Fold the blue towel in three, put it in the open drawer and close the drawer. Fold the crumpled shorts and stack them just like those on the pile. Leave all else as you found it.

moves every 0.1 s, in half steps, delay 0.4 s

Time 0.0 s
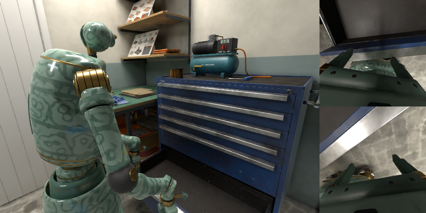C515 R504686398500600500542500409110e470584356 L454678484500600499542499409110e388592481

hold
R500496500 L500498500
R500492500e497494500 L500492500e500494500
R501486501e495488503 L500484500e500486500
R501478501e492482506 L501478501e500478500
R500472500e490476505 L501474501e500474500
R500466500e490468505 L500466500501500499500e500468500
R500460500501500499500e490462505 L500460500e499462499
R500456500e490458505 L500456500e499458499
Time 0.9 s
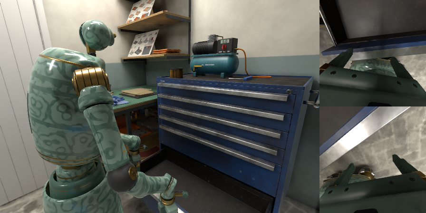C515 R505683398500600500542500409110e469581356 L454675484500600499542499409110e388589481

R500450500e490458502 L500450500e497458503
R500448500e490458499 L500448500e496460504
R500452500e492460500 L500452500e497460503
R500458500e493460505 L500458500e500460500
R500460500e493460507 L500460500e500460500
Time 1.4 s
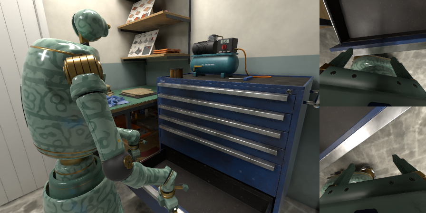C515 R505670398500600501542500409110e466571357 L454662484501600500542500409110e388579481

R500460500e493460507 L500460500e500460500
R500460500e493460507 L499462501e500460500
R499460499e493460507 L500460500e500460497
R499460501e493460507 L499460499e501458499
R499458501e493458507 L499458499e500458500
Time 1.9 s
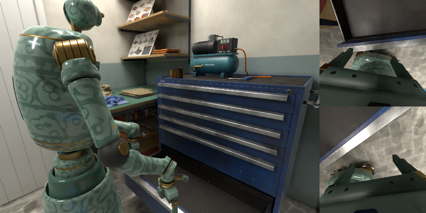C515 R505660398500600501542500409110e464560358 L455651484501600500542499409110e387568481

R500458500e495458509 L500460500e500458503
R500458497e495458506 L500458500e500458503
R500458500e495458506 L500458500e499458504
R499460501e495460509 L497460500e499458504
R500458500e495458506 L499458501e499458504
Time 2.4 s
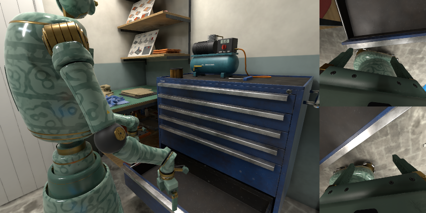C515 R505649398500600501542500409110e463549360 L455640484501600500542499409110e388557481

R500458500e496458504 L500458500e500458503
R499460499e495458506 L500458500e500458500
R499460499e495458509 L500460500e501458499
R499460499e496458510 L500460500e503456500
R500458500e496458507 L499458499e500456500
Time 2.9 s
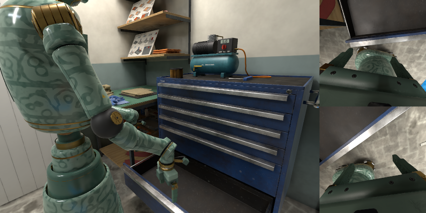C515 R505637398500600501542500409110e461537362 L454629484501600500542499409110e387545482

R500456500e496458507 L499458499e500458500
R499456499e496458504 L500456500e501458499
R499458499e496458507 L500458500e501458499
R499458501e498458509 L500458500e501456499
R499460501e499456510 L499460501e503456500
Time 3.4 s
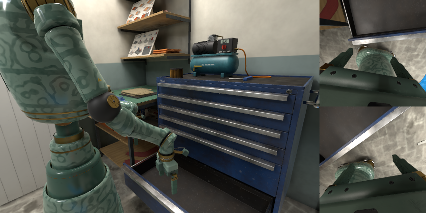C515 R505626398500600501542500409110e460526364 L454618484501600500542499409110e388533482

R500460500e499456510 L499460501e501456501
R499458499e498458509 L499458499e501456501
R500454500e496456504 L499454499e500456500
R499456499e498456506 L500456500e501456499
R499458499499500501500e498456509 L497458500499500501500e503456500
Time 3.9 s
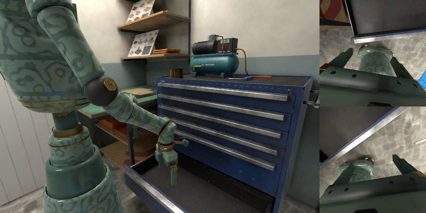C515 R505614398500600501542500409110e459514366 L454605484501600500542499409110e388521482

R499458501e498458509 L500458500e503456500
R500458500e498458506 L500460500e500458500
R500460500e498458506 L499460499e500458500
R499462499e498458506 L499460499e500458500
R499460499e498460506 L500460500e500458500
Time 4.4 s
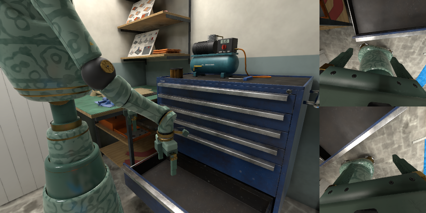C515 R505602398500600500542500409110e458502367 L454594484500600499542499409110e388509482

R500460500e498460506 L500460500e501458499
R499462501e499460510 L499464499e503458500
R500468500e501458517 L499468499e506456502
R500474500e502462518 L499474501e506462502
R500482500e501476511 L499482501e504474501
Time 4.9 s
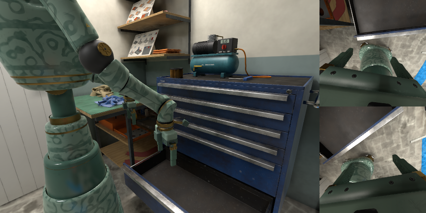C515 R505593398500600500542500409110e458491369 L454584484500600499542499409110e389498482

R499488499e497488503 L500488500e500488500
hold
hold
L500498500
hold
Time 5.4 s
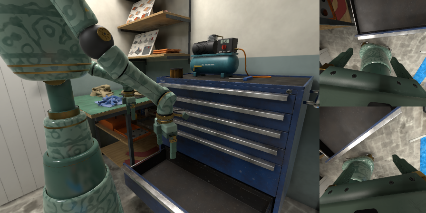C515 R504587398500600500542500409110e458482372 L454578484500600499542499409110e390489482

hold
Le499500510
Le499500531
L501498501e503498548
Le507494552
Le510490552
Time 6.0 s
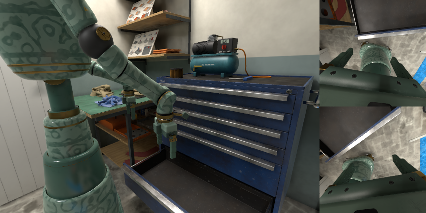C515 R504586398500600500542500409110e458483372 L454578483500600499542499409110e390489483

Le513488552
Le517486550
Le520484547
Le522480544
Le526478540
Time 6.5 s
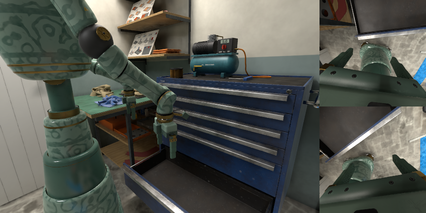C515 R504586398500600500542500409110e458483372 L454578484500600500542500409110e392488496

Le529476537
Le532474534
Le534472531
L501498499499500499500e537470525
Le538470520
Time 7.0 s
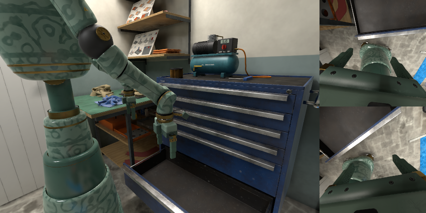C515 R504586398500600500542500409110e458483372 L454578484500600500542500409110e399482508

Le541468515
R499490501 L497488503500498500500e534468519
R496464504 L491458510503492500500e513466546
R493440505 L484430515504488498500e494464564
R490428505 L483420517507486498500e487464563
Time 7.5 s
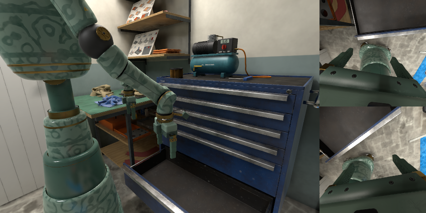C515 R504586398500600500542500409110e458482372 L454578483501600499542499409110e409474514

R490426505 L485418516507484498500e488464556
R492428506 L485418516507484498500
R493428507 L485418516507484498500
R492428506 L485418516507484498500
R492428506 L485418516507484498500
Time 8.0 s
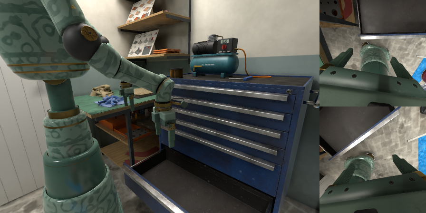C515 R503571399500600500542500409110e451484359 L450561487502600504552503415110e408465529

R492428506 L487416518508484497500
R492430506 L487418518508484497500e495458533
R492430506 L486418519507484498500e497456530
R492432506 L483420522507484498500e495456530
R491440508 L478426537510478498500
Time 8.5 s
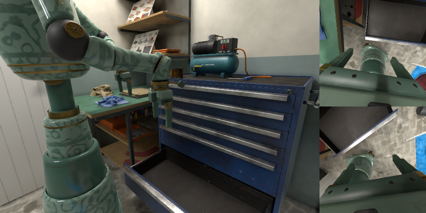C515 R501550401500600500542500409110e449484352 L446536493504599512565507425110e405455540

R488448508 L475434552513474498500
R488454508 L472436558514472496500
R488454508 L472436558514472496500
R488454508 L472436558515472498500
R489454506 L471438557515472498500
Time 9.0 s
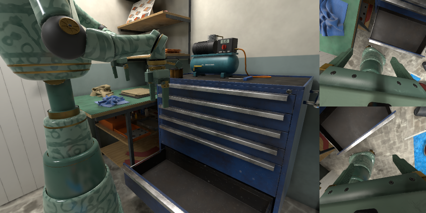C515 R498535402500600500542500409110e449483349 L440518501503598520578511438110e401443549

R488456508e509496502 L471438557515472498500
R488458508e510496501 L473440554514474499500
R490466505e513494498 L478452542511480499500
R495476503 L485464532507486498500e489452509
R495478503 L487470526507488498500e514410505
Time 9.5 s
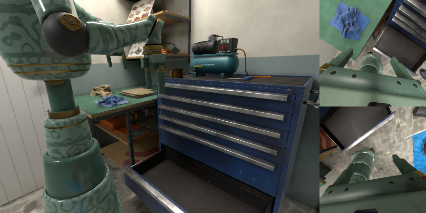C515 R495521405500600500542500409110e451481349 L431500518498594534592515465110e393430556

R495478503e523482486 L487468526507488498500e535372494
R495474503e531474480 L485462532508484500500e540350476
R492470503e534470480 L481456539508482500500e525360469
R492472503e532472483 L481458539508482500500e493412481
R495484503 L489474522
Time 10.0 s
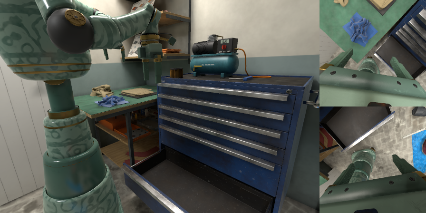C515 R493515406500600500542500409110e455479347 L427492526495592539596515477110e393410558

R496494502 L496492507
R500498500
hold
hold
R500500503 L503502497500502500500
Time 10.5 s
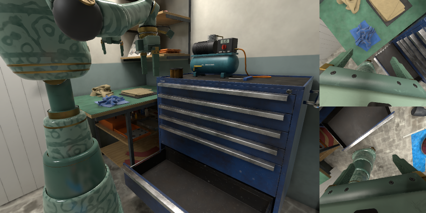C515 R492510407500600500542500409110e461474344 L423484533491590543598516489110e393390554

R507500517501500496500 L523514486499514499500e516526503
R514500529504500490500 L548526476497526497500e523552507
R518502537505500488500 L559530472494532498500e520566507
R518504537505500491500 L562532472494534498500e520566504
R516502536505500491500e497510519 L561532471496534496500e516566503
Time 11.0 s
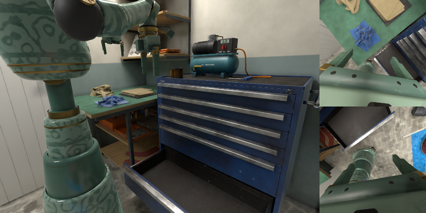C515 R492510408501600500542500409110e461474345 L426485532493590544598515485110e395393554

R516500536505500488500e493516532 L561530471494534495500e517556499
R516500536505500488500 L561530471493536496500
R516502536505500488500 L561530471494536498500
R519502536505500488500 L562532469496534496500
R519502536505500488500 L560532468494534495500
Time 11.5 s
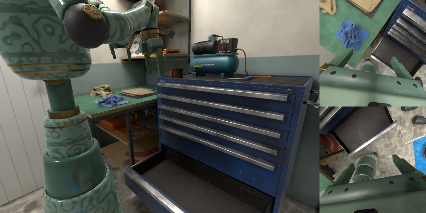C515 R497511418511599505542500409110e460478354 L442494524507592539589512456110e401409555

R516502536505500488500 L560530468493536496500
R516500536506500490500 L559530470493536496500
R516500536506500490500 L559530470494536495500
R516502536505500488500 L560530468496536496500
R516502536505500488500 L560530468494534498500
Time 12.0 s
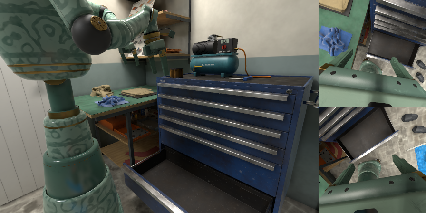C515 R502511428521597509542499409110e460480361 L459503516520593529570507429110e409417551

R516500533505500491500 L556528470494532498500
R508498521502498494500 L536516481496520496500
R502498507 L509506492497508497500
R500498500501500499500
hold
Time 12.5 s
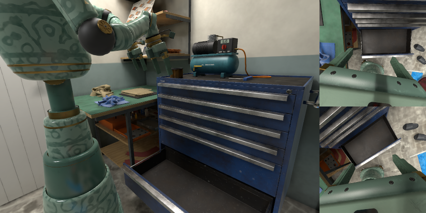C515 R507512438530594513541500409110e461480367 L475511508530594516545501411110e416424546

R499500499 L500498500
hold
hold
Le493514502
L499500499e479542505
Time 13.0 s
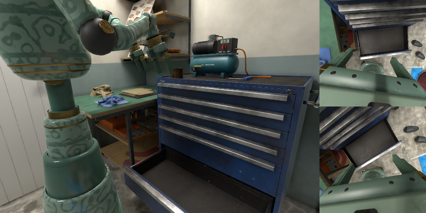C515 R508512439531594514542500409110e461480368 L476512507531594514542500409110e416425546

Le469562505
L500500500e465570501
Le464572495
L499500501e465570491
Le466568484
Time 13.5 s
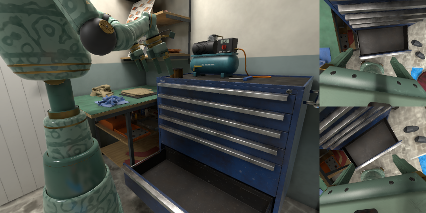C515 R508512439531594514542500409110e461480367 L476512506531594514542499409110e412433547

Le469568478
Le471568472
L500500500503500500500e472568465
Le473568458
Le475566453
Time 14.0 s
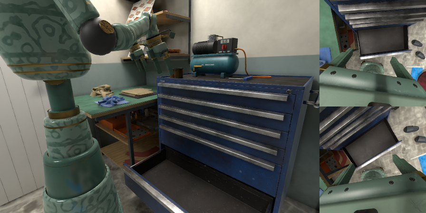C515 R508512439531594514542500409110e461480367 L476512507531594513542499409110e402451544

L499500499e476564446
Le478562438
Le482560430
Le487552430
hold
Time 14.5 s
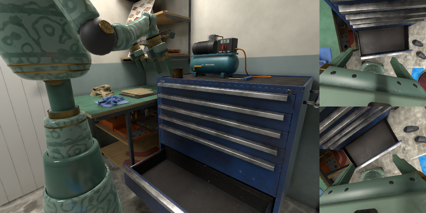C515 R508512439531594514542500409110e461480367 L476512507531594514541500409110e395469532

hold
hold
L499500501500498500500
hold
L499498499500500500500 B500501500
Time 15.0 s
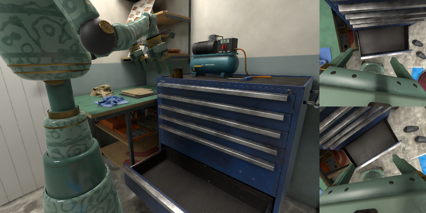C515 R508512438531594514542500409110e461480368 L476512507531594514541500409110e392479519

B499504502
B497509505
L499500501 B496514507
B495519509
B493524511
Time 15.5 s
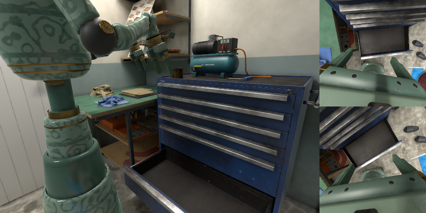C515 R507512440531594514542500409110e461480368 L475512508531594515542500409110e392479520

B491528514
B490531516
B490535518
B489539519
B488541520
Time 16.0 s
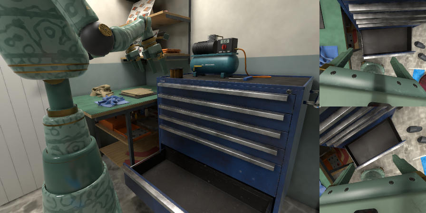C515 R499512452530594515546500411110e455480380 L465512519530594516546500411110e380479529

B487543521
B486545523
B485547523
B485547523
B486547524
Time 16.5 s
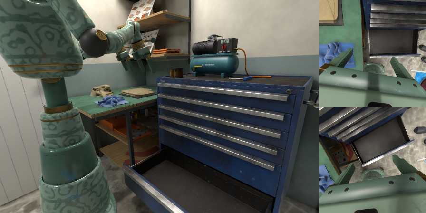C515 R482512477529594518552500415110e444480401 L443512541529594518552500415110e358479544

B486547524
B486547523
B486545522
B487543521
B488540520
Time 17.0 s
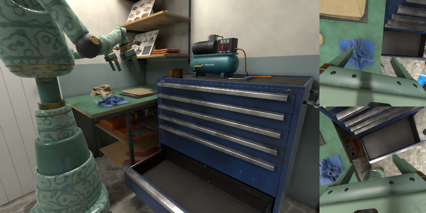C515 R458512505528594520560500420110e427480426 L413512565527594520560500420110e329479560

B489537519
B490534517
B491531515
B492527513
B494522511
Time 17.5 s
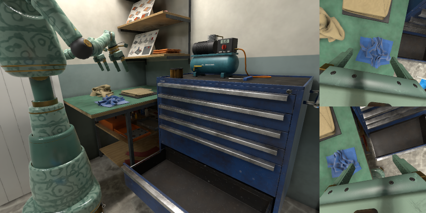C515 R435512528526594522566500425110e411480446 L386512584526594522566500425110e302479573

B495517509
B496512506
B498508504
hold
hold
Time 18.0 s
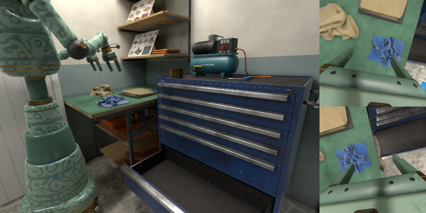C515 R420512541525594523569500428110e400480458 L368512595525594524569500428110e286479579

hold
hold
hold
hold
hold
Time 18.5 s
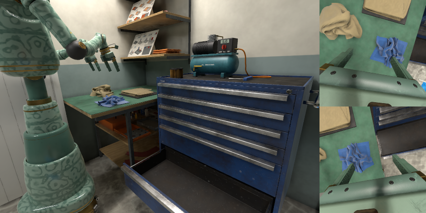C515 R419512542525594524570500428110e399480460 L367512596524594524570500428110e283479580

hold
hold
R499508499e496512502 L499508499e501512496
R500520500e489528503 L500520500e502528491
R500534500e488544505 L500534500e504542490
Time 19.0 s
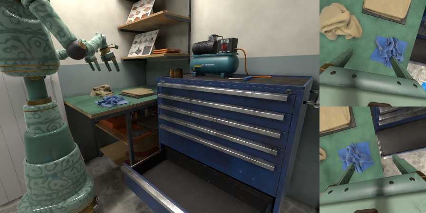C515 R419512542525594524570500428110e399480460 L367512596524594524570500428110e283479580

R500544500e486550504 L500546500e502550489
R500554500e486552501 L499554499e501552487
R499552499e487550502 L499550499e502550489
R499544499e490548502 L500544500e502548491
R500538500e492546503 L500540500e504546493
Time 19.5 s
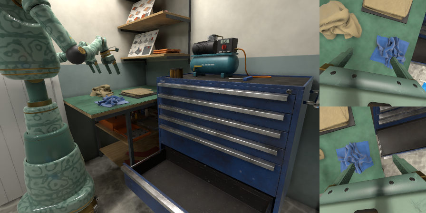C515 R419519542525594524570500428110e396489460 L367519596524594524570500428110e284488578

R500538500e490546505 L499538499e504546493
R500540500e490548505 L499538499e504546493
R500538500e490548505 L500538500e505548491
R500538500e489548506 L500540500e506548490
R499538499e488548508 L500538500e506548490
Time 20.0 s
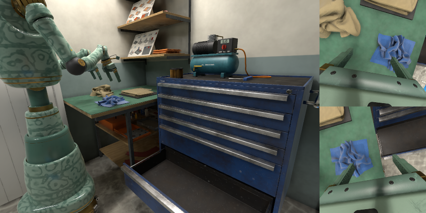C515 R419532542525594524570500428110e393502461 L366532596524594524570500428110e284501575

R499538499e485550508 L500538500e506550487
R500536500e479552511 L499536499e509552484
R500530500e475552516 L499528499e512552481
R500516500e473538516 L501516499e514538478
Re478516513 L500504500e510516480
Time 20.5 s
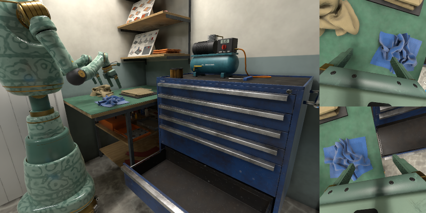C515 R419544542525594524570500428110e390515462 L367544596525594524570500428110e285514573

hold
hold
R499502499
hold
R497500500500500500497 L503500500501506501497
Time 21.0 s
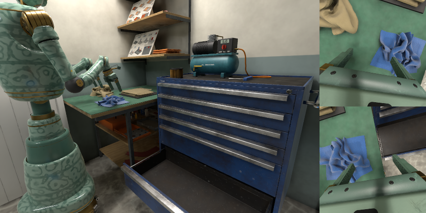C515 R419546542525594524570500428110e384523466 L367546596525594524570500428110e287522568

R492502500499500501500 L506502500502520504500
R487502499497500503497 L509502502503530505497
R486502501496500504500 L510502504504534504500
R486502501497500503497 L510502504503536505497
R487502499497500503500 L509502502503534505500
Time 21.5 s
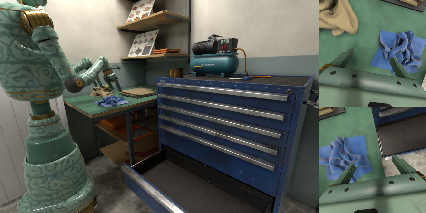C515 R418547542524594523570500428107e384523466 L367547596525594523565501424107e287522569

R487502499497500503500 L511500502504534504496
R487502502497500503500 L510502501503534505500
R487502502497500503495 L510502504503534505497
R487502499496500502500 L509502502503534505500
R487504499496500504497 L509502502503534505497
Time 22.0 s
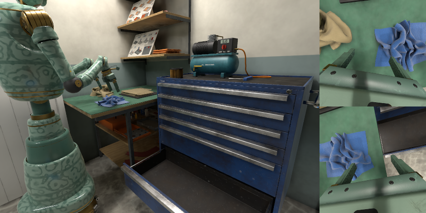C515 R414548542521596521570500428101e381524468 L370548597527595518533508406097e287518576

R486502501 L510502501504534504500
R486502501497500503497 L509502502504534504497
R487502499496500502500 L509502502503534505500
R486502501497500503497 L509502502505534507497
R486502501497500503500 L509502502505534507500
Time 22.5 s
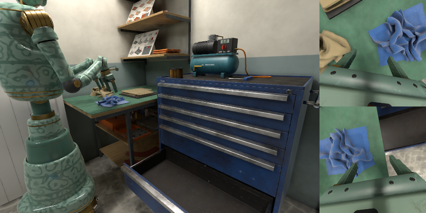C515 R411548543518597518570500428093e378524470 L373548597527595512504512401091e288515582

R487502499496500504497 L509500502503532505497
R489502501 L509502502504532504500
R489502501497500503497 L510502504504534504497
R487502499497500503500 L509502502503534505500
R486502501497500503497 L509502502503534505496
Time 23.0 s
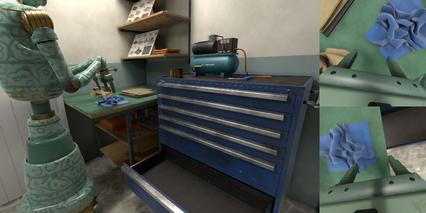C515 R407549543515598515570500428084e375524473 L376549598525597507469515406082e291512586

R486502501497500503500 L509502502503534505500
R486502501496500504500 L509500502504534504497
R487502499 L509502502504534504500
R487502499497500503495 L509502502503534505497
R487502499497500503500 L509502502505534507500
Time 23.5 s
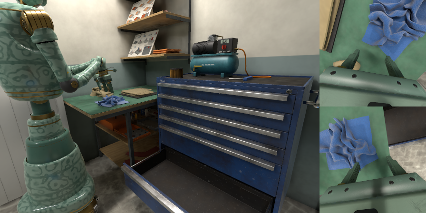C515 R404550543513598513570500428078e372524474 L378550599522597503442516420075e295509589

R486502501496500502497e493498507 L509500502506534505497
R486502501496500502500e500498506 L509502502503534505500
R486502501497500503497e502498504 L507502504503532505497
R487502499496500504500e502500504 L507502504503532505500
R487500499496500504497e502498504 L509500502504534504497
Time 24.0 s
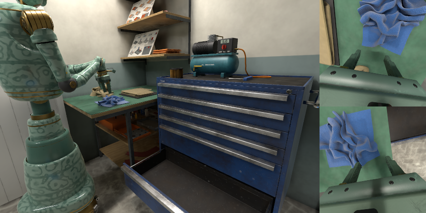C515 R400551543510599509570500428070e369524476 L380550600518598501419515444066e299506591

R487500502e501498501 L509500502504534504500
R486502501497500503497e501500501 L507502504505534507497
R487504499497500503500e501500501 L507502504505534507500
R489502501497500503497e500500503 L507502504503534505496
R486500501496500504500e502498504 L507500504504534504500
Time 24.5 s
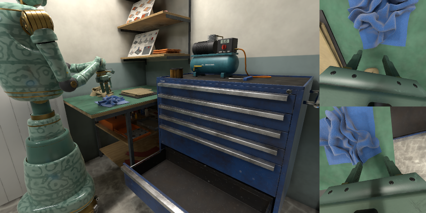C515 R397551544507600506570500428061e370523477 L383551601513599499404512477057e304503592

R486502501496500504497e502498504 L507502504504534504497
R487502499497500503500e501500501 L509500505504534504500
R487502499497500503497e501500501 L510500504505534507497
R487500499497500503500e500500503 L509502502505534507500
R486500501497500503500e500498503 L507502504504532504497
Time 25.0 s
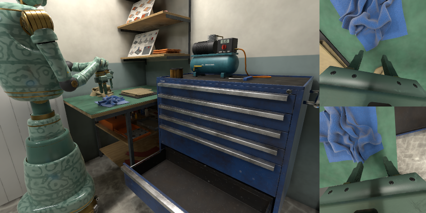C515 R393552544504600503570500428055e370523478 L385552602508600500401508506050e309500592

R486502501497500503500e500498503 L506502505504532504500
R487504502497500503493e503498503 L510510504503534505497
R489506506 L513528503502532504500
R491506510500500500495 L514544502499530501497
R488506511 L516548503499530501500
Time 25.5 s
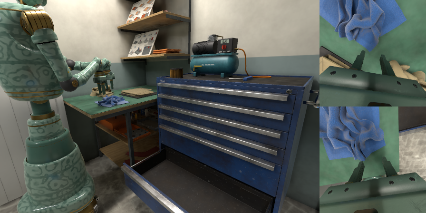C515 R389552544501600500570500428045e370523479 L388553603503600502409502541041e314497592

R489506509500500500495 L516548503499530501497
R489506509 L516548503499530501500
R492506509 L511538502499526501500
L506518502
hold
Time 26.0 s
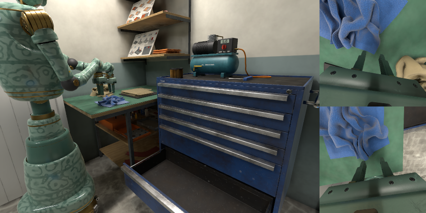C515 R387554547501600499570499428035e371523480 L392565604500600500424500565035e322495587

hold
hold
hold
L500512497
L501522499
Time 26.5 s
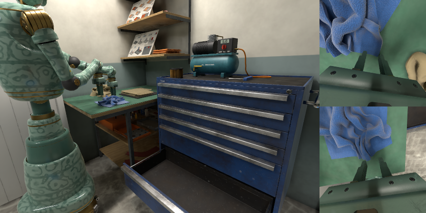C515 R386555548500600500570499428035e372522480 L393569605500600500430500572035e327493584

L500526500
L500526500
L500518500
L500510500
L500508500
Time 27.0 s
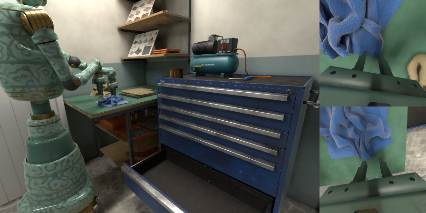C515 R386555547500600500570499428035e372522480 L393573604500600500430500571035e330492581

L500508500
hold
R500500500
L500504500501500501500
hold
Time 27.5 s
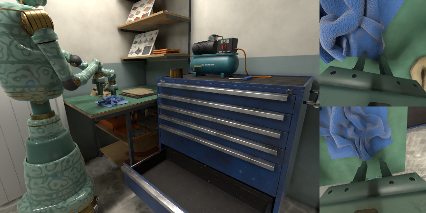C515 R386555547500600500570500428035e372522480 L393576605500600500430500571035e334490577

hold
L500504500500500500495
hold
hold
hold
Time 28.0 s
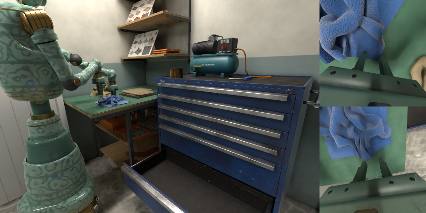C515 R386555547500600500570499428035e372522480 L393576604500600500430500572033e335489577

L497504500500500500494
hold
hold
hold
L497504500501500501495
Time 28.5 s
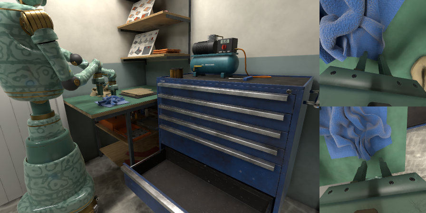C515 R386555547500600500570500428035e372522480 L394576604500600499431500572025e336488576

hold
hold
hold
L496506502500498500494
Le488510508
Le486512509
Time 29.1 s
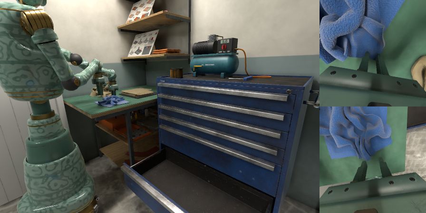C515 R386555547500600500570500428035e372522480 L394576604499600500431500572021e336488576

Le493506502
L496504502500500500495e497502497
hold
hold
hold
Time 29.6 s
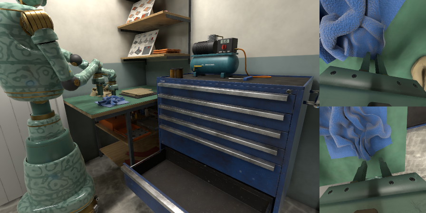C515 R386555547500600500570499428035e372523480 L394576604500600500430500572015e335489577

L497506500501500501495
hold
hold
hold
L496504499500500500495
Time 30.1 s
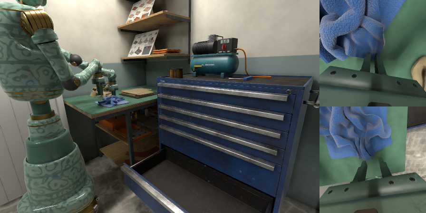C515 R386555547500600500570500428035e372522480 L394576605500600500430500572009e336489576

L496504499500500500495
hold
hold
hold
hold
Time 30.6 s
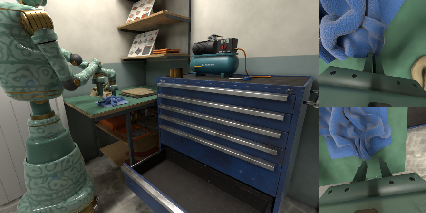C515 R386555547500600500570499428035e372522480 L394576604500600500431500572005e334490577

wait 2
L490494502500494500500
L485484505500490500500
L482476508500488500490
L482472508499488501500
L483470507499488501500
L485472505500488500500
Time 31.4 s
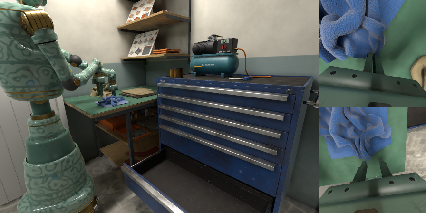C515 R386555547500600500570500428035e372522480 L393575605500600500429500570004e329494581

L485472505500488500500e472504523
L485474505500488500500
L490484505
hold
hold
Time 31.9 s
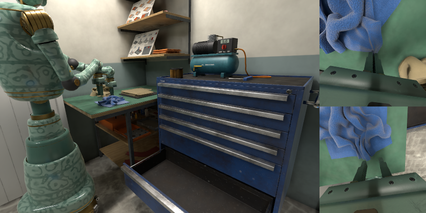C515 R386555547500600500570500428035e372522480 L388568607500600500422500562003e320497587

hold
L499500499500498500500
R491502510500500500503 L492496503500490500500
R475506531501502501500 L481492512500478500500
R463510547500504500503 L476490518500468500500
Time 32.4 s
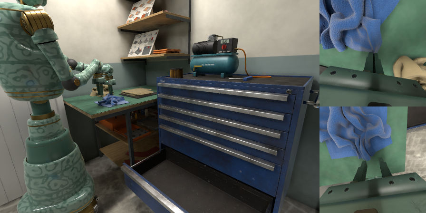C515 R386555547500600500570500428035e372522480 L387565608500600500419500559003e318497589

R462510552500506500500e506484538 L471488520500466500500
R462510552e513482536 L471488520500466500500
R463510550501504501500e521478537 L471488520500464500500
R462510549501506501505e519474541 L471488520500464500500
R460510550e518470543 L471488520500466500500
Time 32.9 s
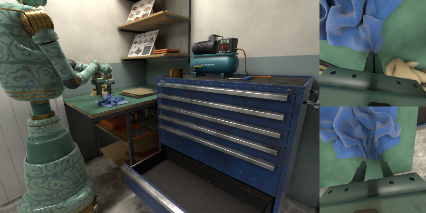C515 R379557556500600499568500426039e372520487 L382563611500600500409500541003e313498592

R465518549501504499500e512470543 L478490515500474500500
R470532543501506499500e504472541 L489496506
R471540539501506501500e505470539
R471544539e504462544
R479534530501502501500e501468535 L501498499500498500500
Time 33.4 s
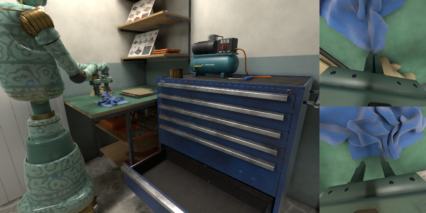C515 R368562571501600499564499423044e376512499 L375560617500600500401500510003e306499595

R490514515
R497502503
hold
hold
Re509496502
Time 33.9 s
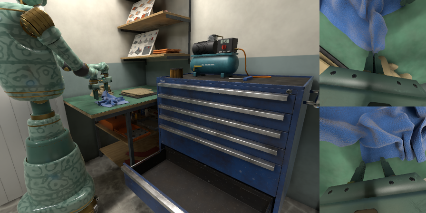C515 R363570579500600499562499422044e376505508 L375560617500600500400500510003e306499595

Re519488506
Re527484508
R500500500500502500500e529480510
R499502501e522482511
R499512501e508486509
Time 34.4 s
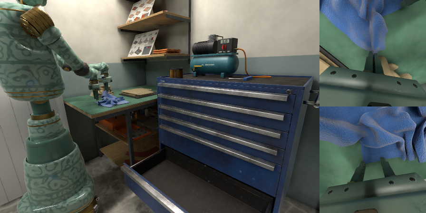C515 R363570579500600500562500422044e378503509 L375560617500600500400500510003e306499595

R499520501e496492507
R496522502
R496520502
R499514501
R500510500
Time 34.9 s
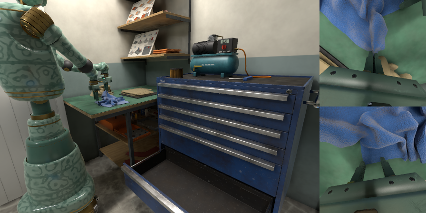C515 R363573579500600500562500421044e382500511 L375560617500600500400500510003e306499595

R499508499
R499506499500500500497
R499506499500500500490
hold
R499504499500500500509
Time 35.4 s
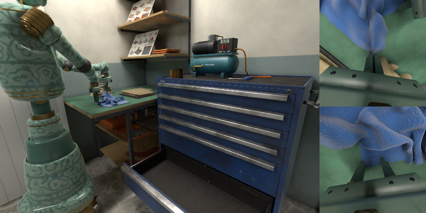C515 R363576579500600500562500421044e379499512 L375560617500600500400500510003e306499595

hold
hold
hold
hold
R501504499500500500494
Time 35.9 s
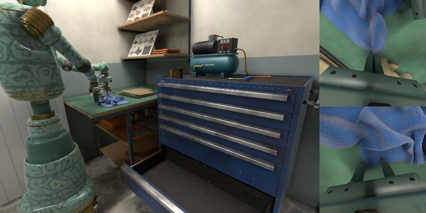C515 R362576579501600500562500422044e379499513 L375560617500600500400500510003e306499595

hold
hold
hold
R501504499501500501494
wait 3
R500504497500500500494
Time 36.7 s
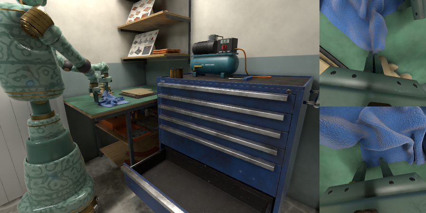C515 R363576579500600500562500422033e379499512 L375560617500600500400500510003e306499595

hold
hold
hold
R499506499499500501494
hold
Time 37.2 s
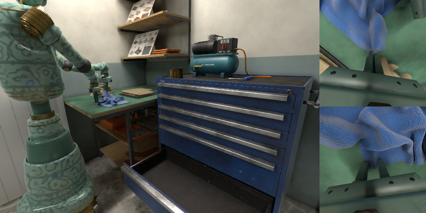C515 R363576579500600500562500422027e379500512 L375560617500600500400500510003e306499595

R499504499
hold
R499504499500500500494
hold
hold
hold
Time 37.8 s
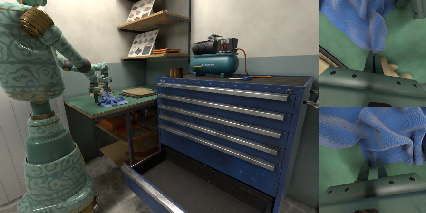C515 R363576579500600500562500422022e379499512 L375560617500600500400500510003e306499595

R499504499500502500494
hold
hold
hold
R499504499501500501496
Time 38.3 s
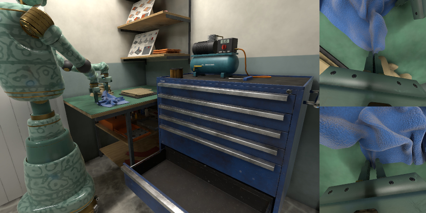C515 R363576579500600500562500421012e379499512 L375560617500600500400500510003e306499595

hold
hold
hold
hold
hold
hold
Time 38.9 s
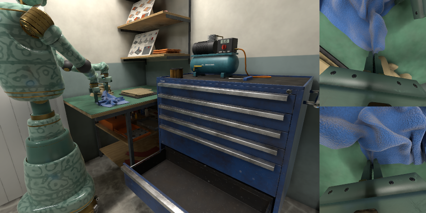C515 R363576579500600500562500421007e379500512 L375560617500600500400500510003e306499595

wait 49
R512486492501488499500 L501492499501496499500
R522468485501474496500 L503486497503490497500
R529456480502470494495 L504482496504488496500
R529454480504470496500 L504482493504488496500
R529454480502470494500 L502482494504488496500
R527454481501470496500 L503482497504488496500
R527454484501470496500 L504482496502488494500
R529454483502470494500 L505480494502488494500
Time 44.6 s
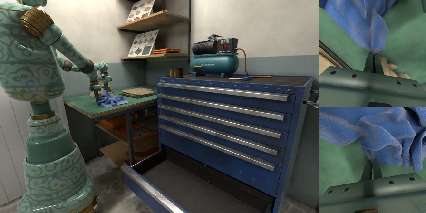C515 R367569576503600502575499433004e390501506 L375557616502600502400502503003e304500595

R533454484504470490500e545480486 L505472494504486493500
R536454487502470486500 L505464494506486490500
R539452489503470484500 L505460494509486487500
R539450489503470484500 L505458494508484485500
R539450489503470484500 L505458494508484485500
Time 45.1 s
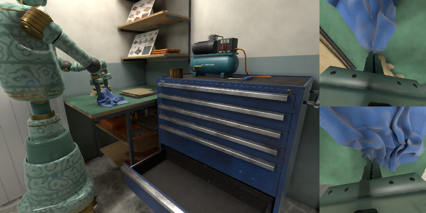C515 R375557572507600507590497457004e402498501 L377552615507600506401507492003e301500596

R539450489505470483500 L505458494508486485500
R539452489505470483500 L505458494506486487500
R538450491505470483500 L505458494506484487500
R538450491503470484500 L505458494508484485500
R538450491502470483500 L505458494509486487500
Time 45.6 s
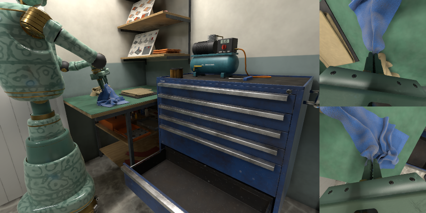C515 R386544569518597514597484483004e412492497 L378541613518597516404521479003e297500598

R538450491503470481500 L505456494509486487500
R538448491505472483500 L505454494508486485500
R535442497503476481500 L507448493506486484500
R533436502503482479500 L509438492507488483500
R530434505504484477500 L511432494507490480500
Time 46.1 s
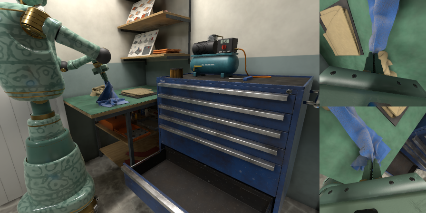C515 R397529566529592526594467512004e421485491 L380528612528592527412536468003e295500599

R530432505504484477500 L511430494507490480500
R531432504506486476500 L511432494507490480500
R531432504506486476500 L512432492507490480500
R533430505504484477500 L511430494507490480500
R532430507504484477500 L510430495507490480500e518494498
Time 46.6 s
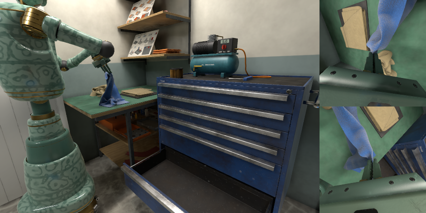C515 R406513566539585535583451526004e427476489 L382513610538585535423551462003e297498600

R530430505504484474500 L510432495510490480500
R529430504504486474500 L509432492510490480500
R530430505504486477500 L509430492507490480500
R530430505504484477500 L511430494507490480500
R530430505506484476500 L511430494507490480500
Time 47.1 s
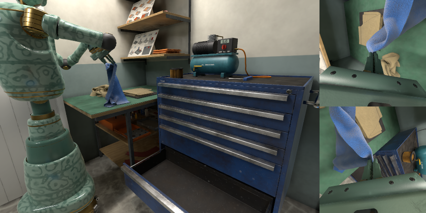C515 R414495567550574545567434535004e431466487 L385495609549574545438566459002e301495600

R527434503504486477500 L508434494509490481500
R514460502502492486500 L504458496505494488500
R504486501502496494500
L499500499501500499500
hold
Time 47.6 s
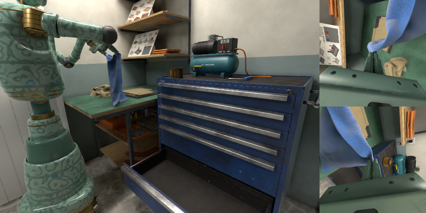C515 R423474569558559556543419540004e434459483 L388474607558559556457581459002e309491600

hold
L500498500
hold
hold
hold
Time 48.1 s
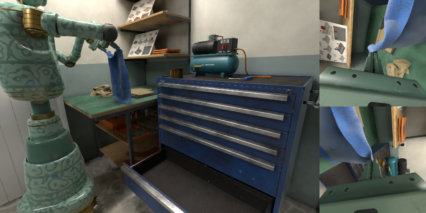C515 R424473569559557557541418540004e435459482 L388473607558558557459582460002e309491599

hold
hold
hold
hold
hold
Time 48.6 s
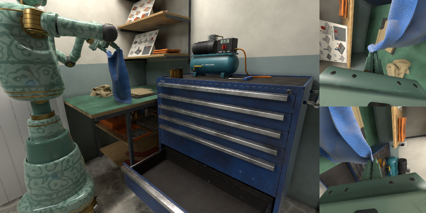C515 R424473569559557557541418540004e435459482 L388473607558558557459582460002e309491599

hold
hold
hold
hold
hold
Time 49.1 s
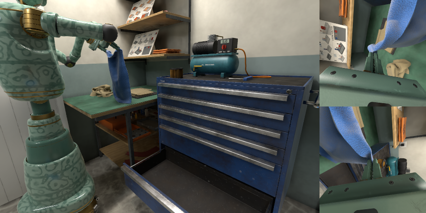C515 R424473569559557557541418540004e435459482 L388473607558558557459582460002e309491599

hold
hold
hold
hold
hold
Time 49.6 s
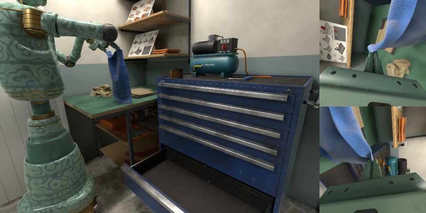C515 R424473569559557557541418540004e435459482 L388473607558558557459582460002e309491599

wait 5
R504486498501500499500 L498486506501500499500
R511476497503500497500 L498476511503500497500
R514470496504500496500 L497472513504500496500
R515470498504500496500 L497470513504500496500
R515470498502500494500 L498470514504500496500
R514472496504500496500 L498472514
R513472498504500496500 L498472514504500496500
R513472498504500496500 L497470513504500496500
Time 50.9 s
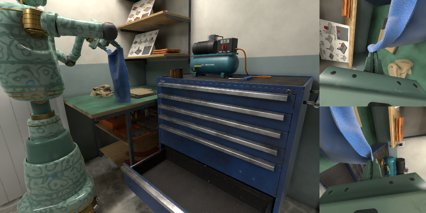C515 R427468569560555558540417538004e436456480 L388468609560555558460583462002e310488601

R513472498504500496500 L497470513504500496500
R513472498504500496500 L497472513504500496500
R508482497 L499482507
hold
hold
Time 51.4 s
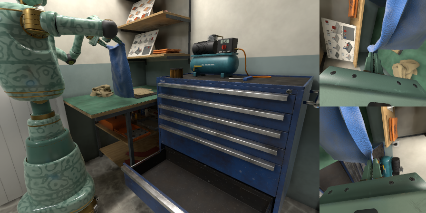C515 R431461568562551560537414536004e436454479 L387460613561552560463586464002e310484604

hold
hold
hold
R499498499
L499498499
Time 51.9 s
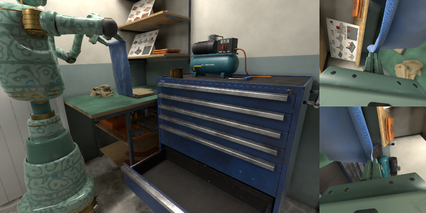C515 R432458568562550560536413535004e437453478 L387458615562550560464587465002e310483604

hold
hold
hold
hold
hold
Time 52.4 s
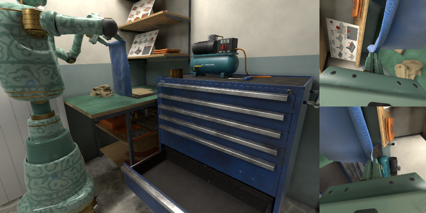C515 R432458568562550560536413535004e437453478 L387458615562550560464587465002e310483604

hold
hold
hold
hold
hold
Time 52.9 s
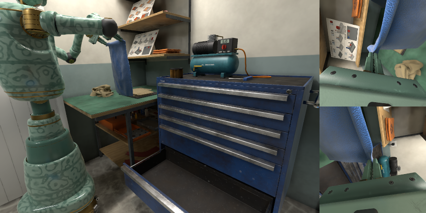C515 R432458568562550560536413535004e437453478 L387457615562550560464587465002e310483604

hold
hold
hold
hold
hold
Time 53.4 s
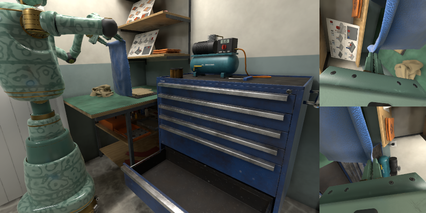C515 R432458568562550560536413535004e437453478 L387458615562550560464587465002e310483604

hold
hold
hold
hold
hold
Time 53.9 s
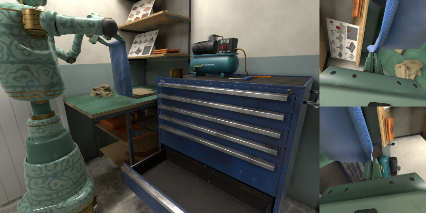C515 R432458568562550560536413535004e437453478 L387458615562550560464587465002e310483604

hold
hold
hold
hold
hold
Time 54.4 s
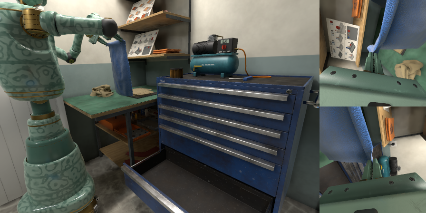C515 R432458568562550560536413535004e437453478 L387458615562550560464587465002e310483604

hold
hold
hold
hold
hold
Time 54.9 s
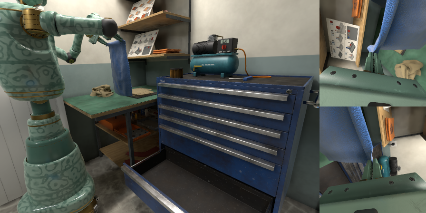C515 R432458568562550560536413535004e437453478 L387458615562550560464587465002e310483604

hold
hold
hold
hold
hold
hold
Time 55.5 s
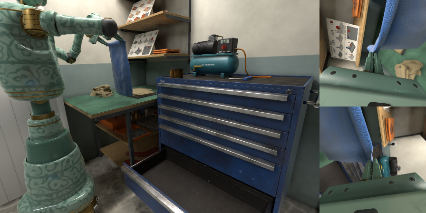C515 R432458568562550560536413535004e437453478 L387458615562550560464587465002e310483604

hold
hold
hold
hold
hold
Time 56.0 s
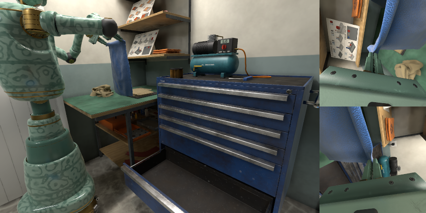C515 R432458568562550560536413535004e437453478 L387458615562550560464587465002e310483604

hold
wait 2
R513504506 L512504505500500500500
R526510513500500500500 L526512513499500501500
R532514515499498501500 L532514515
R532512515 L532512515499500501500
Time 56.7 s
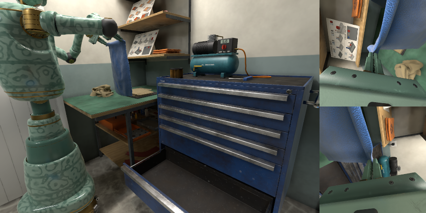C515 R432458568562550560536413535004e437453478 L387458615562550560464587465002e310483604

R531512514500500500500 L529512515
R531512514497500500500 L529512515
R531512514 L529512515500500500500
R528514511500500500500 L528514511499500501500
R507522495499500501500 L507522495497500503500
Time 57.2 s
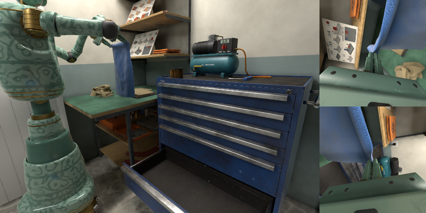C515 R440461572561552560537414536004e437455477 L396461619561552560462585464002e312482604

R483530480497500503500 L483530480496500502500
R471534472496500504500 L470534473495500503500
R470534473493500505500 L469536472495500506500
R473536473493500505500 L471536472495500506500
R473536473496500504500 L473536473496500504500
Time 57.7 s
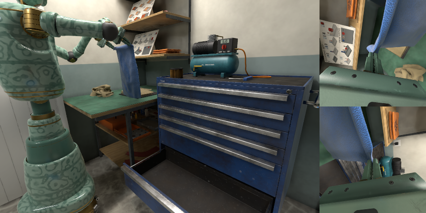C515 R444467573560554559539416538004e437458476 L399467619560555559461584462002e312483603

R471536472496500504500 L472536475496500504500
R471536472493500505500 L470536473495498506500
R470536473493500505500 L471536472495498506500
R473536473493500505500 L474536472495500506500
R473536473495500506500 L473536473495500506500
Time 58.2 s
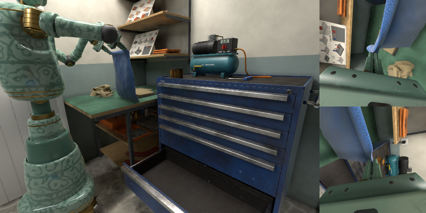C515 R436477565558559556543419541004e437462472 L391477612558559556457580459002e307491601

R473536473495500506500 L473536473495500503500
R471536472495500503500 L473536473495500503500
R471536472495500503500 L473536473495500506500
R473536473495500506500 L472536475495500506500
R473536473495500506500 L471536472495500506500
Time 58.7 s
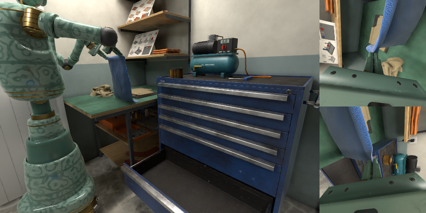C515 R429487558555564553546424545004e437466469 L384487605555564553454576455002e303498597

R473536473495500506500 L471536472495500506500
R473536473493500505500 L473536473495498506500
R473536473492500506500 L474536475493498507500
R473536473491500510500 L474536475492500509500
R474536475489500512500 L473536473491500510500
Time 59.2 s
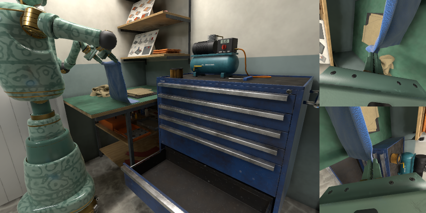C515 R421497551552569551549427548004e436471466 L376497597552569550450572452002e297505593

R473536476488500511500 L472536475489500512500
R474538475489500509500 L474538475488500511500
R473536473491500510500 L474538475489500509500
R473536473489500512500 L473536473491500510500
R473536473488500511500 L473536476491500510500
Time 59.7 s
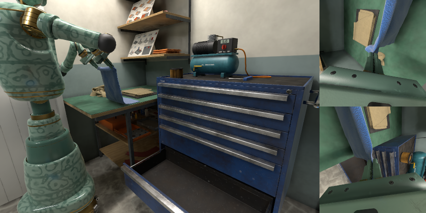C515 R414507544546577545555436554004e435474464 L369507590546577545445564446002e292511588

R474536475489500509500 L474536475491500510500e482504500
R474536475491500510500 L474536475491500510500e480492517
R473536473489500512500 L473536476488500511500e480488522
R473536473488500511500 L472536475488500511500e479486524
R473536473488500511500 L473536473491500510500e480484522
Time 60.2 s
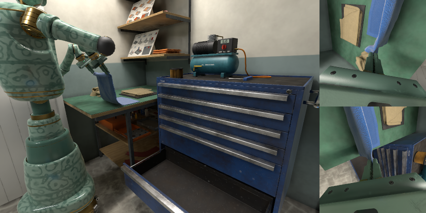C515 R406518536538585537561447559004e434478463 L361518582538585537439553441002e287514584

R474534475491500510500 L474536475491500510500e481482521
R473536473491500510500 L474536475488500511500e484484521
R473536473489500512500 L473536473488500511500e484488518
R473534476489500512500 L472536475489500509500e483496507
R474534475491500510500 L472534475491500510500e483504495
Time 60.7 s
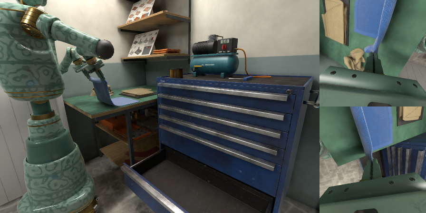C515 R400527530530591529565458563004e433482461 L355527576530591530435542437002e281510590

R473536473489498509500 L473534473491500510500
R473532476489498509500 L473532476489500509500
R484518485 L482520487
R491504495
R493498499 L493502499499500501500
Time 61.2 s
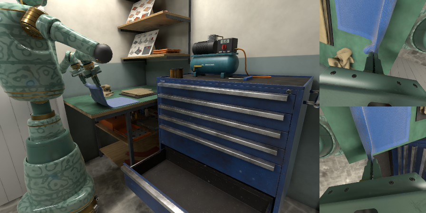C515 R392538522520596520568472567004e430486458 L347538568520596520431529433002e277510591

hold
hold
hold
hold
hold
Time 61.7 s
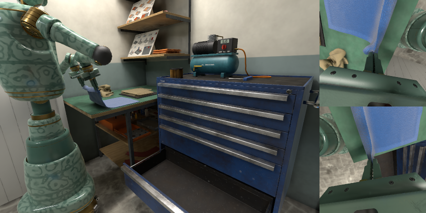C515 R391540521519597518569474568004e430488458 L346540567518597518431526433002e275511590

R492496500
hold
hold
hold
hold
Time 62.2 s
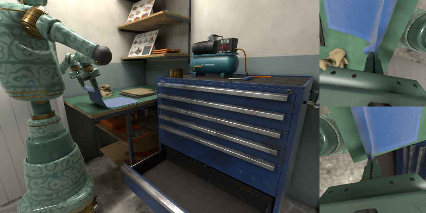C515 R391540521519597518569474568004e430488458 L346540567518597518431526432002e275511590

hold
hold
hold
hold
R497510497496500504500 L497512495496500504500
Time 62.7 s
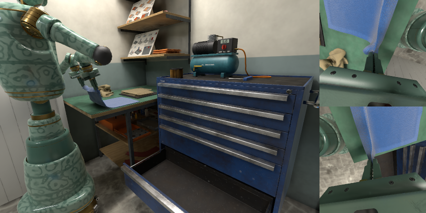C515 R391540521519597518569474568004e430488458 L346540567518597518431526433002e275511590

R500524492493500507500 L498526490493500507500
R502528489493500507500 L502530489492500506500
R506530487492500509500 L505530486492500506500
R505530488492500509500 L506528487493500507500
R504530490491500508500 L506528490492500509500
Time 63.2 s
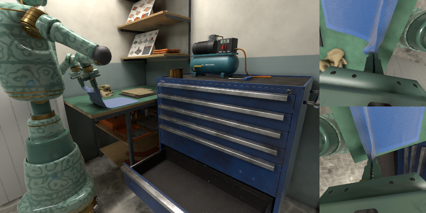C515 R390542520516597516570477568004e430488457 L346543567516597516430522432002e276511589

R505526494489500509500 L507528493489500509500
R505524497488500513500 L505526497487500512500
R508524500488500513500 L506524500488500513500
R509524502487500512500 L509522502488500513500
R510520509489500512500 L513520509488500511500
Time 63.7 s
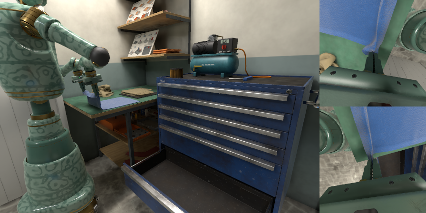C515 R392551518508599508571489569004e429490454 L348551564508599508429512431002e278513586

R515514516492500509500 L517516517491500508500e518502495
R518512519492500509500 L518514519492500506500
R519514517492500509500 L517514517493500507500
R519514517493500507500 L518514519492500509500
R518514519493500507500 L520514520492500509500
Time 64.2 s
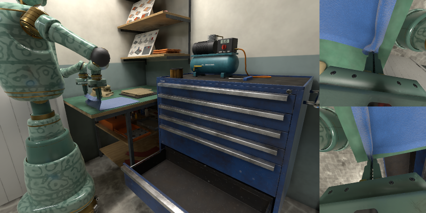C515 R396557520497600497572505570004e428490457 L352557566496600496428495430002e284513586

R518514519492500509500 L518514519493500507500
R518514519491500508500 L518514519492500506500
R519514517492500506500 L519514517492500506500
R521514519493500507500 L520514520493500507500
R521516519495500506500 L520516520495500506500
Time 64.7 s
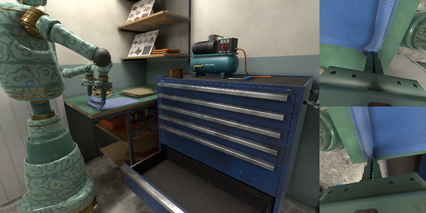C515 R401561525489599490571514569004e428491462 L356561571489599490429485431002e291512586

R521518521497500503500 L520518520
R521518521497500503500 L521518521499500501500
R521520521 L521520521499500501500
R521520521499500501500 L522520520499500501500
R521520519497500503500 L521518521499500501500
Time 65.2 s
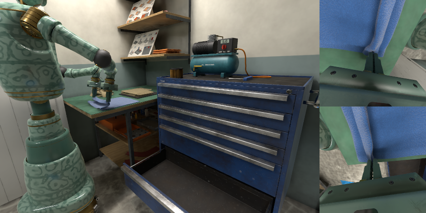C515 R406565530484598485570522568004e426492469 L362566576484597484430477432002e298511585

R522518520 L520518523497500503500
R520518520499500501500 L520518520
R511510512 L512512511
R503502503 L503502503
hold
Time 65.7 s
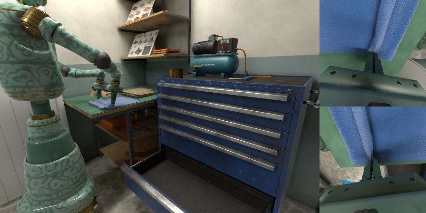C515 R413571536481597482569526567004e422494477 L369572583481596482431474433002e307509583

hold
hold
hold
R501500499 L500500500
R506502500 L501502501
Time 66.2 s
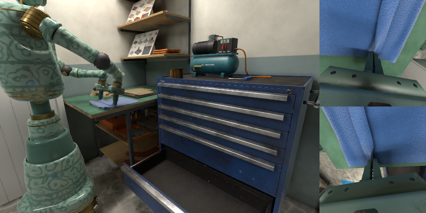C515 R414572537481597482569526567004e421494479 L370573583482597482431474433002e309508583

hold
hold
hold
R503500503 L503500505
R507502507500500500511 L508502509500500500512
R512502511503500497500 L510502509503500497500
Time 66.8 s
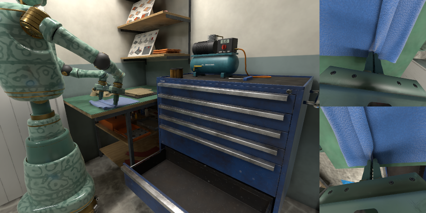C515 R415573537481597482569526567004e421494479 L370573584481597482431474433002e309508583

R513500512505500494517 L512500511507500495524
R511498512507500493500 L512498511509500492500
R509498511508500491514 L512498511508500491515
R511500512508500491500 L511500512508500491500
R513500512508500491500 L513500512508500491500
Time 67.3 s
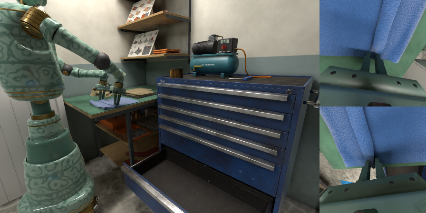C515 R417573540483597484570523568030e421494480 L372573586483597484430477432029e311507583

R516498515508500491500 L515498516507500493500
R521496519508500491500 L520496520508500491500
R523494523509500492500 L523496523509500490500
R523494523509500492500 L523496523509500492500
R523496523508500491500 L523496523509500492500
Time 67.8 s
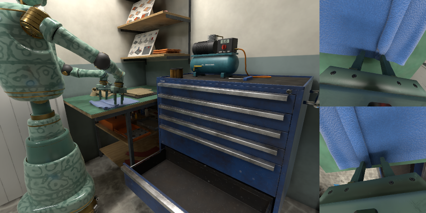C515 R420573543491599491571512569044e421494480 L376573589491599491429487431045e310507583

R523492523508500491500 L523492523508500491500
R518468519507500493500 L518468519507500493500
R515444513505500494500 L515444516505500494500
R516432512504500496500 L514432515504500496500
R515432510504500496500 L512432513504500496500
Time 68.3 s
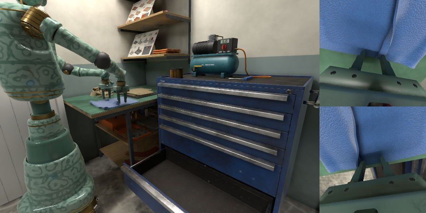C515 R427572549499600499572501570044e421493481 L382572596499600499428498430044e312505584

R515434513504500496500 L514434515504500496500
R515434513504500496500 L512434513504500496500
R513432512504500496500 L512432513504500496500
R513438509503500497500 L512438513504500498500
R509462505 L508462509503500500500
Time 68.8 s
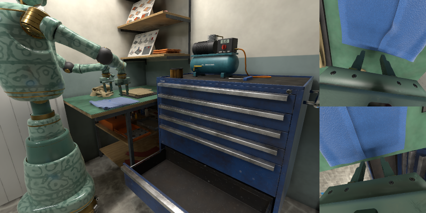C515 R432553553504600504572494569044e426486480 L386553600504600504428505431044e312501589

R503488503
hold
hold
L499500499
R499508499e501510499 L499508499e500512500
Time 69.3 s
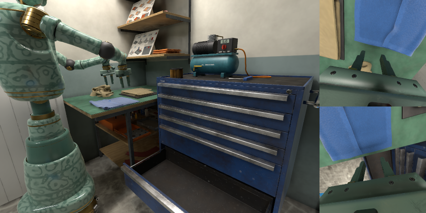C515 R434543555506600506571492569044e429480480 L388543603506600506428508431044e314497592

R499526499e504528498 L499524499e499524507
R500542500e504546498 L500542500e498536514
R501550501e506552500 L501552501e498540514
R500550500e506552500 L500550500e498540514
R499544499e507548498 L499544499e498538514
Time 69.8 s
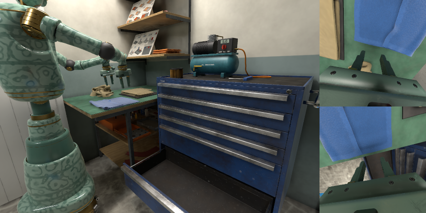C515 R434545555506600506571492569044e429483480 L388545603506600506428508431044e313500592

R499540499e508544500 L499540499e499538516
R500538500e510542501 L501540499e498538517
R500538500e511542499 L500538500499500499500e498534520
R500532500e513538498 L499530501e497530524
R499516499e513528498 L500514500e500518524
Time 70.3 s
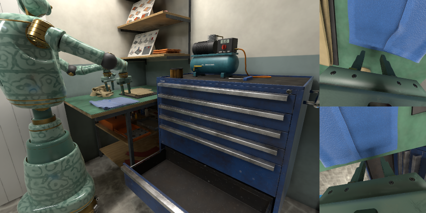C515 R434559555506600506572492569044e431497480 L388559603505600506428508431044e313511596

Re507510498 L499502499e501502517
R500496500
hold
hold
hold
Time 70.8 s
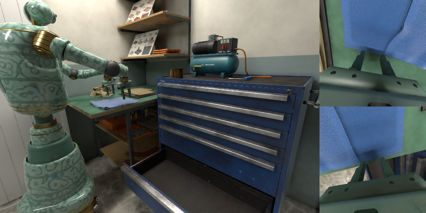C515 R434565556506600506571491569044e434505480 L388565603506600506428508431044e313517602

R514508515499500501500 L512506513499500501500
R529512528497500503500 L527512527497500503500
R535514536496500504500 L535516533496500504500
R535516536 L533516532
R533514535499500504500 L530512532497500503500
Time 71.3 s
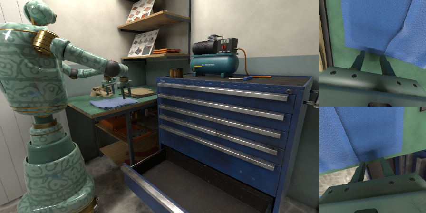C515 R436566558505600505572493570044e433505481 L390566605505600505428507431044e314516601

R533512535497500503500 L530512532497500503500
R533514535497500503500 L533514532497500503500
R530514532497500503500 L529514531497500503500
R520506520 L518506519
hold
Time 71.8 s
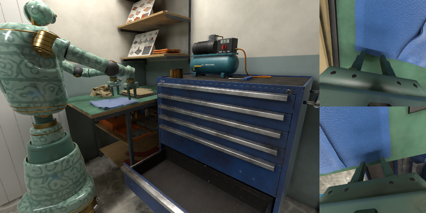C515 R445570566501600502572498570044e427504496 L398570613501600501428502430044e327511597

hold
hold
R500514500 L500514500
R499528499 L501526499
R499524499 L501522496
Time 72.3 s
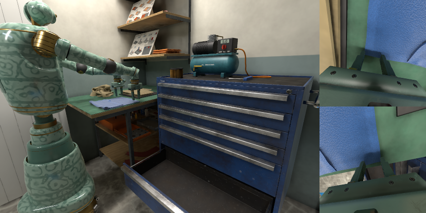C515 R449572571500600500572500570044e422502505 L402572617500600500428500430044e335505592

R500512497 L500512497
R499506499 L499508499
R499506499 L500506500
R499506499 L500506500
hold
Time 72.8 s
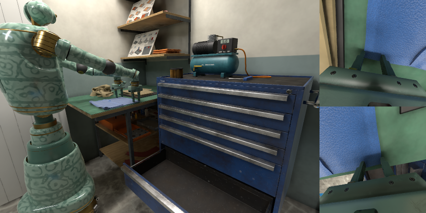C515 R449576570500600500572500570044e420503506 L403576617500600500428500430044e337505590

hold
R499506499499500501495 L499506499500500500494
hold
R500504500500500500500
hold
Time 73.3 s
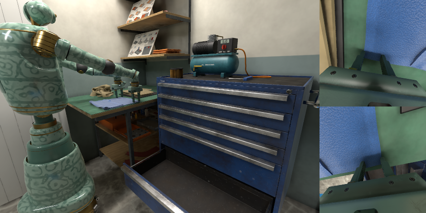C515 R449577570500600501572499570043e419503507 L403576617500600500428500430044e338505589

R500506500500500500493 L500506500500500500494
hold
hold
hold
R500504500500500500494 L499506501500498500493
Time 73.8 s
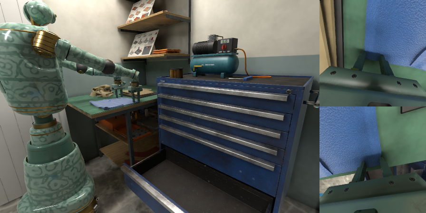C515 R449577570500600500572500570033e419503507 L403576616500600500428500430033e338505589

hold
hold
hold
R500506500500500500494 L500506503500500500494
hold
hold
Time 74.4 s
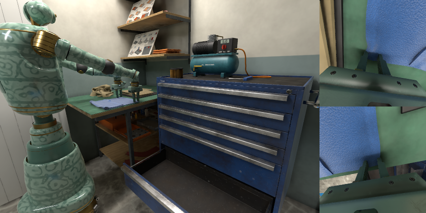C515 R449577570500600500572500570027e419503507 L403576616500600500429500430027e338505589

hold
R500504500500500500494 L500506500503500500494
hold
L499506501500500500500
hold
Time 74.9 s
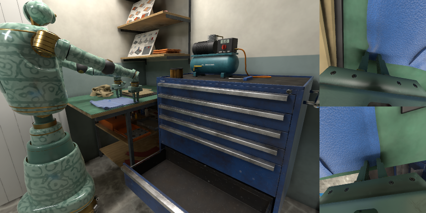C515 R449577570500600500572500570022e419503508 L403576616500600499429499430022e338504589

R500506500500500500494 L499506501500500500493
hold
hold
hold
R500506500500500500496 L499506501500500500495
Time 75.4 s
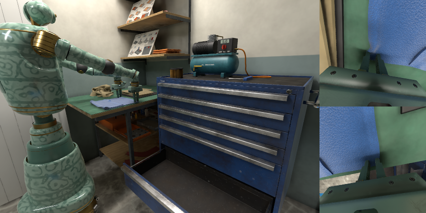C515 R449577571500600500572500570011e419503507 L403576616500600500429500430013e338505589

hold
hold
hold
R499506499500500500495 L499506501500500500495
hold
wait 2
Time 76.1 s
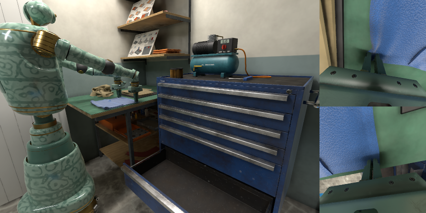C515 R449577571500600500572500570000e419503507 L403576616500600500429500430009e338505589

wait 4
R499494499
R496484496499500501529
R495486493
R494494492500500500540
R491498492500500500528
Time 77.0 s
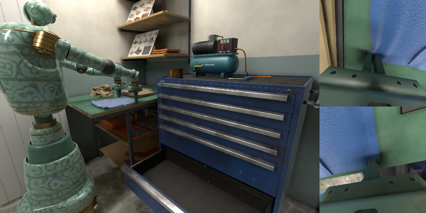C515 R449576570500600500572500570000e420503506 L403576616500600500428500430009e338505589

R493500493
R496500496
hold
hold
hold
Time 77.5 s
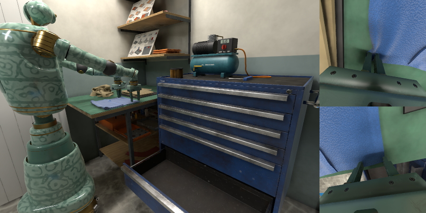C515 R447574568500600500571500570057e423504502 L403576616500600500428500430009e338505589

R500504500
R500508500
R500510500
R500512500
R500512500
R500510500
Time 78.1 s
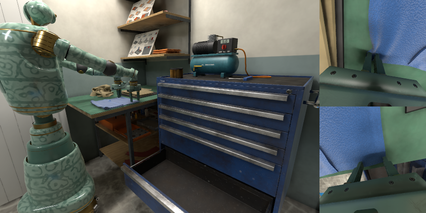C515 R447575568500600500572500570057e423505502 L403576616500600500428500430009e338505589

hold
L499506501501500501500
R499506499500500500495
hold
hold
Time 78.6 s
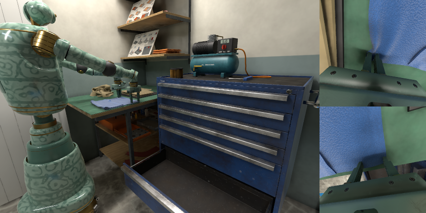C515 R447577568500600500571500570057e422505502 L403576616500600500429500430009e338505589

hold
R500506500500500500495
hold
hold
hold
R500506500500500500494
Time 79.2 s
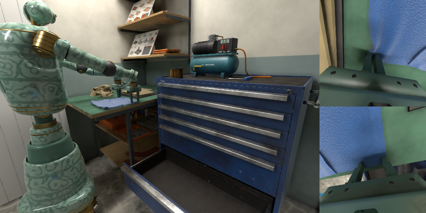C515 R447577568500600500571500570048e422505502 L403576616500600500428500430009e338504589

hold
hold
hold
R500506500500500500495
hold
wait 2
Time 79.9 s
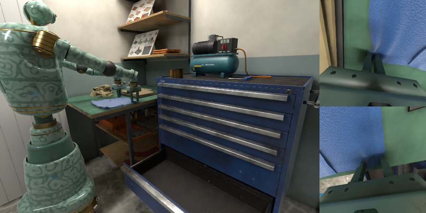C515 R447577568500600500571500570043e422505502 L403576616500600500428500430009e338504589

R500506500500500500494
hold
hold
hold
R500506500500502500495
hold
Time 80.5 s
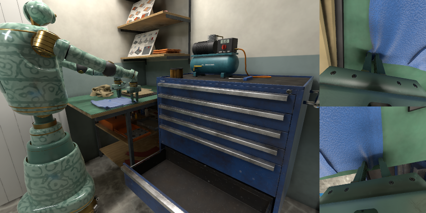C515 R447577568500600500571500570034e422505502 L403576616500600500428500430009e338504589

R500506500500500500500
hold
R500506500500500500494
hold
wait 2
R501506499500500500494
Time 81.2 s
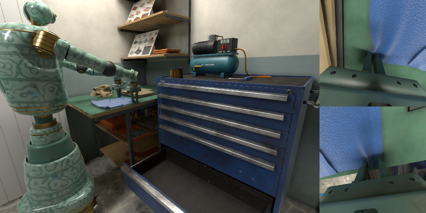C515 R447577568500600500571500570024e422505502 L403576616500600500428500430009e338504589

hold
hold
hold
R500506500500500500495
hold
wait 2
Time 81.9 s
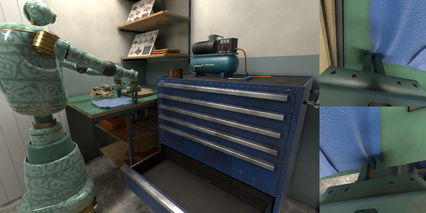C515 R447577568500600501571500570019e422506502 L403576616500600500428500430009e338504589

R503506500500502500494
hold
R503508500
hold
R503506500500500500496
R503506500500500500504
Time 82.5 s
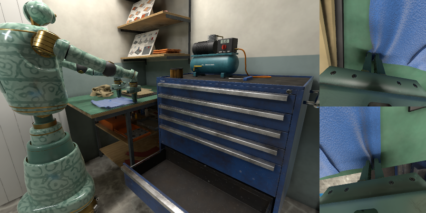C515 R446577568500600501572500570011e422506502 L403576616500600500428500430009e338504589

hold
R503508500499500499506
R503508500499500499490
hold
hold
hold
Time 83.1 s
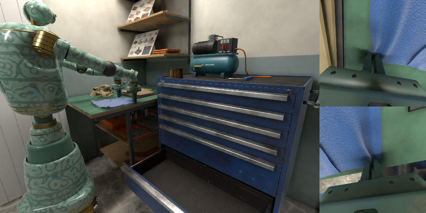C515 R446576568500600500571500570008e422505502 L403576616500600500428500430009e338504589

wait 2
R500494497 L496490496
R498476496 L490474491
R496466496 L487464488
R493460493 L487460488
R489464488501500499500 L485466487501500499500
R488470487504500498500e525490469 L486472485503500497500
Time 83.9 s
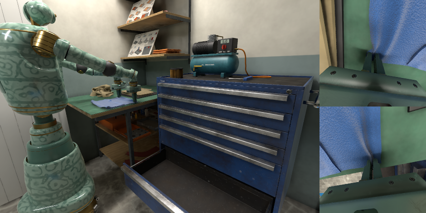C515 R446575568500600500571500570005e424505500 L402575616500600500428500430008e334507592

R485474487504500498500 L486474485
R484472485503500497500 L485472484503500497500
R485472484503500497500 L485472484
R485472484503500497500 L484474485503500497500
R483478483503500497500 L483478483504500496500
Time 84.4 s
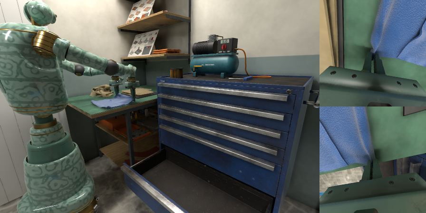C515 R444565565502600503571497570004e429503493 L398565612502600502428503430008e326510597

R480482480504500496500 L480482480504500496500
R477482477505500494500 L477482477504500496500
R477482477505500494500 L477482477504500496500
R477482477504500496500 L477484477504500496500
R476484479505500497500 L477484477504500496500
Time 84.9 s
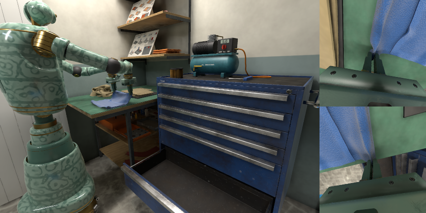C515 R439558561506600506571492570004e434501485 L394558607506600506429508431008e319513601

R473490476507500495500 L474490475505500494500
R470496471507500493500 L468496469505500494500
R467500468507500493500 L467500468505500494500
R467502468505500494500 L468502469505500494500
R471508472504500496500 L471508472504500496500
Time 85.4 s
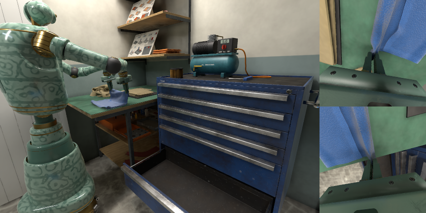C515 R433554555510599510571486569004e436501476 L388554602510599510429515431008e311515604

R476514476504500496500 L476514476503500497500
R479518479 L479518479504500498500
R479516479503500497500 L479516479504500498500
R479516479504500496500 L477516477503500497500
R476518479504500496500 L477518477503500497500
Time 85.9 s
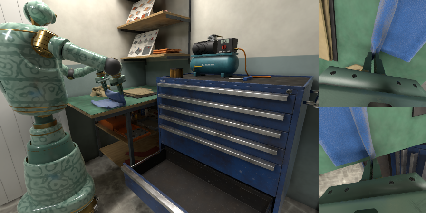C515 R425555547515598515570478568004e437503468 L380555594516598515430522432008e303519605

R476522479 L477524477
R477528477 L479528479
R479530479 L478530480
R479530479 L476530479
R482526481 L482526481
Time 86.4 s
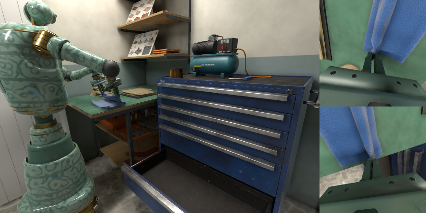C515 R419560541518597518569474567004e436506464 L374560588519597518431526433008e297522603

R485522487 L486524485
R488522489 L488522489
R490520491 L488520489
R493512493 L493512493
hold
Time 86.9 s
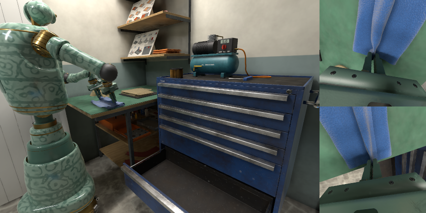C515 R414568536518597518569474567004e434510460 L369568583518597518431526433008e292526601

hold
hold
R494502495497500503511 L494500495499500504507
R489502488493500507526 L490500491498498509523
R488500487492500509500 L489500488498498511500
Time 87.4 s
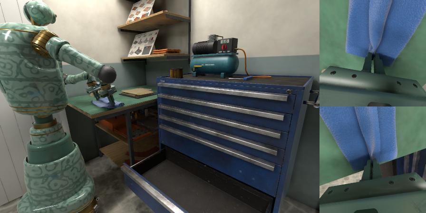C515 R412572535519597518569474567004e433512459 L367572581518597518431526433008e291527600

R489498488493500507516 L488500487497498513515
R487498488492500506500 L488500487497498513500
R485498487492500506500 L487498488497498513500
R484498485492500509500 L482498484497500513500
R482496481492500509500 L480496480498500514500
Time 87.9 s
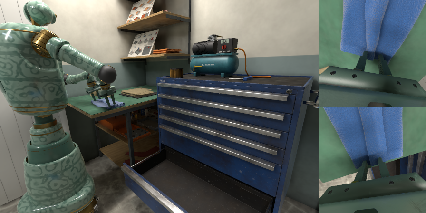C515 R409572532513598513571482569046e434511459 L364572578509598516430518431046e293527600

R479494479492500509500 L480494477498498514500
R479494479492500509500 L479494479497498516500
R479494479491500508500 L478496480497500516500
R481492483491500508508 L481494483498500514509
R490478491495500506500 L491476492
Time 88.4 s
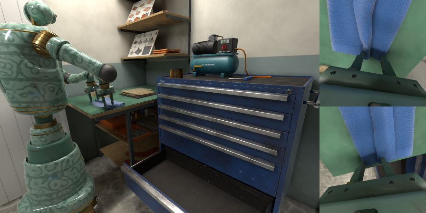C515 R404571527505600505571493570046e434510459 L359571573496599514429507430046e297525600

R500462500497500503508 L503460500497500503512e515474516
R506454505 L506454505497500500500e512472519
R506454508500500500509 L506454505497500497508
R507454507 L506454505497500497500
R506456505 L506456505
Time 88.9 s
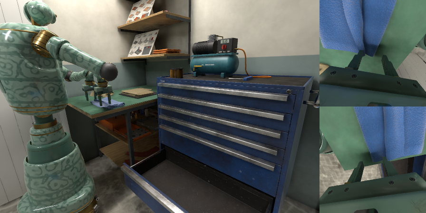C515 R402565524500600500572500570063e436507460 L357565571489599512428500430063e302520604

R503472503 L503472503
hold
hold
hold
R507508517497500503500 L521508497493500499500
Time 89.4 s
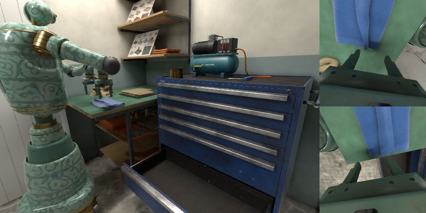C515 R403555526500600500572500570072e439500462 L358555573490599510428500430071e305511609

R515518532493500507500 L544518496487498499503
R518522537492500509500 L552524496485498502500e525532466
R518522537492500509503 L552522496485500502500e528532463
R518520537493500507500 L552520496486500501500
R518520537493500507500 L552520496487500499500
R518520537493500507500 L552522496487500499500
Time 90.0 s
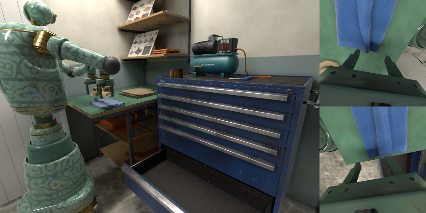C515 R405558530496600497572505570072e438502467 L364558572489599504429495430074e309516604

R516520536493500507500 L548522494487498499500
R510520522 L528522496492500500500
R502522507 L510522498
R499524499 L500522500501500499500
R499522499e490520496 L499524499e493520483
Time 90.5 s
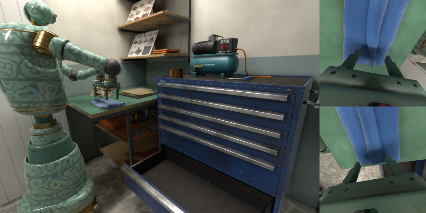C515 R411564541488599489571516569075e435504478 L379564571487599490429484431074e317521595

R500522500 L500524500e495520482
R499522499 L500522500
R500512500 L500512500
R500504500 L499504499
hold
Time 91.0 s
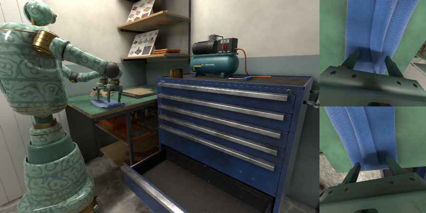C515 R411570543487598488570517569075e432509478 L381570570487598488430482431074e317525591

hold
hold
R492500491 L493500493
R485500484 L485500487
R480500480 L481502483
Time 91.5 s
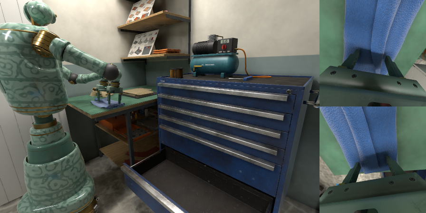C515 R411573543488599489571517569075e432510478 L381572570488599488430483431074e317526590

R479500481 L483502483
R479500481 L483500483
R482500481 L483500483
R482500481 L483500483
R479500481 L482500481
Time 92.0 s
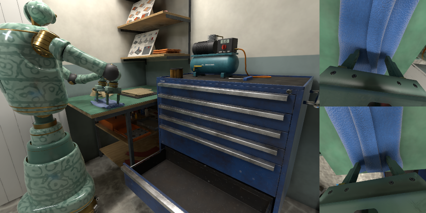C515 R408573539488599489571516569075e432510475 L378572568488599489429483431075e315527590

R479500481 L481500483
R482500481 L482500484
R482500481 L484502485
R482500481 L485502484
R482500481 L483500483
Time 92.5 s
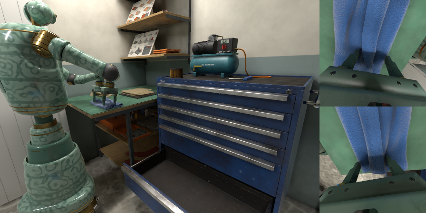C515 R403572534488599489571516569075e433510472 L374572563488599488429483431074e312528591

R483500483 L483500483e490508496
R488500489
L496500496
hold
R499500499
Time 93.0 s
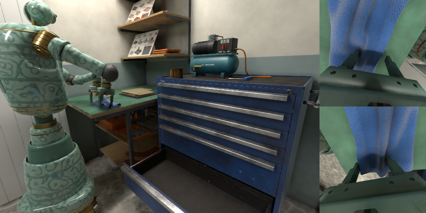C515 R398572529488599489571516569075e433511469 L369572559488599489429483431075e309529591

hold
R499498499
R501490501 L500490500
R503480503 L503480503
R504476504 L504476504
R504474504 L502472507
R506466500504500496500 L490466518508500500500
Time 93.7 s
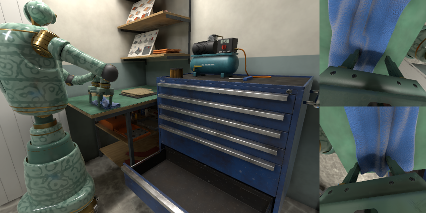C515 R398572529488599489571517569075e433510469 L369572559488599488429483431074e309529592

R507458495508500491500 L475458528515500498503
R508456491509500490500 L468454530518500498500
R508456491511500488503 L469456532520502499500
R508456491511500488500 L469456532520502499500
R507458493509500490500 L471458530517500499500e494440543
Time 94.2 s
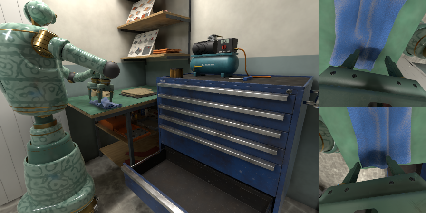C515 R400563530491599492571512569075e436505469 L367563563489599494429488430077e310522599

R504474496 L480472520511500499500e499456528
R501492499501500499500 Le501482511
hold
hold
R499498499
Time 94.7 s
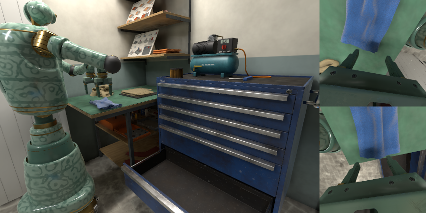C515 R401553528500600500572500570078e439499466 L360553571491599510429500430077e308508609

hold
hold
hold
R496524499501500499496 L497524500497500495496
R493548499504500496492e485540490 L496548502497500489492
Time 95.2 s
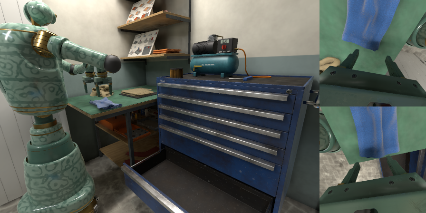C515 R402553528500600500572500570078e439498465 L360553571490599510429500430077e309508610

R491556498504500496500e481548486 L493558502496500486500
R493556496504500496496e481542486 L493556502496502486497
R494556498504500496500 L494556500496502486500
R494554498505500497500 L493554502497500489500
R496542499 L496542502498500493500
R499528499501500499500 L499528499
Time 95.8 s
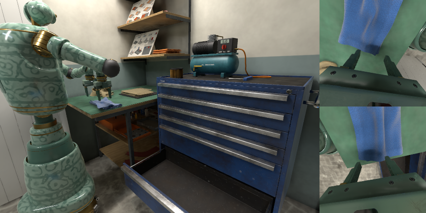C515 R400563527502600502572497570066e436507463 L359563571498600507429504430066e298521604

R499522499 L500522500e489516485
R499522499 L500520500
R501516499 L500512500
L499506499
hold
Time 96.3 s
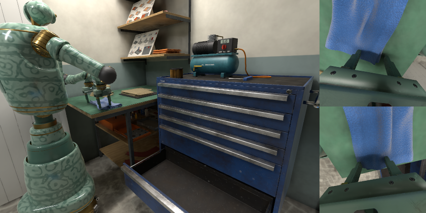C515 R399574527505600505572493570066e432513461 L358575571505600505429507430066e290529599

hold
R501486499
R500470497499500501490
R497476495499500501490
R494490492500500500492
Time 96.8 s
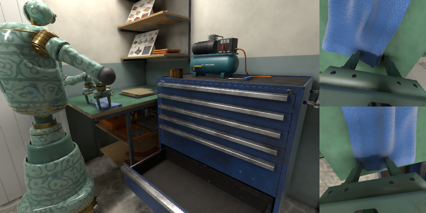C515 R399575527505600506571492570066e432514461 L358576571506600506429508430066e290530598

R491498492499500499493
R491500492
R496508496
R499518499
R500524500
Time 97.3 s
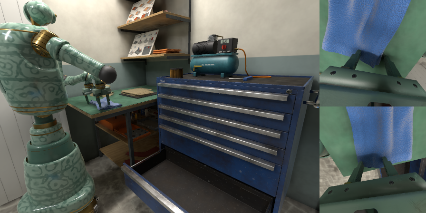C515 R398571526505600505571492570049e433512461 L358576571506600506429508430066e290530598

R500522500
R500514500
hold
hold
R501508499499500501495 L499506499499500501494
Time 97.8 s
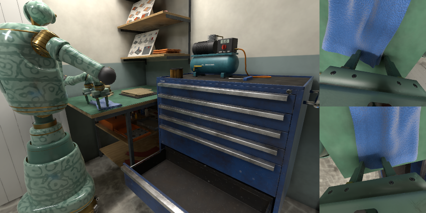C515 R397575525505600505571493570049e432514460 L358576571506600506429508430066e290530598

hold
hold
hold
R497508497497500503496 L499504499497500503494
hold
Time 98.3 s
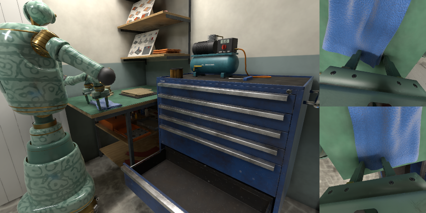C515 R398575525506600506571491570044e432514460 L359576572506600506429509430061e289530598

hold
hold
R498508496497500503495 L498506496497500503494
hold
R497508495
hold
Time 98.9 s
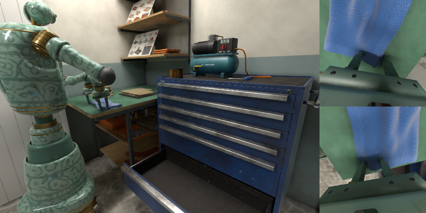C515 R398575526506600506571491570040e432514460 L359576572506600506429509430055e290530598

R497508495497500503496 L496506496497500503494
hold
hold
hold
R497508495496500502495 L497506495497500503493
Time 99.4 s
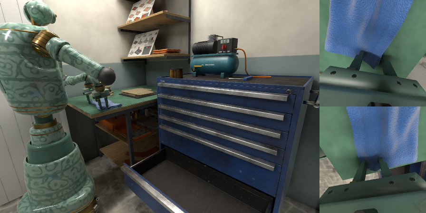C515 R398575526506600507571491570033e432514460 L359576572506600506429509430045e290530598

hold
hold
hold
R496508496497502503495 L495506493497500503494
hold
R497508495497500503500
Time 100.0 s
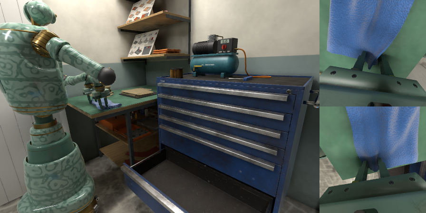C515 R398575526506600506571491570029e432514460 L359576572506600506429509430038e290529598

hold
R497508495497500503494 L495506493496502502494
hold
L494508495497500503500
hold
R494508495497500503495 L495506493497500503493
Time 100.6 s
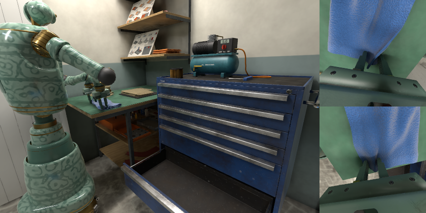C515 R398575526506600506571491570021e432514460 L359575572506600506429509430028e290529598

hold
R496508496
hold
R496508496499500501493 L496508496497500503494
hold
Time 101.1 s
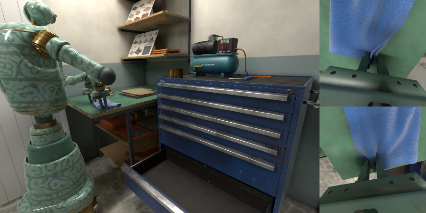C515 R398575526506600506571492569018e432514460 L359575572506600506429509430022e290529598

hold
hold
R496508496497500503494 L496508496497500503492
hold
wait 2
R497510497499500501494 L497508497499500501493
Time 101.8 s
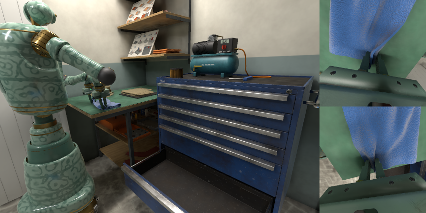C515 R398575526506600506572491569013e432514460 L359575572506600506429508430014e290529598

hold
R497510497499498501495 L496512499500500503495
R497510497499498504495 L496512499499500504495
R497510497500500503495 L496512499497500503495
R499510499499500501500
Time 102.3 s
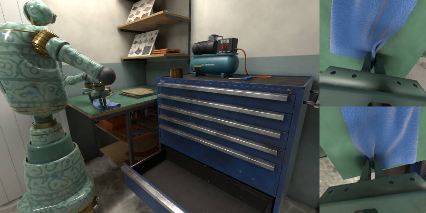C515 R398575525506600506572492569010e432514461 L359575572506600506429509430010e290529598

hold
hold
hold
hold
R501498501500500500500 L497498500501500501500
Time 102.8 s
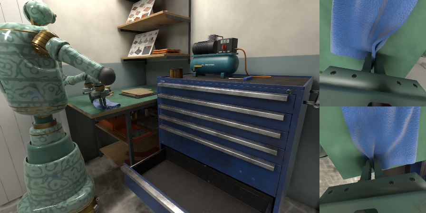C515 R398575525506600506571492570010e432514461 L359575571506600505429508430009e290529598

R506486505503500497500 L499486501503500500500
R510478506504500496500 L502478504504500498500
R510470506505500497500 L502472504504500496500
R507468507505500497500 L502468504504500496500
R506472505504500496500 L503470503505500497500
R504482504 L503482503
hold
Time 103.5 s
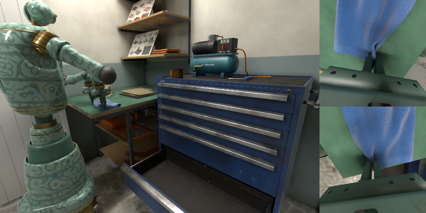C515 R399571526508599508571489569008e433512461 L359571572508599507429511431008e291528600

hold
hold
hold
R507486507503500497500 L506486505503500497500
R514472515505500494500 L512474511505500494500
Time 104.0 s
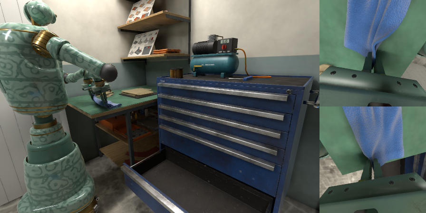C515 R400566527510599510571486569008e434510461 L360566573510599510429514431008e292526602

R518468519505500494500 L514468515507500493500
R518470516505500494500 L514468515507500493500
R518468516505500494500 L515468513507500493500
R518468516505500494500 L513468512507500495500
R519468517507500495500 L514468515507500495500
R519468517508500494500 L514468515505500494500e509490505
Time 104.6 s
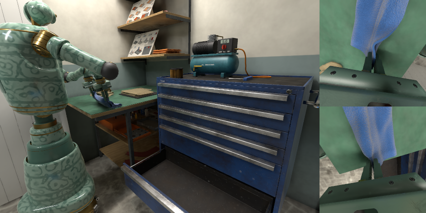C515 R404560531514598514570480568008e436506463 L363560576514598514430520431008e294523604

R518466519507500493500 L515466516507500493500
R518464519507500493500 L518464516507500493500
R518462519507500493500 L519464517507500493500
R519462517507500493500 L520464520509500492500
R519464517507500493500 L518462519509500492500
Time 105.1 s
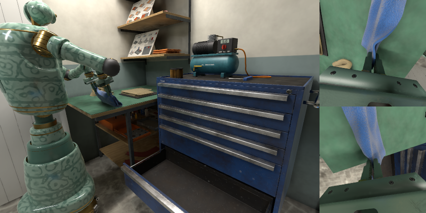C515 R409551536519596519569473567008e438502464 L367551580519596519431527433008e297519606

R519464517507500493500 L519462517507500493500
R520462520507500493500 L519462517507500493500
R520462520507500493500 L518462519507500493500
R518462519507500493500 L518462519507500493500
R518466516507500493500 L517466517507500493500e511490502
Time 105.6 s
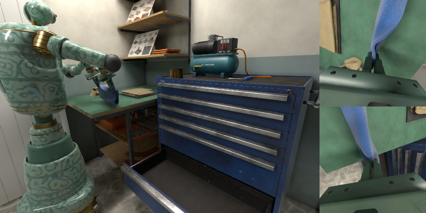C515 R414541541525594525567465565008e440497466 L372541585525594525433535435008e301513609

R510478509 L512478511
R503492503503500497500
R500498500
hold
hold
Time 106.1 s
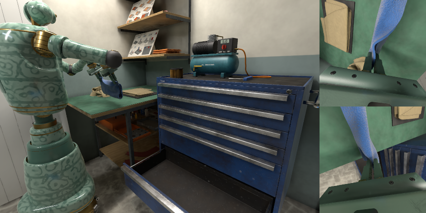C515 R419533545530591529565458563008e441492468 L377533589530591529435542436008e304509611

hold
hold
hold
hold
hold
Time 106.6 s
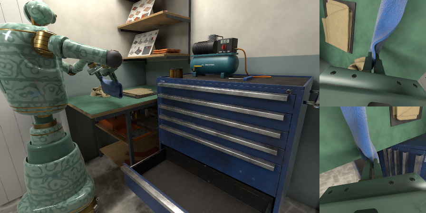C515 R419533545531590530565457563008e441492468 L377533589530591529435542437008e304509611

hold
hold
hold
hold
hold
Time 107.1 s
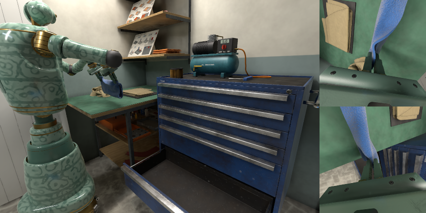C515 R419533545531590530565457563008e441492468 L377533589530591529435542436008e304509611

hold
hold
hold
B500498500
B501494500
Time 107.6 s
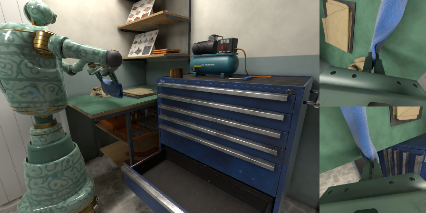C515 R419533545531590530565457563008e441492468 L377533589530591529435542436008e304509611

L500498500 B501488500
B502482500
B503476501
B504470501
B504465501
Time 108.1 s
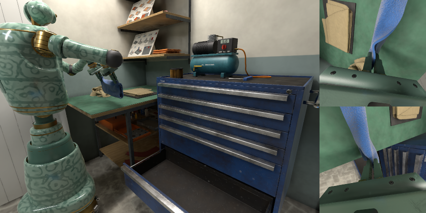C515 R422533543531590530565457563008e443492467 L379533587530591529435542436008e306509609

L500498497503500500500 B504460500
L500498497 B505455500
B506450501
B506446501
B507443501
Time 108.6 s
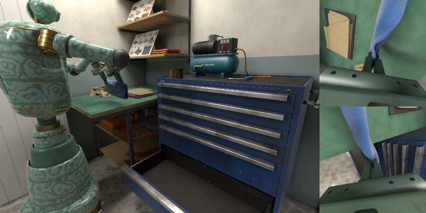C515 R434533533531590530565457563008e456492456 L392533577530591530435542437008e319509598

B507441501
B507438501
B507436501
B508434501
B508434501
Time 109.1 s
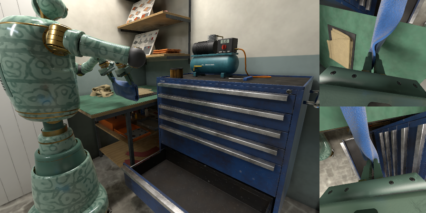C515 R457533515530590530564457563008e480492438 L415533558530591530435542436008e342509579

B508434501
B507434501
B507434501
B507436501
B508438501
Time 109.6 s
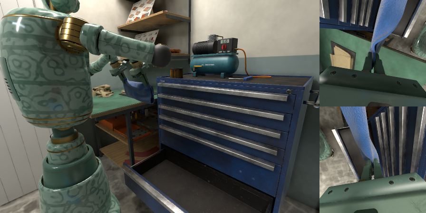C515 R488533490530590530564457564008e508492415 L446533533530591530436542436008e370509557

B507441501
B506444501
B506447501
B506451501
B505456500
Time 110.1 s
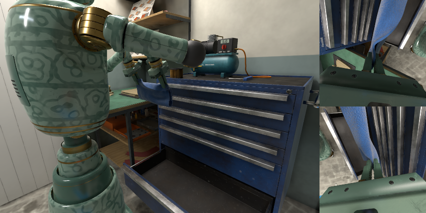C515 R515533469530590530564457564008e535492394 L472533512529591530436542436008e397509535

B505460500
B504465501
B503471501
B503477500
B502482500
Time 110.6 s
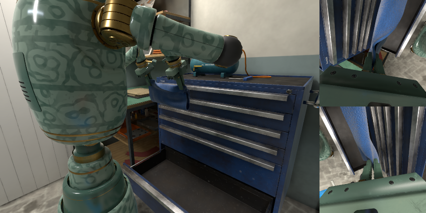C515 R534533453530590530564457564008e556492378 L491533497529591530436542436008e417509518

B501488500
hold
hold
hold
hold
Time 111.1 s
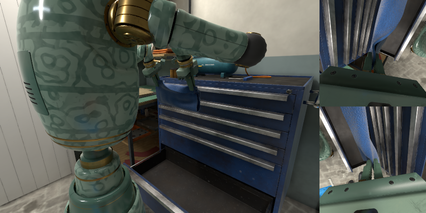C515 R542533447530590530564457564008e565492371 L499533490529591530436542436008e426509511

hold
hold
hold
hold
hold
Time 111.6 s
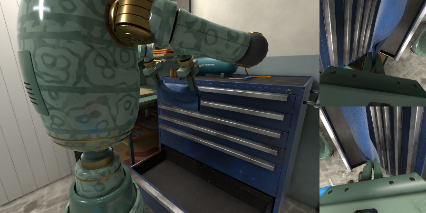C515 R542533447530590530564457564008e565492371 L499533490530591530436542436008e426509511

hold
hold
hold
hold
hold
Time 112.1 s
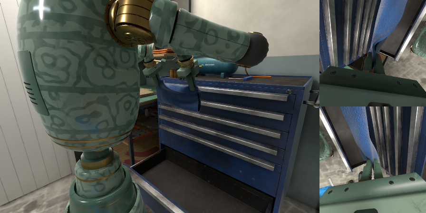C515 R542533447530590530564457564008e565492371 L499533490530591530436542436008e426509511

hold
hold
hold
hold
R507532504 L507530504
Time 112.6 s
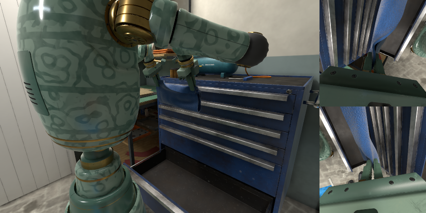C515 R542533447530590530564457564008e565492371 L499533490530591530436542436008e426509511

R516564506 L517564507
R520576507 L522576509
R522574509 L520574507
R519574509 L519574509501502499500
R520574507 L519574509
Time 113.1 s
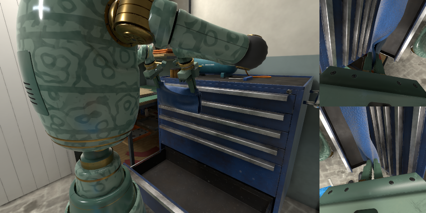C515 R544542448530591530564458564008e564497369 L502542492529591530436542436008e425514508

R520574507 L522574509
R520576507501500499500 L522574509
R519576509 L519576509
R519574509 L519576509
R519574509 L520576507501502499500
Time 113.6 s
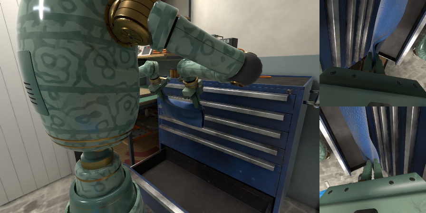C515 R550560451530591530564458564008e560507367 L507560494529591530436542436008e423523501

R520576507500500500500 L522574509
R520576507 L522574509
R519574509501500499500 L520574510
R519574509 L519574509500502497500
R519574509 L520574507
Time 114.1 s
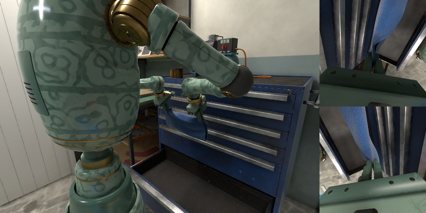C515 R556583453530591529564458564008e555515368 L513583497529591530435542436008e426528496

R520574507 L520574507
R519570506501502499500 L519568509
R510544504 L512542505
hold
hold
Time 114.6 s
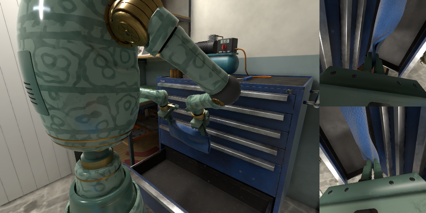C515 R561602455530591529564458564008e549522373 L518602499530591529435542436008e433530489

R500498500
L500500500501502499500
hold
R500502500 L500504500
R500512500e500512500 L500512500e500518494
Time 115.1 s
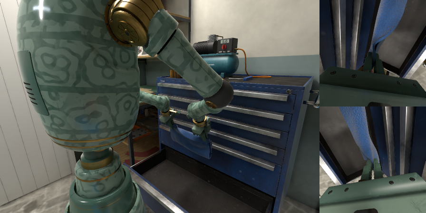C515 R562607456531591529565457563008e547524375 L520607499530591529435542436008e436530487

R499522499e501528496 L499520499e497532495
R499528499500500500500e502540494 L499528499e496542499
R499534499e502546494 L499534501e496546502
R499542499e501552496 L500542500500500500500e497550500
R500548500e500554497 L500548500e501552499
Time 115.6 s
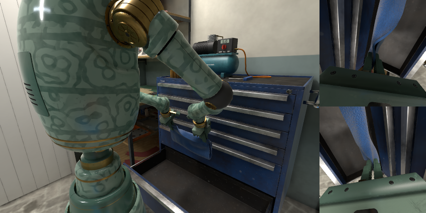C515 R562610456531591529565457563008e547527375 L520610499530591529435542437008e435534486

R500548500500500500500e500554497 L500548500e500552497
R499542499e503550497 L500542500e499552501
R500538500e507548495 L499538499e496550504
R500538500e507548495 L499538499e496550504
R500540500e505548497 L500540500e497550503
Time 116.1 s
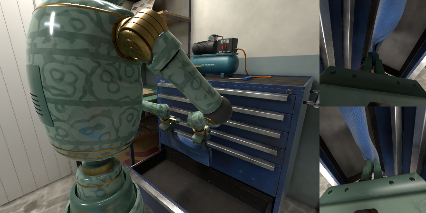C515 R562622456530591529565458563008e547540375 L520622499530591529435542437008e435547486

R500540500e505548497 L500540500e499550501
R499538499e505548497 L499538499e497550503
R501536499e507548495 L500536500e498548506
R500536500e507548495 L500536500e499548504
R499540499e505548497 L500540500500500500500e500550503
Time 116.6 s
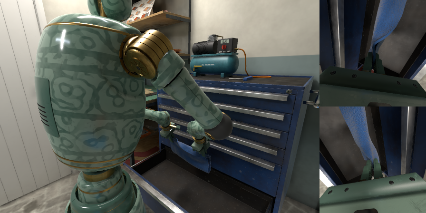C515 R562634456530591529565458563008e548553374 L519634499530591529435542437008e434561487

R499540499e505548497 L499540499e497550503
R500538500500500500500e505548497 L500536500e497550503
R500536500e505548497 L499536501e497550503
R500540500e505548497 L499540499e497550503
R500540500e505548497 L499540499e497550503
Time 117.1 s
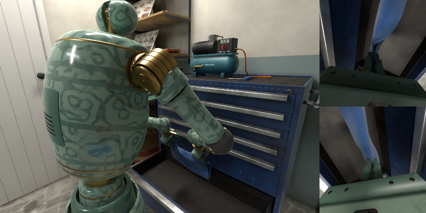C515 R562645456530591529565458563008e550566373 L519645499530591528435541436008e433575488

R500538500e505548497 L500538500e497550503
R500536500e504548496 L500538500e499550501
R500540500e503548497 L500540500e499550501
R500538500e505548497 L500536500e499550501
R500536500e505548497 L500536500e499550501
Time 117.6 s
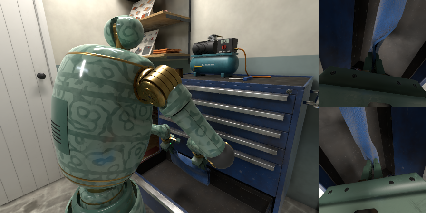C515 R561656456529591529566459563008e551580372 L519656499530591528435541436008e433588489

R500538500e503550497 L500540500e499550501
R499542499e501550496 L500542500e500550500
R500538500e503548497 L500536500e499550499
R500536500e503548497 L500534500e499550499
R500538500e501550496 L500538500e499550499
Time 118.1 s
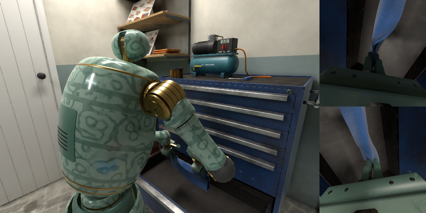C515 R562668456529591529566459563008e552593372 L519668499530591528435541436008e432602489

R501538501501500499500e498550496 L500540500e498550496
R501534501e498548496 L500534500e498550493
R500528500e501546496 L500526500504500498500e497548495
R500520500e500540494 L501518501e497542495
R501510501501500499500e496528496 L501510501e500528492
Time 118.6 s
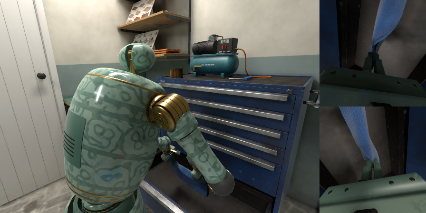C515 R562678456530591529565459563008e553606371 L520678499530591528435541436008e432615489

Re494512498 L501502501e500512492
hold
hold
hold
R500500500
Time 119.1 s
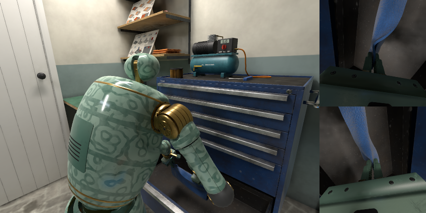C515 R562682456530591529565458563008e552615370 L520682500530591530435542437008e431625487

hold
hold
hold
hold
hold
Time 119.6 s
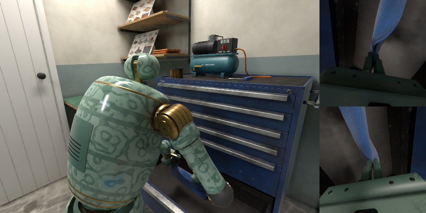C515 R562682456530591529565458563008e552615370 L520682500530591530435542437008e431624487

hold
hold
hold
hold
hold
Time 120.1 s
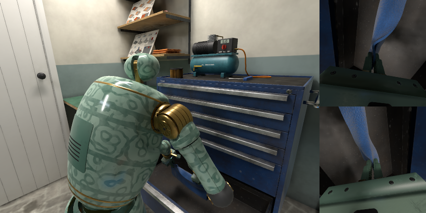C515 R562682456530591529565458563008e552615370 L520682500530591530435542437008e431624487

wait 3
R515508513504500496500 L515508516504500496500
R530516529508500491500 L530516529508500491500
R538518536509498490500 L536520535508500491500
R539516535509498490500 L536518535508500491500
R536518535508500491500 L538516536509500490500
R536518535508500491500 L536516535509502490500
R536516535511500491500 L533518535508502491500
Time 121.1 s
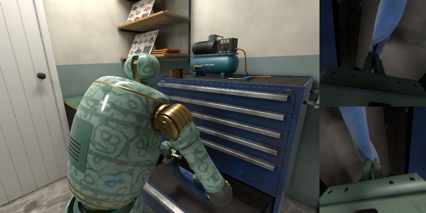C515 R567685461534588533563452562008e553616374 L525686505534588533437547438008e435623489

R533518529509500492500 L532518534508500491500
R518524516505500494500 L518524516
R500530500 L500530500
R491532492 L491532492
R491532489 L491530489501500499500
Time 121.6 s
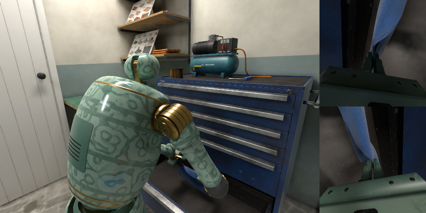C515 R577691471540582540559443558007e552616383 L535691514541583539441556442008e444621492

R486528485500500500500 L486528485
R482524481 L481524483
R480522480500500500500 L479522481500500500500
R480524480 L480524480
R480524480499500501500 L479524479499500501500
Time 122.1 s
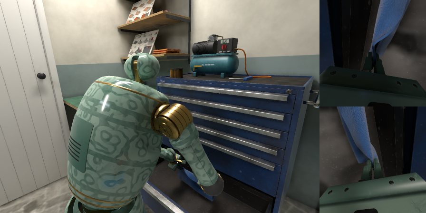C515 R575700469541582540558443557007e549618385 L533700512541582540442557443008e446621490

R480522480 L480522480
R479522481 L480522480
R479522481500500500500 L480522480500500500500
R480522480 L479522481
R480524480499500501500 L479524481499500501500
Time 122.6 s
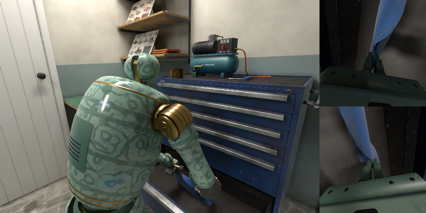C515 R570707463540583539559444558007e545620382 L527707507540583539441556442008e444623486

R480524480 L479524479
R479524479 L480522480
R480522480499500501500 L480522480500500500500
R482522481 L479524481
R480524480 L480522480499500501500
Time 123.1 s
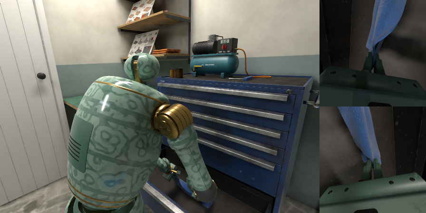C515 R565713459539583539560445558007e541622381 L522713502539584538440555441008e443624483

R479524479 L480522480
R480522480499500501500 L479522481
R481520483 L481522483
R488512489 L489512488499500501500
L496504496
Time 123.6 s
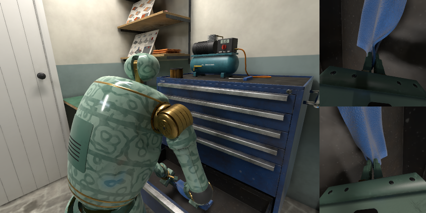C515 R560720453539584538560446559007e537623380 L517720497538584537440554441008e442625479

hold
L500498500
hold
hold
hold
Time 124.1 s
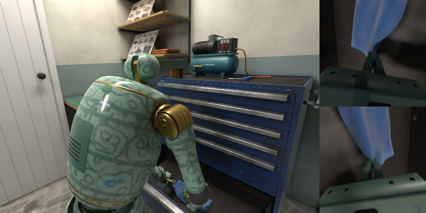C515 R557723451538584538561446559007e535624380 L515723494538585537440553440008e443625477

hold
R500496500496500502509 L500496500497500503509
R500494500493500505526 L499494499496500504526
R500492500493500507500 L500492500495500506500
R497494497493500507505 L499492499493500507505
R491494492491500510500 L493494493491500510500
R485496484485500514506e523492499 L484496485485500514506e492498515
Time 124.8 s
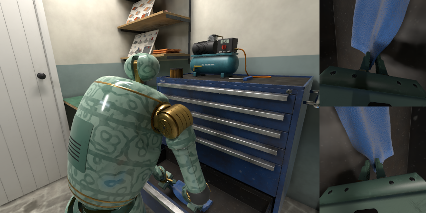C515 R557722451537586535561449560033e536623380 L514722494536586536439551440034e442625478

R482496481483500517500 L479498481483500517500
R481496483484500518500 L482496481484500515500
R485490487487500515500 L487488488488500513500
R491480492491500510505 L491480492489500512505
R494476495491500510500 L494478495491500510500
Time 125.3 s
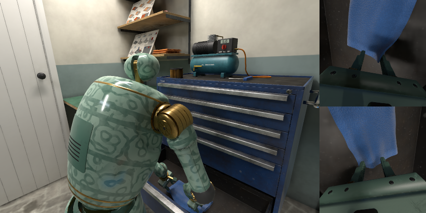C515 R554721448527593525566463565044e541622380 L511721491526593525434537435045e441624481

R496476496489500509504 L496476496491500510504
R502466504 L503464503
R510452509499500501504 L509452511499500501504
R513446512 L512448513
R512448513500500500504 L515448513500498500504
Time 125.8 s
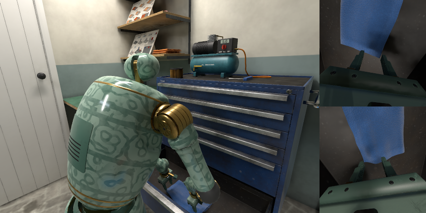C515 R552716445516598515570478568053e545620378 L509716489516598515430522432054e439624483

R513448512 L514448515
R514448515500500500505 L512448513500500500505
R515448513 L513448512
R512450511 L513450512
R506468508 L509468508
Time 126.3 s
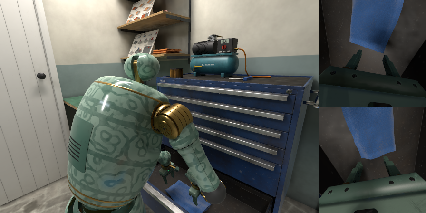C515 R555703449515598515570479569061e549617375 L512703492515598514430521431062e436624485

hold
hold
hold
hold
hold
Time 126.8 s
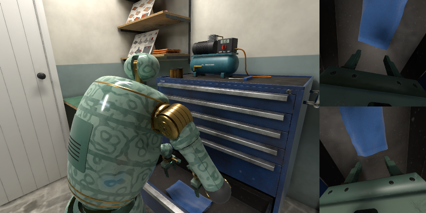C515 R557693451515598515570479569066e552616375 L515693495515598514430521432067e435624485

R494472489500500500491 L497470495e492500503
R487444475500500500483 L494440489
R484434470 L494428486
R484436473500500500492 L495430488
R484434473e517482469 L495430488
R483434471500500500492 L494428486
R483436471 L494428486
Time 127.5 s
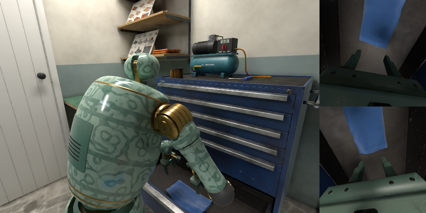C515 R555682446515598515570479569041e554614368 L514681492515598514430521432067e433625485

R484442470499502501494 L494434486500498500500
R476466457 L494450486500492500500
R467492444499500501495 L494466489499486499500
R464504438 L495476488499486499500
R464504438497500500494 L495478490499486499500
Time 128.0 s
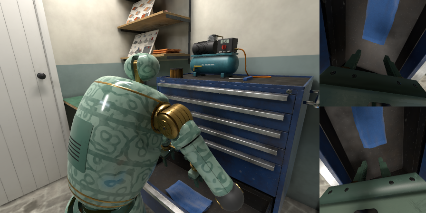C515 R551667439515598515570478568027e557609360 L512664489516598514430521432067e433626478

R464506438 L494478489499484499500
R464506438499500501495 L494476489497484497500
R464506438 L495476488497486497500
R464506438499500501496 L495476488499486499500e508498473
R467506438 L494476489499484499500
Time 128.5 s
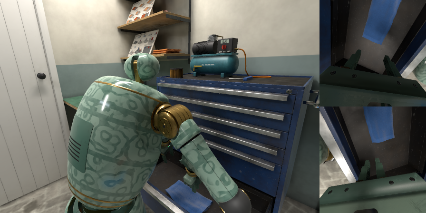C515 R540667422515598514570480568011e555604347 L511656486515598515442521422067e434626469

R465504437499500501495 L494476489497484497500
R464504438 L494478489497486497500
R464508441499500501500 L494478489499486499500
R464520450
R465534461
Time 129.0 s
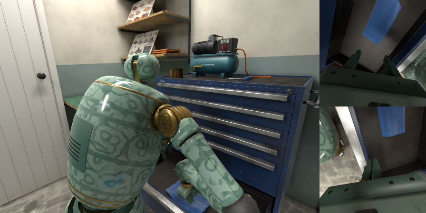C515 R531668405513598513570481569000e553596335 L509650483516598514454520414067e436626460

R465540467 L500500500
R468540469
R482544481501500499500
R494550495e491518510
R500552500503500497500e492522515
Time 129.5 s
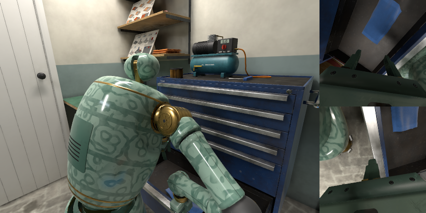C515 R522675394513598513570482569000e549593329 L509648482515598515458520411067e438625456

R503548503
R501528501501500499500
L499498499
hold
hold
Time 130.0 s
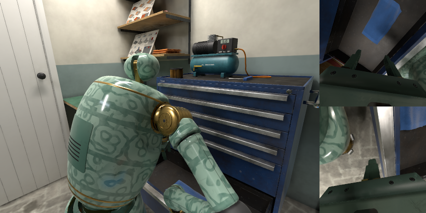C515 R520688392515598514570479568000e546598331 L509648482515598515458520411067e438625456

R506500505501500499500
R512500513
R517498517503500497500
R517498517
R515500516503500497500
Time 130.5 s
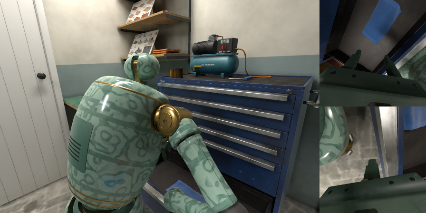C515 R521689392516598515570478568000e545598331 L509647482515598515458520411067e438625455

R518500516
R528498525503500497500
R542498540505500494500
R549498547507500493500
R546498544505500494500
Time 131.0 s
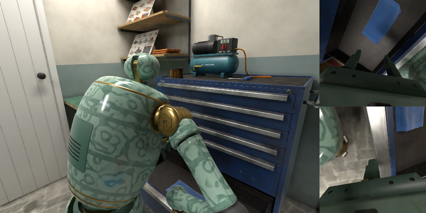C515 R525690397517597516570476568000e546599333 L509647482515598515458520411067e438625455

R544496541505500494500
R544496541505500494500
R545496543505500494500
R545496543507500493500
R545496543507500493500e517504523
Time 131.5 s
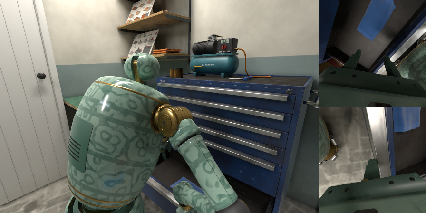C515 R535690407521596520569471567000e549602338 L509648482515598515458520411067e438625455

R545496543505500494500
R545496543505500494500
R544496541505500494500
R544496541505500494500
R544496541507500493500
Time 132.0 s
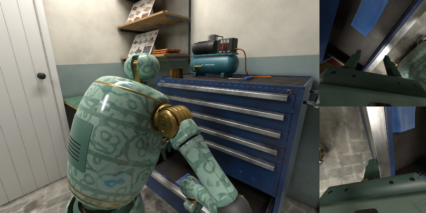C515 R548690419525594524567465565000e553604344 L509648482515598515458520411067e437625456

R545496543507500493500
R544494541505500494500
R544494541505500494500
R544496541505500494500
R545496543505500494500
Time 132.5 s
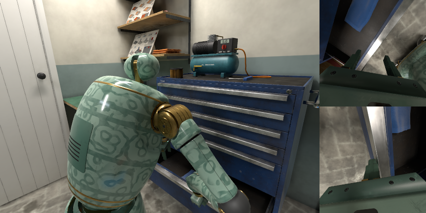C515 R558690429529591528565460564000e555606350 L509648482515598515458520411067e437625456

R544496541505500494500
R542496540505500494500
R541496542505500494500
R542494543505500494500
R542494540505500494500
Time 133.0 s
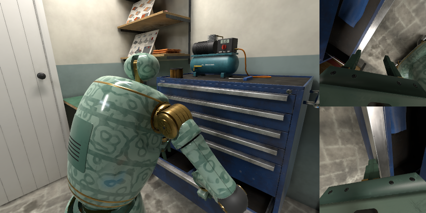C515 R569690440533589532564454562000e557608358 L509648482515598515458520411067e437625456

R542494540505500494500
R542496540505500494500e512500535
R542496543505500494500e513500536
R539496540505500494500
R530496529504500496500
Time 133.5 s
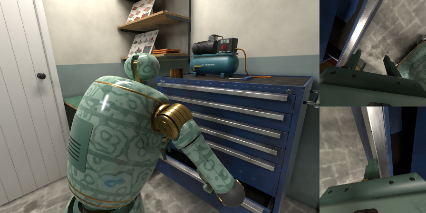C515 R580689451536586535562449560000e559609366 L509648482515598515458520411067e437625456

R520496520503500497500
R514500515
R515498516501500499500
R515498516503500497500
R515498516
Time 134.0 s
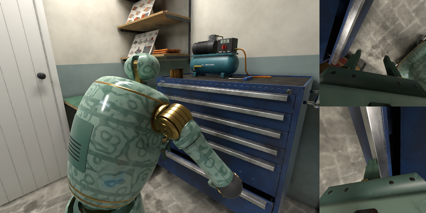C515 R590689460540583538559445558000e562609374 L509647482515598515458520411067e438625455

R517498517
R515498516503500500500
R509498508
R503498503501500499500
hold
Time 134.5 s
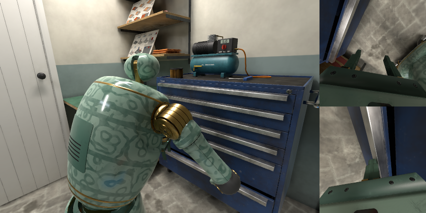C515 R594689464541582539559443558000e562609379 L509648482515598515458520411067e438625455

hold
R504498504
R510498509
R513498512
R512498511
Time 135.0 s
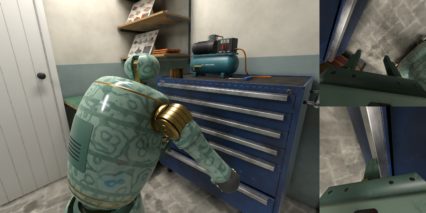C515 R595689465541582540559443557000e562609380 L509648482515598515458520411067e438625455

R509500508
R509498508
hold
hold
R499500501
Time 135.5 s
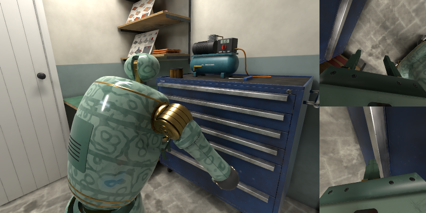C515 R598689468541582540558442557000e563609383 L509648482515598515458520411067e438625455

hold
R500498500
hold
hold
R499498499
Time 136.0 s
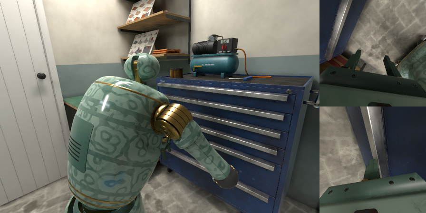C515 R599689469541582540558442557000e563609384 L509648482515598515458520411067e438625455

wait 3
R503498503
R506498505
hold
hold
R488496489
R474494475499500501500
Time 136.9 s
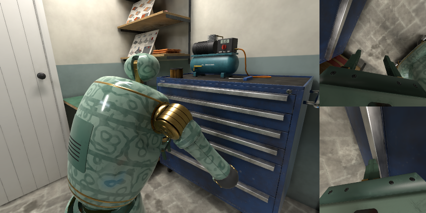C515 R599689469541582540559443557000e563609385 L509647482515598515458520411067e438625455

R467494465
R467494465499500501500
R464494465499500501500
R461490468497502503511
R453474474498510509500
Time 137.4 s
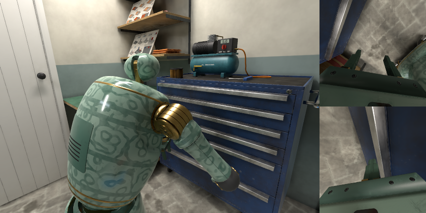C515 R594688464540583539559444558000e563609379 L509648482515598515458520411067e438625455

R441456485498518514522e495498479
R437448490498524517500
R436448491498526517511
R433448491498524517500
R433446491498524517511
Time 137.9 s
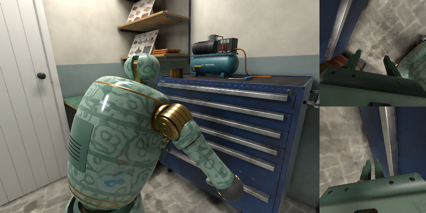C515 R582682457538586535567449554022e561609370 L509648482515598515458520411067e438625455

R434446490498526517500
R436448491498526517511
R434448493498524520500
R433446491497524519511
R433446491498526517500
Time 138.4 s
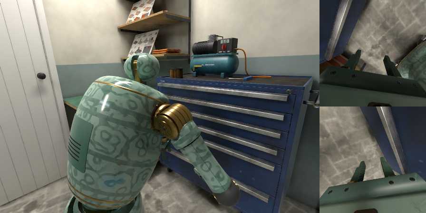C515 R565668454531592526585461537044e555612368 L509648482515598515458520411067e438625456

R437452492498524517500e460524521
R461470495499514510500
R486488498
R497498500
R499500501
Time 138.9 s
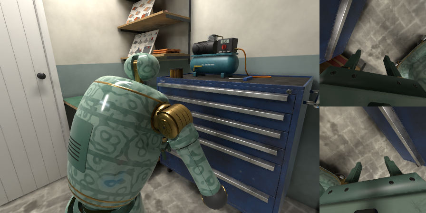C515 R547654451520596519596477516066e545619371 L509648482515598515458520411067e438625456

hold
hold
R500496500 L500496500
R500492500 L500492500e501494501
R500484500e496488502 L500486500e500488503
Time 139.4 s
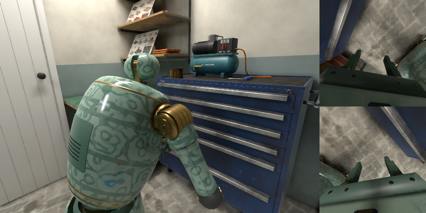C515 R545652451519596519596478514066e544619372 L509648482515598515458520411067e438625456

R500478500e492482500 L500478500e499480501
R500472500e493474499 L500472500e499474499
R499466499e493466499 L500466500e497466500
R499462499e494460498 L499460499501500499500e497460500
R499456499e493456499 L497454500e498458496
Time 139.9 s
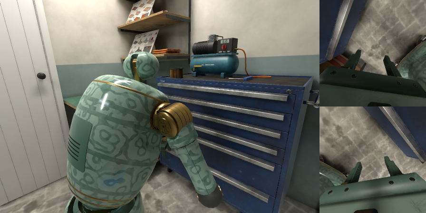C515 R546649451519596519596478514066e543617372 L509645482515598515458520411067e438623456

R500448500e494456500 L497450500e504456493
R500446500e494456500 L500448500e508454491
R500452500501500499500e494454500 L500452500e504456496
R499458499e494454498 L499458499e500456500
R499460499e496454496 L500460500e497458503
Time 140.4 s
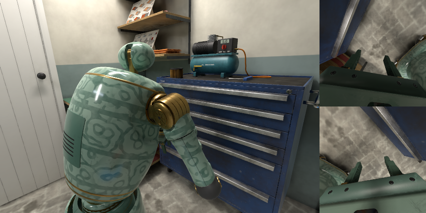C515 R546636452519596519596478514066e542606372 L509631482516598515458521412067e438612454

R500460500e496454499 L500460500e497456503
R500458500e496454499 L500458500e497456500
R500456500e496454499 L499456499e499456499
R499458499e496454499 L499458499e496456502
R499458499e496452499 L500458500e497456503
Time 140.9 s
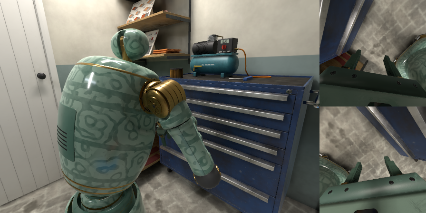C515 R546626452520596519596477514066e540594372 L509621482516598515458521412067e438600454

R500458500e496452499 L500458500e497456503
R500460500e496454499 L499460499e495456503
R499458499e496454499 L499458499e497456500
R499456499e496454499 L500458500e497456500
R500458500e496452499 L500458500e496456502
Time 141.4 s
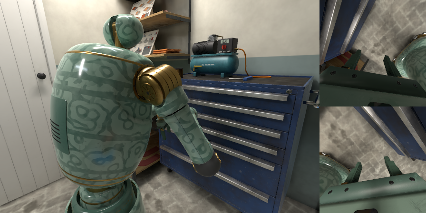C515 R546614451520596519596477514066e539581371 L509609482516598515458521412067e438587454

R500460500e496452499 L497460500e495456503
R500460500e496454499 L499460499e495456503
R499460499e496454499 L500460500e497456503
R499458499e496454499 L500458500e500454500
R499458499e496454499 L500458500e497454500
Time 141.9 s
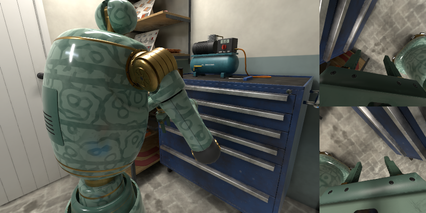C515 R546602451520596519596477514066e538568371 L509597482516598515458521412067e437575455

R499460499e496454499 L499458499e496454502
R500462500e496454499 L500460500e496454504
R500458500e496454499 L500458500e499454501
R499458499e496454499 L500458500e497454500
R499458499e496454499 L499458499e497454500
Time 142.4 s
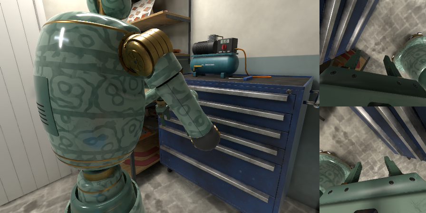C515 R545591451520596519596477514066e537555370 L509586482516598515458521412067e436563455

R500460500e496454499 L499460499e496454504
R500460500e497454500 L500460500e497454503
R499458499e497454500 L499460501e499454501
R500458500499500501500e494454500 L500458500e499454501
R500460500e494454500 L499460499e497454503
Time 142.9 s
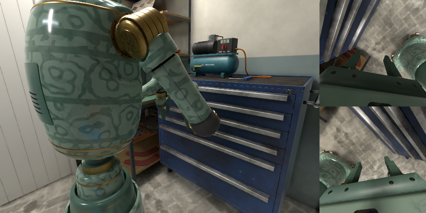C515 R545581451520596519596477514066e535543370 L509576482516598515458520412067e435550456

R499458499e496454499 L499460499e497454503
R499458499e497454497 L499458499e499454501
R499458499e496454499 L500456500e500454500
R500460500e496456499 L500460500e499454501
R500460500e496456499 L500460500e499454501
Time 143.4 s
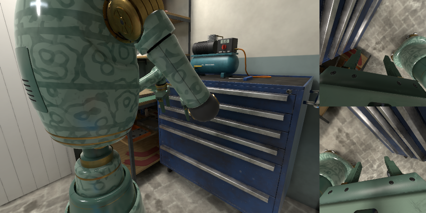C515 R546570451519596519596478515066e534530370 L509566482516598515458520412067e434538456

R499460499e496454499 L500460500499500501500e499454501
R499462499e496454499 L499462499e499454501
R500466500e496456499 L499466499e495456503
R500472500e496460499 L499472499e493460505
R499478499e496470499 L499478501e495470503
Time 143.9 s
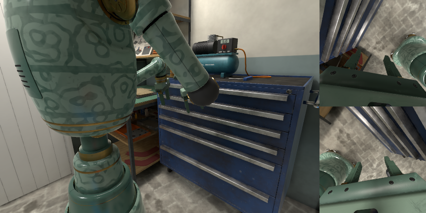C515 R545559451519596519596478515066e533518369 L509554482515598515458520411067e434525457

R499486499e497482500 L500486500e499482501
R500492500 L500492500
L500496500
hold
hold
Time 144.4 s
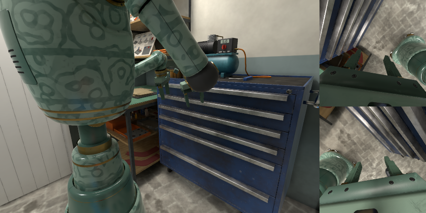C515 R545553451519596518596478515066e532508369 L509548482515598514458520411067e433516458

hold
B500502500
B499507500
B498512500
B498517500
B497521500
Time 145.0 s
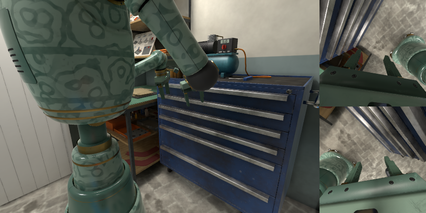C515 R545552452519596519596478515066e532508369 L508548482515598515458520411067e433516458

B496526500
B496530500
B496534500
B495538500
B494541501
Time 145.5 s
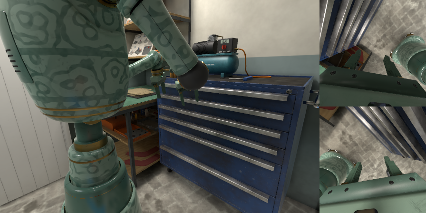C515 R537552457519596519596478515066e524508375 L501548488515598514458520411067e425516464

B494545501
B493548500
B493551500
B493553500
B493554500
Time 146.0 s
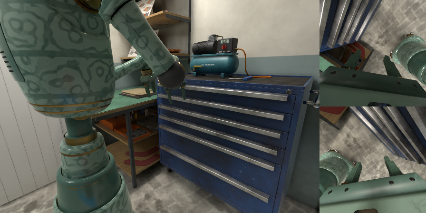C515 R520552471519596519596478515066e507508389 L483547501515598515458520411067e408516477

B492556500
B492557501
B492558501
B492558500
B492558500
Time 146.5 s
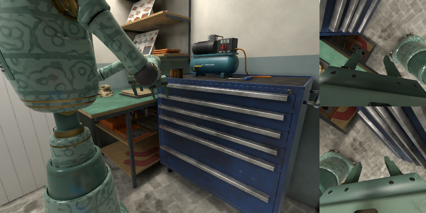C515 R496552489519596519596478515066e483508406 L460548519515598514458520411067e384516495

B492558500
B492557501
B492555501
B493554500
B493552500
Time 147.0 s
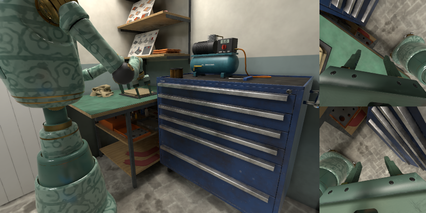C515 R468552510519596519596478515066e457508426 L431548541515598514458520411067e358516514

B493549500
B494546500
B494543500
B494540501
B495536501
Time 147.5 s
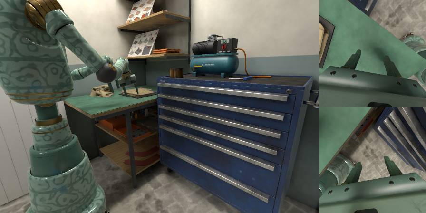C515 R447552526519596519596478515066e434508444 L410548557515598514458520411067e335516531

B496532500
B496528500
B497524500
B498519500
B498514500
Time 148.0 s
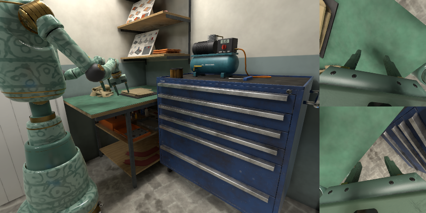C515 R430552539519596519596478515066e417508457 L393547570515598514459520411067e318516544

B498509500
hold
hold
hold
hold
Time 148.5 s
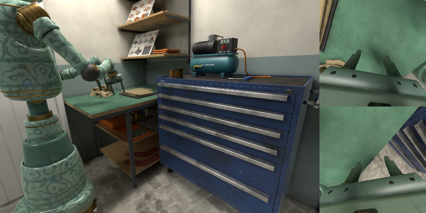C515 R422552545519596519596478515066e409508462 L385548575515598514459520411067e310516550

hold
hold
hold
L480496525498486496504
L460492550497472492509
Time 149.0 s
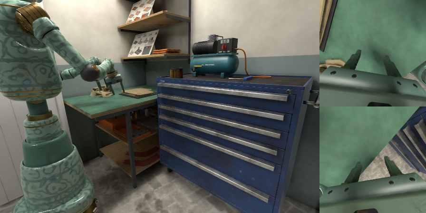C515 R422552544519596519596478515066e409508462 L385547575515598515459520411067e310516550

L451492561495466490500
L451492561495464490505
L454492558495466490500
L454490558497466492505
L452492559497466492500
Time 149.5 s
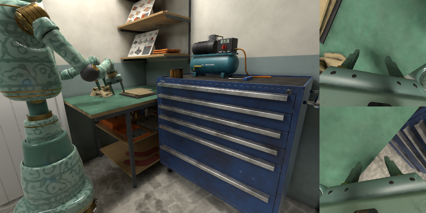C515 R422552544519596519596478515066e409508462 L378546584517597515475519405076e305517551

L454492561497466492505
L454492561497466492500
L452490559495466490505
L454490558495466490500
L452492559497466492505
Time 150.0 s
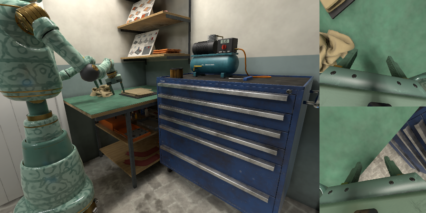C515 R422552544519596519596478515066e409508462 L366544600521596517509515402091e299519553

L452492559497466492500e481498521
L454492561497466492505
L454490561498466490500
L452490559498466490505
L452490559495466490500
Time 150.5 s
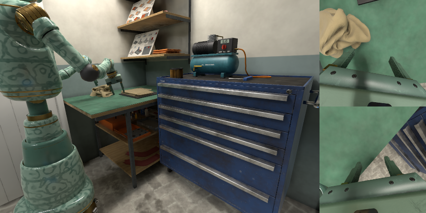C515 R422552544519596519596478515066e409508462 L352542619523595520544508410106e295519557

L455492556497468492500
L472496534498482496500
hold
hold
hold
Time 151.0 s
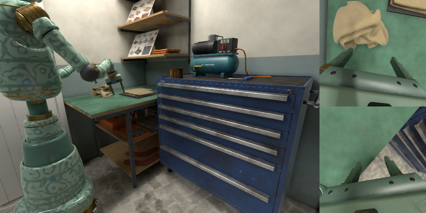C515 R422552545519596519596478515066e409508462 L340540635525594524569500428110e293517563

hold
L500498500500498500500
L500512497500500500487
L502536494499506504500
L502552494498510506482
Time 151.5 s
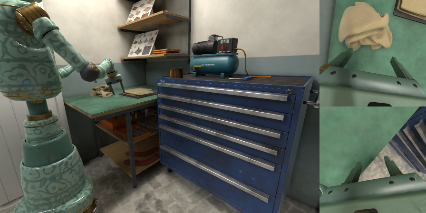C515 R422552544519596519596478515066e409508462 L339540635524594524569500428110e293517564

L502556494498510506500
L502556491498508506487
L502554491496508507500
L502554491496508507487
L504554493498510506500
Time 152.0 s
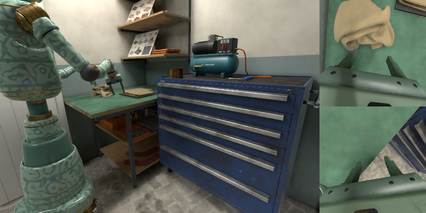C515 R422552545519596519596478515066e409508462 L340550634522595521566501425084e290517564

L503552497499508504500
L504544501
L506538502
L506536502
L506530502
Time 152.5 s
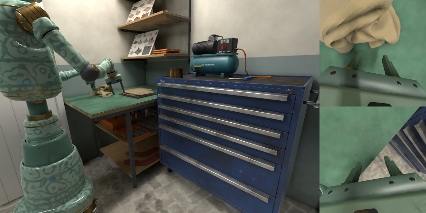C515 R422552544519596519596478515066e409508462 L341565632518597517559503420058e288517565

L509520505
L512512508
L512510511
L507508507
hold
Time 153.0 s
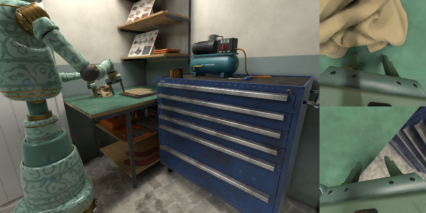C515 R422552544519596519596478515066e409508462 L343575633518597517559503420058e289516567

L501498499
hold
hold
hold
L504500504500500500497
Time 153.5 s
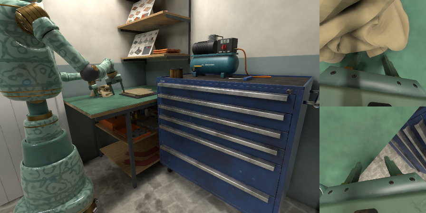C515 R422552544519596519596478515066e409508462 L345576635518597517559503420058e291515569

L509498505
L507498504501500501494
hold
L500498500500500500500
hold
L499500501500500500493
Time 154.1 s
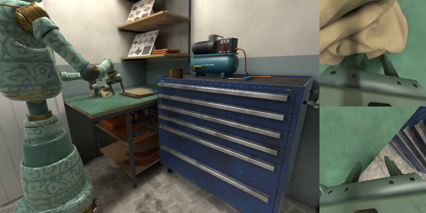C515 R422552544519596519596478515066e409508462 L346576635517597517559504420049e292514570

hold
hold
L499498499
hold
hold
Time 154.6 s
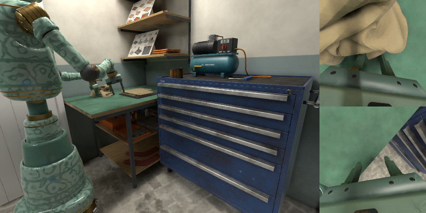C515 R422552544519596519596478515066e409508462 L346576636517597517559504420042e292514570

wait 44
L500500500500500500492
hold
L500498500
hold
L500498500500500500493
hold
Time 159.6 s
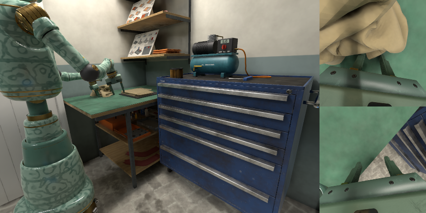C515 R422552544519596519596478515066e409508462 L346576635517597517559504420034e292514570

hold
hold
L499500499500500500493
hold
hold
hold
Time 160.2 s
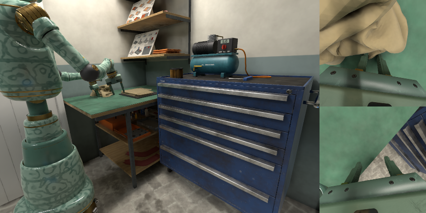C515 R422552544519596519596478515066e409508462 L346576636517597517559504420027e292514570

L500498500500500500493
hold
hold
hold
L501500499500500500495
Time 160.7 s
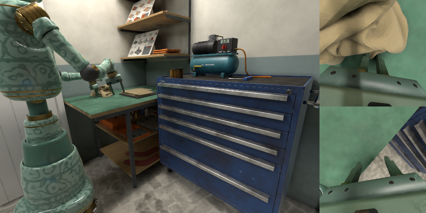C515 R422552544519596519596478515066e409508462 L346576636517597517559504420013e292514570

hold
hold
hold
L499500499500500500495
hold
hold
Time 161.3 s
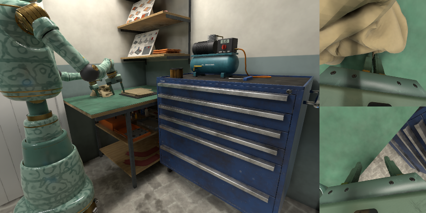C515 R422552544519596519596478515066e409508462 L346576635517597517559504420006e292514570

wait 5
L498496487500494497500
L496492475498488496500
L495490469498486496500
L495490469497486497500
L498492469497484497500
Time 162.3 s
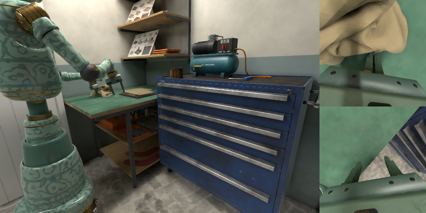C515 R422552544519596519596478515066e409508462 L346576635517597517560504420003e291515569

L498492469498484496500
L497492470498486496500
L497492468497486497500
L501494466497486497500
L509494463498484496500
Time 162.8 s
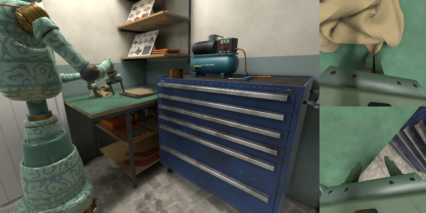C515 R422552545519596519596478515066e409508462 L345574627518597518570500429003e290519560

L512496460498484496500
L512496460498484496500
L512496460497484495500
L512496460497484495500
L510496461498484496500
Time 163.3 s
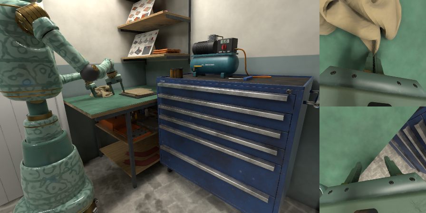C515 R422552545519596519596478515066e409508462 L346572618519596519580496440003e290522550

L510498458498486496500
L510496458497486495500
L510496461497484495500e493504472
L510496461498484496500e483504483
L512498460498484496500e479504484
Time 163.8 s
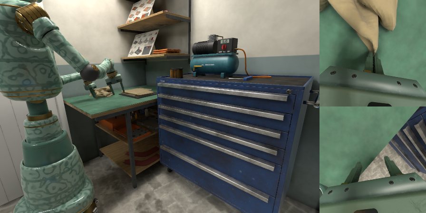C515 R422552544519596519596478515066e409508462 L349571606521596520588491453003e292523539

L512496460497484495500e481502486
L509496463497486495500e484502485
L504498477498492496500e490502491
L502500491e497500497
hold
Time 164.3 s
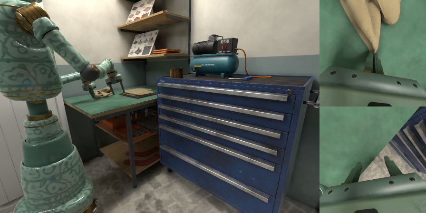C515 R422552544519596519596478515066e409508462 L352570595522595521594486468003e288524533

hold
L500498500
hold
hold
hold
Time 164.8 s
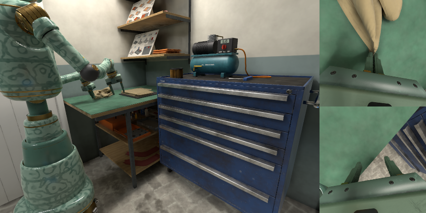C515 R422552544519596519596478515066e409508462 L353570592522595521594484471003e287524532

L500498497
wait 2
L500498500
R497496497503496503503 L508498494e502500504
R490490494509492508500 L520500483499500501500e503500511
R487486491512488513500 L528500474497500503500e510498509
R487484491514486515500 L531500471496500504500e517498507
R484484491515486516500 L532502470e516498509
R484486491515486513500 L534502471496500502500e514498515
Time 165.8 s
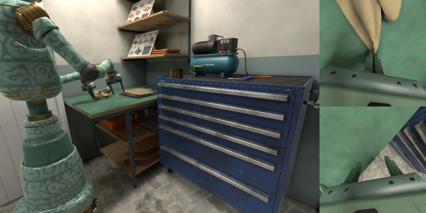C515 R421552544517596521596479517069e410508460 L354570591522595521594485471003e287524533

R485484490515488513504 L531500471496500502500e516496512
R485484490514488515500 L531500471495500503500e520496507
R485484490514486515504 L532500473e524496506
R485486490514486515500 L532502473497500503500e524494506
R485484490515486516500 L531500471497500503500e522494511
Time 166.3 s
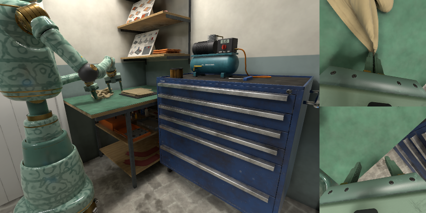C515 R417548542501594535596489527069e412508450 L363570584519596519595487471003e292523536

R485484490514486515500 L531500471496500502500e519494517
R488486492512490511500 L524500479496500502500e515496516
R494492498506496505500 L512500489
R499498499501498501503
hold
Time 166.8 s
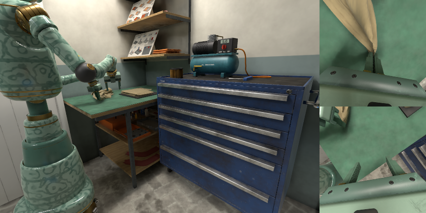C515 R414543539483587546593498538075e413507442 L372571576516597516595489472003e297522539

hold
hold
hold
hold
hold
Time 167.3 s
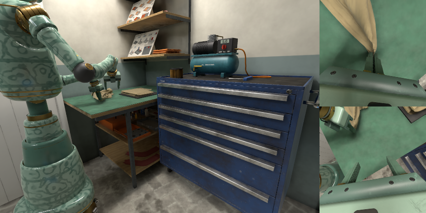C515 R412542538478585549591500541078e413507441 L374571574515598515595490472003e299522539

R497500500
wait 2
R500500500
hold
L500502497
L501516493
L502526491500500500522
L502518491
L501506493500500500540
L500500494500500500525
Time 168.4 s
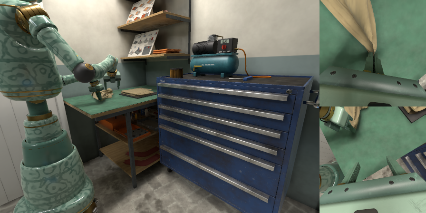C515 R412542538478585549591500541078e412507441 L374572574515598515595490472003e298522540

L498496493500500500509
L495474485501504499500
L490452475504508498509e484504485
L490442469504510498500e481504491
L486444477506512500506e485504492
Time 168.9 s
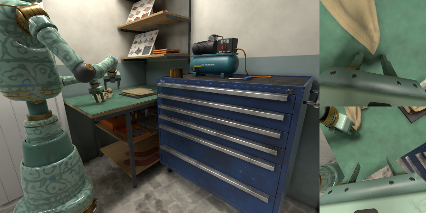C515 R412542538478585549591500541078e412507441 L374575572515598515595490472058e298522539

L479452511506514500500e485504505
L471462544504516501506e483502522
L467468561504516504500e485500532
L465468563506514502506e484500534
L465466563504514501500
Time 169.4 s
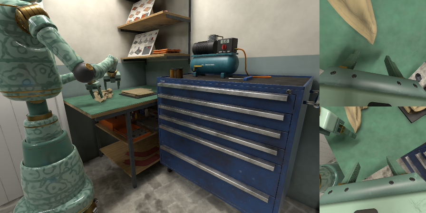C515 R412542538478585549591500541078e412507441 L371561568518597517592490462073e293523537

L465466563504516501507
L465468563506516502500
L465468563506516502506
L465468563506516502500
L465466563504514501506e484490545
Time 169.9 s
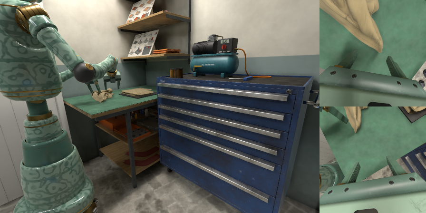C515 R412542538478585549591500541078e412507441 L363553583519596519586492449092e289523546

L467466561504514501500
L467466561506516502507
L465468560506516502500
L468470557504514501500
L480480538
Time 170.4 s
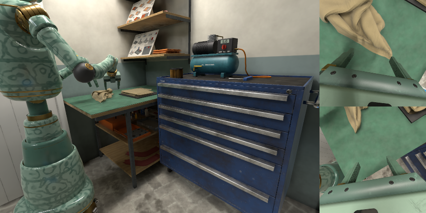C515 R412542538478585549591500541078e412507441 L352543602521596520576497436104e284521557

L492492512501502501500
hold
L501500499
R496502502497502500497
R478512518493508499500
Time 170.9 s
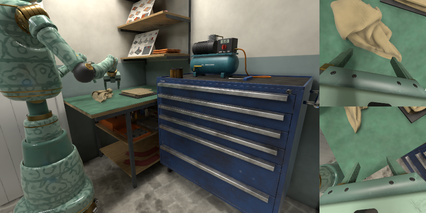C515 R412542539478585548591500541078e412507441 L346537614522595521570500428110e282518565

R461522535491512498500
R453528544489516498500
R453528544487516497500
R454528542487516497500
R453528541487516497496
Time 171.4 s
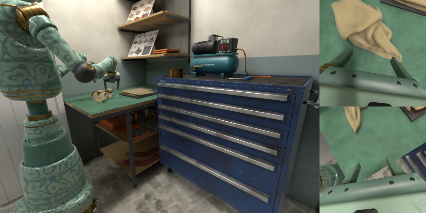C515 R409544541480586547593501538075e410509446 L346537614522595522570500428110e282518565

R451528543487516497500
R451528543487516497494
R451528543489516498500e451510561
R453528541489516498500e451506561
R453528541487518497500
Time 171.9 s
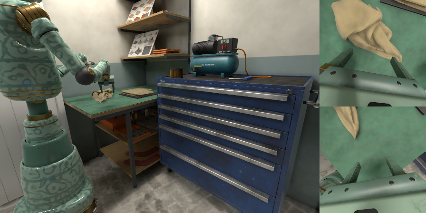C515 R396552553489592538597502523071e402513462 L346537614522595522570500428110e282518565

R453526541487516497497
R450526541487516497500
R454528540489514498500
R472530531494510498500
R489532522
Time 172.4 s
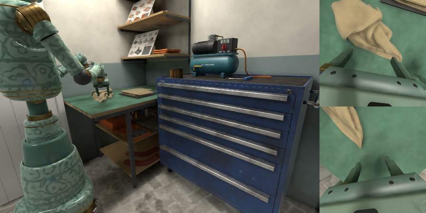C515 R382561566497597526600501506066e389513480 L346537614522595522570500428110e282518565

R497534519
R498534517
R498526514
R499516510
R500512508
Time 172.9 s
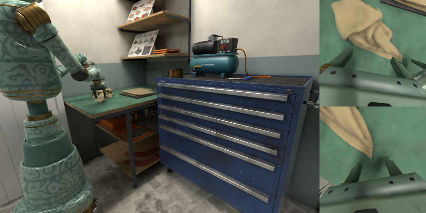C515 R375569574501598520600500498066e382509491 L346537614522595522570500428110e282518565

R499512507
R499508504
hold
hold
R499498504500500500496
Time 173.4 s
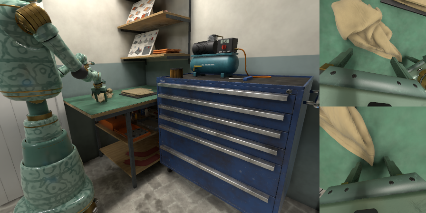C515 R375576577501598521600500498066e380507495 L346537614522595522570500428110e282518565

R496500510500500500488
hold
hold
R500498500
R500498500500500500492
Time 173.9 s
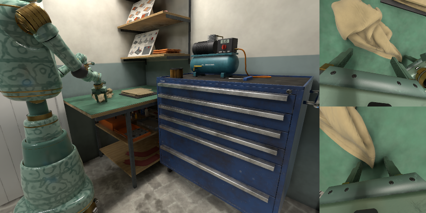C515 R375576579501598521600500498054e379506497 L346537614522595522570500428110e282518565

hold
hold
hold
R500500500500500500493
hold
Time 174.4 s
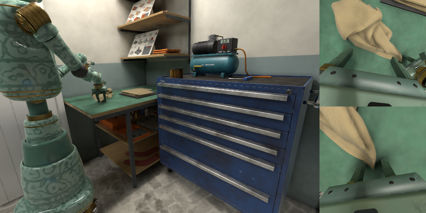C515 R375576579501598521600500498046e379505497 L346537614522595522570500428110e282518565

hold
hold
R500498497500500500492
hold
hold
R500500500
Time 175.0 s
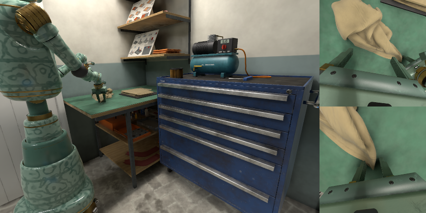C515 R375576579501598521600500498039e379505497 L346537614522595522570500428110e282518565

R500500500500500500492
hold
hold
hold
R500498500500500500492
hold
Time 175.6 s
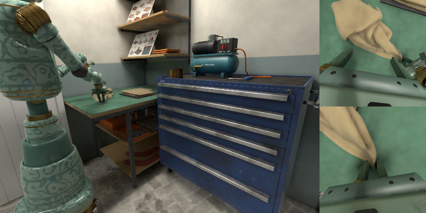C515 R375576579501598521600500499023e379505497 L346537614522595522570500428110e282518565

hold
hold
R499500499500500500494
hold
hold
hold
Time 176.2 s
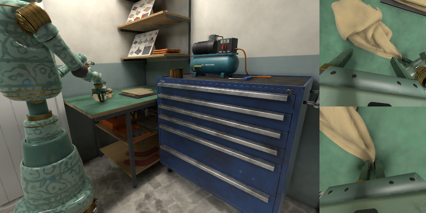C515 R375576579501598521600500498015e379505497 L346537614522595522570500428110e282518565

R500500500500500500495
hold
hold
hold
hold
hold
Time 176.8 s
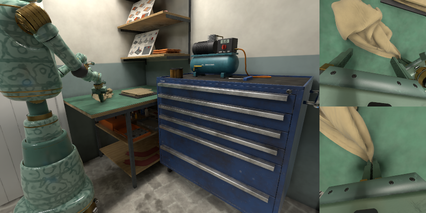C515 R375576579500598521600500498003e379505497 L346537614522595522570500428110e282518565

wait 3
R505496491500496500500
R512490484500494500500
R514488478500492500500
R514488478500492500500
R516490476500492500500
R514490475500492500500
R517492472
R522496469497498500500
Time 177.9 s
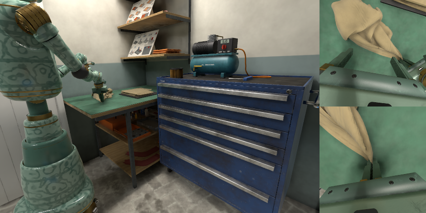C515 R377574576499598521600500503003e383508492 L346537614522595522570500428110e282518565

R525498466497498500500
R525498466500496500500
R525498466
R525500466500498500500
R525500466
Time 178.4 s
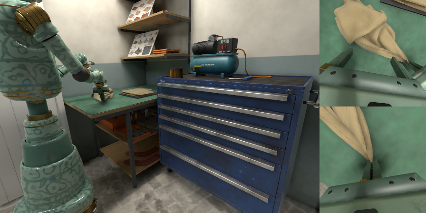C515 R383572568498598521600500508003e387512484 L346537614522595522570500428110e282518565

R526498467499496499500
R525498466
R525498466499498501500e525500469
R525498466500498500500
R525498466500496500500
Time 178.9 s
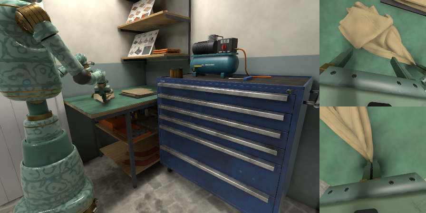C515 R389572559498598521599500511003e392514475 L346537614522595522570500428110e282518565

R525498466
R525498466
R525498466500498500500
R525498466500496500500
R525498466499496499500
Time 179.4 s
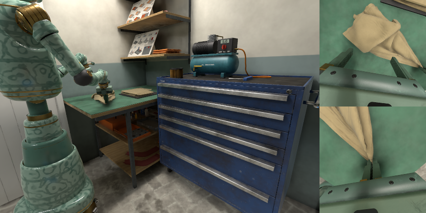C515 R395572551497598521599500513003e398514466 L346537614522595522570500428110e282518565

R522498469
R514498481500498500500
hold
hold
hold
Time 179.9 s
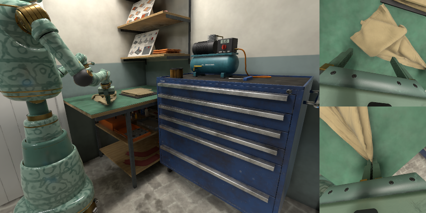C515 R402571542497598521599500516003e402514457 L346537614522595522570500428110e282518565

hold
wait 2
L494520486499496501491
L487540475499494501482
L484546470499494501500
L486546471497492503492
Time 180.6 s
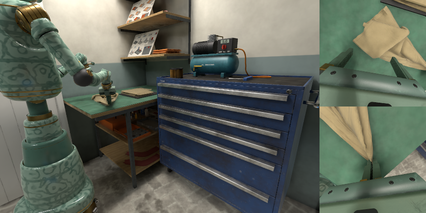C515 R403571540497598521599500516003e403514457 L346537614522595522570500428110e282518565

L486548471497492503500
L487548470496494502491
L486546471496494502500
L486546471497492503491
L487546470499492501500
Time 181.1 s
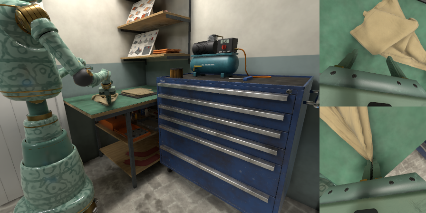C515 R403571541497598521599500516003e403514457 L342551605518596521575500434075e275521558

L487542472499494501500
L491526484
L497510495
hold
hold
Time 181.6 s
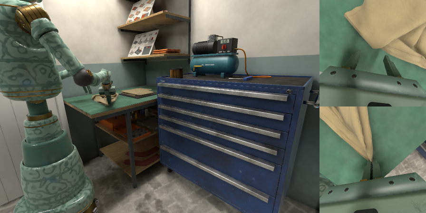C515 R403571540497598521599500516003e403514457 L339563598515597519579500438066e270522551

L503508505499512501496
L506520511497524503491
L509524514497530503500
L511524512499532501487
L509522514499530501500
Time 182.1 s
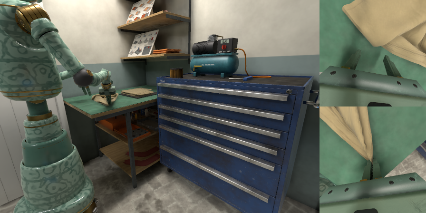C515 R403571540497598521599500516003e403514457 L339564598515597518577500436066e269522552

L508522512497528500500
L508520509499518501500
L507516504
L506514502
L506512502
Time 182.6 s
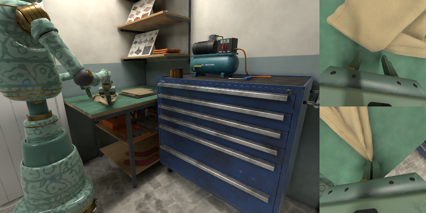C515 R403571540497598521599500516003e403514457 L342571602517598512556500417053e269520560

L503508503
hold
hold
L500498500500500500491
hold
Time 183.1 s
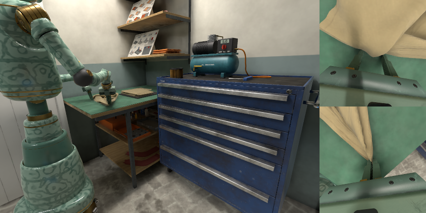C515 R403571541497598521599500516003e403514457 L343575603517598511553500415053e271519561

hold
hold
L499500499500500500491
hold
hold
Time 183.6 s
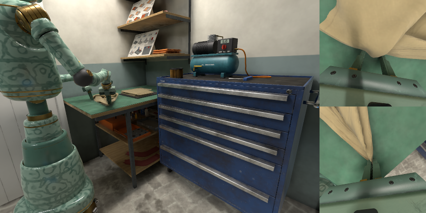C515 R403571541497598521599500516003e403514457 L343575603517598511553500415044e271519562

L501498499
L501498499500500500490
hold
hold
hold
L500500500501500499492
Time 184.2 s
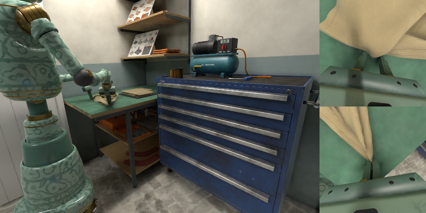C515 R403571541497598521599500516003e403514457 L343575603517598511553500415025e271519561

hold
L499498499500500500500
hold
L500500500500500500491
L500500500
L500498500500500500503
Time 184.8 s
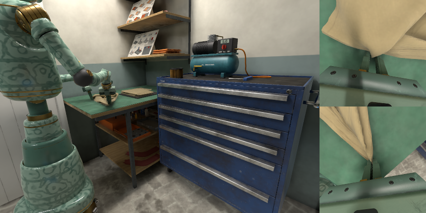C515 R403571541497598521599500516003e403514457 L343575603518598511553500415017e270519561

hold
hold
L499500499500500500495
L499500499500500500495
hold
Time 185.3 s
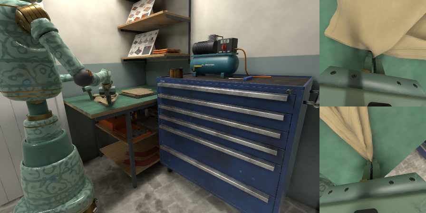C515 R403571541497598521599500516003e403514457 L343575603518598511553500415010e270519561

hold
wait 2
L500500500500500500490
hold
L501498499
hold
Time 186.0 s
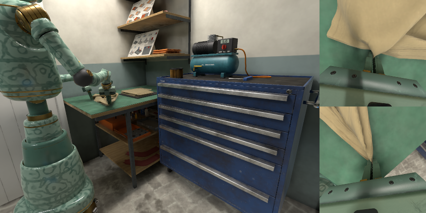C515 R403571541497598521599500516003e403514457 L343575603518598511553500415005e270519561

hold
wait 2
L498486506500502500500
L496472510500504500500
L495466512500504500500
L495468512500504500500
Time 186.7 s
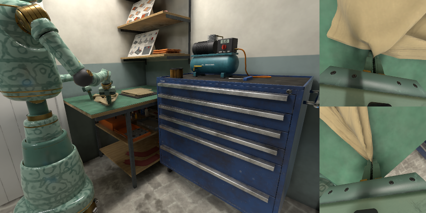C515 R403571541497598521599500516003e403514457 L343575603518598511553500416004e270519561

L495468512500506500500
L495468514
L494474524500504500500
L494482537500504500500
L495486544500506500500
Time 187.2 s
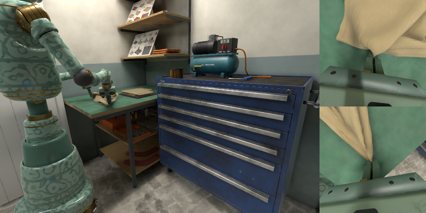C515 R403571540497598521599500516003e403514457 L342568606518598511550500414004e269518564

L497486543
L493482550500504500500
L500504500499500499500
hold
R499500501
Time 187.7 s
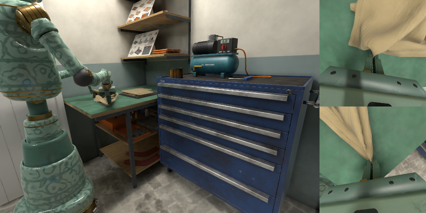C515 R403571540497598521599500516003e403514456 L341563613519598510546500411004e270516569

hold
hold
Le505504494
Le517514478
Le529520464
Le535518461
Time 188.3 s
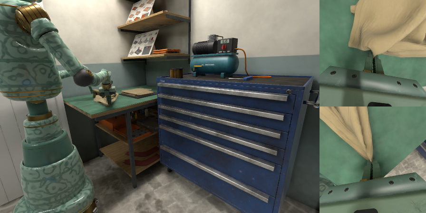C515 R404571540497598521599500516003e403514457 L342563613519598509546500411004e270516569

hold
hold
L499500499
hold
hold
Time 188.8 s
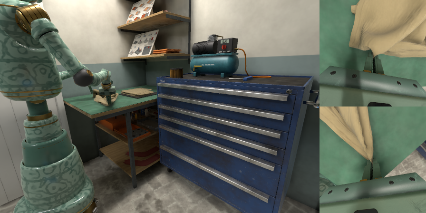C515 R404571540497598521599500516003e403514457 L342563614519598509546499411004e276519562

hold
R497500503 L499500501 B500499500
R493500505 L493500505 B500497500
R491498508 L489498506 B500495499
R488498511 L486498509 B500492499
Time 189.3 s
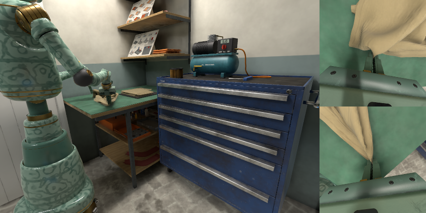C515 R403571540497598521599500516003e403514457 L341563614519598509546500411004e276519562

R485500514 L482500514 B500490498
R483500517500498500500 L480500517499498501500 B500489498
R480498520 L476498518e495498503 B500487497
R477498523 L474498520 B500486497
R477500523 L474500520 B500485497
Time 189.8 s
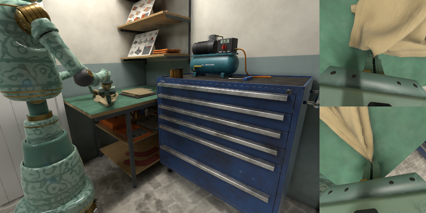C515 R403571541497598521599500516003e404514457 L341563614519598509546499411004e277519561

R476498524500498500500 L473500521501498501500 B500485497
R476498524 L473498521 B500485497
R477500523 L474498520 B500485498
R479500521 L476498518 B500486498
R481498518500498500500 L477498517 B500488498
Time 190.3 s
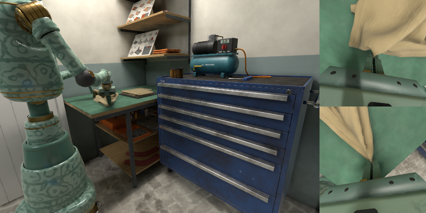C515 R403571540497598521599500516003e406514457 L341563614519598509546499411004e280518558

R483498517 L481500515 B500490498
R487498512 L484500512 B501491498
R489498509 L488498508500498500500 B501493498
R495500506 L493498505 B500496499
hold
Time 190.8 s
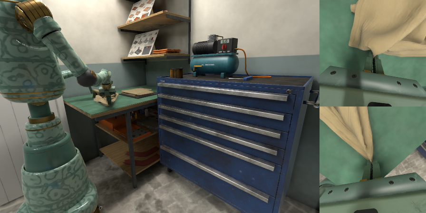C515 R403571540497598520599500516003e407514457 L341563613518598509546500411004e282516555

hold
L500500500
hold
hold
hold
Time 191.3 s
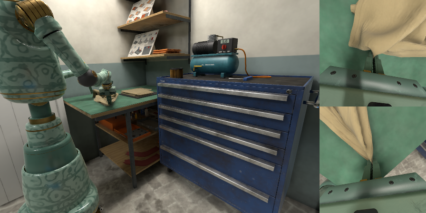C515 R404571541497598521599500516003e408514457 L341563613518598509546500411004e283516555

hold
L508500515
L516502530500498500500
L519502536
L519504536
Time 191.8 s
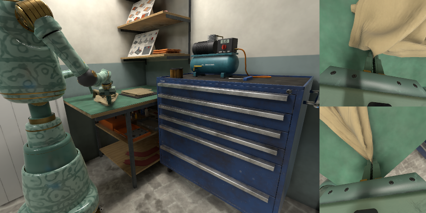C515 R403571541497598520599500516003e408514457 L342563614518598509546500411004e283516555

L518502534501498499500
L518502534
L519502536
L518502534501498501526
L511500523
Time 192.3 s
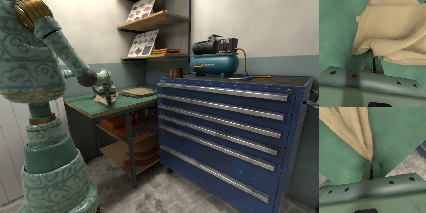C515 R404571540497598520599500516003e408514457 L346564623518598509548499412004e291513562

L505500512501500499540
L500498506501500499531
L499496501500500500507
L492486488500506500500
L486474471500512500500
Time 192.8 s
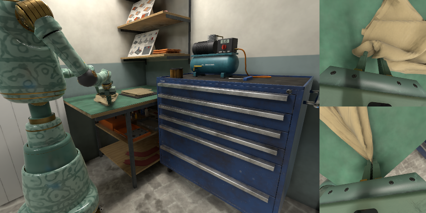C515 R404571541497598520599500516003e408514457 L350565630518598510549500413056e297509567

L482468463500514500500
L482468463500516500503
L482470463500516500500
L484476461500516500500
L485498454499518501500
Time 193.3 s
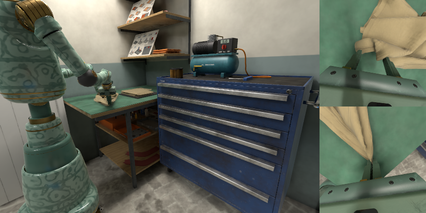C515 R403571540497598520599500516003e408514457 L347559624519598509541500409066e292511564

L484520449497522500500
L484532446499524499500e471516466
L486532450500522500500
L491520468500514500500
hold
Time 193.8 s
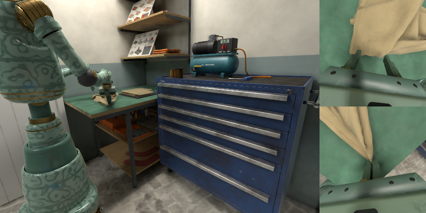C515 R404571540497598520599500516003e408514457 L343558614520598506526500404066e283514559

hold
hold
L508506491499500504484
L517514481499500510467
L523516477498498511500
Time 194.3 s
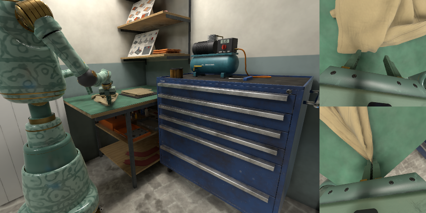C515 R404571541497598520599500516003e408514457 L341562607521598503516500401066e279516554

L523516477498498511484
L520516480499500510500
L521516479498500509483
L521516479498500509500
L519516479499500510500
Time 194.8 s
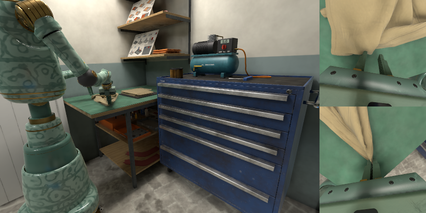C515 R404571540497598520599500516003e408514457 L345566603513599502516500401017e284517554

L511516488
L504518496
L501520499
L501518499
L501518499
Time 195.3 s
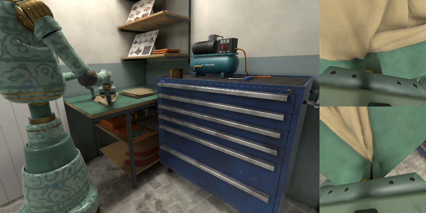C515 R404571540497598520599500516003e408514457 L350571598505600501516500401000e290518553

L499518499
L491510492
L482502484
L478500480
L478500480
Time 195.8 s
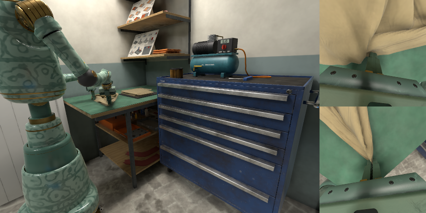C515 R404571540497598520599500516003e408514457 L351576598505600501516500401000e291518553

L479500481
L480500480
L479498479
L478498480
L479500481
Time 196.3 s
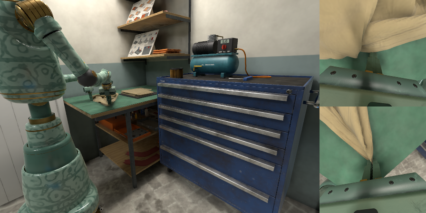C515 R404571541497598520599500516003e408514457 L345576593505600501516500401000e284519549

L479500481
L479500481e482502481
L479498481
L478486491
L479474505
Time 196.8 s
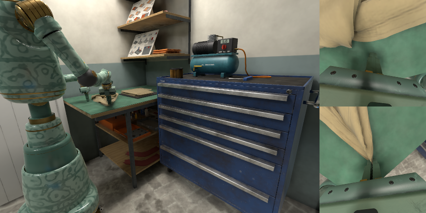C515 R404571541497598520599500516003e408514457 L339576588505600501516500401000e278519545

L482470511
L481470512500502500532
L477468514500506492500
L474468517501510484540
L471466520502510480532
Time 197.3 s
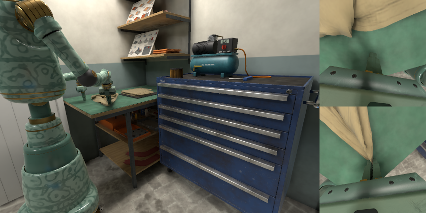C515 R404571541497598520599500516003e408514457 L333571587506600501516500401000e273519543

L473468519502510480500
L485480511502508489500
L496492504
L500498500500500500500
hold
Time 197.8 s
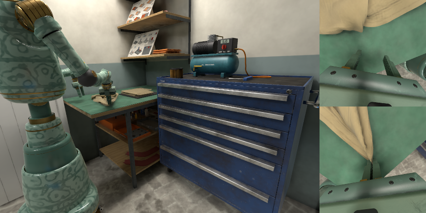C515 R403571541497598520599500516003e408514457 L327563592519598501509500400064e262514544

hold
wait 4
L519506503499498504484e527510505
L539512508499494507468
L549514508499494510500
L549514508501494511484
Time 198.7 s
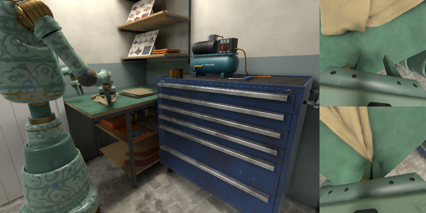C515 R404571541497598520599500516003e408514457 L326562592521598501507500400064e260514544

L546512509499494510500
L546512509499494510484
L546512509499494510500
L543514509499496510500
L532518507500498506500
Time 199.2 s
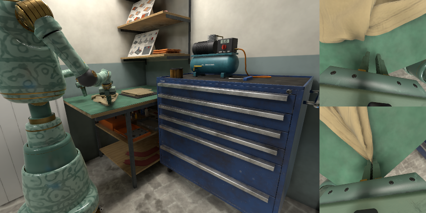C515 R404571541497598520599500516003e408514457 L337566595513599501512500401016e275517549

L520524507
L513526506
L512526505
L507520504
L501512501
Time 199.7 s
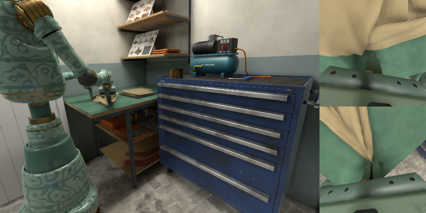C515 R404571541497598520599500516003e408514457 L348571597505600501516500401000e288517553

L500510500
L499510499
hold
hold
L491506492
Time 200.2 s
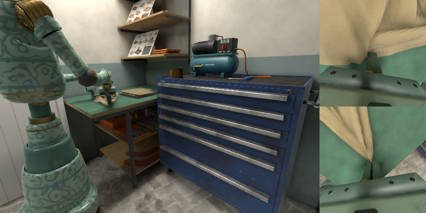C515 R404571541497598520599500516003e408514457 L350576598505600501516500401000e290517553

L483506483
L479506479
L477506477
L479504476
L479504476
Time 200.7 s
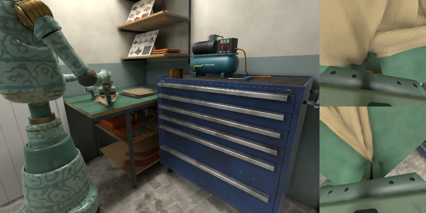C515 R404571540497598520599500516003e408514457 L349577597506600502516501401000e288518552

L480504477
L479504479
L479502479
L479502479
L480502477
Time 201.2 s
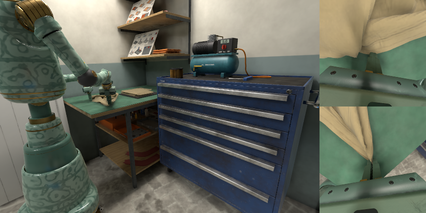C515 R404571540497598520599500516003e408514457 L344577592506600502516501401000e282519549

L482498478
L485488487e489502488
L490474496
L496466502
L493464505499500499532
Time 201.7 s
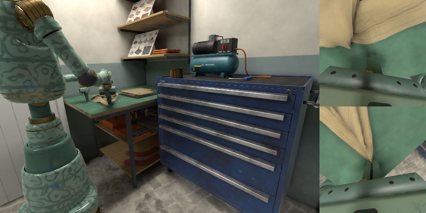C515 R404571540497598520599500516003e408514457 L339577586505600501516501401000e276519545

L484466515500502494500
L475466526502506489540
L472466531503508484532
L475466531502506486500
L484480518501504490500
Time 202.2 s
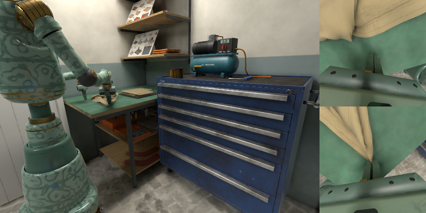C515 R404571540497598520599500516003e408514457 L336569587507600501515500401032e273518545

hold
L500498500500500500500
hold
hold
L507502501500514503500
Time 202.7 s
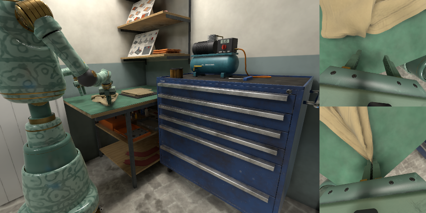C515 R404571541497598520599500516003e408514457 L331562593518598502510500401064e265514547

L517504502500528506497
L520504504502532507500e524500518
L520502504503532505500
L520502502503532505500
L520502504502532507500
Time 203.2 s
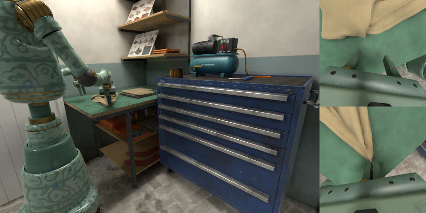C515 R403571540497598520599500516003e408514457 L332563593516599501503500400064e266514550

L520502504502532507497
L520502504502532507495
L520502504502532507500
L520502504503532505500
L520502504503532505500
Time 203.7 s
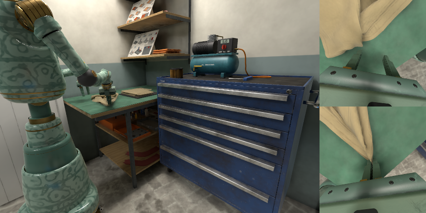C515 R403571540497598520599500516003e408514457 L338564595510600499473502404058e273513555

L520502504502532507497
L520500504502532507500e528500511
L517504505503530505500e526502507
L513514503501518501500
L509524502500506500500
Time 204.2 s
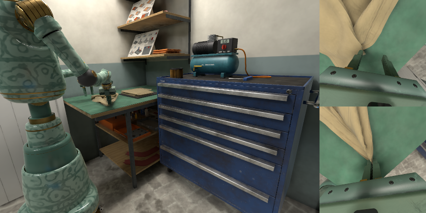C515 R403571541497598520599500516003e408514457 L343565596503600499445501417053e280512560

L506528500
L507528498
L506528500
L504528501
L503522500
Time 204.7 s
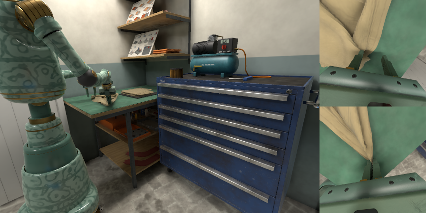C515 R403571541497598520599500516003e408514457 L347569597500600500431500428053e285513561

L501516499
L500514497
L499516499
L499516499
hold
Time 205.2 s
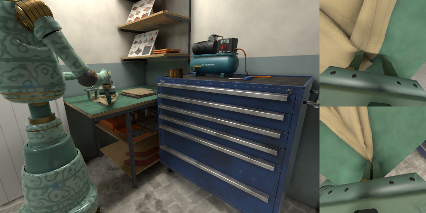C515 R403571540497598521599500516003e408514457 L348575597500600500431501428053e286513560

hold
hold
hold
hold
hold
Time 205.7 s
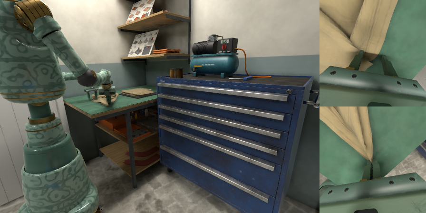C515 R403571540497598521599500516003e408514457 L348575598501600502431502428053e286514560

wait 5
L500500497
L498484496
L500470497
L502464494499500501493
L510476482
L517494472
L513510479
L505520491
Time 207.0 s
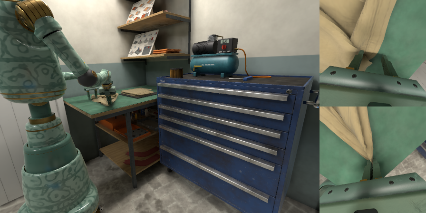C515 R404571541497598520599500516003e408514457 L349570597500600501431501428048e285513561

L501524499
L500524500
L500522500
L499522499
L499514499
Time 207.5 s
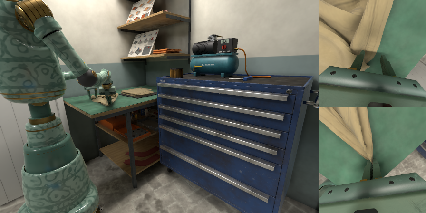C515 R404571541497598520599500516003e408514457 L351573593500600500431500428046e287514559

hold
hold
L500506500499500501496
L501506501499500501491
L501506501
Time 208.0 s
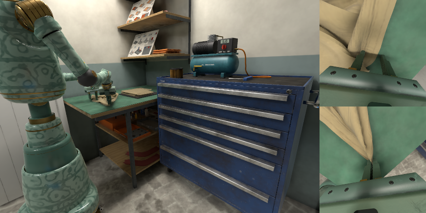C515 R403571540497598521599500516003e408514457 L351576593501600501431501428046e287514559

L501506501499500501495
hold
L501506501499500501496
L503506503
L503506503499500501496
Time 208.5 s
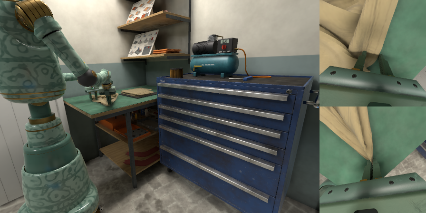C515 R403571540497598521599500516003e408514457 L352576594501600501431501428032e288514559

hold
L501506501499500501496
L503506503
L503506503500500500496
L504506504
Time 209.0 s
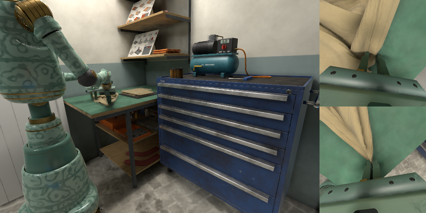C515 R403571540497598521599500516003e408514457 L352576594500600500431500428022e289514559

L503506503500500500496
L504506504
L502506504500500500497
L503506505
L505506507500498500500
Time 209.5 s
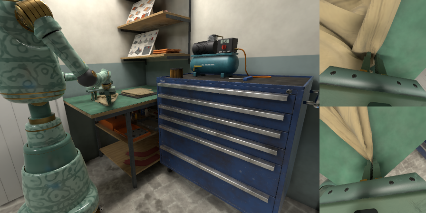C515 R403571540497598521599500516003e408514457 L353576595500600501431500428010e290514560

hold
L504506504
L503506503500500500500
Le505504494
hold
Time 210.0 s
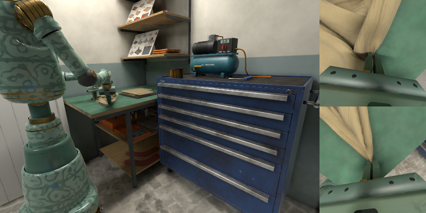C515 R403571540497598521599500516003e408514457 L354576596500600500431500428005e291514560

hold
R499498499 L491498489501500499500
R497496495497498500500 L483490477503500497500
R495494490496498499500 L478484470504500496495
R495494490 L478480467504500496500
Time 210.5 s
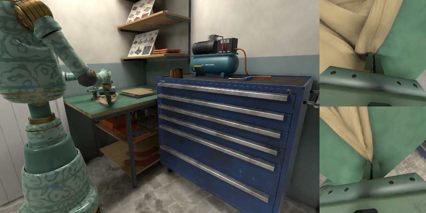C515 R403571540497598521599500516003e408514457 L354576596500600500431500428005e292514560

R495496490497498500500 L480480469503500497500
R497492492496498499500 L483480474503500497500
R503476497498498493500 L495468488505500494500
R506458502502496489500 L507454501508500491500
R509450502502496486500 L513448509508500491500
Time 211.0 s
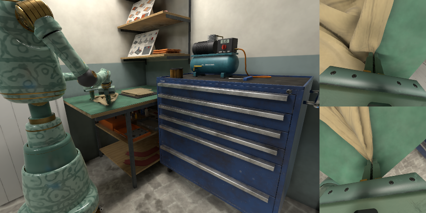C515 R402570539497598519599500517003e408515456 L350573590503600503431504428003e282515556

R509450502502498486500 L515448510509500490500
R509450502502498486500 L515448510511500491500e497498503
R509448502502498486500 L515448510511500491500e500498503
R509450502502498486500 L515446510509500490500e500496506
R510450504501498484500 L513446512509500490500
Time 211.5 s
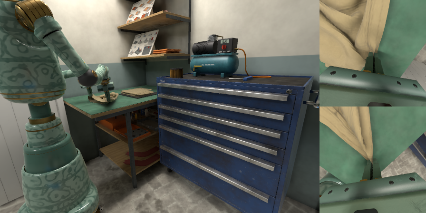C515 R404561539505598519598491519003e409514457 L350562589510599509431513429003e278514556

R509450502501498484500 L515448510509500490500
R509448505502498486500 L515446510509500490500
R513442509506498487500 L518440513511500491500
R518436513511500488500 L518438516512500489500
R521434516511500488500 L519436517511500488500e515494513
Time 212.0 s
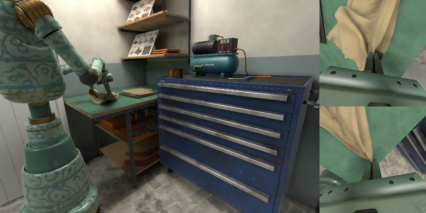C515 R406546540519596521595477521003e409512460 L354546592520596519433527431003e278513558

R521436516511500488500 L519434517511500488500
R521434516511500488500 L521434516511500488500
R521434516511500488500 L521434516512500489500
R519434514511500488500 L519434517512500489500
R519434514511500488500 L519434517512500487500e522490517
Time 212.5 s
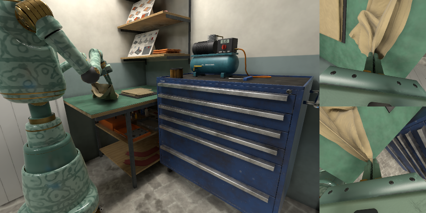C515 R411531543528592528592466520003e410510464 L359531596528592527437539433003e281511562

R521434516511500488500 L519434517512500487500e524492516
R521434516511500488500e517478520 L518434516512500489500e524488518
R521434516513500488500 L519434514512500489500
R519434514513500488500 L519432514511500488500
R519434514511500488500 L518434516511500488500
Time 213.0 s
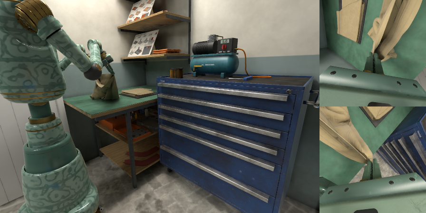C515 R416513548538585537588454516003e412506470 L364514601538585537442553438003e286508568

R518432516511500488500 L518434516512500489500
R516430515512500487500 L516430515513500488500e528484517
R516428512513500488500 L515428513512500487500e528484514
R515426510513502488500 L513426512512500487500e525480517
R513426512512502487500 L512426513515498486500e524478518
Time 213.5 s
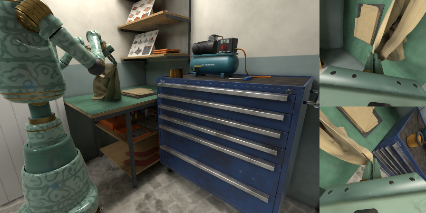C515 R422495552546576545582444511003e415499476 L370496605547576545448565444003e293503574

R512426513512500487500 L512426513515498486500e524478518
R513426512513500488500 L513426512512500487500e524476518
R513426509515500486500 L513426512512500487500e525474517
R512428511513500485500 L512426511512500487500e524474516
R513428512512500487500 L511426512515500486500e525474514
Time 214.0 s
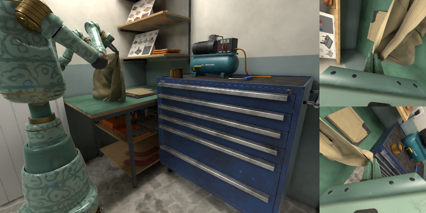C515 R426476556555565553575434503003e418491482 L374476609554564554456576453003e300497579

R513426512512500487500 L512426513515500486500e525474514
R512424511513500488500 L513426512512500487500e525472514
R510430509513500488500 L510430509512500487500e522472511
R506456505509500492500 L504456504509500492500
hold
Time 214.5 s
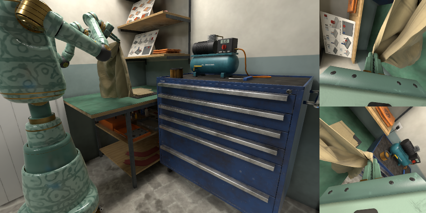C515 R430456560562551560567426495003e424480486 L378456613562551560466586462003e307489584

hold
hold
R500498497
L499498499
hold
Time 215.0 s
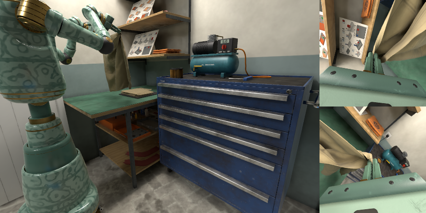C515 R431445562565543563561422490003e426473487 L380445615565543563472590468003e310486586

hold
hold
hold
hold
hold
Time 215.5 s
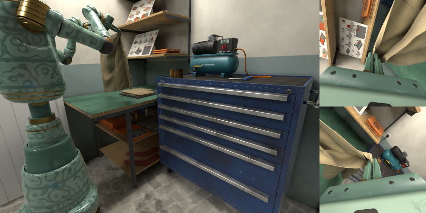C515 R432445562565543563562422490003e426473487 L380445615565543563472590468003e310486586

hold
hold
hold
hold
hold
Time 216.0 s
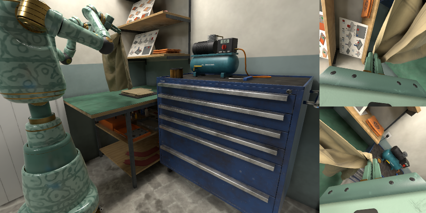C515 R432445562565543563562422490003e426474487 L380445615565543563472590468003e310485586

hold
hold
hold
hold
hold
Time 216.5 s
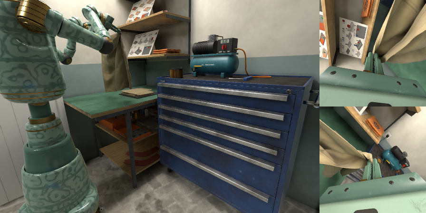C515 R432445562565543563562422490003e426474487 L380445615565543563472590468003e310486586

hold
hold
hold
hold
hold
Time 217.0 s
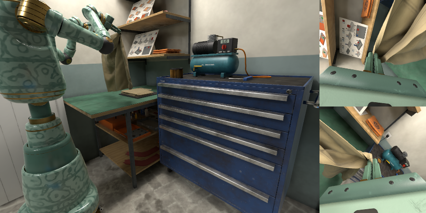C515 R432445562565543563562422490003e426474487 L380445615565543563472590468003e310486586

hold
hold
hold
hold
hold
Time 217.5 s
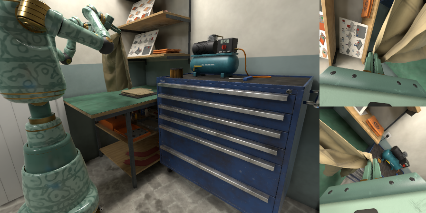C515 R432445562565543563562422490003e426474487 L380445615565543563472590468003e310486586

hold
hold
hold
hold
hold
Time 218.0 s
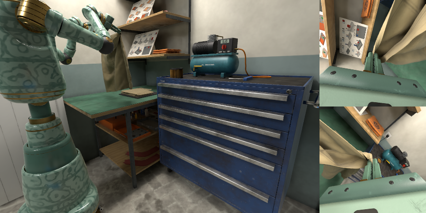C515 R432445562565543563562422490003e426474487 L380445615565543563472590468003e310486586

hold
hold
hold
hold
hold
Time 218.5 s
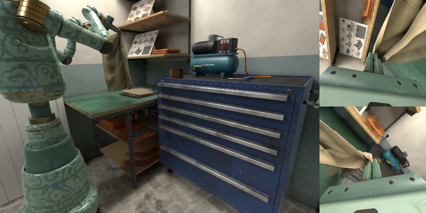C515 R432445562565543563562422490003e426474487 L380445615565543563472590468003e310486586

hold
hold
hold
hold
hold
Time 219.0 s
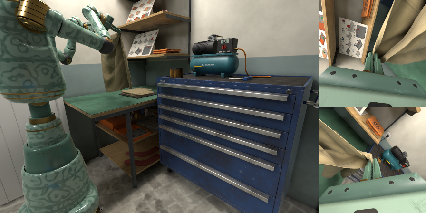C515 R432445562565543563562422490003e426474487 L380445615565543563472590468003e310486586

hold
hold
hold
hold
hold
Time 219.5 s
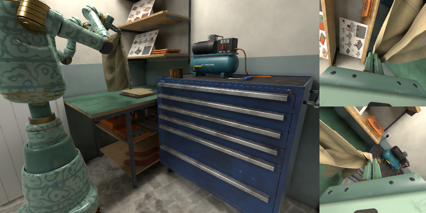C515 R432445562565543563562422490003e426474487 L380445615565543563472590468003e310486586

hold
hold
hold
hold
hold
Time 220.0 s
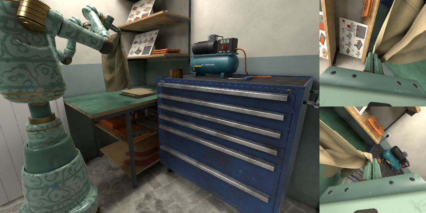C515 R432445562565543563562422490003e426474487 L380445615565543563472590468003e310486586

hold
hold
hold
hold
hold
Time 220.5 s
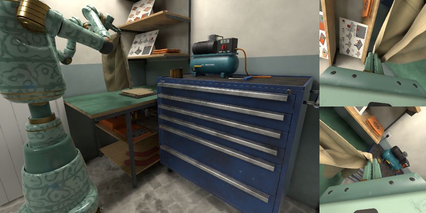C515 R432445562565543563562422490003e426474487 L380445615565543563472590468003e310486586

hold
hold
hold
hold
hold
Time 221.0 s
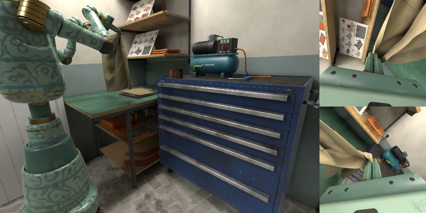C515 R432445562565543563562422490003e426474487 L380445615565543563472590468003e310486586

hold
hold
hold
hold
hold
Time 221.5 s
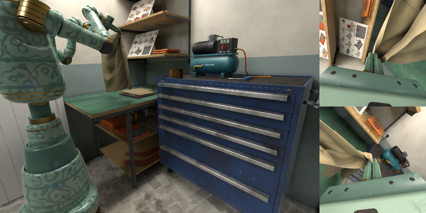C515 R432445562565543563562422490003e426474487 L380445615565543563472590468003e310486586

hold
hold
hold
hold
hold
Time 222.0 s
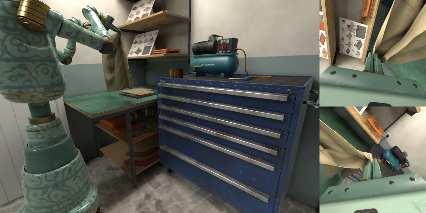C515 R432445562565543563562422490003e426474487 L380445615565543563472590468003e310486586

hold
hold
hold
hold
hold
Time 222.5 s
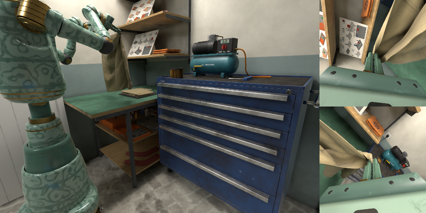C515 R432445562565543563562422490003e426474487 L380445615565543563472590468003e310486586

hold
hold
hold
hold
hold
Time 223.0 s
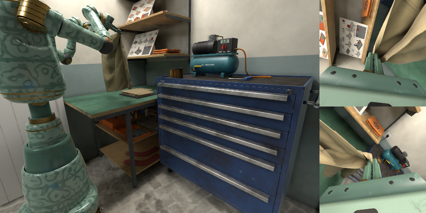C515 R432445562565543563562422490003e426474487 L380445615565543563472590468003e310486586

hold
hold
hold
R521504516500500500500 L519502517500498500500
R542508532499500501500 L540508533499498501500
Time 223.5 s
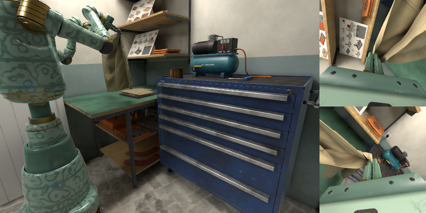C515 R432445562565543563562422490003e426474487 L380445615565543563472590468003e310486586

R552510538 L550510540500498503500
R550510540499500501500 L550510540500498503500
R547508537499500501500 L546508538
R546508538499500501500 L546508538499498501500
R549508538499498501500 L546510538
R544512534497498503500 L542512534500498503500
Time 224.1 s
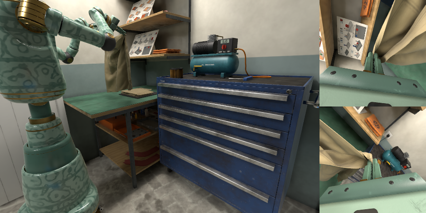C515 R443448571564545562563423491003e431468485 L391448624563545563470589466003e315483586

R516524509496500504500 L515524510499498504500
R486536482496500504500e504520490 L488536484495498506500
R473542470495500506500 L471542472495498506500e491534486
R470544471493500507500 L470542471495498509500e488534487
R473546473491500508500 L473546473495498509500
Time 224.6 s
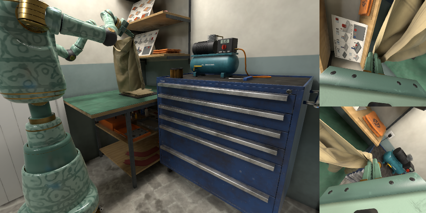C515 R452452578562549561565425494003e432464485 L400452631560548564468588464003e320479586

R474544475492502506500 L473544473493498507500
R473544473493502507500 L471544472492498509500
R471544472493500507500 L471542472494498510500
R471544472493500507500 L473544473495498509500
R471544472493500507500 L473546473493498507500
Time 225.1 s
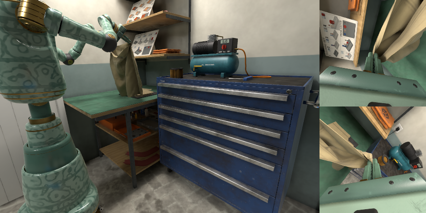C515 R445464571559556558570428498003e432473482 L393464624556556562463583459003e315488582

R473544473491500508500 L471544472492498509500
R473544473491500508500 L471544472494498510500
R471544472493500507500e489530485 L473544473495498509500
R471544472493500507500e491530484 L473544473493498507500
R471544472492500509500 L471544472492498509500
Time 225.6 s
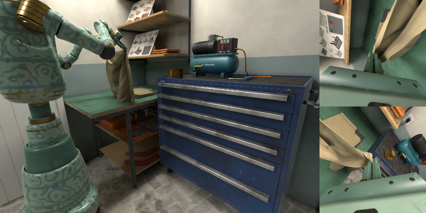C515 R436478563555565553575434503003e429483479 L384478616549564559456577453003e310496579

R473544473492500509500 L471544472492498509500
R473544473492500506500 L473544473495498509500
R471544472492500506500 L473544473495498509500
R471544472492500509500 L473544473492498509500
R473542473492500509500 L473542473492500509500
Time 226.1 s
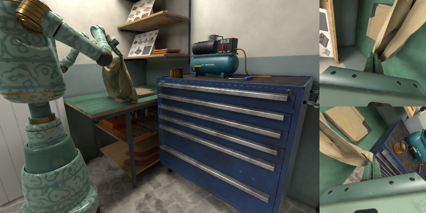C515 R429489556550571549579440507003e425491475 L378489609544571556452571448003e304502574

R473542473492500509500 L471542472491500510500e482520476
R473540473492500509500 L473540473492500509500e484520475
R485524484 L483524483495500506500e491512486
R494506495 L494508495
R500500500
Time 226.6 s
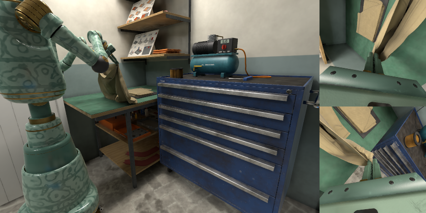C515 R421502548544579543584447512003e420500470 L369502601537578550446562443003e297508568

hold
hold
hold
R488516487496500504500 L489518488496500504500
R476536476492500506500 L476536476493500507500
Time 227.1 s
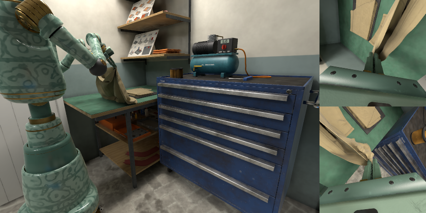C515 R420504547543580542585448513003e419502469 L368505600535580549445560442003e296510566

R471542472491502508500 L470542471494500510500
R470542471492500509500 L469542472494498510500
R471544472492500509500 L473544473492498509500
R473544473491500510500e487518478 L473544473491500510500
R471542472491500510500 L471542472491500510500
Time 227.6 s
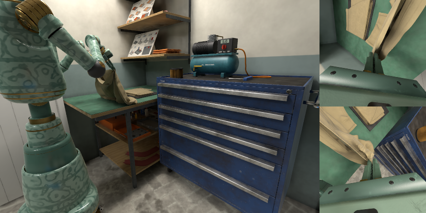C515 R416511543540583538587452515003e415506466 L364511596531583547442556440003e292512564

R471542472491500508500 L470542473492500509500
R471542472491500508500 L471542472492500509500
R471542472492500509500 L471542472492500509500
R471542472492500509500 L471544472492498509500e476508476
R471542472492500509500 L471544472492498512500e477508474
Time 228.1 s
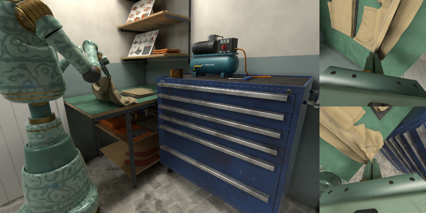C515 R407524535532590531590462518003e411511460 L356524588523589540438545436003e284514558

R473542473492500509500 L471542472492500512500e476504479
R473542473492500509500 L473540473492500509500e473502482
R471542472491500510500 L473542473492500509500e473502482
R474542475492500509500 L473542476492500509500e476502484
R483544483493500507500 L482544484492500509500
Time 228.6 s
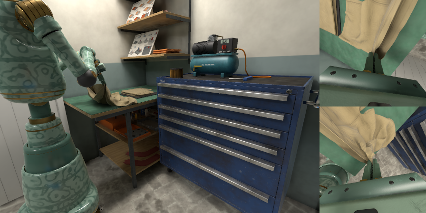C515 R401534528525594524593470521003e408515454 L349535581515593534435535432003e276516552

R493544493493500507500 L493544493495500509500
R499544499493500507500 L497544497495500509500
R500544497493500507500 L497544497495500509500
R498544496493500507500 L498544496496498507500
R497544497493500507500 L497544497496498507500
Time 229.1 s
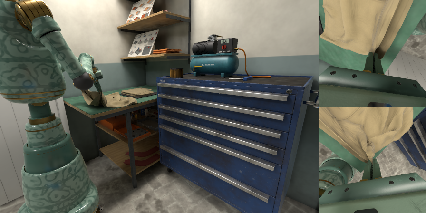C515 R395548523517597517595479522003e407517449 L343548576507596527433524430003e271516549

R497544497495500506500 L497544497495500509500
R499542499495500506500 L499542499493500507500
R501538501496500504500 L503538503
R505534507497498503500 L507534507497500500500
R507532507497498503500 L507532507494502500500
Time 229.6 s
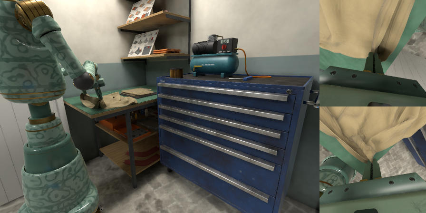C515 R395560523511599511596487523003e407517448 L343560575499597523432516429003e273517549

R507530507 L507530507
R509530508499500501500 L508530509497500500500
R509528508499500501500 L506528508496500499500
R504518504 L504518504
hold
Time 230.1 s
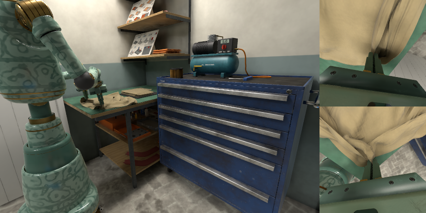C515 R396569524508599508596490525003e407517449 L345569577497598519431512429003e275517551

hold
hold
hold
L499498501500500500517
L497498500500500500536
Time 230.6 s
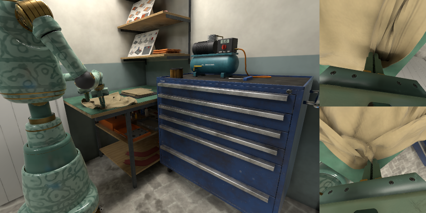C515 R397573525508599508596491525003e407516450 L346573578498598517431511428003e276516551

L499498499
L500494500500498500508
L500480500499494499500
L499468501499492499506
L497462503498490496500
L497462503498488496505
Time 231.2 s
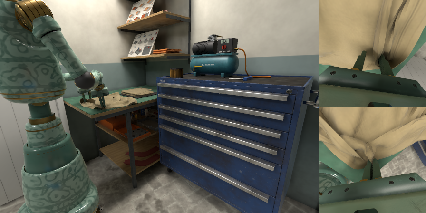C515 R397573525508599507596491525003e407516450 L345572578498598517432511428044e276516551

L497462503498488496500
L499462501498486496508e505504491
L500464503497478495500
L503466505495470493508
L506468508494464492500
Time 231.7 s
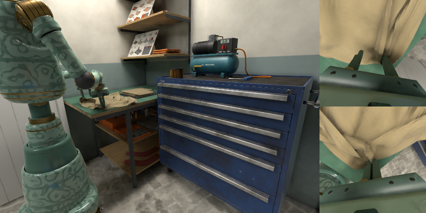C515 R397573525508599507596491525003e407516450 L345563579500599515439512422055e275516551

L506468508494464492508
L505468507494466492500
L505468507494466492508
L506468508494464492500e511496515
L508466509494464492508e499486534
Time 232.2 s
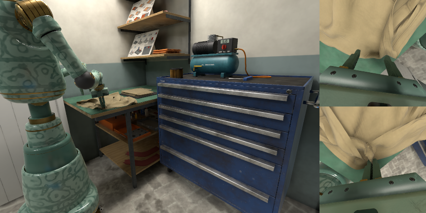C515 R397573525508599507596491525003e407516450 L346554580503599512461512409079e279518549

L506466508494466492500e491478546
L506468508494466492508e487472547
L506468508494464492500e484470548
L506466508494464492507e486468546
L505466507494466492500
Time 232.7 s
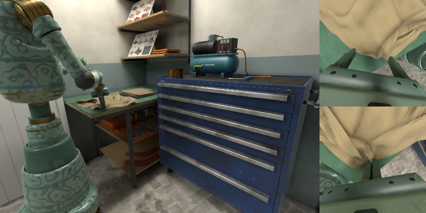C515 R397573525508599507596491525003e407517450 L347545582507599508494508401095e280516555

L505470507494468492500
L504482504496480496500
L501492501
hold
hold
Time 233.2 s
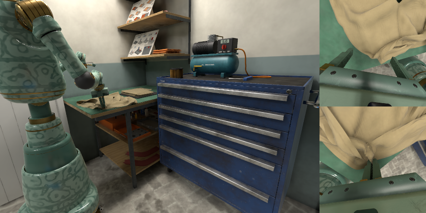C515 R397573525508599507596491525003e407516450 L349536585512599505527502404110e277509565

hold
L489518485500502500493
L477536472500504500485
L473540468499504501500e473524452
L473540468500504503492
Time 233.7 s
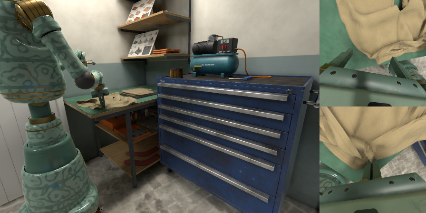C515 R397573525508599507596491525003e407516450 L349535585513599505533500405110e277508566

L475540467500504503500
L474540469499504501493
L473540468499504501500
L473540468500506503492e473510455
L473540468500506503500
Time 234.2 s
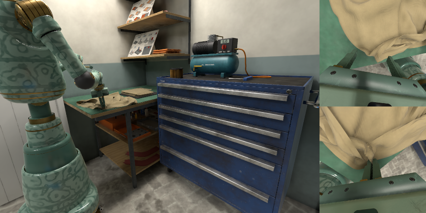C515 R397573525508599507596491525003e407516450 L343544578512599504529500404087e270513555

L474540469
L480542474500502500500
L486542477500502500496
L487540478
L486540480
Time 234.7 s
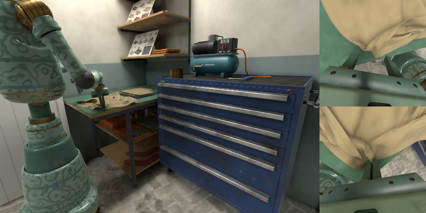C515 R397573525508599507596491525003e407516450 L336556569510599503525500403072e262515543

L488540481
L489540482e492502476
L498532490
L507526495
L511522502
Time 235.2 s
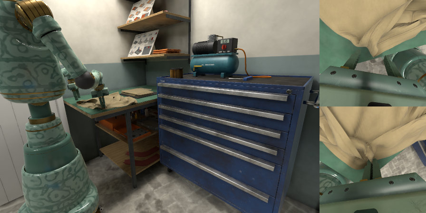C515 R397573525508599507596491525003e407516450 L332567563510599502525500403068e258514537

L511520502
L507512501
L503504500
L500500500500500500497
hold
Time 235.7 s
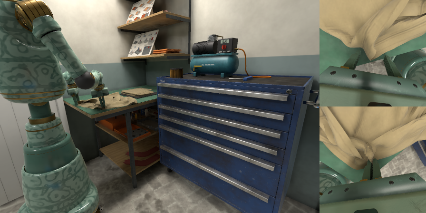C515 R397573525508599507596491525003e407516450 L333575561510599503525500403068e260516535

hold
hold
hold
hold
L504500501500500500497
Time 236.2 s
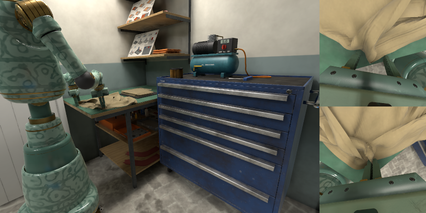C515 R397573525508599507596491525003e407516450 L333576561510599502525500403065e260516535

L507500504500500500490
hold
L501498501500500500497
hold
L500500500
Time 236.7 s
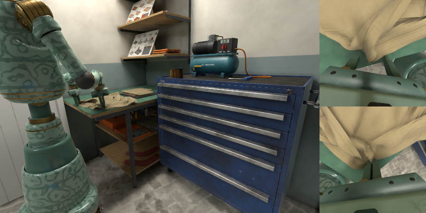C515 R397573525508599507596491525003e407516450 L334577562510599502525500403055e261516535

L499500499500500500494
hold
hold
L500500500
L500500500500500500492
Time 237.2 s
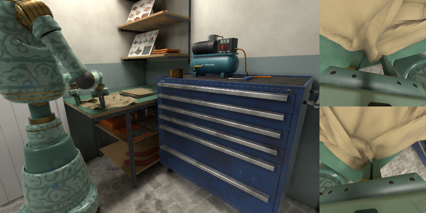C515 R397573525508599507596491525003e407516450 L334576562510599502525500403046e261516535

hold
L500500500500500500492
hold
L500500500500500500493
hold
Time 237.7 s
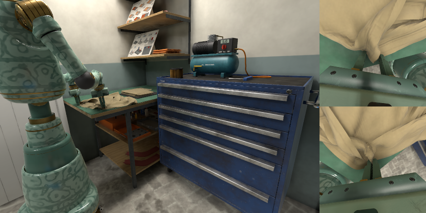C515 R397573525508599507596491525003e407516450 L334576562510599502525500403038e261516535

L500500500500500500492
hold
L501500499500500500493
hold
hold
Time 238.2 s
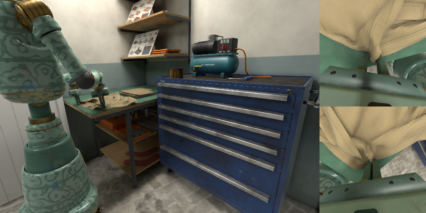C515 R397573525508599507596491525003e407516450 L334576562510599502525500403015e261516535

L500500500500500500495
hold
hold
hold
hold
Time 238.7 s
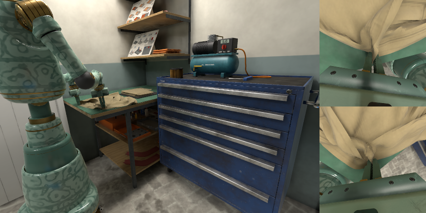C515 R397573525508599507596491525003e407516450 L334576562510599502525500403004e261517535

hold
R503492500500502500500 L502488510503502500500
R506484502 L505476518506504502500
R506482502503502500500 L507472522507506504500
R506482502503502500500 L507474522507506501500
R507480501501502499500 L507474522507506501500
R506480502501504499500 L508472524506506502500
R506482502 L508474524507506504500
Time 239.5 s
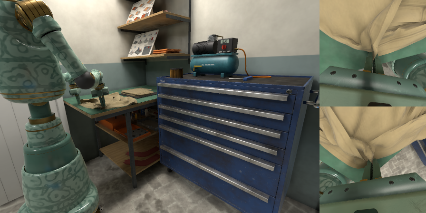C515 R398570526508599508597490523003e408516450 L335573565509599506522504403004e262517537

R507480504501502499500 L508472524509506502500
R513470509504502496500 L516466530508508500500
R521462519508502494500 L525460541508510497500
R525458523508502494500 L530458545510510495500
R525458523507502493500 L531458544510510495500
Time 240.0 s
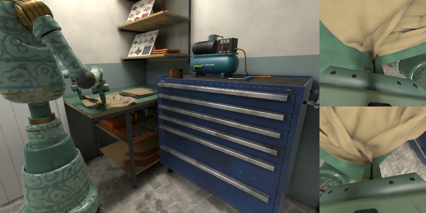C515 R400566526509599509597489521003e409516450 L337566571508599511517510402004e265516542

R525458523508502491500 L531458544511512494500
R525458523508502491500 L530458545511512494500
R525458523508504494500 L531458546510510495500
R525456523508504494500 L531456546510510495500
R527456521508502491500 L531456544509512492500e524492527
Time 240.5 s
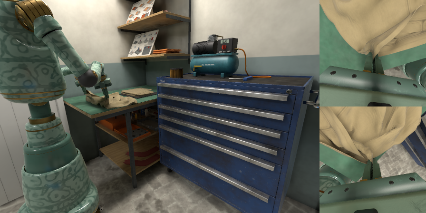C515 R405555531515598515597482518003e411514453 L345555582513597518509517402004e270515550

R525458523508502491500 L531458544509512492500e524492524
R525458523509502492500 L530456545510512495500
R527458521508502494500 L530456545510510495500
R531456525508502491500 L531456541511506494500
R534454531508500491500 L532454536512502492500
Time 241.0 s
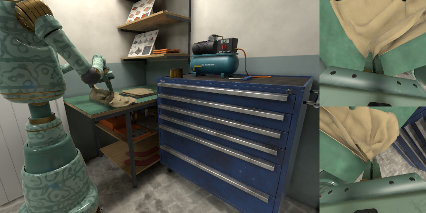C515 R413542538523595523595473514003e414511457 L354543595521594526499526404004e277513558

R537454533509500490500 L532454536511500491500
R537454533509500490500 L532452536509498492500
R537454533508502488500e521472521 L532452536509498492500
R536454532506502490500 L532454536511500491500
R536454532508500491500 L531454538512500492500
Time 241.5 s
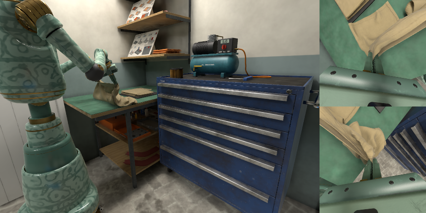C515 R421532545529591529594467511003e418506463 L362532605528591532495534406004e284510566

R537452533509500490500 L531452538512498492500
R539454532509500490500 L532452536511498491500
R539454532509500490500 L532452536511498491500
R539452532509500490500 L531452538511498491500
R536456529506502490500 L529456537511500494500
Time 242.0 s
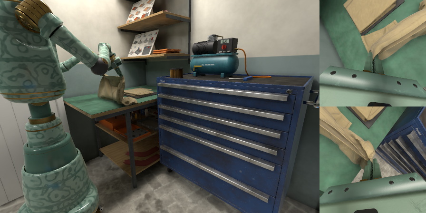C515 R431518556537585537590457507003e423498469 L372518616535585540499543410004e293506571

R522472517504502493500 L517472523508500497500
R510490504 L503488508504498498500
hold
hold
hold
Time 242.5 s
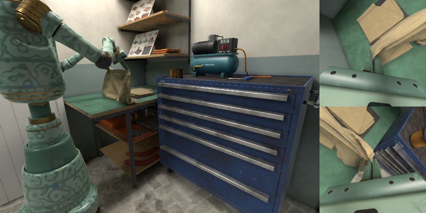C515 R439508564543580542587451504003e426491474 L380508624541579546502549413004e300501576

hold
hold
hold
hold
hold
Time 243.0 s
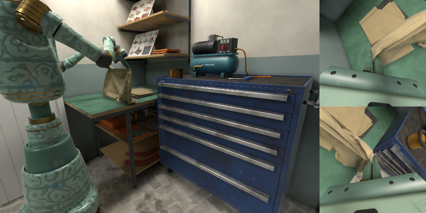C515 R440507564543579543587450504003e426491474 L381507625541579546503550413004e300501576

hold
hold
hold
hold
hold
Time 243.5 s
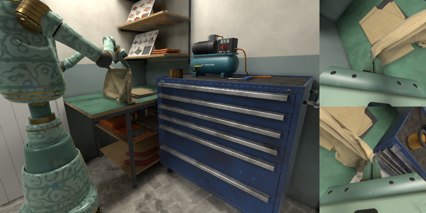C515 R440507564543579543587450504003e426491474 L381507625541579546503550413004e300501576

hold
hold
hold
R506470500501500496500 L498472506504500498500
R507442504505500494500 L499444510505500494500e515488510
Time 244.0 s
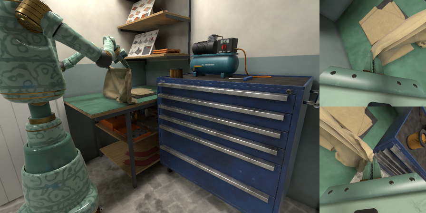C515 R440507564543579543587450504003e426491474 L381507625541579546503550413004e300501576

R509430505507502493500 L501430511507500493500
R509432505505502491500 L501430511507500495500
R509430505505502491500 L499430513507498495500
R509430505505502491500 L499430513507498493500
R509430505505502491500 L501428511507500493500
R509430505505502491500e508466515 L499428513508500494500
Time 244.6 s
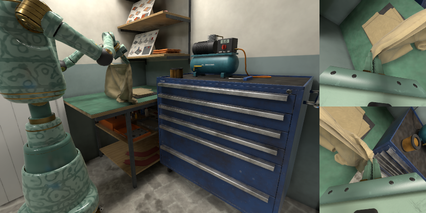C515 R441495565546576546585447502003e427487477 L381496626545575548504552415004e304497579

R509430505505500491500 L499430513508498494500
R510430504504502493500 L499430513507498493500
R510430504505502494500 L498430511507500493500
R509430505507502493500 L498430511507500493500
R510430504506502490500 L499430513508498494500e523466513
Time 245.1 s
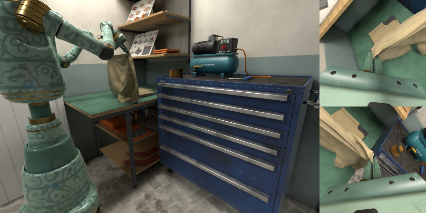C515 R442477568551570550581442499003e428479483 L383477629550570551507556417004e308489584

R510428504505502491500 L499430513507498495500e525466511
R510428504505502491500 L499428513505498494500
R510428504505502491500 L498428514507498493500
R510430504507502493500 L497430513508498494500
R509434502507502493500 L498434511508498494500
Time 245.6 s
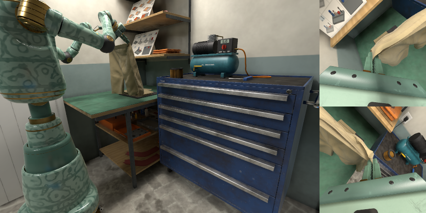C515 R444456571554564555578438496003e428469488 L384457632555563554510560420004e314480587

R510458498 L496458507
R507484495 L493484505
R507498495500504497500 L493496505503498500500
hold
R505498494
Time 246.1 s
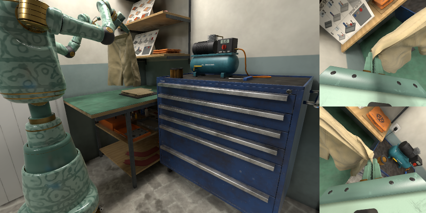C515 R445440572557558558575434493003e428459491 L385440634559558556513562423004e318471590

hold
hold
hold
hold
R505500494
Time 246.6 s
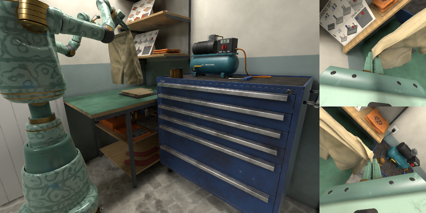C515 R445440573557558558575434492003e428459491 L385440634560557556512563423004e317471590

hold
hold
L495500503
hold
hold
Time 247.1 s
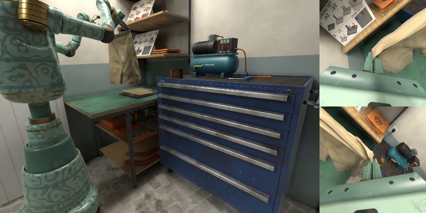C515 R445440573557558558575434492003e428459491 L385440634560557556512563423004e317471590

hold
hold
hold
hold
hold
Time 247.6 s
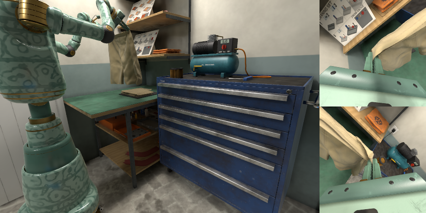C515 R445440573557558558575434492003e428459491 L385440634560557556512563423004e318471590

hold
hold
hold
hold
hold
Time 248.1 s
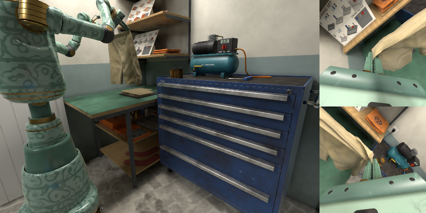C515 R445440573557558558575434492003e428459491 L385440634560557556512563423004e318471590

hold
hold
hold
hold
hold
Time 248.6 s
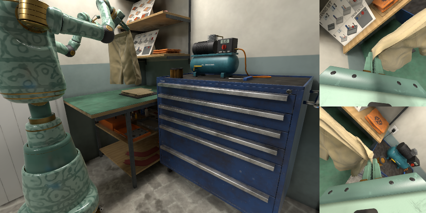C515 R445440573557558558575434492003e428459491 L385440634560557556512563423004e318471590

hold
hold
hold
hold
hold
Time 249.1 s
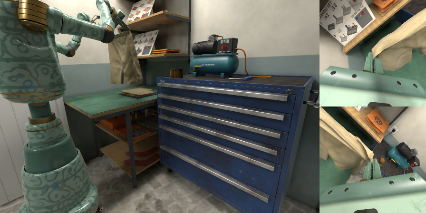C515 R445440573557558558575434492003e428459491 L385440634560557556512563423004e318471590

hold
hold
hold
hold
hold
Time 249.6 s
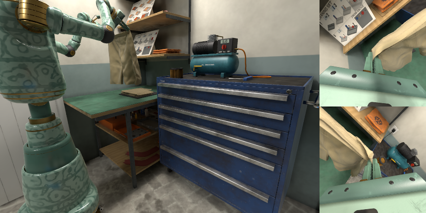C515 R445440573557558558575434492003e428459491 L385440634560557556512563423004e318471590

hold
R507500495497502497500 L495498503501498501500
R508500497490494491500 L495500506503502505500
R511498499482486487500 L498500509506506511500
R513498501478482486500 L500498508506508514500
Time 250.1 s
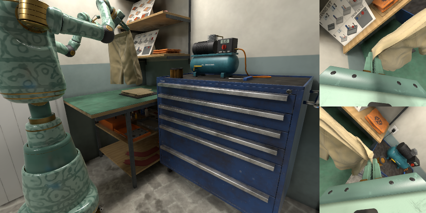C515 R445440573557558558575434492003e428459491 L385440634560557556512563423004e318471590

R513500501476480484500 L500500508506508514500
R510500501478480483500 L500500508508508515500
R510500501478482483500 L499500510508508515500
R511498499476482484500 L499500510506508514500
R513500501476480484500 L499500510506508514500
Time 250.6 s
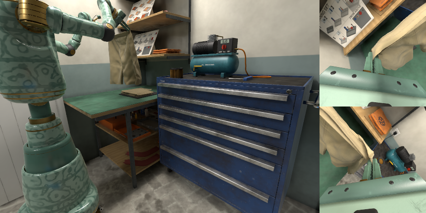C515 R446440574555561557568427513003e429455490 L386440635559560554501566425004e318468591

R513500501478480483500 L500500508508510515500
R511498499478480483500 L500498508508510515500
R511498499476480484500 L499498510508508515500
R511500499476480484500 L499500510508508515500
R513500501476480484500 L499500510508508515500
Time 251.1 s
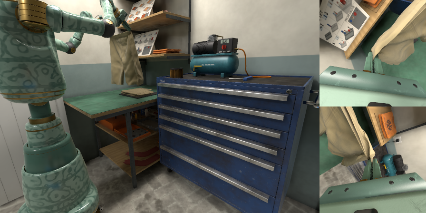C515 R448440576552565556554425537003e430450490 L388440637557564551487569428004e319464592

R513498501476480484500 L499500510508508515500
R513500498478482483500 L498500509508510515500
R513500498479482484500 L498500509506508514500
R511498497485490490500 L496500507505504510500
hold
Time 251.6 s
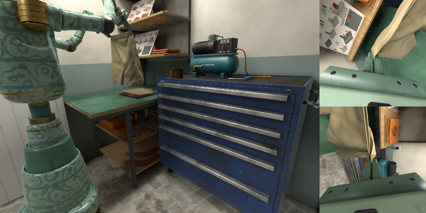C515 R449440577550569553534429561003e429445491 L390440639554568550471570435004e321460592

hold
hold
R507500493
hold
hold
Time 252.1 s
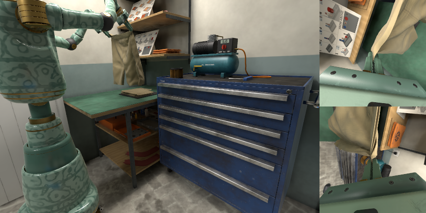C515 R450440578549571550521434572003e428443492 L391440640552571548462570439004e322458592

hold
hold
hold
hold
hold
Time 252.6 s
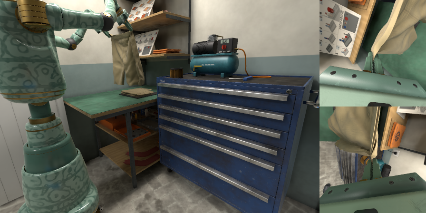C515 R450440578549571550521434572003e428443492 L390440640552571548462570439004e322458592

hold
hold
hold
hold
hold
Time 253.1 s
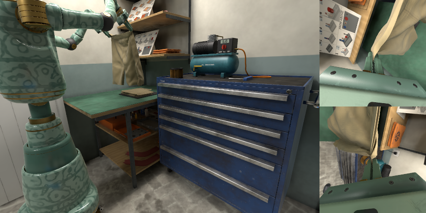C515 R450440578549571550521434572003e428443492 L390440639552571548462570439004e322458592

hold
hold
hold
hold
hold
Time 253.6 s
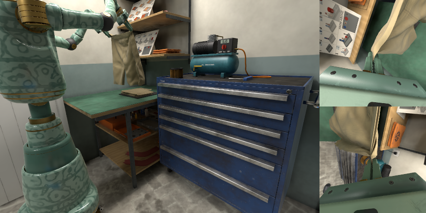C515 R450440578549571550521434572003e428443492 L390440639552571548462570439004e322458592

hold
hold
hold
hold
hold
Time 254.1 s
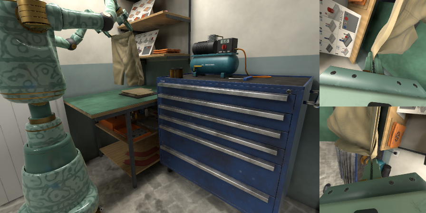C515 R450440578549571550521434572003e428443492 L390440639552571548462570439004e322458592

hold
hold
hold
hold
hold
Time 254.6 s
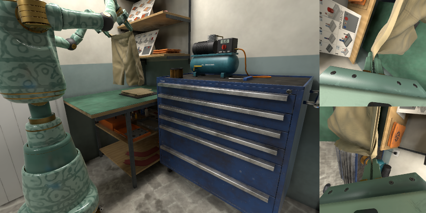C515 R450440578549571550521434572003e428443492 L390440639552571548462570439004e322458592

hold
hold
hold
hold
hold
hold
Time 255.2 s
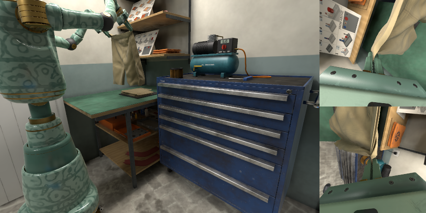C515 R450440578549571550521434572003e428443492 L390440639552571548462570439004e322458592

hold
hold
hold
hold
Le510506495
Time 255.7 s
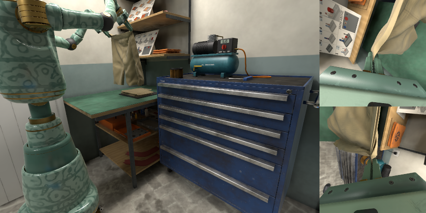C515 R450440578549571550521434572003e428443492 L390440639552571548462570439004e322458592

Le528512487
Le540516479
Le544516475
Le547514472
Le536508478
hold
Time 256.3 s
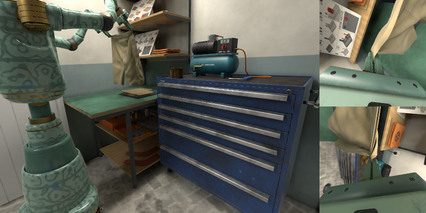C515 R450440578549571550521434572003e428443492 L391440640552570548462570439004e327460589

hold
R505500494
hold
hold
hold
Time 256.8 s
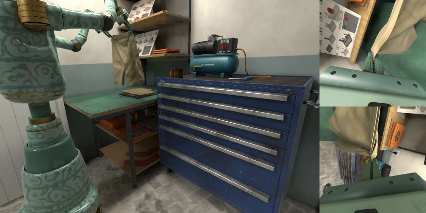C515 R450440578549571550521434572003e428443492 L391440640552571548462570439004e334462585

hold
hold
hold
hold
hold
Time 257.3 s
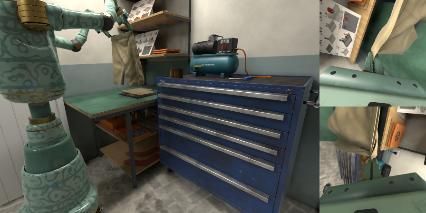C515 R450440578549571550521434572003e428443492 L391440640552571548462570439004e334462585

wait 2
R505510507503504497500 L490510518504496498500
R501522520507506495500 L488522529505496497500
R500526527507506495500 L485528535507498495500
R501526525508506497500 L487526536508498497500
R501526523508508497500 L486526533508498497500
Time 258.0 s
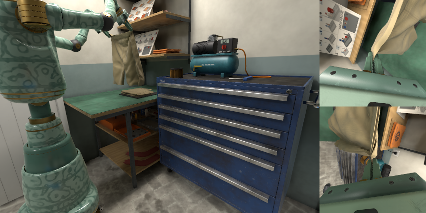C515 R450440579550570551522433571003e428443492 L390440640552570549463570440004e333462585

R501526523508508497500 L486526533508498494500
R500526524510508495500 L485526535508498494500
R497528521508508497500 L483528531507496495500
R490536499504508501500 L476536508503494500500
R483544477500508506500 L468542488497494503500
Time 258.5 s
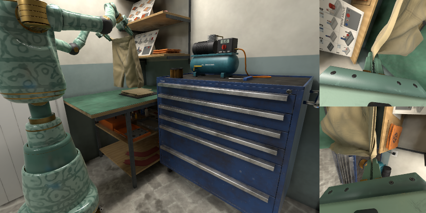C515 R449447587553565554524427564003e425447494 L389448649556564552466575443004e326469587

R481548464499510507500 L464546474496494504500
R477548463498510509500 L463548472495494506500
R475548465498510509500e508540485 L463548475493494505500
R477548466496510507500 L463548475493494505500e486542482
R478550464496508507500 L463548472495494506500
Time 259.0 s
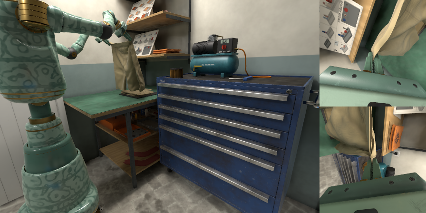C515 R444458587554564554530425559003e425455494 L384458649556564553469576442004e321478586

R478550464498508509500 L463548472493492507500
R477548466498510509500 L463548475492492506500
R475548465498510509500 L463550475493494505500
R475548465498510509500 L462548474495494506500
R475550465496510507500 L463548472495494506500
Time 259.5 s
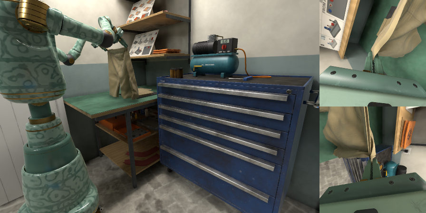C515 R436470579551569551540429557003e426467490 L376470641551569551468570437004e316490581

R477550466495510509500 L464548474493494505500
R477550466496508510500 L464548474492492506500
R474548466498508509500 L463548472492492506500e481532470
R474550466498510509500 L463548472495494506500e480534469
R474550466496510507500 L463548472495494506500
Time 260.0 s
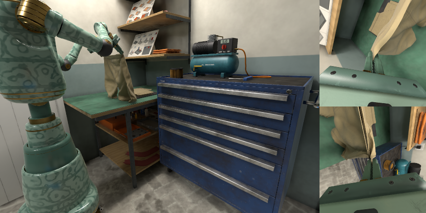C515 R427484571547575546552434555003e424479487 L367485633547574548469565430004e310500575

R474550466496508507500 L464550474493494505500
R474548466498508509500 L464550474493494505500
R477546469498508509500 L466544475495494506500
R487528478 L476528484496496504500
hold
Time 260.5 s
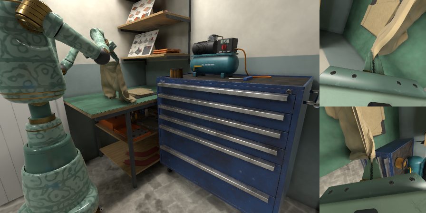C515 R419497563543579543561439551003e420490482 L359497625543579545469559425004e303508567

R504504496
hold
hold
R493520483497506503500 L482520490496494504500
R481542473496510507500 L470540479493492507500
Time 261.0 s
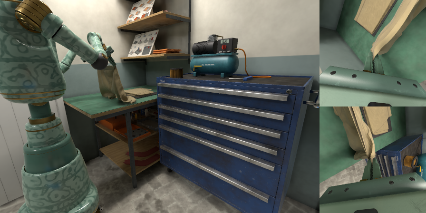C515 R416502560541581542564442550003e418494479 L356502622541580543469556423004e299512563

R477550469495512509500 L466548475492492506500e480522466
R477548469492512509500 L466548475492492506500e481520464
R477550469492512509500 L467548474491492508500
R477550469495512509500 L466548475491490508500
R477550469495510509500 L466550475492490506500
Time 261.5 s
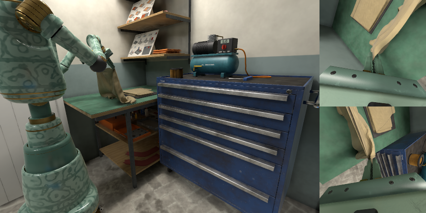C515 R412509556539584539569446548003e415499477 L352509618538583540471552420004e296515559

R477548469495510509500e486524477 L466548475493492507500
R475550467495512509500e486522477 L466548475492492509500
R477550469494512510500 L467548474491492508500
R477550469492510509500 L467550474491492508500
R474550469493510507500 L466548475492492506500e479510463
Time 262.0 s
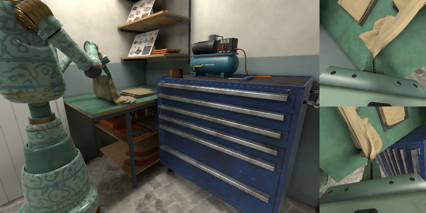C515 R404523548533589532579456542003e410506471 L344523610531589535473543414004e290519550

R474550469495510509500 L466548475492492506500
R477548469495512509500 L467548474491492508500
R475548467494512510500 L467548474492492509500
R474550469494510510500 L466548475493492507500
R474550469495510509500 L466548475492492506500
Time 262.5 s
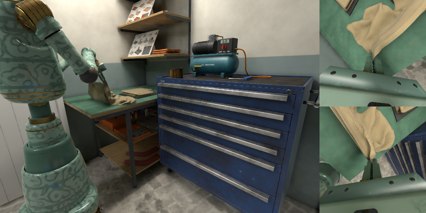C515 R397536541527593525586465536003e405512465 L336536603525593529477534409004e284522540

R474550469495510509500 L467548474491492508500
R474550469495510509500 L467548474491492508500
R477548469495510509500 L467546474492492506500
R478548470493510507500 L470546476493492507500
R480548474493510507500 L472548478495492506500e487500472
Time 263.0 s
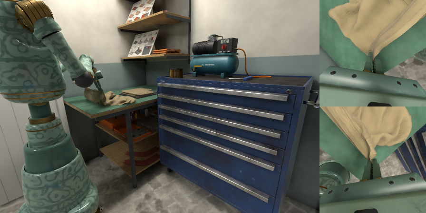C515 R390547534520596520592474530003e401516458 L330548597519596523481526405004e277522532

R482550476495508506500 L473548479495494506500e489498474
R482550476495508506500 L473546479495494506500
R480548474495508506500 L473546482495492506500
R480548474495508503500 L473548482495492506500
R482548476495508503500 L475546480496494507500
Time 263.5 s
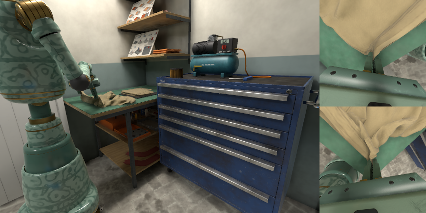C515 R384560528514598515596482523003e399519452 L323560590513598517485519403004e273522525

R483546477495508506500 L475542480498494506500
R491528484 L482526487497496503500
R497512489e504500498
R500504494 L494502500
hold
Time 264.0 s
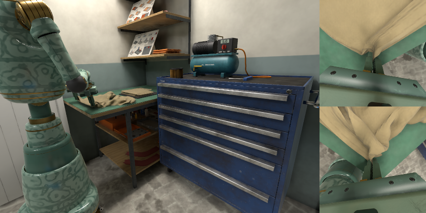C515 R378572523510599511598488516003e397521448 L318572585509599513490514401004e269521521

hold
R502508494
R504514493499502499519
R504512490
R501506490499500499532
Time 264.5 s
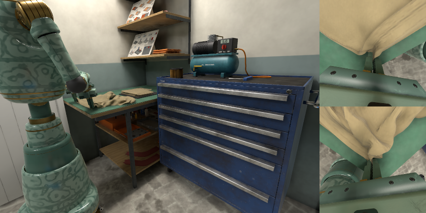C515 R378573522509599510598489516003e397521448 L317574584509599512490513401004e268521520

hold
R500498494500500500506
R503486487
R507474480501500499505
R509468478503500497500
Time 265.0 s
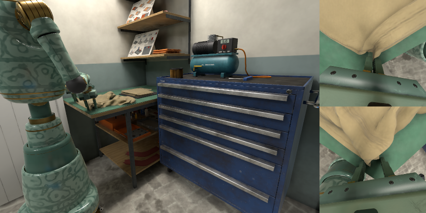C515 R378575521510599510598489515050e397521447 L317574585508599512490513401004e268521520

R509468478503500497506
R507468480
R509466481501500499505
R515456498503502500500
R521444516506504502506
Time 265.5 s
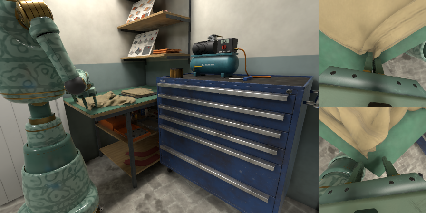C515 R380568515511599512598487515061e399521442 L316574585508599512490513401004e268521520

R523438526509504505500e508496518
R524438527510504504505e510494519
R524438527509504502500e504494522
R523436526507504504506
R523436526509504505500
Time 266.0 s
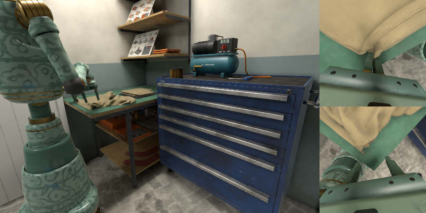C515 R385554517510598517599488512077e399521441 L316574585508599512490513401004e268521520

R526438525509504505505
R526438525509504505500e519488533
R524436527510504504506e547476534
R524436527510506504500e573460533
R526436525509506505505e583448531
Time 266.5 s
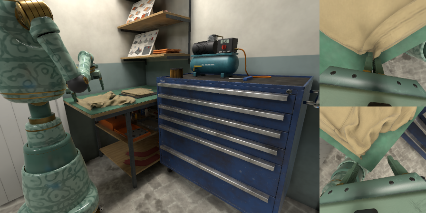C515 R391538524506597524599491508088e400519448 L316574584508599512490513401004e268521520

R524436524509504505500e582442528
R524436524509504505506e574440525
R524436524509504505500e554448524
R523436526509504505505e535458523
R523436526509504505500e524464524
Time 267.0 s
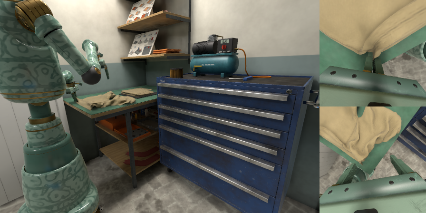C515 R398521531504594533600495503099e418508457 L317574584508599512490513401004e268521520

R523440523509502505500
R514464515
R504488504
R500498500
hold
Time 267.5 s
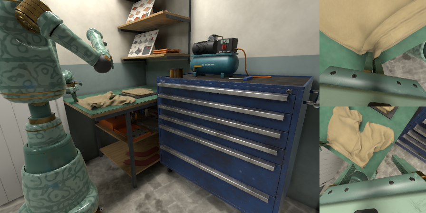C515 R405503538501591540600500499110e429496463 L316574585508599512490513401004e268521520

hold
Le474492523
Le446478548
L500500500e437468562
Le443462567
Le449458570
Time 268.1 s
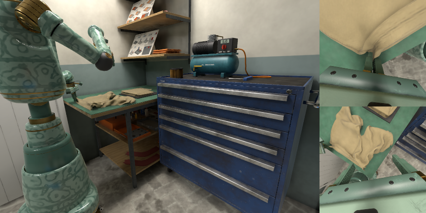C515 R405502538501591541600500499110e430495464 L317574584508599512491513401004e266520522

Le455454572
Le462452573
Le469450574
Le479448572
R507502501500496500500 L504492498497496497500e485452565
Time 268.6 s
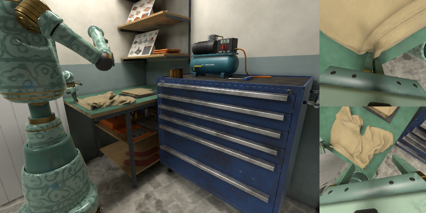C515 R405502538501591541600500499110e429495463 L317574585507599513490513401004e251510540

R520510504500484500500 L510476495493490496500e494466546
R529516507497474500500 L514466491491486495500e497480524
R532516507497472500500 L516462491491484495500
R532516507499472499500 L516462491491484495500
R532516507499472499500 L515462492491484495500
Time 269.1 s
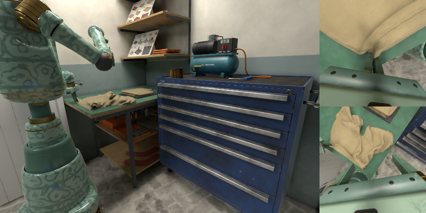C515 R406503539499591540600500502110e429497463 L317573584508599512493512401004e246498557

R532516507499472499500e490508505 L517462493491484495500
R532516507499472499500e491506508 L518464492491482495500
R533518508499472499500e493502507 L522464487494480495500
R535518509499470499500e495498512 L529460480496476496500
R536520511499470499500e494496516 L535460475499472499500
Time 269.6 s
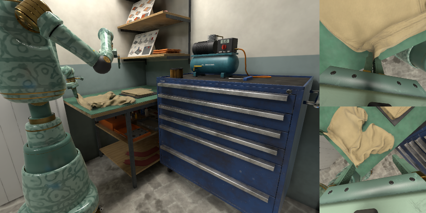C515 R415507541489592537596500529110e426499462 L321562582511599505508504400004e246495560

R538522512497470497500e494494519 L540460474500472500500
R538522512498470496500 L538460472500472500500
R536522511500470497500 L538460472499470499500
R535520509500470497500 L538460472499470499500
R537520509500470497500 L538460472500472500500
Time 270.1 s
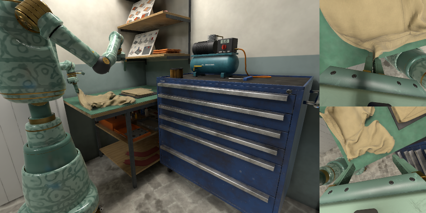C515 R425514544479593529582501557110e425499466 L330551576513599505532500405004e251498562

R533520511499472499500 L538468469500472500500
R529518510499476499500 L536482468499470499500
R523518507500478497500 L535494464499470499500
R520518507501480496500 L533500463499472499500
R522516509500480497500 L535500464499472499500
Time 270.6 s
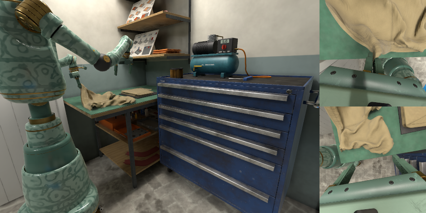C515 R435520547473594521563501578110e424494473 L340540569511599509556501417004e263502567

R523516510500480497500 L536500462500472500500e553522491
R523516510500480497500 L536498462500472500500e554516497
R523518507500480497500 L536498462499472499500e554502511
R522516509500480497500 L535498464499472499500e554492521
R522516511500480497500 L533500463499472499500e555488522
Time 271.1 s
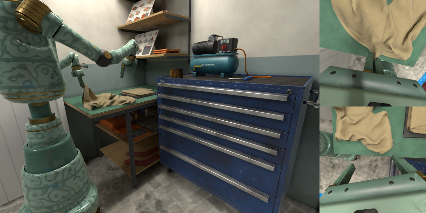C515 R442525550470594515546500589110e424488479 L350540559509599511576500435004e277508566

R519512509500482497500 L533506463499472499500e555488519
R509506502 L530518463499476499500e549492508
L528528463500478500500e539506489
L526532462500478500500
L526534462499480499500
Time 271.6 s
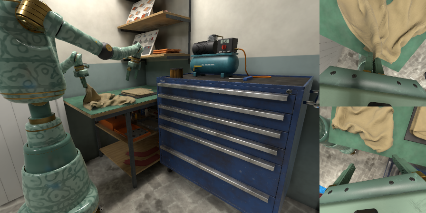C515 R447530552470595508528500596110e425477486 L359541549506599513590500456004e292506571

L526534462499480499500
L528532463500480497500
L528532463501480499500
L519526469500482500500e520524456
L509512484e505516470
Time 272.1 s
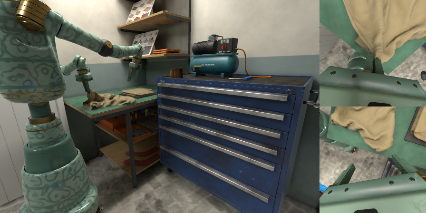C515 R448530552470595508527500596110e425477486 L366549540503599513596500473004e302510564

hold
R500498500
hold
hold
hold
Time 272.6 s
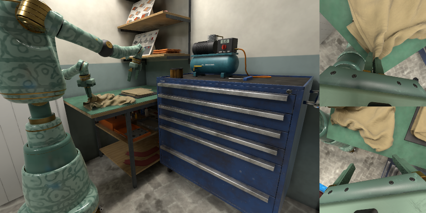C515 R448530552470595508527500596110e425477486 L372555533502599513599500486004e306515556

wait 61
R497506500500514500496 L504506490499498499500
R496514502500528500492 L506514481497496497500
R496518502500532500500 L507518477498494496500
R496518504500532500495 L508516475497494495500
R496518504500532500500 L507516477496496496500
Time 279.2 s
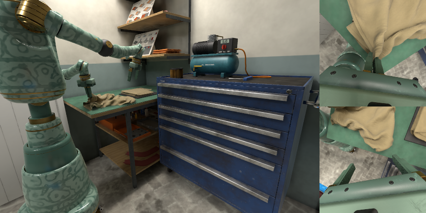C515 R448530552470595509529500596110e425478486 L372555533502599513599500486004e306515556

R496518502500532500496 L507518480496496496500
R496516502500532500500 L509518478496496496500
R497516503500532500495 L507516477496496496500
R497518503500530500500 L507516477496496496500
R496518502500530500497 L506516478496496496500
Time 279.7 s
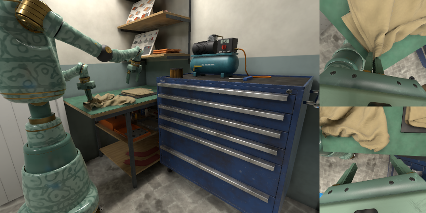C515 R447535553474595517556500583093e424486481 L374560528505599511600496491004e306517552

R496516502501532499500 L506518481497496497500
R496516502500530500496 L505518486497496500500
R496514502501530501500 L503516487499496501500
R497514503500530500496 L505516486499496501500
R499514501500530500500 L503518484496496502500
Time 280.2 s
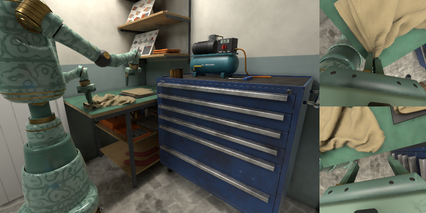C515 R446540554481595524578500562085e422493477 L376565522507599507600493495004e307518549

R497512503500530500497 L502516486
R496514502500528500500 L501514493
R495514503501526499496 L500510500500498500500
R496516502500526500500 L499508504
R496516502500526500496 L499508504
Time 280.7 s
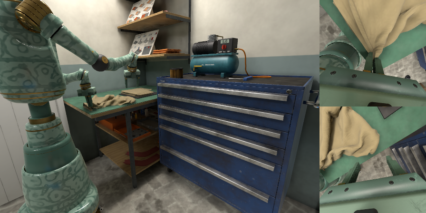C515 R446544555488595529593500537074e419498474 L377570518505600505600495498004e308519546

R497514503500524500500 L502510504
R497512503500522500500 L500508503
R499508501500516500500 L500504503
L499504501
L499502501
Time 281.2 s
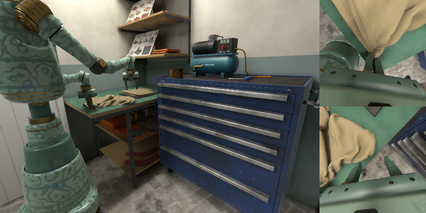C515 R445548555496595531599500513066e416501473 L377573518505600505600495499004e308519546

hold
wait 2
R504488471497502500500 L499502501500500500510
R508480443496504499500 L499502501500500500517
R509478433494504500500
R510476434494504500500 L499498499500500500510
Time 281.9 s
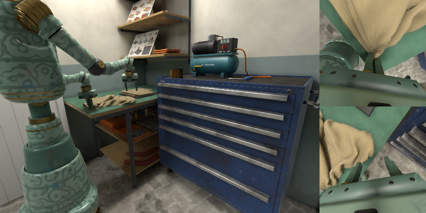C515 R444550556499595531600500504066e415502473 L377574519505600505600495499004e308519546

R509476436493504499500e495520466 L500498500
R509478436492504500500 L500496500
R505484443 L500488500
R501490450494500500500 L500478500
R499492453 L500474500
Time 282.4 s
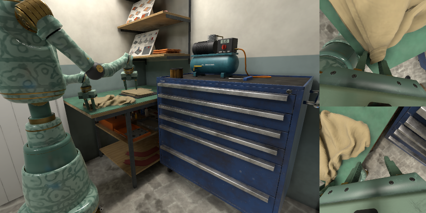C515 R447544541500596527600500500066e415508462 L377574519505600505600495498031e308519546

R499492456497500500500 L499472499500500500503
R499492456496500502500 L500472497
R496492456494500500500 L500472500500502500500e507498507
R486492450 L501462511501512501500
R472492441497500500500 L498452523503524500500
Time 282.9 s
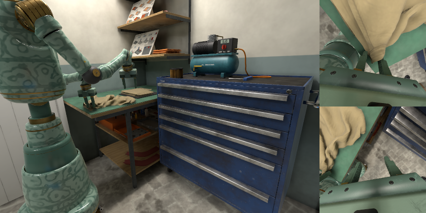C515 R448541527501597523600500499066e414512454 L377569519505600505600495498031e308519546

R468492437497500500500e502508435 L497446527503530500500
R466492435496500502500e524494419 L497448527504530501500
R466494435496500502500e539482411 L500448527504530501500
R468494440496500502500e531482420 L499452526504528501500
R478496462 L499470516503518500500
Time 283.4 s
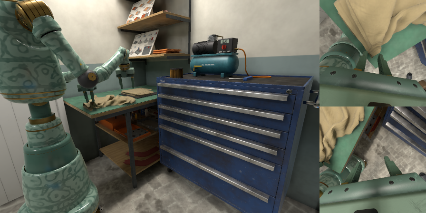C515 R443538511501598520600499498066e413516442 L377557523507600506598494483034e309517551

hold
L499498501
hold
hold
hold
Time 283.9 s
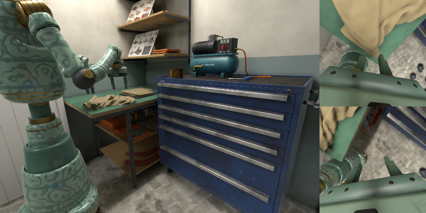C515 R436537499501598518600500498066e418513426 L377547528508599507593495464034e311513557

B500500499
B504499494
B511497483
B518495472
B522493465
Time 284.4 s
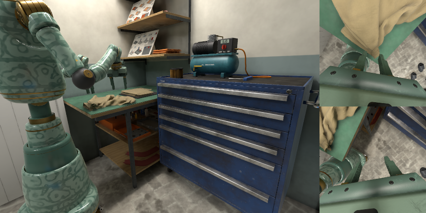C515 R437537499500598517600500498066e418513426 L377547528508599507593495464034e311513557

B523493463
B522493464
B519494470
B513496480
B505499491
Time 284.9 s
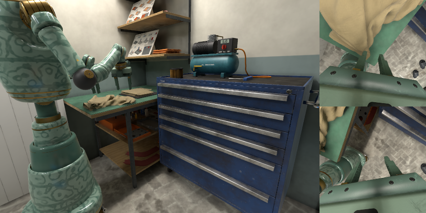C515 R448537492502598517599500488066e422513421 L392547527509599506589495455034e329513563

hold
hold
hold
hold
hold
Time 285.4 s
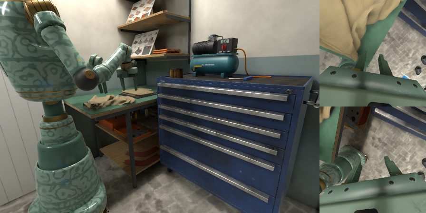C515 R454537487503598517598500482066e424513418 L400547525509599506586495449034e340513565

hold
R487502502 L506498508501514501500
R479506505497498500503 L517496517504528501503
R476508506496496502500 L521494521504534501500
R476508506497496500500e503498497 L518494522504534504500
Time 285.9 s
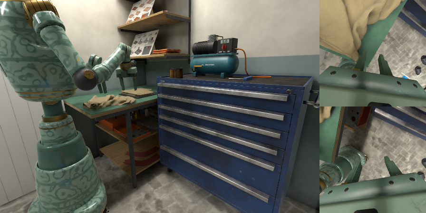C515 R454537487503598517598500482066e424513418 L400547525509599506585495448034e340513565

R473508506497498500500 L518494522504534504500
R473508506497498500503 L520496520504534501500
R476508506496498502500 L520496520504534501500
R476508506496498502500 L518494522506534502500
R476508506497496500500 L518494522506534502500e509492505
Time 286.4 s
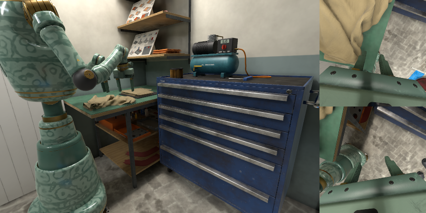C515 R448539488503599515599500484069e423513418 L405546531508599507567499426037e344510568

R473508506497496500503e503498500 L520494520504534501500e509494502
R473506506496498502500 L520494520503534503500e509492505
R476506506496498502500 L520494520504534504500
R476508506497496500500 L520496520506534502500
R473508506497496500500e503498503 L518496522504534501500
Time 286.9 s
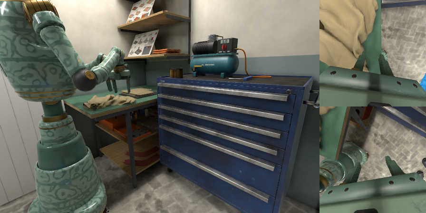C515 R441542490502599511599500487075e423513418 L411545536509599508539504408037e346508570

R473508506497498500500 L518494522504534501500
R476508506497498500504 L520494520504534501500
R471508509496498502500 L519500517506534502500
R467506510494496500500e509498514 L518504516506534502500
R465506512494496500500e511496515 L518504513506536502500
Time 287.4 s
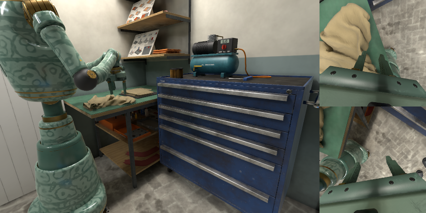C515 R435544492501600508599500489075e423513420 L416544542510599509508508401037e349505572

R465506512496496502503e512494513 L518504513506536502500
R465504512496496502500e509496516 L518506513506534502500
R465504512e514494518 L518506513506534502500
R465506512497498500500e518490519 L518506513506536502500
R467506510494496500503e520488520 L518506513506536502500
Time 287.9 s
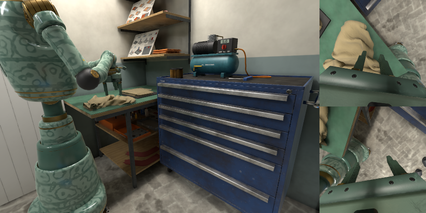C515 R426546495501600504600500492082e425513423 L421545546511599511474513404037e352502573

R467506510494496500500e510494525 L518504513506536502500
R464506511496498502500e501500525 L518504513506536502500
R462504512496498502500e506498527 L518506513506536502500
R465504512496496502503e512490529 L518506513506534502500
R465506512496496502500e507494528 L518504513506534502500
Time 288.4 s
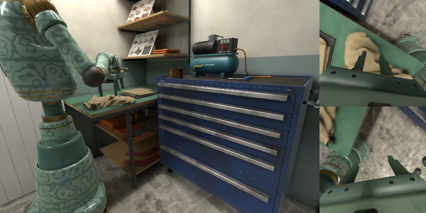C515 R417548498501600499600499495085e429511429 L426547550512599512444517419037e354500573

R465506512497496500500e496502529 L518506513506536502500
R464508516497498500500e486508528 L515510510506534505500
R464510522 L513514509506532508500
R464510522 L515516508506534508500
R464510522500500500503 L513516506505534507500
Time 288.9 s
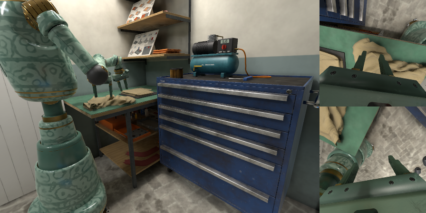C515 R406550502500600495600500499088e430510436 L432549554513598513418518446037e357498574

R466510523 L513516506505532507500
R464510522 L513516506506532508500
R464510522 L513516506506534508500
R464510522e467512522 L515516508506534508500
R466510523 L515516508506532508500
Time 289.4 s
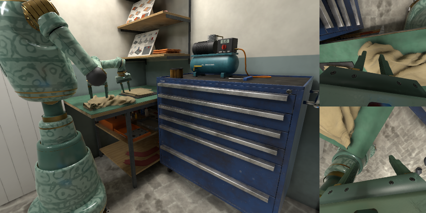C515 R396553508500600494600500499091e424512445 L436554556510598515404514475037e361496572

R464510522501500501503 L513516509507532507503
R464510522 L512518508505532507500
R466510523 L513516506505534507500
R464510522 L515516508506534508500
R466510520 L513514506506530508500
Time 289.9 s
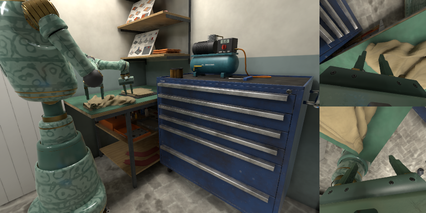C515 R387556514500600495600500498094e417515451 L440559558508598518400506507040e366494569

R480506514 L507508504504518504500
hold
hold
hold
R495522506 L503514500497508500497
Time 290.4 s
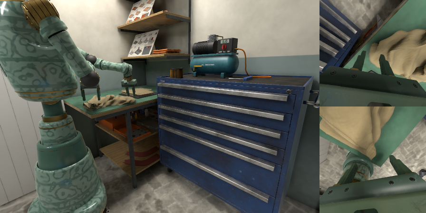C515 R380558519500600495600500499094e410515457 L443562560506598520405500530040e370492565

R488544513 L507528501496516502495
R487550518 L508534500496518502500
R488548516501500499500 L508532500496518502500
R492538509 L506528500
R497526503 L501524499
R500522500 L499522499
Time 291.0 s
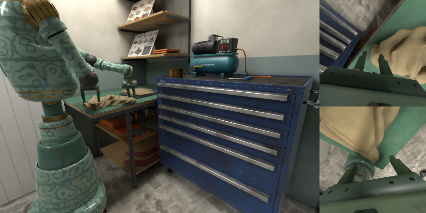C515 R378565521500600495600500499094e407516458 L444566560507598518407500538035e372492562

R500520500500500500497 L500520500501502499496
R500514500 L499514501
R499508499500500500497 L496508502500500500496
R499506499 L496504502
R500506500500500500491 L496504502500500500497
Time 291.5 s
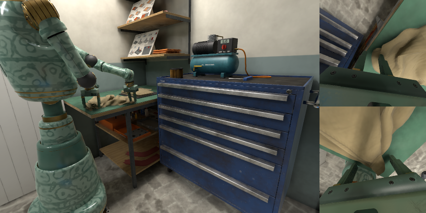C515 R377574523500600495600500499093e405516459 L445574560508598516410500543035e374493557

L496504502
R500500500500500500490 L496502502500500500497
L495502503
R500500500500500500490 L496502502500498500497
L496502502
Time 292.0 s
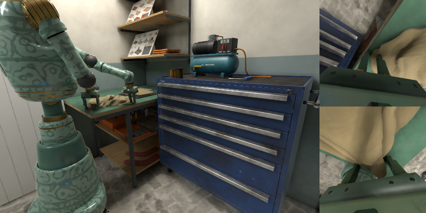C515 R377576523500600495600500499079e405517459 L444575560508598516410500544024e373493557

R500500500500500500490 L496502502500500500497
L496502502
R500498500500500500490 L496502502500500500497
L493502502
R500500500500500500490 L494502500500500500497
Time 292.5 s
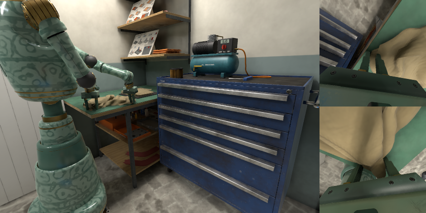C515 R377576523500600495600500499049e405517459 L443576561507598516410500543015e372494558

L496502502
R500500500500500500490 L496502502500500500497
L495502503
R500500500500500500490 L495502503500500500504
L493502502
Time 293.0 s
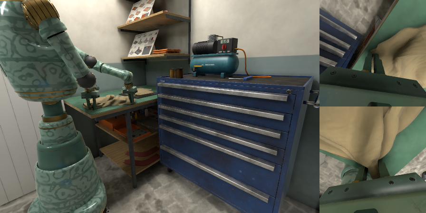C515 R377576523500600495600500499029e405516459 L442575561508598516410500543008e371494559

R499500499500500500494 L493502502500500500495
R499500499500500500494 L495502503
L495502503
hold
hold
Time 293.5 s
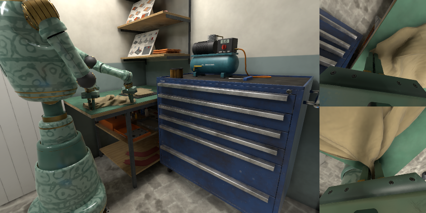C515 R377576523500600495600500499008e405516459 L442575561508598516410501544003e370495561

hold
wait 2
L500482500501500501510
L501464499501500501528
L503452497
L503448497499500501521
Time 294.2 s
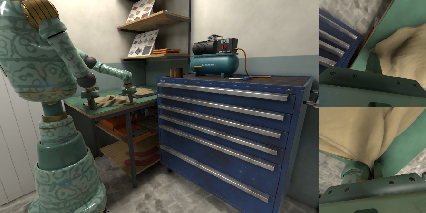C515 R377576523500600495600500499008e405517459 L441575562508598516410501544000e369495561

L505448497
R501500499 L505452497500500500500
L504470498
hold
hold
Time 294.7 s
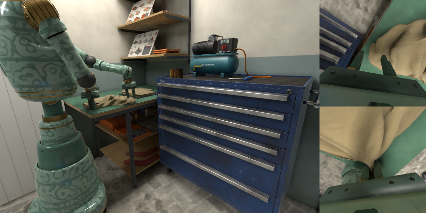C515 R377576523500600495600500499008e405517459 L442563561508598516410500544049e369493566

hold
L488518495500508500506
L478538491500514500513
L475546492500518500500
L478542491500518500500
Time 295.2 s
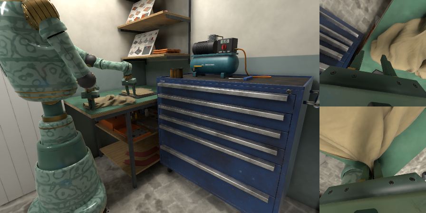C515 R377576523500600495600500499008e405517459 L443560561508598516410500544049e369492567

L486536495
L494528498
L499524499
L500520500500502500496
L500514500
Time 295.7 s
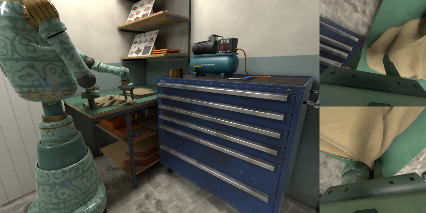C515 R377576523500600495600500499008e405517459 L437571559510598515417500555062e364496567

L500508500500500500497
L500504500
L500502500
hold
hold
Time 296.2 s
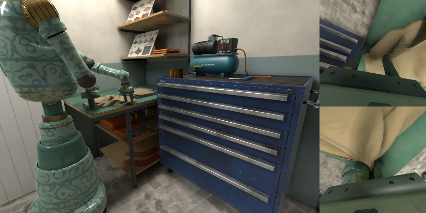C515 R377576523500600495600500499008e405517459 L437575559509598514417500556055e365497565

L500500500500500500493
hold
hold
L497498500500500500493
hold
hold
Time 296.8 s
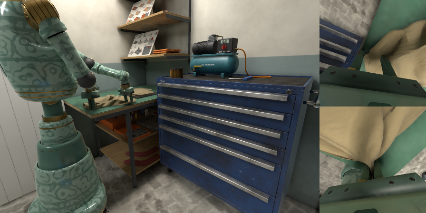C515 R377576523500600495600500499008e405517459 L437576559509599514417500556048e365497565

L500500500
L500500500500500500493
hold
L500500500501500499493
hold
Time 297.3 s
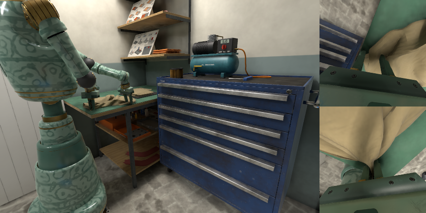C515 R377576523500600495600500499008e405517459 L437576559509599514417500556041e365498565

hold
hold
L499500499500500500493
hold
hold
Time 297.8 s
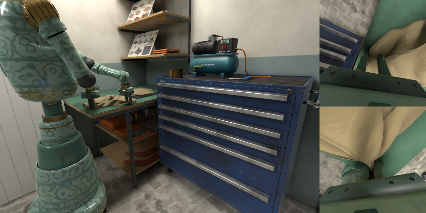C515 R377576523500600495600500499008e405517459 L437576559510598515417500556027e365498565

L500500500
L500500500499500501493
hold
L500500500
hold
L499500501500500497494
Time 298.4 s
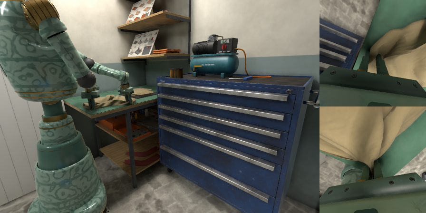C515 R377576523500600495600500499008e405517459 L437576560510598515417500556014e365498565

hold
L499500499500500500500
hold
L500502500
hold
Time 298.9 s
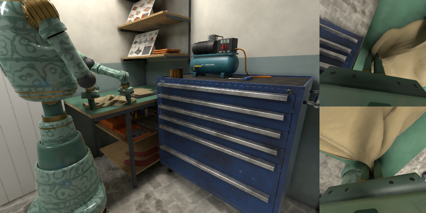C515 R377576523500600495600500499008e405517459 L437576560511598514417501556008e364498566

hold
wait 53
L497476503
L496452504
L496442504500500500495
L496442502
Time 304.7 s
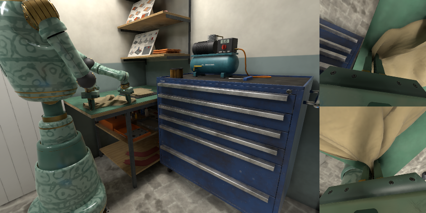C515 R377576523500600495600500499008e405517459 L437575560510598515417500556007e364498566

L496442502
L495442506500498500500e497478530
L485438514499492501500
L474438520497488503500
L467436525497486503500
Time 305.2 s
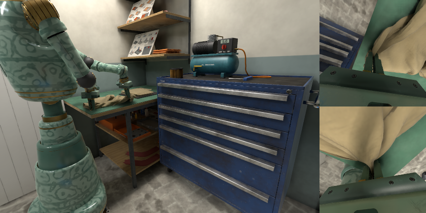C515 R377576523500600495600500499008e405517459 L435560561510598514417501556004e361495573

L467438525499484501500
L467436525499484501500
L467436525497484503500
L467436525497484503500
L470442522497486503500
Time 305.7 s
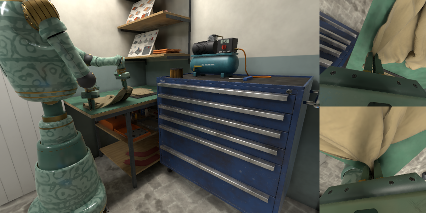C515 R377576523500600495600500499008e405517459 L429545566508599514412501547004e357489584

L482464514499490501500
L495486506
hold
hold
hold
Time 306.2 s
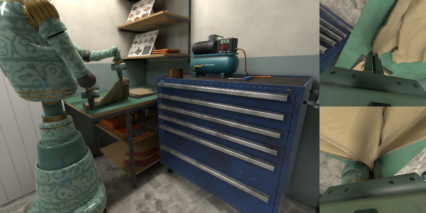C515 R377576523500600495600500499008e405517459 L421530571505599513407500536004e352481592

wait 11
L514508496501512499500
L525518493501524499500
L531520490501528499500
L531520490501528499500
L529520488501528499500
L528520487501530499500
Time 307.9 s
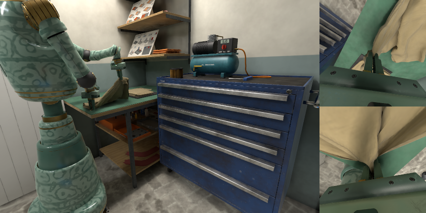C515 R377576523500600495600500498008e405517459 L424532571506599512410500544004e353482590

L529520486501530499500
L525522487500528500500
L508524491500522500500
L490526494500516500500
L479526497500514500500
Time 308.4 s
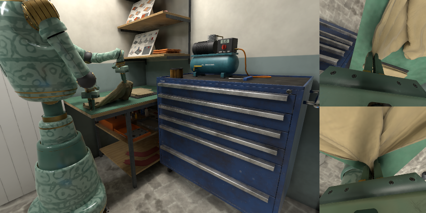C515 R377576523500600495600500498008e405517459 L431537568509599511424500564004e358486585

L479526497499514501500
L480528496497514503500
L480528496499514501500
L478528494499514501500
L478526494499514501500
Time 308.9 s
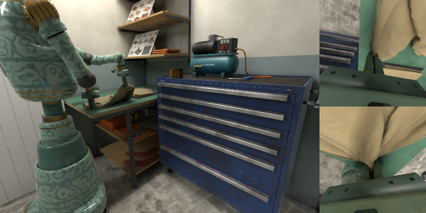C515 R377576523500600495600500499008e405517459 L430544566510599509436500577004e355489584

L471524496499512501500
L466522496499510501500
L464518495499510501500
L461518495497510503500
L463520496499510504500
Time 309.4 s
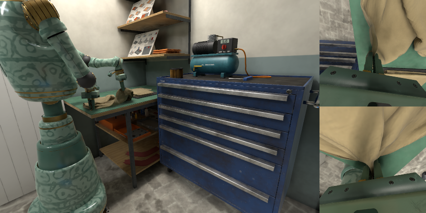C515 R377576523500600495600500499008e405517459 L425552565509599506447500585004e350493585

L463520496499510504500
L464518495499508501500
L466518496499508501500
L479510497
hold
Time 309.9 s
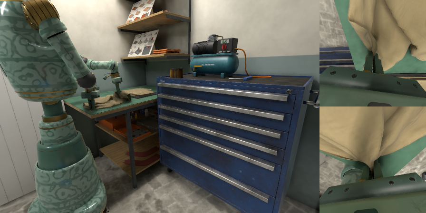C515 R377576523500600495600500499008e405517459 L414558564507600504456500590004e342495587

L500500497
hold
L500500500500502500500
hold
hold
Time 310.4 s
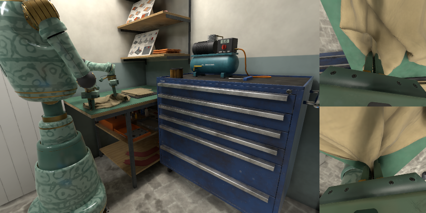C515 R377576523500600495600500499008e405517459 L409561563506600503459500591004e338496588

L499498499
hold
L490502502500506500500
L478508507500512500500
L471510509500516500500e469506505
L469510510500518500500e468504506
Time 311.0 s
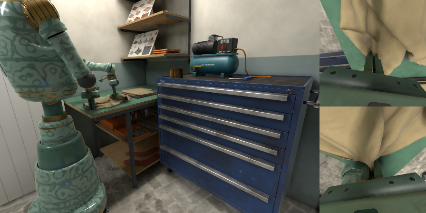C515 R377576523500600495600500499008e405517459 L409561563507600503460500592004e338496588

L469510510500518500500
L469510510500516500500
L469510510500518500500
L469512510500518500500
L472510510500514500500
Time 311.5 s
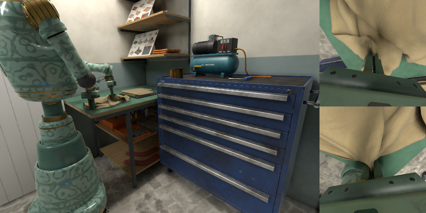C515 R377576523500600495600500499008e405517459 L402564566507600502473500596004e331496590

L474508509500510500500
L475506507501508501500
L475506507501508501500
L475506507500508500500
L476508508500508500510
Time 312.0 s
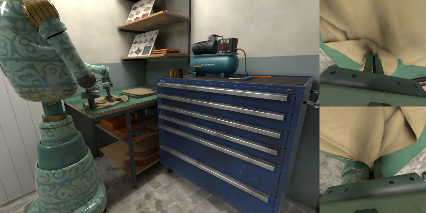C515 R377576523500600495600500499008e405517459 L394567568507600501486500599004e323495592

L483506504500506500509
L493502502500502500511
hold
L500498500500500500513
hold
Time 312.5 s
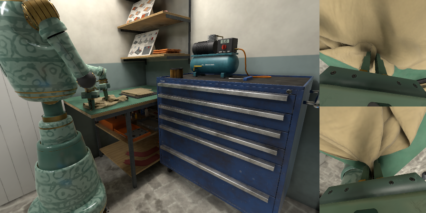C515 R377576523500600495600500499008e405517459 L388569570507600501493500600014e318494594

L501498499500500500506
L501484499
L499464499500500500505
L499450499
L500448500500500500504
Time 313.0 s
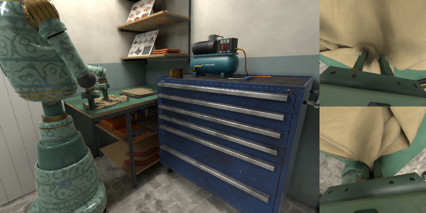C515 R377576523500600495600500499008e405517459 L388568570507600501493500600044e318494594

L514456499500498500500
L530470500499494501504
L541476499499492501500
L544476499500492500504
L544476499500492500500
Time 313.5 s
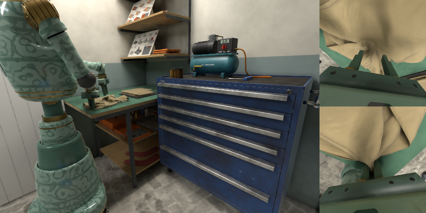C515 R377576523500600495600500499008e405517459 L390556570508600501492500600057e318489597

L543476500500492500500
L530484500
L513494498
hold
hold
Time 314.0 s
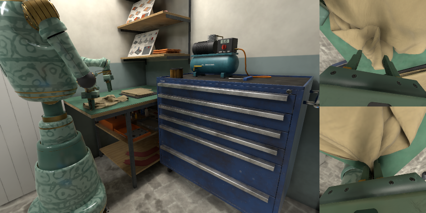C515 R377576523500600495600500499008e405517459 L400550570507600501485500599061e329489596

R501494499504490501500
R503488500510480501500
R504484498511478502500
R504482498510478501500
R503482500510476501500
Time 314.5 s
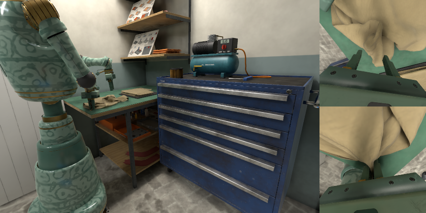C515 R377575523500600497600500504008e406517459 L402550570507600501484500599061e331488596

R503484500511476502500
R506488500510474504500
R506490500507472504500
R506492500507470504500
R506492500509470505500
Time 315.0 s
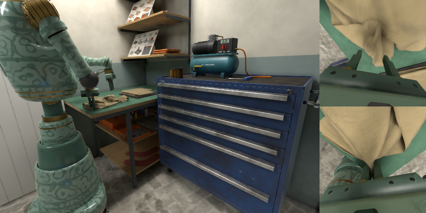C515 R378571523498600506597500523008e412516454 L402550570507600501484500599061e331488596

R506492500509472505500
R507492498509472505500
R507492498509470505500
R506492500507470504500
R506492500507470504500
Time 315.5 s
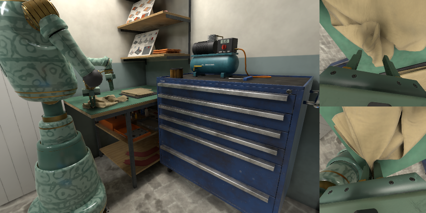C515 R380569523491599513586501551007e418514452 L402550570507600501484500599061e331488596

R504492498506472505500
R503494497504482504500
hold
hold
hold
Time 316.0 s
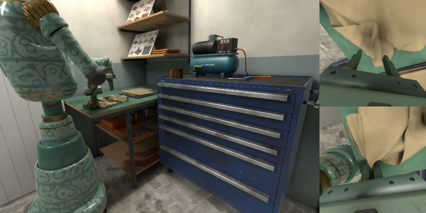C515 R382567523483597516570500571007e424512449 L402550570507600501484500599061e331488596

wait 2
L500506492504514501497
L501516484510528504496
L502520480512534505500
L500520482510536504500
L500518482511536502500
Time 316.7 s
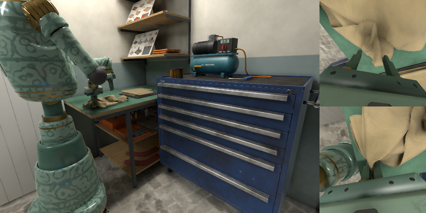C515 R382567523483597517569500572007e424511449 L402550570507600502488499599059e331489596

L500518482511534502495
L502518480510534504500
L502520483510532504500
L501526490506520502500
L500532497
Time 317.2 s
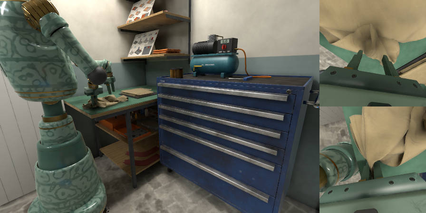C515 R382567523483597517569500572007e424511449 L402556565506599510522489597052e335492592

L499534499
L499536499
L500536500
L500532500
L500518500
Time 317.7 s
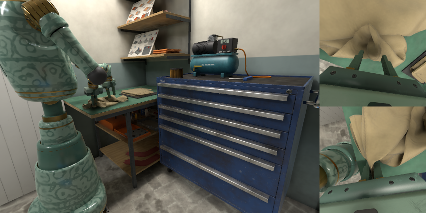C515 R382567523483597517569500572007e424511449 L403565563505599514536485592052e337495589

hold
L500500500
L500500500501500499494
L499498499
L499498499500500500500
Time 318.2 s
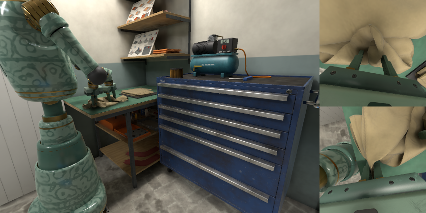C515 R382567523483597517569500572007e424511449 L403570563505599514536485592052e337498587

L499500499
hold
L499500499500500500493
hold
L500498497500500500494
L500500497
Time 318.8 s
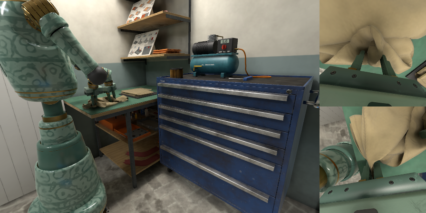C515 R382567523483597517569500572007e424511449 L403571563506599514536485592046e337498587

hold
L499500499
hold
hold
hold
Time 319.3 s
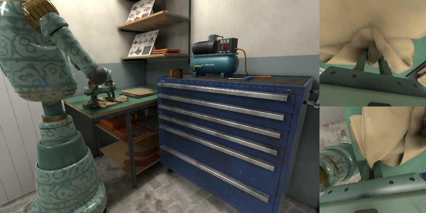C515 R382567523483597517569500572007e424511449 L402571562506599514536485592033e337498587

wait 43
L500498500500500500492
L499500499
L500500497
hold
hold
L499498499500500500494
L499500499
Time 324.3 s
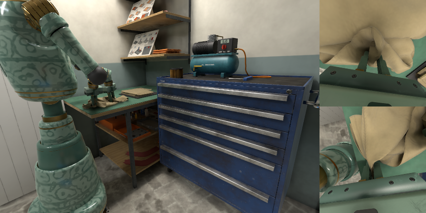C515 R382567523483597517569500572007e424511449 L402571562506599514536485592025e337498587

hold
hold
L499498499500500500493
hold
L499500499
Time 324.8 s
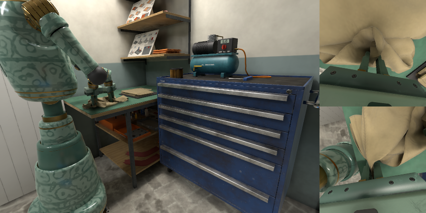C515 R382567523483597517569500572007e424511449 L402571562506599514536485592019e337498587

L500500497500500500496
L500500497
hold
L499500499
hold
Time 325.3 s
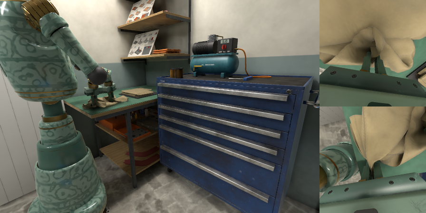C515 R382567523483597517569500572007e424511449 L402571562506599514536485592007e337498587

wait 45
L500500500500500500495
L499500499
hold
hold
hold
hold
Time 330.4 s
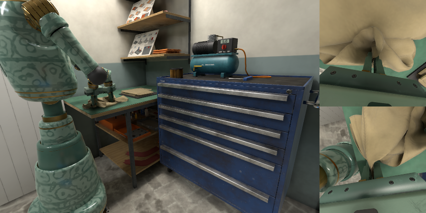C515 R382567523483597517569500572007e424511449 L402571562506599514536485592004e337498586

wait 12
Le497508495
L500500497e486524482
Le477538469
Le473546458
Le473546452
Le477546448
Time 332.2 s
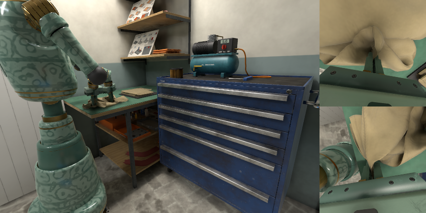C515 R382567523483597517569500572007e424512449 L402571561506599514536485592004e336500585

L500498500503500500500e480544442
Le484540437
Le486536434
L499500499e491528444
L499500499e495514469
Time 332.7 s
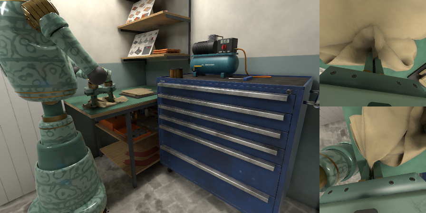C515 R382567523483597517569500572007e424512449 L402571561506599514536485592004e329513572

Le500504492
hold
hold
hold
hold
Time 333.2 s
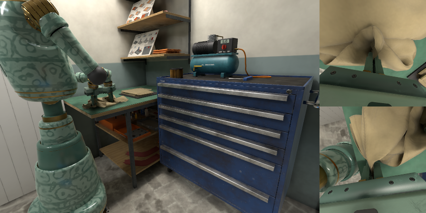C515 R382567523483597517569500572007e424511449 L402571561506599514536484592004e327518561

hold
L499478501
L499456504500498497500
L499450507500496494500
L498450506
L499450504500498497500
L499448507501496496500e501502493
R499496501499502499500 L493442523502490491500e494502498
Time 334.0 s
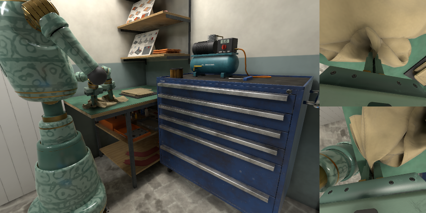C515 R382567523483597517569500572007e424511449 L402563562508599514534484592004e326518562

R496492504497504497500 L487436539502482489500
R492490506496506496500 L484432548502480486500
R493492505496506496500 L484432548503480484500
R496492504497504495500 L484432548505480486500e491496510
R495490506497504495500 L482436548503478487500
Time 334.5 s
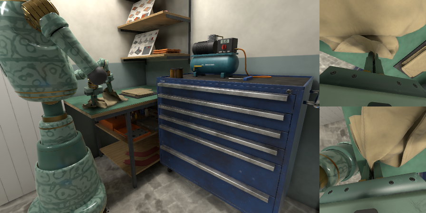C515 R382566523484597516571500571007e424511450 L400548568514598516526481595004e324518562

R495494509497506497500 L470458551500476492500
R495498512496506499500 L458482556497474495500
R495498512499506499500 L452492557497472495500e461496511
R496498510499506499500 L452494557497472495500e462496506
R495500509499508499500 L452494557497472497500e464494508
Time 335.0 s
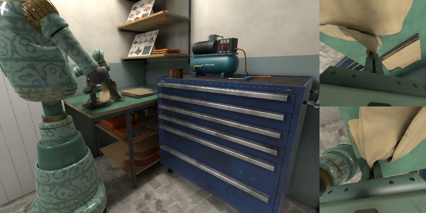C515 R380565525489598513575500567007e422511455 L395532581522595521504477597004e320516566

R495500512499508499500 L452494557496472496500e465492509
R495500512499506499500 L449494557497472495500e465492509
R495498512499506499500 L453494552498474496500e469492507
L472494531499482499500
L491498510
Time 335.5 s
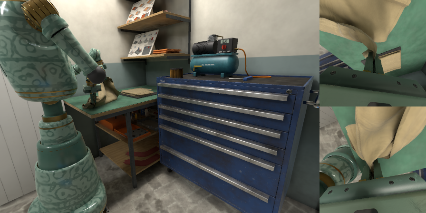C515 R379565528491599512579500561007e419511458 L382530597521595523477482596004e310515569

R500500500
R500500500
hold
hold
hold
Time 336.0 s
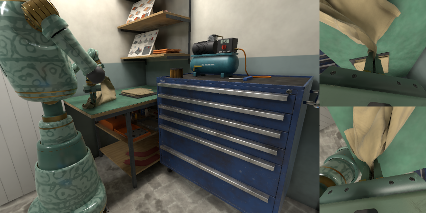C515 R378565530492599511581500559007e418511460 L376530604520595524465484592004e306513571

hold
hold
hold
hold
hold
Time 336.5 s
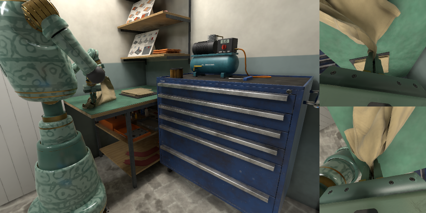C515 R378565530492599511581500559007e418511460 L376530604520595524465484592004e306513571

hold
hold
hold
hold
hold
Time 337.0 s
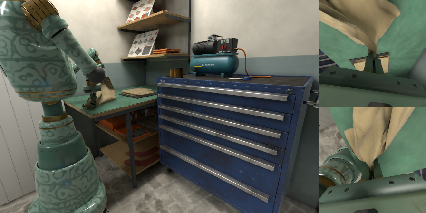C515 R378565530492599511581500559007e418511460 L376530604520595524465484592004e306513571

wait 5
L483518507496494499500
L467538516490486496500
L459544519487482497500e472508475
L460544518487482497500e477508474
L463544518487482497500e477506477
L461544519489484498500e479504481
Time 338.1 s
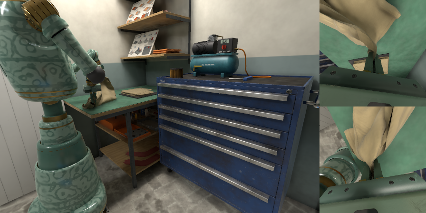C515 R378565530492599511581500559007e418511460 L373534606520596521460488591004e302514569

L460544518489484498500e482504484
L461544516489482498500e485502484
L468540515486484498500e491502489
L475536510486486498500
L478536507486488498500
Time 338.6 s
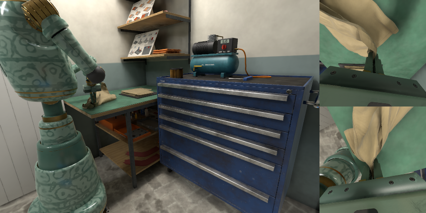C515 R378565530492599511581500559007e418511460 L362547611520597512446501584004e296516563

L478536507484488497500
L475536507484488497500
L475534507486488498500
L478534507486488498500e507502498
L481534507486488498500
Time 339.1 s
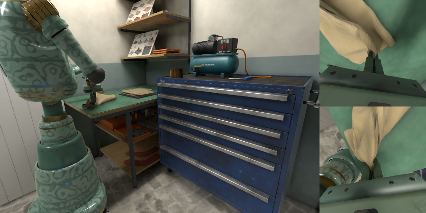C515 R378565530492599511581500559007e418511460 L354559614522598499434516574004e295516561

L489530501
L496524496
L498524493501500501500
L501522493501500501510
L500512497500500500509
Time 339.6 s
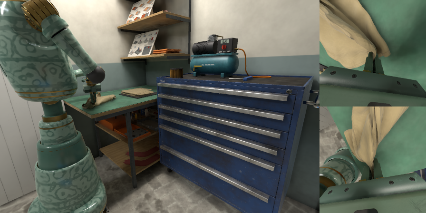C515 R378565530492599512581500559007e418511460 L350567615525596489428526565004e296516561

L499502501500500500515
L499498501
L497496503503502500514
L497496503
L497498503500500500512
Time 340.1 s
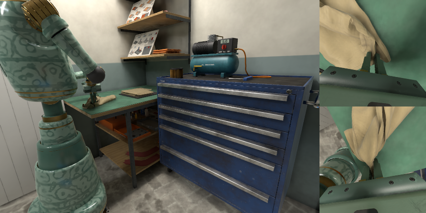C515 R378565530492599511581500559007e418511460 L350572614524596489428526564024e296517559

L497498503
L497494503500498500505
L495480503502494504500
L492466506503488505506e496498502
L492458506503484505500e496498502
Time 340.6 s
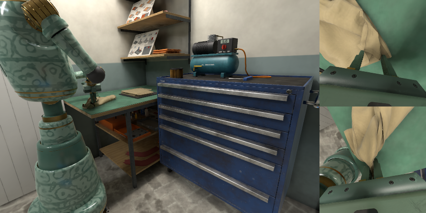C515 R378565530492599511581500559007e418511460 L349571615524596490428525565050e296517560

L492458506502484507505e495496506
L493458507503484508500
L493460507503482508500
L491472508502478507500
L489486509500472506500
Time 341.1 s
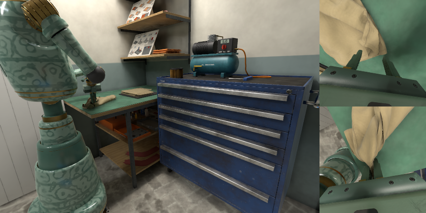C515 R378565530492599511581500559007e418511460 L347561617520598495419519556066e294516561

L489492509500468506500
L489490509500468506500
L491490508500468506500e508502500
L491490508500468506500e510504501
L491490508500468506500e507502504
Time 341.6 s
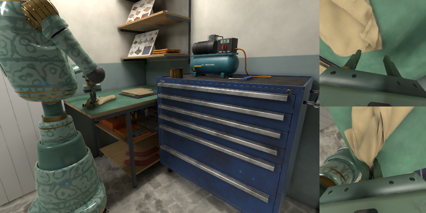C515 R378565530492599511581500559007e418511460 L345556619515599500408514537066e293515562

L489490509500468506500e506500505
L489490509500468506500e507500504
L491490508500470506500
L495494503500480503500
L499498501
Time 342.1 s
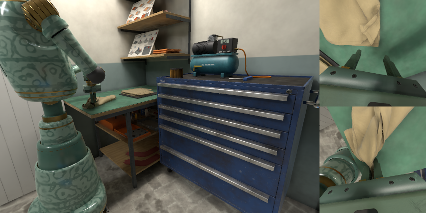C515 R378565530492599511581500559007e418511460 L342553622508600504400508504066e295515563

hold
hold
L517502483500490500487
L534504468499478499474
L542506462499472499500
L543506463499472499487e534516477
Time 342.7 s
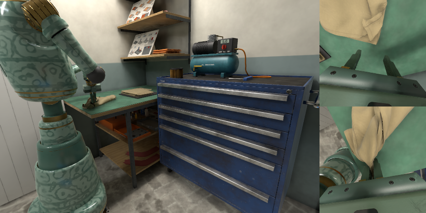C515 R378565530492599511581500559007e418511460 L341552622506600505400506492066e296515564

L542506465499474499500e535516475
L542506462499474499487e533516475
L540506464499472499500e533514475
L542506465499472499486e534512474
L542506462499474499500e535512472
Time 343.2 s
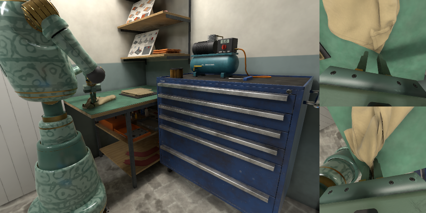C515 R378565530492599511581500559007e418511460 L351554613505600505405507469027e303519558

L539506465499476499500
L524502479499484499500
hold
hold
hold
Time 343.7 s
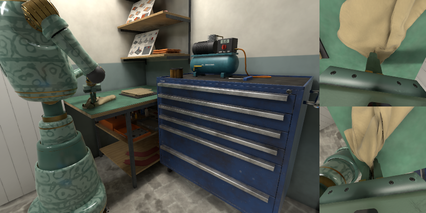C515 R378565530492599511581500559007e418511460 L363556603505600505416507446000e312522551

hold
L497512497503488508500
L494526495507476517500
L495528493508472521500
L495526493508474521500
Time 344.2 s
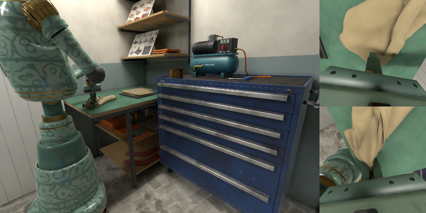C515 R378565530492599511581500559007e418511460 L364556603505600505418507444000e313523550

L495526493507474519500
L495528493507472519500
L495528493508472521500
L497526492508474518500
L494526495503484511500
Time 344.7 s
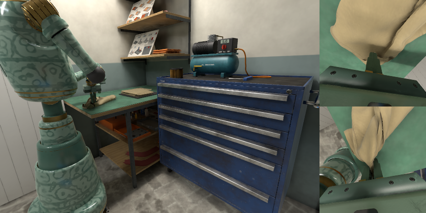C515 R378565530492599511581500559007e418511460 L362563601488599510431499428000e318523547

L492526500
L492526503
L492524503
L485514505
L475504507
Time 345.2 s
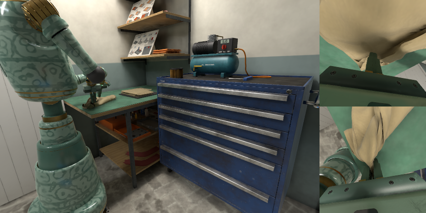C515 R378565530492599511581500559007e418511460 L361570600471595510448493415000e322523547

L471498509
L471498512
L471498512
L471498509
L472496507
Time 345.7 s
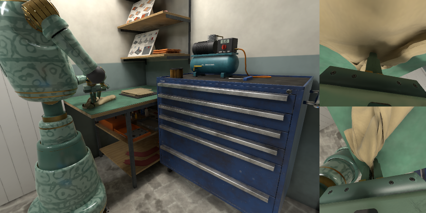C515 R378565530492599511581500559007e418511460 L356574602471595510448493415000e317523549

L471494509
L471494509
L471494506
L471492506
L472492507
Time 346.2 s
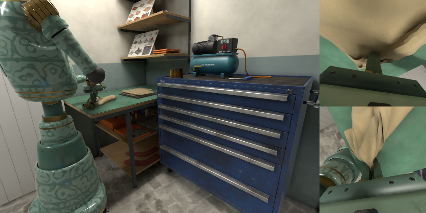C515 R378565530492599511581500559007e418511460 L349574604472595510448493415000e311523549

L471496506
L469500507
L469502507
L469502507
L471502509
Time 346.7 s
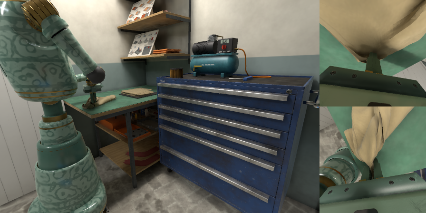C515 R378565530492599511581500559007e418511460 L341572606472595510448494415000e305522549

L472502507
L474498511
L474494517
L476492518
L478490518501502499535
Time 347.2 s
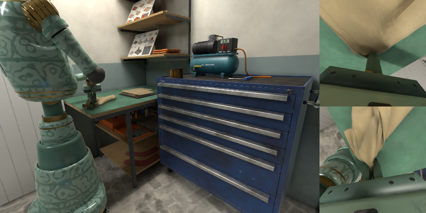C515 R378565530492599511581500559007e418511460 L332573609472595510448493415000e299521550

L488474516498508490500
L501460514496514480540
L505454512494518476536
L506452511493520475540
L506452511493518475535
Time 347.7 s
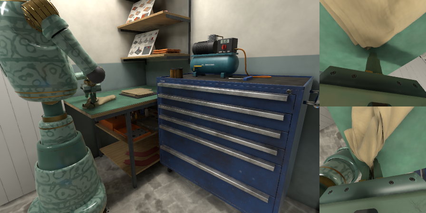C515 R378565530492599511581500559007e418511460 L326570614475596510445495416034e294519552

L506456511494516476500
L505472507496510486500
L501490501498504496500
hold
hold
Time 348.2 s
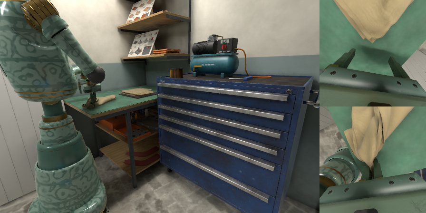C515 R378565530492599511581500559007e418511460 L328557617499600507432505427105e288516555

L513516498497502500497
L525530496494504500500
L531534495496506502496
L531532495496506502495
L529532494494506500500
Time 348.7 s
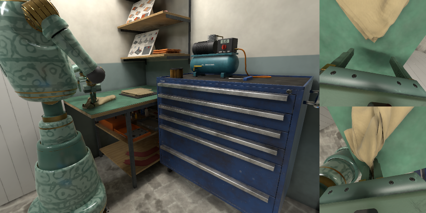C515 R378565530492599511581500559007e418511460 L329557617501600506430505429103e288516555

L527534494494506500500e526506504
L518532498e520506499
L508532497500502500500
L503532497
L501532499500500500497
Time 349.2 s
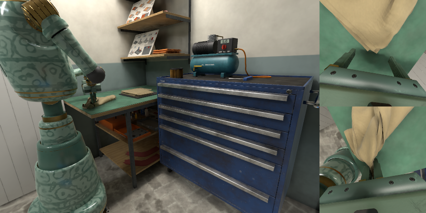C515 R378565530492599511581500559007e418511460 L337567616500600500426500432097e295517558

L500522500
L500510500501500501496
L499506499
L499506499
hold
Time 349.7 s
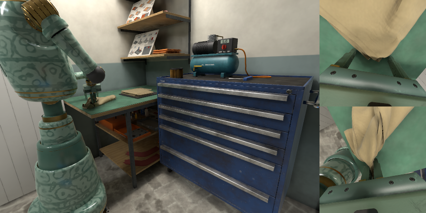C515 R378565530492599511581500559007e418511460 L339575616500600500426500433094e296518557

L500500500
L500500500500500500490
hold
hold
L500498500500500500490
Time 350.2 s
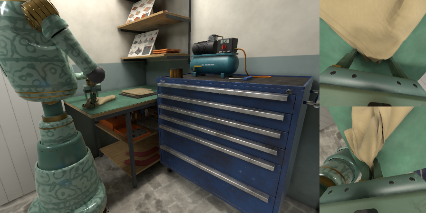C515 R378565530492599511581500559007e418511460 L339576615500600500426500433080e296518557

hold
hold
L501500499500500500490
hold
hold
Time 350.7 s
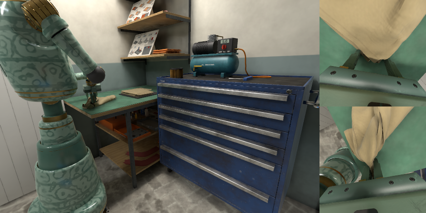C515 R378565530492599511581500559007e418511460 L339576616500600500426500433070e296518557

hold
L499500499500500500490
hold
hold
L500500500500500500490
hold
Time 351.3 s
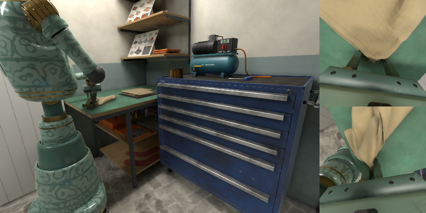C515 R378565530492599511581500559007e418511460 L339576615500600500426500433050e296518557

hold
L501498499500500500490
hold
hold
L500500500500500500490
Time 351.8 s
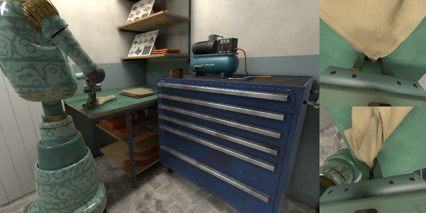C515 R378565530492599511581500559007e418511460 L339577615500600500426500433040e296518557

hold
hold
L500500500500500500490
hold
hold
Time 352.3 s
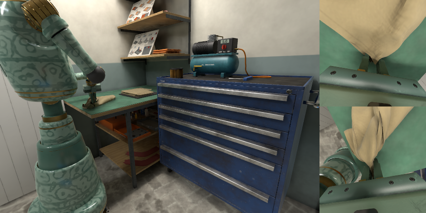C515 R378565530492599511581500559007e418511460 L339576615500600500426500433020e296518557

L499498499500500500495
L499498499500500500495
L500500500
hold
hold
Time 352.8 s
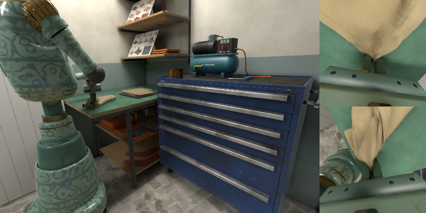C515 R378565530492599511581500559007e418511460 L339576615500600500426500433006e296518557

L499500499500500500490
hold
hold
hold
hold
hold
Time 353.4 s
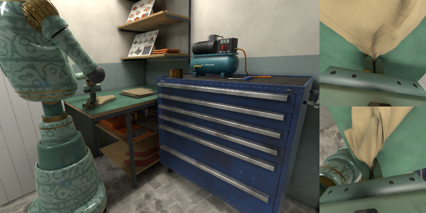C515 R378565530492599511581500559007e418511460 L339576615500600500426500433005e296518557

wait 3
R515482498499502499500 L506474500504490496500
R532466494499504499500 L510450501508478488500
R538460494499504499500 L514440502509474487500e503508479
R538462494497502497500 L514442502508474488500
R538462494497502497500 L513442503509474487500
R539462495499504499500 L513442503509474487500
R540466498500502497500 L517440502508472485500
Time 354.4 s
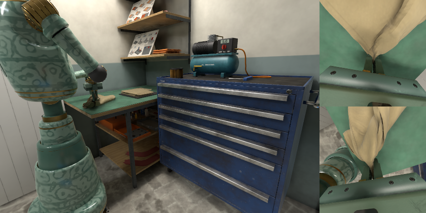C515 R384559529493599511582500558007e422509460 L341568616506600505436508424005e296519554

R544470502501500496500 L526440501505470483500
R546470506504500496500 L529442504503470481500e531508493
R544472505505500497500 L527442505503470481500
R544472505504500496500 L526440504503468481500
R544470505504500496500 L527440505504468480500
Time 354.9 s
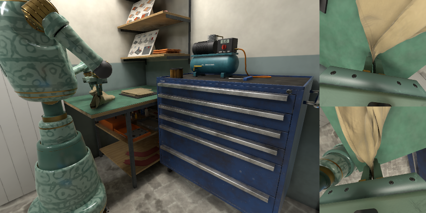C515 R395550529496599510583498556007e430504459 L346552616517597515459521411005e298520551

R547470504504502496500 L527440505504470480500
R547472504504502496500 L527440505503470481500e538504502
R547472504504500496500 L524438506503468481500e543504503
R546474503504500496500 L524438506503468481500e541502505
R541474502504500496500 L524442503502470480500e540500506
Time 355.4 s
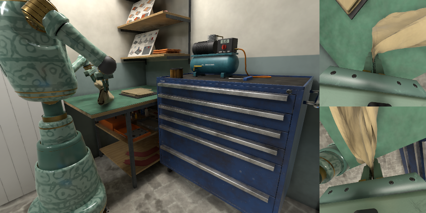C515 R407542530500599514583492556007e436499457 L354536617529593524490528405005e307522550

R537474498504500496500 L521444500500472479500e540500506
R537476495 L518446498497472479500e537498506
R538476496501502496500 L518446498497472479500e521494516
R538476496501502496500 L520444499496472478500e501492525
R534474498501500496500 L521444497496474478500e491490532
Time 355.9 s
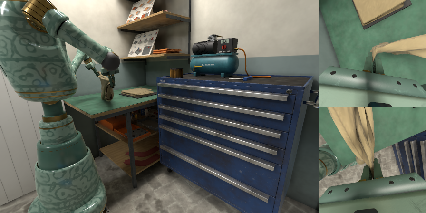C515 R418535532503598519582487556007e441495455 L361520617537586534521528406005e318522551

R535474497501500496500 L518444498497474479500e486488533
R538476496 L518444498497474479500e484488536
R538476496503500497500 L520444499496474478500e483486541
R535478497 L517448499497474479500e484484542
R522488496500502497500 L507466501499482486500e490490526
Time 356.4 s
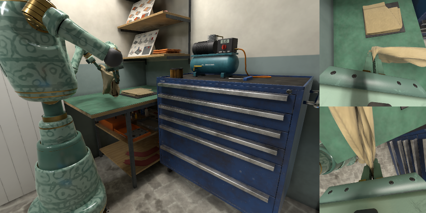C515 R427528532506598521582484556007e445490453 L367506616545580541547518414005e319520557

Le495496509
hold
hold
L495498506
hold
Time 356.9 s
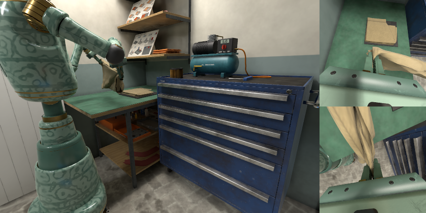C515 R433523532507597523581482555007e448487452 L371496615549574546561508422005e316517565

hold
hold
hold
hold
hold
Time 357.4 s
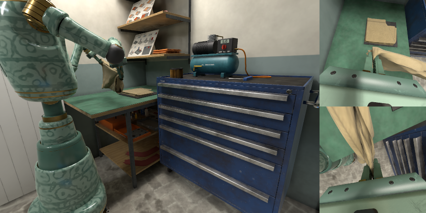C515 R433523532507597523581482555007e448487452 L371496615549574546561508422005e316517565

hold
hold
hold
hold
hold
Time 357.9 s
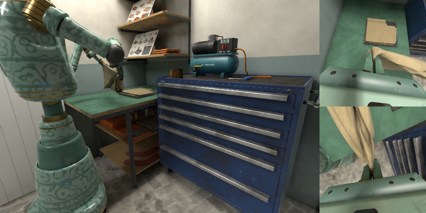C515 R433523532507597523581482555007e448487452 L371496615549574546561508422005e316517565

B498500501
B490500504
R504502493 B477501508
B463502513
B451502518
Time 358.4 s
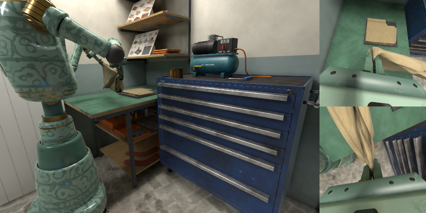C515 R433523532507597523581482555007e447487452 L371496615549574546562508422005e316517565

B444502521
B442502522
B444502521
B449502519
B459501515
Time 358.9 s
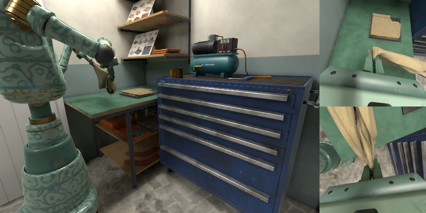C515 R412523526505597523578482559007e431487446 L345496605546574548566508425005e293517552

B471501510
B486501505
hold
hold
hold
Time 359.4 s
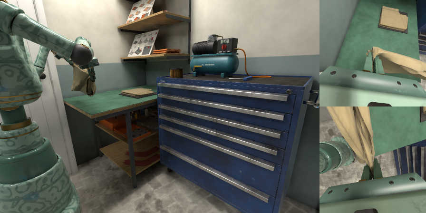C515 R387522516504597523574481564007e412487438 L315496590543574551570508429005e267517535

hold
hold
hold
hold
hold
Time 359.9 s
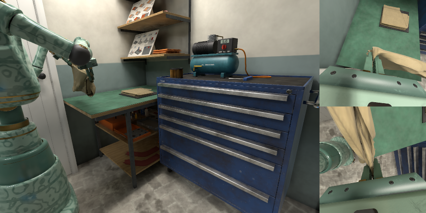C515 R387523516504597523574482564007e411487438 L315496591543574551571508430005e267517535

hold
R499498499500500500500 L499498499500500500500
hold
hold
hold
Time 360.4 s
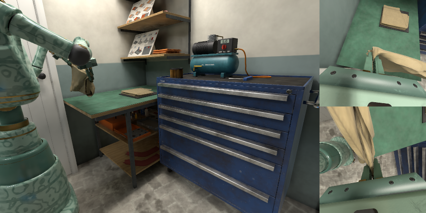C515 R387523516504597523574482564007e411487438 L315496591543574551571508430005e267517535

hold
hold
hold
hold
hold
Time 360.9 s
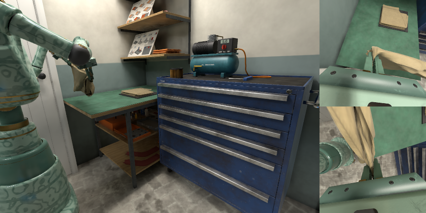C515 R386522517503597524574482564007e411487439 L316496590544574551570507429005e266517535

hold
hold
hold
hold
hold
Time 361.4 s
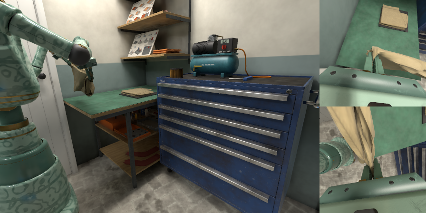C515 R386522517503597524574482564007e411487439 L316496590544574551570507429005e266517535

hold
hold
hold
hold
hold
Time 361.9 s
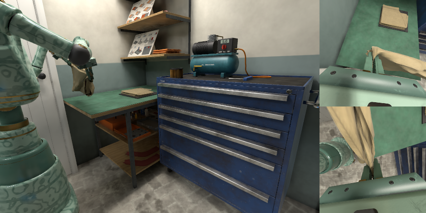C515 R386522517503597524574482564007e411487439 L316496590544574551570507429005e266517535

hold
hold
hold
hold
hold
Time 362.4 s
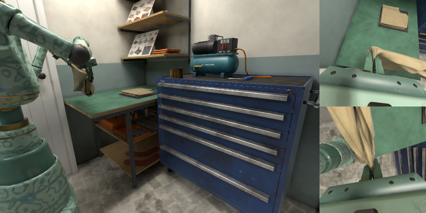C515 R386522517503597524574482564007e411487439 L316496590544574551570507429005e266517535

hold
hold
hold
B496500500
B484499500
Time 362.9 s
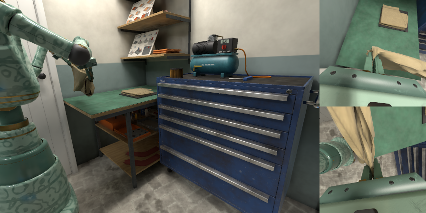C515 R386522517503597524574482564007e411487439 L316496590544574551570507429005e266517535

B468498500
B457497500
B454497501
B460498501
B474499500
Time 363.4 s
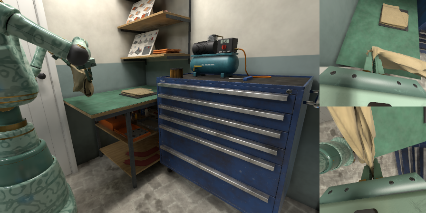C515 R382523513503597523574482564007e406487434 L312497586543575550570507429005e261517530

hold
hold
R504502504 L504502504500500500500 B500500500
R499498499500500500500
R495498493
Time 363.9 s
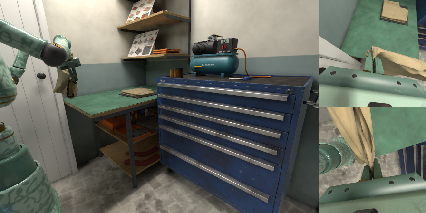C515 R369522500504597524574481564007e394487422 L298496573544574551570507429005e249517518

R501516496497498500500 L496514502496498502500e485498502
R506542500492496500500 L502542507488496505500e461494505
R504554498487496499500 L499558507482494508500e449490506
R501556496489496498500 L495560506482492508500e467494500
R501558496489496498500 L495560506482492508500e490502494
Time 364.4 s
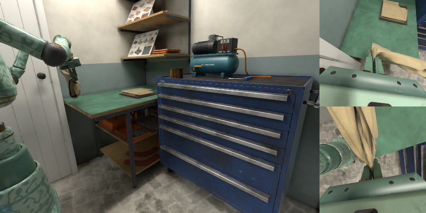C515 R369523500503597524574482565007e393488422 L298497573544575550570507428005e248517518

R504558496487496499500 L498560506482494508500e501506490
R505558497487494499500 L499560507482494508500e505506491
R504558496487494499500 L498560506482492508500e507504493
R504554498490494499500 L498558509482490508500e511502497
R510548504492490500500 L504556514484486509500e520502502
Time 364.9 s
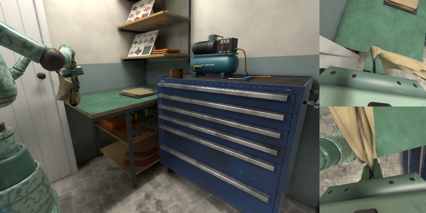C515 R369538500502599513571489569007e389492424 L299513574536585538573500431005e242517517

R515542508492488500500 L509554516485484511500
R513540509493488502500 L512552516484486509500
R510538509494488500500 L512552516485486508500
R510538509494486500500 L511552515485484508500
R507528507494490500500 L508538509489488506500
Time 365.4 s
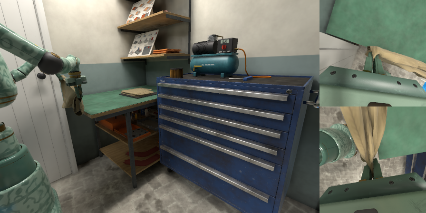C515 R371551502501600504566496575006e384495428 L301529577525593526579495439005e246517517

R504514501497496500500
hold
L499498499
hold
hold
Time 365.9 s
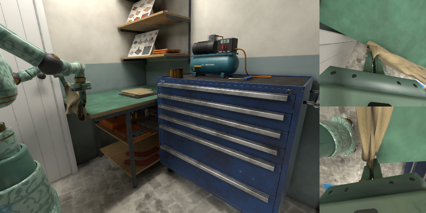C515 R374559504499600500559501581006e380496432 L303540580518597517585494448005e252516520

hold
hold
hold
hold
hold
hold
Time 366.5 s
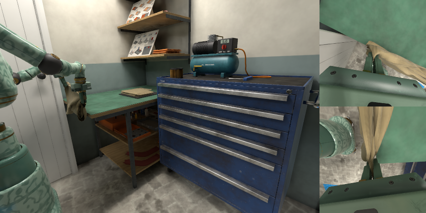C515 R374559504500600500559500581006e380496432 L303540580518597517585494448005e251516520

R500506497500494500500 L512518513500492500500
R501512499500488500500 L529538528499486499500
R500516500500486500500 L535544533497486497500
R501516499500486500500 L535544533498486496500
R501516499500484500500 L533544532500484497500
R500516497499484499500 L533542532500484497500
R500516497499486499500 L532542534500484497500
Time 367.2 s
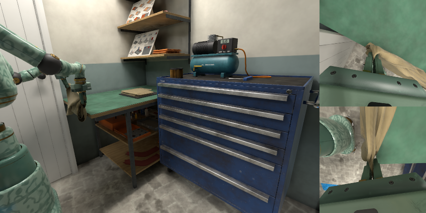C515 R374560504499600500554500584006e379496432 L307546584517597516588493453005e255515522

R500514500500486500500 L530540532500484497500
R501510499 L518524522
hold
hold
hold
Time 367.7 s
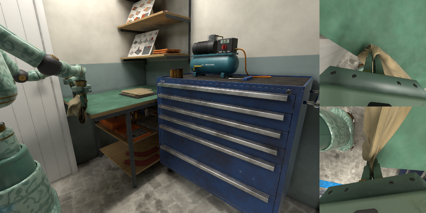C515 R374565505499600500542500591006e378497433 L318559593517597516594489467005e264511527

L497498503
hold
B501500500
B504500500
B507500500
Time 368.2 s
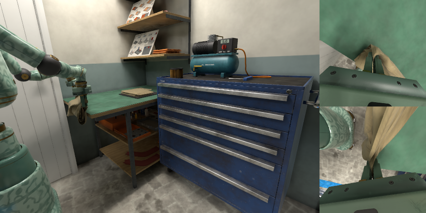C515 R374565505499600500541500591006e378497434 L319560593517597516594489467005e264511528

B509501500
B512501500
B515501500
B517501500
B519501500
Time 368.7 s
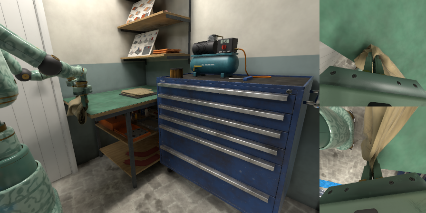C515 R376565507499600500541500591006e379497435 L321560595517597516594489467005e266511530

B522501500
B523501501
B525501501
B526501500
B527501500
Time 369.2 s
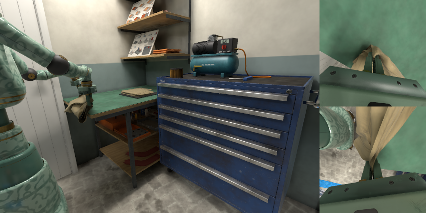C515 R382565514499600500541500591006e387497442 L328560602517597516594489467005e273511536

B528501500
B529502500
B529502500
B528501500
B527501500
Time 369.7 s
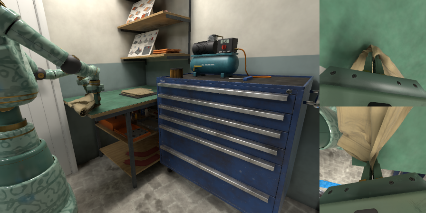C515 R393565524499600500541500591006e397497452 L338560612517597516594489468005e284511546

B527501500
B527501501
B525501501
B523502500
B522501500
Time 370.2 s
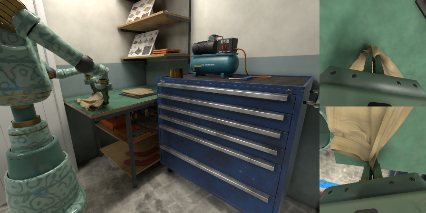C515 R403565533499600500541500591006e408497463 L348560622517597516594489468005e295511557

B520501500
B518501500
B515501500
B512500500
B510500500
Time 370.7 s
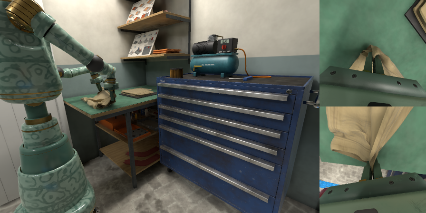C515 R413565544499600500541500591006e417497472 L358560632517597516594489468005e304511566

B507501500
B504501500
hold
hold
hold
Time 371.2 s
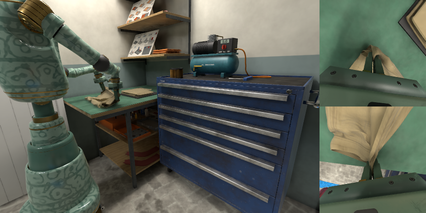C515 R417565548499600500541500591006e422497477 L362560636517597516594489468005e308511570

hold
hold
R504504501500494500500 L504510504497494500500
R507510504500490500500 L512520508496486502500
R510516504499488499500 L513522512496482502500
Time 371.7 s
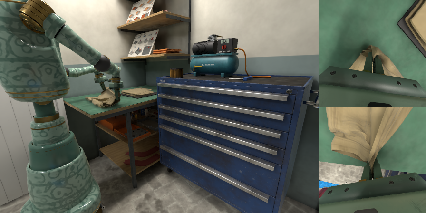C515 R418565548499600500541500591006e422497477 L362560636517597516594489468005e308511571

R510518501499486499500 L512522513496482502500
R510516501501486499500 L509522514496484502500
R510516501501486499500 L509522514496484502500
R508518500499486499500 L505522510496484502500
R505518497499488499500 L499522507497484503500
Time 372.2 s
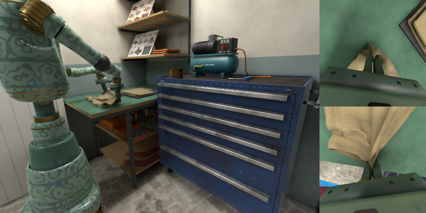C515 R419568550499600500533501594006e420496479 L366566638514598513597489478005e314508573

R504518496499490499500 L496522504497486503500
R504518496500490500505 L496520504499488501510
R504512496 L498512506499492501505
R502506494 L498502506
L499498501501498501500
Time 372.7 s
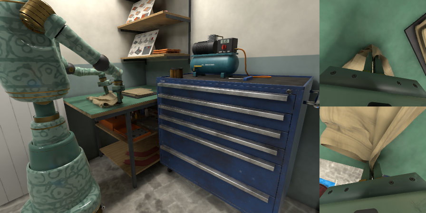C515 R420571551499600500524500597006e418496481 L367572639511599510599490490005e320503576

R500500497499498499511 L499498499501498501509
L499500499
L500500500
R499498499
R499498499503500500512 L500498500501500499510
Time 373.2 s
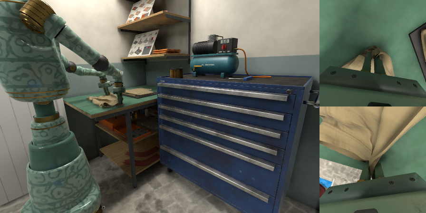C515 R421574550500600500521500598023e418497481 L367574640510599510599491495019e321502577

hold
R501500499500500500511 L499498501500500500510
R501498499
R500494500 L500496503
R503474497501504499500 L500478503501500499500
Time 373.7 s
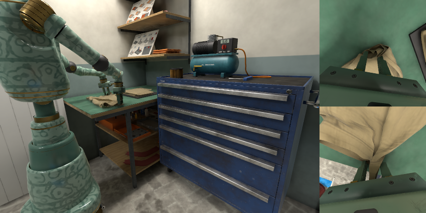C515 R421573550500600501520499598035e418497481 L367574640510599510599490495029e321502577

R504452496501506499500 L500458503501500499503
R505444494501506499500 L499450501501500499500
R504444496501506499504 L500450503503500497500
R505444497501506499500 L500450506
R503444497503508497500 L497450503501502499504
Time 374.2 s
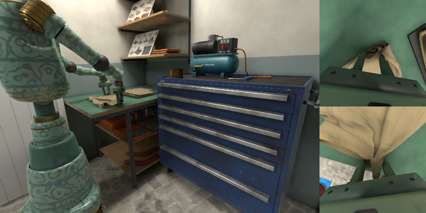C515 R422570550501600501522499598046e421496479 L367570641511599510599490495042e320503577

R496448496504518501500 L492450491504514501500
R487452494509528505504 L489452477507526501500
R484454494510532506500 L486450471507530501500
R481456494509532505500 L486450471509532502504
R483454495507534507500 L486452471507532504500
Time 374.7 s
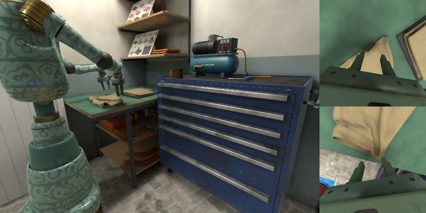C515 R423554549503600503529496596050e427493474 L366557642513598512599488492046e318505575

R483454495509534508504 L486452471507532504500e480512490
R484454494510532506500 L486452471506532502500
R483454493509532505500 L484450473506534502503
R483454495509534505500 L486450471509534502500
R484456494509534505504 L486450471509532502500
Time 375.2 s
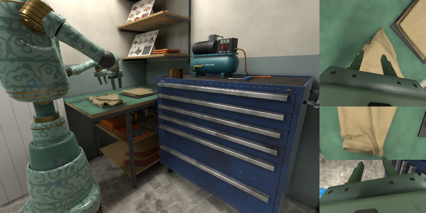C515 R418542547499599512557491581058e432492469 L363543634515598516593492464050e312511570

R484456494509532505500 L484452470506532502500
R486456495507530507500 L487454472506530502500e489502501
R491474498504520504500 L492472482504518501500e486498506
R496492499 L497492495501506501503
L500500500499502501500
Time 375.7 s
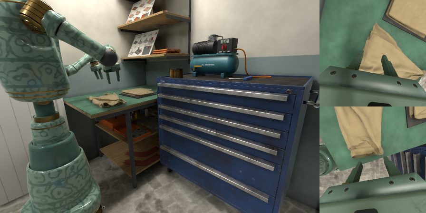C515 R414529546500598521580487559062e436489466 L358530627519596519577498437053e309513567

hold
hold
hold
R513504501497486497500 L511506470500514503500e479502503
R526508501494470492500 L523512441502528507500e458500508
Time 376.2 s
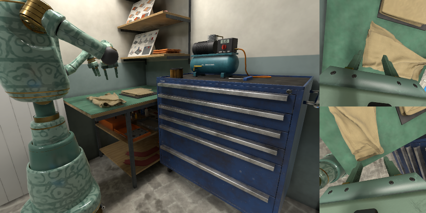C515 R412525545500597524587488548062e437488466 L357525624520596519570500428056e307513568

R528510501492466491500 L527514428500534508500e454494515
R528510501492466491500 L527514428499534510503e460488521
R528510501494466489500 L527516428500534508500e467484525
R530510503494466489500 L527516428500534508500e475482526
R531512501491466489500 L525514426499534510500e483478528
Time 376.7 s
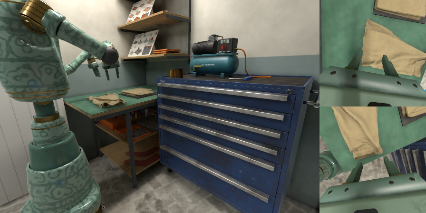C515 R416526546501598521578486561062e437488467 L360527616519597518559503420056e300512569

R530510500491466489500 L527514428499534510500e496478526
R528510501494466489500 L526516429499534507500e507486519
R527510503494466489500 L527514428499536507503e515488516
R530510503492466491500 L526514429500534508500e525494508
R530510503492466491500 L526514432500534508500e530494505
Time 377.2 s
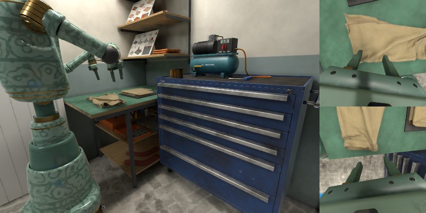C515 R424529546504599514553486583062e437486468 L367531597514598514531509405059e295507576

R521512503494468492500 L526518438499534507500e530496503
R514514505497470495500 L525522445498534506500
R510516506498472496500 L525526448496536504500
R510514506498472496500 L525526448498536506500
R510514506497470497500 L527524449498534506500
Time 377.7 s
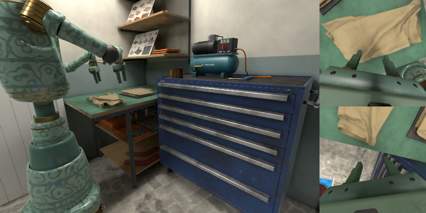C515 R432533547509599509522489597062e436486470 L374535578510599510498510401062e302506578

R512516505497470497500 L525524450499534504500
R510516506498470496500 L525524450499534504500e529518467
R510514506498470496500 L524524449499534504500e531516466
R512514505497472497500 L524526449498534506500e531512468
R512516505497472497500 L525526450498534506500
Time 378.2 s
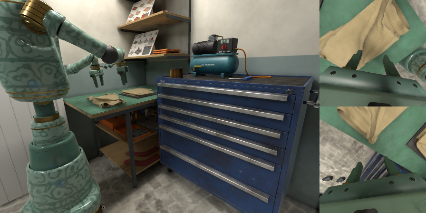C515 R435537549510599509494491599062e435487472 L381542563507600505465507407062e310509572

R510516506497470497500 L525524450497534503500
R510514506497470497500 L524524449497534503500
R510514506498470496500 L524524449499534504500
R510514506500472497500 L524522455499532504500
R506508502499484499500 L515514471499520501500
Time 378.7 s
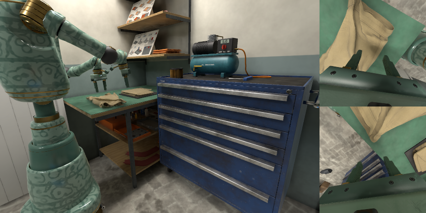C515 R439542551510599509466495594062e433487473 L388550550503600502437503423062e319512564

R501502501
L499498499500500500500
hold
L500500500
L500504500
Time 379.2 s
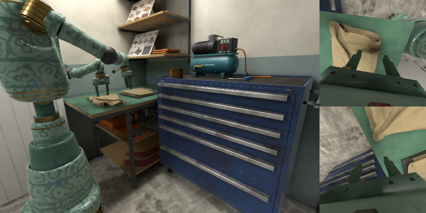C515 R441545552510599509447497585062e432487475 L394555539500600500419500441062e325513559

L501518499
L504536496
L507544493
L505542494
L502538494
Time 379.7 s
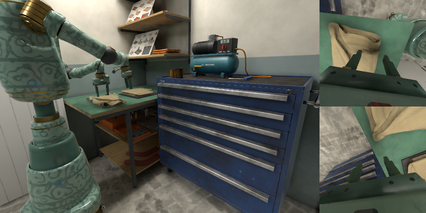C515 R441545552510599509447497585062e432487475 L394556539500600500419500441062e325513558

L500534497
L499532499
L500530500
L500518500
hold
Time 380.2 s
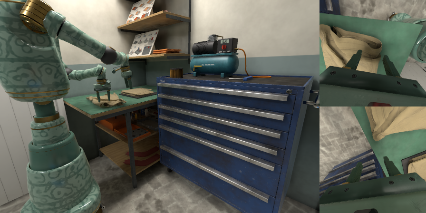C515 R441545552510599509447497585062e432487475 L395568538500600500419500441062e325514556

hold
L499498499500500500492
hold
hold
hold
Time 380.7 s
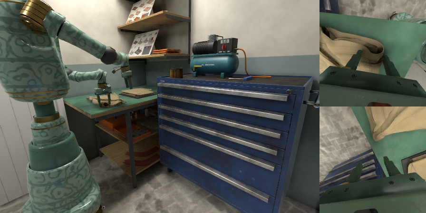C515 R441545552510599509447497585062e432487475 L395572538500600500419500441062e325514555

L500500500500500500492
hold
hold
hold
L499498499500500500492
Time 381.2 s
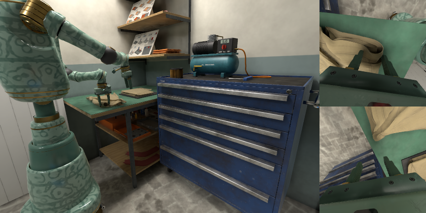C515 R441545552510599509447497585062e432487475 L395572538500600500419500441046e325514555

hold
L499500499
hold
L499500499500500500492
hold
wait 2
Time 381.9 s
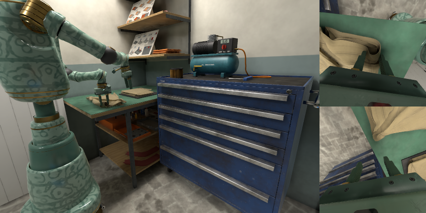C515 R441545552510599509447497585062e432487475 L395572538500600500419500441038e325514555

L500500500501500499492
hold
hold
L499498499
L499498499500500500493
hold
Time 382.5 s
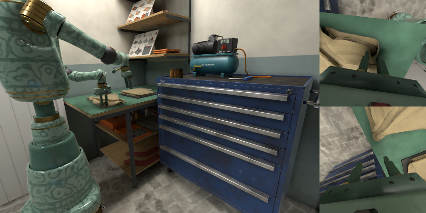C515 R441545552510599509447497585062e432487475 L395572538500600500419500441022e324515555

L499500499500500500494
hold
L499500499500500500497
hold
L500498500500500500505
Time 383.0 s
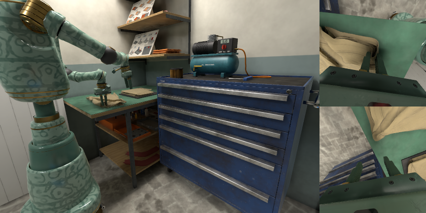C515 R441545552510599509447497585062e432487475 L395572537500600500419500441008e324515555

hold
hold
hold
L500500500500500500495
hold
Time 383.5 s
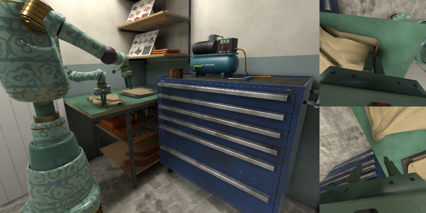C515 R441545552510599509447497585062e432487475 L394572537500600500419500441008e324515555

L499500499
hold
hold
hold
hold
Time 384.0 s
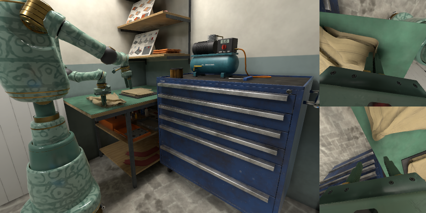C515 R441545552510599509447497585062e432487475 L394572537500600500419500441003e324515555

hold
L499498499
L493498493500502500500
L485498487
L482498484500502500500
L483498483
L483500483500502500500
L482498484500504500500
L482498484
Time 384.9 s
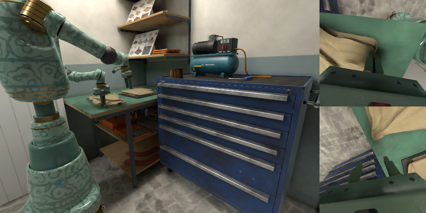C515 R441545552510599509447497585062e432487475 L392572536500600500419500441003e322516555

L484498485499502501500
L490498491
hold
hold
hold
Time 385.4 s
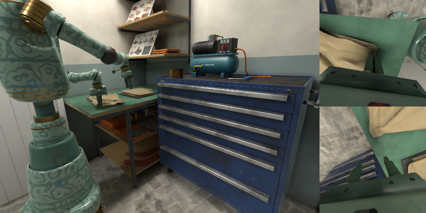C515 R441545552510599509447497585062e432487475 L388572531500600500418500443003e318517554

hold
R486520495497500503500
R471540490493500507500
R467550489492500509500
R468548488492502509500
R467548489492502509500
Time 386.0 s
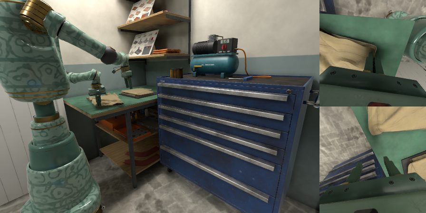C515 R441545552510599509447497585062e432488475 L387572531500600500417500444003e318517554

R470544489492502509500
R480526493
R494508498
R500500500
hold
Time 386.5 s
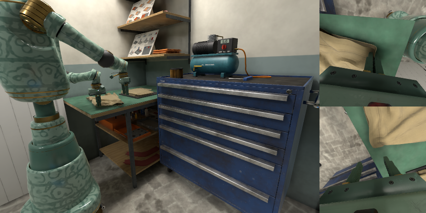C515 R432559549501600501448499585062e426493477 L387572531500600500417500444003e318517554

R497500500
R487508497504500504500 L496500496
R475516492510500506500 L493500493500502500500
R471520490513500506500 L488498492
R470522492512500508497 L488498492500502500500
R471522490512500508500 L490500494e491504492
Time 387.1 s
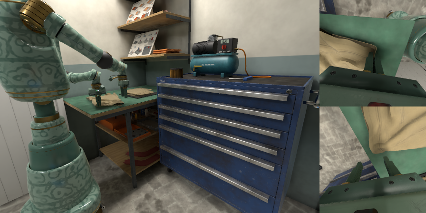C515 R429562549499600501448498586062e425494476 L387572531500600500418500443003e318517554

R473522492510500506500 L491500495500502500500
R484524494507500504500 L494498495
R491526498
R499526499
R499526499
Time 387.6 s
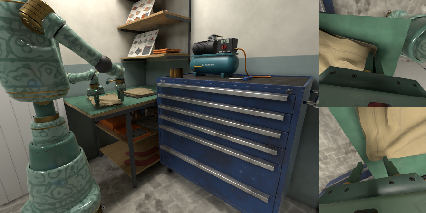C515 R421568546492599512449485585059e425500468 L384572529500600500417500445003e316518553

R497518500
R499510501500500500496
R499508501
R499508501500500500493
R497504503
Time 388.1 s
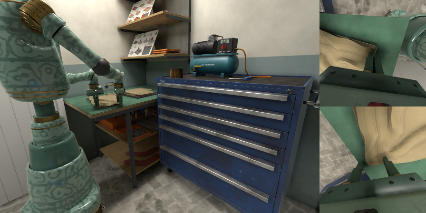C515 R420575546491599514449484584059e423502468 L384572529500600500417500445003e315518553

R498502506500500500493
R495502509
R495500509500500500492
R493500507
R495498506500498500493
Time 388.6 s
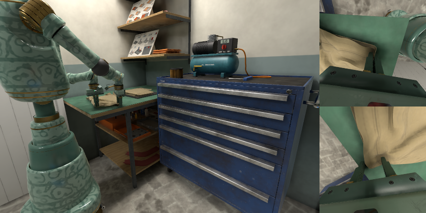C515 R420576547491599514449484585041e421502470 L384571529500600500417500445003e315518553

R495498506
R495500506501500499495
R495500506
R496500504500500500494
R499498504
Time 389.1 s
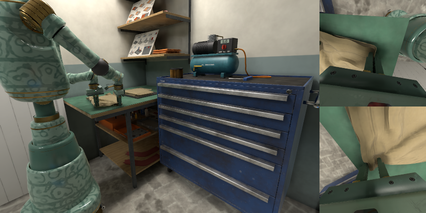C515 R419576549491599513448484584027e420501472 L384572529500600500417500445003e315518553

R498498506500500500494
R495500506
R495502506500500500495
R496500504
R493504505
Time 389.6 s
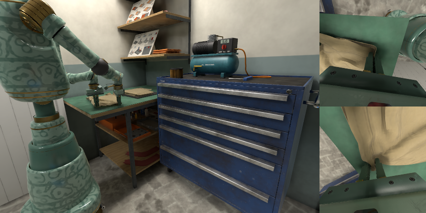C515 R418576550492599513448484584012e420501473 L384572529500600500417500445003e315518553

R493506505
R493506505
hold
hold
hold
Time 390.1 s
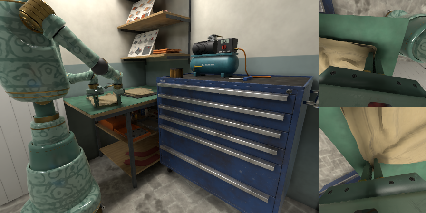C515 R418575551492599513448485584007e419501475 L384572529500600500417500445003e315518553

hold
L499500499
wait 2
R501484490499500499500 L505482491
R507464483496500496500 L510466482
R513452479493500493500 L513458479
R514448478493500493500 L514456478
R514444475495502493500 L514450478497500497500
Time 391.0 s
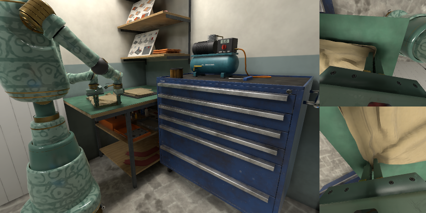C515 R418573551493599512448486584006e420501474 L385569528500600500417501445003e316518552

R517440475495502493500 L515444474494500495500
R518438473495500493500 L517440472493500493500
R518438473495500493500 L517438472493502493500
R518436473495500493500 L515438474494502495500e530488505
R517436475497500492500 L517438475494500495500e539476529
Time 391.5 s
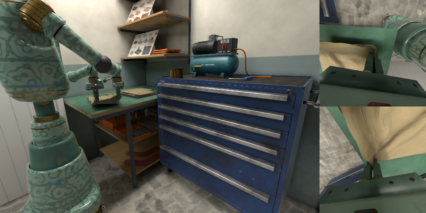C515 R421559545499600508448492585006e427498469 L388557522502600498417501445003e321518549

R513436482 L512438484494500495500e541462553
R505436491 L505438491494500495500e538452566
R504436496500500497500 L501438493494500495500e536448562
R504436496 L502438494495500493500
R504436493501500499500 L502436494495502493500
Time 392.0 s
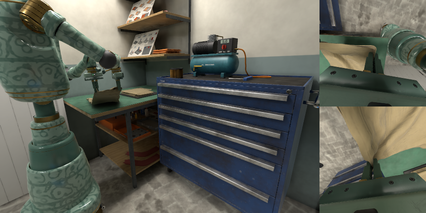C515 R425543539505600506448497585006e435491464 L393540516509599493417503445003e330512555

R504434493501500499500 L502436494497502495500
R504434496 L502436494497500495500
R503440497501500499500 L502442494497500495500e525464520
R501462499 L501464496e513482509
R500486497 L500486497
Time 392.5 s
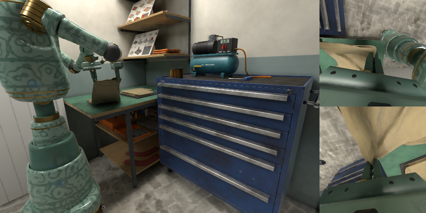C515 R426524537507600507448497585006e441482464 L393522515515598489417507445003e338500567

hold
hold
hold
hold
hold
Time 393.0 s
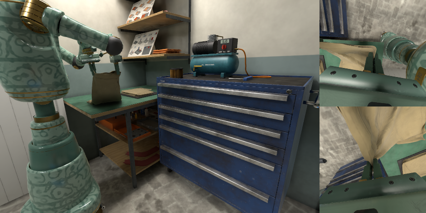C515 R427517537507599508448497585006e444476465 L394515514517598488417508445003e342495569

B500500504
B502501515
B504503531
B505504546
B507505557
L497498500499500499500 B508506565
B508507568
B507507567
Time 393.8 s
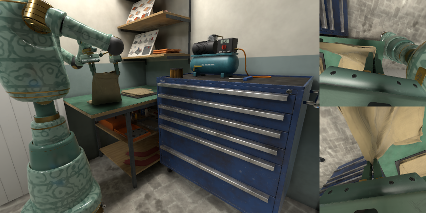C515 R423517544507599508443497582006e445476476 L392515519517598489421508440003e335495572

B507506561
B506504552
B505503540
B503502524
B501501509
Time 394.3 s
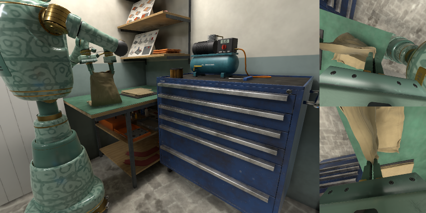C515 R401517572505599509423498564006e441476510 L377515540521598494439508421003e311495575

hold
hold
hold
hold
hold
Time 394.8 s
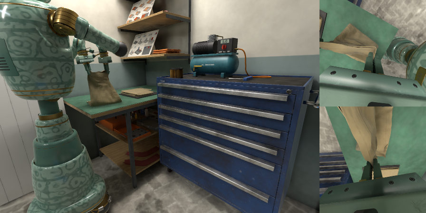C515 R393517580504599510418498557006e438476521 L372515546521598495446508416003e303495575

hold
hold
hold
hold
Le501508493
Le503518481
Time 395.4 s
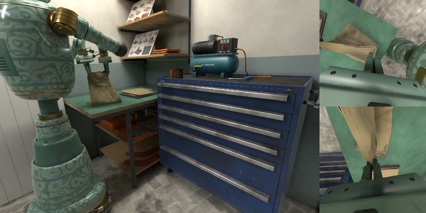C515 R394517579504599510418497557006e439476520 L373515545521598495446508416003e303495575

Le504522477
hold
hold
hold
R499500501 L497500500
R492510506500504500500 L485510511501504501500
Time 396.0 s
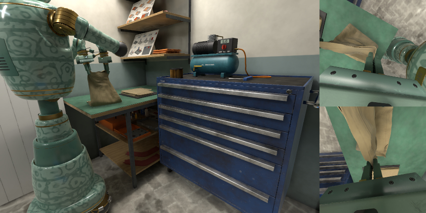C515 R394517579504599510418497557006e439476520 L373515545521598495446508416003e304499572

R487520512499506499500 L473522524503508503500e462506509
R483524517500508497500 L466528532502510504500e454502515
R484524518500508497500 L465526533502510504500e454500515
R485524516499508499500 L466526532503510503500e453500514
R484524515499508499500 L468526530503510503500e454498513
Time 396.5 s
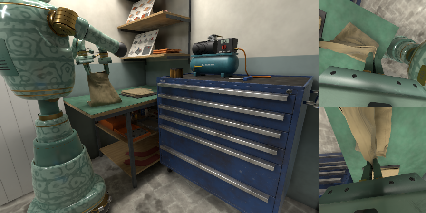C515 R392520581504599509419498559006e436478522 L370518548520598496443508418003e300500572

R484524515500508497500 L468526530503510503500
R483524517501506499500 L468526530503508503500
R481532521501506501500 L466534529503506503500
R477540523502506504500 L466542532503506503500
R475542526504506504500 L466544532503506503500
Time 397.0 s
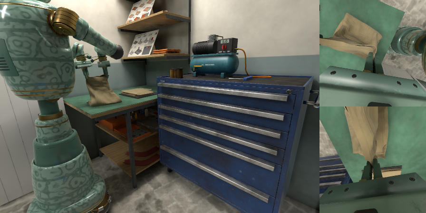C515 R388527586507599507424501565006e429481525 L361525557517599496435508424003e287500575

R473542527504508504500 L466544532e460526467
R475544526503508505500 L466544532503504503500
R475544526504506504500 L466544532503504503500
R475544526504506504500 L468544530504504501500
R475544526504506504500 L468544530503506500500
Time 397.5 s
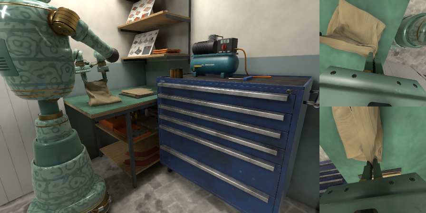C515 R382538592505600509429497570006e420486528 L352536566515599497431508428003e276506569

R477544523506504505500 L472544526501504501500
R480544520505504507500 L474544523501504501500e479512479
R481546518505502507500 L479544521501504501500
R481546518505502507500 L479544521
R483546519504502504500 L479544521499502501500
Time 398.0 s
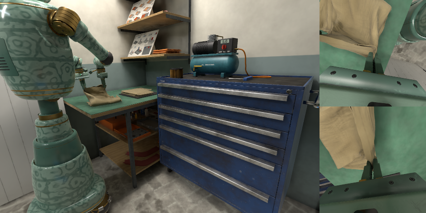C515 R374552600500599512433492574006e410489530 L343550575513599498428508431003e266509563

R484542518504502504500 L478542518499504501500
R488526511 L487526512
R495508503501502501500
R500498500
R501498499501500501500
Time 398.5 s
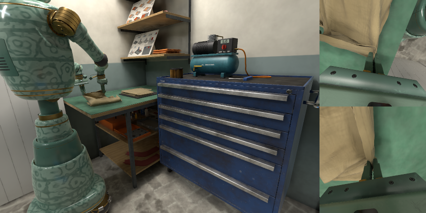C515 R370563604496599514435487575006e399491531 L338561580512599497426507433003e262511559

L499498499
hold
R500498500
hold
hold
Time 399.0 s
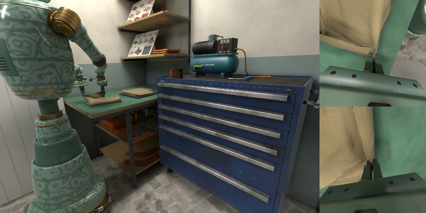C515 R370564605495599515435485575006e398491531 L337562581512599497426507433003e262511559

Le505508488
Le514524467
Le524534449
Le531534442
Le536530441
Le537526447
hold
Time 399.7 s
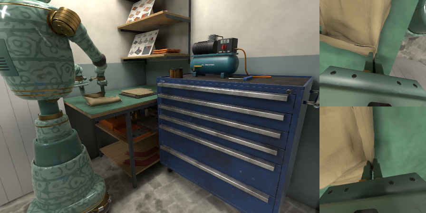C515 R369564605495599515435485575006e398491531 L337562581513599497426507433003e265515553

hold
hold
hold
hold
R507482493500500497500 L509480490497500497500e510502495
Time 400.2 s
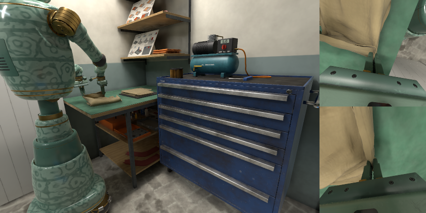C515 R370564605495599515435485575006e398491531 L337562581512599498426507433003e271521543

R512466487498498496500 L517462481494500495500e515502495
R513458485498496496500 L521454476494502495500e516500501
R515458486497498495500 L523452475494502495500e516500506
R513458488497498495500 L521454476493502493500e516500509
R513458485498498496500 L523456477493500493500
R517462481497498497500 L528462471491500492500
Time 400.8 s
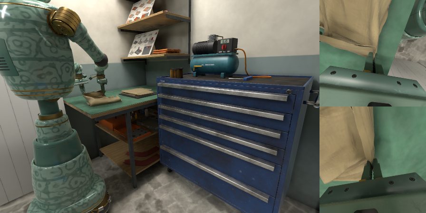C515 R371558603497599514434487574006e403491530 L340556577515599495426508433003e273521542

R523466477496496496500 L536470462492502491500e508494512
R524468476496496496500 L537472461494502489500e502492515
R525468474496498496500 L537472461494502489500e506496511
R525468474496498496500 L536474460492502488500e516502501
R523470477496498496500 L535474464494502489500e518504495
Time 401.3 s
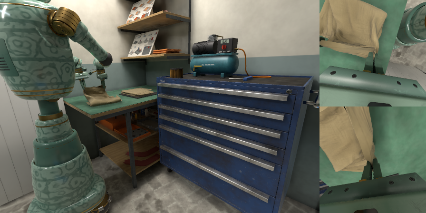C515 R376548598501599512432492573006e412490529 L348545570522597488427509433003e277520545

R515480486 L521484476495502493500
hold
hold
hold
R513484485500500497500 L513484485497500497500
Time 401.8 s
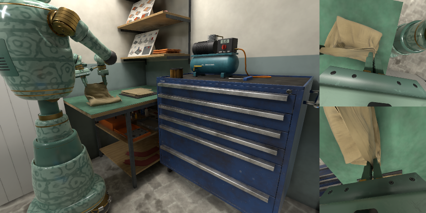C515 R382541592504600509430496572006e419488527 L357539561531594483427512433003e280520546

R528470471497500495500 L528470471494502495500
R535464467495500493500 L535464467494502495500
R532464467495500493500 L534464468493502493500
R532464467495500493500 L532466470493502493500e529496504
R533466465495502493500 L535466467493502493500e531498498
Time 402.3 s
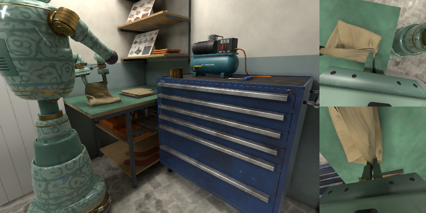C515 R384538589505600507430498572006e423487525 L360535558533593481427512433003e282520547

R537470461495502493500 L540474461493502493500e535498491
R543476455496500496500 L546480455493502493500e539502481
R547480453496500496500 L548484452495500493500
R547480451496500496500 L550484450495500493500
R545480452496500496500 L550484450494502492500
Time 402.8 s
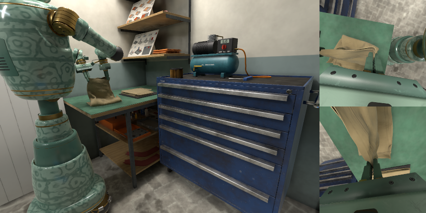C515 R394529580512599504431505572006e433482522 L369527549538589474427512433003e290518548

R540482458 L541486456494502492500e535500467
R512498487 L512502484496500496500e508506475
R483516517499502501500 L481520515e478510491
R468524533500500503500 L465528533e465510501
R467524535503500503500 L464528535e465508501
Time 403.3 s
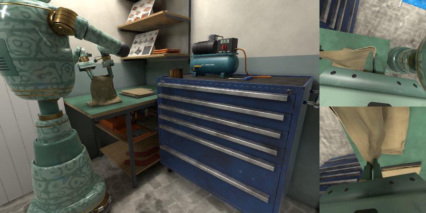C515 R406524568514599501431509572006e445477513 L382523536543585469427512433003e301518540

R468524530504500504500 L465528530499502501500e466506499
R468524530504500504500 L466528529
R468524533506498502500 L466528529499500501500
R469524532 L466526529
R481512518 L480514517
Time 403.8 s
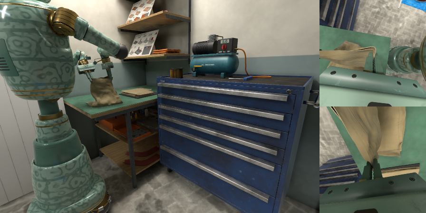C515 R398531575511599503431506572006e438482517 L374530544543584467427511433003e293521539

R495502503501500501500 L493504505
hold
hold
hold
R499500501
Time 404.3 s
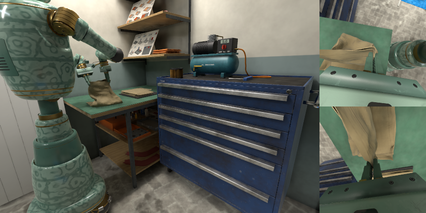C515 R393535581510599505430504572006e432485521 L369535549543584467427511433003e287521540

hold
hold
hold
hold
R488512513501502501500 L488512511e493504493
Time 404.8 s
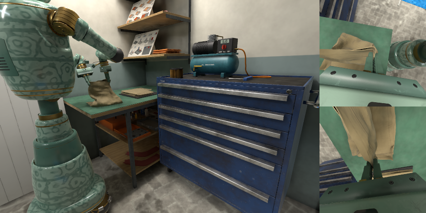C515 R393535581510599505430503572006e432485520 L369535549542584467427511433003e287521540

R475528526504502504500 L477526523e482504490
R469534532504502504500 L469532529497500500500e477504493
R469532532504502504500 L469530529496500499500e477502496
R471532530503502505500 L472530526e480502496
R471532530505500507500 L472532526e481502497
R471532530506500505500 L470532527497502500500e483500498
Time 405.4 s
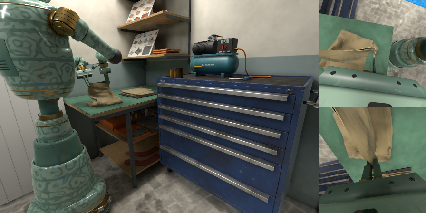C515 R388541586507600506432500573006e426488522 L364540554543584466427510432003e284522538

R471532530504502504500 L470530527
R475532526504502504500 L473532524499500499500
R479532521504502504500 L476534521497500497500
R480532520504502504500 L477534520496502499500
R481532521504502504500 L479534521496502499500
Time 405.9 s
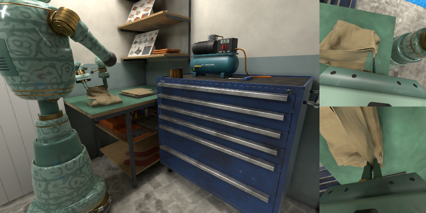C515 R381549593503600509432496574006e416491526 L358548561543583464427509433003e279522537

R481532521504502504500 L479532521497500497500
R479532521504502504500 L476534521497500497500e497502497
R480532520504502504500 L476534521496500499500
R481532521503502505500 L479532521496502499500
R485526516 L483526517
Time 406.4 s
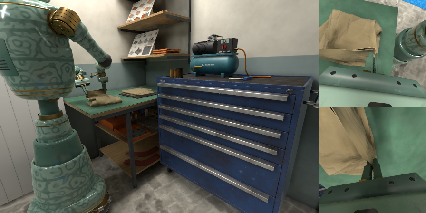C515 R375559599499599512434491575006e407492528 L351557567545580461427508432003e276522537

R489520512 L488518511497500500500
R492518509504500501500 L491514508496500499500
R492518509 L491512508
R492520509 L491514508497500500500
R491518510 L491514508497500500500
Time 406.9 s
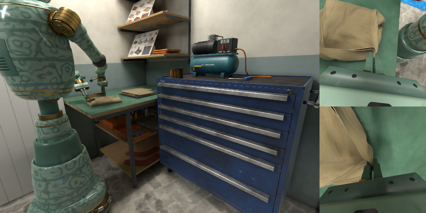C515 R371567604496599513435488575006e397491531 L347565572546578458427507432003e275522539

R495510506 L493508505
R499504501
hold
R500500500501500501500
hold
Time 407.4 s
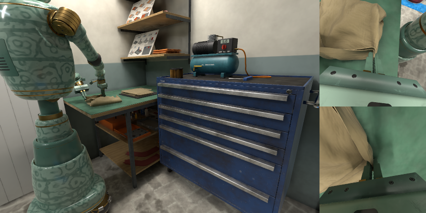C515 R368571606496599514435487575006e389489533 L344568574547577456427506432003e275522540

hold
R497498503503502503503 L499498499499502499510
R493496507506500505509 L496498502499502499517
R491496508509500505500 L496498504
R491496508509500505508 L496498504500500500509
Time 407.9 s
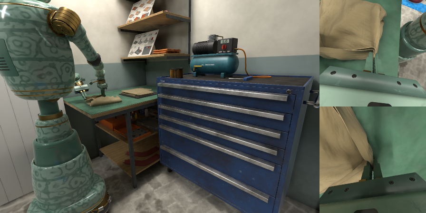C515 R369571606495599515435486575006e389489533 L344568574547577457427506432003e275522540

R491496508507498507500 L496496504
R492494509507498507508 L496496504500500500510
R492494509509500505500 L496498504
R491494508509500505500 L495496506
R489492509507500507500 L487488512503500503500
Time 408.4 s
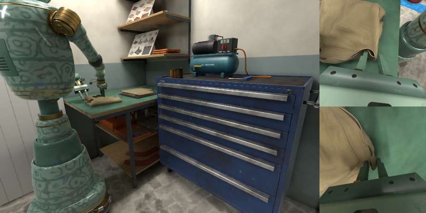C515 R366570608490597522436477573031e392491532 L343568575547576456427506432040e275521541

R488490511509498508500 L479480521504500504505e489496509
R488488511509498508500 L476476524504500504500
R488488511510498506500 L476476524504500504500
R489488512510500506500 L473476524504500504500
R491486510509500508507 L476474524503498505505
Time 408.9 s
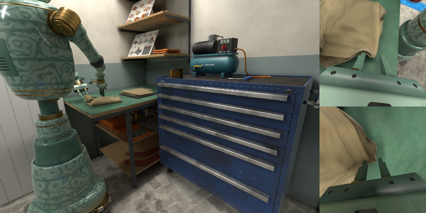C515 R364569611485595529437468571031e395493531 L340565578546578457427506432044e273521543

R497472503503500503500 L491470516506492508500
R507458493498498496511 L507464507509486511503
R511450488495498493500 L513462501508484512500
R511448488493500493505 L516462501508484512503e502496507
R509450490493500493500 L514462502509484514500e505496510
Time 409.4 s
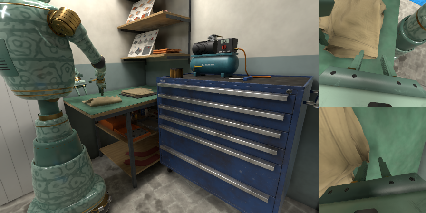C515 R361564613479591535438460568038e398494529 L335558585543582462428505431049e268518547

R513452485493500493504 L516462501508482512500
R534456471491500492500 L528472490503476511500
R554460457491498489503 L543482476499472510504
R566464449490498491500 L549484469498470509500
R568464448490498491503 L549484469499470507500e535508488
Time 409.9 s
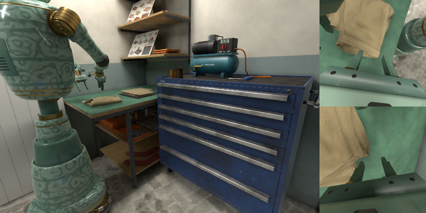C515 R365549609486595529435469570053e406492529 L339547585537590477442503419055e268517550

R566464449490498491500 L548486470499470507500e540508488
R566464449488498489504 L549486469498468509505e541506491
R566464449488500489500 L548486470498468509500e542504492
R568464448488500489503 L548486470498470509500
R568464448488498489500 L548484470499470507500
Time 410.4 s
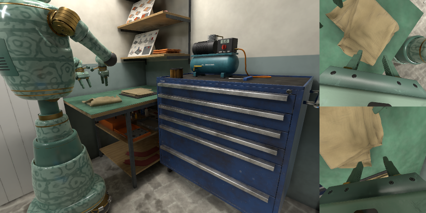C515 R381540597494597522432480571059e422490523 L351544578535593485464498407059e276519548

R562466451490498491500 L544486472499470507500
R538478469 L527492481499482504500
R512492489496500499500 L508496494
hold
hold
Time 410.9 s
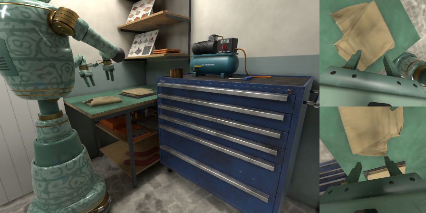C515 R399531584503599513430493571066e437484517 L364540570530595493493495400064e288519546

hold
hold
hold
R500500500
R501500499
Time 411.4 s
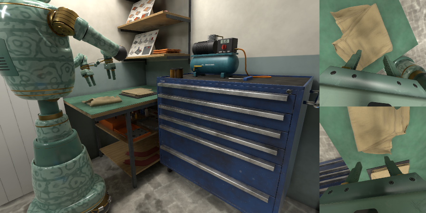C515 R401530583504599511430495571066e438483516 L365540569530595493495495400064e289519546

hold
hold
hold
Le492496515
Le474484547
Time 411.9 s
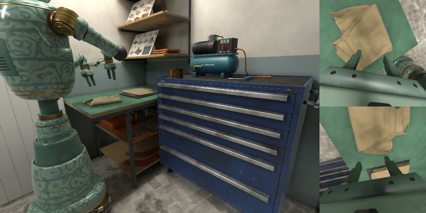C515 R401530582504599511430495571066e438483516 L365540569530595493495494400064e289519546

Le462470570
Le462460576
L500500500e466454574
Le472450571
R504510496501502501500 L505506491500492503500e490460553
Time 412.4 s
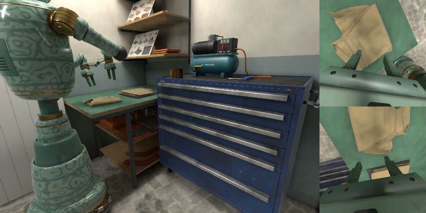C515 R401530583504599511430495571066e439483516 L365540569530595494495495400064e284516555

R511528488500504503500 L513518477502480510500e517482523
R516540482500506506500 L519526466504472514500
R520542480500506506500 L521526465505470515500
R519542482500506506500 L519526463505470515500
R516544482500506506500 L519526463504470514500
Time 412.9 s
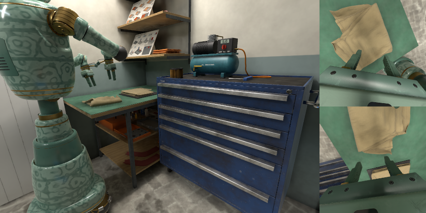C515 R402534581502599511432494573066e439485514 L367543566525597497505496400064e281506570

R516544482500506506500 L519528463504470514500
R517542483500506506500 L519528463504470517500
R517542483500506506500 L519526463504470517500
R516542482500506506500 L519526463505470515500
R516542482500506506500 L516526464505470515500
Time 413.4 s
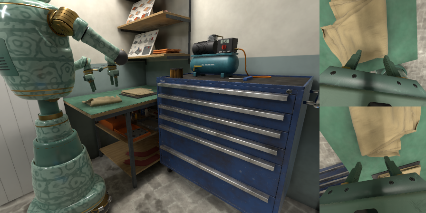C515 R407545577498599511436490576066e441491506 L372550557512599506531502405064e294509564

R517542483500504506500 L518526462504472514500
R512530487500504506500 L514520472502480510500
R505512494 L505508488502490504500
hold
hold
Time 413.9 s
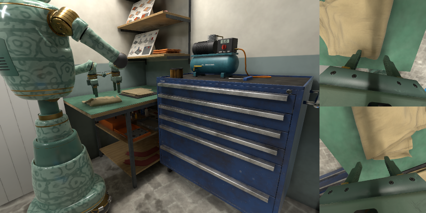C515 R411557572493599511441487579066e442495499 L377557547494599511555512418064e309510554

hold
hold
R497516497 L500516500
R494532495 L500532503
R493540493 L499540501
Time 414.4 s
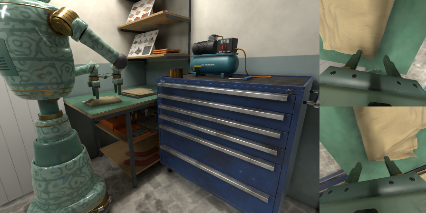C515 R412558571491599511442486580066e442496498 L378559546492599511559514420064e311510552

R493538493 L499538501
R496532496 L499532501
R497528497 L499528501
R500526500 L499526499
R500524500 L500524500
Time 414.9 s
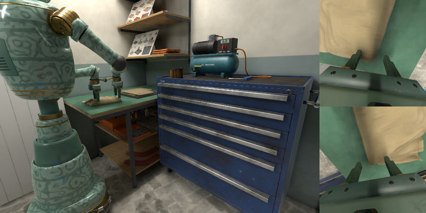C515 R411566570492599511442486580066e439499497 L378566546491599511559514420064e311510551

R500518500 L500518500
R497512500500500500497 L499512501
R497510500 L499510501
R499510501500500500492 L497510503500500500491
R497506503 L496506504
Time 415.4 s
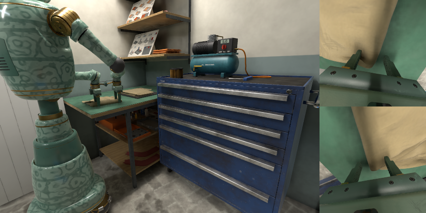C515 R411574570491599511442486580065e437501497 L378574546492599511559514420064e311511550

R496502504500500500493 L495502506500500500493
R495498506 L495500506
R496498507500500500492 L495500506500500500492
R495500509 L495500506
R495500506499500499492 L495500506499500499492
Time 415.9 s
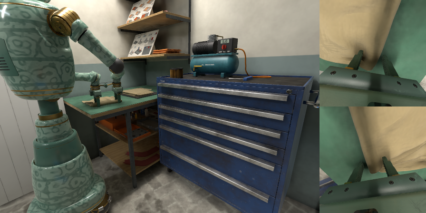C515 R410575571491599511442486580048e435502498 L377575547491599512559514420048e310511550

R495500506 L493500507
R493500507500500500494 L493500507500500500494
R495498506 L495500509
R495498506500500500494 L495502506500500500494
R495500506 L495502506
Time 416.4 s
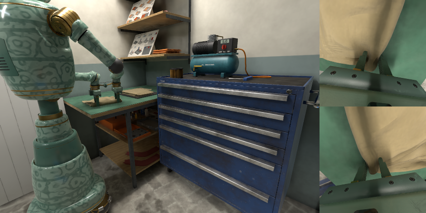C515 R408575573492599511442486580027e434502500 L376575549492599511559514420027e309511552

R496500504500500500494 L495502506500500500494
R496500504 L495500506
R496502504500500500494 L493502507500500500492
R496502504 L493504507
R496502504500500500493 L493504507501500501494
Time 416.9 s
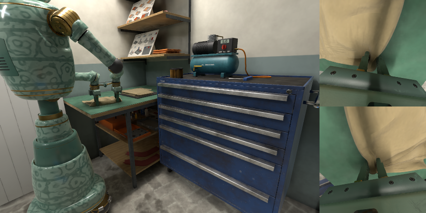C515 R408574574492599511442486580016e433501501 L375574550492599511559514420018e308511552

R496502504 L492504509
R496502504500500500494 L493508507500500503495
R498502506501500499494 L493508507499500501495
R498502506501500501494 L492508506500500500495
L492508506
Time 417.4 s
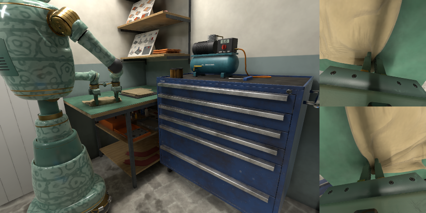C515 R407574575492599511442486580011e432501503 L374574551492599512559514420010e307511553

R499502501500500500500
hold
hold
hold
R498480506499500499500 L492488509499500501500
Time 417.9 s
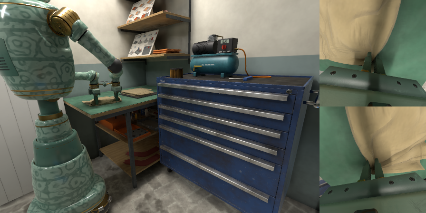C515 R406574576491599511441486580011e432501503 L374573552493599511558513420009e306511554

R495456509496500496500 L489466512496500499500
R495446509496502496500 L491452510496500496500
R495446506496502496500 L493446507496500496500e489492522
R495446506496500496500 L496444507496498499500
R496448507494500498500 L496446507494500498500
R500446506494504498500 L499448510493504496500
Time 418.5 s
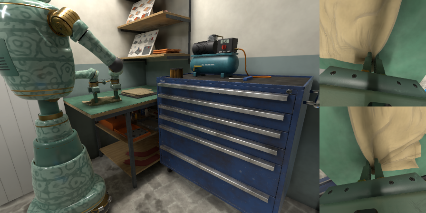C515 R405565578494599509441489580010e433499505 L372566554495600508559510420008e303511556

R507444504497506497500 L503448511493506496500
R511444502497508497500 L506448511493506496500
R511444502496508499500 L505448510494508495500
R511444502496508499500 L505448512493508493500
R510448504497506497500 L503452511491506495500
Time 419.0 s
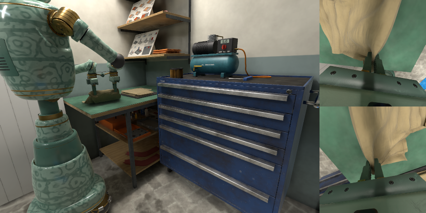C515 R406551579497600506444494582010e436493509 L372551556498600503556503418008e302507562

R506468502499504499500 L503470505
hold
L501498499500502500500
L499500499
hold
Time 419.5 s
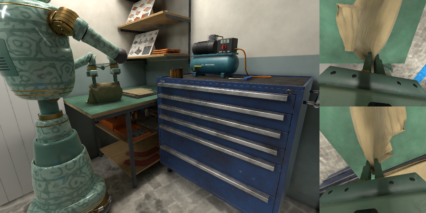C515 R408539580498600503448496585010e439486512 L373540559502600497552496415008e302502568

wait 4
L500498500
hold
R503488500500502500500 L501488501
R509462502500506500500 L505464510499506499500
R514438505500510500500 L508444518497510497500
R517430505500510500500 L510438519496510499500e514462529
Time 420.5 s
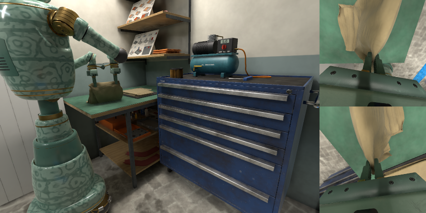C515 R408539580498600503448496585010e439486512 L373540559502600497552497414008e302502568

R517432505499510499500 L510438519497510500500e519460527
R517432505499512499500 L511436518499512499500e516454530
R517438507501514501500 L510442525501514499500e513442536
R521452513509520502500 L511456539509520502500e517444532
R524466516513526503500 L514466550517526505500e521452521
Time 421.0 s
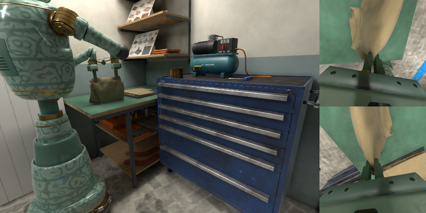C515 R411526581499600504454496589010e444478514 L375529563503600495546494411008e305494575

R524470516516528503500 L517470553523528504500e519452517
R524470516516528503500 L516470554524528506500
R524470516516526503500 L514470553524528506500e518462510
R525470517516526503500 L514468553523528504500e512464511
R525470517517528505500 L516468554524526503500
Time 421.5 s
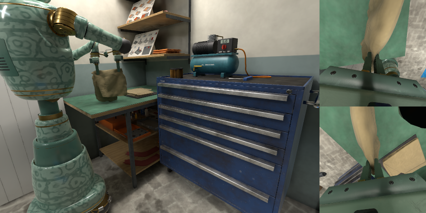C515 R417513584498599510471489595010e448472513 L379516573500600503529503404008e310480582

R521474516519528503500 L516472554524526503500
R515482513521524497500 L514482550524526500500
R511490515524524494500 L516490549525524496500
R508492518524524494500 L516492549527524494500
R508492515524522494500 L516492549527524494500e490526494
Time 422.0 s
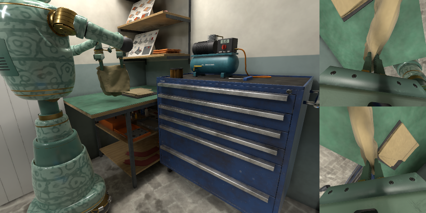C515 R424506589499597526497474597010e451470509 L383509588500597525504525403008e314472584

R508492515524522494500 L515492546527524494500
R508492515524524494500 L515490546525524493500
R508490515524524494500 L517490547525524493500e482514502
R509490514524524494500 L516492549525524493500
R511492512524524494500e490522496 L515492546527524494500
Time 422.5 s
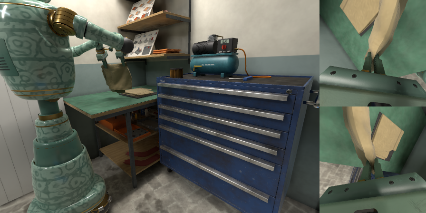C515 R427503594513587547518452586010e452474506 L389506603512588546482548414008e312477583

R506492511521520495500 L514492539522522496500
R503494505 L507494519511512497500
R500498500503502500500
hold
R500498497
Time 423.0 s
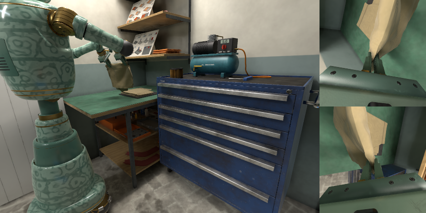C515 R430501598527576559531435570010e450478505 L393504614526576559469565430008e307478585

L499498499503500500500
hold
hold
hold
hold
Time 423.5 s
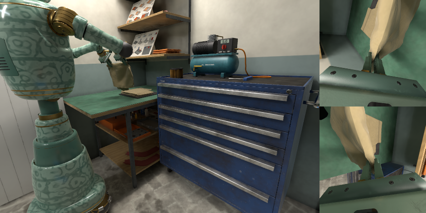C515 R430501598529574560532433567010e450479505 L393504616529575560468567433008e306478585

hold
hold
hold
hold
hold
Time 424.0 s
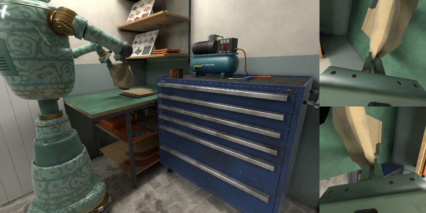C515 R430501598529574560532433567010e450479505 L393504616529574560468567433008e306478585

hold
hold
hold
hold
hold
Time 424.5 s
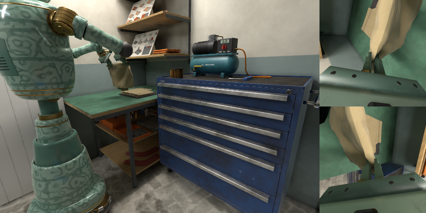C515 R430501598529574560532433567010e450479505 L393504616529574560468567433008e306478585

hold
hold
hold
hold
hold
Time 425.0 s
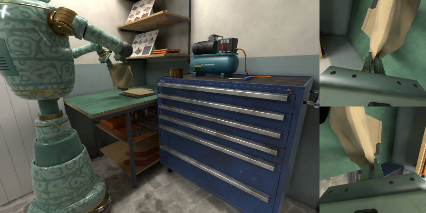C515 R430501598529574560532433567010e450479505 L393504616529574560468567433008e306478585

hold
hold
hold
hold
hold
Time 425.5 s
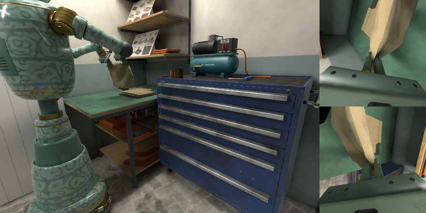C515 R430501598529574560532433567010e450479505 L393504616529574560468567433008e306478585

hold
hold
hold
hold
hold
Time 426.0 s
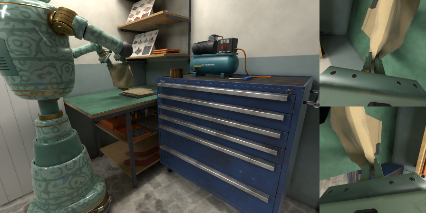C515 R430501598529574560532433567010e450479505 L393504616529574560468567433008e306478585

hold
hold
hold
hold
hold
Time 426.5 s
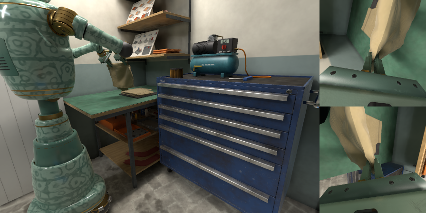C515 R430501598529574560532433567010e450479505 L393504616529574560468567433008e306478585

hold
hold
hold
R495498530511500494500 L493498532512504495500
R489500560523500489500 L490500566523506489500
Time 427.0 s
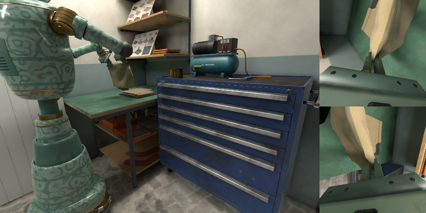C515 R430501598529574560532433567010e450479505 L393504616529574560468567433008e306478585

R483500573528500487500 L485500580526508486500
R483498573529500486500 L485498580527508484500
R483496570529500486500 L486496576529508486500
R484498569530500487500 L486498576529508486500
R483496570530500487500 L486496576529508486500
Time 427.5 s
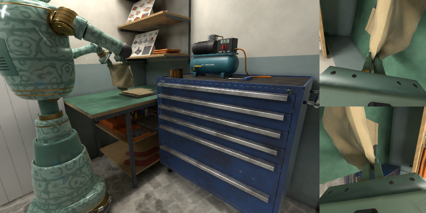C515 R428501609533564569528423558010e445481509 L392504627536564568470577443008e300478587

R483498565528500487500 L486496570526508486500
R488496540516500491500 L488498543516506491500
L497498513508502497500
hold
L500498497
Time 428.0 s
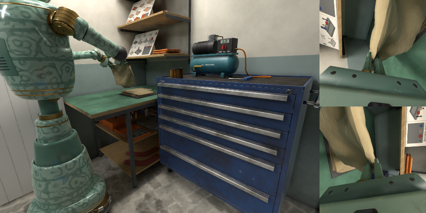C515 R424501628540540582518408536009e435484518 L389504648547541578479591465008e292478589

L497498500501500499500
L497498500
hold
hold
hold
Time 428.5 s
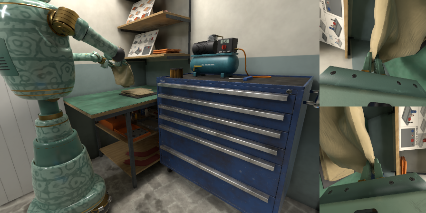C515 R424501630541537583516407534009e434484519 L388504650549538579480593468008e291478589

hold
hold
hold
hold
hold
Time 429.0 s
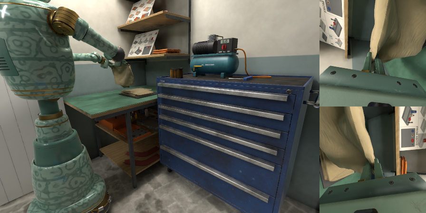C515 R423501630541538583516407534009e434484519 L388504650549538579480593468008e291478589

hold
hold
hold
hold
Le500510497
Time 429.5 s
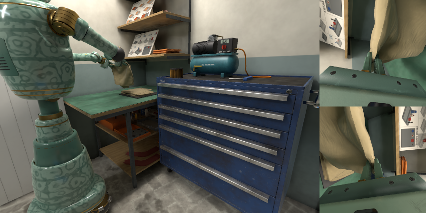C515 R423501630541538583516407534009e434484519 L388504650549538579480593468008e291478589

Le502530486
Le506544476
Le510548471
Le512546471
Le515544468
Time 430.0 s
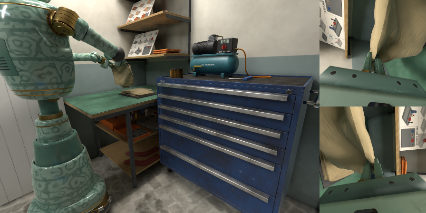C515 R423501630541538583516407534009e434484519 L388504650549538579480593468008e291481588

Le514534472
L499498499
hold
hold
hold
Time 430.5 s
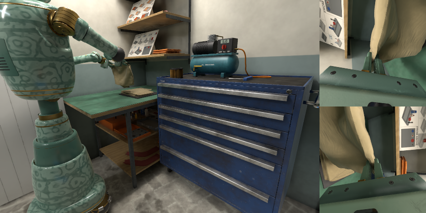C515 R423501630541538583516407534009e434484519 L388504650549538578480593468008e294492580

hold
hold
Re507500501 L499496499e501506501
Le500510503
R501496499e506510502 Le500512506
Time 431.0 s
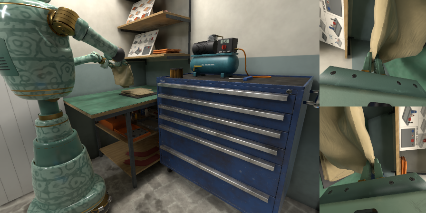C515 R423501630541538583516407534009e434484519 L388504650549538579480593468008e295493580

Re506514502 Le502514507
Re507518504 L499496499e500520508
Re507520507 Le502522510
Re507524507 Le503526511
Re509526508 Le503528511
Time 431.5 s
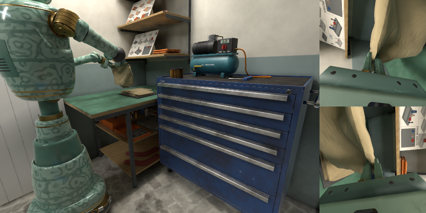C515 R424501630541538583516407534009e435486520 L388504650549538579480593468008e295495581

R499494499e509528511 Le504530514
Re509530511 L499494499e505532515
Re508532512 Le508532515
Re508530512 Le508532515
Re508530512 Le509532514
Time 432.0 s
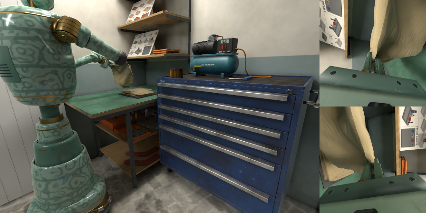C515 R424501630541538583516407534009e437492522 L388504650549538579480593468008e295503584

Re506530514 Le511532515
Re506532514 Le511530515
Re507530517 L500498500501498499500e512530516
Re507530517 Le512530516
Re505532518 Le514532515
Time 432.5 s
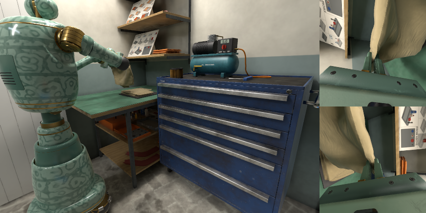C515 R423500630541538583516407534009e439501526 L388503650549538579480593468008e297512588

Re505532518 Le514532515
Re505530518 Le515532516
R499500499e504530520 L499498499e515530516
Re504530520 Le515528516
Re504524517 Le514524515
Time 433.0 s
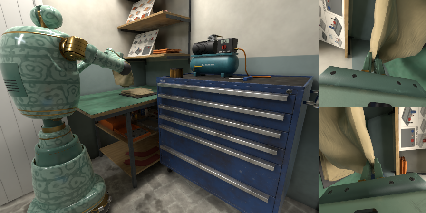C515 R424500630541538583516407534009e441509531 L388504650549538579480593468008e301520592

Re502518513 L500498497e510518509
R501498499e500514508 L499498499e507512507
Re502510504 L499500499e504510504
Le503506503
hold
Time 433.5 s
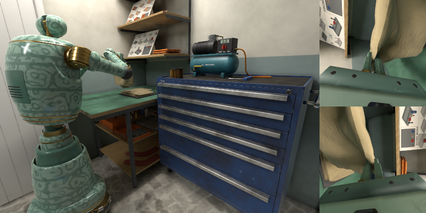C515 R423501630541538583516407534009e441516536 L388504650549537579480593468008e305527596

hold
hold
hold
hold
hold
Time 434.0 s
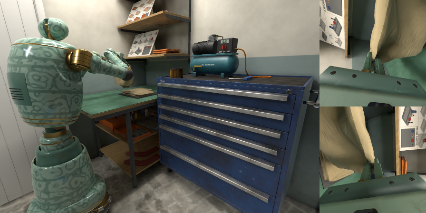C515 R424501630541538583516407534009e441517537 L388504650549537579480593468008e306528596

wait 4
B502503494
B506510480
B510518464
B515524450
B518528441
B519529438
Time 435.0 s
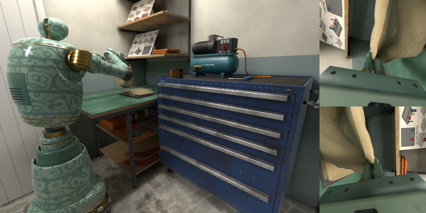C515 R426501629543537582517407533009e442517536 L391504650551537578480593469008e307528599

B517528442
B515524450
B511518462
B506510479
R498498496
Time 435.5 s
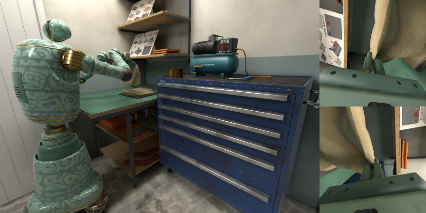C515 R448501620560538570524407529009e442517526 L419504648567537564473593474008e324528616

hold
hold
hold
hold
hold
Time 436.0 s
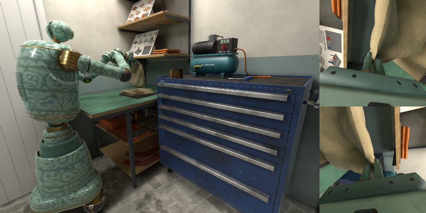C515 R452501616564537567526407527009e441517522 L425504646571537560472593476008e330528621

hold
hold
hold
hold
hold
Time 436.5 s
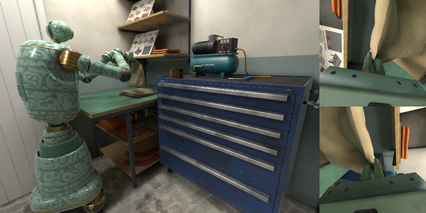C515 R452501616564538567526407527009e441517522 L425504647570537560472593476008e330529621

hold
hold
hold
hold
hold
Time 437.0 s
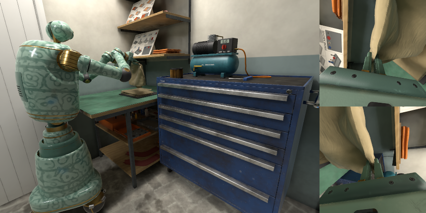C515 R452501617564538567526407527009e441517522 L425504647570537560472593476008e330529621

hold
hold
hold
hold
hold
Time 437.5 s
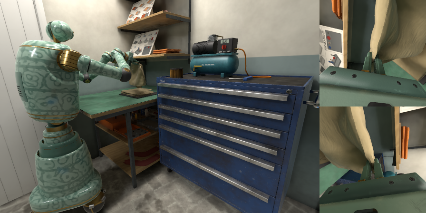C515 R452501616564538567526407527009e441517522 L425504647571537560472593476008e330529621

hold
hold
hold
hold
hold
hold
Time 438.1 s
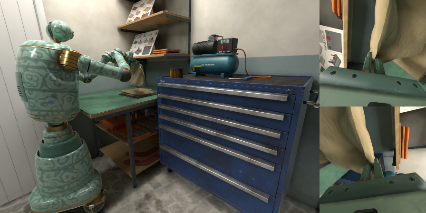C515 R452501616564538567526407527009e441517522 L425504647571537560472593476008e330529621

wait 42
R504500522503498497500 L504500522503498497500
R508502545507496495500 L510500546507496495500
R509502556507494495500 L510502557508496494500
R509500556508494494500 L510502557507498493500
R509500553508494494500 L509500556507498493500
R509502553508494494500 L509500556508496494500
R509500556507494495500 L510502555508496494500
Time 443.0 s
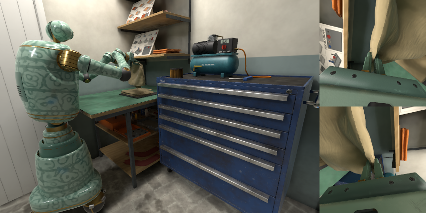C515 R454502623564535569523406526009e440516525 L427504653570535563474594477008e329527623

R512500553507494495500 L512502556507496493500
R515502546507494495500 L517502550505498494500
R524504540505496494500 L525504541505498497500
R528506535504498496500 L528504535505500497500
R528506535505498497500 L528506535504500496500
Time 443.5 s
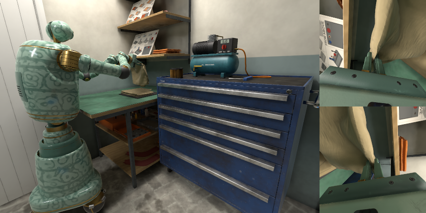C515 R457502640561527574517404521009e436512532 L431506670570526567481596482008e328523625

R526506537 L528506538504500496500
R529506537504498498500 L529506539505500497500
R529504537505498497500 L529504537505500497500
R528506535504498496500 L529504537504500496500
R526506537504498496500 L529506537504500496500
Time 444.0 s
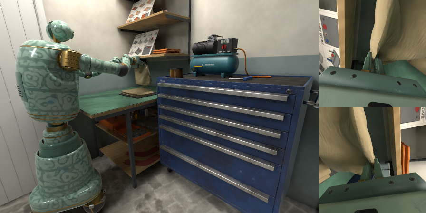C515 R464505650560522577514403517009e432507538 L437508680570523568484597484008e333517624

R526504534505498497500 L526506534504500496500
R515500519 L514502520
hold
hold
hold
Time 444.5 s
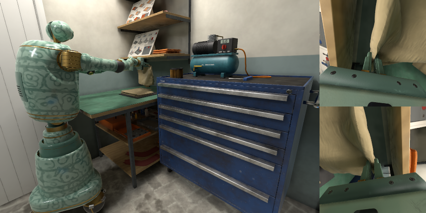C515 R472507660559518578511402514009e421500548 L446510691571518568487598487008e345505619

hold
hold
L499494499
hold
R499496499 L499494499
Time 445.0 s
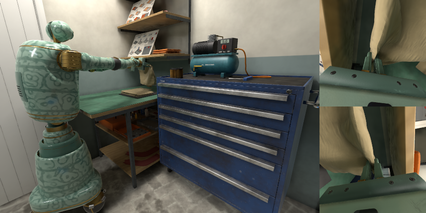C515 R473507662559517579511401514009e418498549 L447510693571518569488598487008e346503617

hold
hold
hold
hold
hold
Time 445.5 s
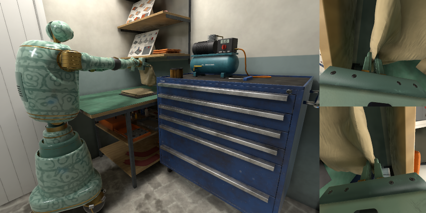C515 R473507662559517579511401514009e418498549 L447510693571518569488598487008e346503617

R500496497
hold
hold
hold
hold
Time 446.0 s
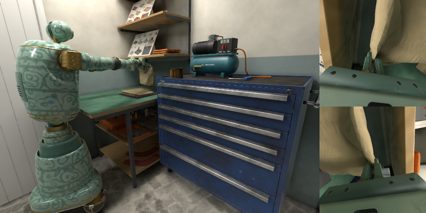C515 R473507662559517579511401514009e418498549 L447510693571518569488598487008e346503617

hold
hold
hold
hold
hold
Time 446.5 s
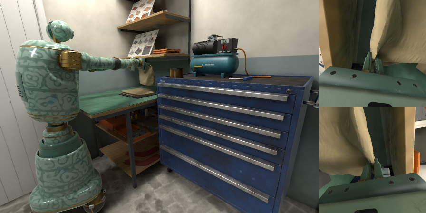C515 R473507662559517579511401514009e418498549 L447510693571518569488598487008e346503617

hold
hold
hold
hold
hold
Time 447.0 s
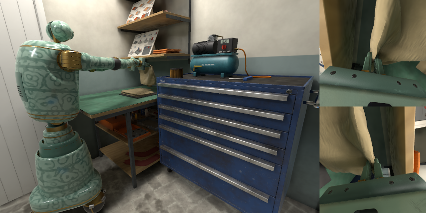C515 R473507662559517579511401514009e418498549 L447510693571518569488598487008e346503617

hold
hold
hold
hold
hold
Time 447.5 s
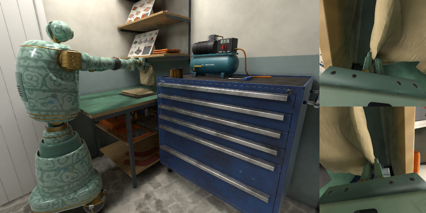C515 R473507662559517579511401514009e418498549 L447510693571518569488598487008e346503617

hold
hold
hold
hold
hold
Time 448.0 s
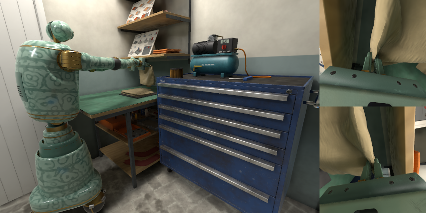C515 R473507662559517579511401514009e418498549 L447510693571518569488598487008e346503617

hold
hold
R499512499500500500500 L499512499
R497526500497500500500 L497526500501500501500
R499532501 L499532501499500501500
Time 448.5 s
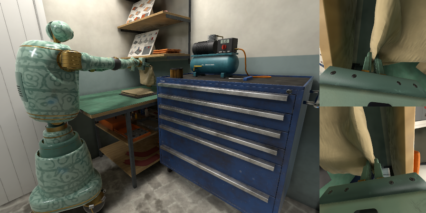C515 R473507662559517579511401514009e418498549 L447510693571518569488598487008e346503617

R499530501499500501500 L499530501499500501500
R499532499497500503500e460494521 L497530500499500501500
R498528496e472498513 L497528500499500501500
R497514497 L497516500
R500502497
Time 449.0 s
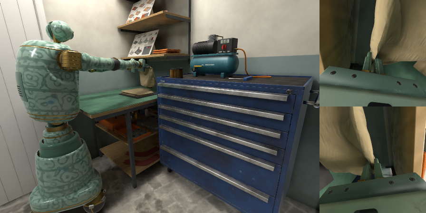C515 R473513662559519578511402515009e414499552 L447516693570519568487598487008e348504616

hold
hold
hold
hold
hold
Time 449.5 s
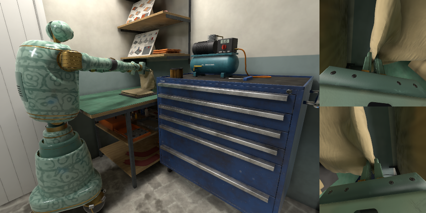C515 R473518662559520578512402516009e411499553 L447521693570521568485598485008e349503614

hold
hold
hold
R493502493499500501500e547520475 L491502492500500500500
R485506487497502503500e573534458 L484504485499500501500
R479512481497500503500e561532458 L479506481499500504500
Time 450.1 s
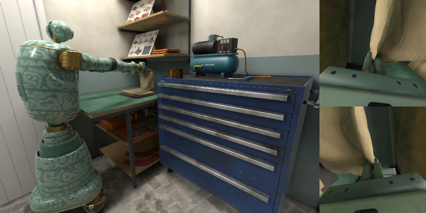C515 R473518662559520578512402516009e411499553 L447521693570521568485598485008e349503614

R478506480497500503500e542526468 L478504480499500504500
R477504477497502503500 L477504477499500501500
R479508476496502502500 L477508477499500501500
R479514479496502502500 L478512480497500503500
R477520477496502504500 L476520479496500504500
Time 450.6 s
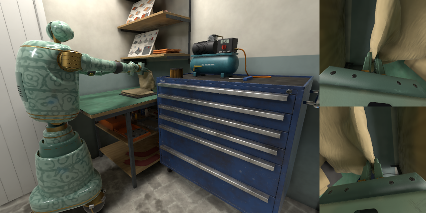C515 R469520659559524577515403518009e424506545 L443523690570524568482597484008e340514620

R476522476496502504500 L476524476496500504500
R476524476495502503500 L476524476497502503500
R477524477495504503500 L476522479497502503500
R477524477496504504500 L477524477496500504500
R476524476496502504500 L477524477496500504500
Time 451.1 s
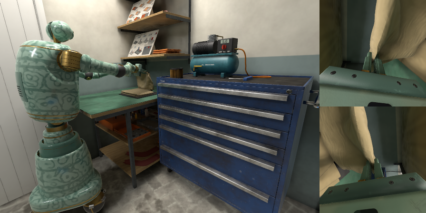C515 R463525653560529575518404522009e429512539 L437528684569529567479596480008e332523623

R476524476496502504500 L477524477496502504500
R476526479495504503500 L477524477496502504500
R478524480495504503500 L477524477496500504500
R485514484 L486514485497500503500
R495504493499500501500 L494504495
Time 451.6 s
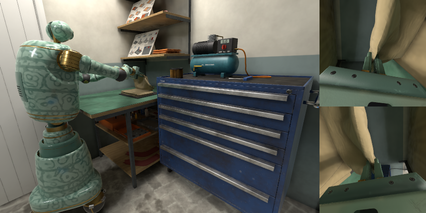C515 R457532647560534572522406526009e430519535 L431535678568534565475594476008e325530623

hold
hold
hold
hold
hold
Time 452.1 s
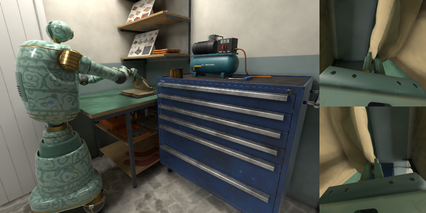C515 R454536644561537570524407528009e430522534 L428539675568537564473593474008e322534623

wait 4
R491510489499500501500 L490508491499500501500e489500503
R482524481496502504500 L482520481496500504500e480510501
R478528480496502504500 L479526479496502504500
R478528480496502504500 L478528480496502504500
R480528480496502504500 L478526480496500504500
R479530479495502503500e498514490 L478524480496500504500
R479528479495502503500 L478526480496500504500
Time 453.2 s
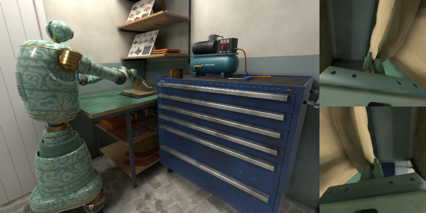C515 R451539642560540569526408530009e429525532 L425542672567540563471592473008e318536623

R479528481496502504500 L478526480496500504500
R482530484496502504500 L482526481496502504500
R484528485497502503500 L483526483
R484528485497502503500 L484526485497500503500
R484528485496502504500 L484524485496500504500
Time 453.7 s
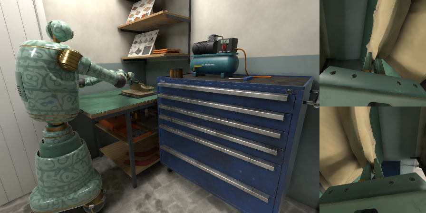C515 R445548636560545566530411533009e429530529 L419550666566545561467589469008e313540621

R484528485 L484522485498502506500
R484528485497502503500 L485524484496502504500
R485528484495502503500 L485526484
R485524487 L485522487497500503500
R491516492497500503500 L490514491
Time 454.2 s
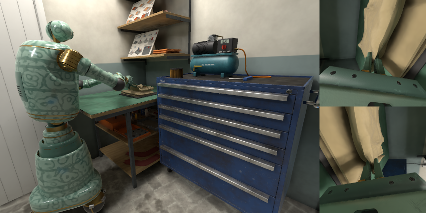C515 R442555632560549564533413535009e427535527 L415557663565549559464587467008e308544620

hold
hold
hold
hold
hold
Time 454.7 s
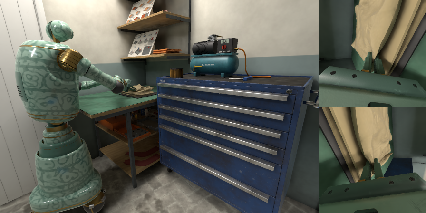C515 R438562629559552562536414537009e425537526 L412562660564551558462586466008e306546619

R499500499 L499500499
hold
hold
L500500500
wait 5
R501496501501500499510 L500496500500500500510
R502492504501500499513 L501492501500500500514
R502490504 L503490503
R503490503500500500511 L503490503500500500511
R504492501 L503490503
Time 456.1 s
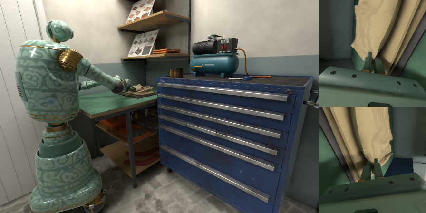C515 R439562630559551562535414537019e425537526 L412562660564551558462586465018e306546619

R503492503500500500511 L503490503500500500511
R501492501 L503492503
R500492500 L501492501
R495494493 L494492492499498501500
R486496485499500501500e505502494 L485494484499496501500
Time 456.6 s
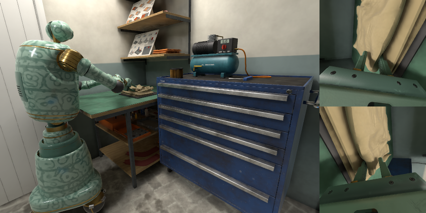C515 R439560631559551562535414537044e425536526 L413560661564551558462586465044e307545619

R482496481 L483496480500496500500
R482496481 L482496481500496500500
R481498483499500501500 L482496481499494501500
R482496484 L482498481
R483496483 L483496480500496500500
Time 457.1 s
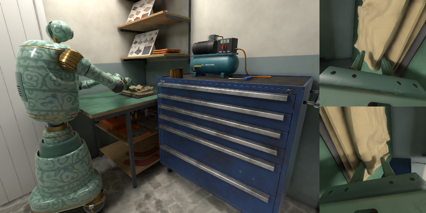C515 R437558628559552562536414538044e426537525 L411559658562552559462585464044e306546619

R482498481 L483496480499494501500
R482498481499502501500 L483496480499494501500
R483496483 L483498480
R482496484 L483498480500496500500
R482498481 L482496481499494501500
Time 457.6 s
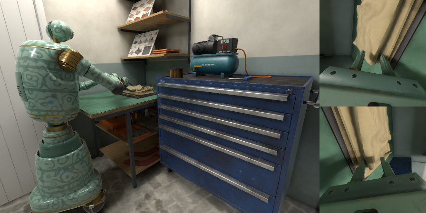C515 R433558624559553562536415538044e425540523 L406558654560553561463585462044e304549616

R482498481499500501500 L482496481499494501500
R483498483 L485496481
R490498491 L491498489500498500500
hold
L500498500
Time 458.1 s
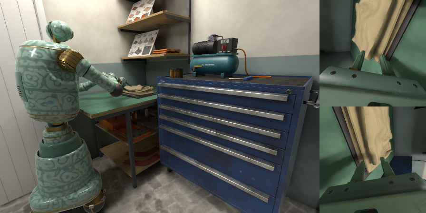C515 R428557619558554561538416539044e424543520 L401557648556554563464584459044e302552613

hold
R499496499500500500509 L500494497500500500509
R500480497499500501500 L504480493499498501500e516494503
R501462496499500501509 L508462488499496501509
R502454494499500501500e508486509 L509454487497496503500
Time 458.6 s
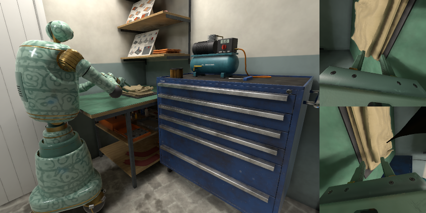C515 R426557618558554561538416539047e423544520 L400557647555554563465584459049e302553612

R504452493496500502509 L509454487497496503510
R502452494 L509454487499494501500
R504454496497500503510 L509452490499494501509
R523450499495500506500 L520450499493498505500
R543448500492500509509 L532450509489502509510
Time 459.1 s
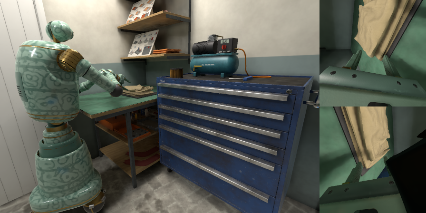C515 R427547616557557559539418541071e424542522 L402547644552557564464582456072e309552611

R552448501491500510500 L536450516489504509500
R554448503489500509510 L535448515489504509509
R551446503489500509500 L533446514489502509500
R551446503489500509510 L536446513488502508510
R551448503491500510500 L536448513488504508500
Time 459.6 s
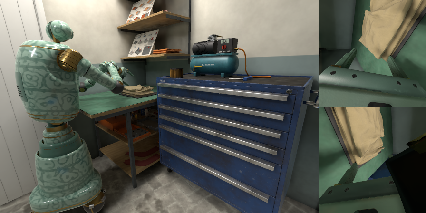C515 R435535616553563556544423546090e426536526 L409535645549563560460577451091e325545610

R547452502491500510500 L532452512489504509500
R527468500 L519468509
hold
hold
R500498500
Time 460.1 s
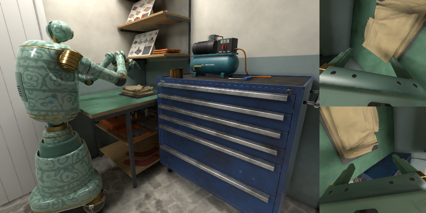C515 R450520617546574549551433554110e430523532 L419520649544574550451567444110e341529610

hold
R500498494 L498496496
R494490476503500497500 L490488481503498497500
R488480457505500494500 L482480463507498495500
R484476449505500494500 L480476453507498495500
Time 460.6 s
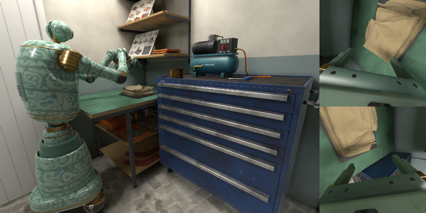C515 R450520617546574549551433553110e431522533 L419520649544574551451567444110e342527611

R484476449505500494500 L480476453507496495500
R486478447505502494500e508518475 L480478453507496495500e508518473
R486476447507502493500e507516477 L480476453507496495500
R486476447507500493500e503518481 L480476453507498493500
R486476447507500495500e502516483 L480476453507498493500
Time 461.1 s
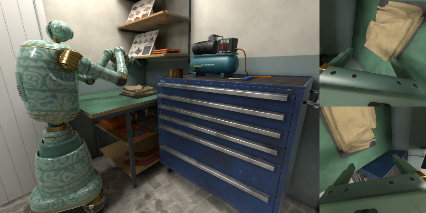C515 R448515607549570552548428551110e432527528 L415515641546570555455572446110e344532605

R487476448507500495500e518500473 L479478454507496495500
R487476451505500494500e538480464 L479478457507496495500
R491488468e531480474 L487486472
Re512490489
R499500501500500500500
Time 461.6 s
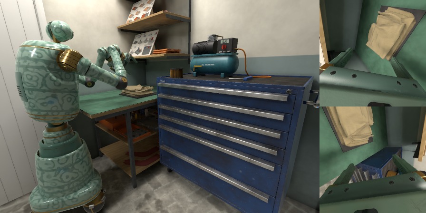C515 R444508592554562557543422545110e435530521 L409508627548563561462578451110e346536596

L500500500
hold
hold
hold
hold
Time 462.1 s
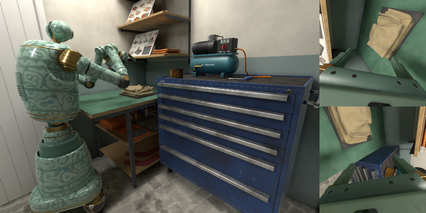C515 R443507589555561557542421544110e438528518 L408507625548562562462579451110e347537593

hold
hold
hold
hold
hold
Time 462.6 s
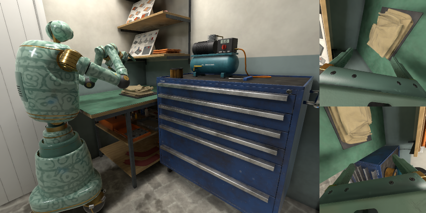C515 R443507589555561557542421544110e438528518 L408507625548562562462579451110e347537592

hold
hold
hold
hold
hold
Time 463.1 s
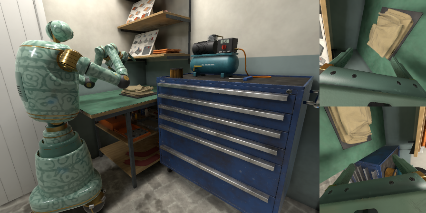C515 R443507589555561557542421544110e438528518 L408507625548562562462579451110e347537592

done
